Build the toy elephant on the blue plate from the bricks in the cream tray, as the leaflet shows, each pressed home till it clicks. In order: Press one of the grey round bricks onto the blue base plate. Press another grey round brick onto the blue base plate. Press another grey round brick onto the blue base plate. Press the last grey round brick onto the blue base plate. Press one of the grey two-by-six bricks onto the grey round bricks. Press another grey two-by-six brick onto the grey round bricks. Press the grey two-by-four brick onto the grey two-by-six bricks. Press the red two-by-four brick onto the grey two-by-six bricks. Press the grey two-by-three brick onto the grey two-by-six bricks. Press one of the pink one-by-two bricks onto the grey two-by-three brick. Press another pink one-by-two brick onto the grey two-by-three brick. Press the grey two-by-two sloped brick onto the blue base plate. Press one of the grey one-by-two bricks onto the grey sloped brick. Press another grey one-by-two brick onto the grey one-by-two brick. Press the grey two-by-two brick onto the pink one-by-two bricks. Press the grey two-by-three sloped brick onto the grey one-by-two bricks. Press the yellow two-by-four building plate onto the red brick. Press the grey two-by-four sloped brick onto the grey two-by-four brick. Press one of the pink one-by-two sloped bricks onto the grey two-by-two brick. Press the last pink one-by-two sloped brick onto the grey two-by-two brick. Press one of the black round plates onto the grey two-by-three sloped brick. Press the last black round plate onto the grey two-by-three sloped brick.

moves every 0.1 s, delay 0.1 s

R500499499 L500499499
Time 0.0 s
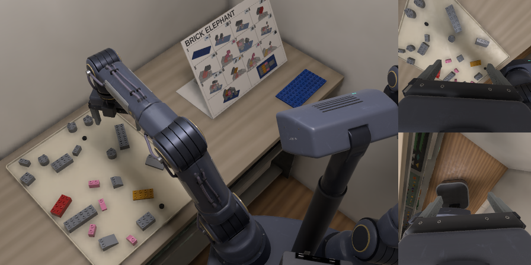C552 R630755453500600500599500483110e643682378 L441742450500600500599500483110e490681389

R500497499 L500497499
R500492499e500492500 L500491499e500492500
R501484499e500483500 L501484499e500483500
R501477499e500478500 L501477499e500478499
R500473499e500478499 L500473499e500478500
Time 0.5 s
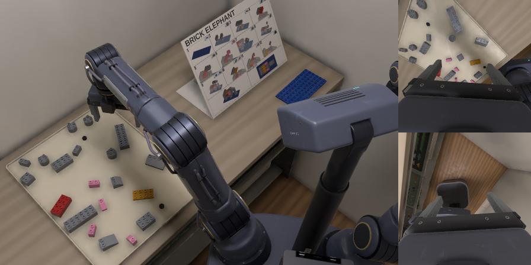C552 R630750453500600500599500483110e643678378 L441737450500600500599500483110e490677389

R500473499e500478499 L500473499e500478500
R500478499e500479500 L500478498e500479500
R500479499e500480500 L501479498e500479500
R501479499e500479500 L501478499e500479500
R501479499e500479500 L500478499e500479500
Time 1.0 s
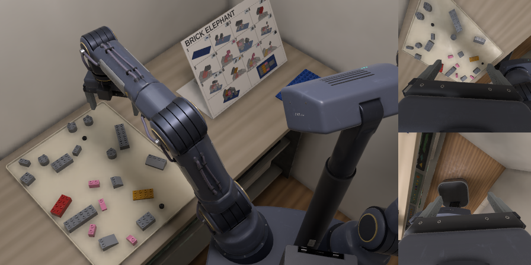C552 R630737454500600500599500483110e643667377 L441724450500600500599500483110e490666389

R500479499e500479500 L500479499e500479500
R500482498e500480500 L500482499e500480500
R500487498e500481501 L500487499e500480500
hold
L501498499
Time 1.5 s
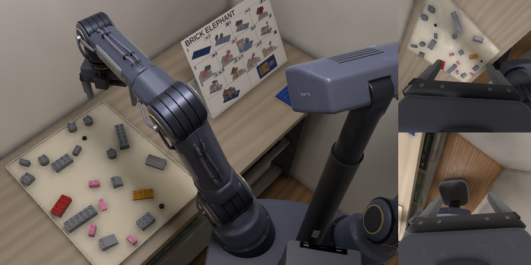C552 R630728453500600500599500483110e643656377 L441715450500600500599500483110e490655389

hold
hold
hold
B502499499
B510496495
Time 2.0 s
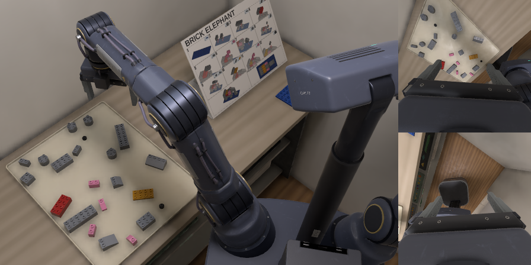C552 R630728453500600500599500483110e643655378 L441715450500600500599500483110e490654389

B524490489
B536484484
B540482483
B535484485
B522490490
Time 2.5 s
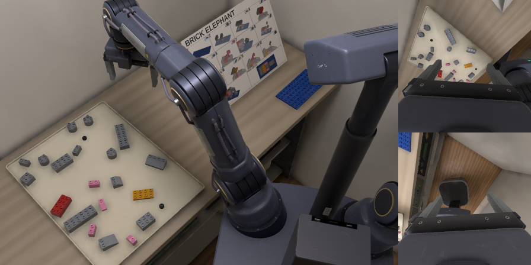C552 R644728465500600500598500478110e652655386 L456715470500600500598500478110e499654404

hold
hold
R498498498
hold
hold
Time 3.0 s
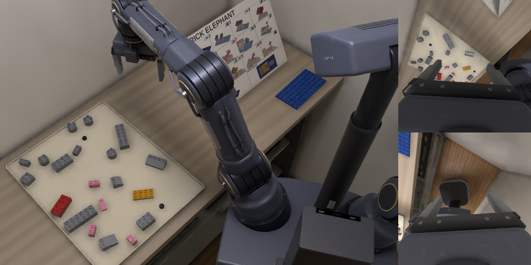C552 R647728466500600500597500477110e656655389 L458715473500600500597500477110e503654410

hold
hold
L494510496500501500460
L488523494500503500460
L481537491500505500460
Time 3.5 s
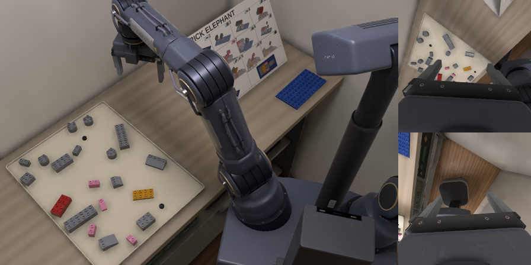C552 R647728466500600500597500477110e656655390 L457718474500600500597500476110e503654410

L476547488500507500460
L473554486500510500460
L472555487501512500463
L470557486501513501500
L470556486501513501500
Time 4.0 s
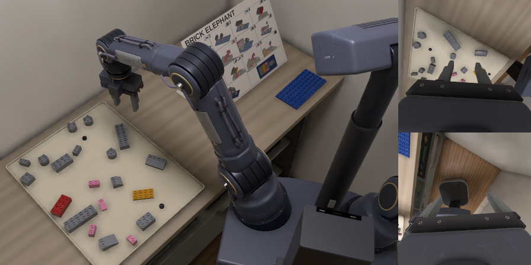C552 R647728466500600500597500477110e656655390 L443745468501600500591499460044e498656418

L472555487500512501500
L473556487500511501500
L476552488500510500500
L480544491501508500500
L487535494501505501500
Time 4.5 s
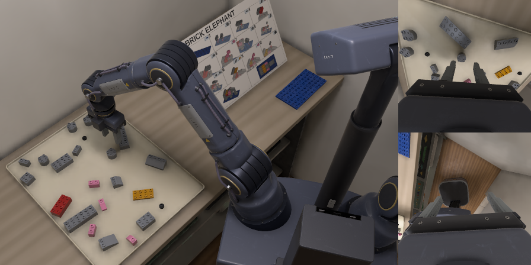C552 R647728467500600500597500477110e656655390 L429775461501600500581499442043e485666432

L494524496
L498511498500501501500
L500503499
hold
hold
hold
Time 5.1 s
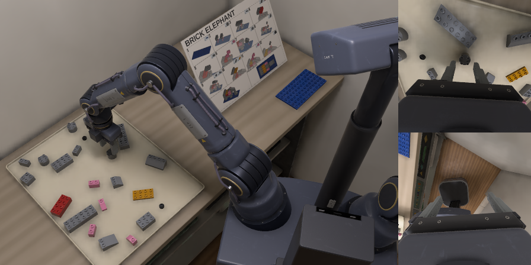C552 R647728467500600500597500477110e656655390 L426784460500600500579500439043e478672435

hold
L501498499
hold
L501498498
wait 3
L502506501
L502513502501499499500
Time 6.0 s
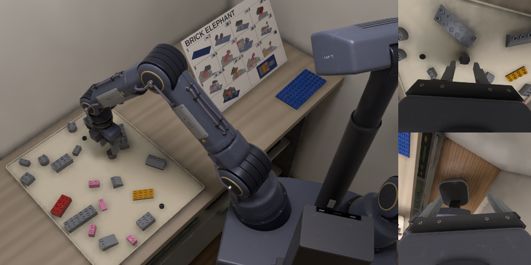C552 R647728467500600500597500477110e656655390 L426784460500600500579500439043e479672435

L502517501
L501515499500500500500
L501511499
L501508499
L500504499
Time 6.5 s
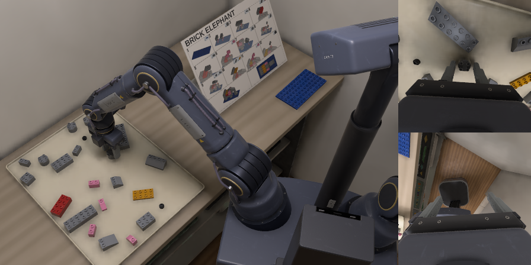C552 R647728467500600500597500477110e656655390 L427791461501600500579500439043e476676437

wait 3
L501499499500500500460
L501499499500500500460
L501499499500500500460
hold
L500499498500500500461
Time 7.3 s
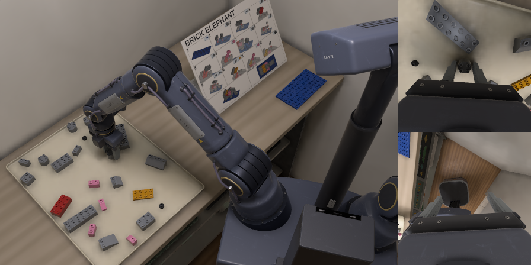C552 R647728467500600500597500477110e656655390 L427792461500600500579500439032e475676438

hold
hold
L501498500
L501492499
L501481499
L507474499
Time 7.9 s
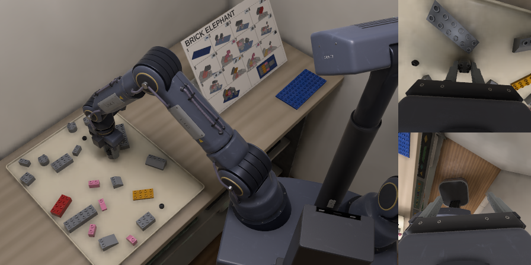C552 R647728467500600500597500477110e656655390 L427791460501600500579500439030e476676438

L519473501
L535476503
L552483505500501500500
L562491506
L566495506
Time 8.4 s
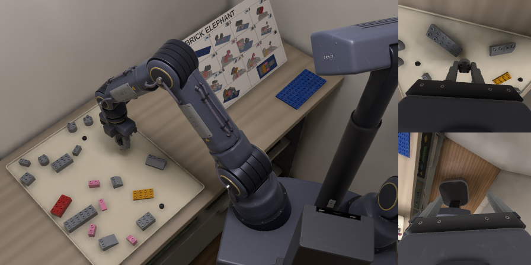C552 R647728466500600500597500477110e656655390 L441779462500600500579500439030e487665431

L566496507
L565498507500501499500
L566499508500502499500
L564499510
L565499513500501500500
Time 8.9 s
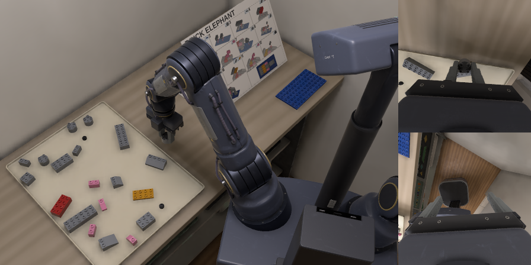C552 R647728466500600500597500477110e656655390 L476778467500600500578500438030e497658423

L564499516
L562499519500501499500
L561499522
L559499525501501499500
L558499528501501499500
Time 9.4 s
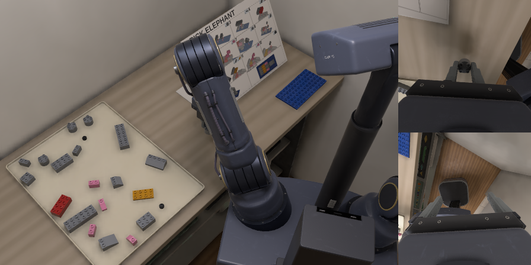C552 R647728466500600500597500477110e656655390 L510778477500600500577500436030e500658429

L556499531
L555499534500501500500e517513540
L555499538
L552500539501501499500
L551500540501501499500
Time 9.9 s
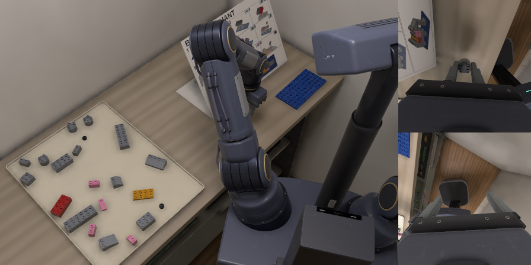C552 R647728467500600500597500477110e656655390 L540777495499600500576500434030e508664449

L550500541
L549501541500501500500
L549504541
L545508538501501499500
L537512531
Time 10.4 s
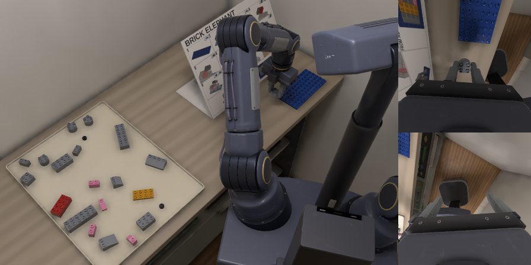C552 R647728466500600500597500477110e656655390 L567779518500600500575500433030e525675468

L525516521
L512519510
L502516503
hold
hold
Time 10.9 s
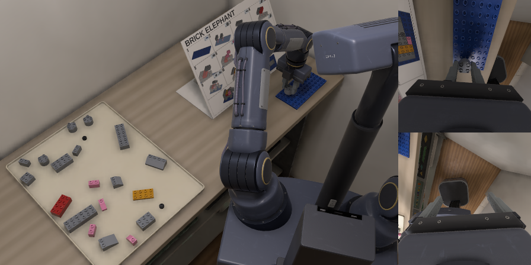C552 R647728466500600500597500477110e656655390 L579787528501600501574500433030e535686477

L499499499
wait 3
L499500499
hold
hold
L499499499
hold
L499500499
L501503500
L502506502
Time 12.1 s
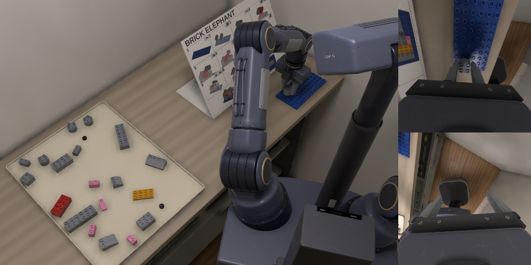C552 R647728466500600500597500477110e656655390 L578788528501600501574500433030e535686477

L502506502
L500505500
L499504499
L499505499
L499505499
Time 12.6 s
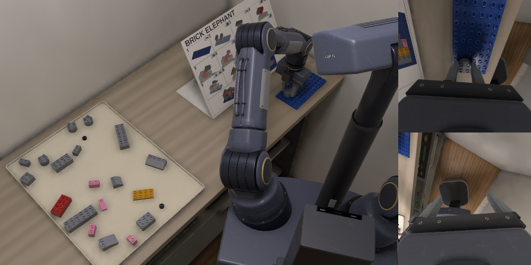C552 R647728466500600500597500477110e656655390 L579791528501600501574500433030e536688478

L499507499
L499509499
L499509499
hold
hold
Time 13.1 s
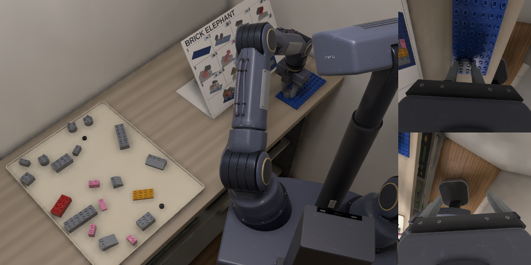C552 R647728466500600500597500477110e656655390 L579792529501600501574500433030e536689479

L500504499
L500501499
hold
hold
L500499499
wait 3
L499499499500500500514
hold
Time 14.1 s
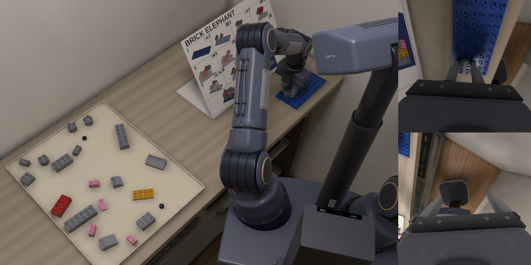C552 R647728466500600500597500477110e656655390 L579792529501600501574500433030e536689479

hold
hold
hold
hold
L500499499
L500491499
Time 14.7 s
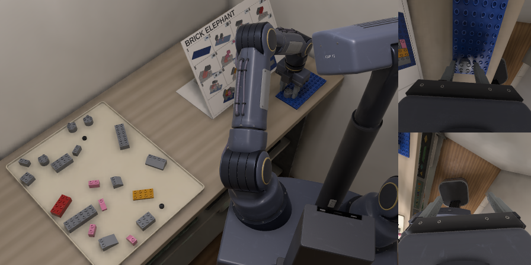C552 R647728466500600500597500477110e656655390 L579792529501600501574500433044e536689479

L499481498
L489477490500499500500
L476478480500496500500
L463483470500493500500
L455488463500490500500
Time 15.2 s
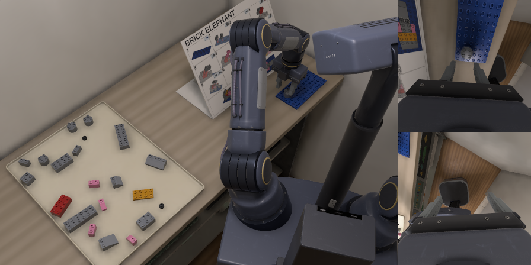C552 R647728466500600500597500477110e656655390 L572782523501600501577500436044e531681474

L452493461500488500500
L450495459499487500500
L451497460499486500500
L450498460499485500500
L449498460499484500500
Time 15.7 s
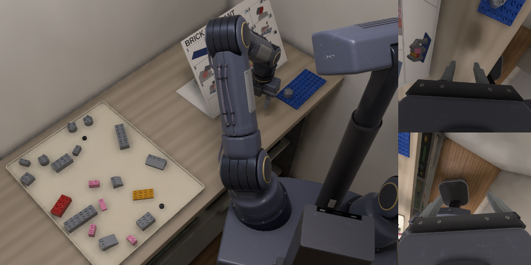C552 R647728466500600500597500477110e656655390 L546780502501600501590500456044e516667457

L448498461500483501500
L448498464500482501500
L446499467499482500500
L444499472499482500500
L441499475500481500500
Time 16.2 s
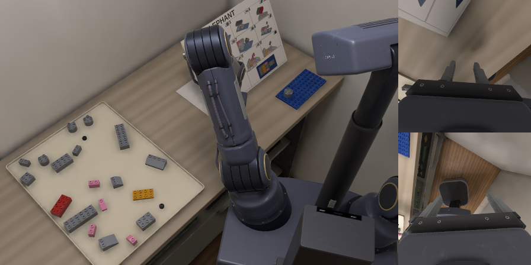C552 R647728466500600500597500477110e656655390 L518779482501600501599500487044e504659437

L441499480500481500500
L439498485499480501500
L437498491499480501500
L438498496500481501500
L437499500500481500500
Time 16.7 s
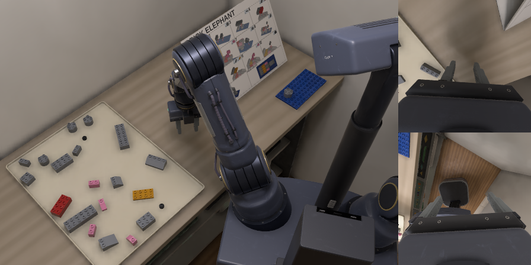C552 R647728466500600500597500477110e656655390 L486778474500600500597500523044e499658427

L436499505500481500500
L437499510500482501500
L437498514500482501500
L440499517500483501500
L441499519500484500500
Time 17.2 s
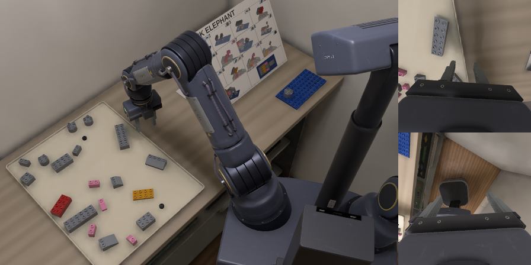C552 R647728467500600500597500477110e656655390 L452778479500600500584500555044e492664437

L440499520500484500500
L440500520501485501500
L440502520501487501500
L443503519500489501500
L448504517500490501500
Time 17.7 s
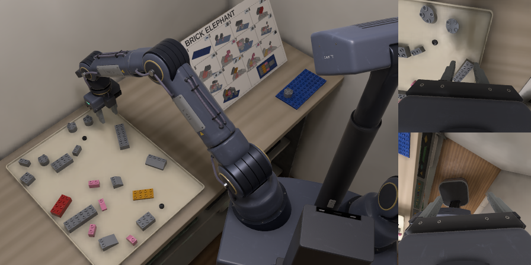C552 R647728466500600500597500477110e656655390 L419779489501600500566500575044e479681451

L457506515501492501500
L469508511501495501500
L481510507501497501500
L491506503
L497502500
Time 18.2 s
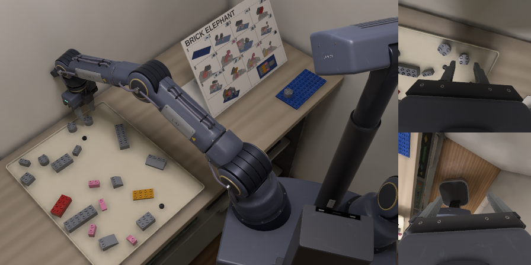C552 R647728467500600500597500477110e656655390 L402784496500600500557500582044e467703457

hold
L501499499500500500500
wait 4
L501498499
hold
L501498499
hold
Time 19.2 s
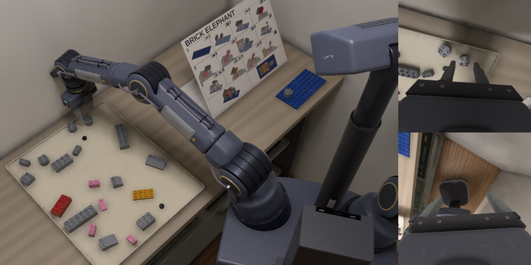C552 R647728467500600500597500477110e656655390 L401784496500600500557500582044e466705457

hold
L502506498
L502512498
L501515498
L501514498
L501511499
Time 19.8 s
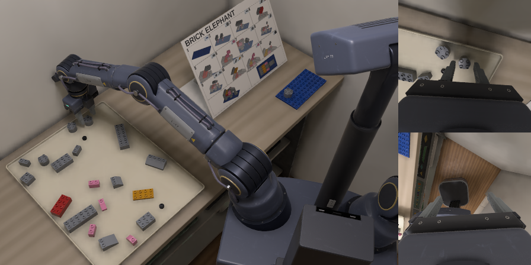C552 R647728467500600500597500477110e656655390 L402789495500600500557500582044e466706457

L501508499
L500504499
hold
hold
hold
L501498499500501500460
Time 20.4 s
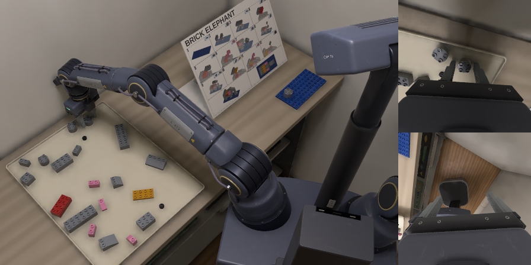C552 R647728467500600500597500477110e656655390 L402792495500600500557500582044e466708458

L501498499500501500460
L500499499500500500460
hold
L501499498500500500460
hold
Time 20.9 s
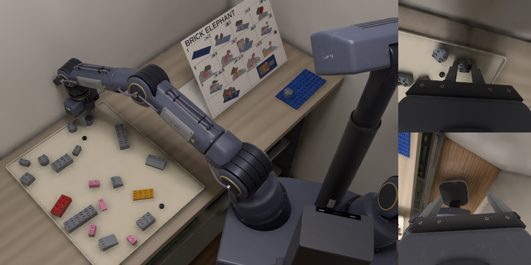C552 R647728467500600500597500477110e656655390 L401792495500600500558500582031e465709458

L501498499
hold
L500493499
L501483499
L506474498
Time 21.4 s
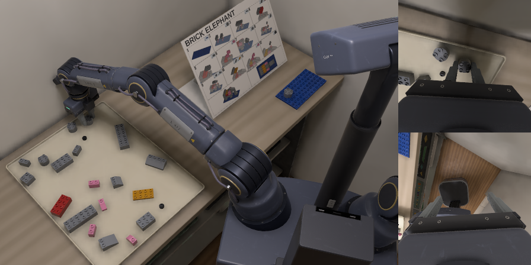C552 R647728467500600500597500477110e656655390 L401790495500600500558500582030e466708457

L516472497
L531476496
L548483493
L559489491500501500500
L563493491
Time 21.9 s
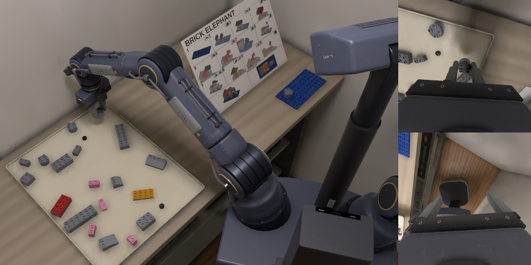C552 R647728467500600500597500477110e656655390 L417779494500600500558500581030e475690455

L563496491
L563498491499501499500
L562498491
L563498492500502500500
L562499493
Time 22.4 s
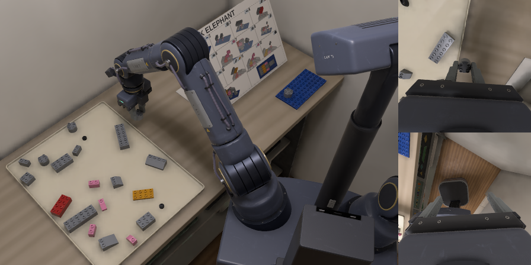C552 R647728467500600500597500477110e656655390 L450778490500600500560500580030e491670447

L563499495
L562499498499501499500
L562499500500502499500
L563499502
L561499504500501500500
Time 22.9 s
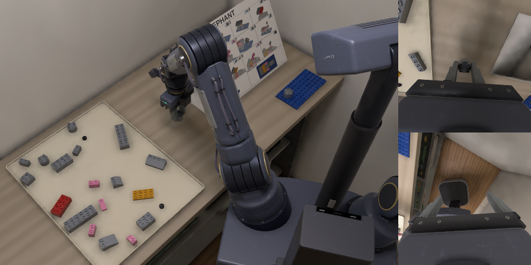C552 R647728467500600500597500477110e656655390 L484778489500600500562500579030e501661440

L563499507
L561499510500502499500
L562499513500502499500
L560499514
L558499516500501500500
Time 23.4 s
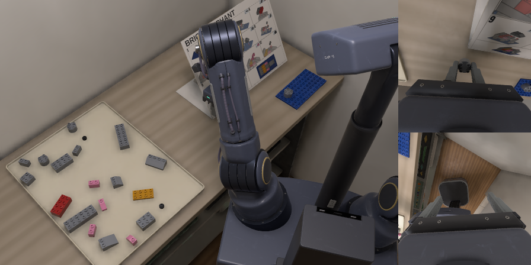C552 R647728466500600500597500477110e656655390 L517778495500600500564500577030e511660443

L558499519500502499500e524507520
L558500521e526509521
L558500523e530511521
L557500523501501500500
L558500523501502500500
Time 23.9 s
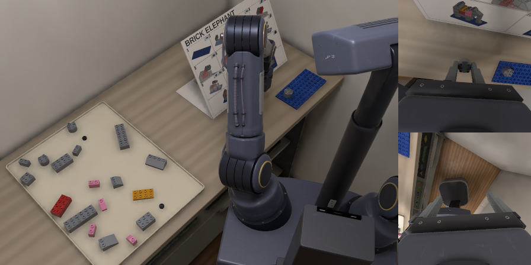C552 R647728466500600500597500477110e656655390 L548778507500600500565500576030e526663454

L557502523
L555504523500501499500
L551506521
L543507518
L533510513
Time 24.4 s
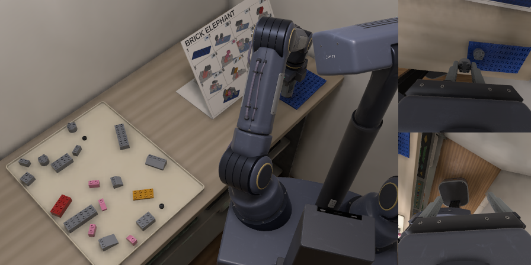C552 R647728466500600500597500477110e656655390 L577780519500600499567500575030e544673464

L518512507
L508510504
L502505501
hold
hold
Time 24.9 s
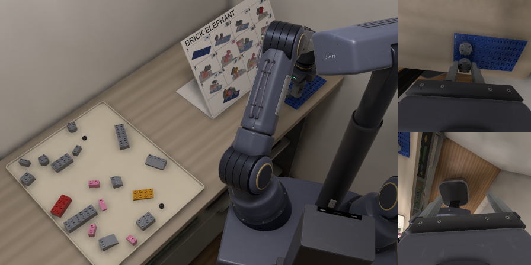C552 R647728466500600500597500477110e656655390 L585785523500600500567500575030e552680468

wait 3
L498500500
hold
hold
L499499499
hold
L499500499
L499504499500501500500
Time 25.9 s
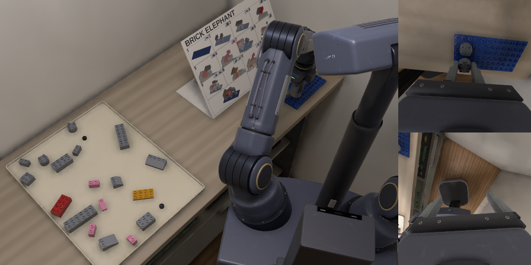C552 R647728466500600500597500477110e656655390 L585785523500600500567500575030e552680468

L499508499500502500500
L499509499
L499509500
L499507500
L499506500
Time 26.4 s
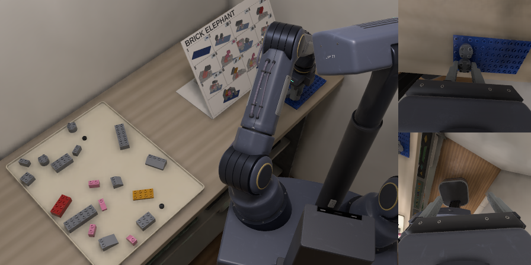C552 R647728466500600500597500477110e656655390 L584789523500600500568500573030e552682470

L499505499
L499505499
L499505499
L499507499
L499509499
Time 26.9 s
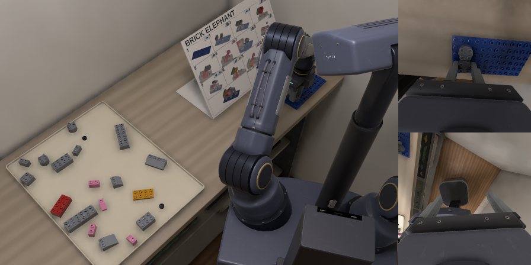C552 R647728466500600500597500477110e656655390 L584791523500600500568500573030e553683471

L499508499
hold
hold
L499504499
L499501499
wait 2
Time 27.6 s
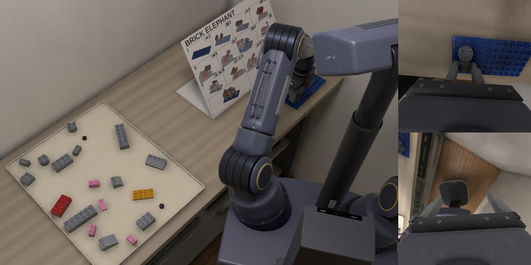C552 R647728467500600500597500477110e656656390 L584792523500600500568500573030e553683471

L499499499
hold
hold
hold
L500499499500500500513
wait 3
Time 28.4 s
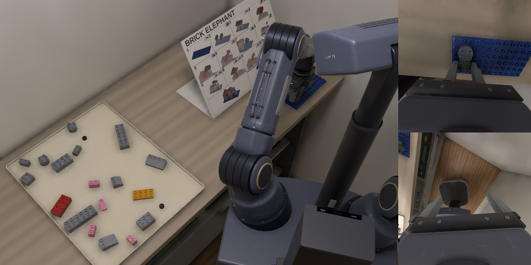C552 R647728466500600500597500477110e656655390 L584792523500600500568500573039e553683471

L499499499
L499491499
L498481499
L487477492
L472479483
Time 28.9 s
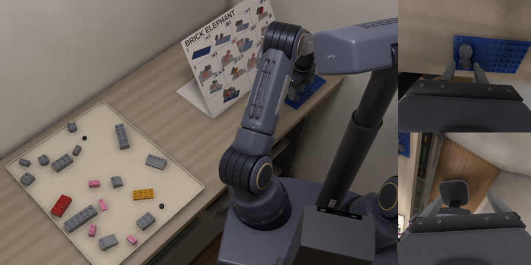C552 R647728466500600500597500477110e656655390 L584787523500600500568500573043e552681469

L458484475501500501500
L450490471
L446493468500501501500
L443495467500501501500
L444496467501501501500
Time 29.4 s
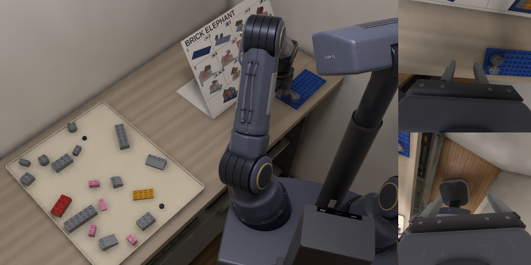C552 R647728466500600500597500477110e656655390 L560780508499600501569500573043e537667459

L443497466
L444498467501500502500
L445499468
L444499468
L442499469501501501500
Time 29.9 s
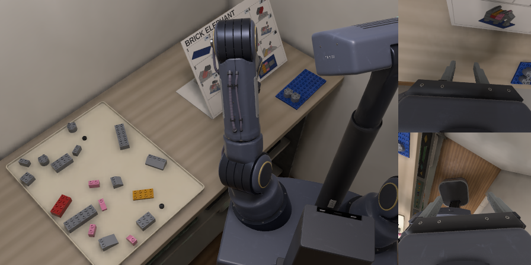C552 R647728466500600500597500477110e656655390 L530779491498600503569499572043e520659444

L442499471501501502500
L443498473501501502500
L441498474501500502500
L441499476501500502500
L440499478501501502500
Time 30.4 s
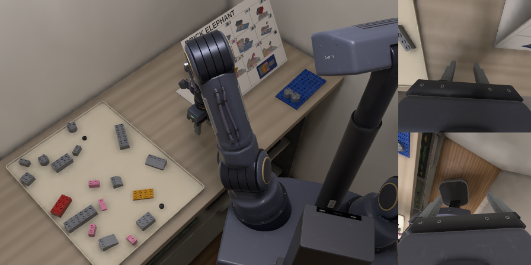C552 R647728466500600500597500477110e656655390 L499779476495600506570499571043e505656429

L440499480501501502500
L439499481501500502500
L438499482501500502500
L439498485501501502500
L437499486501501502500
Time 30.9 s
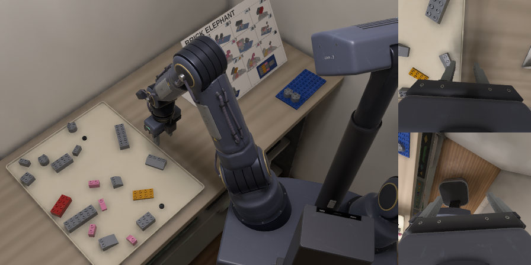C552 R647728466500600500597500477110e656655390 L466778465493599508571499571043e500657424

L436499487501501502500
L438499489501501502500
L438498491501501502500
L437499492501501501500
L437499493502501501500
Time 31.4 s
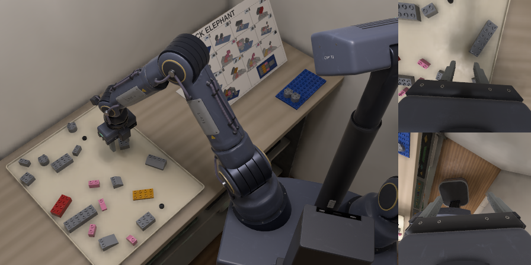C552 R647728466500600500597500477110e656655390 L432778459491599509572500570043e491664434

L436499494502501502500
L436499494
L437501494
L438502493501500501500
L439503493501500502500
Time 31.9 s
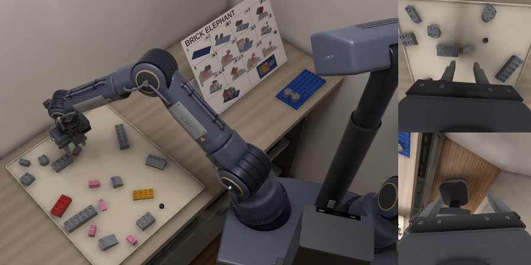C552 R647728467500600500597500477110e656655390 L398779456490599511573500569043e473680440

L445504494501500502500
L455506496
L467508497501500501500
L479509498
L491506499
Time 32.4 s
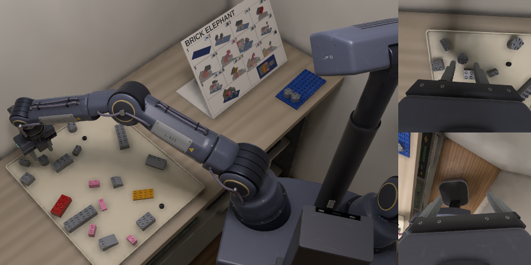C552 R647728466500600500597500477110e656655390 L373782453489599512573499569043e456704437

L497502499
hold
hold
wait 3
L502498499
hold
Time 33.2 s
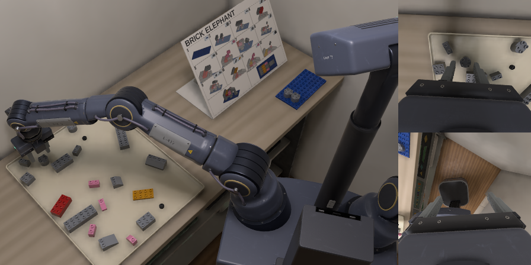C552 R647728466500600500597500477110e656655390 L372784453488599513573500569043e454707436

hold
hold
L501506500
L502512501
L502515501
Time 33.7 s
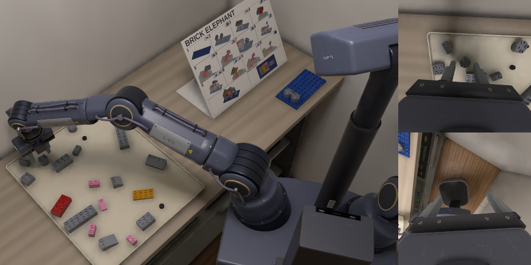C552 R647728466500600500597500477110e656655390 L372785453488599513573500569043e454707437

L501513500
L501511499
L501507499
L501504499
hold
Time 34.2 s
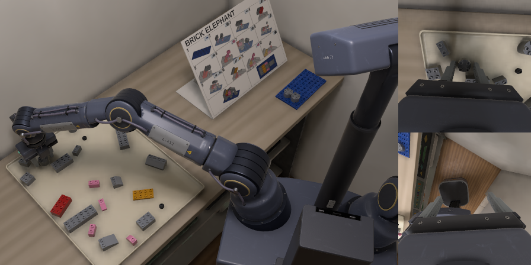C552 R647728466500600500597500477110e656655390 L372792454488599513573500569043e453710437

hold
hold
L501498499500501500460
L501498499500501500460
L500499499500500501460
hold
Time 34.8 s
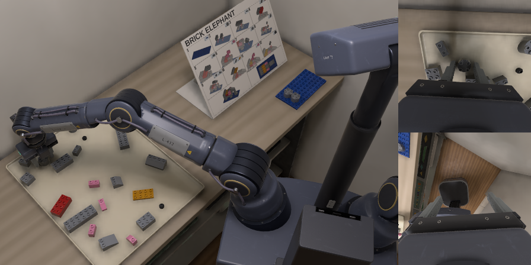C552 R647728466500600500597500477110e656655390 L372792454488599513573500568042e453710437

L501499499500500500465
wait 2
L501498499
L501492499
L501482499
L508475501
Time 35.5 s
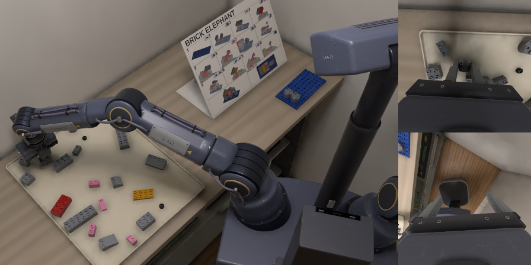C552 R647728466500600500597500477110e656655390 L372791454488599513573500568030e454710437

L520473503
L537477505
L553485507
L562491509500499499500
L565494509
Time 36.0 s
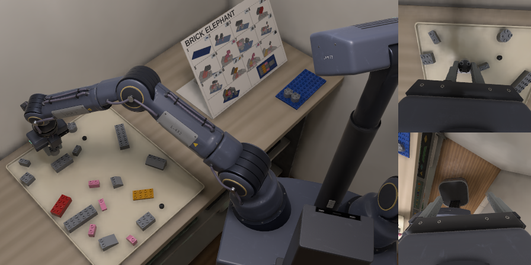C552 R647728466500600500597500477110e656655390 L386780456488598513573500568030e465690440

L565496508
L565497509
L564498509500499500500
L564498509
L565499510
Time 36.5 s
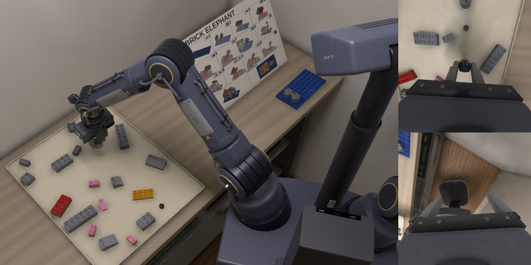C552 R647728467500600500597500477110e656655390 L421778462487598513572500569030e485669437

L563499510
L563499512500499499500
L564499513
L562500514
L561499516500499499500
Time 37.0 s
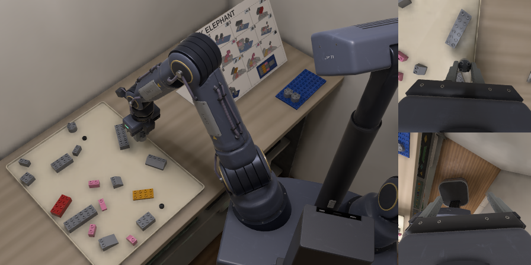C552 R647728466500600500597500477110e656655390 L455778469487598513571500570030e498659428

L563499519
L562499520e515497505
L561499521500499500500
L561499522
L559499524500499499500
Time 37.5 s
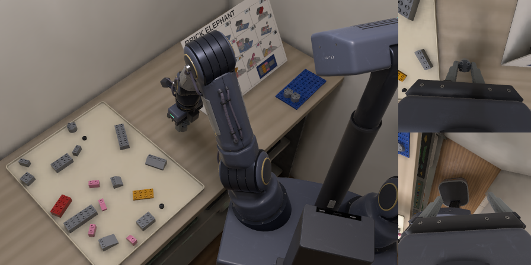C552 R647728466500600500597500477110e656656390 L488778480487598512571500571030e506656429

L560499526500499499500
L559499528
L557499528500499499500
L557499530
L556499532
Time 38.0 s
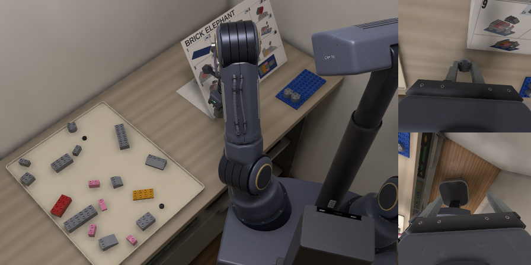C552 R647728466500600500597500477110e656656390 L519777495487599511569501572030e522657441

L555500533501499500500
L555500533
L553500533
L553500534
L553500534500499499500
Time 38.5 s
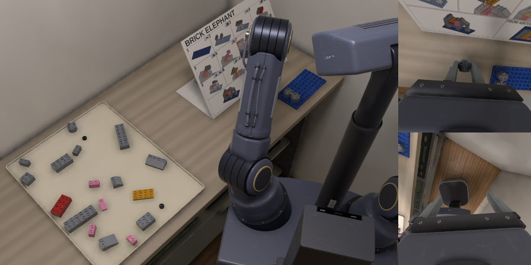C552 R647728466500600500597500477110e656656390 L549778513487598512568501573030e542664453

L553501535
L552503535
L553505534
L547507530
L540511526
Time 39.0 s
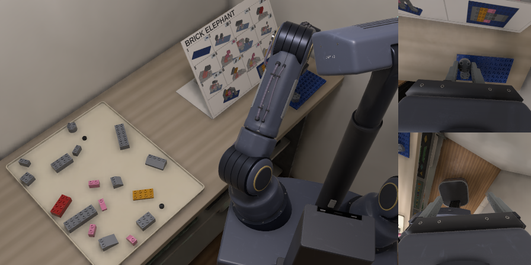C552 R647728466500600500597500477110e656656390 L577779532487599511567501574030e559679464

L526515518
L512517509
L501513502
L498506499
L499501499
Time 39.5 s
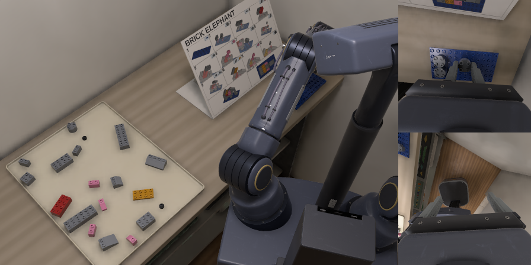C552 R647728466500600500597500477110e656656390 L590787540487599511568500574030e566693471

hold
hold
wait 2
L498500499
hold
L498499499
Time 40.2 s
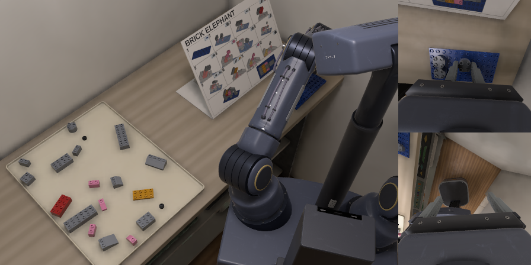C552 R647728466500600500597500477110e656656390 L589787540487599511568500574030e566693471

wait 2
L499501499
L499504498
L499505498
L500505499
L500504499
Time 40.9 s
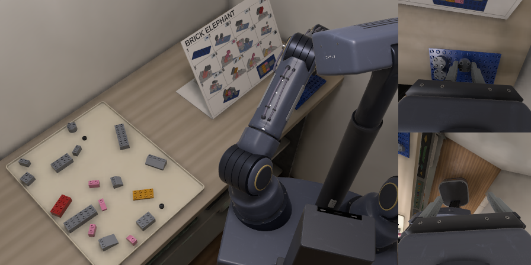C552 R647728466500600500597500477110e656656390 L589789540487599511568500574030e567693471

L499504499
L499505499
L499507500
L499508500
L499507500
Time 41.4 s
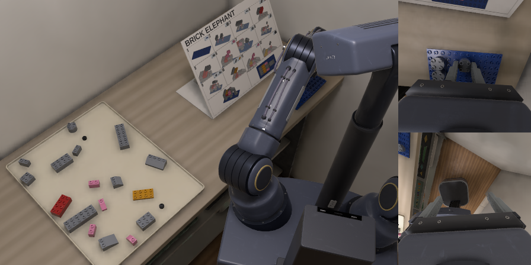C552 R647728466500600500597500477110e656655390 L589791540487599511568500574030e567694472

hold
hold
L499503499
L499500499
L499499499
hold
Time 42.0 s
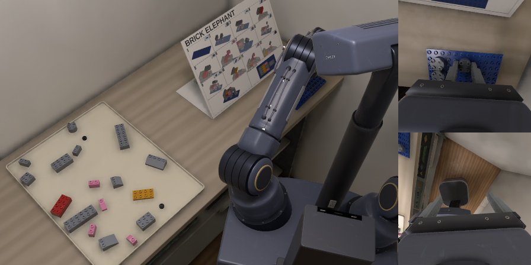C552 R647728467500600500597500477110e656656390 L589791540487599511568500574030e567694472

hold
hold
L499499500500500500513
hold
hold
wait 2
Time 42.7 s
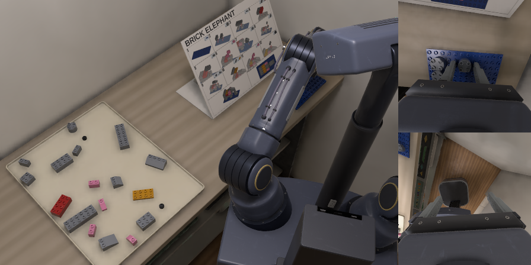C552 R647728466500600500597500477110e656656390 L589791540487599511568500574043e567694472

hold
L499494499
L499484498
L492477492
L478478482500501500500
L465483472500503500500
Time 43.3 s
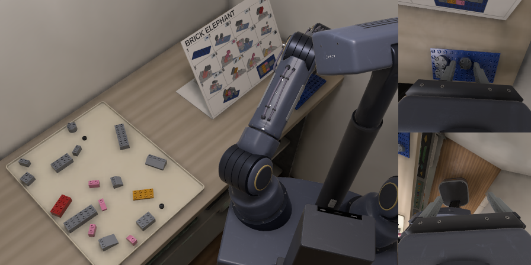C552 R647728466500600500597500477110e656656390 L588786539487599511568500574043e566690470

L456488464500504500500
L452492460500504500500
L451495459500504500500
L452496459500504500500
L451497459499504500500
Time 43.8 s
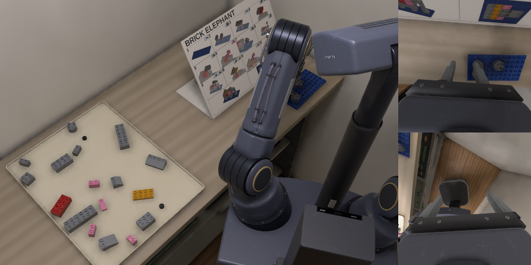C552 R647728466500600500597500477110e656656390 L566780520488598513572499569043e551670458

L451498460499505501500
L451499460500505501500
L451499461500506500500
L450499462499506500500
L446499464499506501500
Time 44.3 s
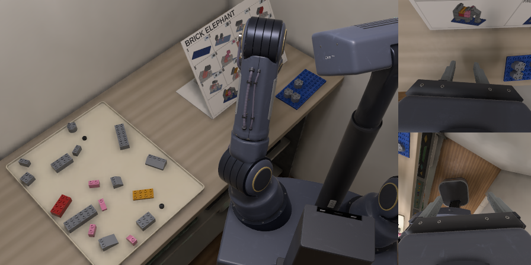C552 R647728466500600500597500477110e656656390 L540779499490598514579499562043e533659445

L446499468500506501500
L445499471500506500500
L444499475500506500500
L441498478500507501500
L440498481499507501500
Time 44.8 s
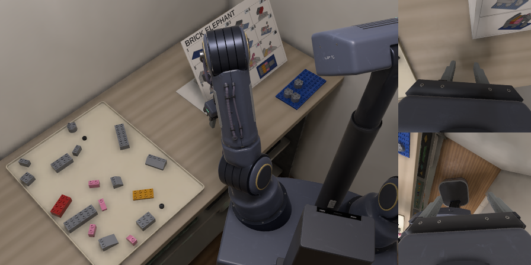C552 R647728466500600500597500477110e656656390 L511779482492598515586499552043e512655431

L440499485499506501500
L438499489500506501500
L437499493500507501500
L437499497500507501500
L437499500500507501500
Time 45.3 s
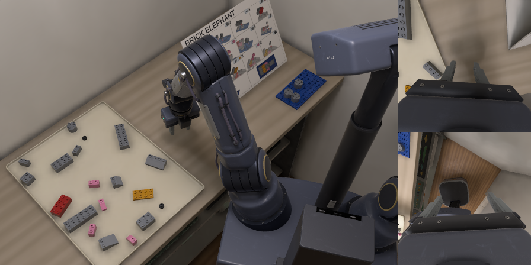C552 R647728466500600500597500477110e656656390 L479778475493598516591500541043e502656424

L438499503500507500500
L437498506500507500500
L437498509500506501500
L438499511500506501500
L439500511501506501500
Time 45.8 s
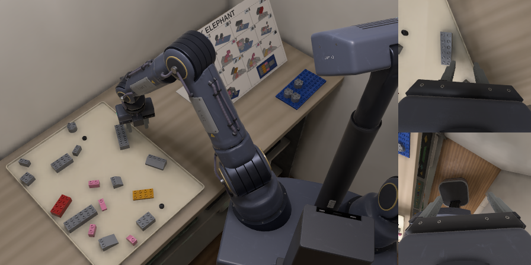C552 R647728467500600500597500477110e656656390 L445778477495599516595500530043e493664437

L440500511501505501500
L438500512500505501500
L441501512500504500500
L442502511501504500500
L445503510501503501500
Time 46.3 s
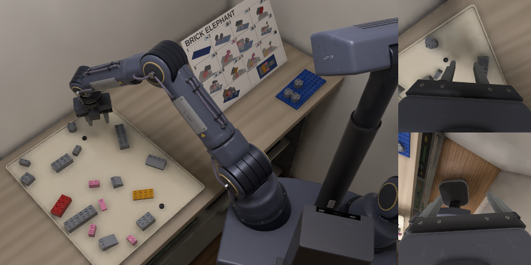C552 R647728467500600500597500477110e656656390 L412779483497599516598499521043e477681448

L453505509501502501500
L465507508501502501500
L478509504
L488507502
L496503501500500501500
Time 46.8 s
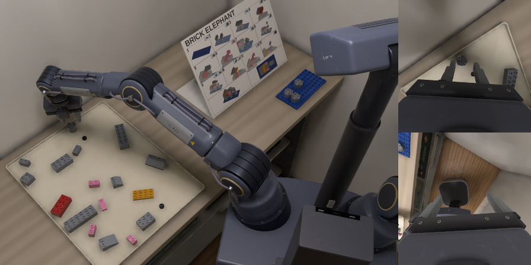C552 R647728467500600500597500477110e656656390 L390783488498598517599499516043e462704450

L499499500
hold
hold
hold
hold
L502498499
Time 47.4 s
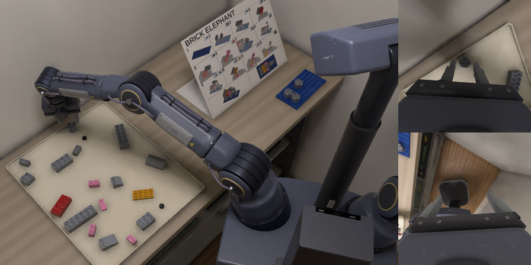C552 R647728467500600500597500477110e656656390 L388784488497598517599500516043e461707450

hold
hold
hold
L501505499500501500500
L501512499
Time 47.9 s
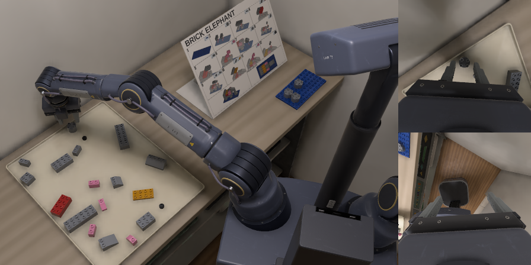C552 R647728467500600500597500477110e656656390 L389784488497598517599500516043e461706450

L501515498
L501513498
L501510499
L501507499
L501503499
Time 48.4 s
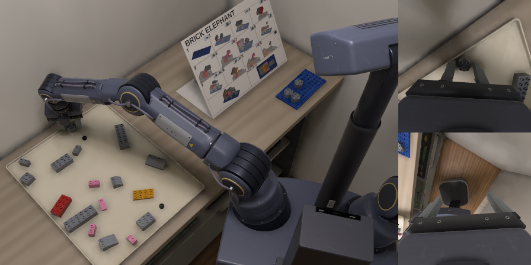C552 R647728467500600500597500477110e656656390 L389791488497599517599500515043e460709450

hold
hold
L500499499500500500460
L500499499500500500460
L501499499500500500460
L501498499501500500460
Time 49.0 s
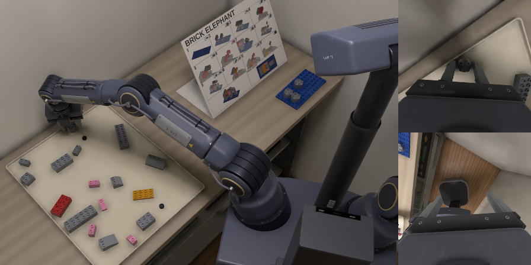C552 R647728467500600500597500477110e656656390 L389792488498599517599500515041e460710450

hold
hold
hold
hold
L501496499
L501487499
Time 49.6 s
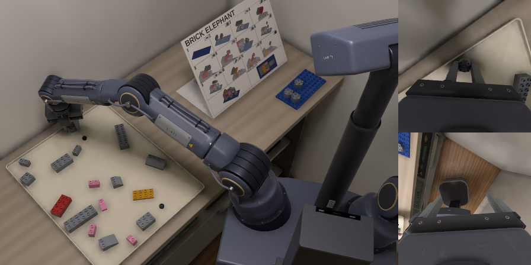C552 R647728467500600500597500477110e656656390 L389792488498598518599500515030e460710450

L503478498
L514474496
L527475493500499500500
L542481490500498500500
L552488487499497500500e535449496
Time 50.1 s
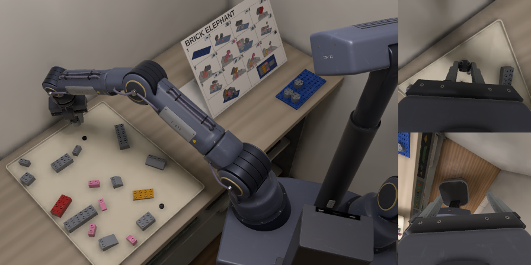C552 R647728467500600500597500477110e656656390 L397781486497598518599500516030e465697449

L560492485499496500500e538452493
L563495484500495499500
L564497483500495499500
L563498483499495499500
L564498484499495499500
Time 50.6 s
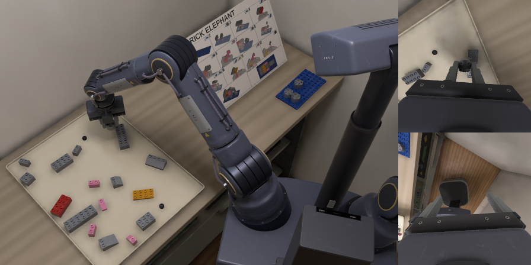C552 R647728466500600500597500477110e656656390 L429778479495598518597500524030e484672443

L565499485499494499500
L563499486500494500500
L565499488500494500500
L566499491500494499500
L564500494500493499500
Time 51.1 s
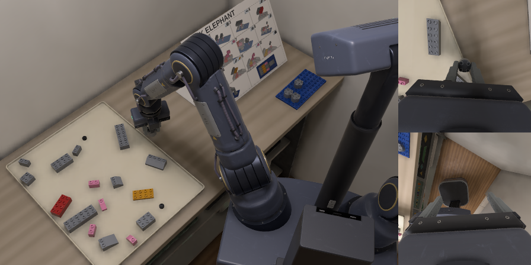C552 R647728466500600500597500477110e656656390 L463778473493598517594501535030e498659428

L563500498500493499500
L565499502500493499500
L564499506499493500500
L564499510500492500500
L563499514500492499500
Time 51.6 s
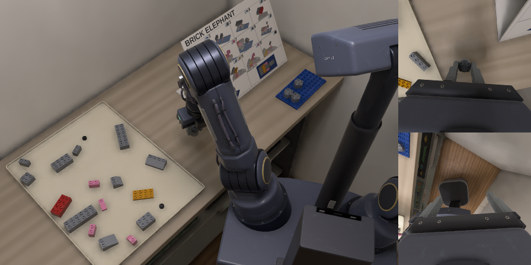C552 R647728466500600500597500477110e656656390 L498778474491598515589501546030e502656420

L561499517500492499500
L560499521500492499500
L560500525500493499500e539501533
L557500528500493499500
L555499531500493500500
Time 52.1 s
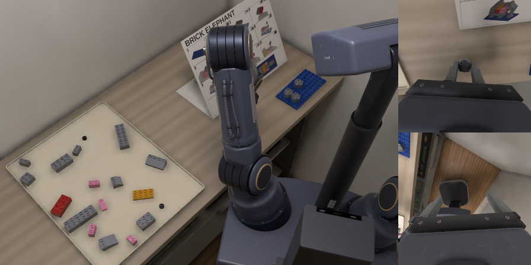C552 R647728467500600500597500477110e656656390 L530778486490598514582501557030e516656435

L553499534501493499500
L554499537501494499500
L551500537500494499500
L552500539500494499500
L551501539501495500500
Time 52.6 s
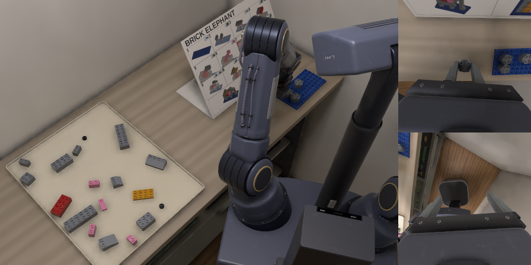C552 R647728466500600500597500477110e656656390 L559777506488599512574501567030e537662450

L550501538501495500500
L550502538501496499500
L547504537501496499500
L542506533500497500500
L536508528500498500500
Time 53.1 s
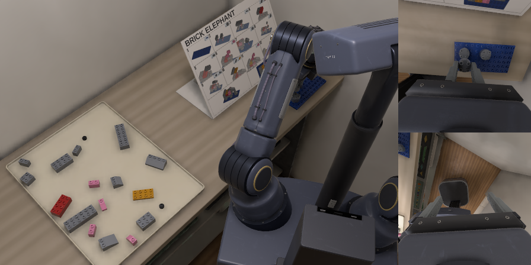C552 R647728466500600500597500477110e656656390 L585779527487598512568500573030e556676463

L525510520501498499500
L515511512
L506507505
hold
L499499500
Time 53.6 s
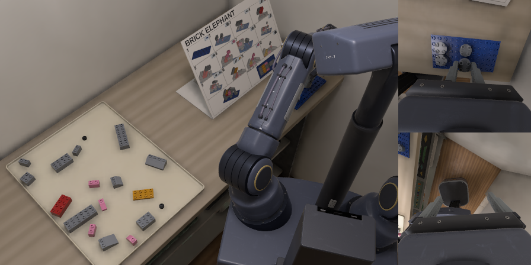C552 R647728466500600500597500477110e656656390 L595784535487599512567500575030e565689470

hold
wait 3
L498500500
hold
L498499499
hold
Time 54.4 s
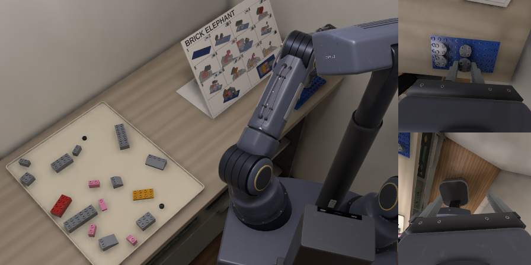C552 R647728466500600500597500477110e656656390 L595784535487599512567500575030e565689470

L499499499
L500501499
L500505498
L500508498
L499510499
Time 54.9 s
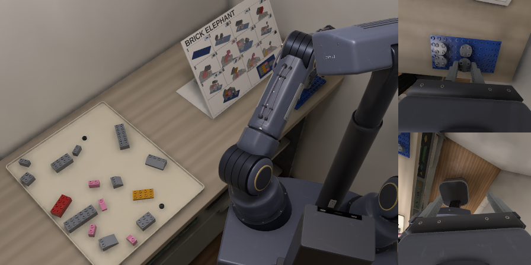C552 R647728466500600500597500477110e656656390 L595786534487598512567500575030e565690470

L499510499
L499507500
L499505500
L499504500
L499504499
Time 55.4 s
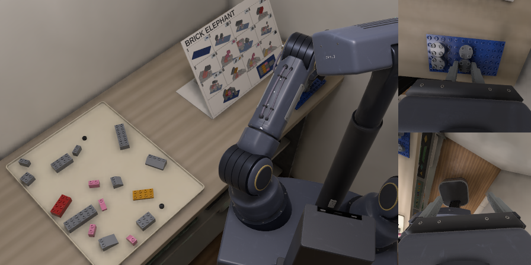C552 R647728466500600500597500477110e656656390 L595790535487598512567500575030e566692471

L499505499
L499507499
L499509499
L499508499
hold
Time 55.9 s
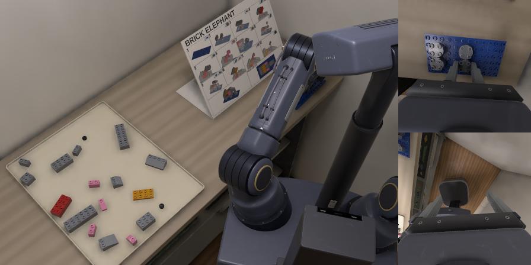C552 R647728466500600500597500477110e656655390 L595791535487598512567500575030e566693471

L499506499
L499503499
L499501499
L499500499
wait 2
L499500498500500500514
hold
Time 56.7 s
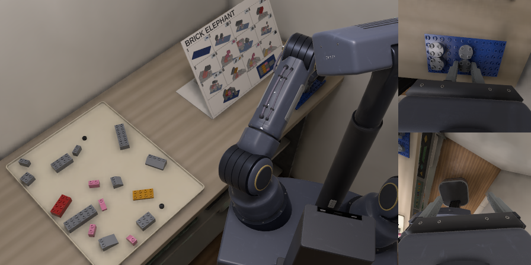C552 R647728466500600500597500477110e656656390 L595791535487598512567500575030e566693471

hold
hold
L499495499
L499485499
L498475498
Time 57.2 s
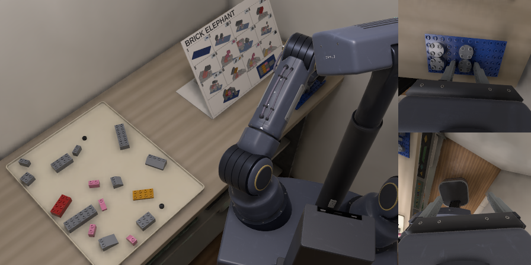C552 R647728466500600500597500477110e656656390 L595791535487598512567500575044e566692471

L493469496
L483470489499501500500
L468477478499502500500e472467486
L455486469499503499500
L450494465499504499500
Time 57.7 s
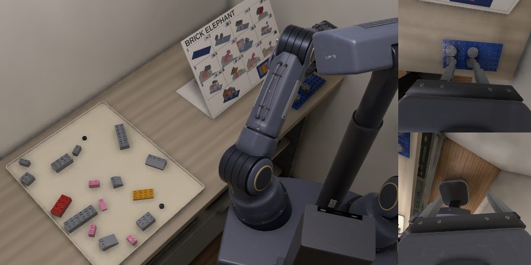C552 R647728466500600500597500477110e656656390 L588777530487599511568500574044e558680465

L447496463499504499500
L448498463499504499500
L446499463498505499500
L447500465498506499500
L445500465498506499500
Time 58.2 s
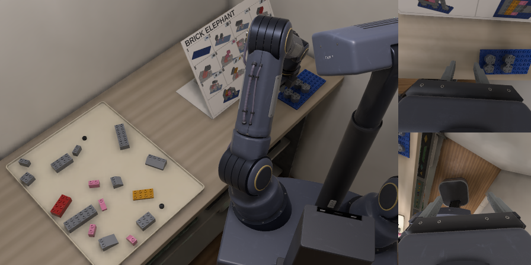C552 R647728466500600500597500477110e656656390 L561775510491599511574499568044e538664454

L446501467498506499500
L445501470498506499500
L442500472498506499500
L442500475498506500500
L440500477498507500500
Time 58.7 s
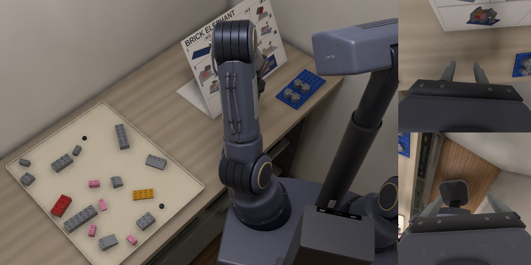C552 R647728466500600500597500477110e656656390 L531776493495599509581499559044e517658441

L440501480497507499500
L439501483497506499500
L438500486498506500500
L437500488498507500500
L438500491498507500500
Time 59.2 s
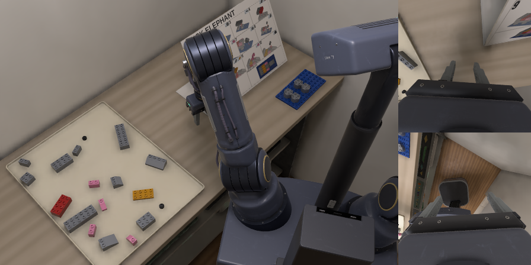C552 R647728466500600500597500477110e656656390 L499776483497600505587500549044e504657430

L438500494498506500500
L438500496498506500500
L436501496499506500500
L438503496499505500500
L438504496499505500500
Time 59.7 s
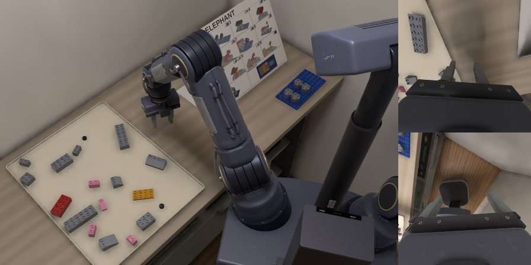C552 R647728467500600500597500477110e656656390 L465777480499600502592500538044e497661435

L443505497499504500500
L450507497499503500500
L462509498
L474511498500502500500
L485510498
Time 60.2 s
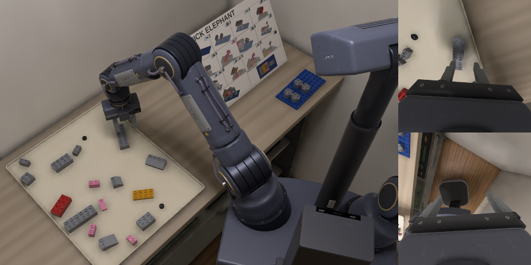C552 R647728467500600500597500477110e656656390 L436781478500600500595500532044e486672444

hold
L499500499
hold
hold
hold
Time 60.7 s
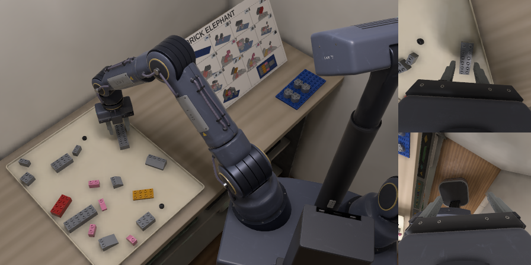C552 R647728467500600500597500477110e656656390 L432784478500600500595500531044e483675446

hold
L502498499
hold
hold
L501499499
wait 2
L501505500
L501511501
L501515500
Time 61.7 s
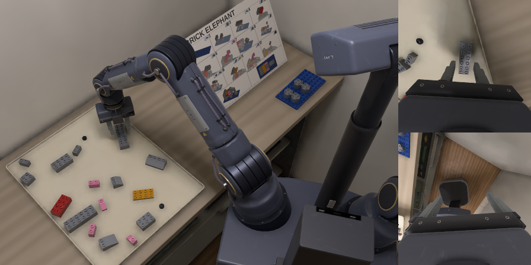C552 R647728466500600500597500477110e656656390 L433784478500600500595500531044e483675446

L501515499
L501513499
L500509499
L500504499
hold
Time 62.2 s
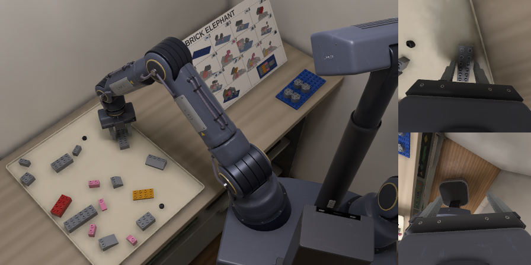C552 R647728467500600500597500477110e656656390 L433792478500600500595499531044e481678449

hold
L501499499500500501460
L501499499500500501460
L501499499500500500460
hold
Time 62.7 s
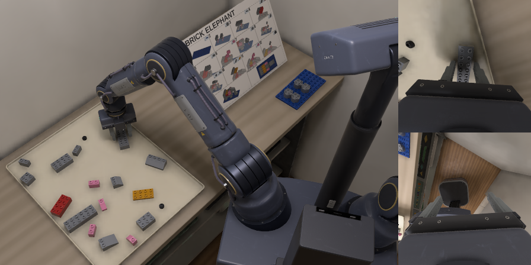C552 R647728467500600500597500477110e656656390 L433792479500600500595500531044e481678449

L500499499
hold
hold
L501499499500500500468
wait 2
L500498499
L500489499
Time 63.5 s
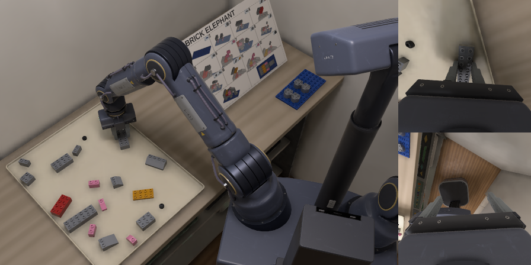C552 R647728467500600500597500477110e656656390 L433792479500600500595500531030e481679449

L501479499
L510473499500502500500
L522472500500503500500
L539477500500505500500
L554484501500506500500
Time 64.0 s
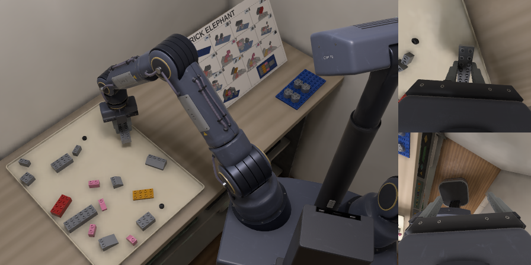C552 R647728466500600500597500477110e656656390 L437782479500600500596500529030e486672444

L562490501500508500500
L566493502500510499500
L566495502500511499500
L565496502500512500500
L565497503500513500500
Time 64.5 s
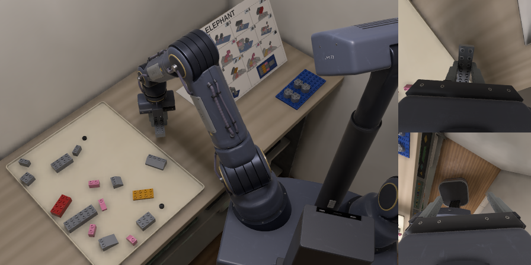C552 R647728466500600500597500477110e656656390 L469777480500600500599500514030e497661434

L564497506500513499500
L563497509500513499500
L564497512500514500500
L563498515500515500500
L561498518500514499500
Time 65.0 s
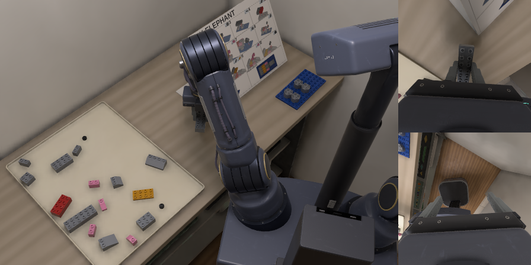C552 R647728467500600500597500477110e656656390 L503776485499600501599501489030e503658433

L558497521500514499500
L558497524500514499500
L558497528500514500500
L556497531500514500500
L555497534500514499500
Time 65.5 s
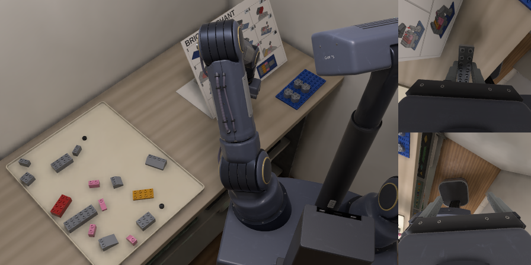C552 R647728466500600500597500477110e656656390 L535775498499600500593500463030e513661446

L553498536501513499500
L551498536501511500500
L551499537501511500500
L550501537501510499500
L550503537500509499500
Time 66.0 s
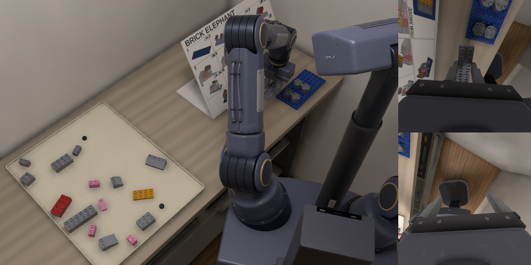C552 R647728466500600500597500477110e656656390 L563774518499600500582501443030e529671463

L544508532500507500500
L535513526501505500500
L521516516
L507518506501501499500
L499513501
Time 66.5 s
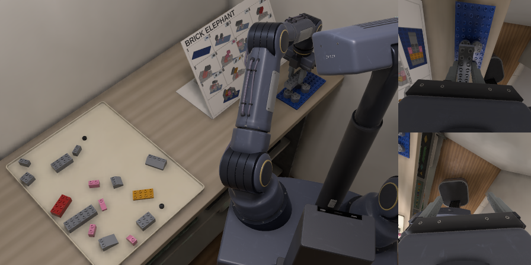C552 R647728467500600500597500477110e656655390 L584779534500600500575500434030e544686476

hold
hold
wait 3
L499500499
L498500499
hold
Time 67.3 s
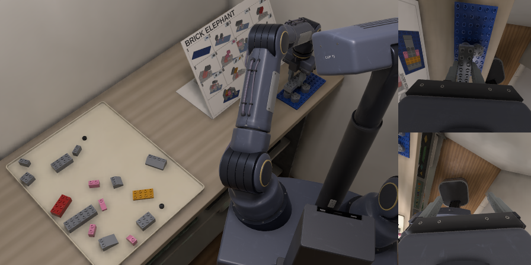C552 R647728466500600500597500477110e656655390 L584783534500600500575500433030e544688477

L499499499
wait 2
L500501499
L499504499
L499506499
L499506499
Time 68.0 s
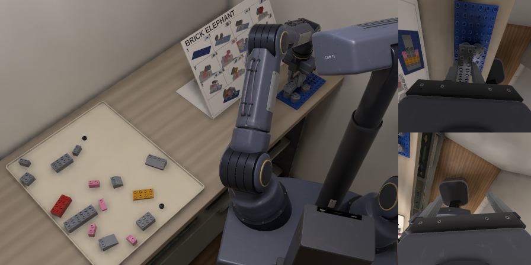C552 R647728466500600500597500477110e656655390 L584784534500600500575500433030e544688477

L499505499
L499504499
L500506499
L500510499
L500513499
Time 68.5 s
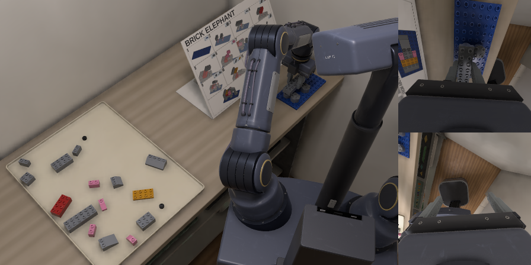C552 R647728466500600500597500477110e656655390 L584786534500600500575500433030e544689478

L499515499
L499514499
L499513499
L499509499
L499504499
L499502499
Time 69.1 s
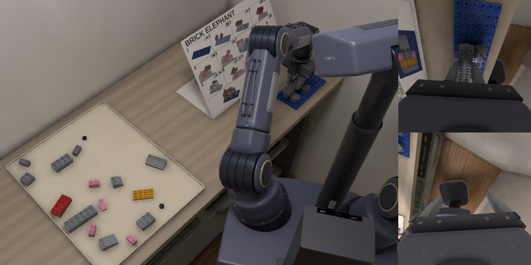C552 R647728466500600500597500477110e656655390 L584787534500600501575500433030e544690478

hold
hold
L499499499
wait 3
L500499499500500500540
L500499499500500500540
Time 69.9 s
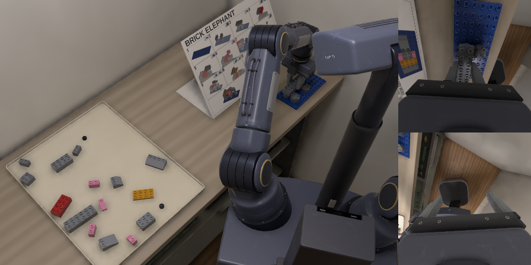C552 R647728466500600500597500477110e656656390 L584787534500600500575500433030e544689478

L500499499500500500540
L499499499500500500540
L499499499500500500540
L499499499500500500540
L500499499500500500540
L500499499500500500533
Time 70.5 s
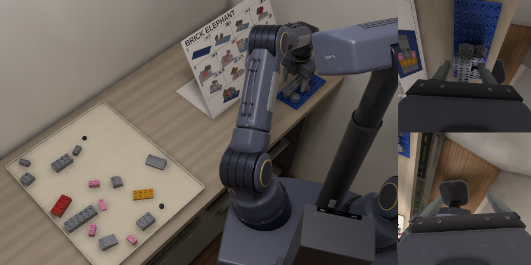C552 R647728466500600500597500477110e656655390 L584787534500600500575500433070e544689478

hold
hold
hold
hold
L499498499
L499490499
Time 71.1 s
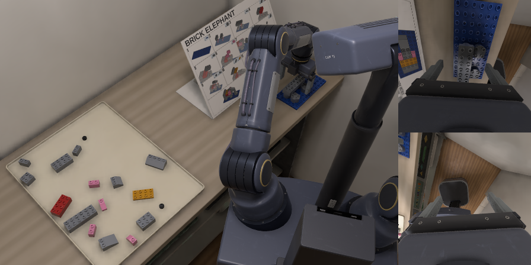C552 R647728466500600500597500477110e656655390 L584787534500600500575500433102e544689478

L497481498500499500500
L489475491500498500500
L477475482500496500500
L464482472500494500500
L454490466500493500500
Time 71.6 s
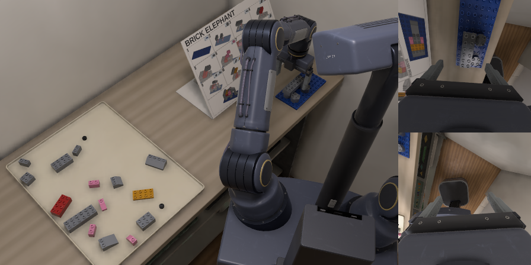C552 R647728466500600500597500477110e656655390 L577776529500600501577500437102e539681473

L449495462500492500500
L448498461500491500500
L450499462499490500500
L450499462499489501500
L451499462499488501500
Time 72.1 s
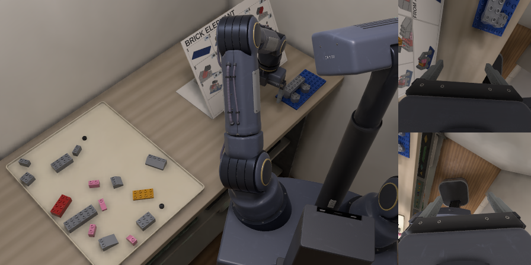C552 R647728466500600500597500477110e656656390 L551775509500600501587500450102e522666457

L450499462500488500500
L449499462500487500500
L449499462500487500500
L451499463499487500500
L450499462499486500500
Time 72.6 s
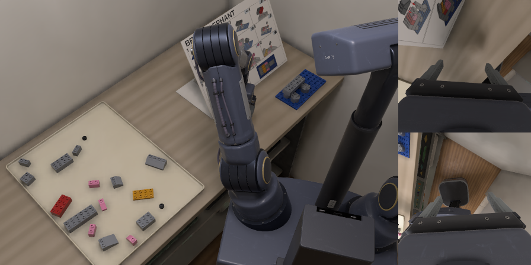C552 R647728466500600500597500477110e656656390 L524774488500600501596500472102e509659439

L450499462500485501500
L451499462500485501500
L450499462499486500500
L449499462499486500500
L450499462500485501500
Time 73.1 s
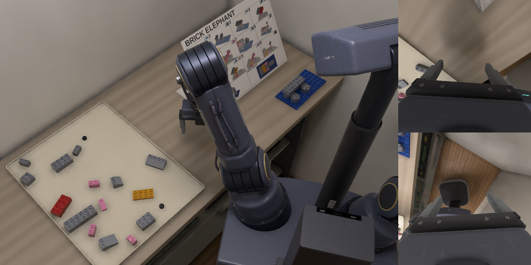C552 R647728466500600500597500477110e656656390 L497774468501600500600499499102e501656419

L450499462500485501500
L450499462499486501500
L449499462499486501500
L449499463500486500500
L448499462500486500500
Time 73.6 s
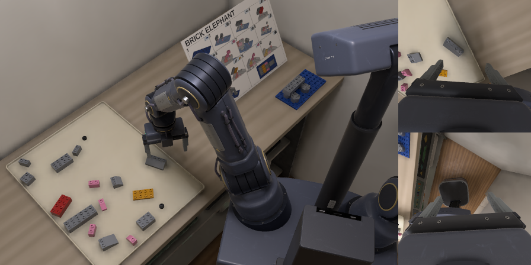C552 R647728466500600500597500477110e656656390 L471774447500600501597500526102e502655408

L449499462499487501500
L450499462499487501500
L449499461500488501500
L450499463500489501500
L448499462499489500500
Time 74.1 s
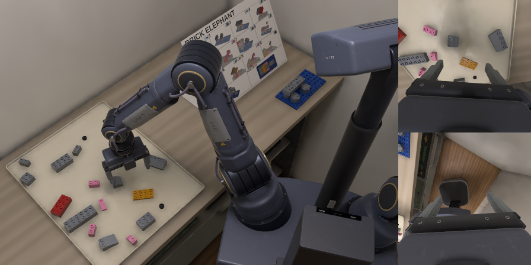C552 R647728466500600500597500477110e656656390 L444774427500600501588500548102e499657420

L449500462500490500500
L450501462500491501500
L453502464500492501500
L461506470500494501500
L469509475500496501500
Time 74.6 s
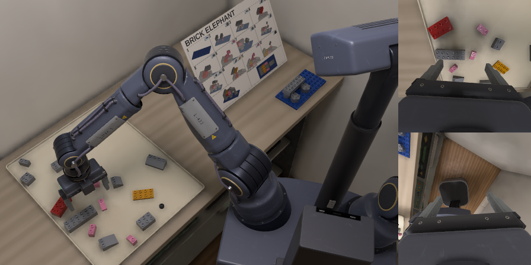C552 R647728466500600500597500477110e656656390 L418774407500600500578500562102e480671434

L480512484500497500500
L490512491
L496507496500499501500
L500501499
hold
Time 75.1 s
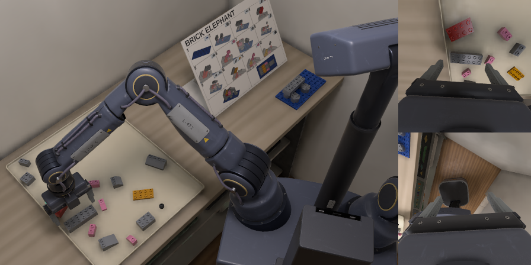C552 R647728466500600500597500477110e656656390 L410780401500600500576500565102e469681434

hold
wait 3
L502499500
hold
hold
L501500499
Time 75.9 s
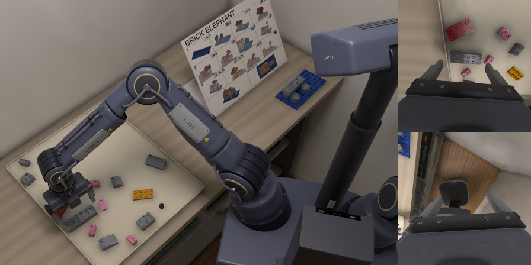C552 R647728466500600500597500477110e656656390 L411780402500600500576500565102e469681434

L502506499
L503513500
L503517501
L503517500
L502516499
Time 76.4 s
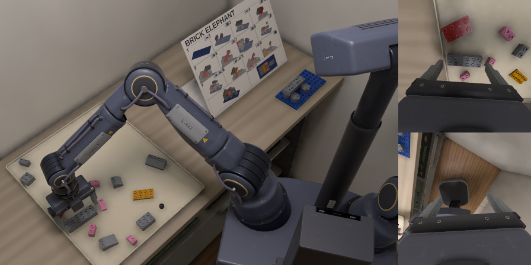C552 R647728466500600500597500477110e656656390 L411786402500600500576500565102e468682434

L501514500
L501511500
L501508499
hold
L500501499
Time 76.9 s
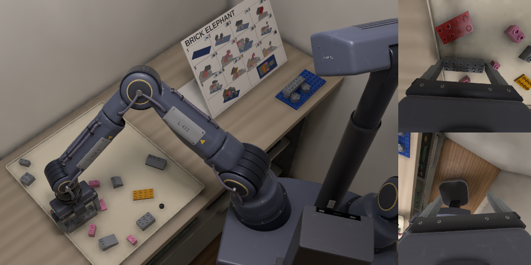C552 R647728466500600500597500477110e656656390 L412792402500600500576500565102e465686435

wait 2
L501499499500500500460
L501499499500500500460
L501499500500500500460
L501499500500500500460
L501499499500500500490
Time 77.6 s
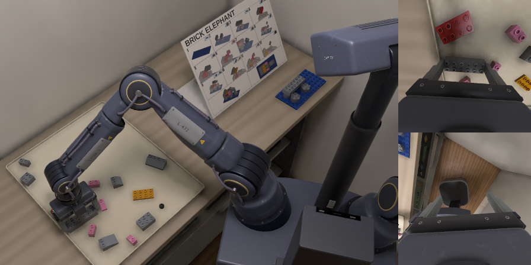C552 R647728466500600500597500477110e656656390 L412792402500600500576500565095e465686435

L501499499500500500490
L500497499500500500490
L500488499
L502478500
L509471505
L518469511500499500500e525475504
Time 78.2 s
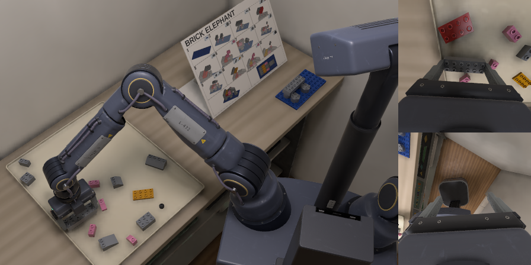C552 R647728466500600500597500477110e656656390 L412788402500600500576500565094e467684434

L533476521e534470505
L545486531
L551493534
L553496535500499500500
L553497535
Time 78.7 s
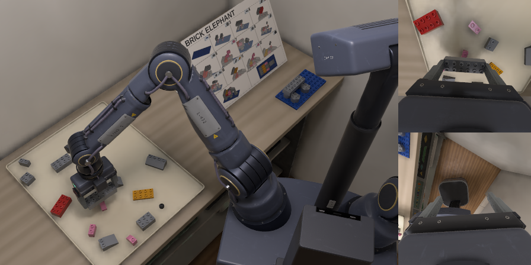C552 R647728466500600500597500477110e656656390 L430777415499600500575500566094e486667434

L553498535500499499500
L552498535
L552498536501499499500
L552498535
L551498535500498500500
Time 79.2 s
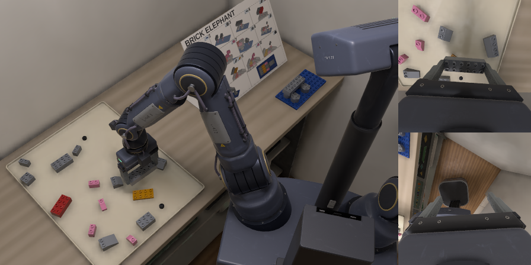C552 R647728466500600500597500477110e656656390 L458777435500600500574500567094e501655415

L552497536
L552497535
L553498535500498499500
L553498535
L553498536501498499500
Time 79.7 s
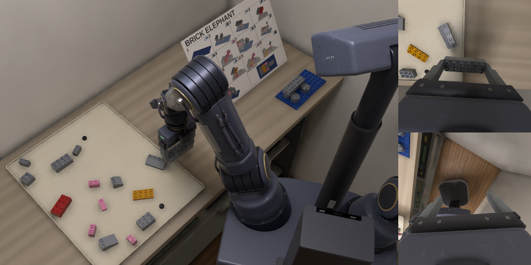C552 R647728466500600500597500477110e656656390 L485776454499600500572501569094e500655408

L553498536501498499500
L552498536
L552498535500498499500
L553498536
L552498535
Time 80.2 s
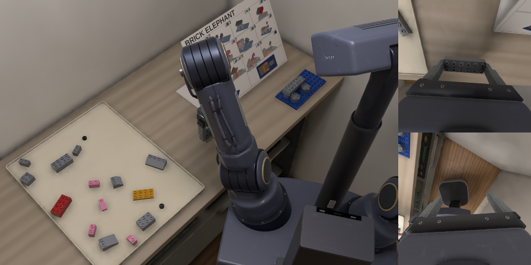C552 R647728466500600500597500477110e656656390 L513775474499600500570500571094e504656425

L552498536500498499500
L552498536
L552498535501499500500
L552498535501499500500
L552498535
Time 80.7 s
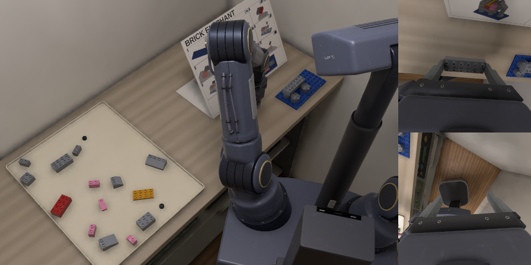C552 R647728467500600500597500477110e656656390 L541774494499600500569501573094e518659444

L551498535500499499500
L551498536
L551499535501499499500
L551500534501499500500
L550501534
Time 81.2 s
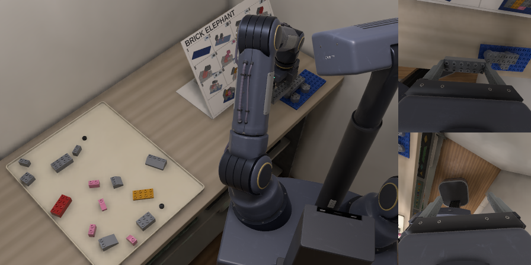C552 R647728466500600500597500477110e656656390 L569773514500600500567500574094e536668459

L543505529
L534510523501499499500
L520513514
L510514508
L502509502
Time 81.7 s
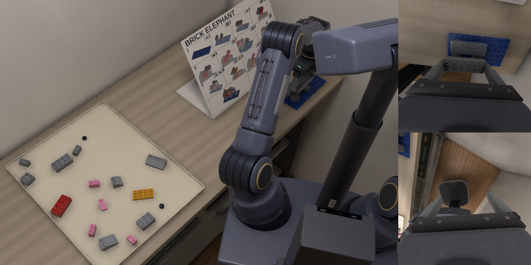C552 R647728466500600500597500477110e656656390 L589777528499600500566501575094e552681470

L500503500
hold
hold
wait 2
L498499499
hold
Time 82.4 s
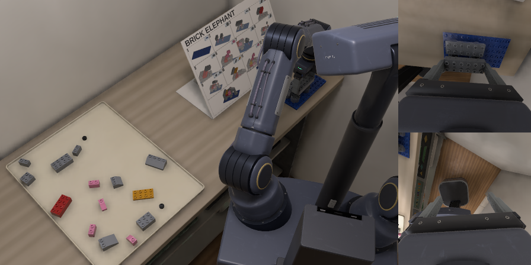C552 R647728466500600500597500477110e656656390 L590780529500600500566500575094e553683471

L498499499
hold
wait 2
L499504498
L500508498500501500500
L499510499
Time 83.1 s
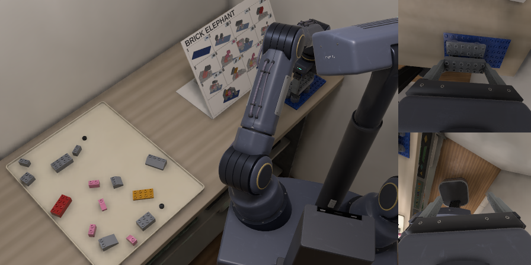C552 R647728466500600500597500477110e656656390 L590780528500600500566500575094e552683471

L499510500
L499508499
L499506499
L499505499
L499505499
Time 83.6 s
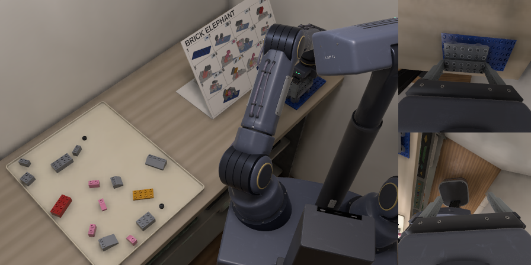C552 R647728466500600500597500477110e656656390 L590785528500600500567500574094e553685472

L499507499
L499511499
L499514499
L499515499
hold
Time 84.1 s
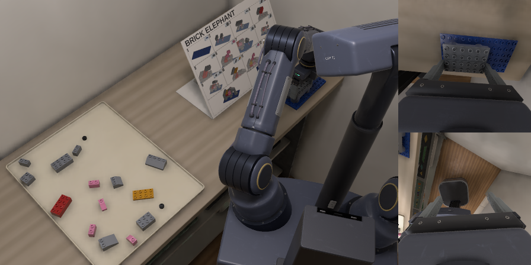C552 R647728466500600500597500477110e656655390 L590787528500600501567500574094e554686473

hold
L499508499
L499503499
L499502499
hold
hold
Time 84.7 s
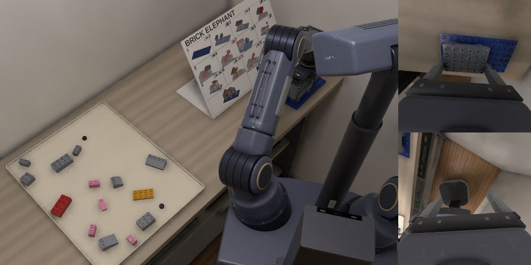C552 R647728467500600500597500477110e656656390 L590787528500600500567500574094e554686473

hold
L499499499
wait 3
L499499499500500500510
L500499499500500500506
hold
hold
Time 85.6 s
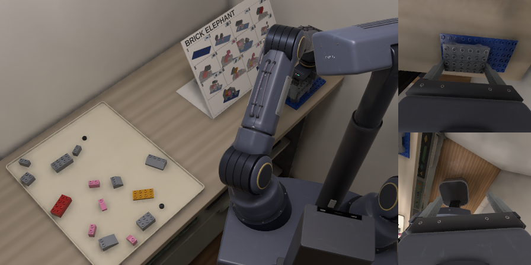C552 R647728466500600500597500477110e656656390 L590787528500600501567500574094e554686472

L499499499
L499492499
L498482499
L496471498
L491465496500502500500
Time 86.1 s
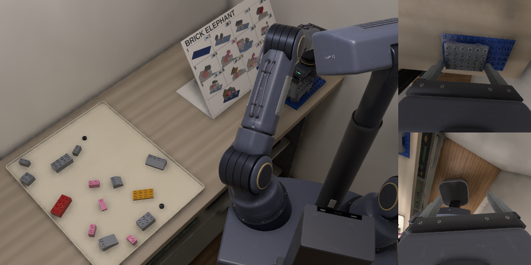C552 R647728466500600500597500477110e656656390 L589783528500600500567500574100e553684471

L476470490500504500500
L458482484500506500500
L445492480500507500500
L442497478499509500500
L439500477499511500500
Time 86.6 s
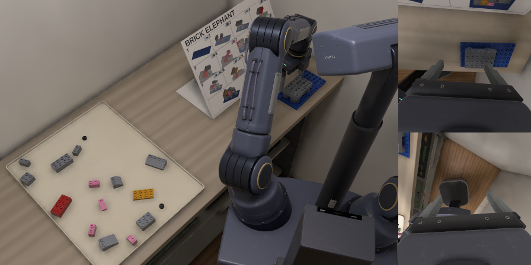C552 R647728466500600500597500477110e656656390 L574771522500600501573499568100e540672463

L441501478500512500500
L439502477500513501500
L439502477500513501500
L441501477500514500500
L440501477499515500500
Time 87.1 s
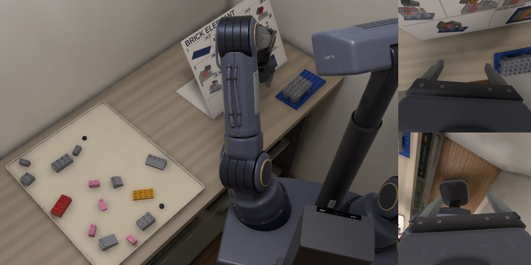C552 R647728466500600500597500477110e656656390 L542772510500600501586500550100e520664453

L442501478499515501500
L441502478500515501500
L440502477500516500500
L440501476500517500500
L440501476500517501500
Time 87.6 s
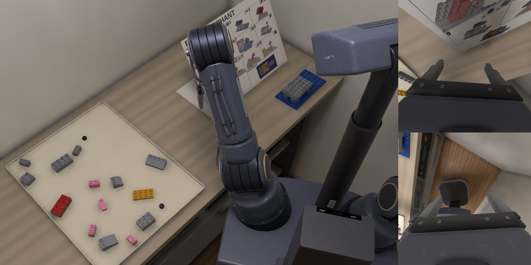C552 R647728466500600500597500477110e656656390 L510773498500600501597500524100e505661441

L440502477500517501500
L440502478500517500500
L440501477500518500500
L440501477500518501500
L440501477500517501500
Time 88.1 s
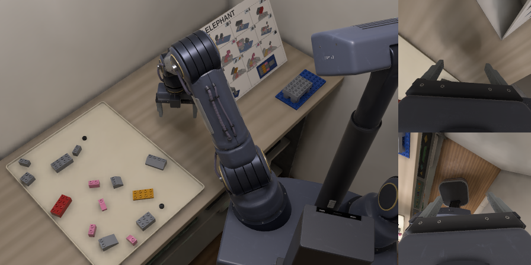C552 R647728466500600500597500477110e656656390 L478774485501600501600499492100e497661433

L441501477500516501500
L440501477500517501500
L441502477500516501500
L440502476500516501500
L441501477500515500500
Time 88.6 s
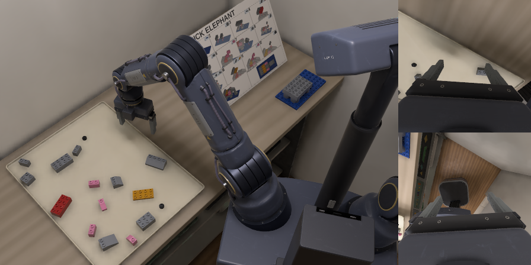C552 R647728467500600500597500477110e656656390 L445775473500600501593500463100e489665433

L440501477500514500500
L441502477500513501500
L441501477500512501500
L441502477500511501500
L442503478500510501500
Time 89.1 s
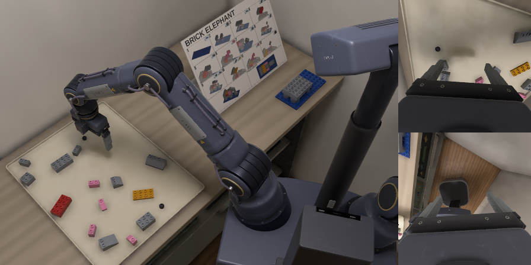C552 R647728467500600500597500477110e656656390 L414776461500600500581500441100e475676435

L449507480500508501500
L459510483500506501500
L472512489501504501500
L484513493501503501500
L493509496
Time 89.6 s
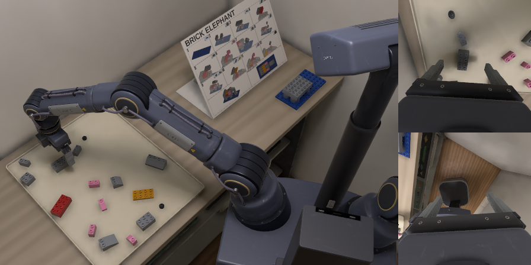C552 R647728466500600500597500477110e656656390 L389781452500600500572500430100e460693434

hold
L501499500500500500500
hold
hold
hold
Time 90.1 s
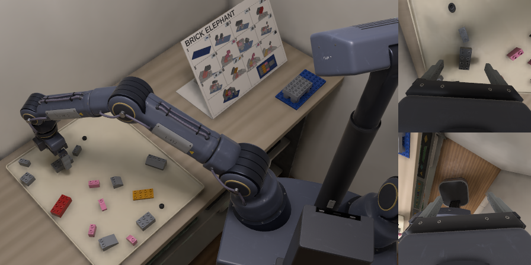C552 R647728466500600500597500477110e656656390 L387784451500600500571500429100e458696433

hold
hold
L502498499
hold
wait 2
L501507500500500500460
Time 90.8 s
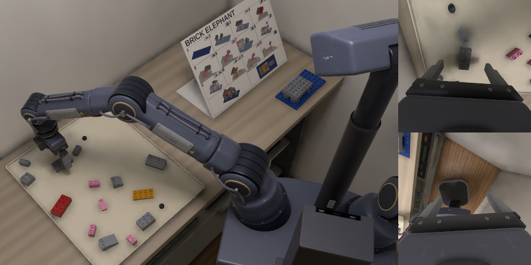C552 R647728466500600500597500477110e656656390 L387783451500600500571500429100e458696433

L502513500500501500460
L502516500500501500460
L501514499
L501511499500500500460
L500507499500500500463
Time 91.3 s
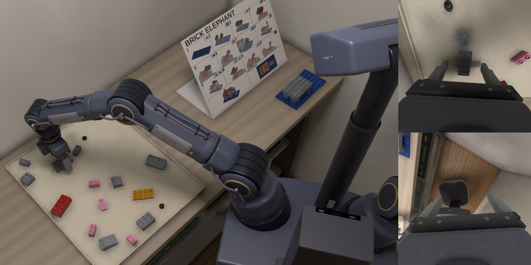C552 R647728466500600500597500477110e656656390 L388790451500600500570500429073e457699434

L500504499
hold
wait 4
L501499500500500500460
L501499500500500500460
L501499499500500500460
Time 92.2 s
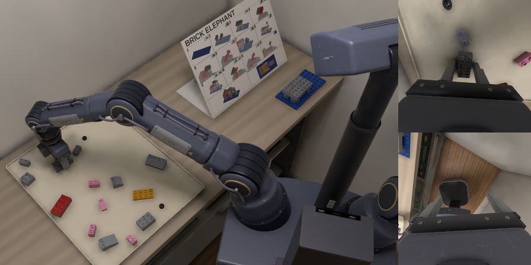C552 R647728466500600500597500477110e656656390 L388792451500600500570500429043e456700434

hold
L501498499500500501461
hold
hold
hold
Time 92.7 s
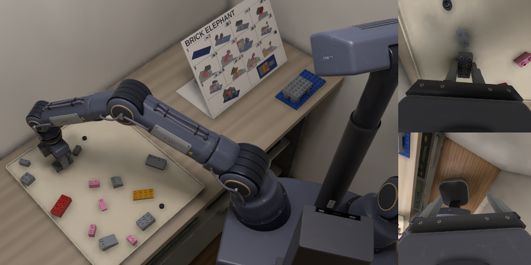C552 R647728466500600500597500477110e656656390 L388792451500600500570500429030e457699434

L500493499
L500482499
L506473501501499500500
L516469504501497499500
L530472510500495499500
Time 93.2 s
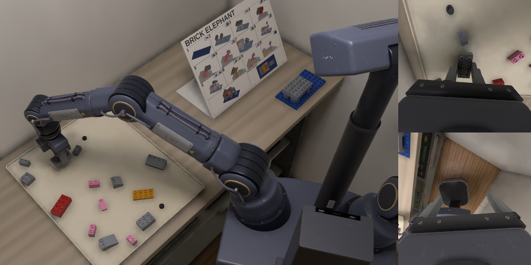C552 R647728466500600500597500477110e656656390 L389784452500600501571501429030e459696434

L546480516499493500500
L557489520500491500500
L561493521500489500500
L562495521500487499500
L560496521500487499500
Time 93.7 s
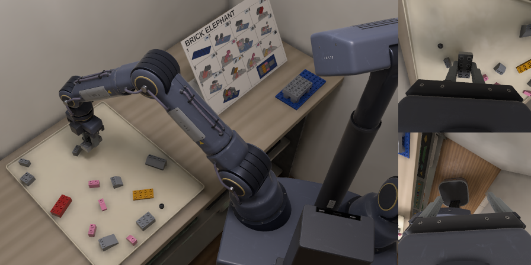C552 R647728466500600500597500477110e656656390 L416776462499600500581501442030e474676435

L562496522500486499500
L561496521500485500500
L561496521500484500500
L560495521500484499500
L560495521500483499500
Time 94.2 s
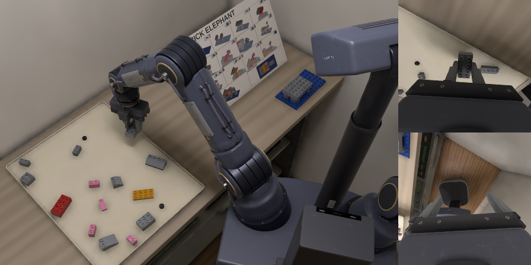C552 R647728467500600500597500477110e656656390 L449775474499600500594501466030e489665433

L562496522500482499500
L561496521500482499500
L561496521500482500500
L561496521500481500500
L561496521500481499500
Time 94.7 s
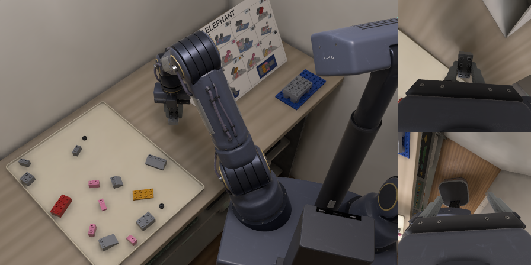C552 R647728467500600500597500477110e656656390 L481773487499600500600501498030e497660432

L561496522501481499500
L561497521501482500500
L562497522500482500500
L560496521500483499500
L561496522500483499500
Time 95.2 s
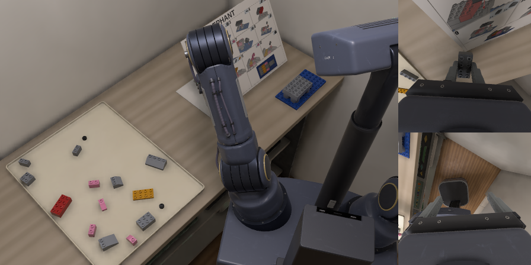C552 R647728466500600500597500477110e656656390 L514771499499600500595501531030e505660440

L561496521500483499500
L560496521501484500500
L560496521501485500500
L561496522501486499500
L560496522500487499500
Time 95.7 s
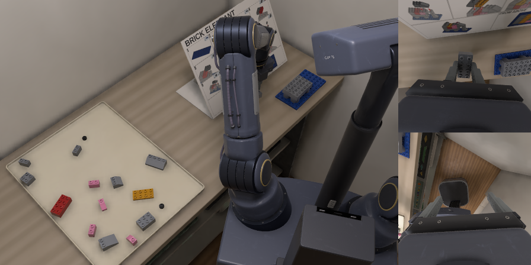C552 R647728466500600500597500477110e656656390 L546770512499600500582501558030e520663452

L560498521500488500500
L559500521501490500500
L554505519501491499500
L541512515500493499500
L526518509500496499500
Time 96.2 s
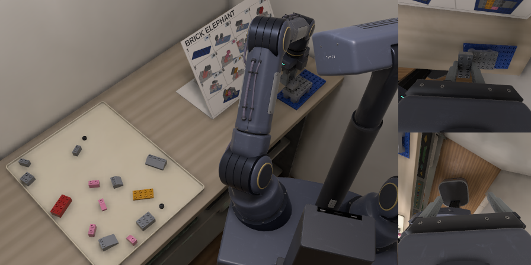C552 R647728466500600500597500477110e656656390 L577771523500600500569500573030e541672463

L511520504
L502515500
L498507499
hold
hold
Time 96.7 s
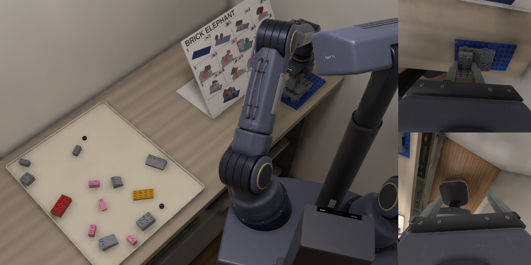C552 R647728466500600500597500477110e656656390 L582778525500600500567500574030e547678468

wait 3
L499500499
hold
hold
L499499499
hold
hold
L499502499
L498505499
L498506499
L499505499
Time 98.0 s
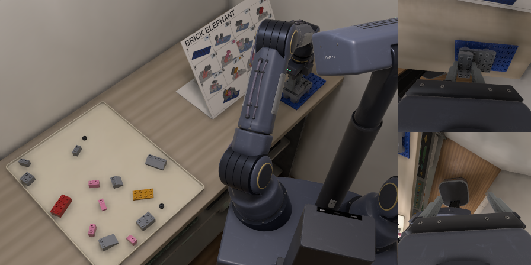C552 R647728466500600500597500477110e656656390 L581779525500600500567500574030e547678468

L500504499
L500505499
L499507499
L499510499e500506505
L499513499500499501500e500508506
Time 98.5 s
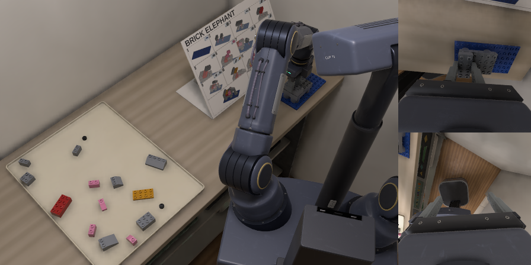C552 R647728466500600500597500477110e656656390 L581781525500600500567500574030e547679469

L499515499e502508506
L499513499e503506504
L499512499
L499507499
L499503499
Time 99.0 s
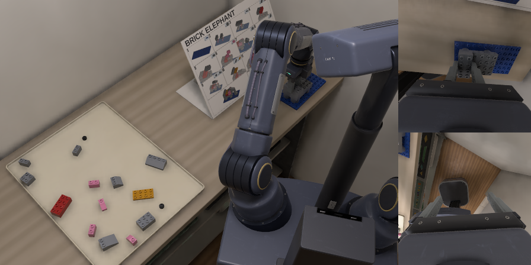C552 R647728466500600500597500477110e656656390 L581782525500600501567500574030e547680470

L499502499
L499502499500500500500
hold
hold
L499499499
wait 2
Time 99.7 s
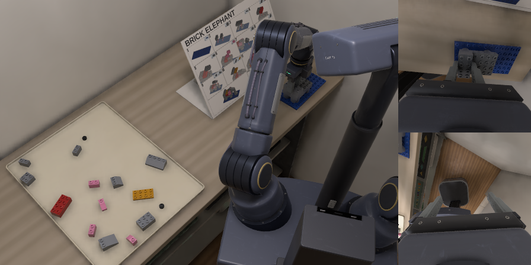C552 R647728467500600500597500477110e656656390 L581782525500600500567500574030e547680470

hold
L500499499500500500540
L500499499500500500540
L500499499500500500540
L499499499500500500540
L499500499500500500534
hold
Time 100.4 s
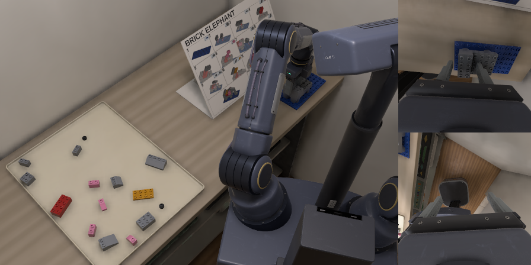C552 R647728466500600500597500477110e656656390 L581782525500600500567500575063e547680469

hold
hold
L500498499
L500491499
L499482499
L490476494
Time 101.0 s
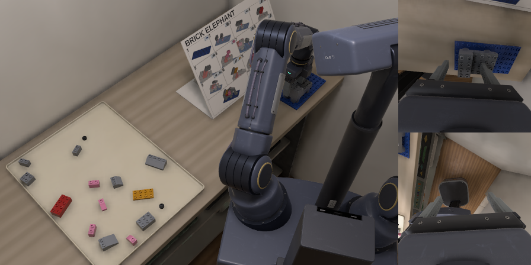C552 R647728466500600500597500477110e656656390 L581781525500600500567500575076e547679469

L479475487500499500500
L465482479
L453490472500498500500
L446497468
L446500468500498500500
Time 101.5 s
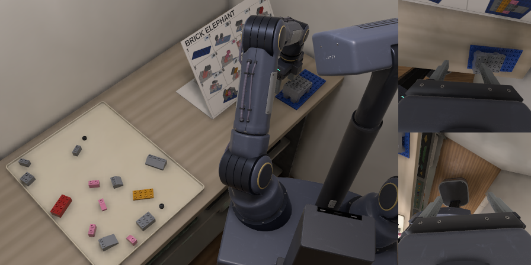C552 R647728466500600500597500477110e656656390 L567771517500600501565499576076e536668460

L445501468499497501500
L446501467499497501500
L446502467500497500500
L446502467500497500500
L446501467499497500500
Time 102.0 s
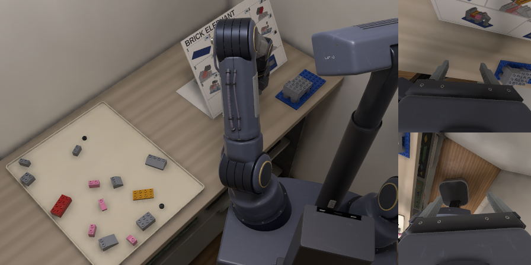C552 R647728466500600500597500477110e656656390 L539772500500600501562499579076e518660445

L447501468499497500500
L446502467500497501500
L447502468500497501500
L446501467500496500500
L446501468500496500500
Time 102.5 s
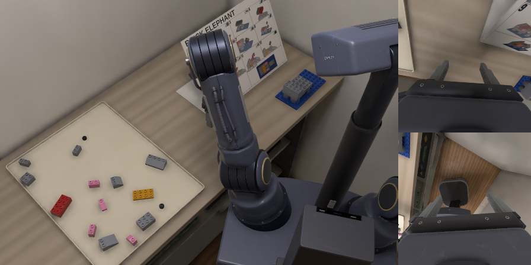C552 R647728466500600500597500477110e656656390 L510773482500600500557500582076e505657429

L446501468499497501500
L446501467499497501500
L446502467500496501500
L447502468500496500500
L446501468500496500500
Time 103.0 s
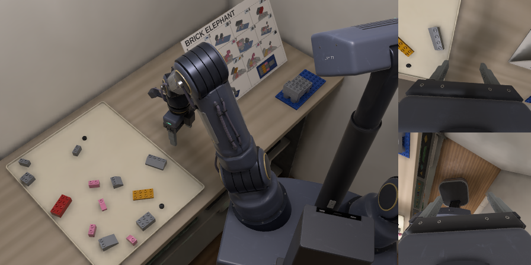C552 R647728466500600500597500477110e656656390 L481774465500600501552499586076e501656417

L446501468500497501500
L446502468500497501500
L446502468499497501500
L445502467499497501500
L447501467500497500500
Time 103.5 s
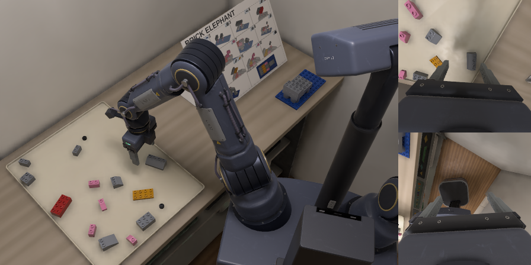C552 R647728466500600500597500477110e656656390 L453775447500600500546500589076e498658423

L446501468500497500500
L446502468500497501500
L447502468500498501500
L448501468500498501500
L448502468500498501500
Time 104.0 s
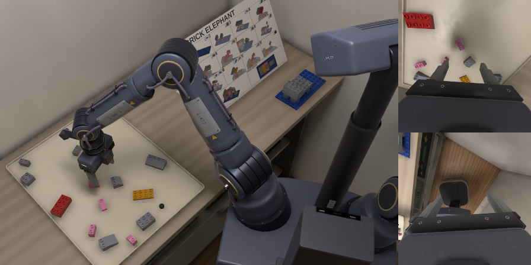C552 R647728466500600500597500477110e656656390 L424776430500600500541500591076e484668435

L450504469500498500500
L455507471
L463510477500499501500
L475512484500499501500
L486513491500499501500
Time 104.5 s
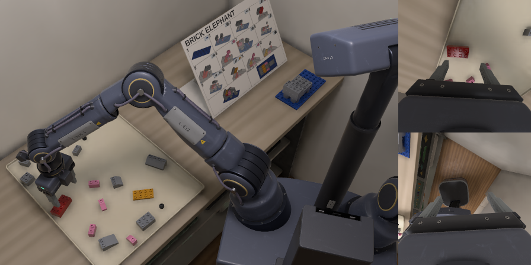C552 R647728466500600500597500477110e656656390 L399780415501600500538500592076e466686434

L494509495
hold
hold
L501499500
hold
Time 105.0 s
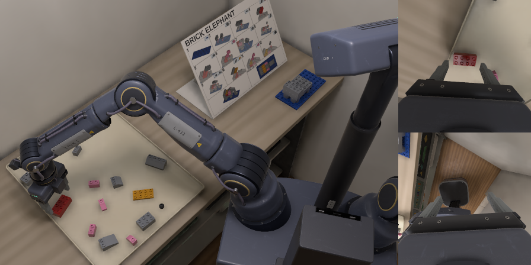C552 R647728466500600500597500477110e656656390 L395783412500600500537500593076e462690433

hold
hold
L502499500
hold
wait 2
L501506499
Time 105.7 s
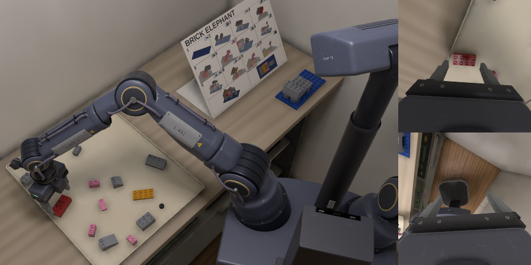C552 R647728466500600500597500477110e656656390 L395784412500600500537500593076e462690433

L500512499
L500515499
L501515499
L501512499
L501508499
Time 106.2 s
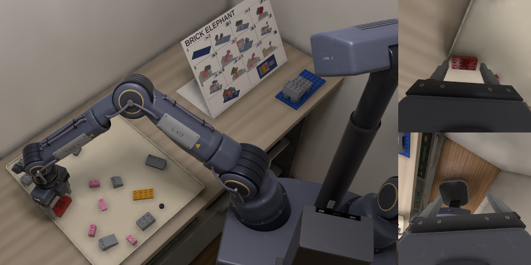C552 R647728466500600500597500477110e656656390 L395790412500600500537500593076e460693434

hold
hold
hold
L501499500500500500460
L501499500500500500460
L501499499500500500460
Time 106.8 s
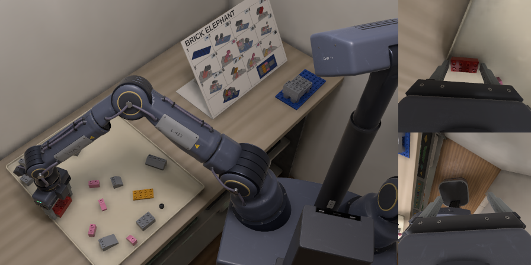C552 R647728466500600500597500477110e656656390 L395792412500600500537500593076e459694434

L501499499500500500460
L501499499500500500490
L500499499500500500490
L500499499500500500490
hold
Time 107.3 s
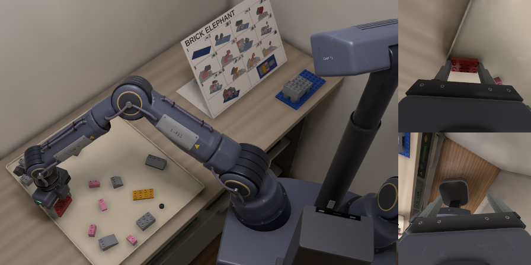C552 R647728466500600500597500477110e656656390 L395792412500600500537500593062e459694434

L501493499
L501482499
L506473502501501500500
L515469508501503500500
L529472516500505500500
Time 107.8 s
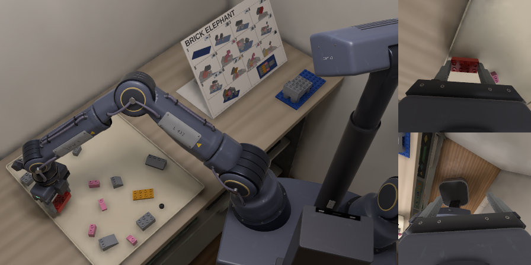C552 R647728466500600500597500477110e656656390 L396784413500600500538500592062e462690433

L543481525499508500500
L553488531500510500500
L557493533500512499500
L557496533500513499500
L556497533500514499500
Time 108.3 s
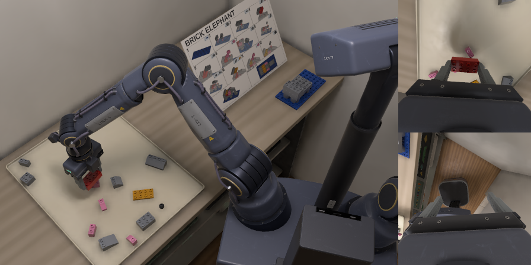C552 R647728466500600500597500477110e656656390 L421777428500600500554500584062e480671435

L557496533500515500500
L556496532500516500500
L557496533500517499500
L555496532500517499500
L555497533500518500500
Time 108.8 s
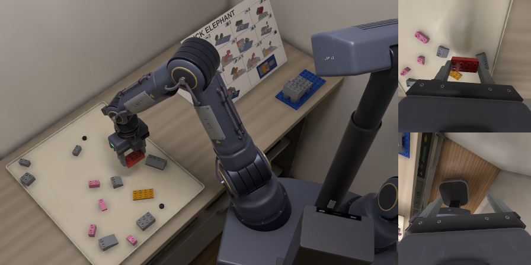C552 R647728466500600500597500477110e656656390 L451775447500600500576500565062e497659425

L557497533500519500500
L556496533500518499500
L555496533500519499500
L555496533500520499500
L557496533501520499500
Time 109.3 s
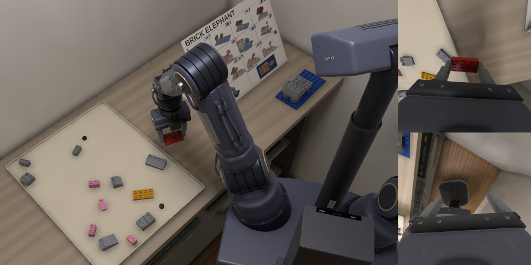C552 R647728466500600500597500477110e656656390 L480773466499600500594501535062e500656417

L556497532501519499500
L557497533500520500500
L555497532500519500500
L556496533500519499500
L556496533500519499500
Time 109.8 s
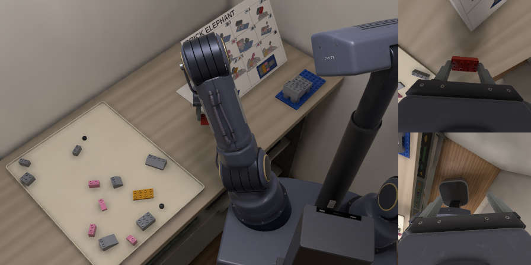C552 R647728467500600500597500477110e656656390 L510772484499600500600501499062e503657428

L556497533500519499500
L554497532501518499500
L555496532501517500500
L555496532500516500500
L555497533500516499500
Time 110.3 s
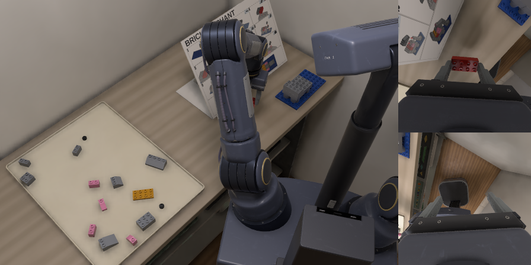C552 R647728466500600500597500477110e656656390 L540770502499600500594501466062e513661446

L555497532501515499500
L554496532501514500500
L555497533501513500500
L554499532500512500500
L550502529500510499500
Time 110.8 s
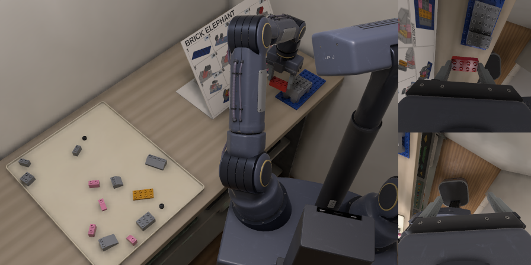C552 R647728466500600500597500477110e656656390 L570769521499600500581500442062e529671463

L542506525501507499500
L531510518501505499500
L516514509501503500500
L506512504501502500500
L501506501
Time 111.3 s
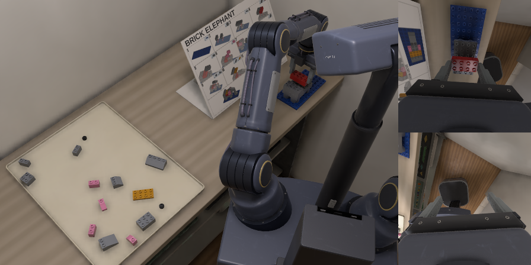C552 R647728466500600500597500477110e656656390 L587774531499600500575500433062e543683473

hold
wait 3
L499499499
L498499499
hold
hold
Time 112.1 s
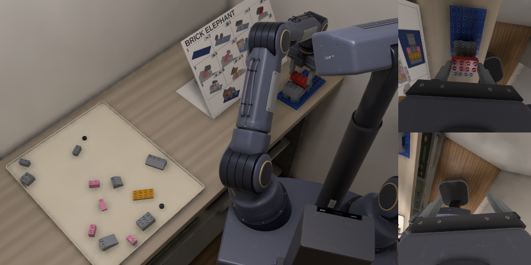C552 R647728466500600500597500477110e656656390 L587775531500600500574500433062e544684474

hold
L499501499
L498503499500499500500
L498507499
L499508498
L499508498
L499506499
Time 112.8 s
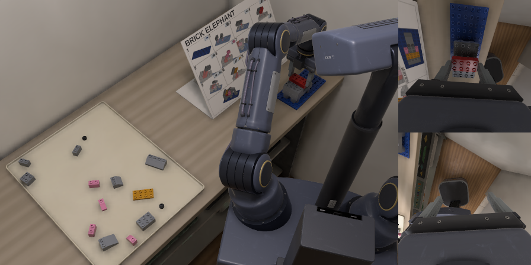C552 R647728466500600500597500477110e656656390 L586778531500600500575500434062e544685475

L499504499
L499504499
L499507499
L499510499
L499513499
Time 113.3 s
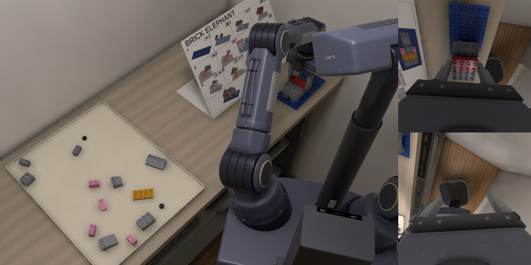C552 R647728466500600500597500477110e656656390 L586780531500600500575500434062e544686475

L499515499
hold
hold
L499507499
L499502499
L499501499
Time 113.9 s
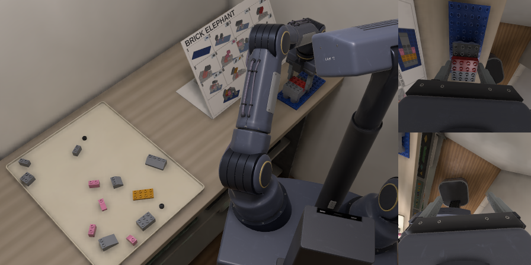C552 R647728466500600500597500477110e656656390 L586781531500600501575501434062e544686476

hold
hold
hold
L499501498499500500510
L499501498499500500506
hold
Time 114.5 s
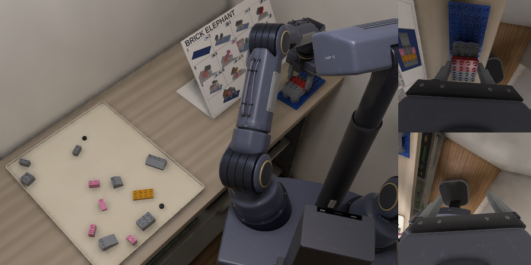C552 R647728466500600500597500477110e656656390 L586781531500600500575500434062e544686475

hold
hold
hold
L499497499
L499488499
L497478497
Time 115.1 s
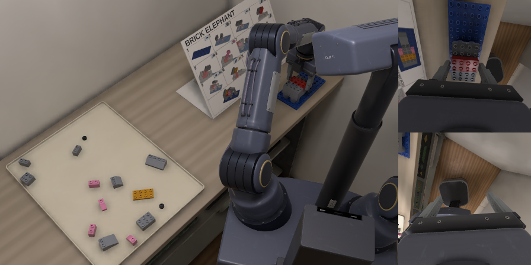C552 R647728466500600500597500477110e656656390 L586781531500600500575500434068e544686475

L488475487
L476479475
L464486464500501500500
L458494458
L454498453
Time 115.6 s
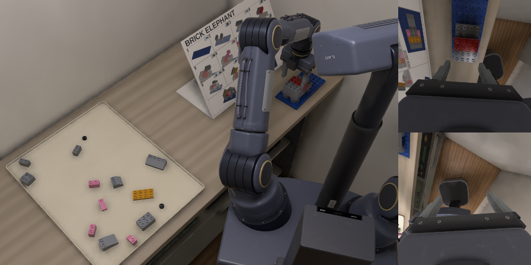C552 R647728466500600500597500477110e656656390 L577771522500600500574500433068e535675467

L454500453500501500500
L455500453
L454500453
L455500455
L456501455499501500500
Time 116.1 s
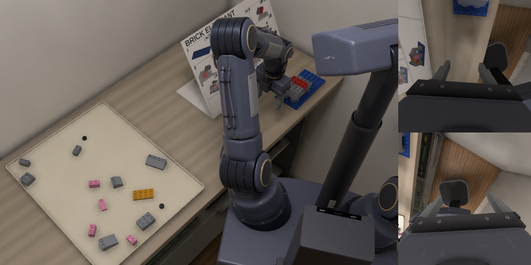C552 R647728466500600500597500477110e656656390 L553771497500600501574500432068e517661448

L455501453
L454501453500501501500
L455500454500501501500
L456500455
L455500454499501500500
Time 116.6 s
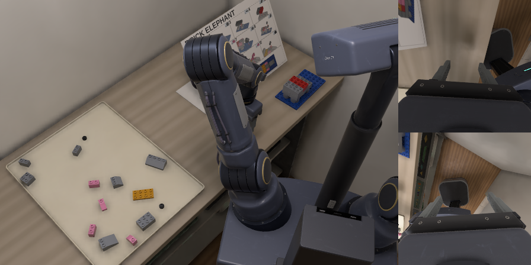C552 R647728466500600500597500477110e656656390 L529772472500600501572501431068e503656424

L455501454499502500500
L455501454
L455500454500501501500
L454500454500501501500
L454500454e511511447
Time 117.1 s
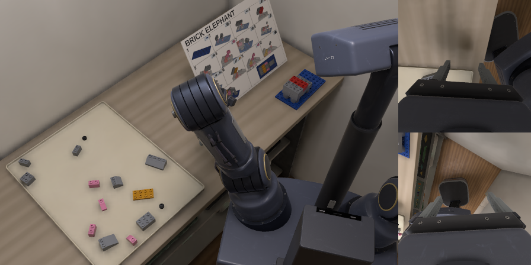C552 R647728466500600500597500477110e656656390 L506772447501600501571500429068e500657393

L453500454499501501500e514513452
L453500453e517512460
L454500454499501501500
L453500454
L453501455
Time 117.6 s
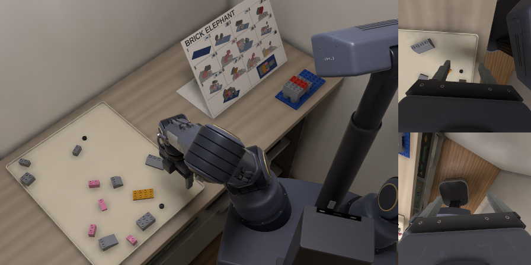C552 R647728466500600500597500477110e656656390 L483773423501600501570500428068e508664368

L455503455499501502500
L459506460
L466509466
L477512478
L486513487
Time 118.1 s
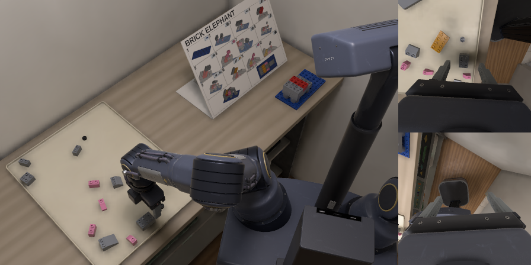C552 R647728466500600500597500477110e656656390 L462776401500600501569501427068e508669359

L493508494
L497502497499500500500
hold
hold
hold
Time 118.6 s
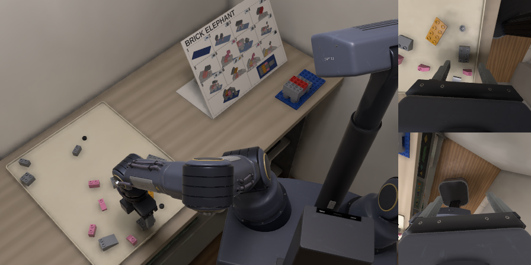C552 R647728466500600500597500477110e656656390 L458779398500600500569500427068e504671359

hold
L500500501
hold
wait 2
L501507500500500500475
L501514501
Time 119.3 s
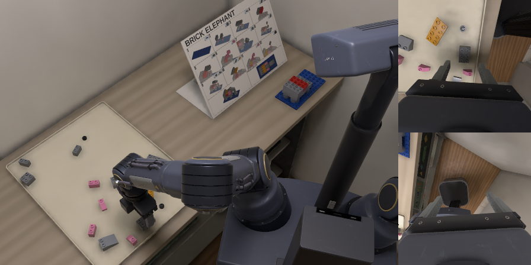C552 R647728466500600500597500477110e656656390 L458780398500600500569500427068e504671359

L500517502
L499516502
L500516501
L500515500
L500512500
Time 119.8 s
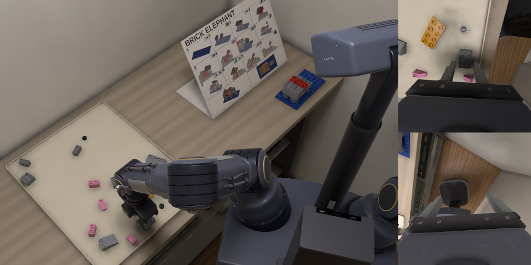C552 R647728466500600500597500477110e656656390 L458788399500600500569500427043e497673361

L500509500
hold
L501501500
hold
hold
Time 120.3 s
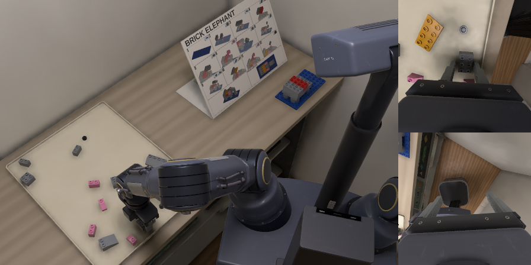C552 R647728466500600500597500477110e656656390 L458792399500600500569500427043e493675361

L500500499500500500460
L500500500500500500460
L500499500500500500460
hold
L501500499500500500460
L501500500
hold
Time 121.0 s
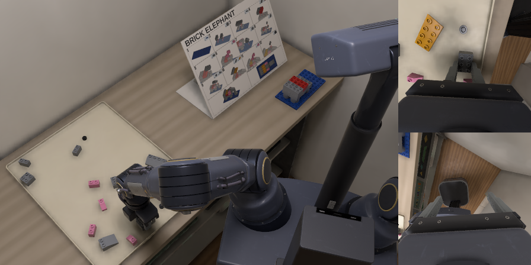C552 R647728466500600500597500477110e656656390 L458792399500600500569500427030e493675361

L500500500
L500497500
L500488500
L501479501
L507473506e523489499
L515471514e525487503
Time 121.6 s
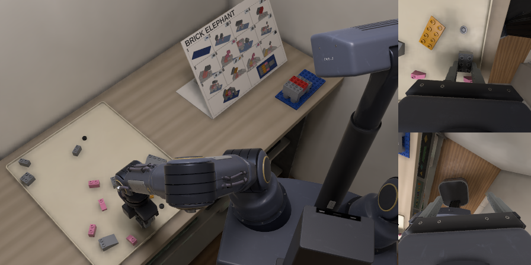C552 R647728466500600500597500477110e656656390 L458787399500600500569500427030e497673361

L528476527500499500500e520484511
L538485539
L544491545
L546495546
L545497545501499499500
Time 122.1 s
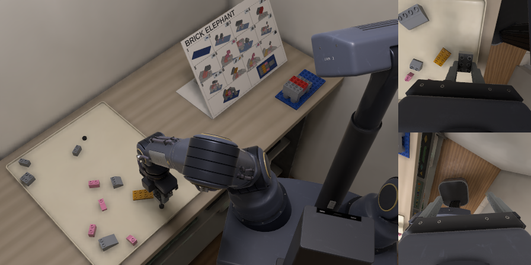C552 R647728466500600500597500477110e656656390 L474777415499600499569500428030e506664369

L546497546
L546497545
L546497546501499499500
L546496546
L547496547501499499500
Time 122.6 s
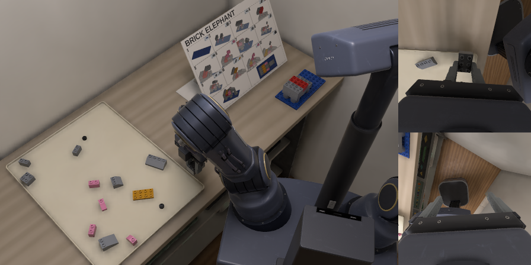C552 R647728466500600500597500477110e656656390 L497775439499600499570500429030e501658387

L546496546
L546496545501499499500
L546496546
L546496546501499499500
L545496545501498499500
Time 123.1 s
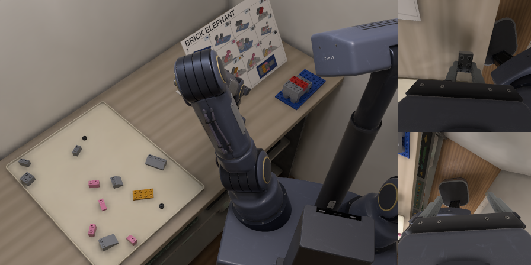C552 R647728466500600500597500477110e656656390 L521773464499600499571500430030e501656417

L546496546
L545496545
L547496546501499500500
L544496544
L545496545
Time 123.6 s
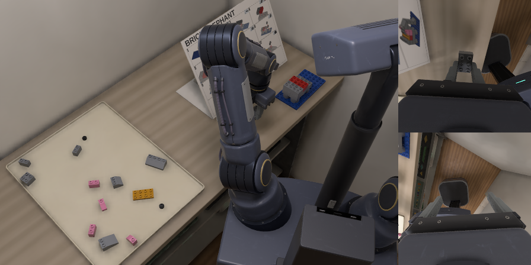C552 R647728467500600500597500477110e656656390 L545771489500600500573500432030e514659441

L545496545501499499500
L545496545
L544496545
L544496544501499500500
L545497544
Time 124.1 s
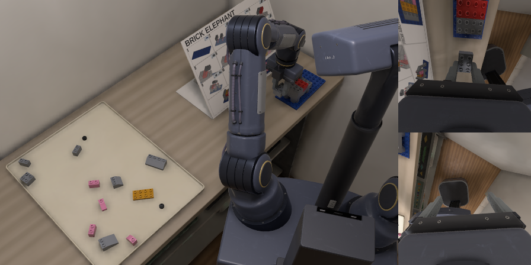C552 R647728466500600500597500477110e656656390 L568770513500600500574500432030e530668460

L542499542
L537504538
L529508530
L518512519
L509514510
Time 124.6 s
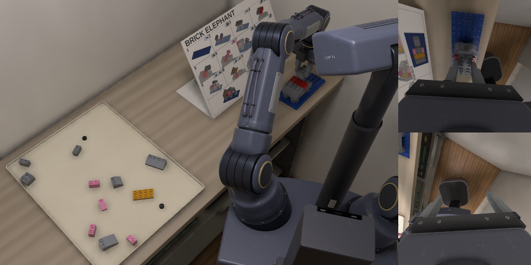C552 R647728467500600500597500477110e656656390 L589771534500600500574500433030e547685474

L502509504
L500503500
L499499499
hold
L499500499
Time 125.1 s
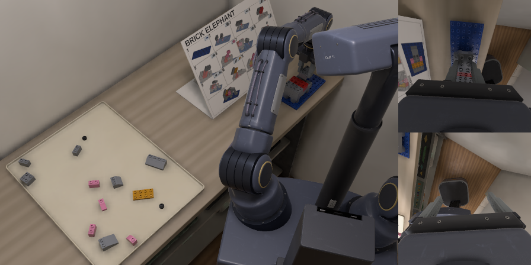C552 R647728466500600500597500477110e656656389 L592775537500600501574500433030e550689476

L499504499500499500500
L499507499
L499509499500499500500
L499509499
L499508498
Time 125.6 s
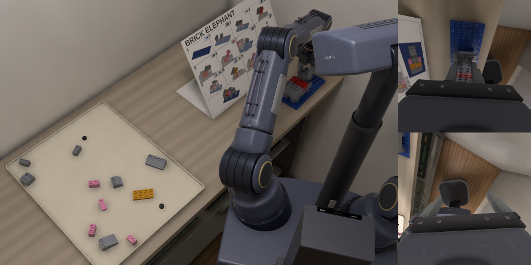C552 R647728466500600500597500477110e656656390 L592778537500600500575500434030e550690477

L499506498
L499505499
L499504499
L499505499
L499507499
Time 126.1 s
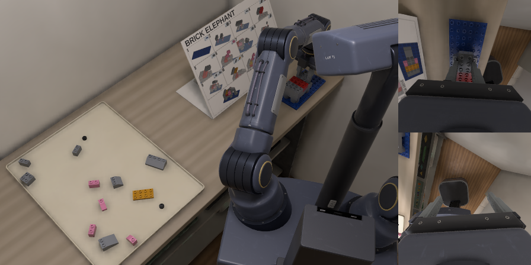C552 R647728466500600500597500477110e656656390 L592781537500600501575500434030e551692477

L499509499
L499508499
L499508499
hold
L499505499
L499502499
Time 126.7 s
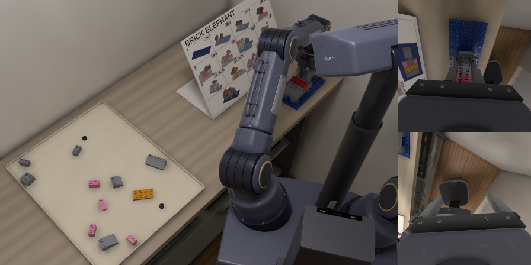C552 R647728466500600500597500477110e656656390 L592782537500600501575500434030e551692478

L499501499
hold
hold
L499499499
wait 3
L499499499500500500510
L499499499500500500506
hold
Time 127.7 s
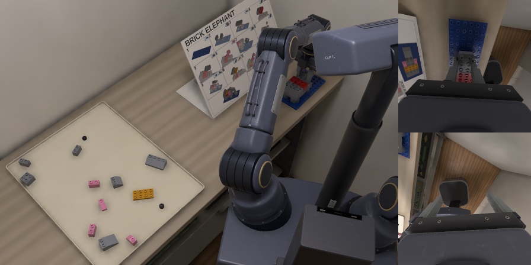C552 R647728466500600500597500477110e656656390 L592782537500600501575500434030e551692478

hold
L500495499
L500486499
L495478496
L483475489
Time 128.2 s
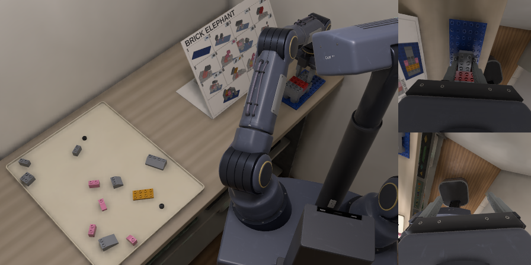C552 R647728466500600500597500477110e656656390 L592779537500600500575500434036e550691477

L468478480
L454487473
L446495469
L443499467499499500500
L445501467
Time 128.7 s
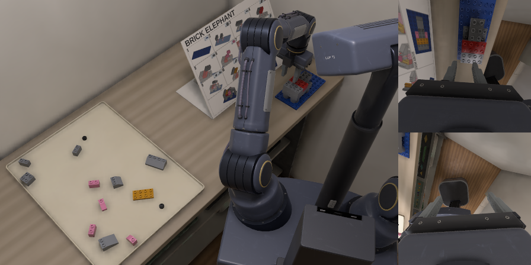C552 R647728466500600500597500477110e656656390 L573771526500600501575501434036e535675467

L445501467
L444501466500499500500
L443501466
L443501466
L444501467
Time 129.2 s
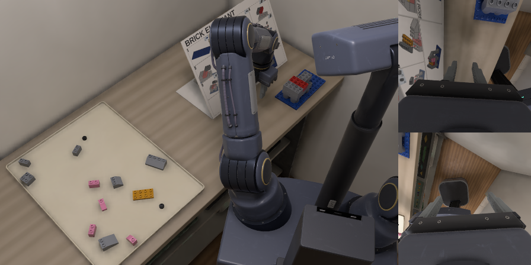C552 R647728466500600500597500477110e656656390 L543772508501600501576500435036e516664452

L444501466499499501500
L444501466
L444501467500499500500
L444501467500499500500
L444501466
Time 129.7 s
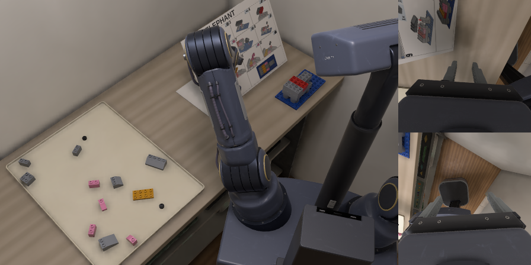C552 R647728466500600500597500477110e656656390 L514773490500600501577500436036e504659435

L444502466
L444502466500499501500
L443501466
L443501466
L444501466499499500500
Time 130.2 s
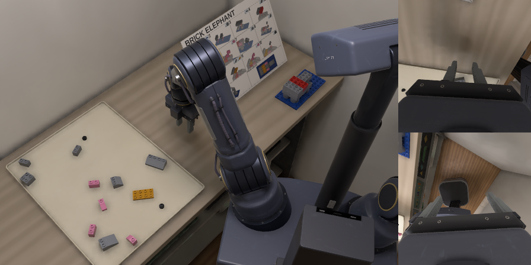C552 R647728466500600500597500477110e656656390 L484774472500600501578500437036e500657422

L445501467
L445501467
L444501466500500501500
L445501467
L445502467500499501500
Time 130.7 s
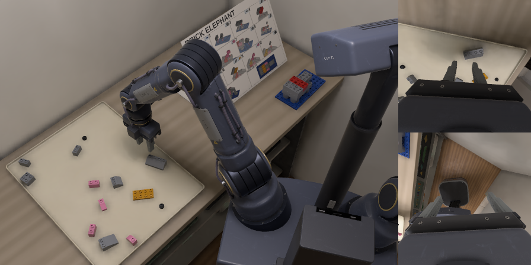C552 R647728466500600500597500477110e656656390 L454775454501600500579500438036e497658423

L445503467
L449504469
L454508472
L466511479
L479513486
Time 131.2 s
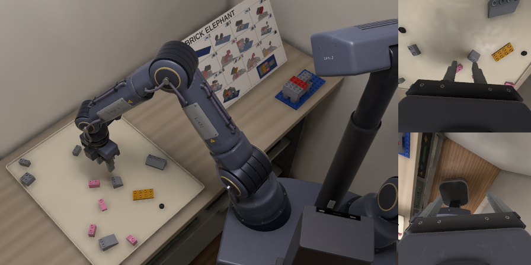C552 R647728466500600500597500477110e656656390 L426777437500600500579500439036e484667431

L490512493
L497506497
L500501499
hold
hold
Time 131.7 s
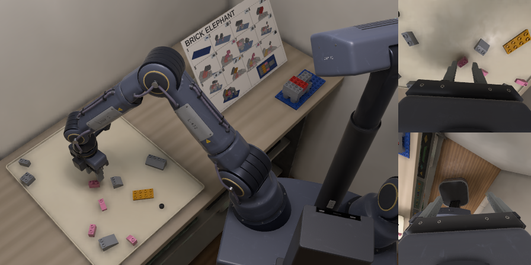C552 R647728466500600500597500477110e656656390 L419782433500600500579500439036e479672433

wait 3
L501499499
hold
hold
L501508498500500500486
L501517498500501500500
L500515498
L500507499
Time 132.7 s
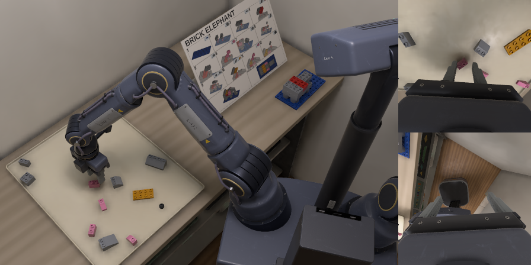C552 R647728466500600500597500477110e656656390 L420786433500600500579500439036e477673434

L500505499
L501506499
hold
hold
hold
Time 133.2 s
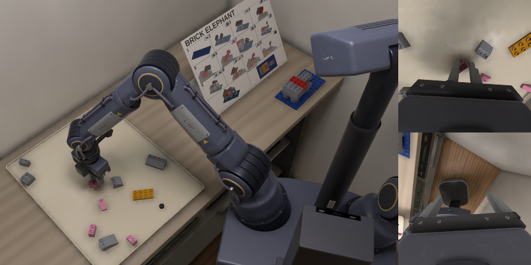C552 R647728466500600500597500477110e656656390 L420789433500600500579500438022e475675434

L501499499500500500478
hold
hold
hold
hold
hold
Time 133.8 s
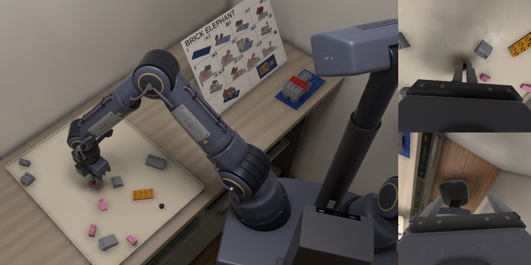C552 R647728466500600500597500477110e656656390 L420789433500600500579500438008e475675434

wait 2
L500493499
L500483499
L505474502
L512470507500499500500
L524473514500498500500
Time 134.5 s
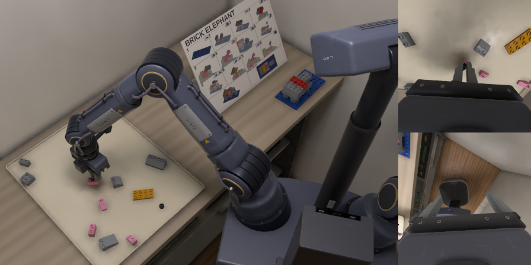C552 R647728466500600500597500477110e656656390 L420783433500600500579500438008e478672433

L539480523500497500500
L549488530500496500500
L552493532500495499500
L554495533500494499500
L553496533500494499500
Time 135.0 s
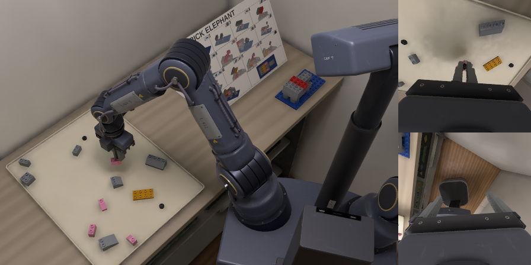C552 R647728466500600500597500477110e656656390 L441774447500600500582500443008e493661426

L553497533501494500500
L553497533501493500500
L553496532500493499500
L553496532500493499500
L552496532500492500500
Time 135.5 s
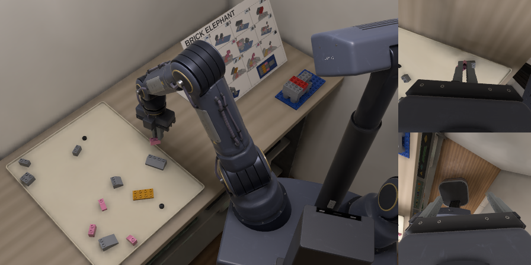C552 R647728466500600500597500477110e656656390 L469772465500600500588500453008e499657420

L552496533500492499500
L552496533501492499500
L553496533501492499500
L552497532500492500500
L553497533500491500500
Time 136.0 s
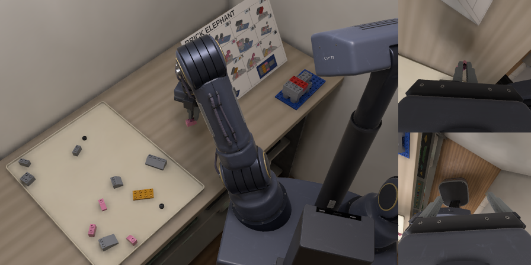C552 R647728467500600500597500477110e656656390 L497771484500600500594500466008e501658427

L552496532500491499500
L552496532501492499500
L552496532501492500500
L553496533500492500500
L553496533500493499500
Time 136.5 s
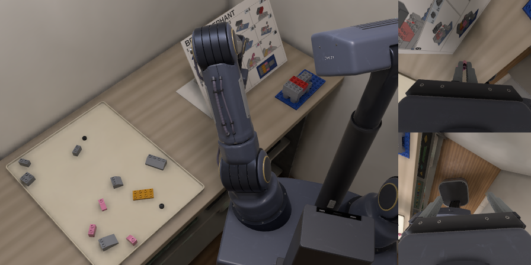C552 R647728466500600500597500477110e656656390 L525769502499600500598501481008e509661443

L552497532501493499500
L553496533501493500500
L552496533500494500500
L553496533500494500500
L551497532501494500500
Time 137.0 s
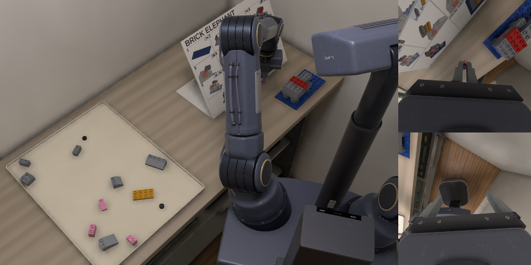C552 R647728466500600500597500477110e656656390 L553767521500600499600500494008e526668460

L551497532501495499500
L552498533501495499500
L547502530501496500500
L538506524501497500500
L528510517
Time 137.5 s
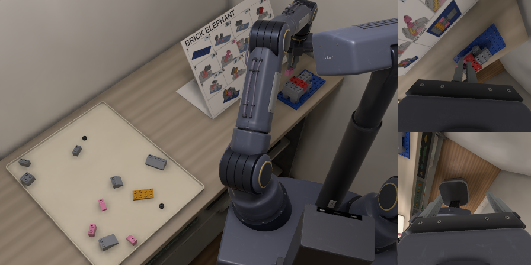C552 R647728466500600500597500477110e656656390 L580767538499600499600501504008e545683473

L516514510501499499500
L506512505
hold
L499500499500500500500
hold
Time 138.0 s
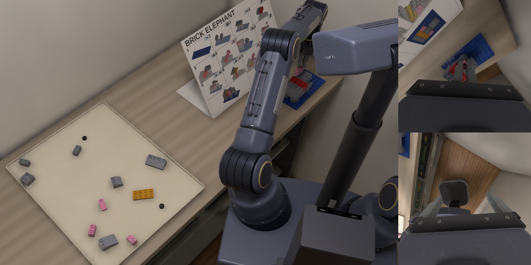C552 R647728466500600500597500477110e656656389 L589772544500600500600500506008e552692477

hold
hold
hold
L498499499
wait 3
L499504501
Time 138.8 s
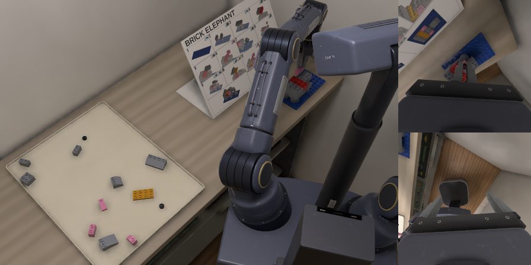C552 R647728466500600500597500477110e656656390 L588772544500600500600500506008e552692477

L498508502500499500500
L498511500
L499509498
L499508498
L499506498
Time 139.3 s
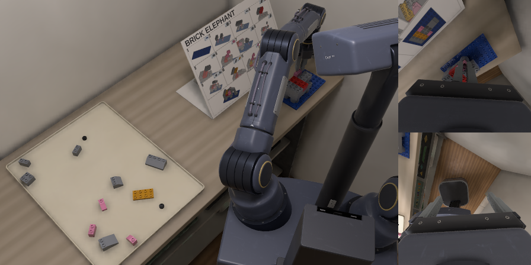C552 R647728466500600500597500477110e656656390 L588777544500600500600500507008e552694478

L499505499
L500504499
L500505499
L500507499
L499509499
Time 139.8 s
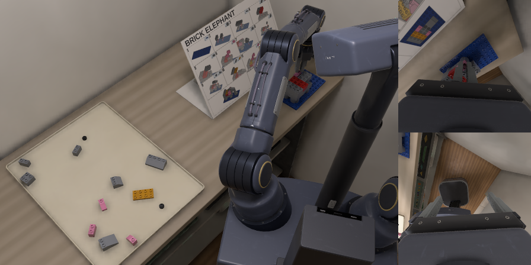C552 R647728466500600500597500477110e656656390 L588778544500600500600500507008e552695479

L499510499
hold
hold
L500507498
L500504498
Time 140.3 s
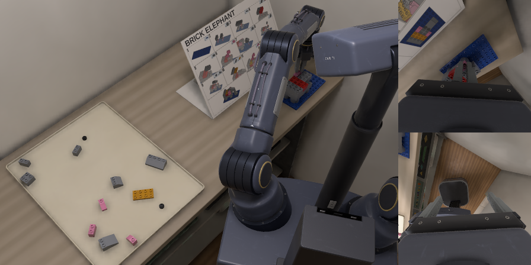C552 R647728466500600500597500477110e656656390 L588778544500600500600500507008e552695479

hold
L500503498
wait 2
L500499498
L500495498
L500491498
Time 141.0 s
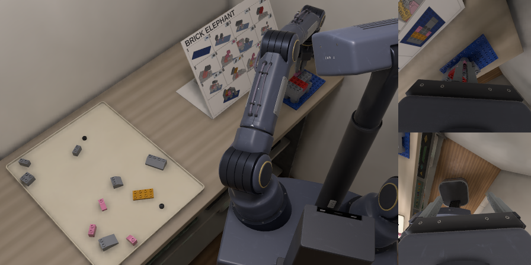C552 R647728467500600500597500477110e656656390 L588778544500600500600500507008e552695479

L500487498
L500487498
L500488498
hold
L499497499
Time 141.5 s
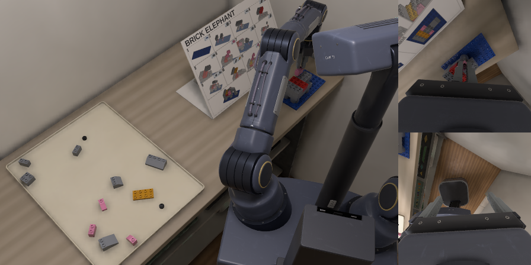C552 R647728466500600500597500477110e656656389 L588772544500600500600500507008e552692477

hold
hold
L499504500
L499508501500499500500
L499510500
L499509498
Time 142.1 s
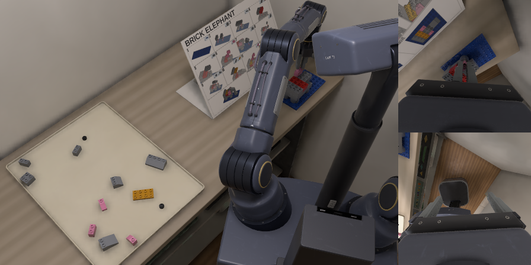C552 R647728466500600500597500477110e656656390 L588775544500600500600500507008e552693478

L499508498
L499506498
L499504499
L499502499
hold
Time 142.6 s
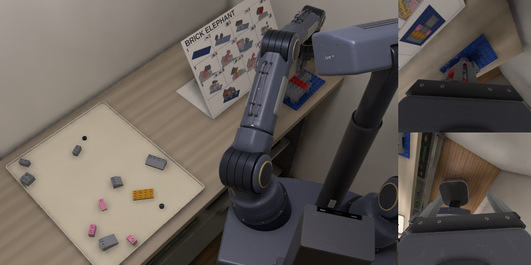C552 R647728466500600500597500477110e656656390 L588778544500600500600500507008e552694478

L499500500
L499500499
L499500498
L500500497
L501500498
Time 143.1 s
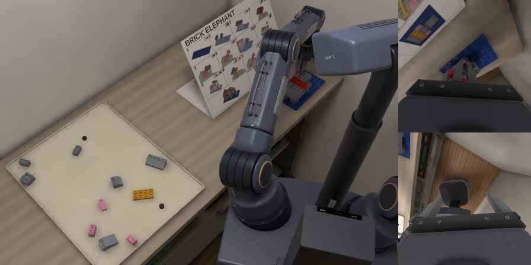C552 R647728466500600500597500477110e656656390 L588778544500600500600500507008e552694478

L501500500
L500500501
hold
L498501499
L498503499
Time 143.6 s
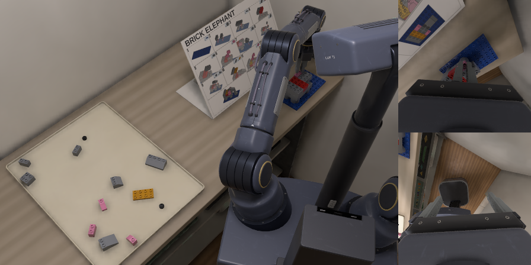C552 R647728466500600500597500477110e656656390 L588778544500600500600500507008e553695479

L498506499
L499507499
L499507499
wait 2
L498503499
L498501499
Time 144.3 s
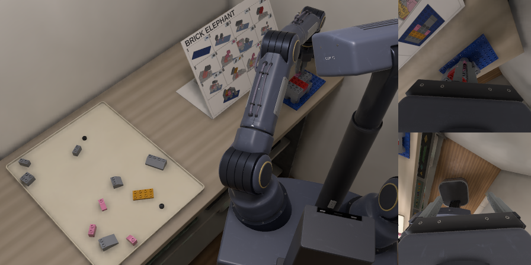C552 R647728466500600500597500477110e656656390 L588779544500600500600500507008e553695479

L498500499
hold
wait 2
L499496499
L499492499
L500488499
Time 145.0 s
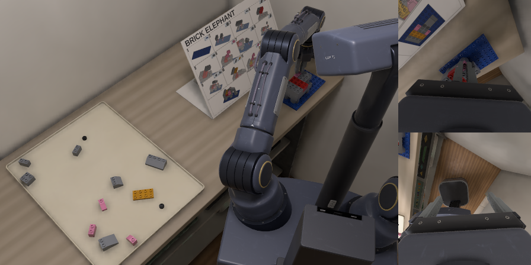C552 R647728466500600500597500477110e656656390 L588779544500600500600500507008e552695479

L500487498500499500500
L500487498
L500488498
L500491499
hold
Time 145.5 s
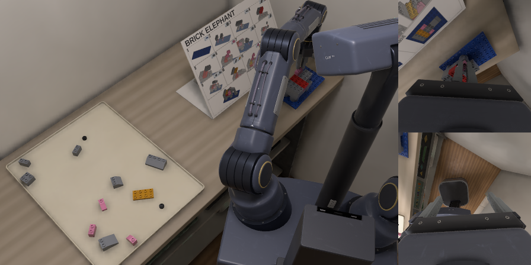C552 R647728466500600500597500477110e656656389 L588773544500600500600500508008e552692477

L499500499
hold
L498500499500499500500
L497499497500496500500
L495499495500494500500
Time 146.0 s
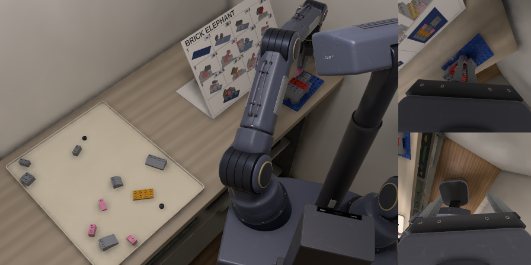C552 R647728466500600500597500477110e656656390 L588772543500600500600500509008e552692477

hold
L498500498500498500500
hold
hold
L500504500
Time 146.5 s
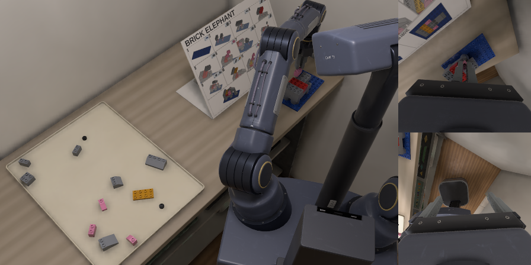C552 R647728466500600500597500477110e656656390 L587772542500600500599501515008e551690476

L500508501
L499510500
L499509499
L499508498
L500506498
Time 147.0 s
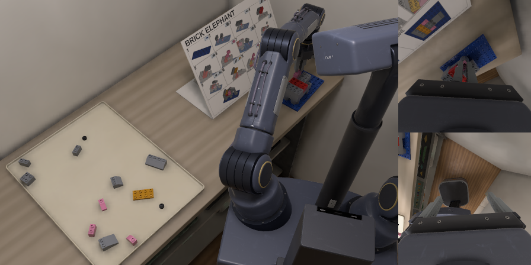C552 R647728466500600500597500477110e656656390 L587776543500600500599500515008e552692477

L500504499
L499502499
hold
L498501498
L499501498
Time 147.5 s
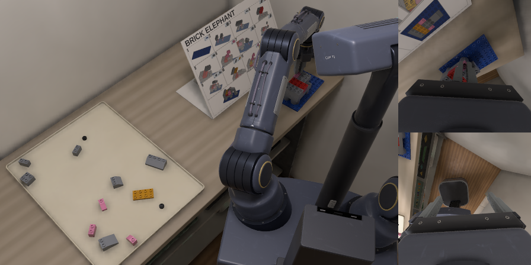C552 R647728466500600500597500477110e656656390 L587778543500600500599500515008e552693478

L500501498
L501501499
hold
L500501500
hold
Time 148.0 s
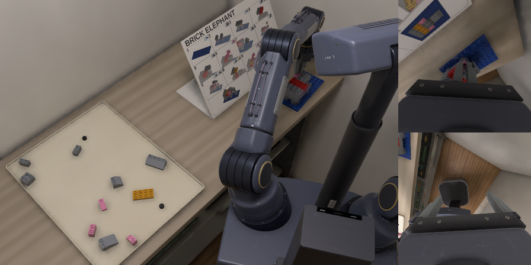C552 R647728466500600500597500477110e656656390 L587778543499600500599501515008e552693478

L499501500501499499500
L499502499
L500504499
L500507499
L500508498
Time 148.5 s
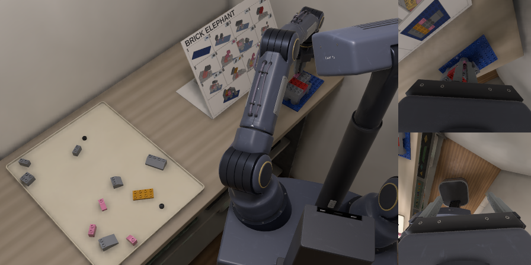C552 R647728466500600500597500477110e656656390 L587778543500600500599500516008e552693478

L499508498
hold
hold
L499504498
L499501498
hold
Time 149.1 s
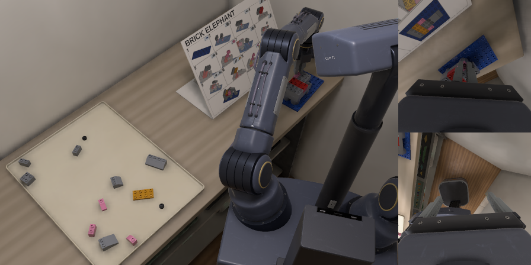C552 R647728466500600500597500477110e656656390 L587779543500600501599500516008e552693478

hold
L499497498
L499493498
L500488499
L500486498
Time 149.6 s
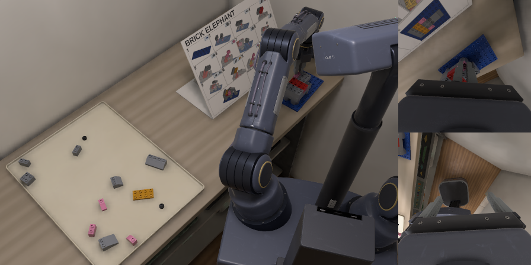C552 R647728467500600500597500477110e656656390 L587778542500600500599500516008e552692477

L499486498
L499488498
hold
hold
hold
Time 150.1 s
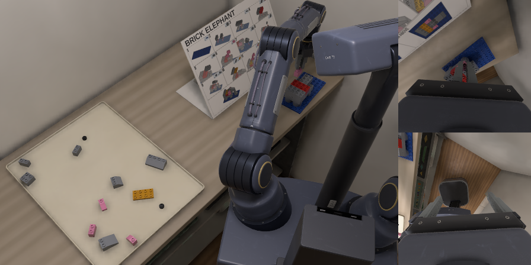C552 R647728466500600500597500477110e656656389 L587772542500600500599500516008e551690476

L499499499
hold
L501495496503500501500
L502492494507500502500
L503497493508499502500
L502504494507499501500
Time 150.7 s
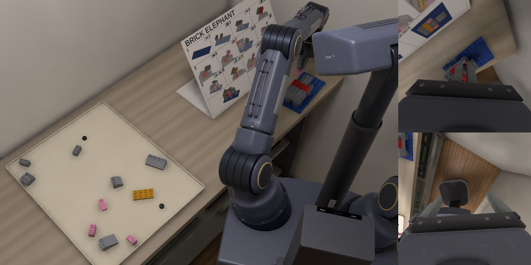C552 R647728466500600500597500477110e656656390 L588770541498600507599501516008e552686473

L501505497
hold
hold
hold
L499503500
L499508500
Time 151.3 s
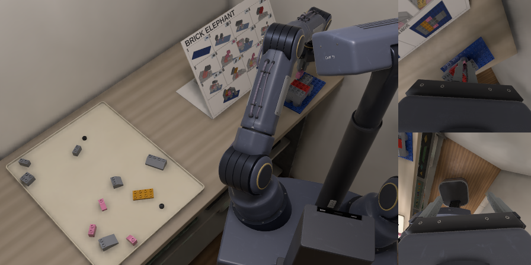C552 R647728466500600500597500477110e656656390 L588772540497599511599501517008e552684471

L499511500
L499510499501501500500
L499508498
L500505498
L500504499
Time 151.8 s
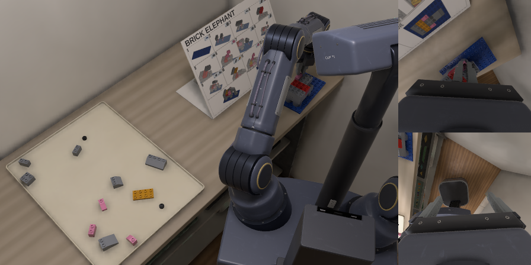C552 R647728466500600500597500477110e656656390 L588777540498599512599501516008e553685472

L499503499
hold
L498500498
L499500498
L501500499
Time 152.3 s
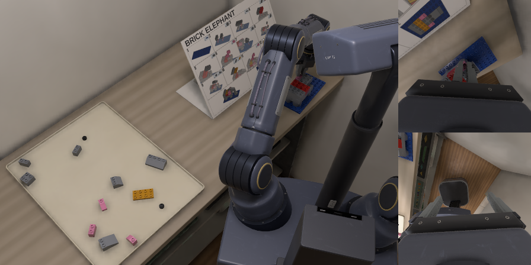C552 R647728466500600500597500477110e656656390 L588778540498599512599501516008e553685472

L501500500
L500500501
L498500501
L497500500
L498500499
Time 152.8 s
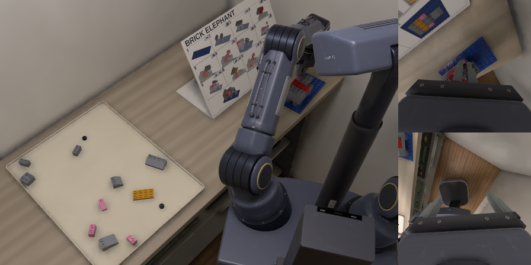C552 R647728466500600500597500477110e656656390 L589778540497599511599501516008e553686472

L499501498
L500504498
L500506498
L500507498
L500507499
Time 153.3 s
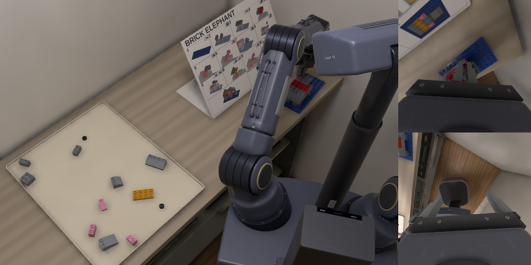C552 R647728466500600500597500477110e656656390 L588779540497599512599501516008e553686472

hold
hold
L500504499
L500501499
L500500499
hold
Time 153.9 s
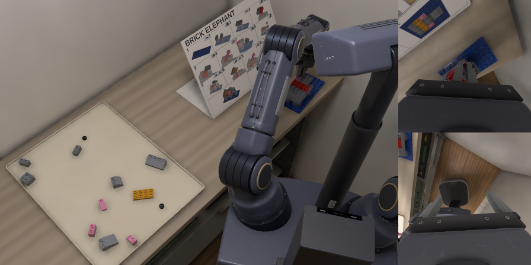C552 R647728467500600500597500477110e656656390 L588779540498599512599501516008e553686473

hold
L500500498500500500510
L500500498500500500505
hold
hold
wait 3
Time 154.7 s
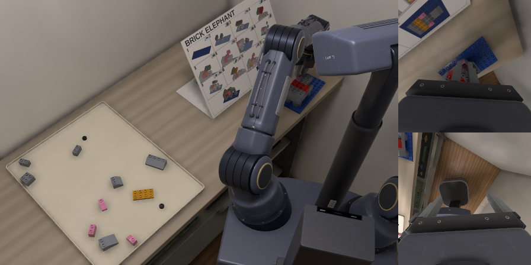C552 R647728466500600500597500477110e656656390 L588779540497599512599501516013e553686472

hold
L499497500
L499493500
L499490499
L500489499
L500492499
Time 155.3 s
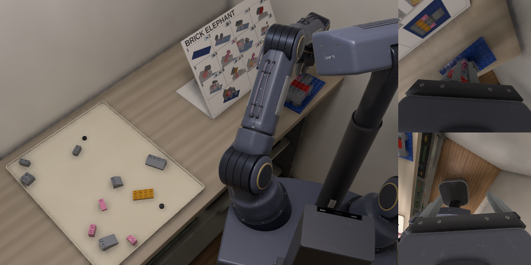C552 R647728466500600500597500477110e656656390 L588776540497599512599501516013e553685472

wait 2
L499499499
hold
L498498498499492499487
L497496497497479499500
L497496495495469498500
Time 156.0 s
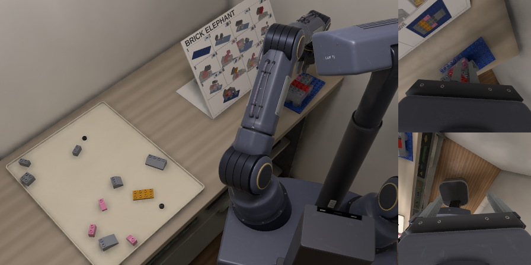C552 R647728466500600500597500477110e656656390 L588775540497599511598500520013e553684471

L496498495495466497500
L496502495496466497500
L497504496496466497500
L498504496497474497500
L498502498499487498500
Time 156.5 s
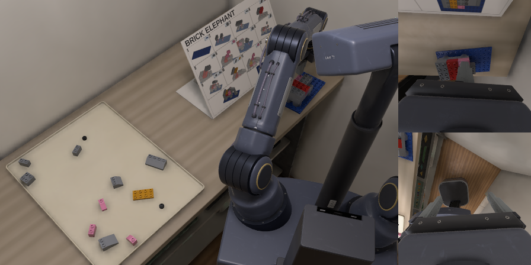C552 R647728466500600500597500477110e656656390 L587775538499600501569500572000e555686472

hold
hold
L499503499
L499506499
L499507499
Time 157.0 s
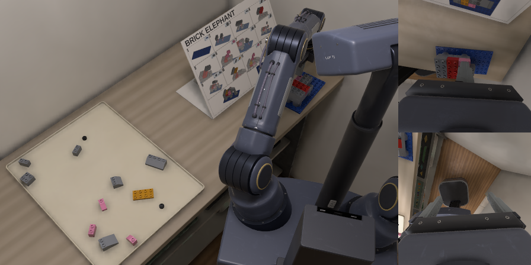C552 R647728466500600500597500477110e656656390 L587776537500600500560500580000e555686472

L500504500
L500503500
L500502499
L499503499
L500504499
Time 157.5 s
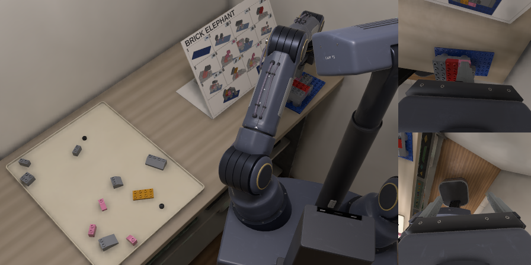C552 R647728466500600500597500477110e656656390 L586778537500600500560500580000e556687473

L500505499
L500506499
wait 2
L500501499
L500496499
hold
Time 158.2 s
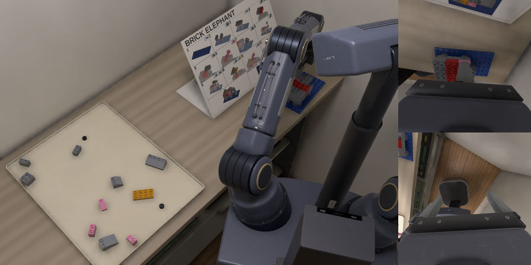C552 R647728467500600500597500477110e656656390 L586778537500600500560500580000e556688473

L499496498
L499498498
hold
L499498499500500500522
L495491496500501500500
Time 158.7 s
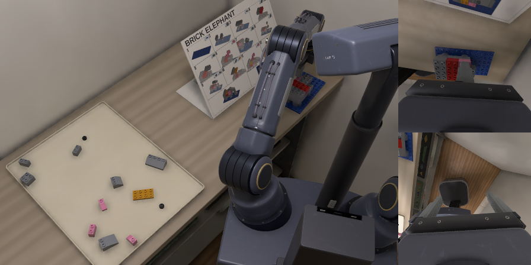C552 R647728466500600500597500477110e656656390 L587777537500600500561500580000e555687472

L489483491500502500500
L477482480500505500500
L465488470500507500500
L456494463500509500500
L451498459500510500500
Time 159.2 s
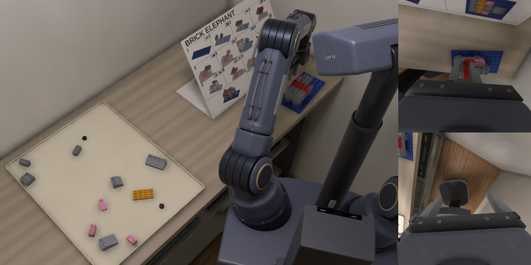C552 R647728466500600500597500477110e656656390 L575771528500600500567500574022e548676466

L451500458500511500500
L451500457499513501500
L451501458499514501500
L450501458499515500500
L451501458500515500500
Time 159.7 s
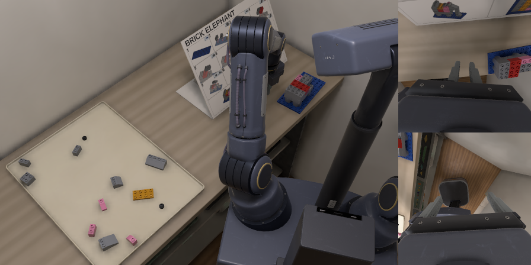C552 R647728466500600500597500477110e656656390 L549772505500600500583500556022e529662451

L452501458500516501500
L451501457499517501500
L452501459499517500500
L452501459500517500500
L451501458500518501500
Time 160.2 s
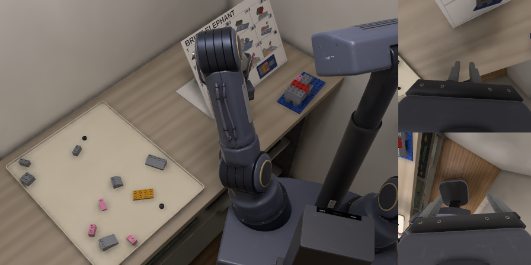C552 R647728466500600500597500477110e656656390 L523772482501600500596499528022e510657433

L452501459500518501500
L451501459499518501500
L450501458499519501500
L452501459499518501500
L450501458500518501500
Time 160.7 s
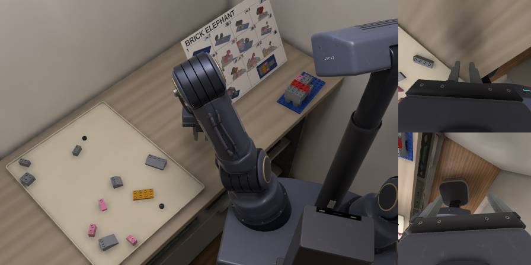C552 R647728467500600500597500477110e656656390 L498773460500600500600500494022e500656410

L451501459500518500500
L451501459499518501500e499504473
L450501459499517501500
L450501458499517501500
L449500458500516501500
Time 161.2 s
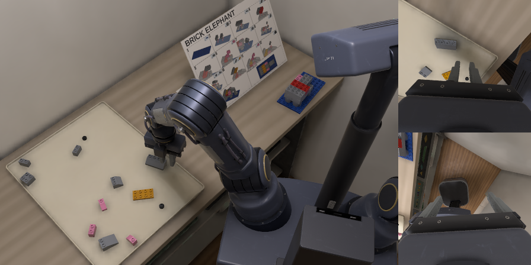C552 R647728466500600500597500477110e656656390 L472774438501600501593499462022e499658393

L449500459500515501500e489510478
L448501458499515501500e484515473
L449501458499514501500
L450500458499513501500
L450501458499512501500
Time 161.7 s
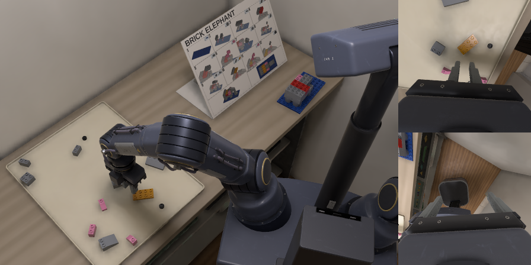C552 R647728466500600500597500477110e656656390 L446775415501600501579500438022e493665379

L452503461499510501500
L457506465500508501500
L466509472500506501500
L477512481499504502500
L487512490499502501500
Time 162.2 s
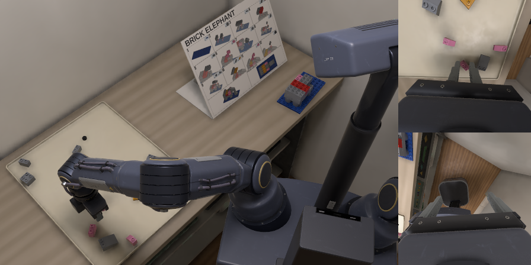C552 R647728466500600500597500477110e656656390 L425779397501600501568500426022e484679364

L494507497
hold
L500499500500500501500
hold
L500500500
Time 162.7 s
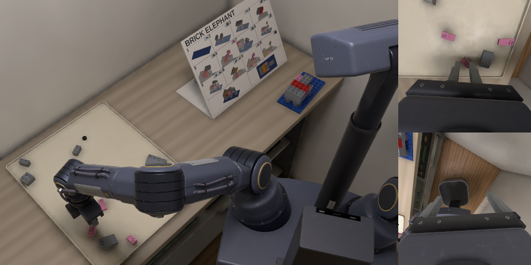C552 R647728466500600500597500477110e656656390 L423782395500600500567500425022e481682363

L499508500
L499516499
L500514499
L500507500
L501505500
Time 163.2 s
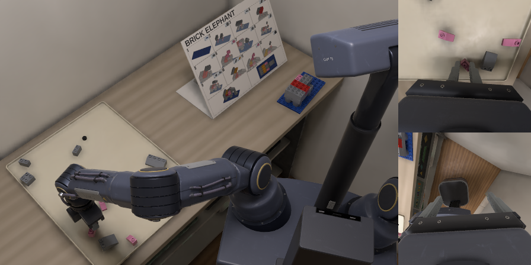C552 R647728466500600500597500477110e656656390 L422787395500600500567500425022e479685362

L501506500
hold
hold
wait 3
L502500500
hold
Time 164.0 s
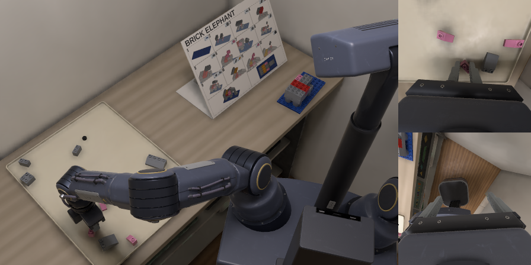C552 R647728466500600500597500477110e656656390 L422789395500600500567500425022e478686362

L501499500
hold
hold
L501500500500500500478
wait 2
L500499500
hold
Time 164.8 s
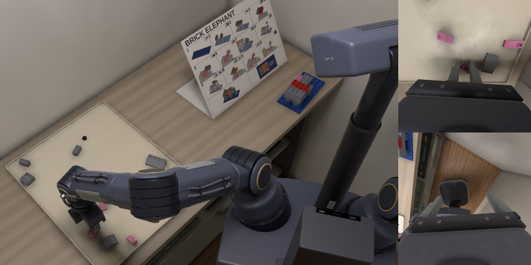C552 R647728466500600500597500477110e656656390 L423790395500600500567500425019e478686362

hold
hold
hold
L501497500
L501488500
L502478501
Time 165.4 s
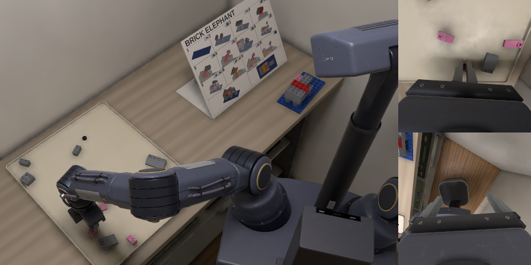C552 R647728466500600500597500477110e656656390 L423789395500600500567500426008e478686362

L509471506
L519470513500501500500
L533476524500502500500
L544485533500503500500
L551492538500504500500e521472523
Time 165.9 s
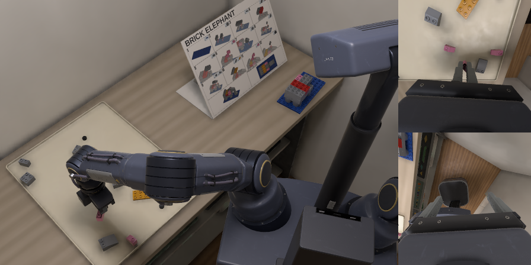C552 R647728466500600500597500477110e656656390 L433775403500600500565500424008e487675366

L552496538500504499500
L553497539501504499500
L551497538501504499500
L553497539501505500500
L552497539500505500500
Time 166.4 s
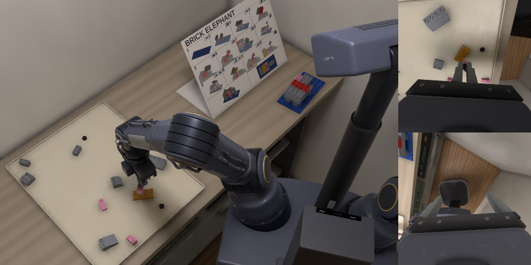C552 R647728466500600500597500477110e656656390 L460773424500600500559500419008e497663378

L552496539501505499500
L551496538501506499500
L551496538501506499500
L551496539501506499500
L552496540501506499500
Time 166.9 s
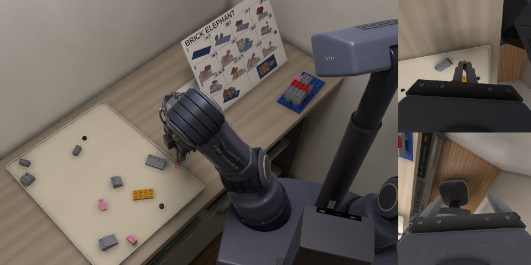C552 R647728466500600500597500477110e656656390 L488772445500600499550500414008e498659388

L551497539501506499500
L552496540501506500500
L553496540501506500500
L552496539501506499500
L553495540501507499500
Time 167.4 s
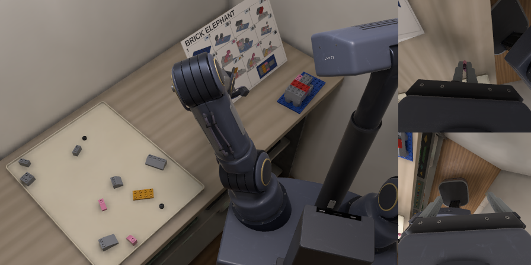C552 R647728466500600500597500477110e656656390 L515770466499600499541500409008e499656411

L552495540501506499500
L552495540501506499500
L553495541501506499500
L553495540501506499500
L552496539501506499500e535509534
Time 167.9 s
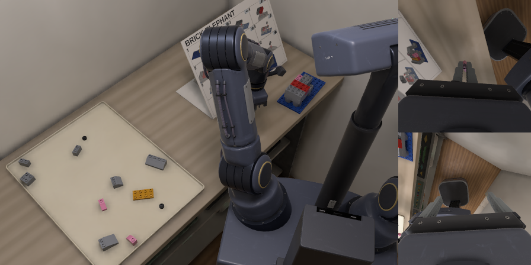C552 R647728467500600500597500477110e656656390 L542769487499600499530499405008e513657435

L551496538501506499500
L551496538501505500500
L552496539501505500500
L551496538501504499500
L552496539501504499500
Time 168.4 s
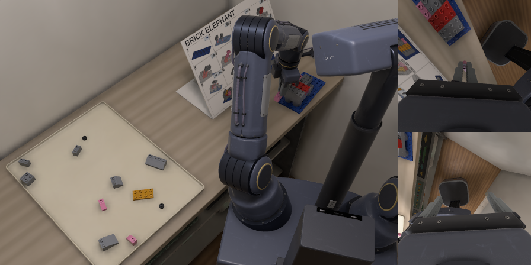C552 R647728466500600500597500477110e656656390 L570767509500600500520500402008e531664453

L551497538501504500500
L547500536501504500500
L542504532
L534508525501502499500
L521512516
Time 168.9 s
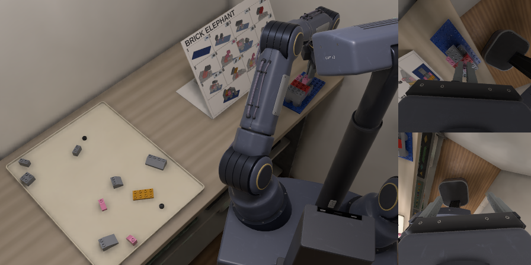C552 R647728467500600500597500477110e656656390 L595768528500600500514500401008e550679468

L510514509
L503509503
hold
hold
hold
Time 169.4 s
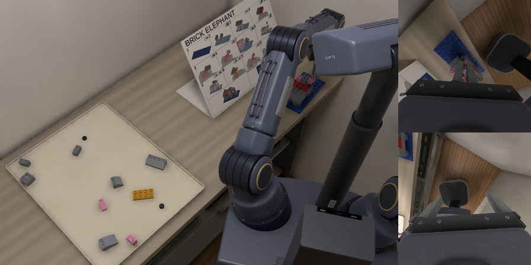C552 R647728466500600500597500477110e656656389 L600772531500600500513500401008e556686472

hold
hold
L498499499
hold
L498500499
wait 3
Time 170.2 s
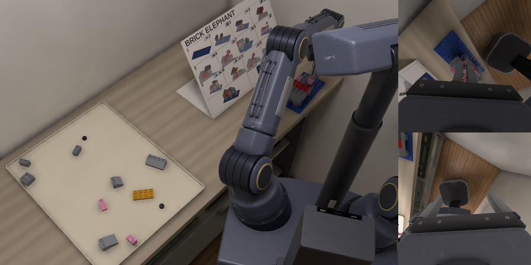C552 R647728466500600500597500477110e656656390 L599772531500600500513500401008e555686472

L500503499
L500507499
L499510499
L498510498
L498508498
L499506499500501500500
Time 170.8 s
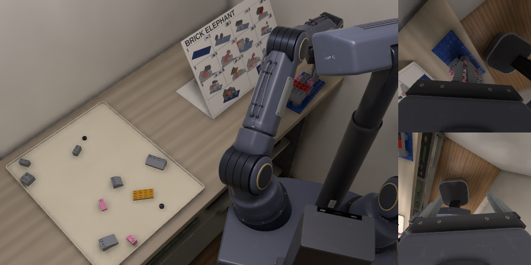C552 R647728466500600500597500477110e656656390 L599776531500600500513500401008e556687473

L499504499
L499504499
L499504499
L499505499
L499506499
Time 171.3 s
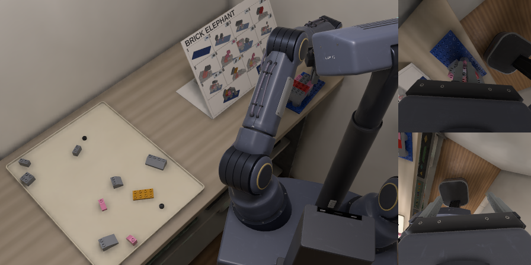C552 R647728466500600500597500477110e656656390 L599779531500600500513500401008e556688473

L499505499
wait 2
L499502500
L499499499
hold
L499499499
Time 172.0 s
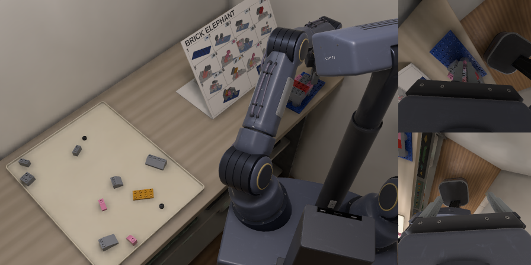C552 R647728467500600500597500477110e656656390 L599779531500600501513500401008e556689473

hold
hold
L499499499500500500510
L499499499500500500505
hold
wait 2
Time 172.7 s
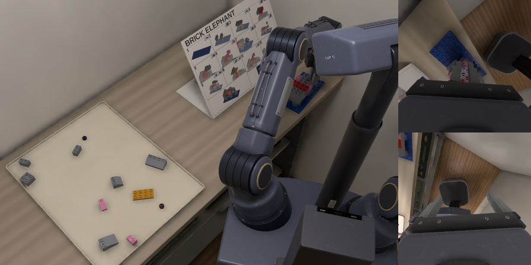C552 R647728466500600500597500477110e656656390 L599779531500600500513500401018e556689473

hold
L499497499
L497489498
L492480495500499500500
L477479486
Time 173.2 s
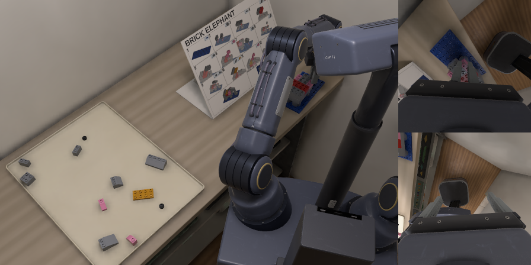C552 R647728466500600500597500477110e656656390 L598776531500600500513500401013e555688473

L461484477500499500500
L450492471500498500500
L446498468
L444501467499498500500e466474477
L442501467499497500500
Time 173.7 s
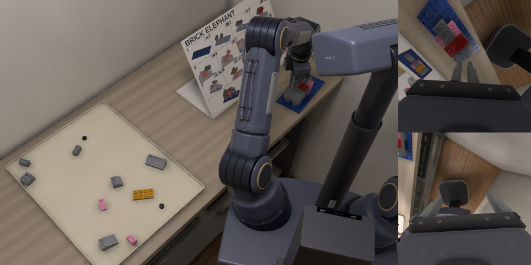C552 R647728466500600500597500477110e656656390 L576771517500600501515501401013e540672463

L443501467500497500500
L444502467500498501500
L443502466499497501500
L444502467499497500500
L444502467500497500500
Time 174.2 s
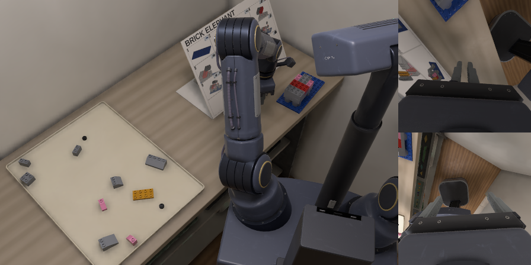C552 R647728466500600500597500477110e656656390 L546772499500600500521500402013e522661449

L444502467500497501500
L444501467499496501500
L445501468499496500500
L444502467500497500500
L445502468500497501500
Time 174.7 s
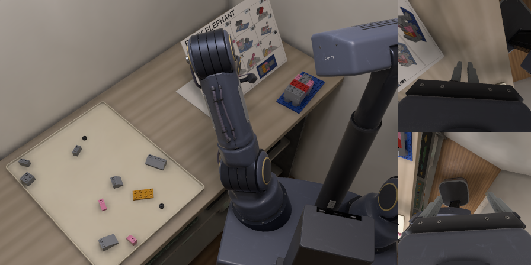C552 R647728466500600500597500477110e656656390 L515774482501600500527500404013e506657432

L445502468500497501500
L444502468500497500500
L444502467500497500500
L443501466499496501500
L443501467
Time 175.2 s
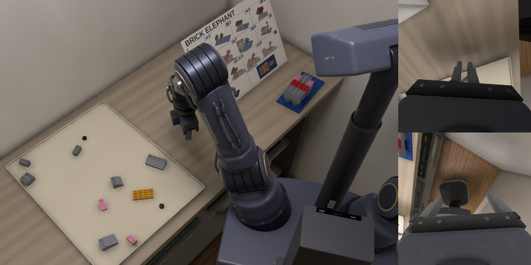C552 R647728466500600500597500477110e656656390 L486775464501600501532500405013e501656417

L444502467500497501500
L444502468500497501500
L444502468500498501500
L445503468500498501500
L447504468
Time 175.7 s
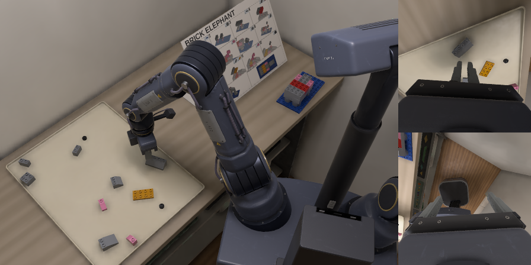C552 R647728466500600500597500477110e656656390 L456776447500600500537500407013e499657420

L452507472500499500500
L462511477500499500500
L475514485
L486514490
L494509496
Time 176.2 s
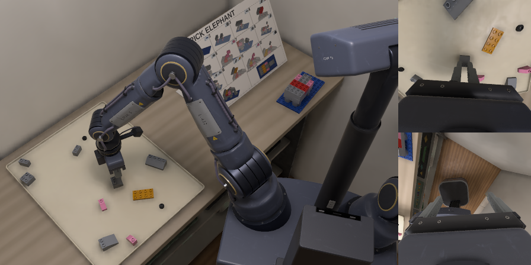C552 R647728466500600500597500477110e656656390 L436782435501600500539500408013e489665433

hold
hold
hold
hold
L501499499
L502499499
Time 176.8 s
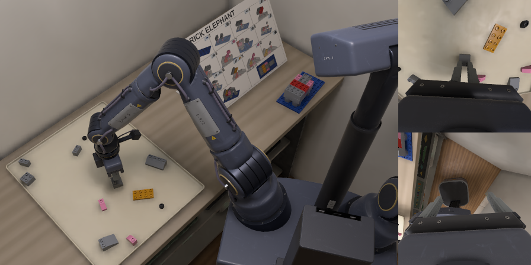C552 R647728466500600500597500477110e656656390 L435784434500600500539500408013e487667434

hold
hold
L501499499
hold
L501499499500500500530
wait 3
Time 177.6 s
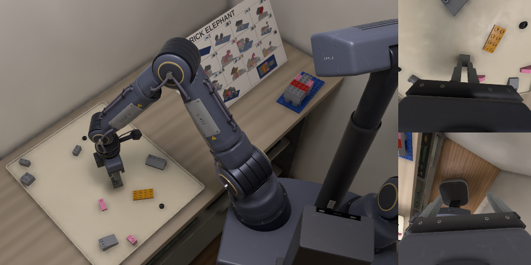C552 R647728466500600500597500477110e656656390 L435783434500600500539500408020e487666434

hold
hold
L500501499
L497506498
L495512498
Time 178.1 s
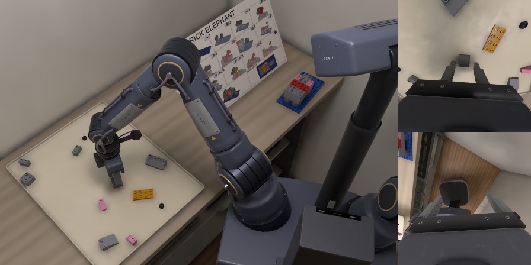C552 R647728466500600500597500477110e656656390 L435784434500600500539500408043e487666434

L496516499
L499517499
L500514499
L501509499e494504499
hold
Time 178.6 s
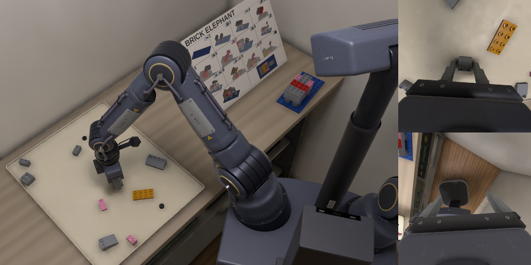C552 R647728466500600500597500477110e656656390 L433792434500600500539500408043e482671438

L501500499
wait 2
L500499499500500500460
L500499499500500500460
L500499499500500500460
hold
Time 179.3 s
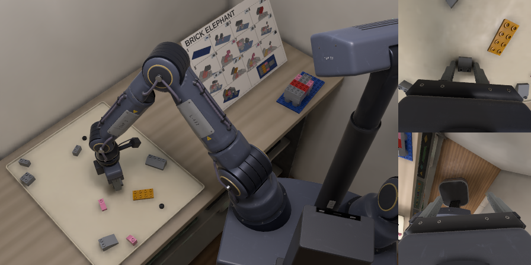C552 R647728466500600500597500477110e656656390 L433793434500600500539500408041e481672437

L501500499500500500467
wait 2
L501499499
L501497499
L500489499
L502479500
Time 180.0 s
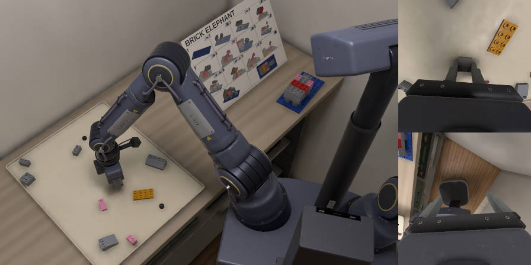C552 R647728466500600500597500477110e656656390 L434792434500600500539500408030e481672437

L508471504
L518469510500499500500
L532476520500498500500
L545485529500497500500
L552492532500497500500
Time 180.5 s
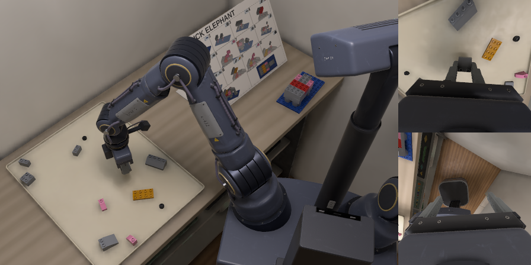C552 R647728466500600500597500477110e656656390 L443779440500600500541500409030e492662430

L553495533500496500500
L553496533500495499500
L553496534500495499500
L553496533500495499500
L553496533501495500500
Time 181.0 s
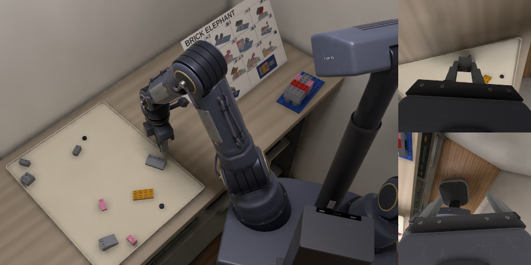C552 R647728466500600500597500477110e656656390 L472776459500600499548500412030e500657420

L553496533501495500500
L553496534500494499500
L552497533500494499500
L554497534500494499500
L553496533501494499500
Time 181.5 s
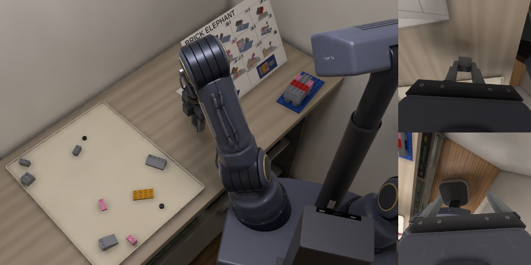C552 R647728467500600500597500477110e656656390 L500775478499600500556500417030e502657425

L553496533501494499500
L552496533500494500500
L552496533500494500500
L552496533501494499500
L553496533501494499500
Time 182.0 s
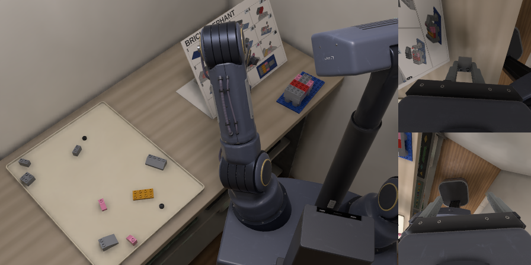C552 R647728467500600500597500477110e656656390 L528773497499600500565500424030e512659441

L552497533500495500500e535510527
L552497533500495500500
L553496534501495499500
L551496533501495499500
L552496533501495500500
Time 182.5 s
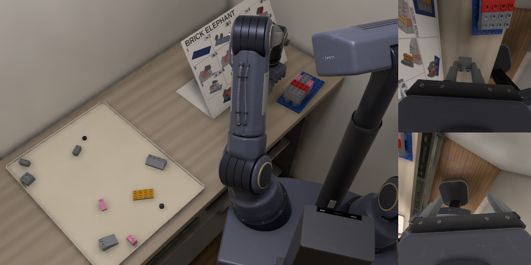C552 R647728466500600500597500477110e656656390 L556771516500600500572500431030e530665456

L553497534500495500500
L552496534500496499500
L552497534501496499500
L552498533501497500500
L551502532501497500500
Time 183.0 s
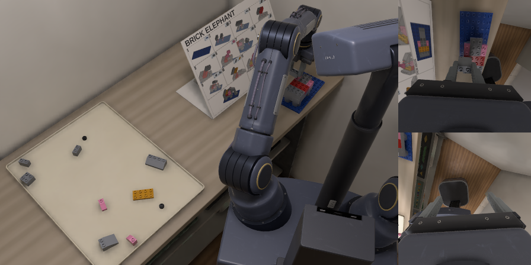C552 R647728466500600500597500477110e656656390 L585770534500600500578500437030e549680469

L542510527501497499500
L529520520501498499500
L515529511
L505536504
L499531500
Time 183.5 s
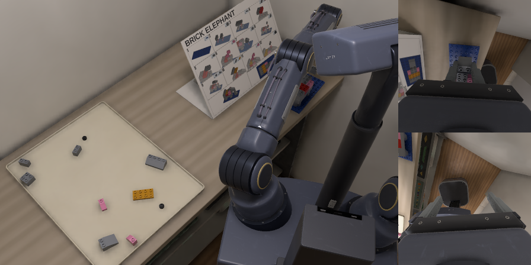C552 R647728466500600500597500477110e656656389 L602780545500600500580500440030e564703478

L498522499
L499510499
hold
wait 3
L498499499
L497499499
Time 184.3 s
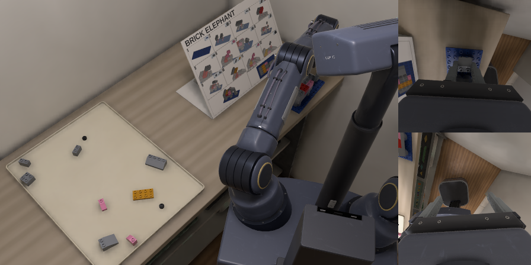C552 R647728466500600500597500477110e656656389 L601788545500600500580500440030e564707480

hold
hold
hold
L499502500
L498505500
L498506500
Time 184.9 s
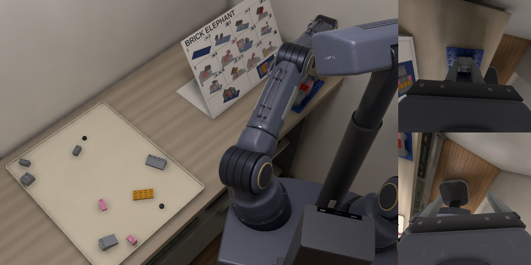C552 R647728466500600500597500477110e656656389 L601789546500600500580500440030e564707480

L498505499
L499505499
L499505499
L499505499
L499508499
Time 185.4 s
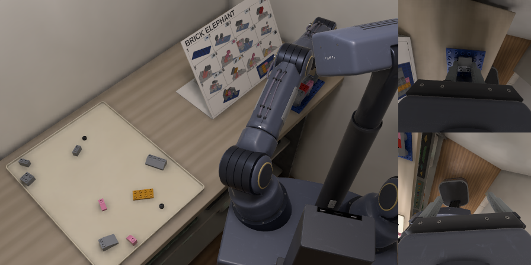C552 R647728466500600500597500477110e656656389 L601791546500600500580500439030e564708480

L499510499
L499512499
hold
hold
L499508499
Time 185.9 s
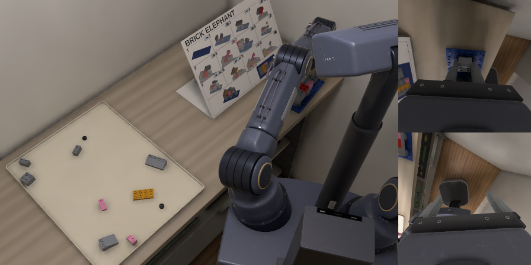C552 R647728466500600500597500477110e656656390 L601791546501600500580499439030e564709481

L499505498
hold
hold
hold
hold
L499501498
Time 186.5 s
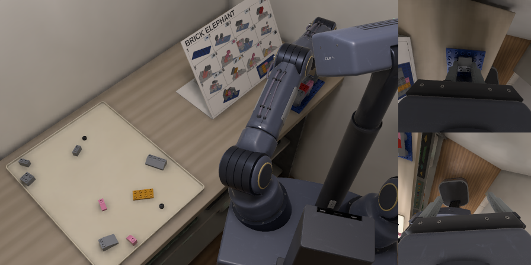C552 R647728466500600500597500477110e656656390 L601791546501600500580500440030e564708480

L500498498500499500500
L500499498
L499500499
hold
L498500500
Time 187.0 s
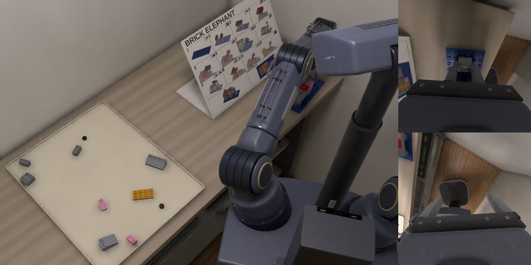C552 R647728466500600500597500477110e656656389 L601791546500600500580500440030e564708480

L498500499
L499500498
L500500498
L501500498
L501500500
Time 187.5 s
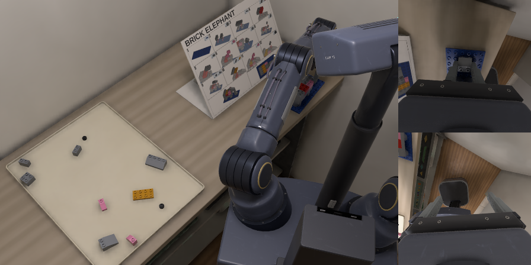C552 R647728466500600500597500477110e656656389 L601791545500600500580500440030e564708480

hold
L499500500500500500500
L498501499
L498504499
L498507499
L498509499
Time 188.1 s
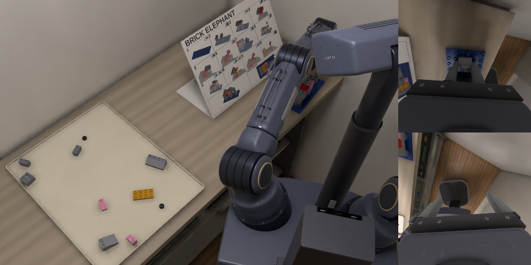C552 R647728466500600500597500477110e656656389 L601791546501600501580500440030e564708480

L498509499
L498508499
L498507499
L498504499
L498501499
hold
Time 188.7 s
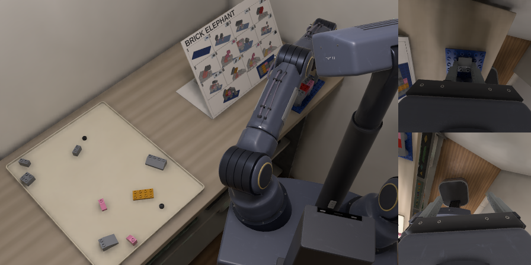C552 R647728466500600500597500477110e656656390 L601792546500600501580500440030e564709480

hold
L499499499
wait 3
L499499499500500500513
hold
hold
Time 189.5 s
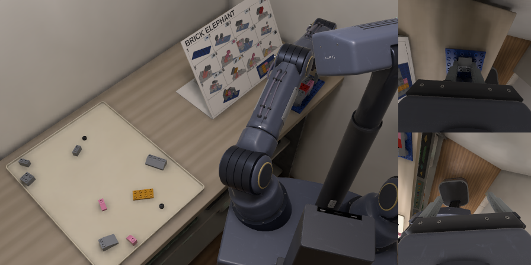C552 R647728466500600500597500477110e656656389 L601792546500600500580500440033e564709480

hold
hold
L499491499
L498481499
L499467499
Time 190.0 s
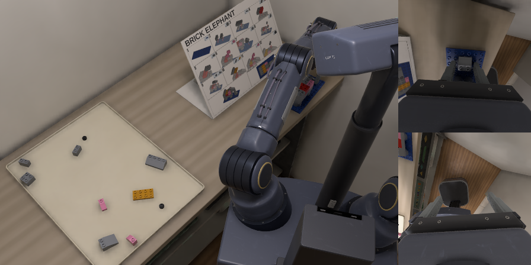C552 R647728466500600500597500477110e656656389 L601789546500600500580500440043e564708480

L498459498
L488463491500498500500
L473473481500495500500
L459485472500493500500
L452491467500491500500
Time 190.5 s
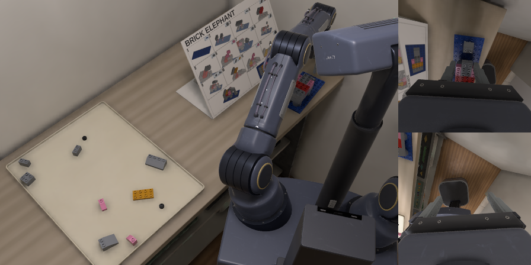C552 R647728466500600500597500477110e656656389 L593773540500600501583500444043e559693475

L448495465500489500500
L446498464499488500500
L446500463499487500500
L447500463499485501500
L447500463500484501500
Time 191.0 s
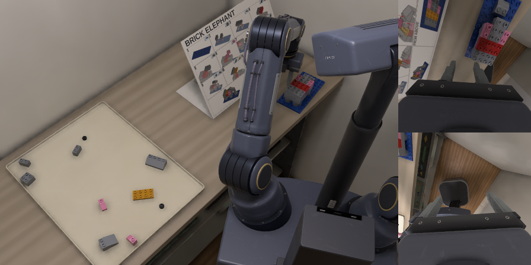C552 R647728466500600500597500477110e656656390 L566772521501600501593500464043e541671462

L448501464500485500500
L446502465499484500500
L445502466499482500500
L445501468499482501500
L446501469499482501500
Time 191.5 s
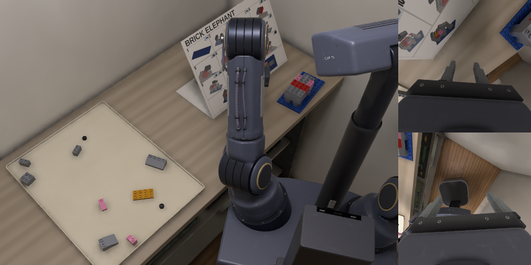C552 R647728466500600500597500477110e656656390 L537773503501600501600500494043e526661448

L444501471500481500500
L443502472500481500500
L443502474500481500500
L443501476499481501500
L440501478499481501500
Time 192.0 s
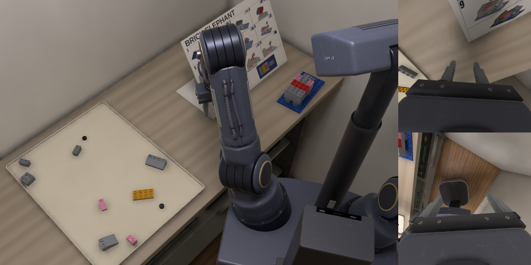C552 R647728466500600500597500477110e656656390 L507774488501600501596499529043e512657436

L440502479500481500500
L440502480500481500500
L440501482500482501500
L439501484500482501500
L439501486500482501500
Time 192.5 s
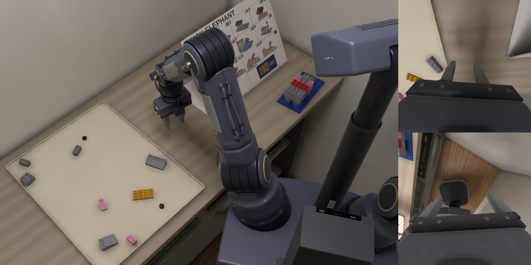C552 R647728466500600500597500477110e656656390 L475775477500600500580500560043e505658432

L439501487500482500500
L437501488500483500500
L439502490500485501500
L438502490500485501500e479524527
L438503489500485500500
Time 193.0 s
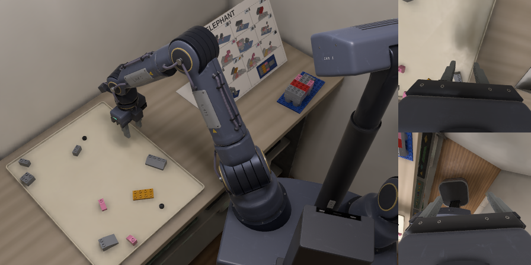C552 R647728467500600500597500477110e656656390 L442776471500600500557500582043e497665443

L439503490500486500500
L440504490500488501500
L441506490500489501500
L449508491501491501500
L456509492501493501500
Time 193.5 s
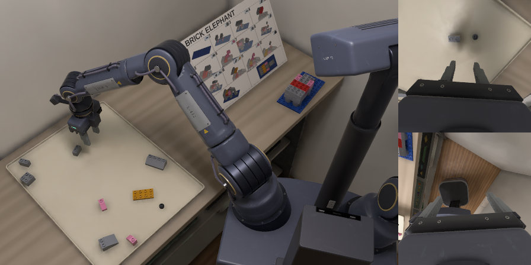C552 R647728466500600500597500477110e656656390 L409779466501600499537500593043e480683453

L469509495500496501500
L481509497500498501500
L491506498
L498502498501499500500
hold
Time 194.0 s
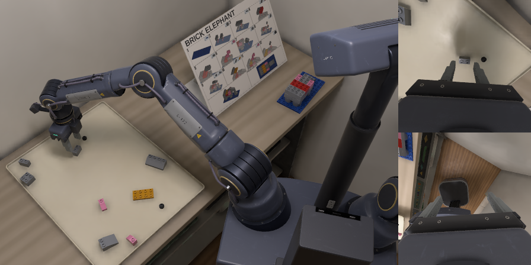C552 R647728467500600500597500477110e656656390 L397783464500600500531500595043e469696453

L501499499
hold
hold
hold
L502499499
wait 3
L502505499
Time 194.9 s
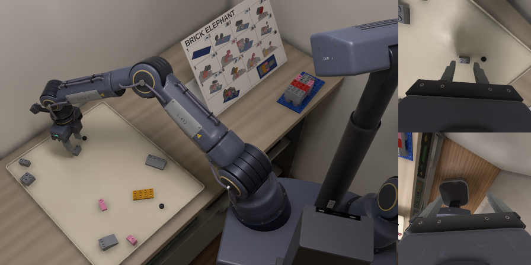C552 R647728467500600500597500477110e656656390 L397784464500600500531500595043e469696453

L502512499
L502515499500501500500
L501514499
L501511499
L500508499
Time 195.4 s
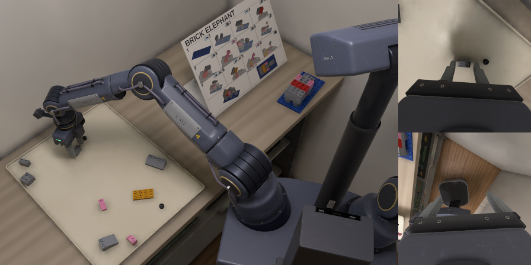C552 R647728467500600500597500477110e656656390 L398790464500600500531500595043e468698453

hold
hold
hold
L501499498
L501499499500500501460
L501499499500500501460
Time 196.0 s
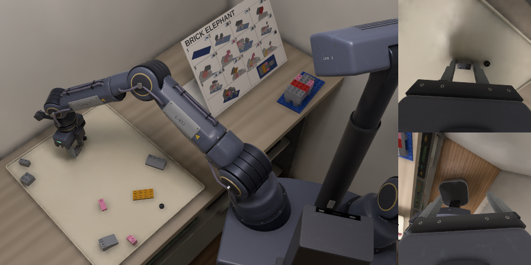C552 R647728467500600500597500477110e656656390 L398792464500600500531500595043e467699454

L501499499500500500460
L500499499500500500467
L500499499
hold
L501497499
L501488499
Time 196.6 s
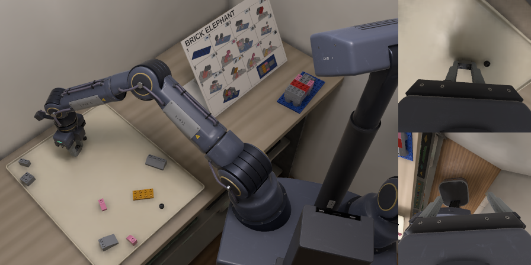C552 R647728467500600500597500477110e656656390 L398792464500600500531500595030e468699454

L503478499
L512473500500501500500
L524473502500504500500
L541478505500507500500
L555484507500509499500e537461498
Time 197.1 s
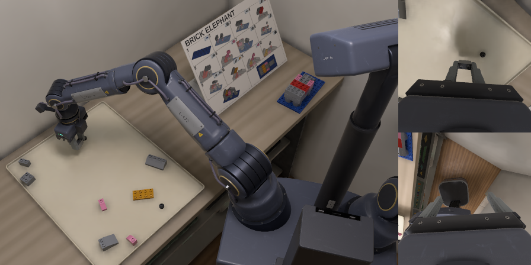C552 R647728466500600500597500477110e656656390 L402782465499600500534500594031e473690453

L562489508500510499500
L562492508499511499500
L562494507499513500500
L563495507500514500500
L562495508500515499500
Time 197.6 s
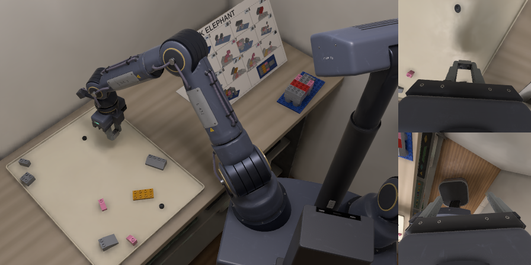C552 R647728467500600500597500477110e656656390 L434777469499600500552500586030e492670448

L562495508500516499500
L561496509500516500500
L562497510500517500500
L563497512500518499500
L561496513500518499500
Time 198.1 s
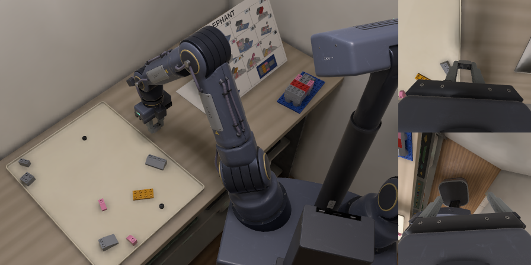C552 R647728466500600500597500477110e656656390 L467775475499600500575500567030e503659435

L560496515500519499500
L560496517500519500500
L560497518500519500500
L560497520500519499500
L557496521500519499500
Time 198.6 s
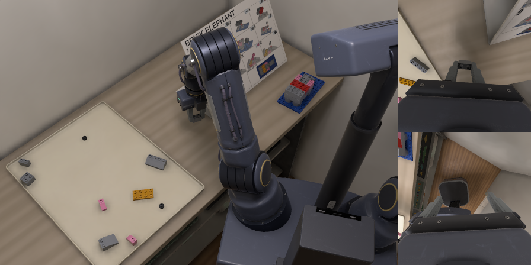C552 R647728467500600500597500477110e656656390 L499773484499600500593501537030e509657432

L557496523500519499500e525502519
L556496525500519500500e528504521
L556497527500519500500
L554497527500518499500
L554496529500518499500
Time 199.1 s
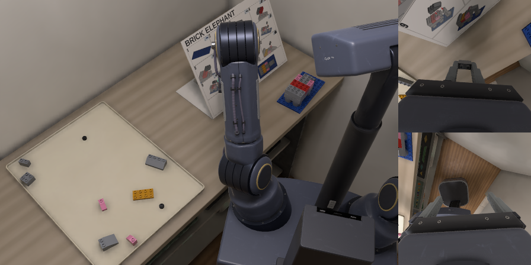C552 R647728466500600500597500477110e656656390 L530772498499600499600501502030e522658442

L554496531500517500500
L552497532501517500500
L552497534501517499500
L550497534500515499500
L551498534500514500500
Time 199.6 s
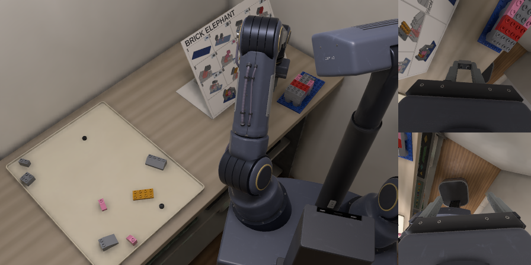C552 R647728466500600500597500477110e656656390 L558770515499600500595500470030e536666456

L551499534501514500500
L551500534501513499500
L551501534500511499500
L549504533500510500500
L544508530501508500500
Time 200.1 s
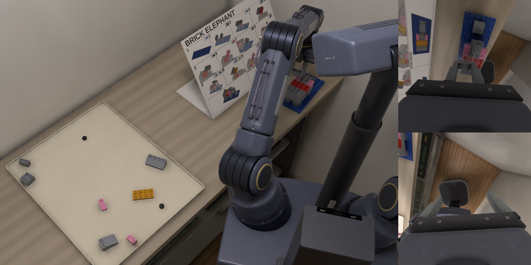C552 R647728466500600500597500477110e656656389 L586770534499600499585500447030e553683470

L531517521501505499500
L516525511501503499500
L505525505
L500518502
L499510499
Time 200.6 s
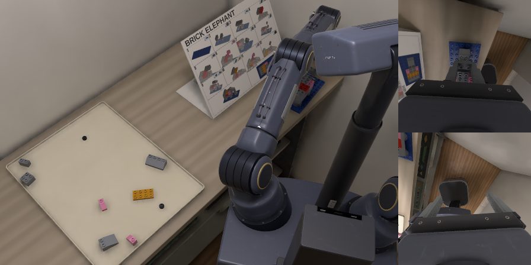C552 R647728466500600500597500477110e656656389 L600780544499600499580500440030e563703478

hold
hold
hold
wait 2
L498499499
hold
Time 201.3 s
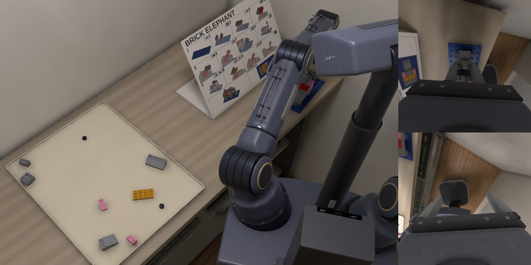C552 R647728466500600500597500477110e656656389 L600783544499600499580500440030e563703479

L498499499
hold
hold
L499502499
L499505499
L499506499
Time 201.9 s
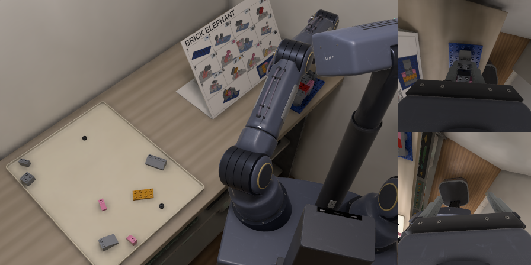C552 R647728466500600500597500477110e656656389 L600783544499600499580500440030e563703479

L499505499
L499505499
L499505499
L499505499
L499507499
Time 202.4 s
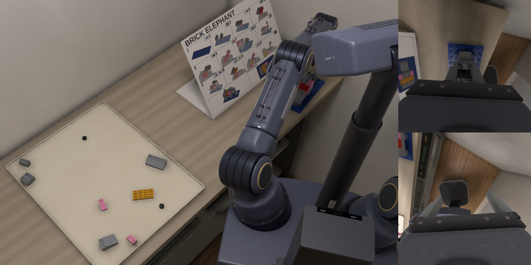C552 R647728466500600500597500477110e656656389 L600786544500600500580500440030e563704479

L499508499
L499509499
hold
hold
L499507499
L499505499
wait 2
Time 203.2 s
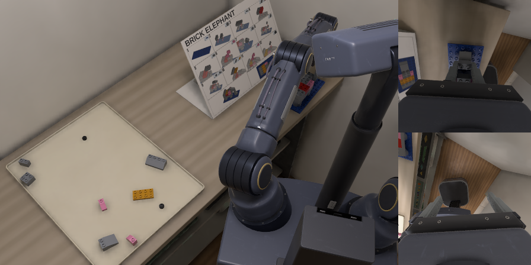C552 R647728466500600500597500477110e656656390 L600786544500600500580500440030e563705479

L499501499500499500500
L500498499
L500499499
L499500499
hold
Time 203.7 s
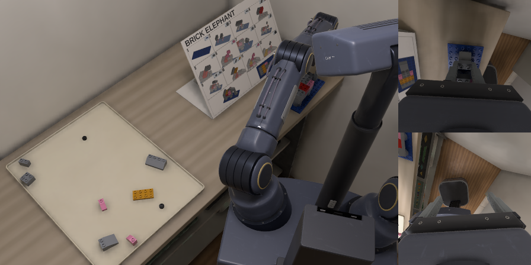C552 R647728467500600500597500477110e656656390 L600786544500600499580500441030e563705479

L498500500
L498500499
L499500498
L500500497
L501500498
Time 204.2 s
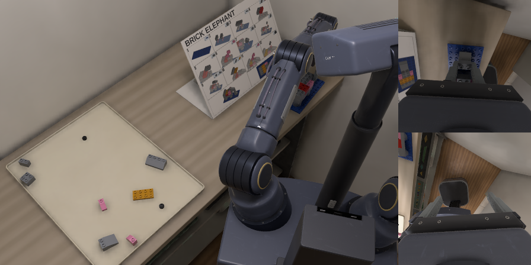C552 R647728466500600500597500477110e656656389 L600786544500600500580500441030e563704479

L501500500
L500500501
hold
L498501499
L498503499
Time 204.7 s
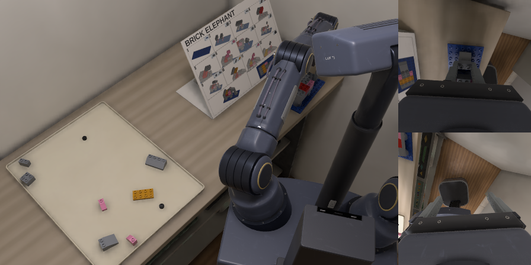C552 R647728466500600500597500477110e656656389 L600786544500600499580500441030e563705479

L499505499
L499506499
L499505499
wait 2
L498503499
L498501499
hold
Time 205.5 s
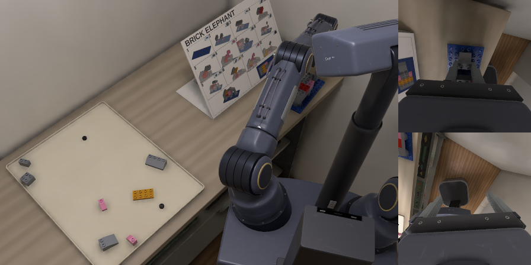C552 R647728466500600500597500477110e656656390 L600787544500600500580500441030e563705479

hold
L499499499
hold
hold
hold
L499499499500500500510
L499499499500500500506
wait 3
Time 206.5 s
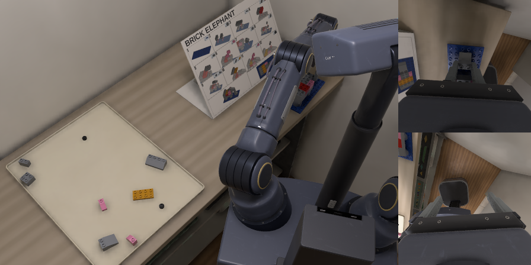C552 R647728466500600500597500477110e656656389 L600787545500600499580500441036e563705479

L499491499
L499481499
L494472496501499500500
L488467492501498500500
L474474483500496500500
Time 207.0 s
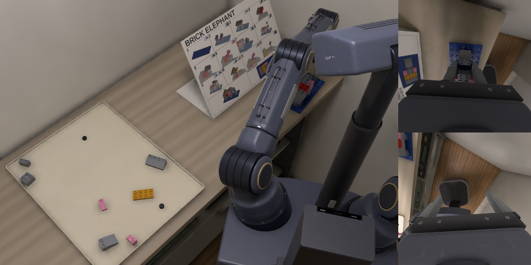C552 R647728466500600500597500477110e656656389 L599780544500600500581500441036e562701478

L459485475500494499500
L449491469501492499500
L447494467502491499500
L446497466501490499500
L446499466501489499500
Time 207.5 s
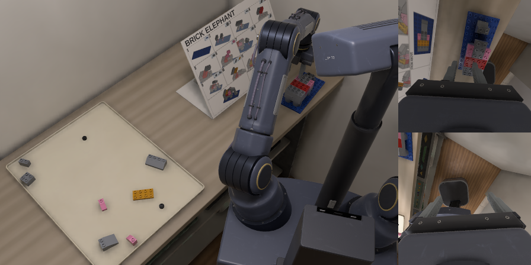C552 R647728466500600500597500477110e656656389 L578772531501600502587500451036e547677467

L445500466501488500500
L446500466501488500500
L444500466502486500500
L445500466502486500500
L445501467502485500500
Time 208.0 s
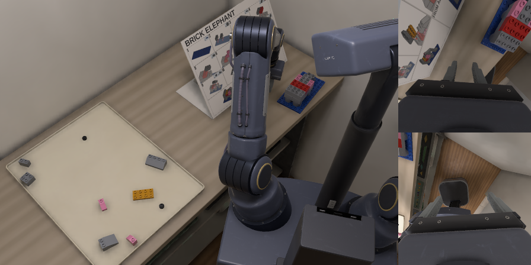C552 R647728466500600500597500477110e656656390 L549772513502600506596500472036e529663452

L445501468502485500500
L444501469503484500500
L444501471503484500500
L442501471503483500500
L441500472503483500500
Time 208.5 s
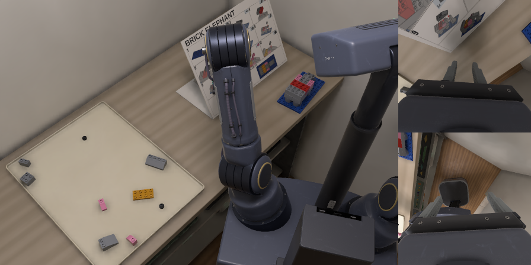C552 R647728466500600500597500477110e656656390 L520772496500599511600500501036e514657436

L442500474503483501500
L440501475502483501500
L441501477502483501500
L439501477503483502500
L439501478503483502500
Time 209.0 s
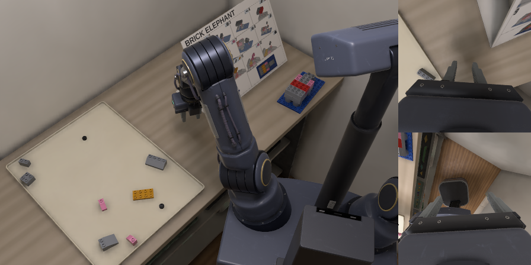C552 R647728466500600500597500477110e656656390 L488773482495599516595499532036e504656423

L438501479502482502500
L437501481502482502500
L436501482503483502500
L437500483503484503500
L436500483502484503500
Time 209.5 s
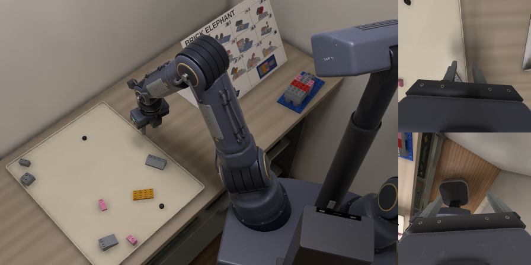C552 R647728466500600500597500477110e656656390 L455774471487598518580499560036e501658426

L437501485502484502500
L437501487502484502500
L436500487502485503500
L436500487502486503500
L437501488501486503500
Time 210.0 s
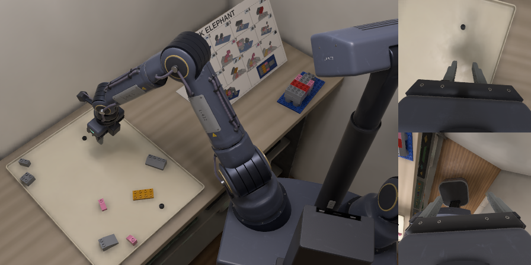C552 R647728467500600500597500477110e656656390 L420774463478596516558500581036e491667439

L438501488501487503500e471533520
L437502488501488503500
L436503488501488503500
L438504488501489502500
L440504488501491502500
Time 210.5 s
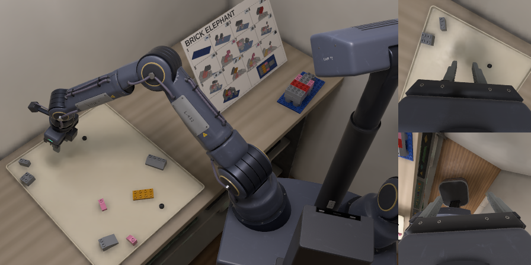C552 R647728467500600500597500477110e656656390 L386776457471595511538500593036e473686448

L445505489501492502500
L454507491501494502500
L468508494501496502500
L479509496501497502500
L490506498
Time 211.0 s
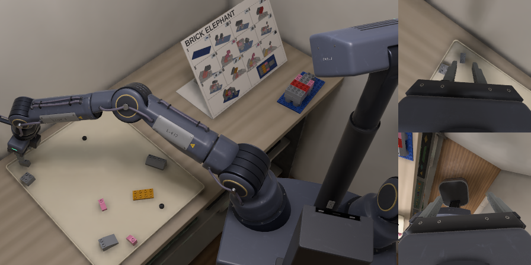C552 R647728466500600500597500477110e656656390 L360780451468594508525500597036e455710442

L497502499
hold
hold
hold
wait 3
L502508500500502500491
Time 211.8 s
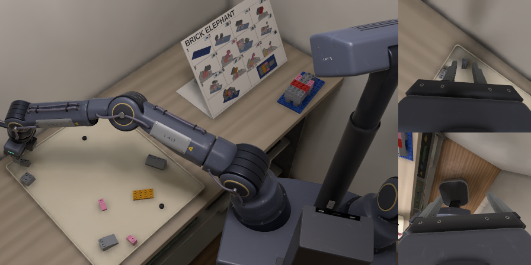C552 R647728466500600500597500477110e656656390 L357782451467594509524500597036e454714440

L502517500500505500500
L502518500
L501513498
L501510499
L500507499
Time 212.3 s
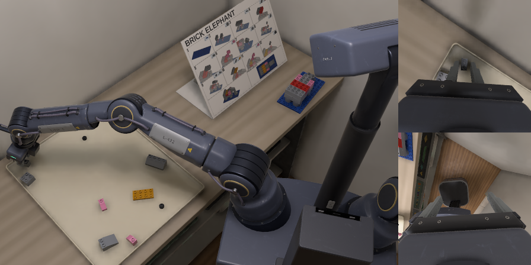C552 R647728466500600500597500477110e656656390 L357789451467594510528500596027e453717440

L501503499
hold
hold
hold
L500499499500500500473
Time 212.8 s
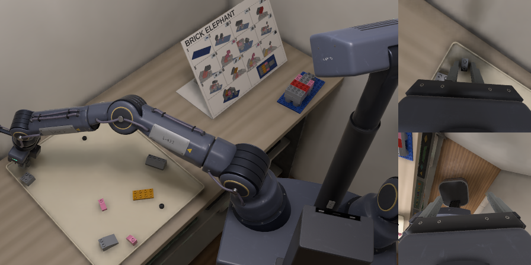C552 R647728466500600500597500477110e656656390 L357791451467594510528500596027e453718440

hold
hold
hold
hold
hold
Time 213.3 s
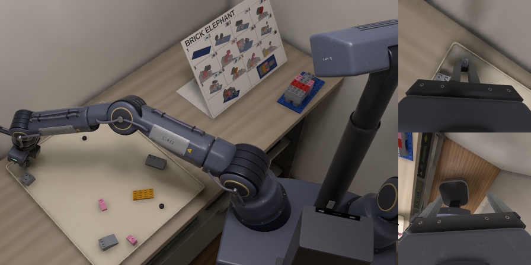C552 R647728466500600500597500477110e656656390 L357791451467594510528500596015e453718440

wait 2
L501496499
L501488499
L503479500500501500500
L514474502500503500500
L528473505500506500500
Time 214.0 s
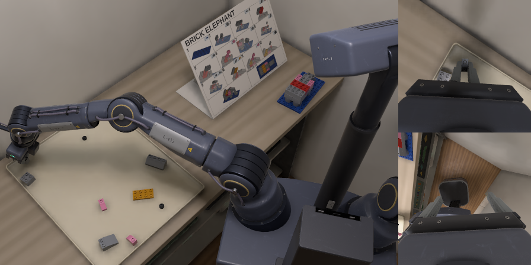C552 R647728466500600500597500477110e656656390 L358786451467594510529500596014e453715440

L544478508500510500500e531448516
L555486510500513500500
L562491511500516500500
L564493511499518499500
L564495511499520499500
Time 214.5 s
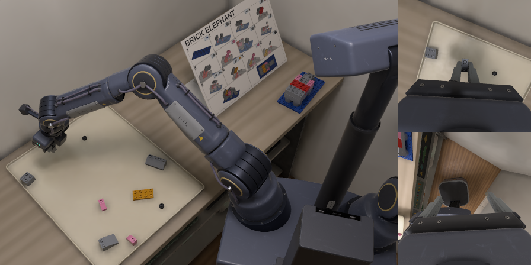C552 R647728467500600500597500477110e656656390 L384777457469594518550500586014e470688445

L564495512500521499500
L565495512500523499500
L564496511500524499500
L564497512500525499500
L566497513500526500500
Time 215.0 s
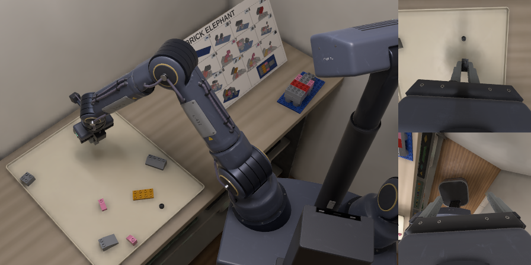C552 R647728467500600500597500477110e656656390 L418775464480594528581500559014e485669435

L565497513500527500500
L565496514500528499500
L564496515500529499500
L564497516500530500500
L563497516500530500500
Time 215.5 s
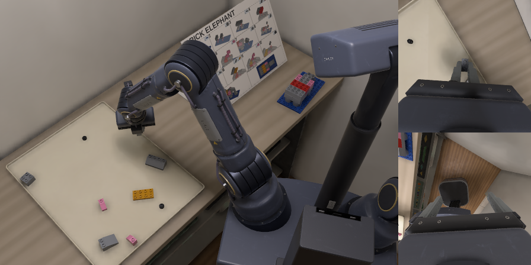C552 R647728466500600500597500477110e656656390 L453774473496594534599500511014e496659423

L563497517499530499500
L563497519499530499500
L561497520500530500500
L562497521501531499500
L561497521500531499500
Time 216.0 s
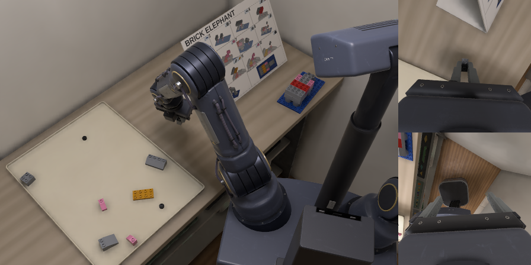C552 R647728466500600500597500477110e656656390 L487772483514594530590501455014e499657419

L560496522500530500500
L559496523500529500500
L560497525500530499500
L558497525500530499500
L557497526501529499500
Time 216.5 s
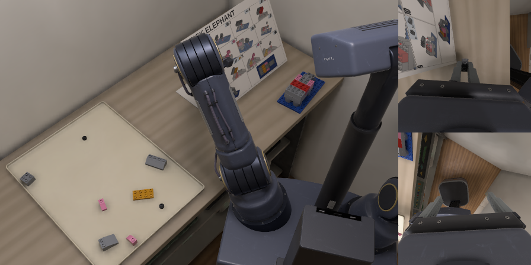C552 R647728467500600500597500477110e656656390 L518771497529594517552500415014e499659430

L557496527501528499500
L556496528500528500500e517513541
L555497530500527500500e521516543
L554497530501525500500
L553497530501524499500
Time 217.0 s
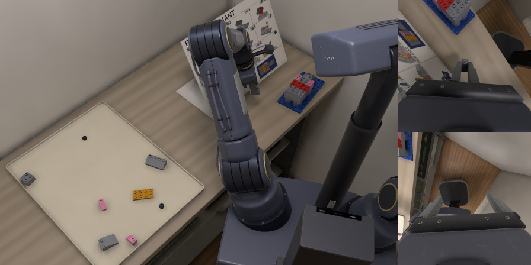C552 R647728467500600500597500477110e656656390 L548770513534594500502499400014e506666451

L552498530501523499500
L553499531500522500500
L552499531500520500500
L553500532501519500500
L549501530501516499500
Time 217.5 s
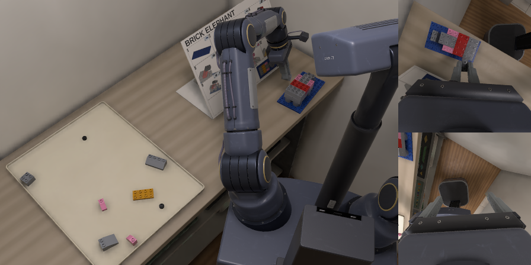C552 R647728467500600500597500477110e656656390 L577769530531594486461499408014e522681473

L546502528501514499500
L540504525501511499500
L534508521501509500500
L524512515501506500500
L512516507
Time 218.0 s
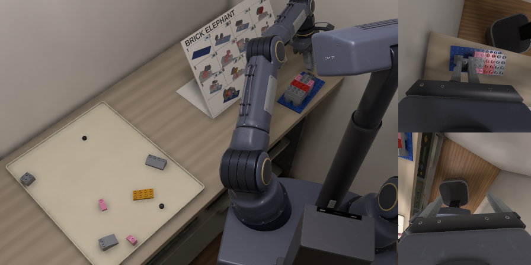C552 R647728466500600500597500477110e656656389 L599773544527594480441499419014e545705486

L502512502
L499506500
L499500499
hold
hold
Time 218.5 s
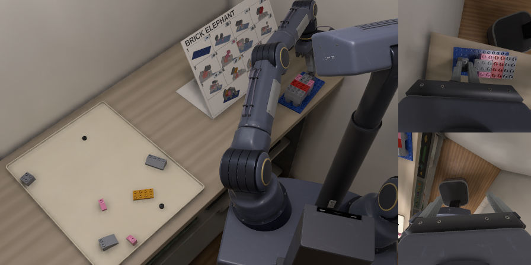C552 R647728466500600500597500477110e656656389 L600777545527594480441500419014e549712487

L500503498500501500500
L500506497
L500507497
L499505498
L499505499
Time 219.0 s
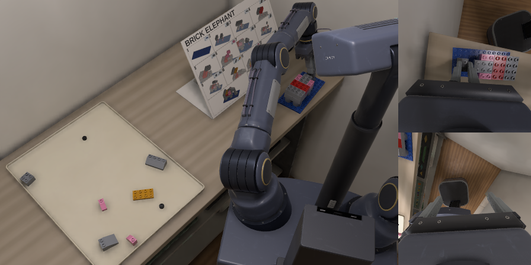C552 R647728466500600500597500477110e656656389 L601779544527594480440500420014e549713487

L499504499
L499506499
L500508500
L500509500
L500510500
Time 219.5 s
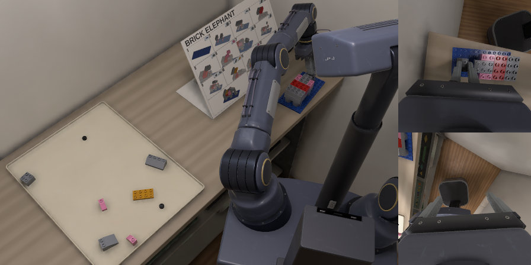C552 R647728466500600500597500477110e656656390 L600780544527594480440500420014e549713487

hold
hold
L499508499
L499506499
hold
hold
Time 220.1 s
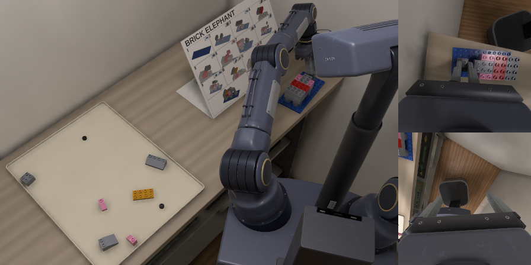C552 R647728466500600500597500477110e656656390 L600780544528594480440500420014e549714487

L499502500
L498498501
hold
L499500499
L499501498
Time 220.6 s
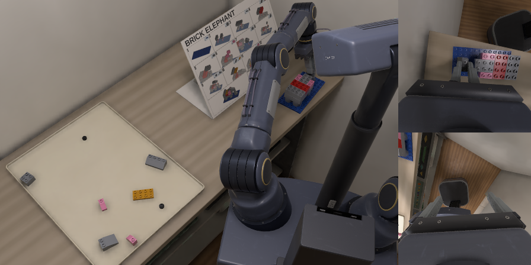C552 R647728467500600500597500477110e656656390 L600780545527594480440500420014e549714487

L498501499
L498501498
L499501497
L500501498
L501500499
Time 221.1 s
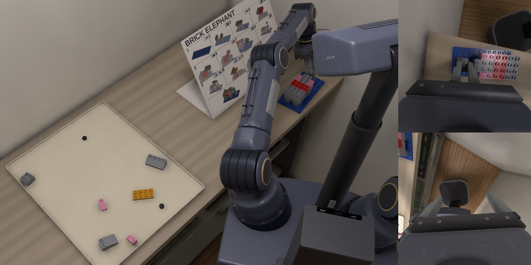C552 R647728466500600500597500477110e656656389 L600780545527594480440500420014e548713487

L501500500
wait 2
L499501499
L498503499
L498505499
L499506499
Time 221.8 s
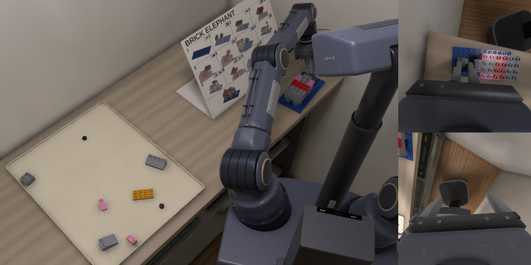C552 R647728466500600500597500477110e656656389 L600780545527594480440500420014e549714487

L499505499
hold
hold
L499503499
L499501499
L499500499
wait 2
L499500499500500500510
L499500499500500500506
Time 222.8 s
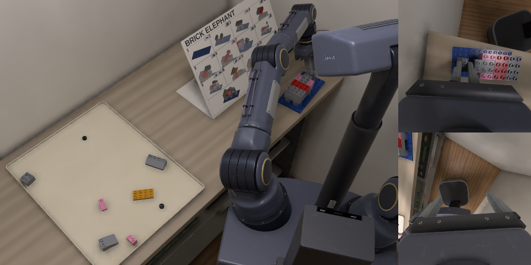C552 R647728466500600500597500477110e656656389 L600781545527594480440500420014e549714487

hold
hold
hold
hold
L499493498
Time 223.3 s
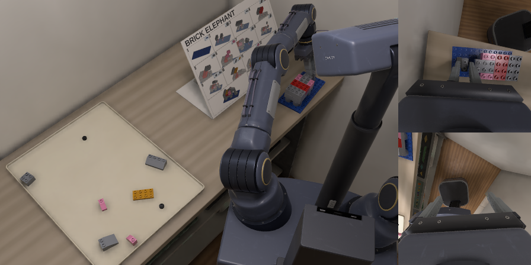C552 R647728466500600500597500477110e656656389 L600781545527594479440500420020e549714488

L499483498
L496474496500499500500
L490468492500497500500
L481473486500495500500
L470483479500493500500
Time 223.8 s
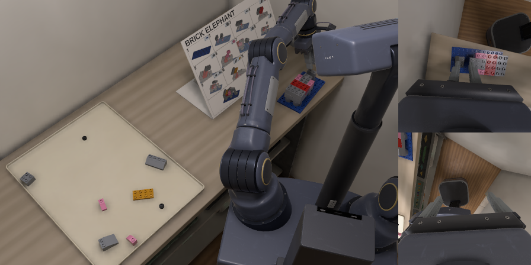C552 R647728466500600500597500477110e656656389 L598770543528594480442500418020e546707486

L463492474500491501500
L457495470501488501500
L452498466500486501500
L447499463500483501500
L448500462500482501500e466464462
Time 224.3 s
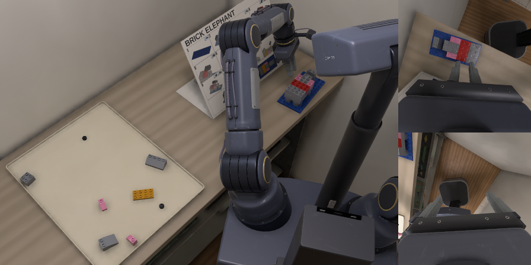C552 R647728466500600500597500477110e656656389 L576767528530595488461500408020e525682474

L449501463500481501500
L448501463499479501500
L447502464499478501500
L446502463499477502500
L448502464499477502500
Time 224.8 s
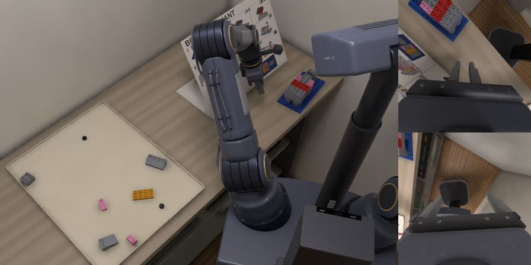C552 R647728466500600500597500477110e656656390 L548768508531595500500500400020e508666452

L447502465500475502500
L445503466500474502500
L444503467499474501500
L444503469499473501500
L444502470499473502500
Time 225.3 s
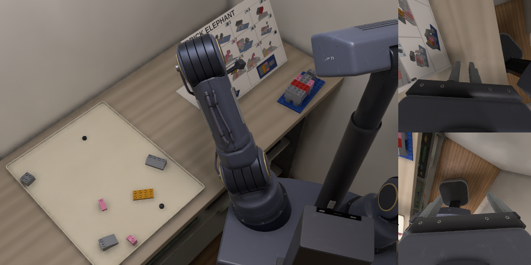C552 R647728466500600500597500477110e656656390 L519769490526596513546500411020e501658428

L443502471498473502500
L441503471498472501500
L441503473499473501500
L439503473498472502500
L440502475498472502500
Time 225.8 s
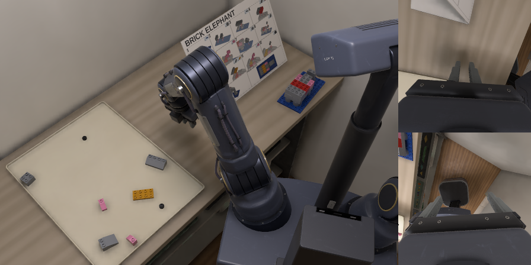C552 R647728466500600500597500477110e656656390 L488771475515596522584500445020e501656415

L438502476498472501500
L439503477498473501500
L438503478498473501500
L438503479499473501500
L437502479499473501500
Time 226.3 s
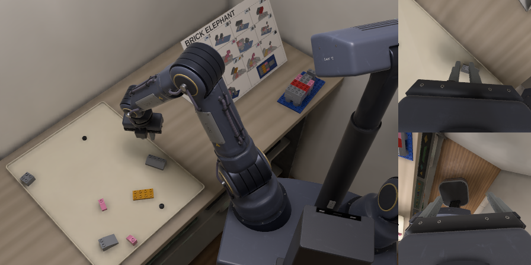C552 R647728466500600500597500477110e656656390 L455773462502597523600500494020e499657419

L438502481498475500500
L436502481498475500500
L437503483499476500500
L437503483499477500500
L439503484499478500500
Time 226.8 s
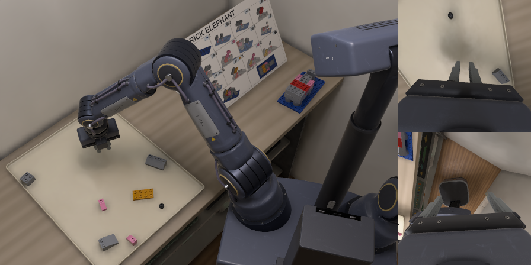C552 R647728466500600500597500477110e656656390 L421774452493598519592499540020e487666433

L439503484499479500500
L438504483499480501500
L438505483500481501500
L438505483500483500500
L440506484500485500500
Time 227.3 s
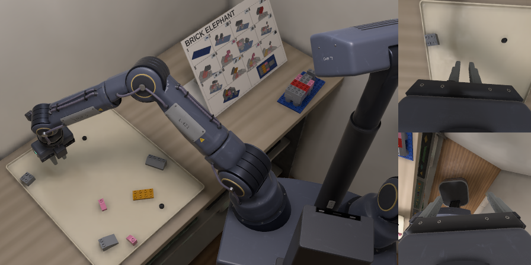C552 R647728467500600500597500477110e656656390 L387777443487598513570500571020e469685440

L448508486500488500500
L457509489500491501500
L469510491500493501500
L481510495500495501500
L490506497
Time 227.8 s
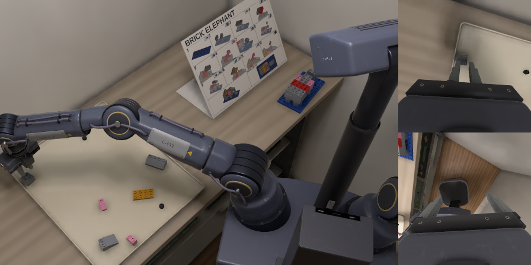C552 R647728466500600500597500477110e656656390 L364782437486599510556500583020e451712432

hold
L500499499
hold
L501499500500500500523
hold
hold
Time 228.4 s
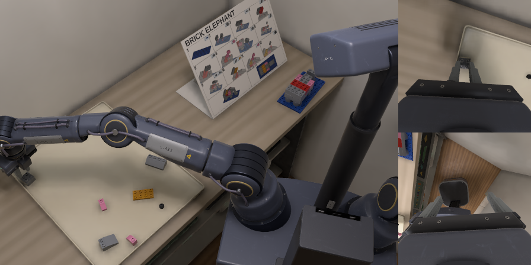C552 R647728466500600500597500477110e656656390 L362783436485598509555500583020e449717429

hold
hold
hold
hold
L502505498
L503512497501501500500
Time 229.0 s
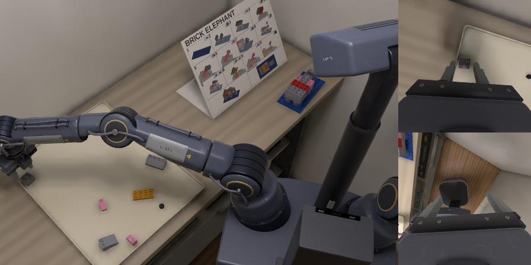C552 R647728466500600500597500477110e656656390 L363783436485598509555500583043e449717429

L503514498
L502513498
L501511499
L501509499
L501505499
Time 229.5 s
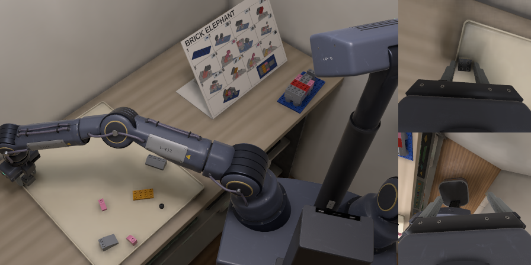C552 R647728466500600500597500477110e656656390 L363791436486598510556500583043e449719430

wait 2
L501499499500500500460
L501499499500500500460
L501499499500500500460
hold
L501498500500500500461
hold
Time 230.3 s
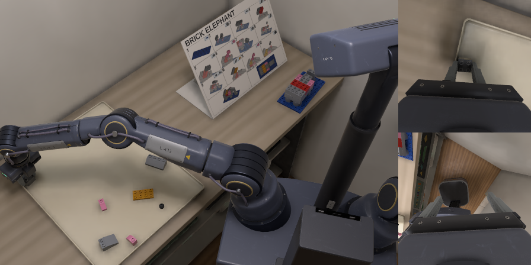C552 R647728466500600500597500477110e656656390 L363792436486598510556500583031e449720430

hold
hold
L501498499
L501490499
L501480499
L511474501
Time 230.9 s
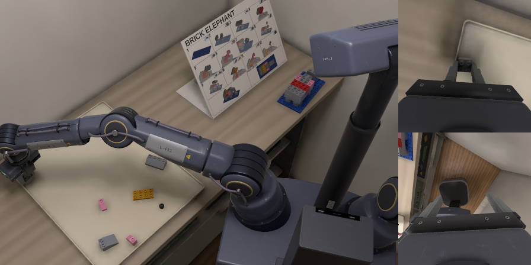C552 R647728466500600500597500477110e656656390 L363789436486598510556500583030e449719430

L525472504e521457523
L540476508
L549484509
L555490509
L560492510
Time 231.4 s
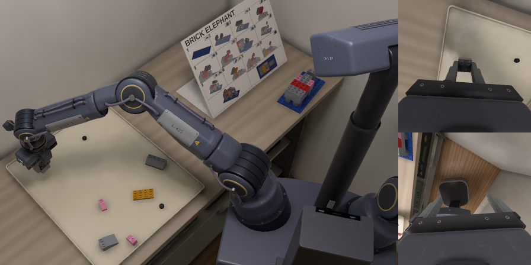C552 R647728466500600500597500477110e656656390 L381778440485598510556500583030e461696440

L564492511
L565493512
L563494511
L563495512
L564495512499501500500
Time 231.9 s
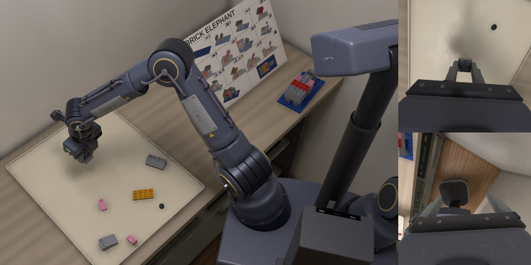C552 R647728467500600500597500477110e656656390 L415775446485598510556500583030e484672440

L563495512
L562496513
L561496514500500499500
L561496515
L559496516500501499500
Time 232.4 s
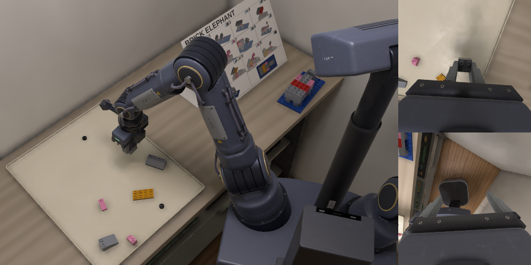C552 R647728467500600500597500477110e656656390 L448773454485598510557500582030e500657424

L557495518
L558495519
L561495521
L562495523
L561495524
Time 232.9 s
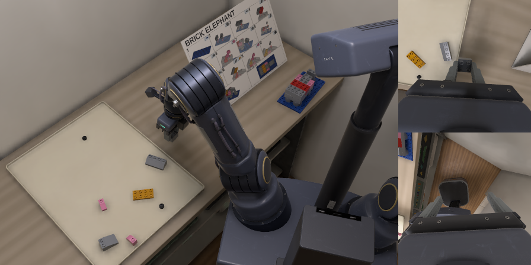C552 R647728466500600500597500477110e656656390 L480771465485598510558501582030e499656406

L560496525
L560496527500501499500
L558496528
L557496529
L556496531
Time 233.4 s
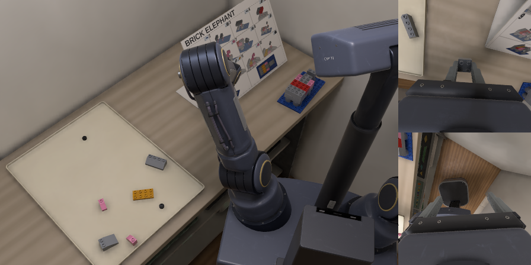C552 R647728466500600500597500477110e656656390 L511768480485598510558501581030e503656419

L556496532
L555496533
L555496534
L554496535501501500500
L553496535
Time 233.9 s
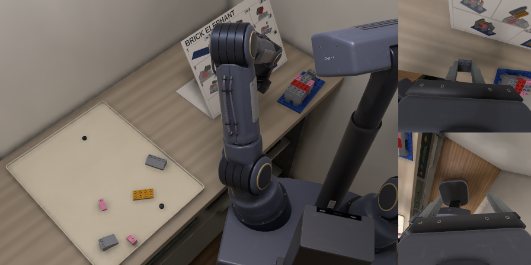C552 R647728466500600500597500477110e656656390 L541766499486599509558501581030e518657439

L553496535
L552497534
L552498534
L552499535
L553501535
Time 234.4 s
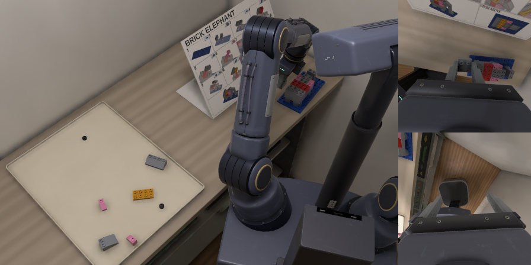C552 R647728466500600500597500477110e656656390 L570765518485598510559501581030e538666455

L549503532
L542507527
L530511521501501499500
L515515511
L504515504
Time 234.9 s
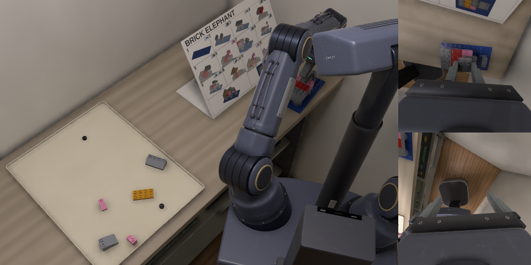C552 R647728466500600500597500477110e656656390 L592769533486598510559500580030e556682468

L499509500
hold
hold
hold
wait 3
L498500499
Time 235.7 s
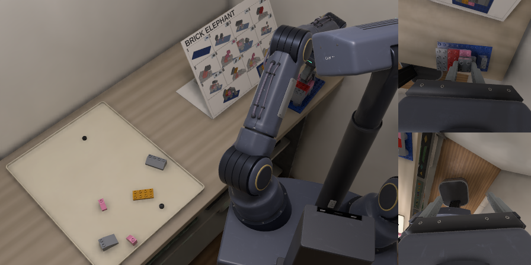C552 R647728466500600500597500477110e656656390 L592773534486598511559500580030e557684469

hold
hold
hold
L500502499
L500504499
L500505499
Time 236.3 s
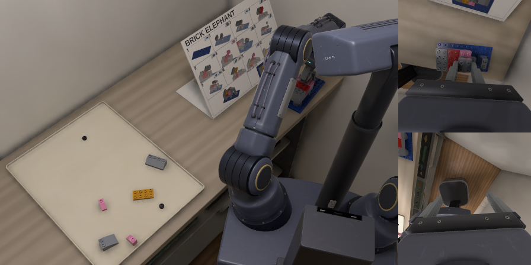C552 R647728466500600500597500477110e656656390 L592774534486598511559500580030e557684469

L499505499
L499505499
L499505499
L499506499
L499508499
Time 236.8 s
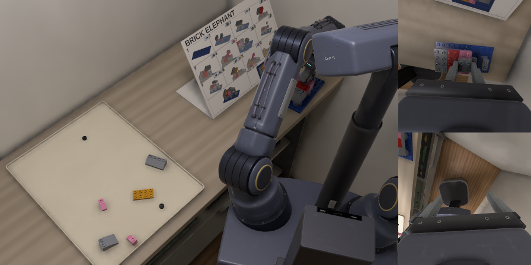C552 R647728466500600500597500477110e656656390 L592776534486598511559499580030e558685470

L499510499
L499512499
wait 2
L499509499
L499506499
L499505499
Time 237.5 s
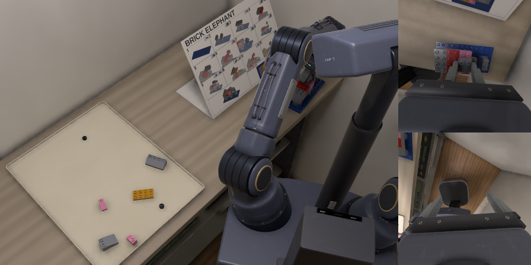C552 R647728466500600500597500477110e656656390 L592776534486598511559499580030e558685470

hold
hold
L500501499499501500500
L500498499
L500499499
L499500499
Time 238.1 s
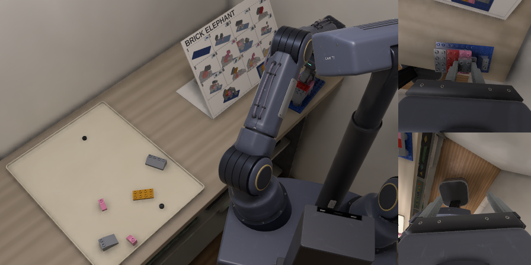C552 R647728467500600500597500477110e656656390 L592776534486598510560500580030e558685470

L499501499
L498501500
L498500499
L499500498
L500500498
L501500498
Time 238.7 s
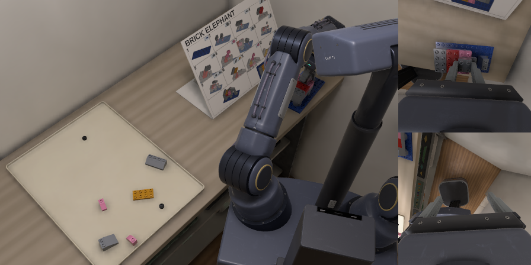C552 R647728466500600500597500477110e656656390 L592776533486598511560500580030e558685470

L501500500
hold
L499501500
hold
L498504499
L498507499
L498509499
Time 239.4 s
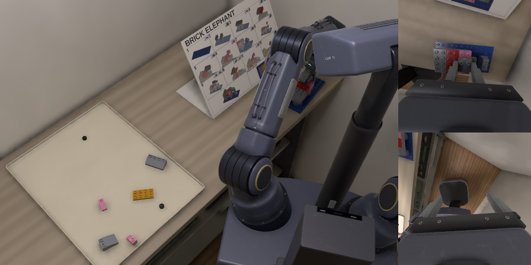C552 R647728466500600500597500477110e656656390 L592776534486598511560500580030e558685470

L498509499
hold
hold
L498504499
L498501499
hold
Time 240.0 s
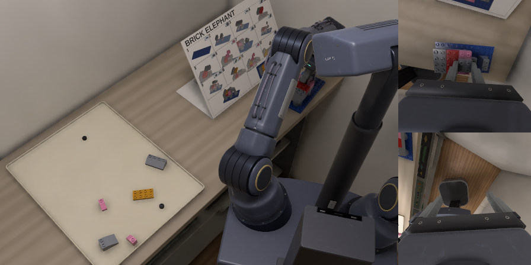C552 R647728466500600500597500477110e656656390 L592777534486598511560500580030e558686470

hold
L499499499500500500500
hold
hold
hold
L499499499500500500513
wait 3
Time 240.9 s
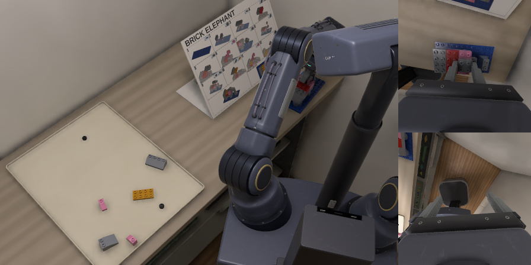C552 R647728466500600500597500477110e656656390 L592777534486598511560500580040e558685470

hold
L499492499
L498482498
L487478492500502500500
L472481484499505500500
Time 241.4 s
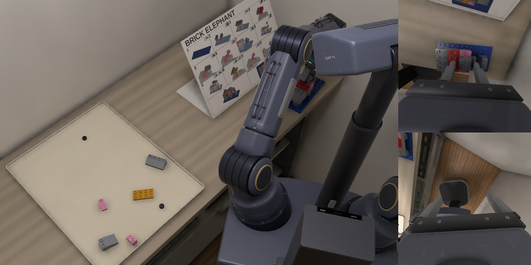C552 R647728466500600500597500477110e656656390 L592772533486598511560500580043e558684469

L457487477499507499500
L450493472499509499500
L446497469499511499500
L446499468499512499500
L445500468499514500500
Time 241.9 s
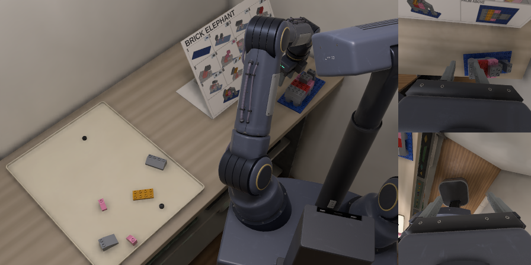C552 R647728466500600500597500477110e656656390 L568767519489599512573500569043e539668459

L445501468499515500500
L446502468498515499500
L447502468498516499500
L446503467498517500500
L447503466499518500500
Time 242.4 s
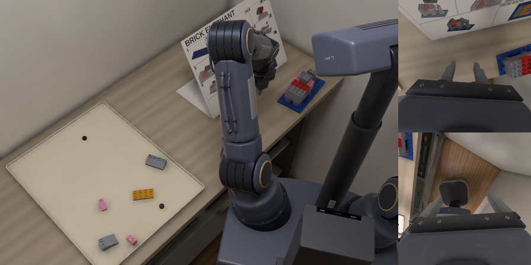C552 R647728466500600500597500477110e656656390 L539769502495599512589499545043e517660444

L447503464498518500500
L450502463498518500500
L450503461498519500500
L452503460498520500500
L453503459498520501500
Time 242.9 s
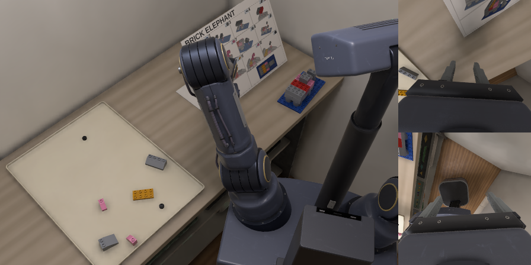C552 R647728466500600500597500477110e656656390 L511770482499599511599499512043e502657424

L454503458498520501500
L456503457498520501500
L457503455498520501500
L456502453498520501500
L458503452497519501500
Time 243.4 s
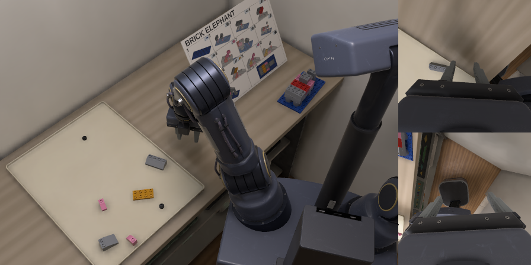C552 R647728466500600500597500477110e656656390 L488772459502600508597500476043e501655406

L459503451497519501500
L459503450498519501500
L460503448498519502500
L461503447498518502500
L463503448498517502500e495503494
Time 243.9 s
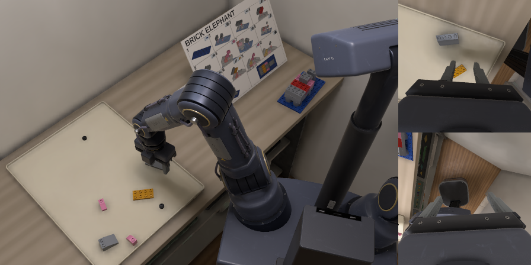C552 R647728466500600500597500477110e656656390 L467774432503600504583500444043e503655398

L463503449498516502500e490505492
L462504448498516502500e486508484
L463504448499514502500e483513472
L463506447499513501500
L465507450498511501500
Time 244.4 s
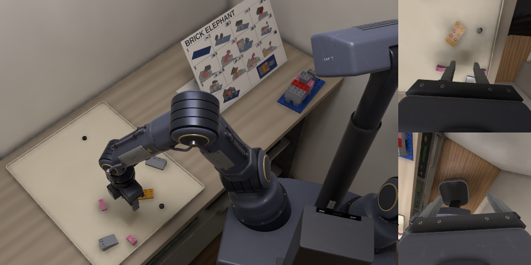C552 R647728466500600500597500477110e656656390 L448777404501600502565501424043e498659388

L468509455498510502500
L474509463499507502500
L480510473499505501500
L487511484499503501500
L494507493499502501500
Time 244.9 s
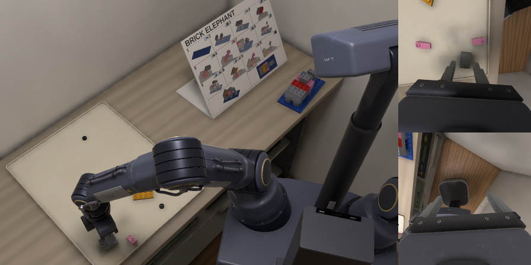C552 R647728466500600500597500477110e656656390 L435782384501600501553500415043e491670370

L498502497
hold
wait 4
L501499501
hold
hold
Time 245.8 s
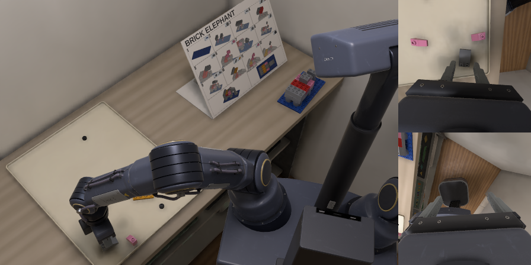C552 R647728466500600500597500477110e656656390 L434783383500600500552500415043e489672369

hold
L501507500
L501514500
L501517500e490508499
L500516500e490508500
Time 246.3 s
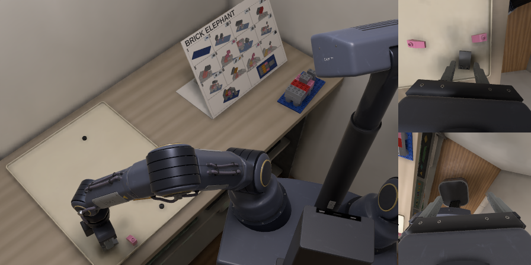C552 R647728466500600500597500477110e656656390 L434787384500600500552500415043e488673368

L501513500
L501509500
L501504500
hold
hold
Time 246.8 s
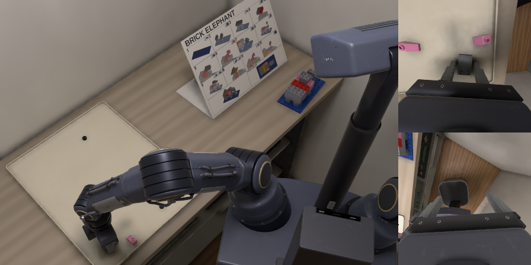C552 R647728466500600500597500477110e656656390 L434793384500600500552500415043e484676367

L500499500500500500460
L500500500500500500460
L500500500500500500460
hold
L501499499500500500465
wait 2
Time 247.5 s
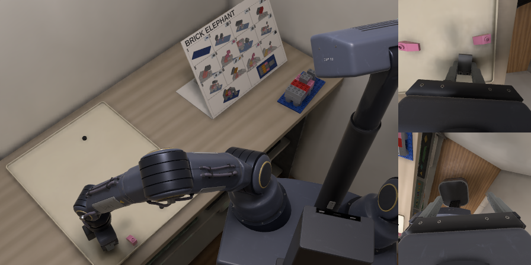C552 R647728466500600500597500477110e656656390 L434793383500600500552500415030e484677367

L500499500
L500493500
L500483500
L505473504
L513468512
L525472523500499500500
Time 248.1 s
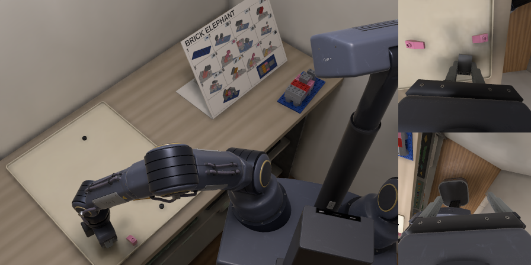C552 R647728466500600500597500477110e656656390 L434786384500600500552500415030e488673369

L537481534500498500500e525471534
L544489541501498500500e525473539
L547493544501498499500e525477538
L547496543500497499500e523486521
L548496543500497499500e522492504
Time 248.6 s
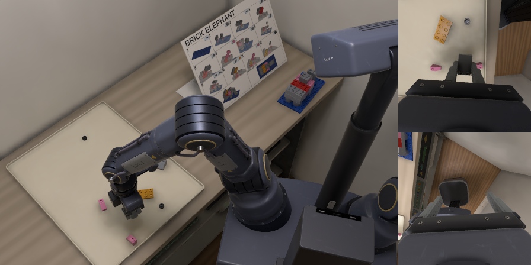C552 R647728466500600500597500477110e656656390 L453777402499600500555500416030e502658387

L548495544501497500500
L548495545501497500500
L548495545501497500500
L549495546501496499500
L547495544501496499500
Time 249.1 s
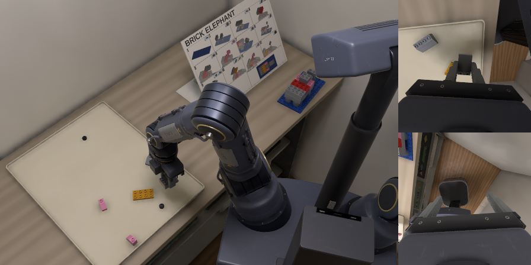C552 R647728466500600500597500477110e656656390 L479775427499600499559500419030e510655389

L547495544501497499500
L547495546502496500500
L548495546502496500500
L548494546501496499500
L549494547501496499500
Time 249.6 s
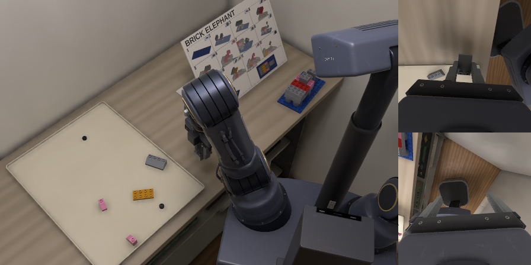C552 R647728466500600500597500477110e656656390 L504773450499600499565500424030e504655399

L549495547501496499500
L549495546501496499500
L549494546501496499500
L547494546501496500500
L549494547501496500500
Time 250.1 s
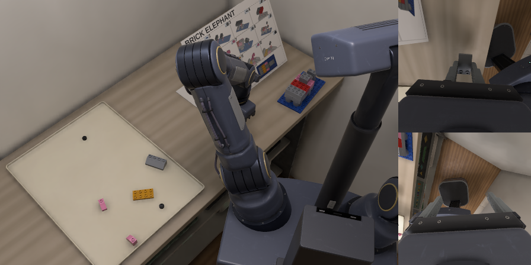C552 R647728467500600500597500477110e656656390 L529770475500600499570499429030e501658426

L549494545501496499500
L548494544501496499500
L548494545501497500500
L548495545501497500500
L548495544501497500500
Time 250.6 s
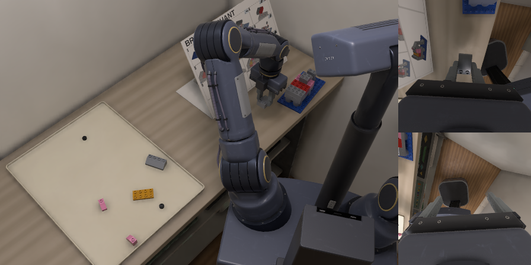C552 R647728466500600500597500477110e656656390 L555768500500600499575500434030e511665452

L548495544501497500500
L547495544501497500500
L547496545501497499500
L546497543501498499500
L543499540501498500500
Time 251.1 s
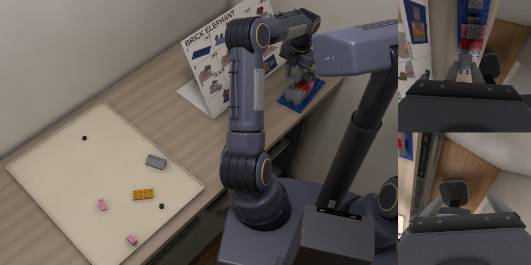C552 R647728466500600500597500477110e656656390 L580765524500600499579500438030e531678471

L538504535
L528509527501499500500
L515513515
L506512507
L500506502
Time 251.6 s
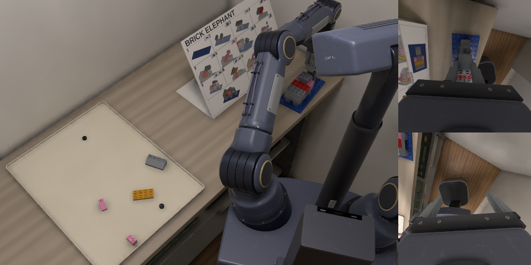C552 R647728467500600500597500477110e656656389 L598769541499600499580500440030e550697480

hold
hold
hold
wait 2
L498499499
hold
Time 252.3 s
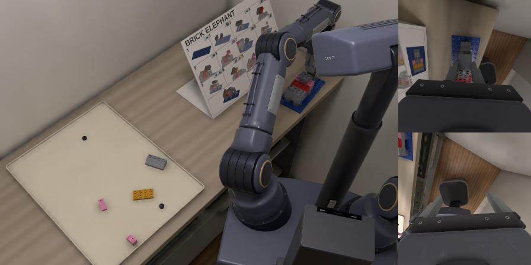C552 R647728466500600500597500477110e656656389 L598771541500600500580500440030e551698481

hold
hold
L500504499
L500508499500499500500
L499510499
L499509499
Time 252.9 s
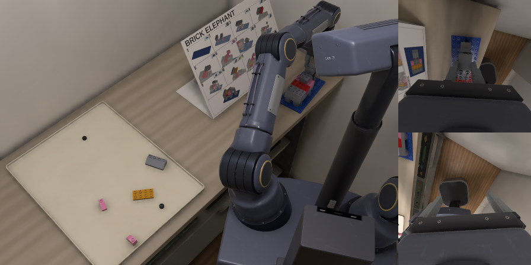C552 R647728466500600500597500477110e656656389 L598773541500600500581500441030e551698481

L499508499
L499506498
L499505498
L499505498
L499508499
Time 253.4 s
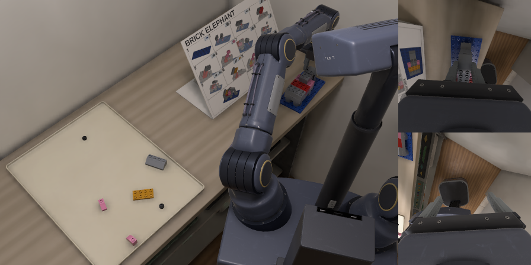C552 R647728466500600500597500477110e656656389 L598776541500600500581500441030e550699482

L499511499
L499513499
L499514498
hold
hold
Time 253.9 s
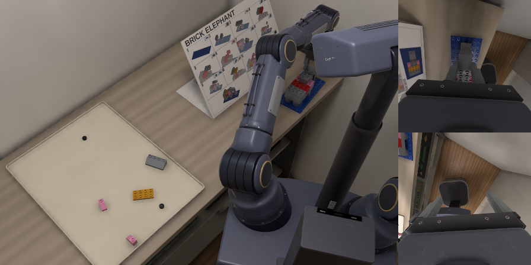C552 R647728466500600500597500477110e656656390 L598776541499600500581500441030e551700482

L499511498
L499508498
L499507498
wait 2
L499502498
L499499498500501499500
hold
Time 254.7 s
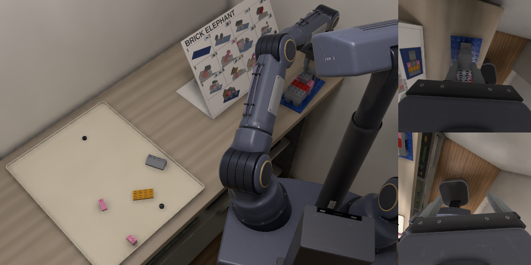C552 R647728466500600500597500477110e656656390 L598776541500600500581500441030e551700482

L499501498
hold
L499500500
L498500499
L499500498
L500500498
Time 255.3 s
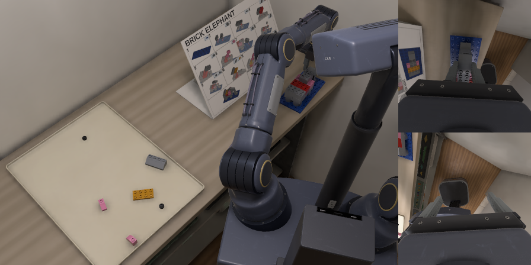C552 R647728466500600500597500477110e656656389 L598776541500600500580499440030e550699482

L501500498
L501500499
L501500500
L500501500
L499501499
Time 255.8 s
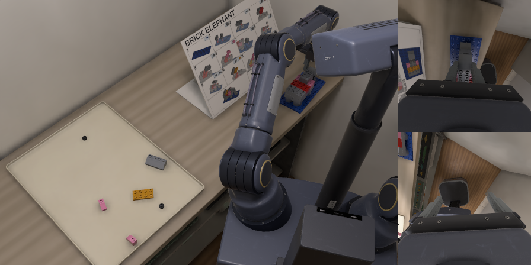C552 R647728466500600500597500477110e656656389 L598776541500600500580500440030e550699482

L498504499
L498507499
L498509499
L498509499500500501500
L498508499
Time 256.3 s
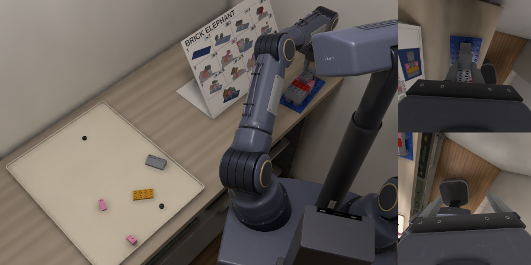C552 R647728466500600500597500477110e656656390 L598777541501600500580500440030e550699482

hold
L498505499
L498502499
L498501499
hold
hold
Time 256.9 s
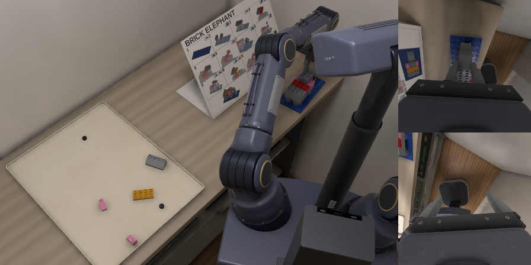C552 R647728466500600500597500477110e656656390 L598777541500600500580500440030e550699482

L499504499
L499507499
L499509499
L499511499
hold
hold
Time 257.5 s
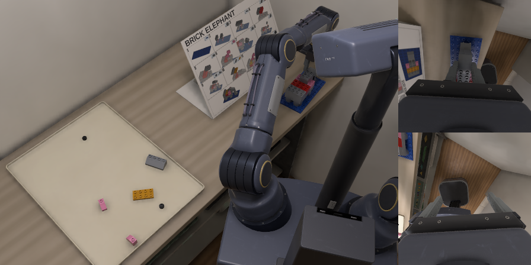C552 R647728466500600500597500477110e656656390 L598777541500600500580500440030e551700482

L499507499
L499503499
L499502499
hold
hold
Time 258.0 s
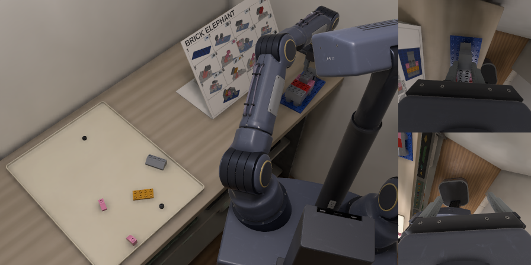C552 R647728467500600500597500477110e656656390 L598777541500600500580500440030e551700482

hold
L499499499
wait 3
L499499499500500500540
L499499499500500500540
L500499499500500500540
L500499499500500500540
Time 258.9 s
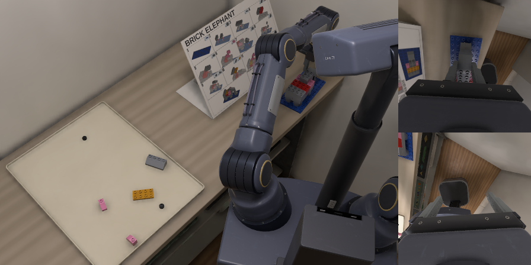C552 R647728466500600500597500477110e656656389 L598777541500600500580500440039e551699482

L500500499500500500529
hold
L499499499
hold
hold
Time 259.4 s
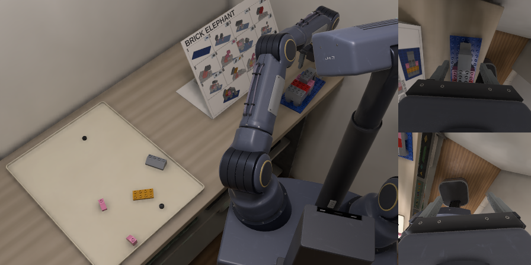C552 R647728466500600500597500477110e656656389 L598777541500600500580500440075e551700482

L499492499
L498482498
L490475492500499499500
L480476483500498500500
L466483472500496500500
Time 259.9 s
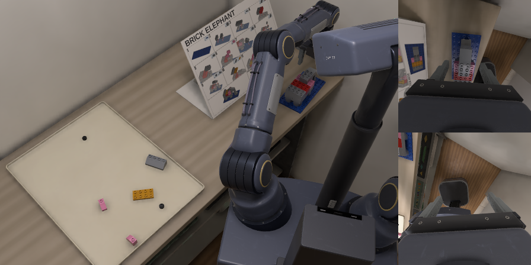C552 R647728466500600500597500477110e656656389 L596770539500600500581500441075e549695480

L455492464500495500500
L449499460500494500500
L448502458500493500500
L448504457499493500500
L449504458499492500500
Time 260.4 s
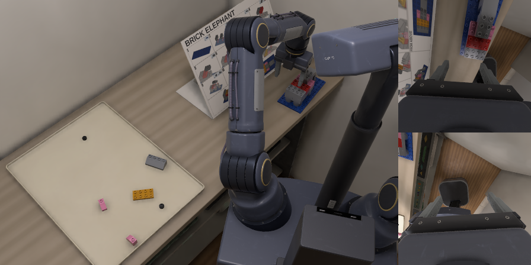C552 R647728466500600500597500477110e656656390 L572768519500600501586500450075e528675467

L449503459499492500500
L449503459500492500500
L450504459500491500500
L449504458499490501500
L450503459499491501500
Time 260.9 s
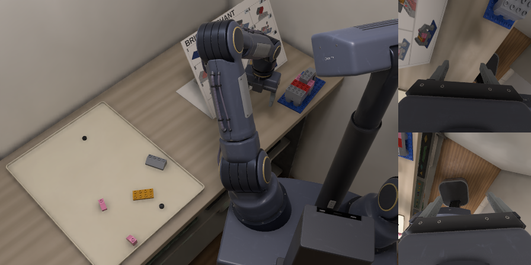C552 R647728466500600500597500477110e656656390 L545770497500600501593500464075e511663448

L450503460499491500500
L449503459500490500500
L451504459500490500500
L450504459499490501500
L449503458499490501500
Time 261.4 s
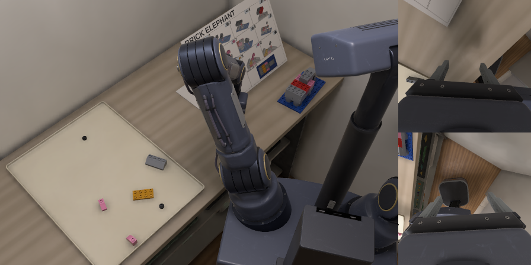C552 R647728466500600500597500477110e656656390 L518772475501600501598500482075e502657425

L450503459500491500500
L450504459500491500500
L449504459499491501500
L449503459500492501500
L450503459500493501500
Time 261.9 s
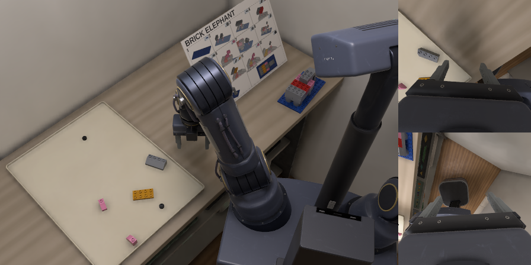C552 R647728466500600500597500477110e656656390 L491774453501600500600499499075e502655406

L449503459499493501500
L448504459499493501500
L450506461499494501500
L455509465499495501500
L461511470499496501500
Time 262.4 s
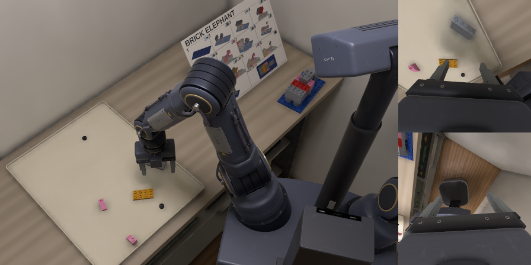C552 R647728466500600500597500477110e656656390 L466777431500600500599499511075e504655405

L473513480500498501500
L484515488500499501500
L492511493
L497504497
L500500499500500500500
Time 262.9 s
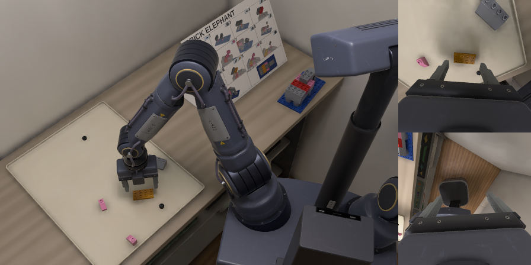C552 R647728467500600500597500477110e656656390 L455783423500600500599500515075e497658422

hold
L500500500
L500505499
L500512499
L500518499
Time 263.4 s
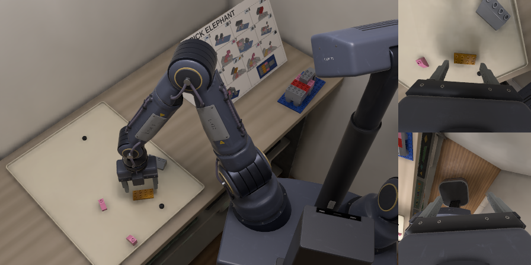C552 R647728466500600500597500477110e656656390 L455785423500600500599500515075e496659424

L500522500
L500518499
L501512499
L501505499
hold
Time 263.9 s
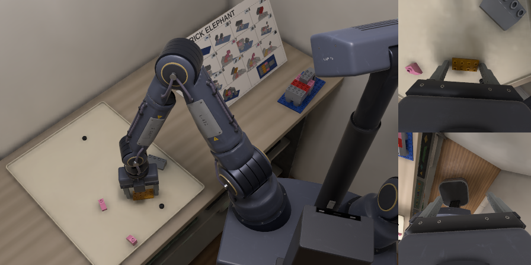C552 R647728466500600500597500477110e656656390 L455794423500600500599500515075e489665432

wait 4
L501500500
hold
hold
hold
L500499499500500500460
L500499499500500500460
L500499499500500500460
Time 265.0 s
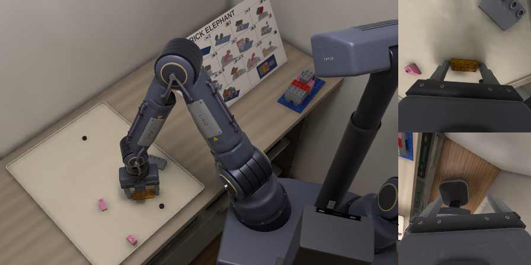C552 R647728466500600500597500477110e656656390 L456794424500600500599500515075e489665432

L501499499500500500460
L501500499500500500490
L500500499500500500490
L500499499500500500490
hold
L500495500
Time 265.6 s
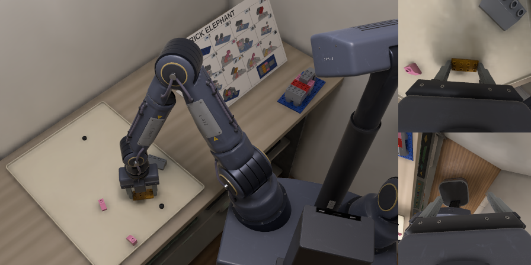C552 R647728466500600500597500477110e656656390 L456794423500600500599500515063e489665432

L500485500
L504475502
L512469507501501500500
L523471515500503500500
L537478526500505500500
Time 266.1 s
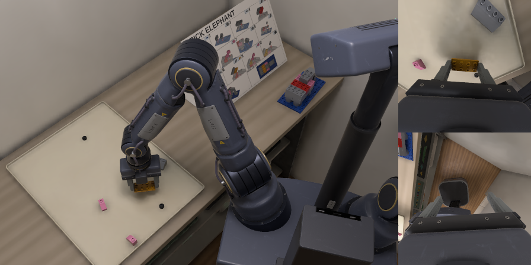C552 R647728467500600500597500477110e656656390 L459783426500600500599500513063e497659424

L545486534500506500500
L549490537500506500500
L552492539500507500500
L553494539500508499500
L553494539500509499500
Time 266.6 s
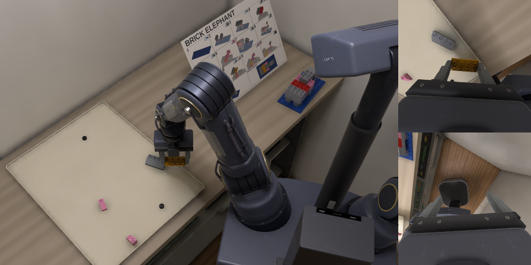C552 R647728466500600500597500477110e656656390 L483777445499600500600501501063e503655402

L552494539500509499500
L552494539500510499500
L553495539500510499500
L553495539500510499500
L553494539500511499500
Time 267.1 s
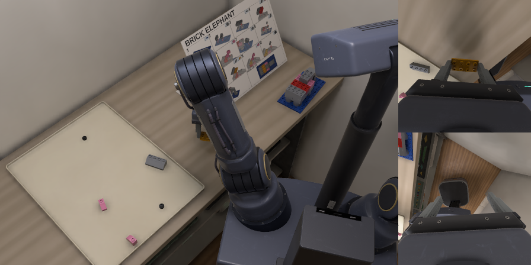C552 R647728466500600500597500477110e656656390 L510774466499600500599501483063e501656414

L553494539500511499500
L552495538500510499500
L552495538501510499500
L551494538501510499500
L551494538500510499500
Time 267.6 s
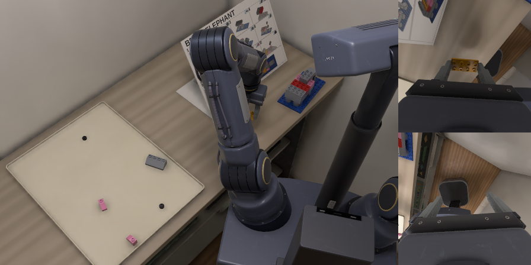C552 R647728467500600500597500477110e656656390 L538771488499600500593501464063e508659436

L551494539500510499500
L550494538500509499500
L551494537501509499500
L551495537501508500500
L550496537501507500500
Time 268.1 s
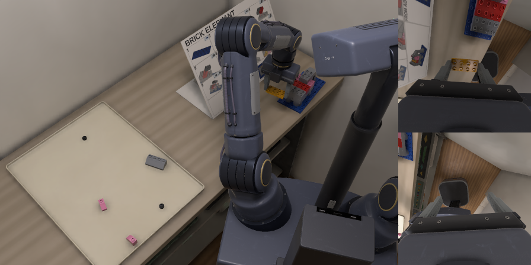C552 R647728466500600500597500477110e656656390 L566768509500600500586500448063e522666456

L546498535500506500500e531527530
L541503531500505500500
L532508525501503499500
L519513514501502499500
L507513506
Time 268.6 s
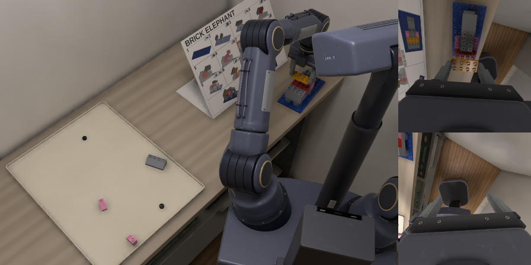C552 R647728467500600500597500477110e656656390 L587769526500600499581500441063e538680471

L501507502
hold
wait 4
L498499499
hold
hold
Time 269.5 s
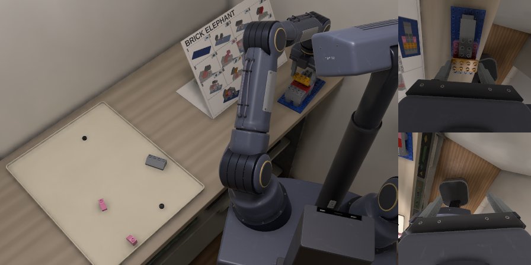C552 R647728466500600500597500477110e656656389 L588772527500600500581500441063e540682473

hold
L499504498500501500500
L499508498
L499510499
L500509500
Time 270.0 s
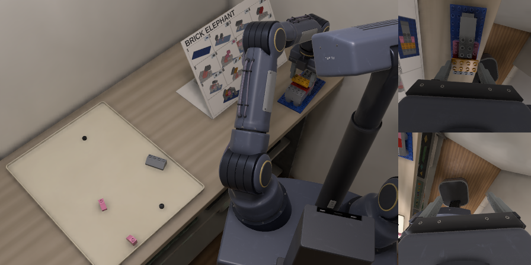C552 R647728466500600500597500477110e656656390 L587775527500600500580500440063e540683473

L500508500
L500506500
L499504500
L499502499
L500501500
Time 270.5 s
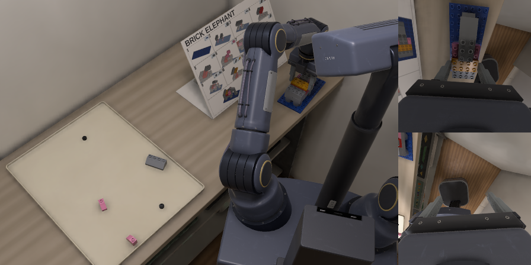C552 R647728466500600500597500477110e656656389 L588778527500600500580500440063e541685474

hold
L499501500
L498501499
L498501498
L499501497
L500501498
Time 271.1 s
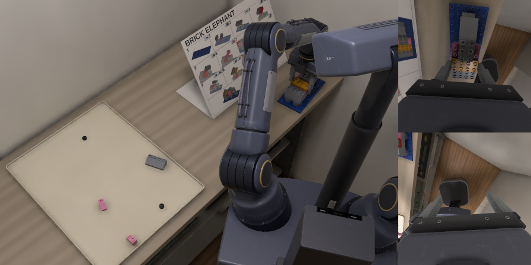C552 R647728466500600500597500477110e656656390 L587778527500600500580500440063e541684474

L501501499
hold
L500502499
L499506499
L499511499
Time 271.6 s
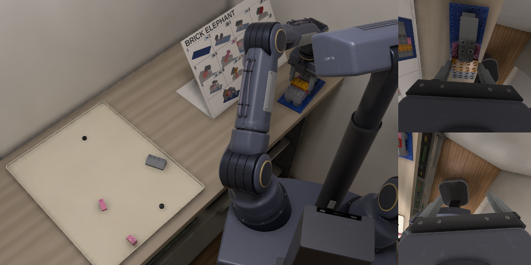C552 R647728466500600500597500477110e656656390 L588778527500600500580500440063e541685475

L499514499
L499516499
L499514499
L499513499
L499508499
L499504499
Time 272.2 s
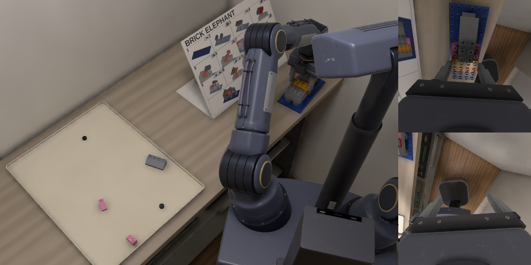C552 R647728466500600500597500477110e656656390 L588779527500600500580500440063e541685475

L499502499
hold
hold
L499499499500500500500
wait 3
L500499499500500500510
L500499499500500500506
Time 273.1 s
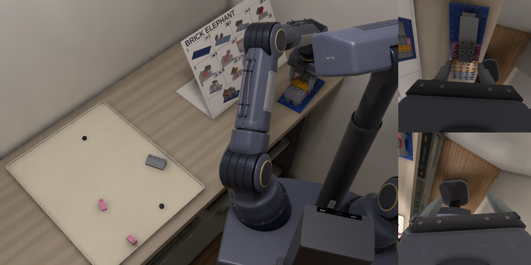C552 R647728466500600500597500477110e656656389 L587779527500600500580500440063e541685475

hold
hold
hold
hold
L499496499
L499488498
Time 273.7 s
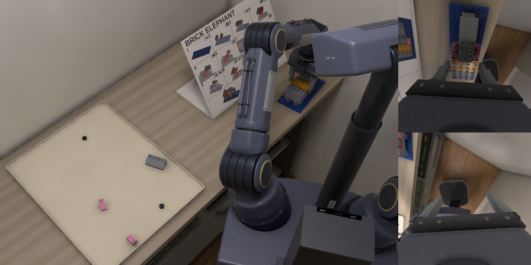C552 R647728466500600500597500477110e656656389 L588779527500600500580500440069e541685475

L497479497
L492473495
L482474489500499500500
L466483480
L453493473500498500500
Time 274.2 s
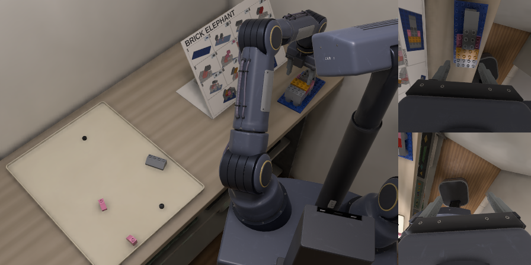C552 R647728466500600500597500477110e656656389 L582768524500600501581500441069e537678470

L447500469499497500500
L447503468499497500500
L448504469500497500500
L447504468500496501500
L446504468500496501500
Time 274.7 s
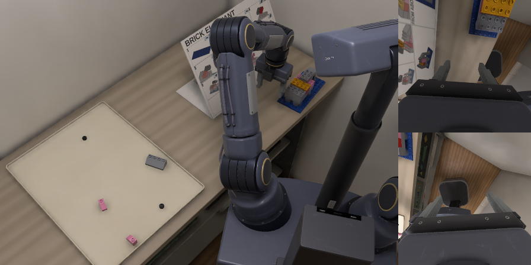C552 R647728466500600500597500477110e656656390 L555769508500600501583500445069e519666456

L446504468499496500500
L448504469499496500500
L447505469500496500500
L447505468500496500500
L446504467500496501500
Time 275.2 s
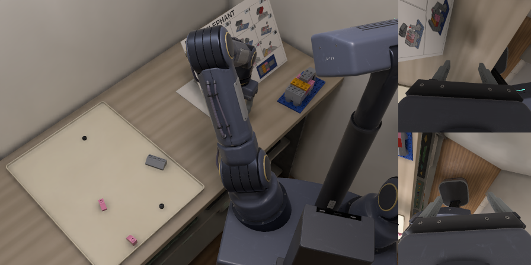C552 R647728466500600500597500477110e656656390 L526771491500600500587500451069e505660438

L447504468500496501500
L448504469500496500500
L447504469499496500500
L447504468499496501500
L448505469500497501500
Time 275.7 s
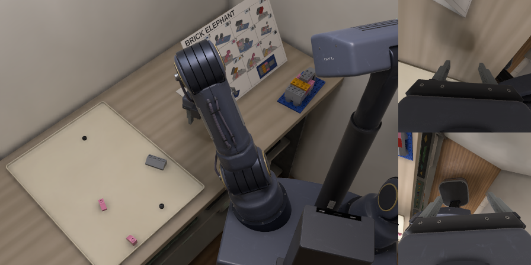C552 R647728466500600500597500477110e656656390 L498774474501600500591500458069e500657422

L448505469500497500500
L448506469500497500500
L451507471500497501500
L458510475
L469513481500499501500
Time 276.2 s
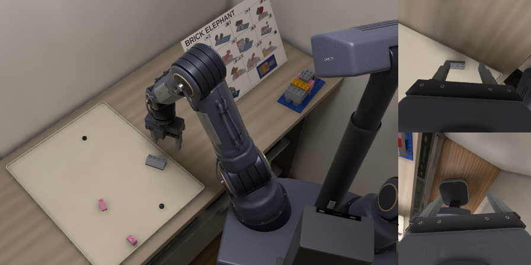C552 R647728466500600500597500477110e656656390 L471778457500600500593500463069e500657418

L480515487
L489513493
hold
hold
L501499499
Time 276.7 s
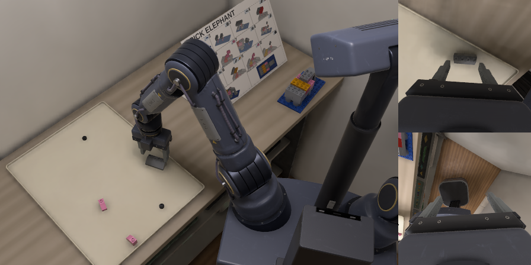C552 R647728467500600500597500477110e656656390 L463783453500600500593500464069e496659424

hold
hold
hold
L501499500
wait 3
L501500499500500500507
hold
hold
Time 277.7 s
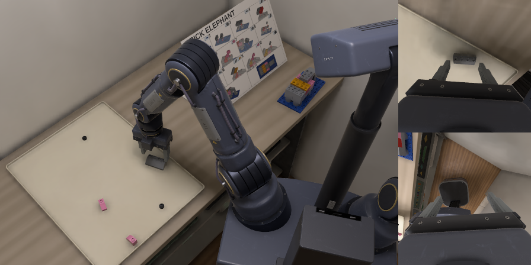C552 R647728466500600500597500477110e656656390 L464784453500600500593500464069e496659424

hold
hold
hold
L500502499
L500508500500499500500
L501514500500498500500
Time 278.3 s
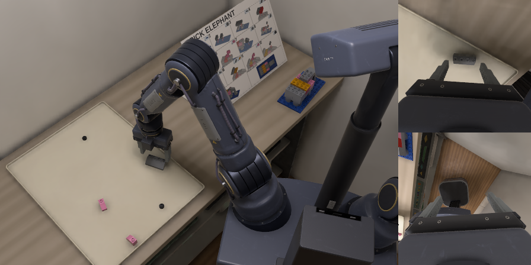C552 R647728466500600500597500477110e656656390 L464784453500600500593500464076e496659425

L501517500
L500516499
L500512499
L500508499
hold
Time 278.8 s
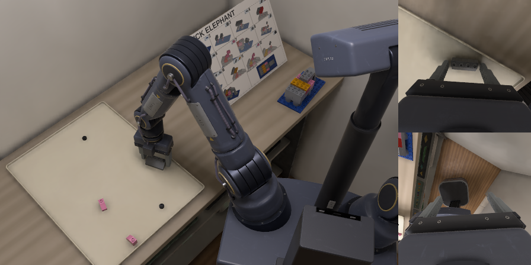C552 R647728467500600500597500477110e656656390 L464792453500600500594500465076e492663432

hold
hold
L500499499500500500460
L500499499500500500460
L500499499500500500460
L501499499500500500460
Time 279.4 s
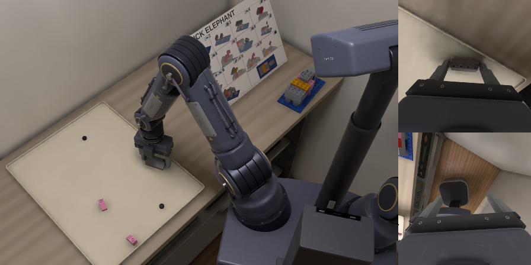C552 R647728466500600500597500477110e656656390 L464793453500600500594500465071e491664432

L501500499500500500490
L500500499500500500490
L500499499500500500490
hold
L500495499
L500485499
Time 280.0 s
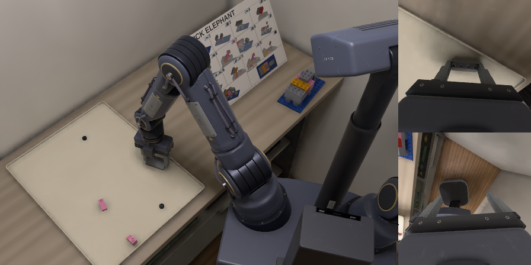C552 R647728466500600500597500477110e656656390 L464793453500600500594500465062e491664432

L503475501
L511469505
L523470511500501500500
L538477520500502500500
L550484527500503500500
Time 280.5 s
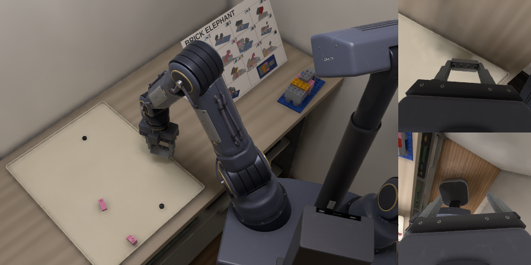C552 R647728466500600500597500477110e656656390 L471779457499600500594500465062e498658422

L555489530500504500500
L555492529500504499500
L556493530500503499500
L556493530500504499500
L556493530501504499500
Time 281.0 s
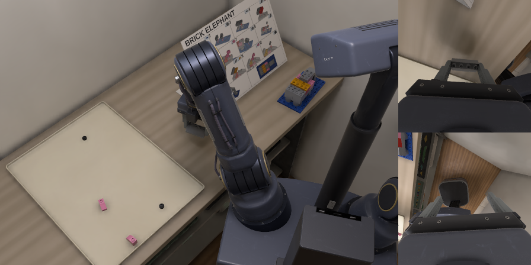C552 R647728466500600500597500477110e656656390 L500774474499600499591501458062e500657421

L556493530501504499500
L556493530500505499500
L555493530500505499500
L554493529500504500500
L555492530501504500500
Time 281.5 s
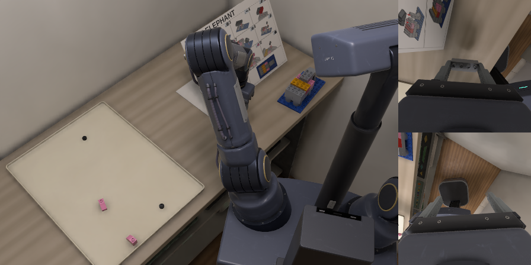C552 R647728467500600500597500477110e656656390 L529771491500600500587500451062e505659435

L555492530501505499500
L555493529500504499500
L554493529500504500500
L554493529500504500500
L555494530501504499500
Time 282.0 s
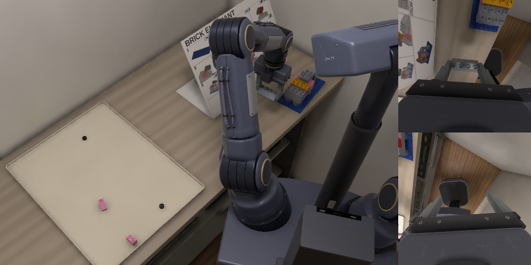C552 R647728466500600500597500477110e656656390 L559767507499600499583500444062e518665453

L551497528501503499500
L545502524
L534507518501501500500
L521512511
L509513505500501500500
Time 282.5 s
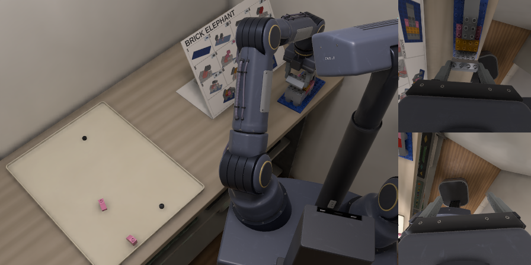C552 R647728467500600500597500477110e656656390 L582768521499600500581500441062e535674466

L502508501
hold
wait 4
L499499499
L498499499
hold
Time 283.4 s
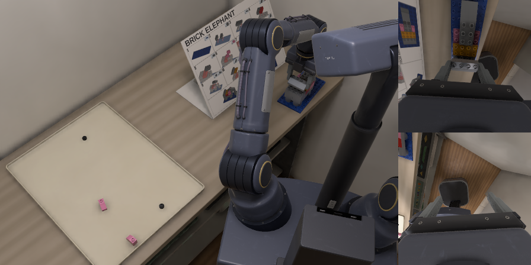C552 R647728466500600500597500477110e656656390 L583771521499600500580500440062e538677469

hold
hold
L499504499
L498508499
L498510499
L499509499
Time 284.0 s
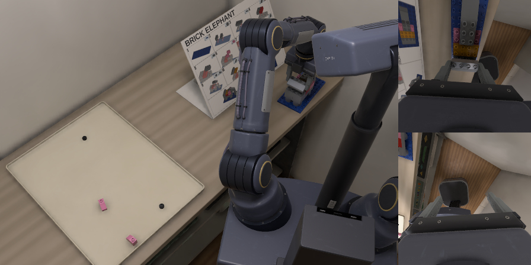C552 R647728466500600500597500477110e656656390 L583773521499600500580500440062e538678469

L500507499
L500504500
L499503500
L499502500
L500502499
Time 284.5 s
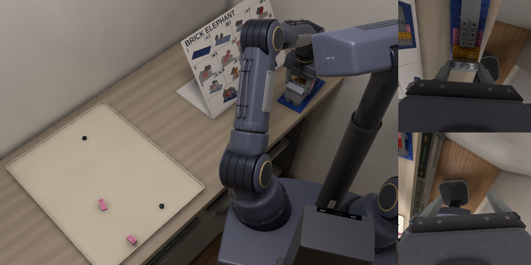C552 R647728466500600500597500477110e656656390 L583776522499600500580500440062e538679470

hold
L500502500
hold
L499502500
L498502499501500500500
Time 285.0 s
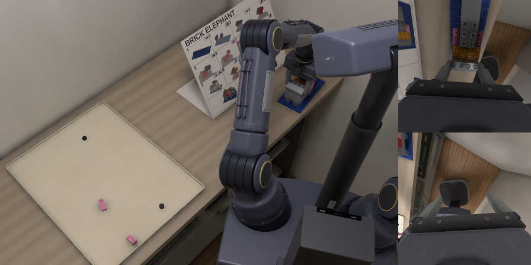C552 R647728466500600500597500477110e656656390 L583777522500600499580500440062e538679471

L499502498
hold
L500502498
L501502498
L500502499
L499503499
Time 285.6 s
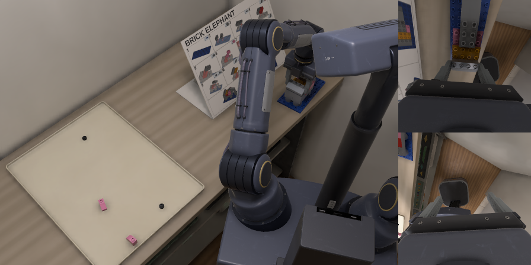C552 R647728466500600500597500477110e656656390 L583777522500600500580500440062e538679470

L499506499
L499511499
L499514499
L499515499
L499514499
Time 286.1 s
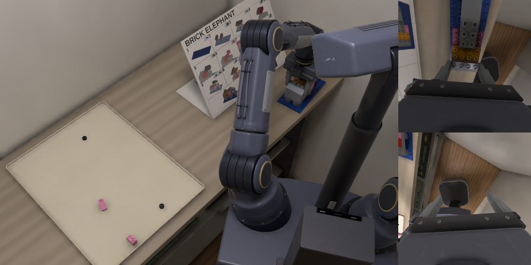C552 R647728466500600500597500477110e656656390 L583778522500600500580500440062e539680471

L499513499
L499509499
L499504499
L499503499
hold
hold
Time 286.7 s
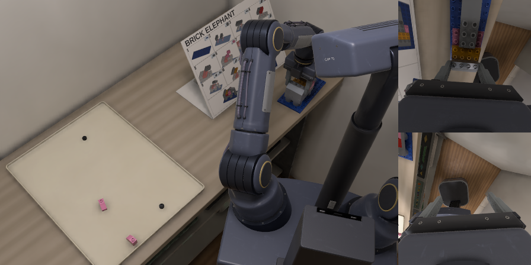C552 R647728467500600500597500477110e656656390 L583778522500600500580500440062e538679471

hold
L499499499
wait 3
L500499499500500500510
L500499499500500500506
hold
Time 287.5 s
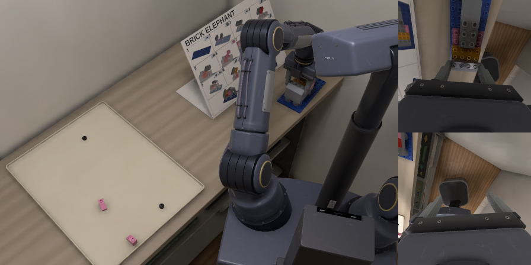C552 R647728466500600500597500477110e656656389 L583778522500600500580500440062e538679471

hold
hold
hold
hold
L499492499
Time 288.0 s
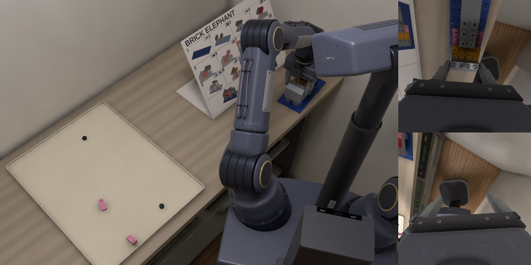C552 R647728466500600500597500477110e656656389 L583778522500600500580500440068e538679471

L498483499
L493476493
L486475485
L474481473
L464490462
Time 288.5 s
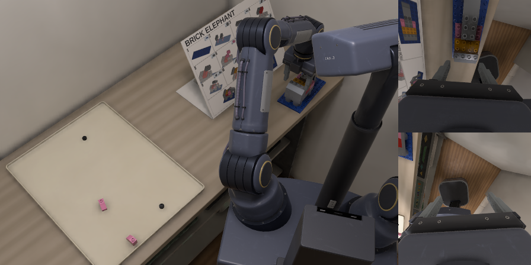C552 R647728466500600500597500477110e656656390 L580769519500600500580500440068e535674466

L457497456
L455501455499501500500
L456502455
L456503454
L457503455500501500500
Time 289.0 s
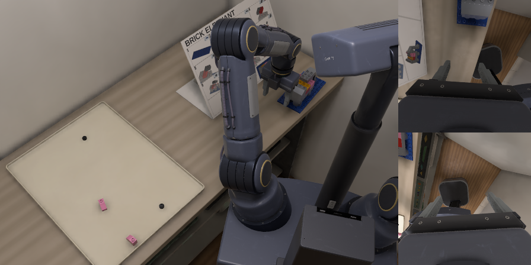C552 R647728466500600500597500477110e656656390 L559767496500600500580500439068e518662448

L457503456
L456503455500501501500
L456503454
L457502455499501500500
L456503455499501500500
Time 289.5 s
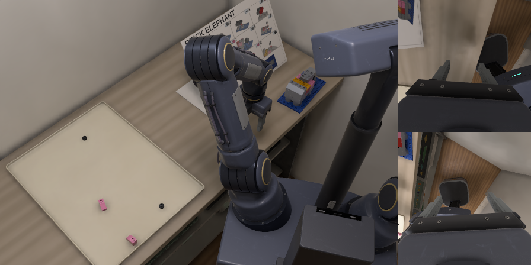C552 R647728466500600500597500477110e656656390 L536769472500600501579500438068e504656425

L455503454
L456503454500501501500
L457502455
L456502455499501501500
L456503455499501501500
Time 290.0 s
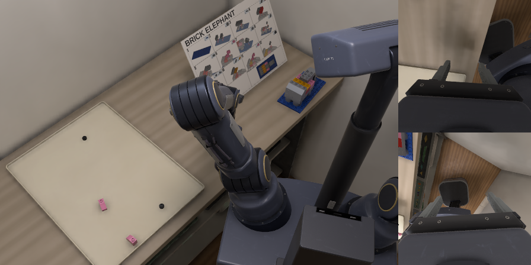C552 R647728466500600500597500477110e656656390 L513771448501600501578500437068e499658393

L456503456
L455502455500501501500
L455502455499501501500
L454503454499501501500
L454503455
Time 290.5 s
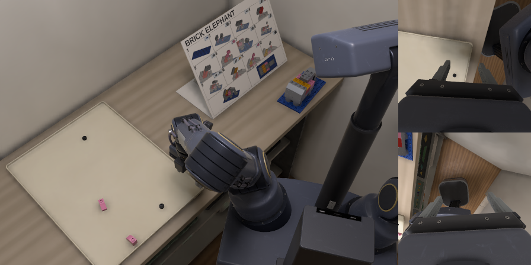C552 R647728466500600500597500477110e656656390 L490773424501600501576500435068e509665365

L454502454e509514478
L454502454499501501500e504515480
L454503454e498515483
L456504456e494514486
L460507461e490514488
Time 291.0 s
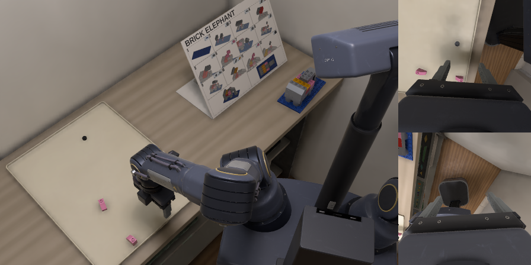C552 R647728466500600500597500477110e656656390 L467775400501600502575500434068e513674353

L466511466498500501500e487514490
L476513477
L486513487
L493509493499500501500
hold
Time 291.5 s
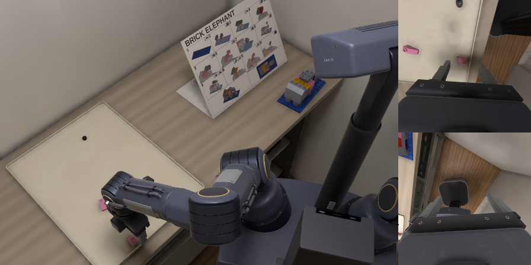C552 R647728466500600500597500477110e656656390 L453781385501600501575500434068e507681347

hold
hold
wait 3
L500499501
hold
hold
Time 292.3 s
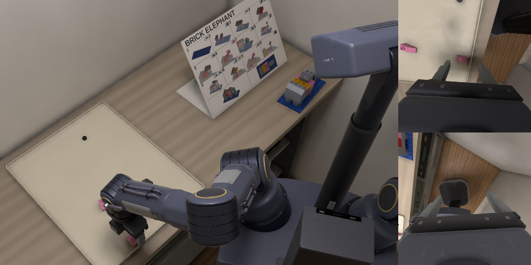C552 R647728466500600500597500477110e656656390 L452782385500600500575500434068e507681347

hold
L501510500500501500460
L501518500500501500460
L500515500500501500460
L500507500
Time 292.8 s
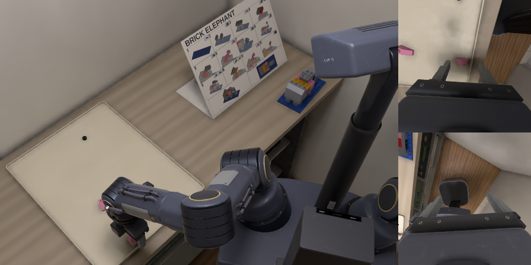C552 R647728466500600500597500477110e656656390 L453787385500600500574500433068e504683347

L500505500500500501461
L500506500
L501504500
hold
L500500500
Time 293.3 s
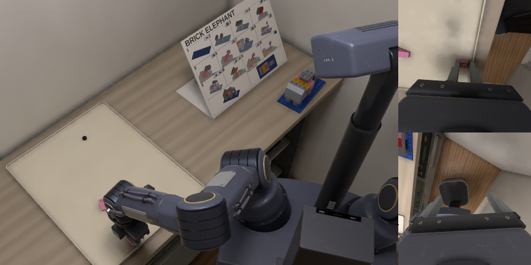C552 R647728466500600500597500477110e656656390 L453789385500600500574500433024e503684347

hold
hold
hold
L500499500500500500476
hold
hold
L501500500
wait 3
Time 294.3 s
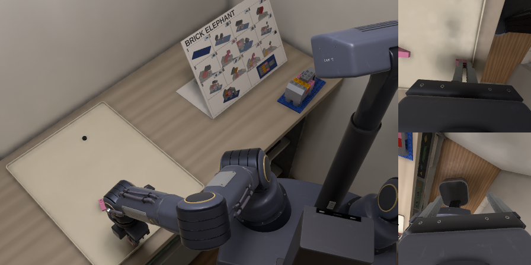C552 R647728466500600500597500477110e656656390 L453790385500600500574500433008e503684347

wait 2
L500499500
L500493500
L500483500
L504475504500499500500
L510471511500497500500
L520473522500495499500
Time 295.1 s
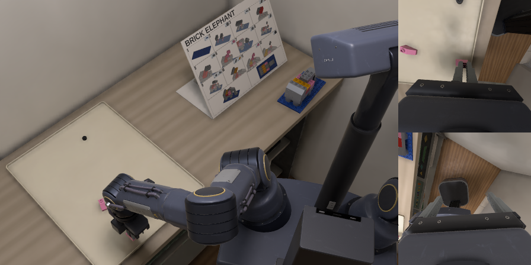C552 R647728466500600500597500477110e656656390 L454781386499600500575500434008e506681348

L531480534500493499500
L540488543500491500500
L544492548501489500500
L543495547501488499500e502484522
L543496547501487499500e498485523
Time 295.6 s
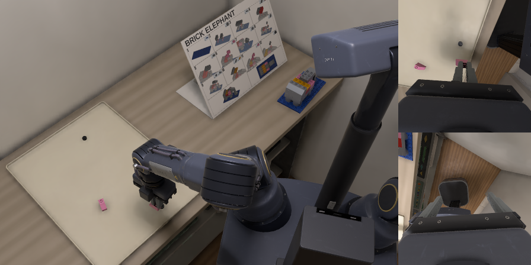C552 R647728466500600500597500477110e656656390 L472773407499600499585500447008e514669359

L542496547501486500500e495486525
L543495548501484500500
L543495548501484499500
L543495547502484499500
L543495548502483499500
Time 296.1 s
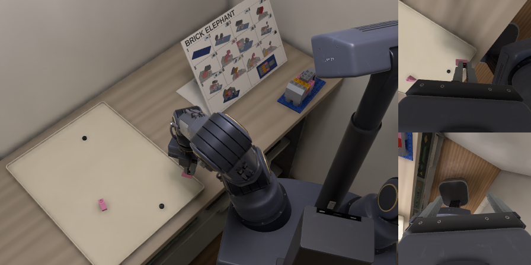C552 R647728466500600500597500477110e656656390 L494771432499600499596501471008e510660375

L543495548501482499500
L542495548501482499500
L544495549501482499500
L543495548501482499500
L543495548502482499500
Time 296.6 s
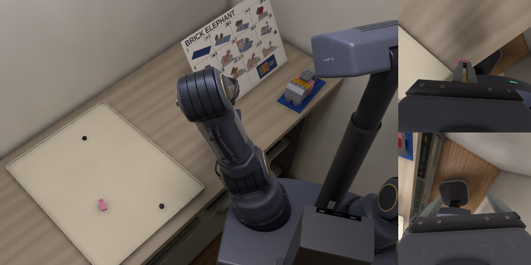C552 R647728466500600500597500477110e656656390 L517768457499600499600501504008e502656401

L544495549502481499500
L544494549501481499500
L544494549501482499500
L543494547501483500500
L543494547501483500500
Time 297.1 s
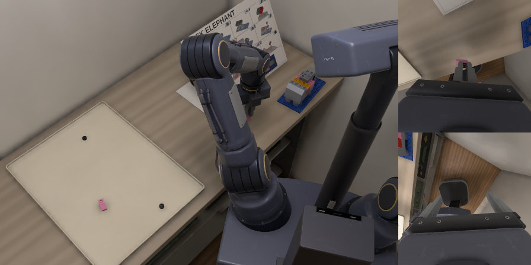C552 R647728467500600500597500477110e656656390 L539766483500600499593500537008e503659431

L543494548501483500500
L542495547501484500500
L541495546501485499500
L542495547501486499500
L542495546501487500500
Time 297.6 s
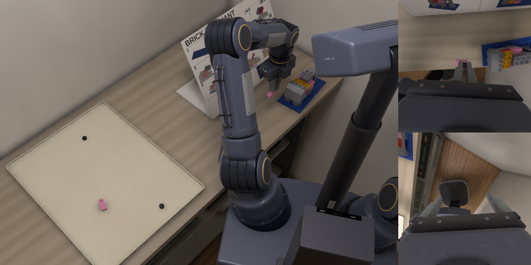C552 R647728466500600500597500477110e656656390 L562763509500600499578501563008e516666455

L542495546501488500500
L541496545501490500500
L538500542501491500500
L531505535501493500500
L522510526501495500500
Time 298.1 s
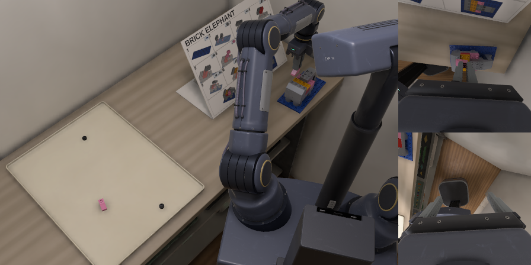C552 R647728466500600500597500477110e656656389 L584763533500600499564501577008e536681472

L512514515501497499500
L505511506
L500505501
L499501499501500500500
L499499499
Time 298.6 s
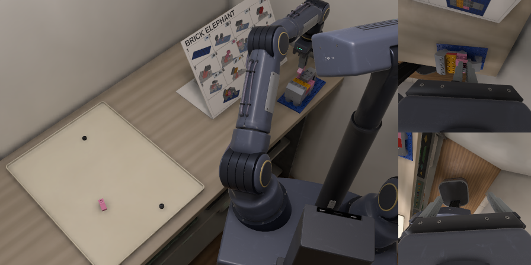C552 R647728466500600500597500477110e656656389 L589768539500600500561500579008e544690478

hold
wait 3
L499499498
hold
hold
L499500499
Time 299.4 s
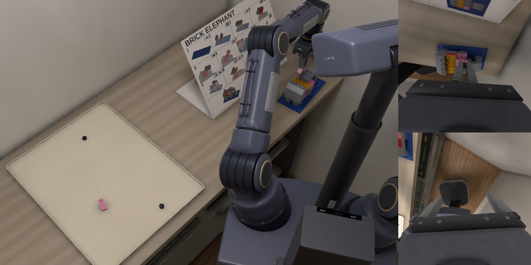C552 R647728466500600500597500477110e656656389 L589768539500600500561500579008e544689477

hold
L499504500
L499508501
L499510500
L500509499500500500500
L500507499
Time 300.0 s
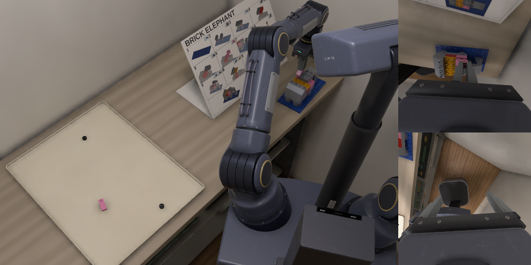C552 R647728466500600500597500477110e656656389 L588771540500600500561500579008e544691478

L499504499
L499503498
L499502498
L499501499
hold
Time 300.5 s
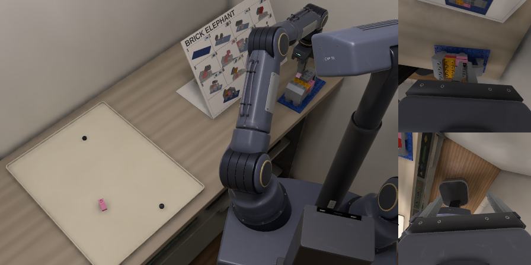C552 R647728466500600500597500477110e656656389 L588774539500600500561500579008e544691478

L499501500
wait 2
L498501499
hold
L499501498
L500500498
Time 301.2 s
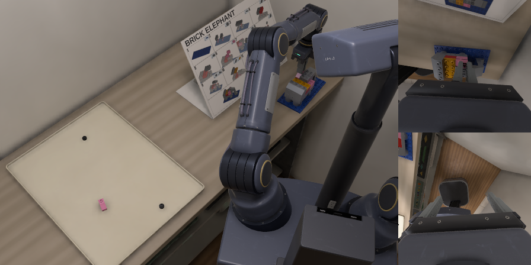C552 R647728466500600500597500477110e656656389 L588774539500600500561500579008e544691479

L501501499
L500501499
hold
L499504499
L499508499
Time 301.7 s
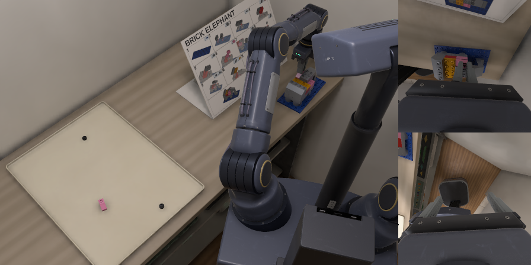C552 R647728466500600500597500477110e656656390 L588774539500600500561500579008e544692479

L499509499
L499508499
L499509499
L499508499
L499504499
L499501499
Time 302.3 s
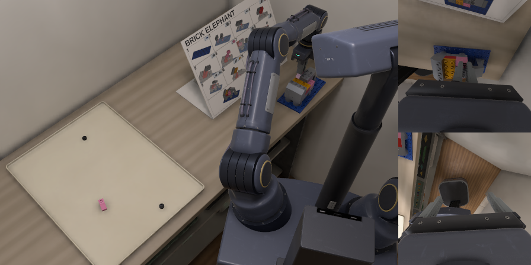C552 R647728466500600500597500477110e656656390 L588775539500600500561500579008e544692479

L499500499
hold
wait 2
L499500499500500500510
L499500499500500500505
hold
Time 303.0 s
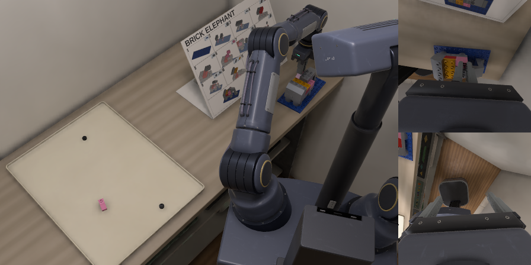C552 R647728466500600500597500477110e656656389 L588775539500600500561500579008e544692479

hold
L499493498
L497484497
L487479490500498500500
L472481479500496500500
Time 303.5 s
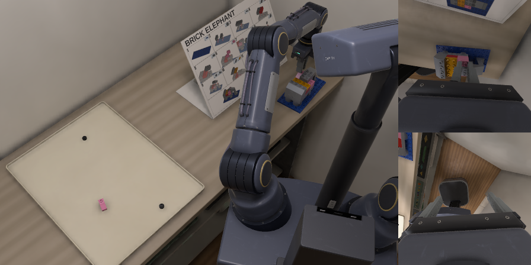C552 R647728467500600500597500477110e656656389 L587771539500600500561500580013e544690478

L458488469500495500500e463466479
L451495464500494500500e459468475
L448500461500492500500
L448502460500491500500
L448502461499491500500
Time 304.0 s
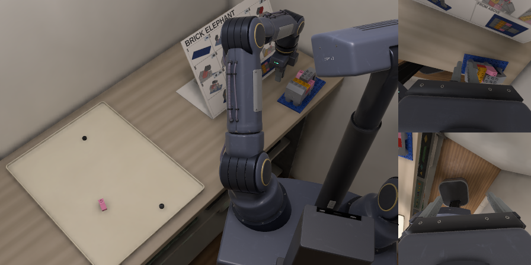C552 R647728466500600500597500477110e656656389 L564767521500600501551499586013e526673465

L447502461499490500500
L448503461500489500500
L448503460500489500500
L448502461499489501500
L447502460499488501500
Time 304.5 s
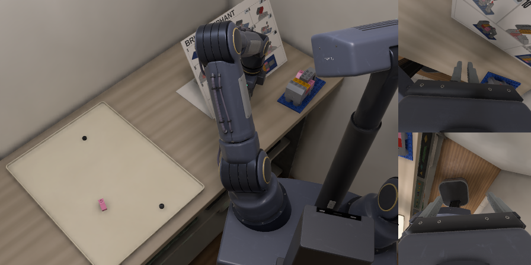C552 R647728466500600500597500477110e656656390 L536769500501600501533499594013e510662446

L448503461500488500500
L447503460500487500500
L448502461499487500500
L448502461499487501500
L447503461500487501500
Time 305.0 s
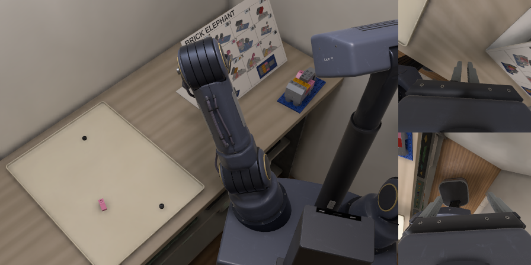C552 R647728466500600500597500477110e656656390 L508770479501600500510500599013e501657425

L449503462500488500500
L448503461500488500500
L447503460499488501500
L448502461499488501500
L447502461500488501500
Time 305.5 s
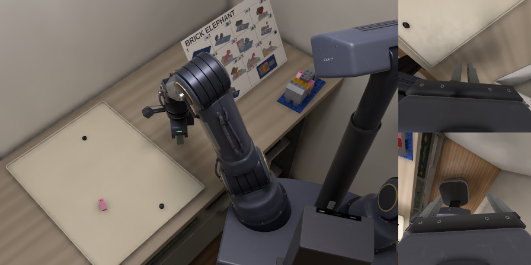C552 R647728466500600500597500477110e656656390 L481772458501600500487500599013e502656410

L448502462500489501500
L448503462499490501500
L447503461499490500500
L448503461500490500500
L448503461500491501500
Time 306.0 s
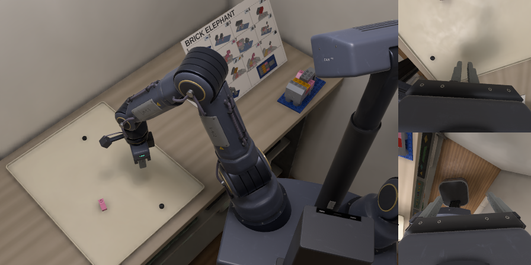C552 R647728466500600500597500477110e656656390 L453774437501600500467500594013e501656415

L449504462500493501500
L453507465500494501500
L459510469500495501500e467523519
L470513476499496500500
L482515485
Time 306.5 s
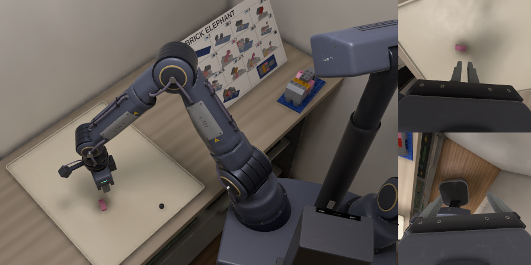C552 R647728466500600500597500477110e656656390 L428778418500600500456500590013e487666430

L492512494500499501500
L498505498
hold
L501499499
hold
hold
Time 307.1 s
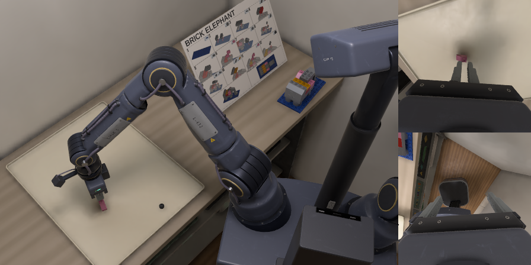C552 R647728466500600500597500477110e656656390 L425782416500600500454500589013e480671432

hold
L501499500
hold
hold
hold
L501499499500500500511
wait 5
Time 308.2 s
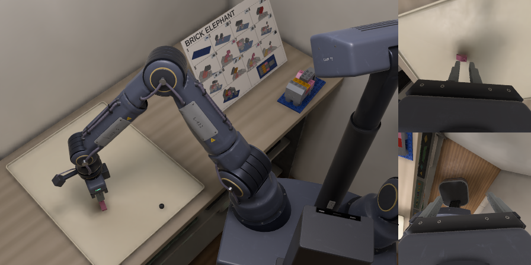C552 R647728466500600500597500477110e656656390 L425782416500600500454500589024e481670432

L501505499
L502514499500502500500
L502516499
L501510499
L501506499
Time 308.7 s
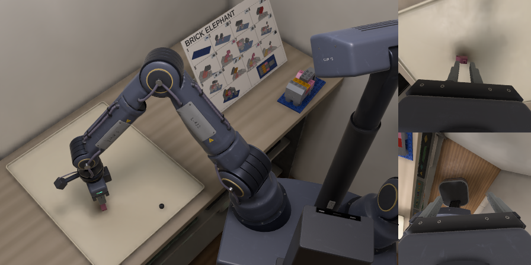C552 R647728466500600500597500477110e656656390 L425787416500600500456500590024e478673433

L501506499
L501505499
hold
hold
hold
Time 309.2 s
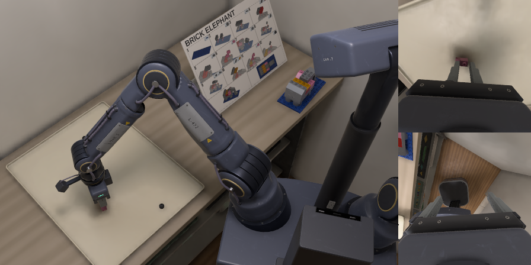C552 R647728466500600500597500477110e656656390 L426790416500600500456500590024e477674434

L501499499500500500476
hold
hold
hold
hold
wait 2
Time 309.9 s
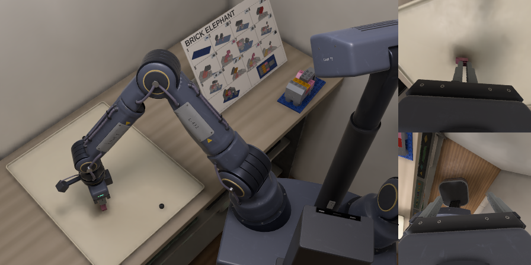C552 R647728466500600500597500477110e656656390 L426789416500600500456500590008e477674434

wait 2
L500499499
L500493499
L500483499
L505473503500501500500
L514468508501502500500
L527471516500503500500
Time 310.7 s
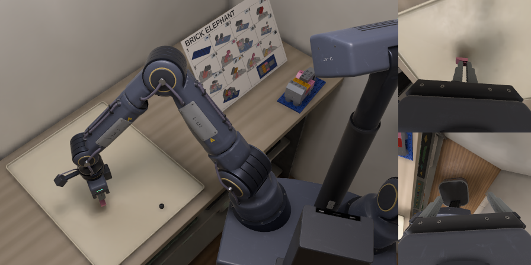C552 R647728466500600500597500477110e656656390 L427781417500600500457500590008e481671432

L541480526500505500500
L551487532500507499500
L554492534500507499500
L554494534500508500500
L554495534500509500500
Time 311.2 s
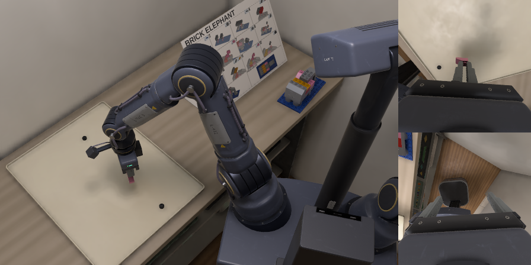C552 R647728466500600500597500477110e656656390 L450773432500600500467500594008e499657418

L555495534500509499500
L553495534500509499500
L553495534501510499500
L553495534501511499500
L554495534500511499500
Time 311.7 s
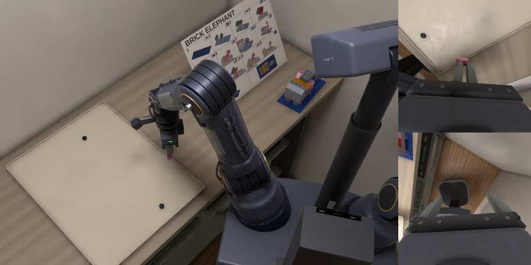C552 R647728466500600500597500477110e656656390 L479771451500600500485500599008e504655404

L554495534500511499500
L555495535500512499500
L555495535500512499500
L553496534500512499500
L554496534500512499500
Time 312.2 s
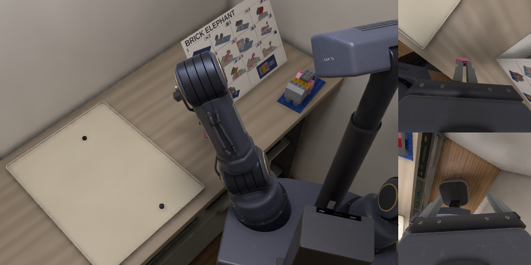C552 R647728466500600500597500477110e656656390 L507768470499600500506500600008e501656412

L556495535500512499500
L555495535501512499500
L555495535501512499500
L553495534500512500500
L554495534500511500500
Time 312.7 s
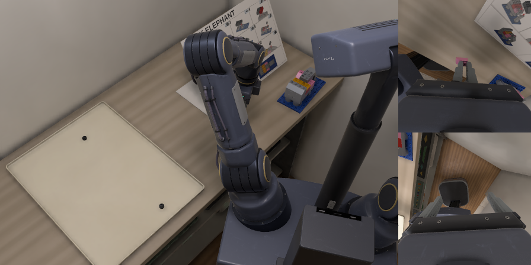C552 R647728467500600500597500477110e656656390 L536766490500600500529500596008e504659434

L554495535500511499500
L554495535501511499500e524517540
L553495533501510499500
L554495534501509500500
L553495534500509500500
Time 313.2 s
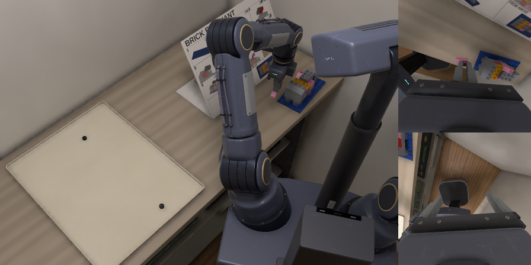C552 R647728466500600500597500477110e656656390 L565763509500600500547500588008e517667455

L553496534500509500500
L553497534501508499500
L549500531501506499500
L541505526501504500500
L529510518501503500500
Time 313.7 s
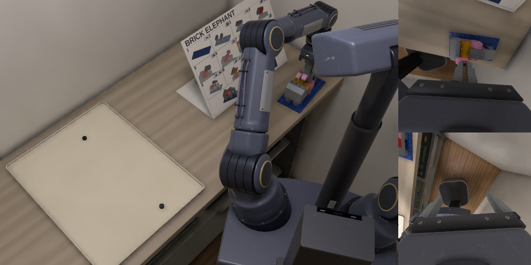C552 R647728466500600500597500477110e656656389 L593762527500600499559501581008e538681472

L515514510
L505512505501501499500
hold
hold
L499499499
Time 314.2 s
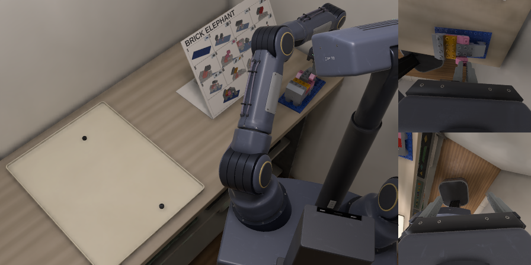C552 R647728466500600500597500477110e656656389 L599768531500600500561500579008e547689476

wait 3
L498500499
hold
L499499499
hold
hold
L500503499
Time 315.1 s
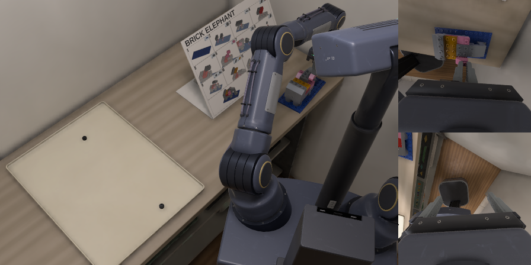C552 R647728466500600500597500477110e656656389 L599768531500600500561500579008e547689476

L500508499
L500510499
L499509500
L498507499
L498505499
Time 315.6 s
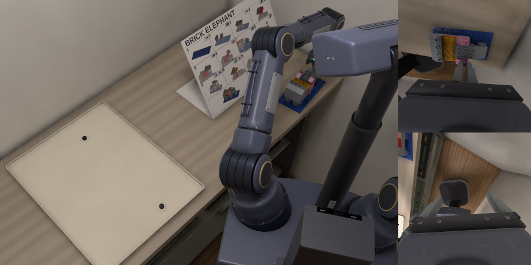C552 R647728466500600500597500477110e656656389 L599772531500600500561500579008e547690477

L499502499
L499502499
L499502499
hold
L499501500
hold
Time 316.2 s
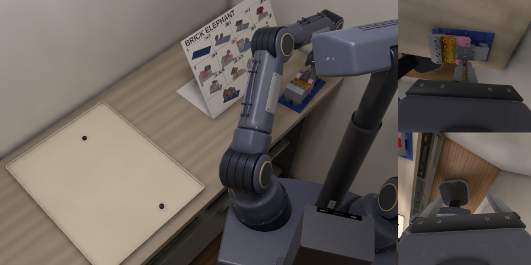C552 R647728466500600500597500477110e656656389 L599774531500600500561500579008e547691477

hold
L498501499
L498501498
L499501498
L500501498
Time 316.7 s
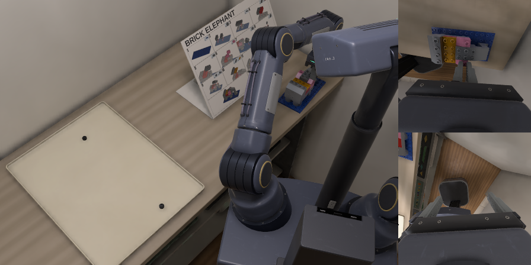C552 R647728466500600500597500477110e656656390 L599774531500600500561500579008e547690477

L501501499
L500501499
hold
L499504499
L499508499e498506505
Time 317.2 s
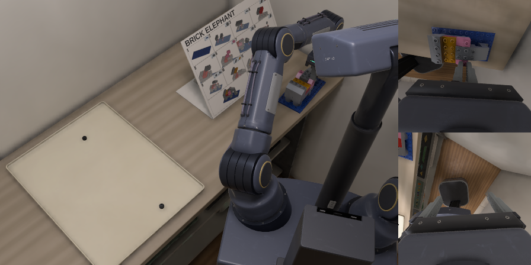C552 R647728466500600500597500477110e656656390 L599774531500600500561500579008e547691477

L499509499
L499508499
L499509499
L499508499
L499505499
L499501499
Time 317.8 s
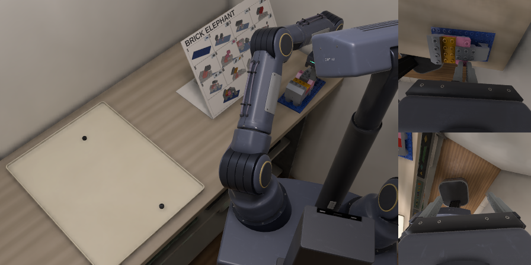C552 R647728466500600500597500477110e656656390 L599774531500600500561500579008e547691478

L499500499
hold
hold
L499500499500500500510
L499500499500500500505
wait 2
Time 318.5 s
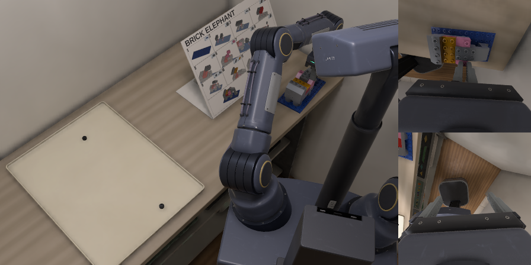C552 R647728466500600500597500477110e656656389 L599774531500600500561500579008e546691478

hold
hold
hold
Le496505504
Le493508507
L499497499
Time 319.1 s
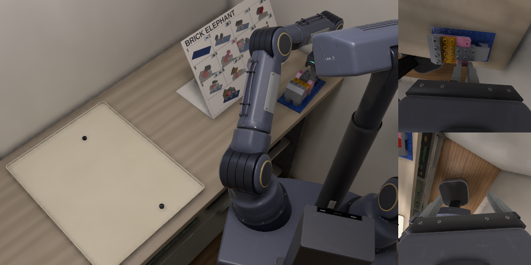C552 R647728466500600500597500477110e656656389 L599775531500600500561500579013e546692478

L499487499
L496477495
L484476485
L471482474
L460491464
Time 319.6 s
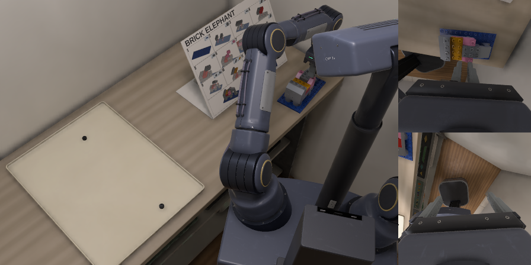C552 R647728466500600500597500477110e656656389 L594767527500600500561500579013e541687476

L454498459
L451502456499501500500e458473473
L450503455e459476471
L451504456e464478468
L451504456e467479464
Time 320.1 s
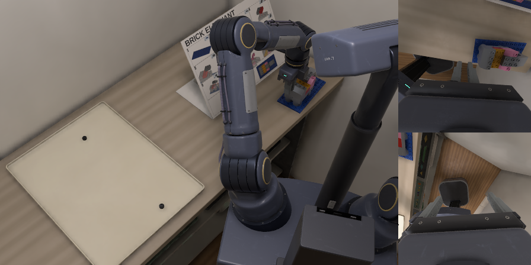C552 R647728466500600500597500477110e656656390 L570766505500600500562500579013e520671462

L452504456e471482461
L451504456500501501500e473483458
L452504456
L451504456
L451504456499500500500
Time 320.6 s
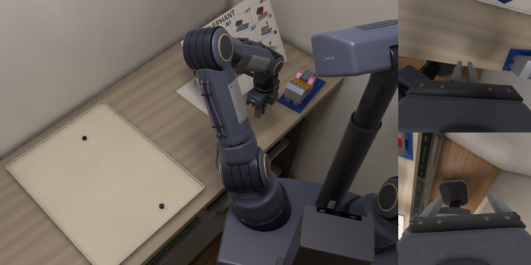C552 R647728466500600500597500477110e656656390 L545769481500600501562499578013e504661439

L451503456
L451503455
L451504455500501500500
L451504455
L452504456
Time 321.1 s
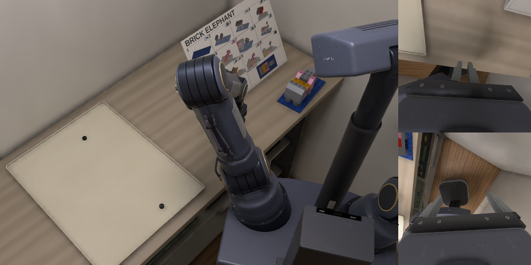C552 R647728466500600500597500477110e656656390 L518771457501600501563499578013e501656409

L453504457
L451504456499501501500
L450503456
L450504456e522498492
L450505457e515497504
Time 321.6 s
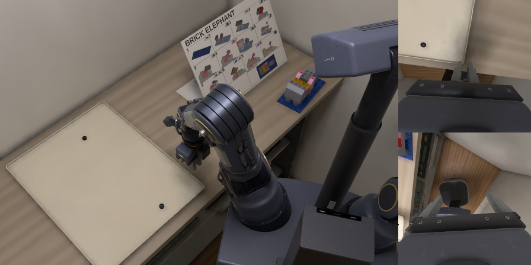C552 R647728466500600500597500477110e656656390 L493774434501600501564499577013e511655388

L453506459e501497510
L458509463
L464512469
L476515481
L485515488
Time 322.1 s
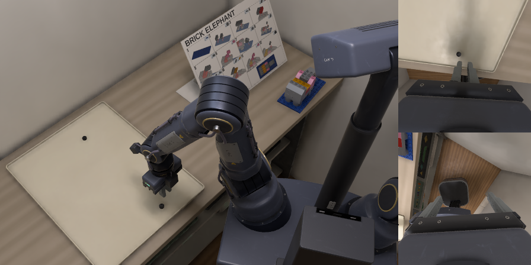C552 R647728466500600500597500477110e656656390 L473779415501600501564499577013e511654393

L493509494
hold
hold
hold
hold
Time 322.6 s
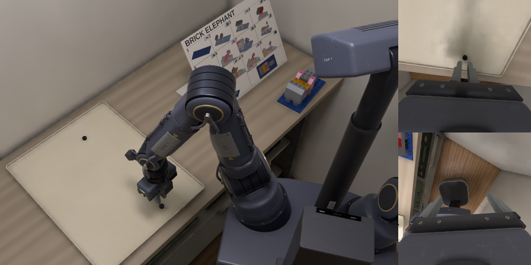C552 R647728466500600500597500477110e656656390 L470782413500600500564500577013e506655400

hold
hold
L501500500
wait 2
L500499500500503500511
L500498500500515500500
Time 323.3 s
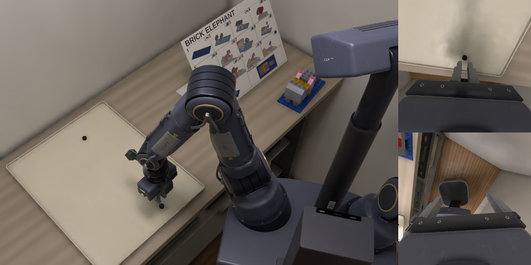C552 R647728466500600500597500477110e656656390 L470782413500600500564500577013e506655400

L500497500500528500500
L501498499500534500500
L501499499500534500500
L501501500500535500500
L500502500500533500500
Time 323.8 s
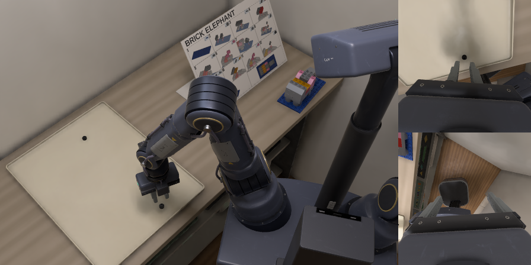C552 R647728466500600500597500477110e656656390 L471781413500600500594500534024e506656394

L500502500500521500500
hold
hold
hold
L500510499
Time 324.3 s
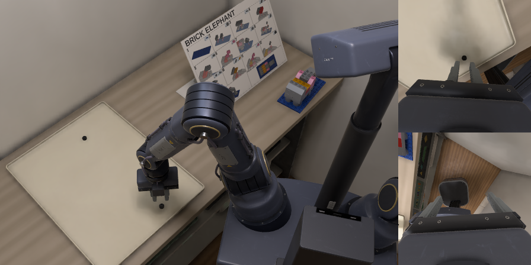C552 R647728466500600500597500477110e656656390 L471782414500600500600500509024e504657391

L500519499e479504518
L499521499e476506515
L499517499e478507509
L500513499e483506504
L500509499e488505501
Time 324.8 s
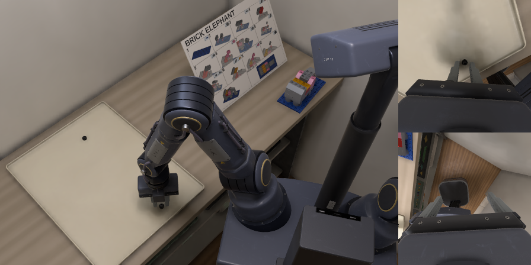C552 R647728466500600500597500477110e656656390 L470791413500600500600500509024e495659397

L500504499
hold
L501500499
hold
hold
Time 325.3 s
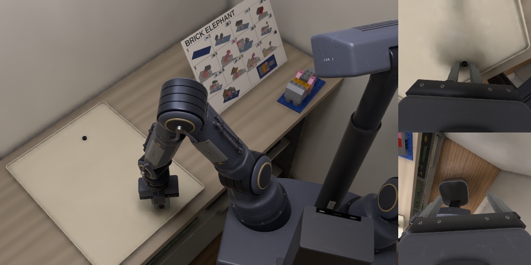C552 R647728466500600500597500477110e656656390 L471793413500600500600500509024e492660397

L500499500500500500476
hold
hold
L500500499
hold
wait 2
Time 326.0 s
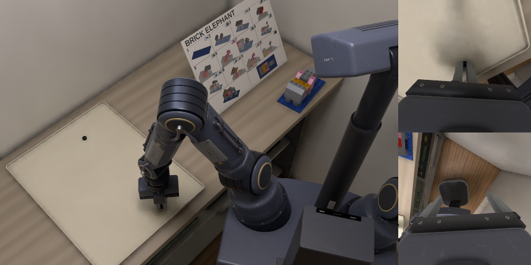C552 R647728466500600500597500477110e656656390 L470793413500600500600500509008e492660397

hold
L500498499
L500492499
L500486500
L501483501
L504483503
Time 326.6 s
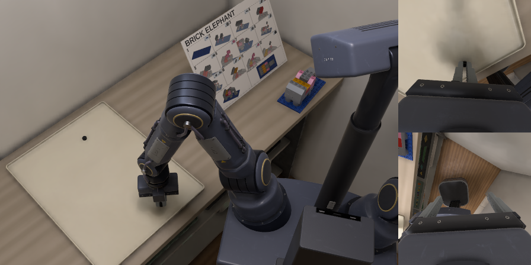C552 R647728466500600500597500477110e656656390 L470789413500600500600500509008e496658398

L507483506
L509483507
L512483510e517500470
L524484523e515502472
L537486537
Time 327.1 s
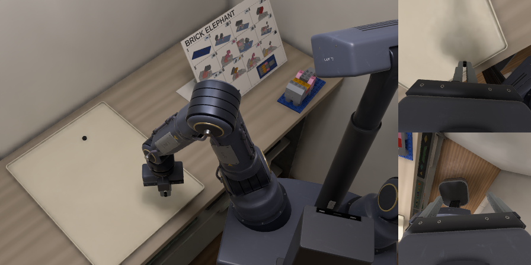C552 R647728466500600500597500477110e656656390 L475780418500600500600500509008e507656391

L544490543
L545492544
L546494545
L546495545501499499500
L546495544
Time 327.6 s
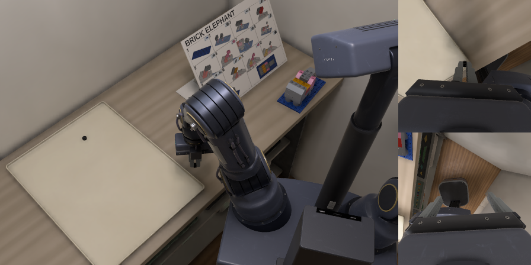C552 R647728466500600500597500477110e656656390 L498775441499600499600501510008e507656391

L546494545
L546494546
L546494545
L546494545
L547494544501499499500
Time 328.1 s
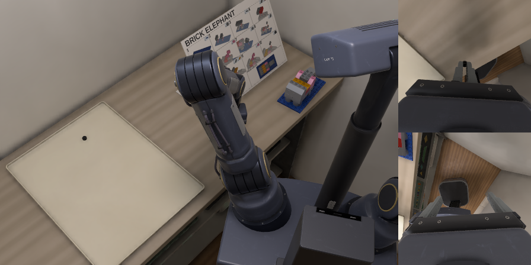C552 R647728466500600500597500477110e656656390 L521772465499600499599501510008e501656413

L547494545
L546494545
L545494543
L545494543500499499500
L545494544
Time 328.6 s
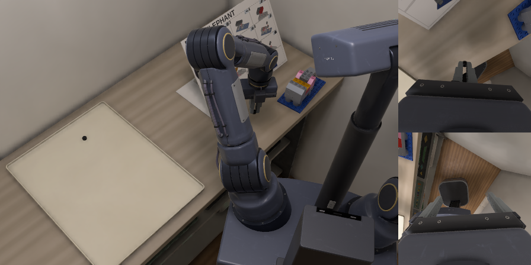C552 R647728467500600500597500477110e656656390 L545768490499600500599501512008e506661440

L544494544
L544494544
L545494543
L544494543501499500500
L543494543
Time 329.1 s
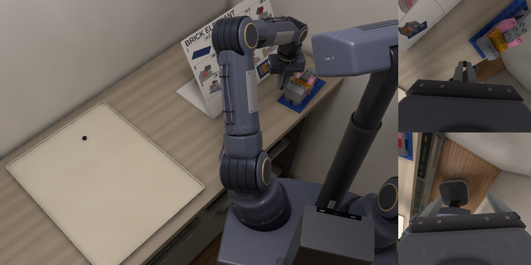C552 R647728467500600500597500477110e656656390 L569765514500600499599500512008e521670461

L543495543
L542497541
L537502536
L529506530
L518511519
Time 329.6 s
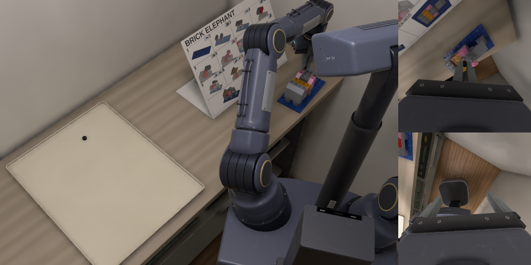C552 R647728467500600500597500477110e656656389 L591765536499600499599501513008e541687476

L509513509
hold
L500502500
hold
hold
L499499499
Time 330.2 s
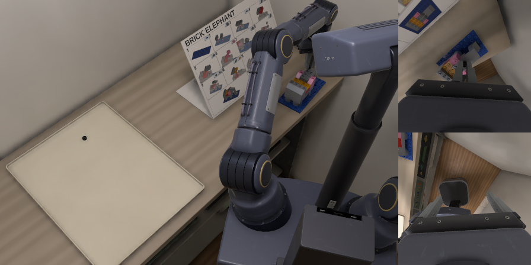C552 R647728466500600500597500477110e656656389 L595769540500600500599500513008e547694479

hold
L498498498
hold
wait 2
L499503499
L499505499
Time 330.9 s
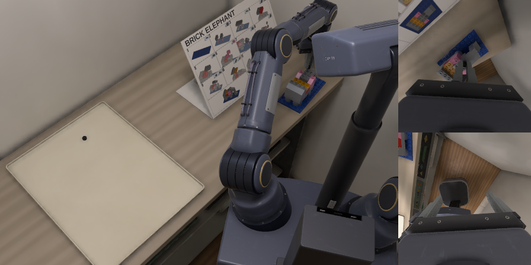C552 R647728466500600500597500477110e656656389 L594769540500600500599500513008e547694479

L499506499
L499505499
L499505499
L499504499
L499505499
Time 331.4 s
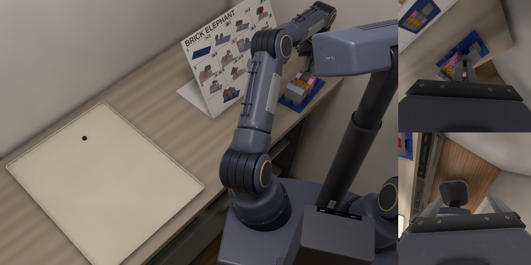C552 R647728466500600500597500477110e656656389 L594772540500600500599500513008e547695480

L499506499
L499506499
L499506499
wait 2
L499503499
L499500499
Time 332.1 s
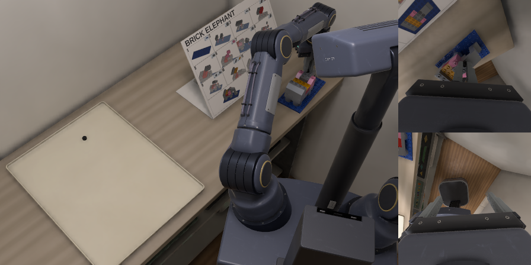C552 R647728466500600500597500477110e656656390 L594773540500600500599500513008e547695480

hold
hold
L499499499500500500510
L499499499500500500505
hold
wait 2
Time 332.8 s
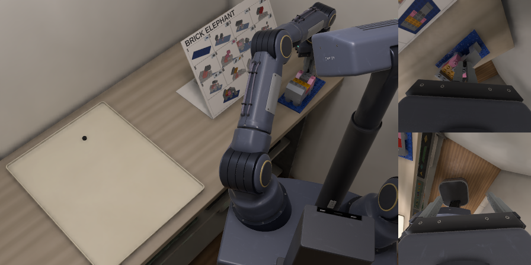C552 R647728466500600500597500477110e656656389 L594773540500600500599500513008e547695480

hold
L499498499
L496490497500499500500
L490482494
L475482485500498500500
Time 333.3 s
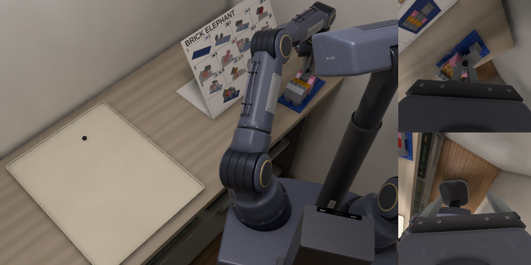C552 R647728466500600500597500477110e656656389 L594771539500600499599500514013e547694480

L460488476500497500500
L449493469500496500500e454466480
L445496466500495500500
L443499466500495500500
L444501466500494500500
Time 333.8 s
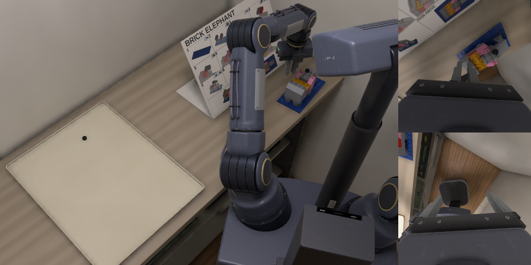C552 R647728466500600500597500477110e656656389 L573766527500600500598500520013e527677470

L444502466499494500500
L442502465499493500500
L443503467499493500500
L443503468500493500500
L441503470500492500500
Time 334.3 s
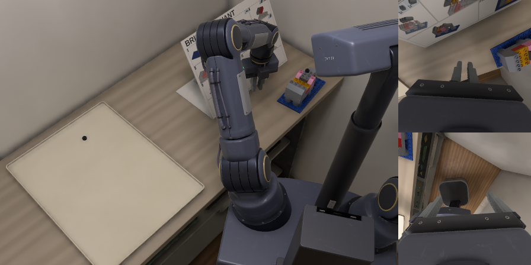C552 R647728466500600500597500477110e656656390 L543767509500600500595500531013e509666452

L441503472500492500500
L441503474499492501500
L439503475499492501500
L440503479500492500500
L438503480500492500500
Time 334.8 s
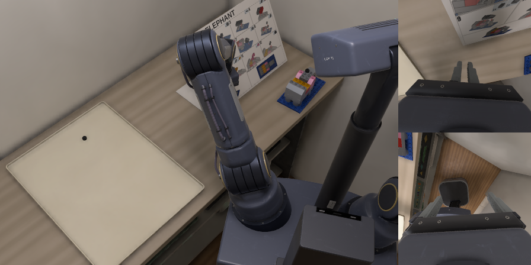C552 R647728466500600500597500477110e656656390 L511769494500600500589500545013e500660434

L437503483500492501500
L437503485500492501500
L437503486500492500500
L435503488500492500500
L435503490500492501500
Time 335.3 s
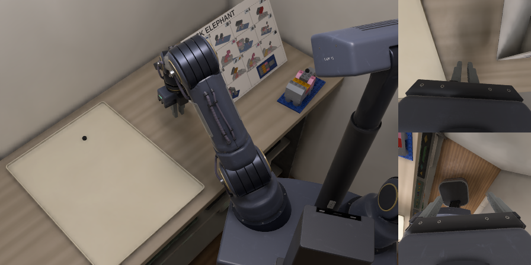C552 R647728467500600500597500477110e656656390 L478771485501600500582499558013e496660429

L435503492500492501500
L437503494500493501500
L436504495500493500500
L435504496500493500500e473524515
L435505495500494501500
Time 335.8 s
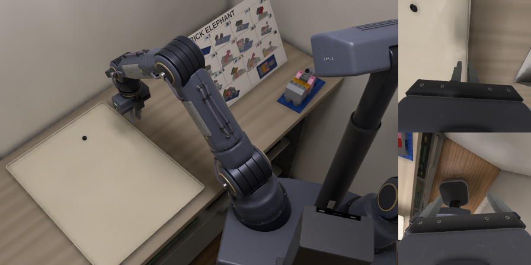C552 R647728467500600500597500477110e656656390 L443773481501600500573500569013e487668436

L438506495500495501500
L440507496500495501500
L446509497501496501500
L456510497501497501500
L470511497
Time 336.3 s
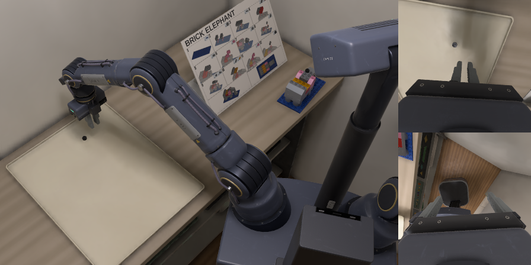C552 R647728467500600500597500477110e656656390 L410777479500600500566500575013e471685443

L483511498500499500500
L492506499
hold
hold
hold
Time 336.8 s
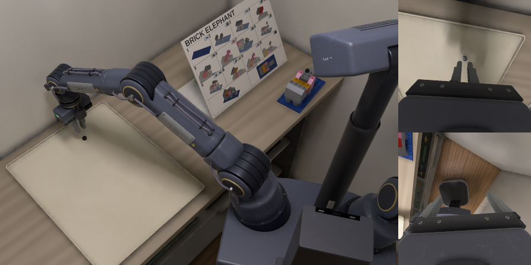C552 R647728467500600500597500477110e656656390 L400782478501600500564500577013e465694445

hold
L501499499
L502499499
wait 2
L501499499
hold
L501499499500500501511
hold
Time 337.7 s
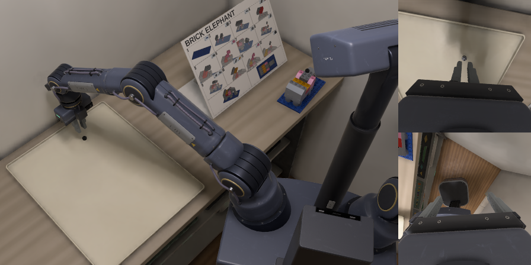C552 R647728467500600500597500477110e656656390 L401782478500600500564500577013e465694445

hold
hold
L501500499
L501508498
L502517498
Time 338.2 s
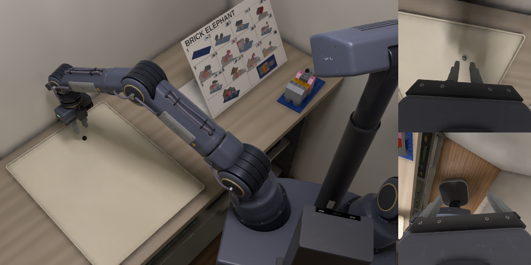C552 R647728467500600500597500477110e656656390 L401782478500600500564501577024e465694445

L502520498
L501518498
L500513498
L500508499
hold
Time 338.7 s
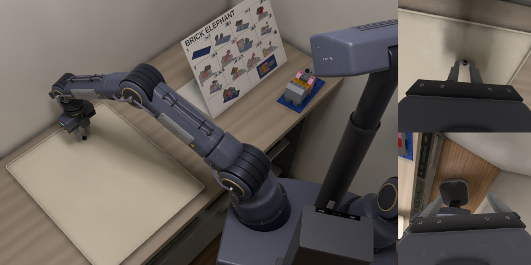C552 R647728467500600500597500477110e656656390 L401791478500600500564501577024e464697446

L501500499
L501499499
hold
L501499499501500500476
hold
hold
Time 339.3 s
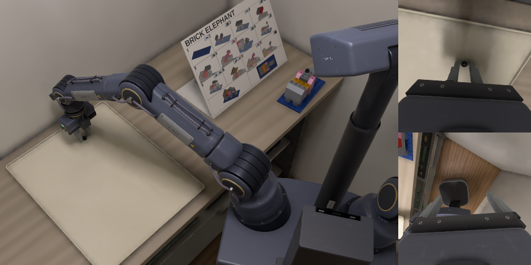C552 R647728467500600500597500477110e656656390 L401793478500600500564500577024e463698446

hold
hold
hold
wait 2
L500496499
L500487499
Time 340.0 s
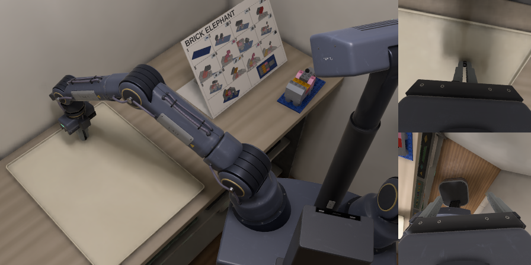C552 R647728467500600500597500477110e656656390 L401793478500600500564500577008e463698446

L503478499
L513472500
L526472500
L543476501
L557483501499499499500
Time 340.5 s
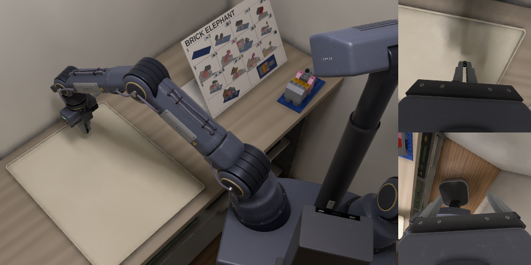C552 R647728467500600500597500477110e656656390 L406782478499600501564500577008e468688444

L563488502
L565490502
L565491501
L565492501
L564493502
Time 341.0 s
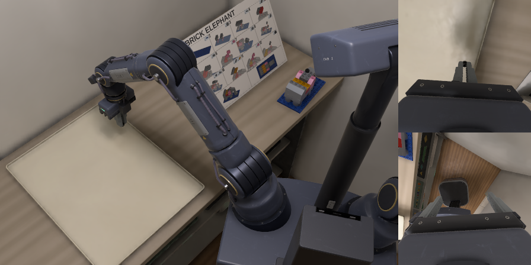C552 R647728467500600500597500477110e656656390 L439776480500600500564500577008e485670438

L564494503
L564494504
L563494505500499500500
L564494508
L563494509
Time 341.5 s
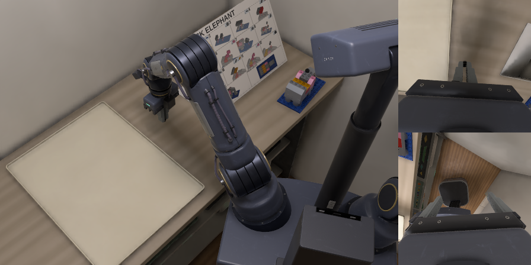C552 R647728467500600500597500477110e656656390 L473773483499600500563501578008e496661430

L562494511
L562495513500499499500
L562495516
L562494518e506503517
L559494519
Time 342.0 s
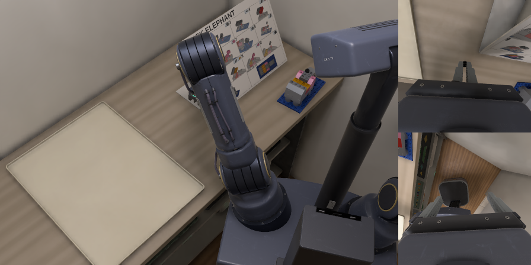C552 R647728467500600500597500477110e656656390 L506770490499600500562501578008e501659432

L559495521
L560494524
L558494525
L556494527501499499500
L556495529
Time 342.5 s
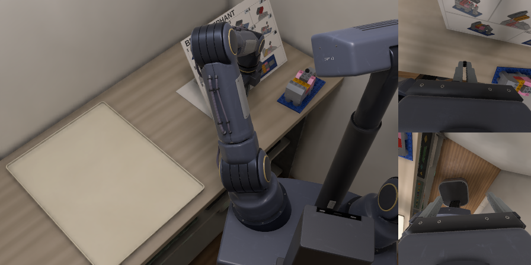C552 R647728467500600500597500477110e656656390 L538767503499600499562501578008e509663446

L555495529
L555495530
L556495531
L555497531
L553498530
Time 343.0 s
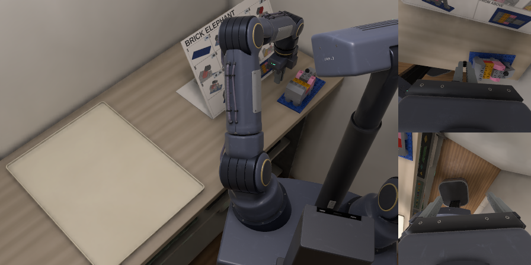C552 R647728466500600500597500477110e656656390 L568765520500600500562500579008e526671463

L552500529501499500500
L546502526
L537505521
L525508515
L514511508
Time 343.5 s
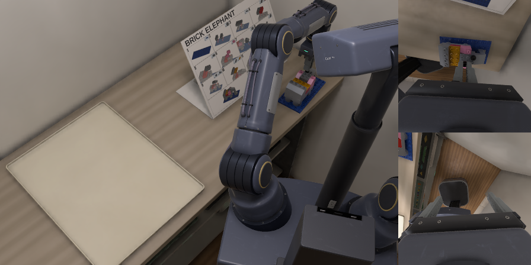C552 R647728466500600500597500477110e656656389 L594766535500600500561500579008e547687475

L505507503
hold
hold
L499499499
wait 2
L498500499
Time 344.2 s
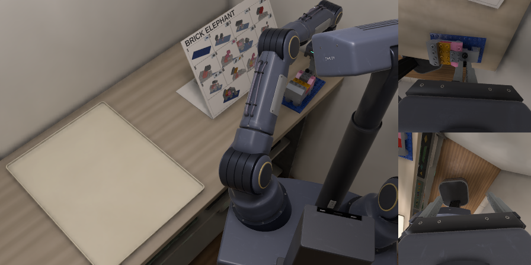C552 R647728466500600500597500477110e656656389 L598769537500600500561500579008e551691477

hold
hold
hold
L499502499
L500504499
L499505499
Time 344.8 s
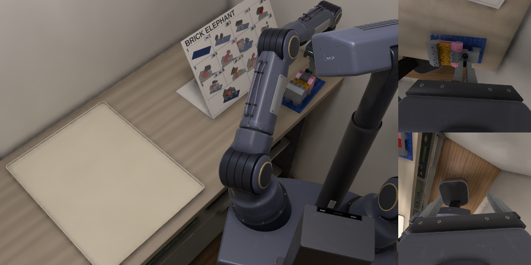C552 R647728466500600500597500477110e656656389 L598770537500600500561500579008e551691477

L499504499
L499503500
L499502500
L499502499
L499503499
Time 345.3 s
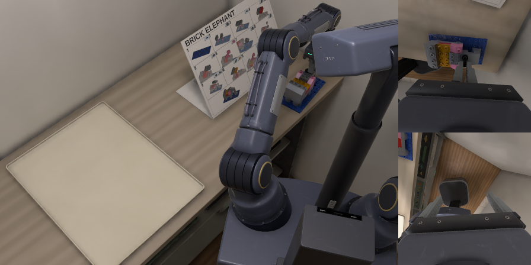C552 R647728466500600500597500477110e656656389 L597772537500600500561500579008e551692477

L499504499
L499506499
L499506499
L499506499
hold
hold
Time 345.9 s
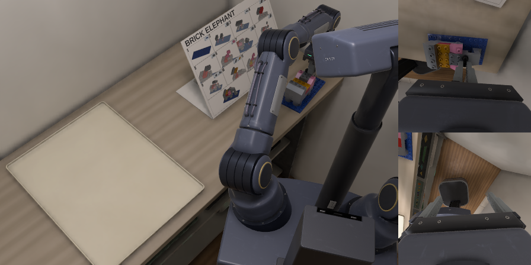C552 R647728466500600500597500477110e656656390 L597773537500600501561499579008e551692477

L499503499
L499500499
hold
L499499499
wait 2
L499499499500500500510
L499499499500500500506
hold
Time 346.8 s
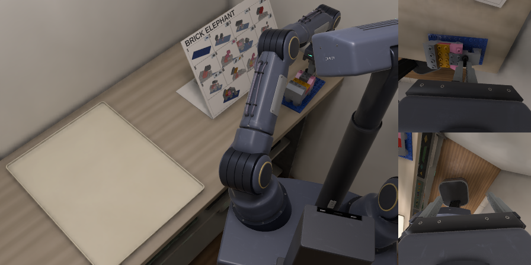C552 R647728466500600500597500477110e656656389 L597773537500600500561500579008e551692477

hold
L499498499
L499495499
L499491499
L500488499
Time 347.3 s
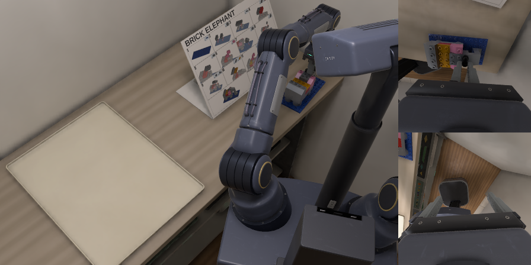C552 R647728466500600500597500477110e656656389 L597772537500600500561500579014e551692477

L500489499
hold
hold
hold
L495490497500500500540
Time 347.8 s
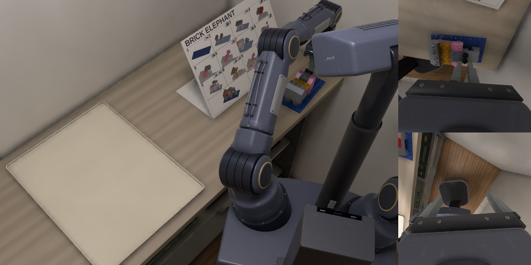C552 R647728466500600500597500477110e656656389 L597768537500600500561500579014e551691476

L489480494500500500540e488489497
L480471489500500500540
L471467484500500500540
L466465481500500500540
L463467479499500500532
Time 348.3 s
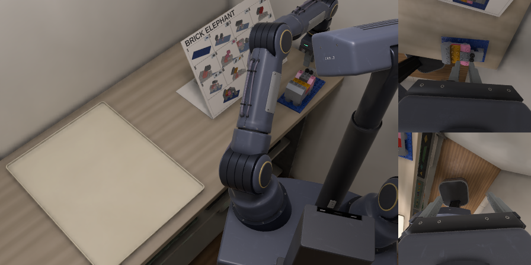C552 R647728466500600500597500477110e656656389 L590758533500600501561500579028e543682472

L465472480
L470478483
L477489487
L483498491
L491501495500500500500
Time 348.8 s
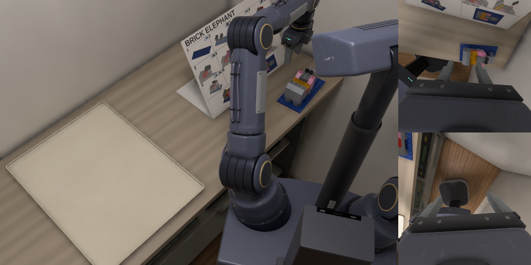C552 R647728466500600500597500477110e656656390 L573745524500600500561500579054e529670461

hold
L500500498
hold
hold
hold
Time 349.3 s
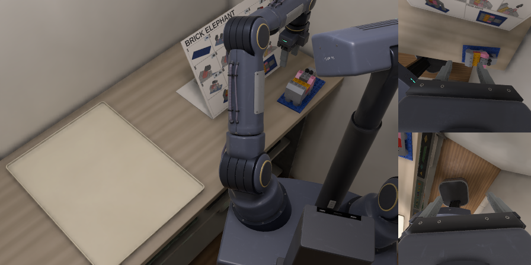C552 R647728466500600500597500477110e656656390 L571745523500600500561500579060e527669460

hold
hold
hold
hold
hold
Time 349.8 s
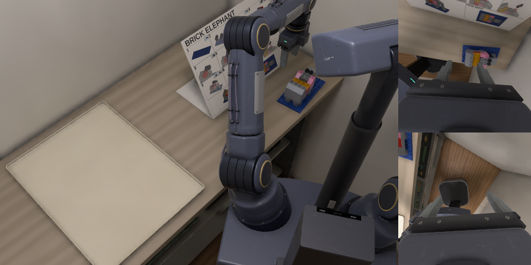C552 R647728466500600500597500477110e656656390 L571745523500600500561500579060e527669460

hold
hold
hold
hold
hold
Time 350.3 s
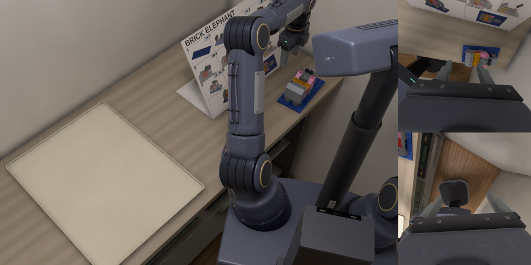C552 R647728466500600500597500477110e656656390 L571745523500600500561500579060e527669460

done
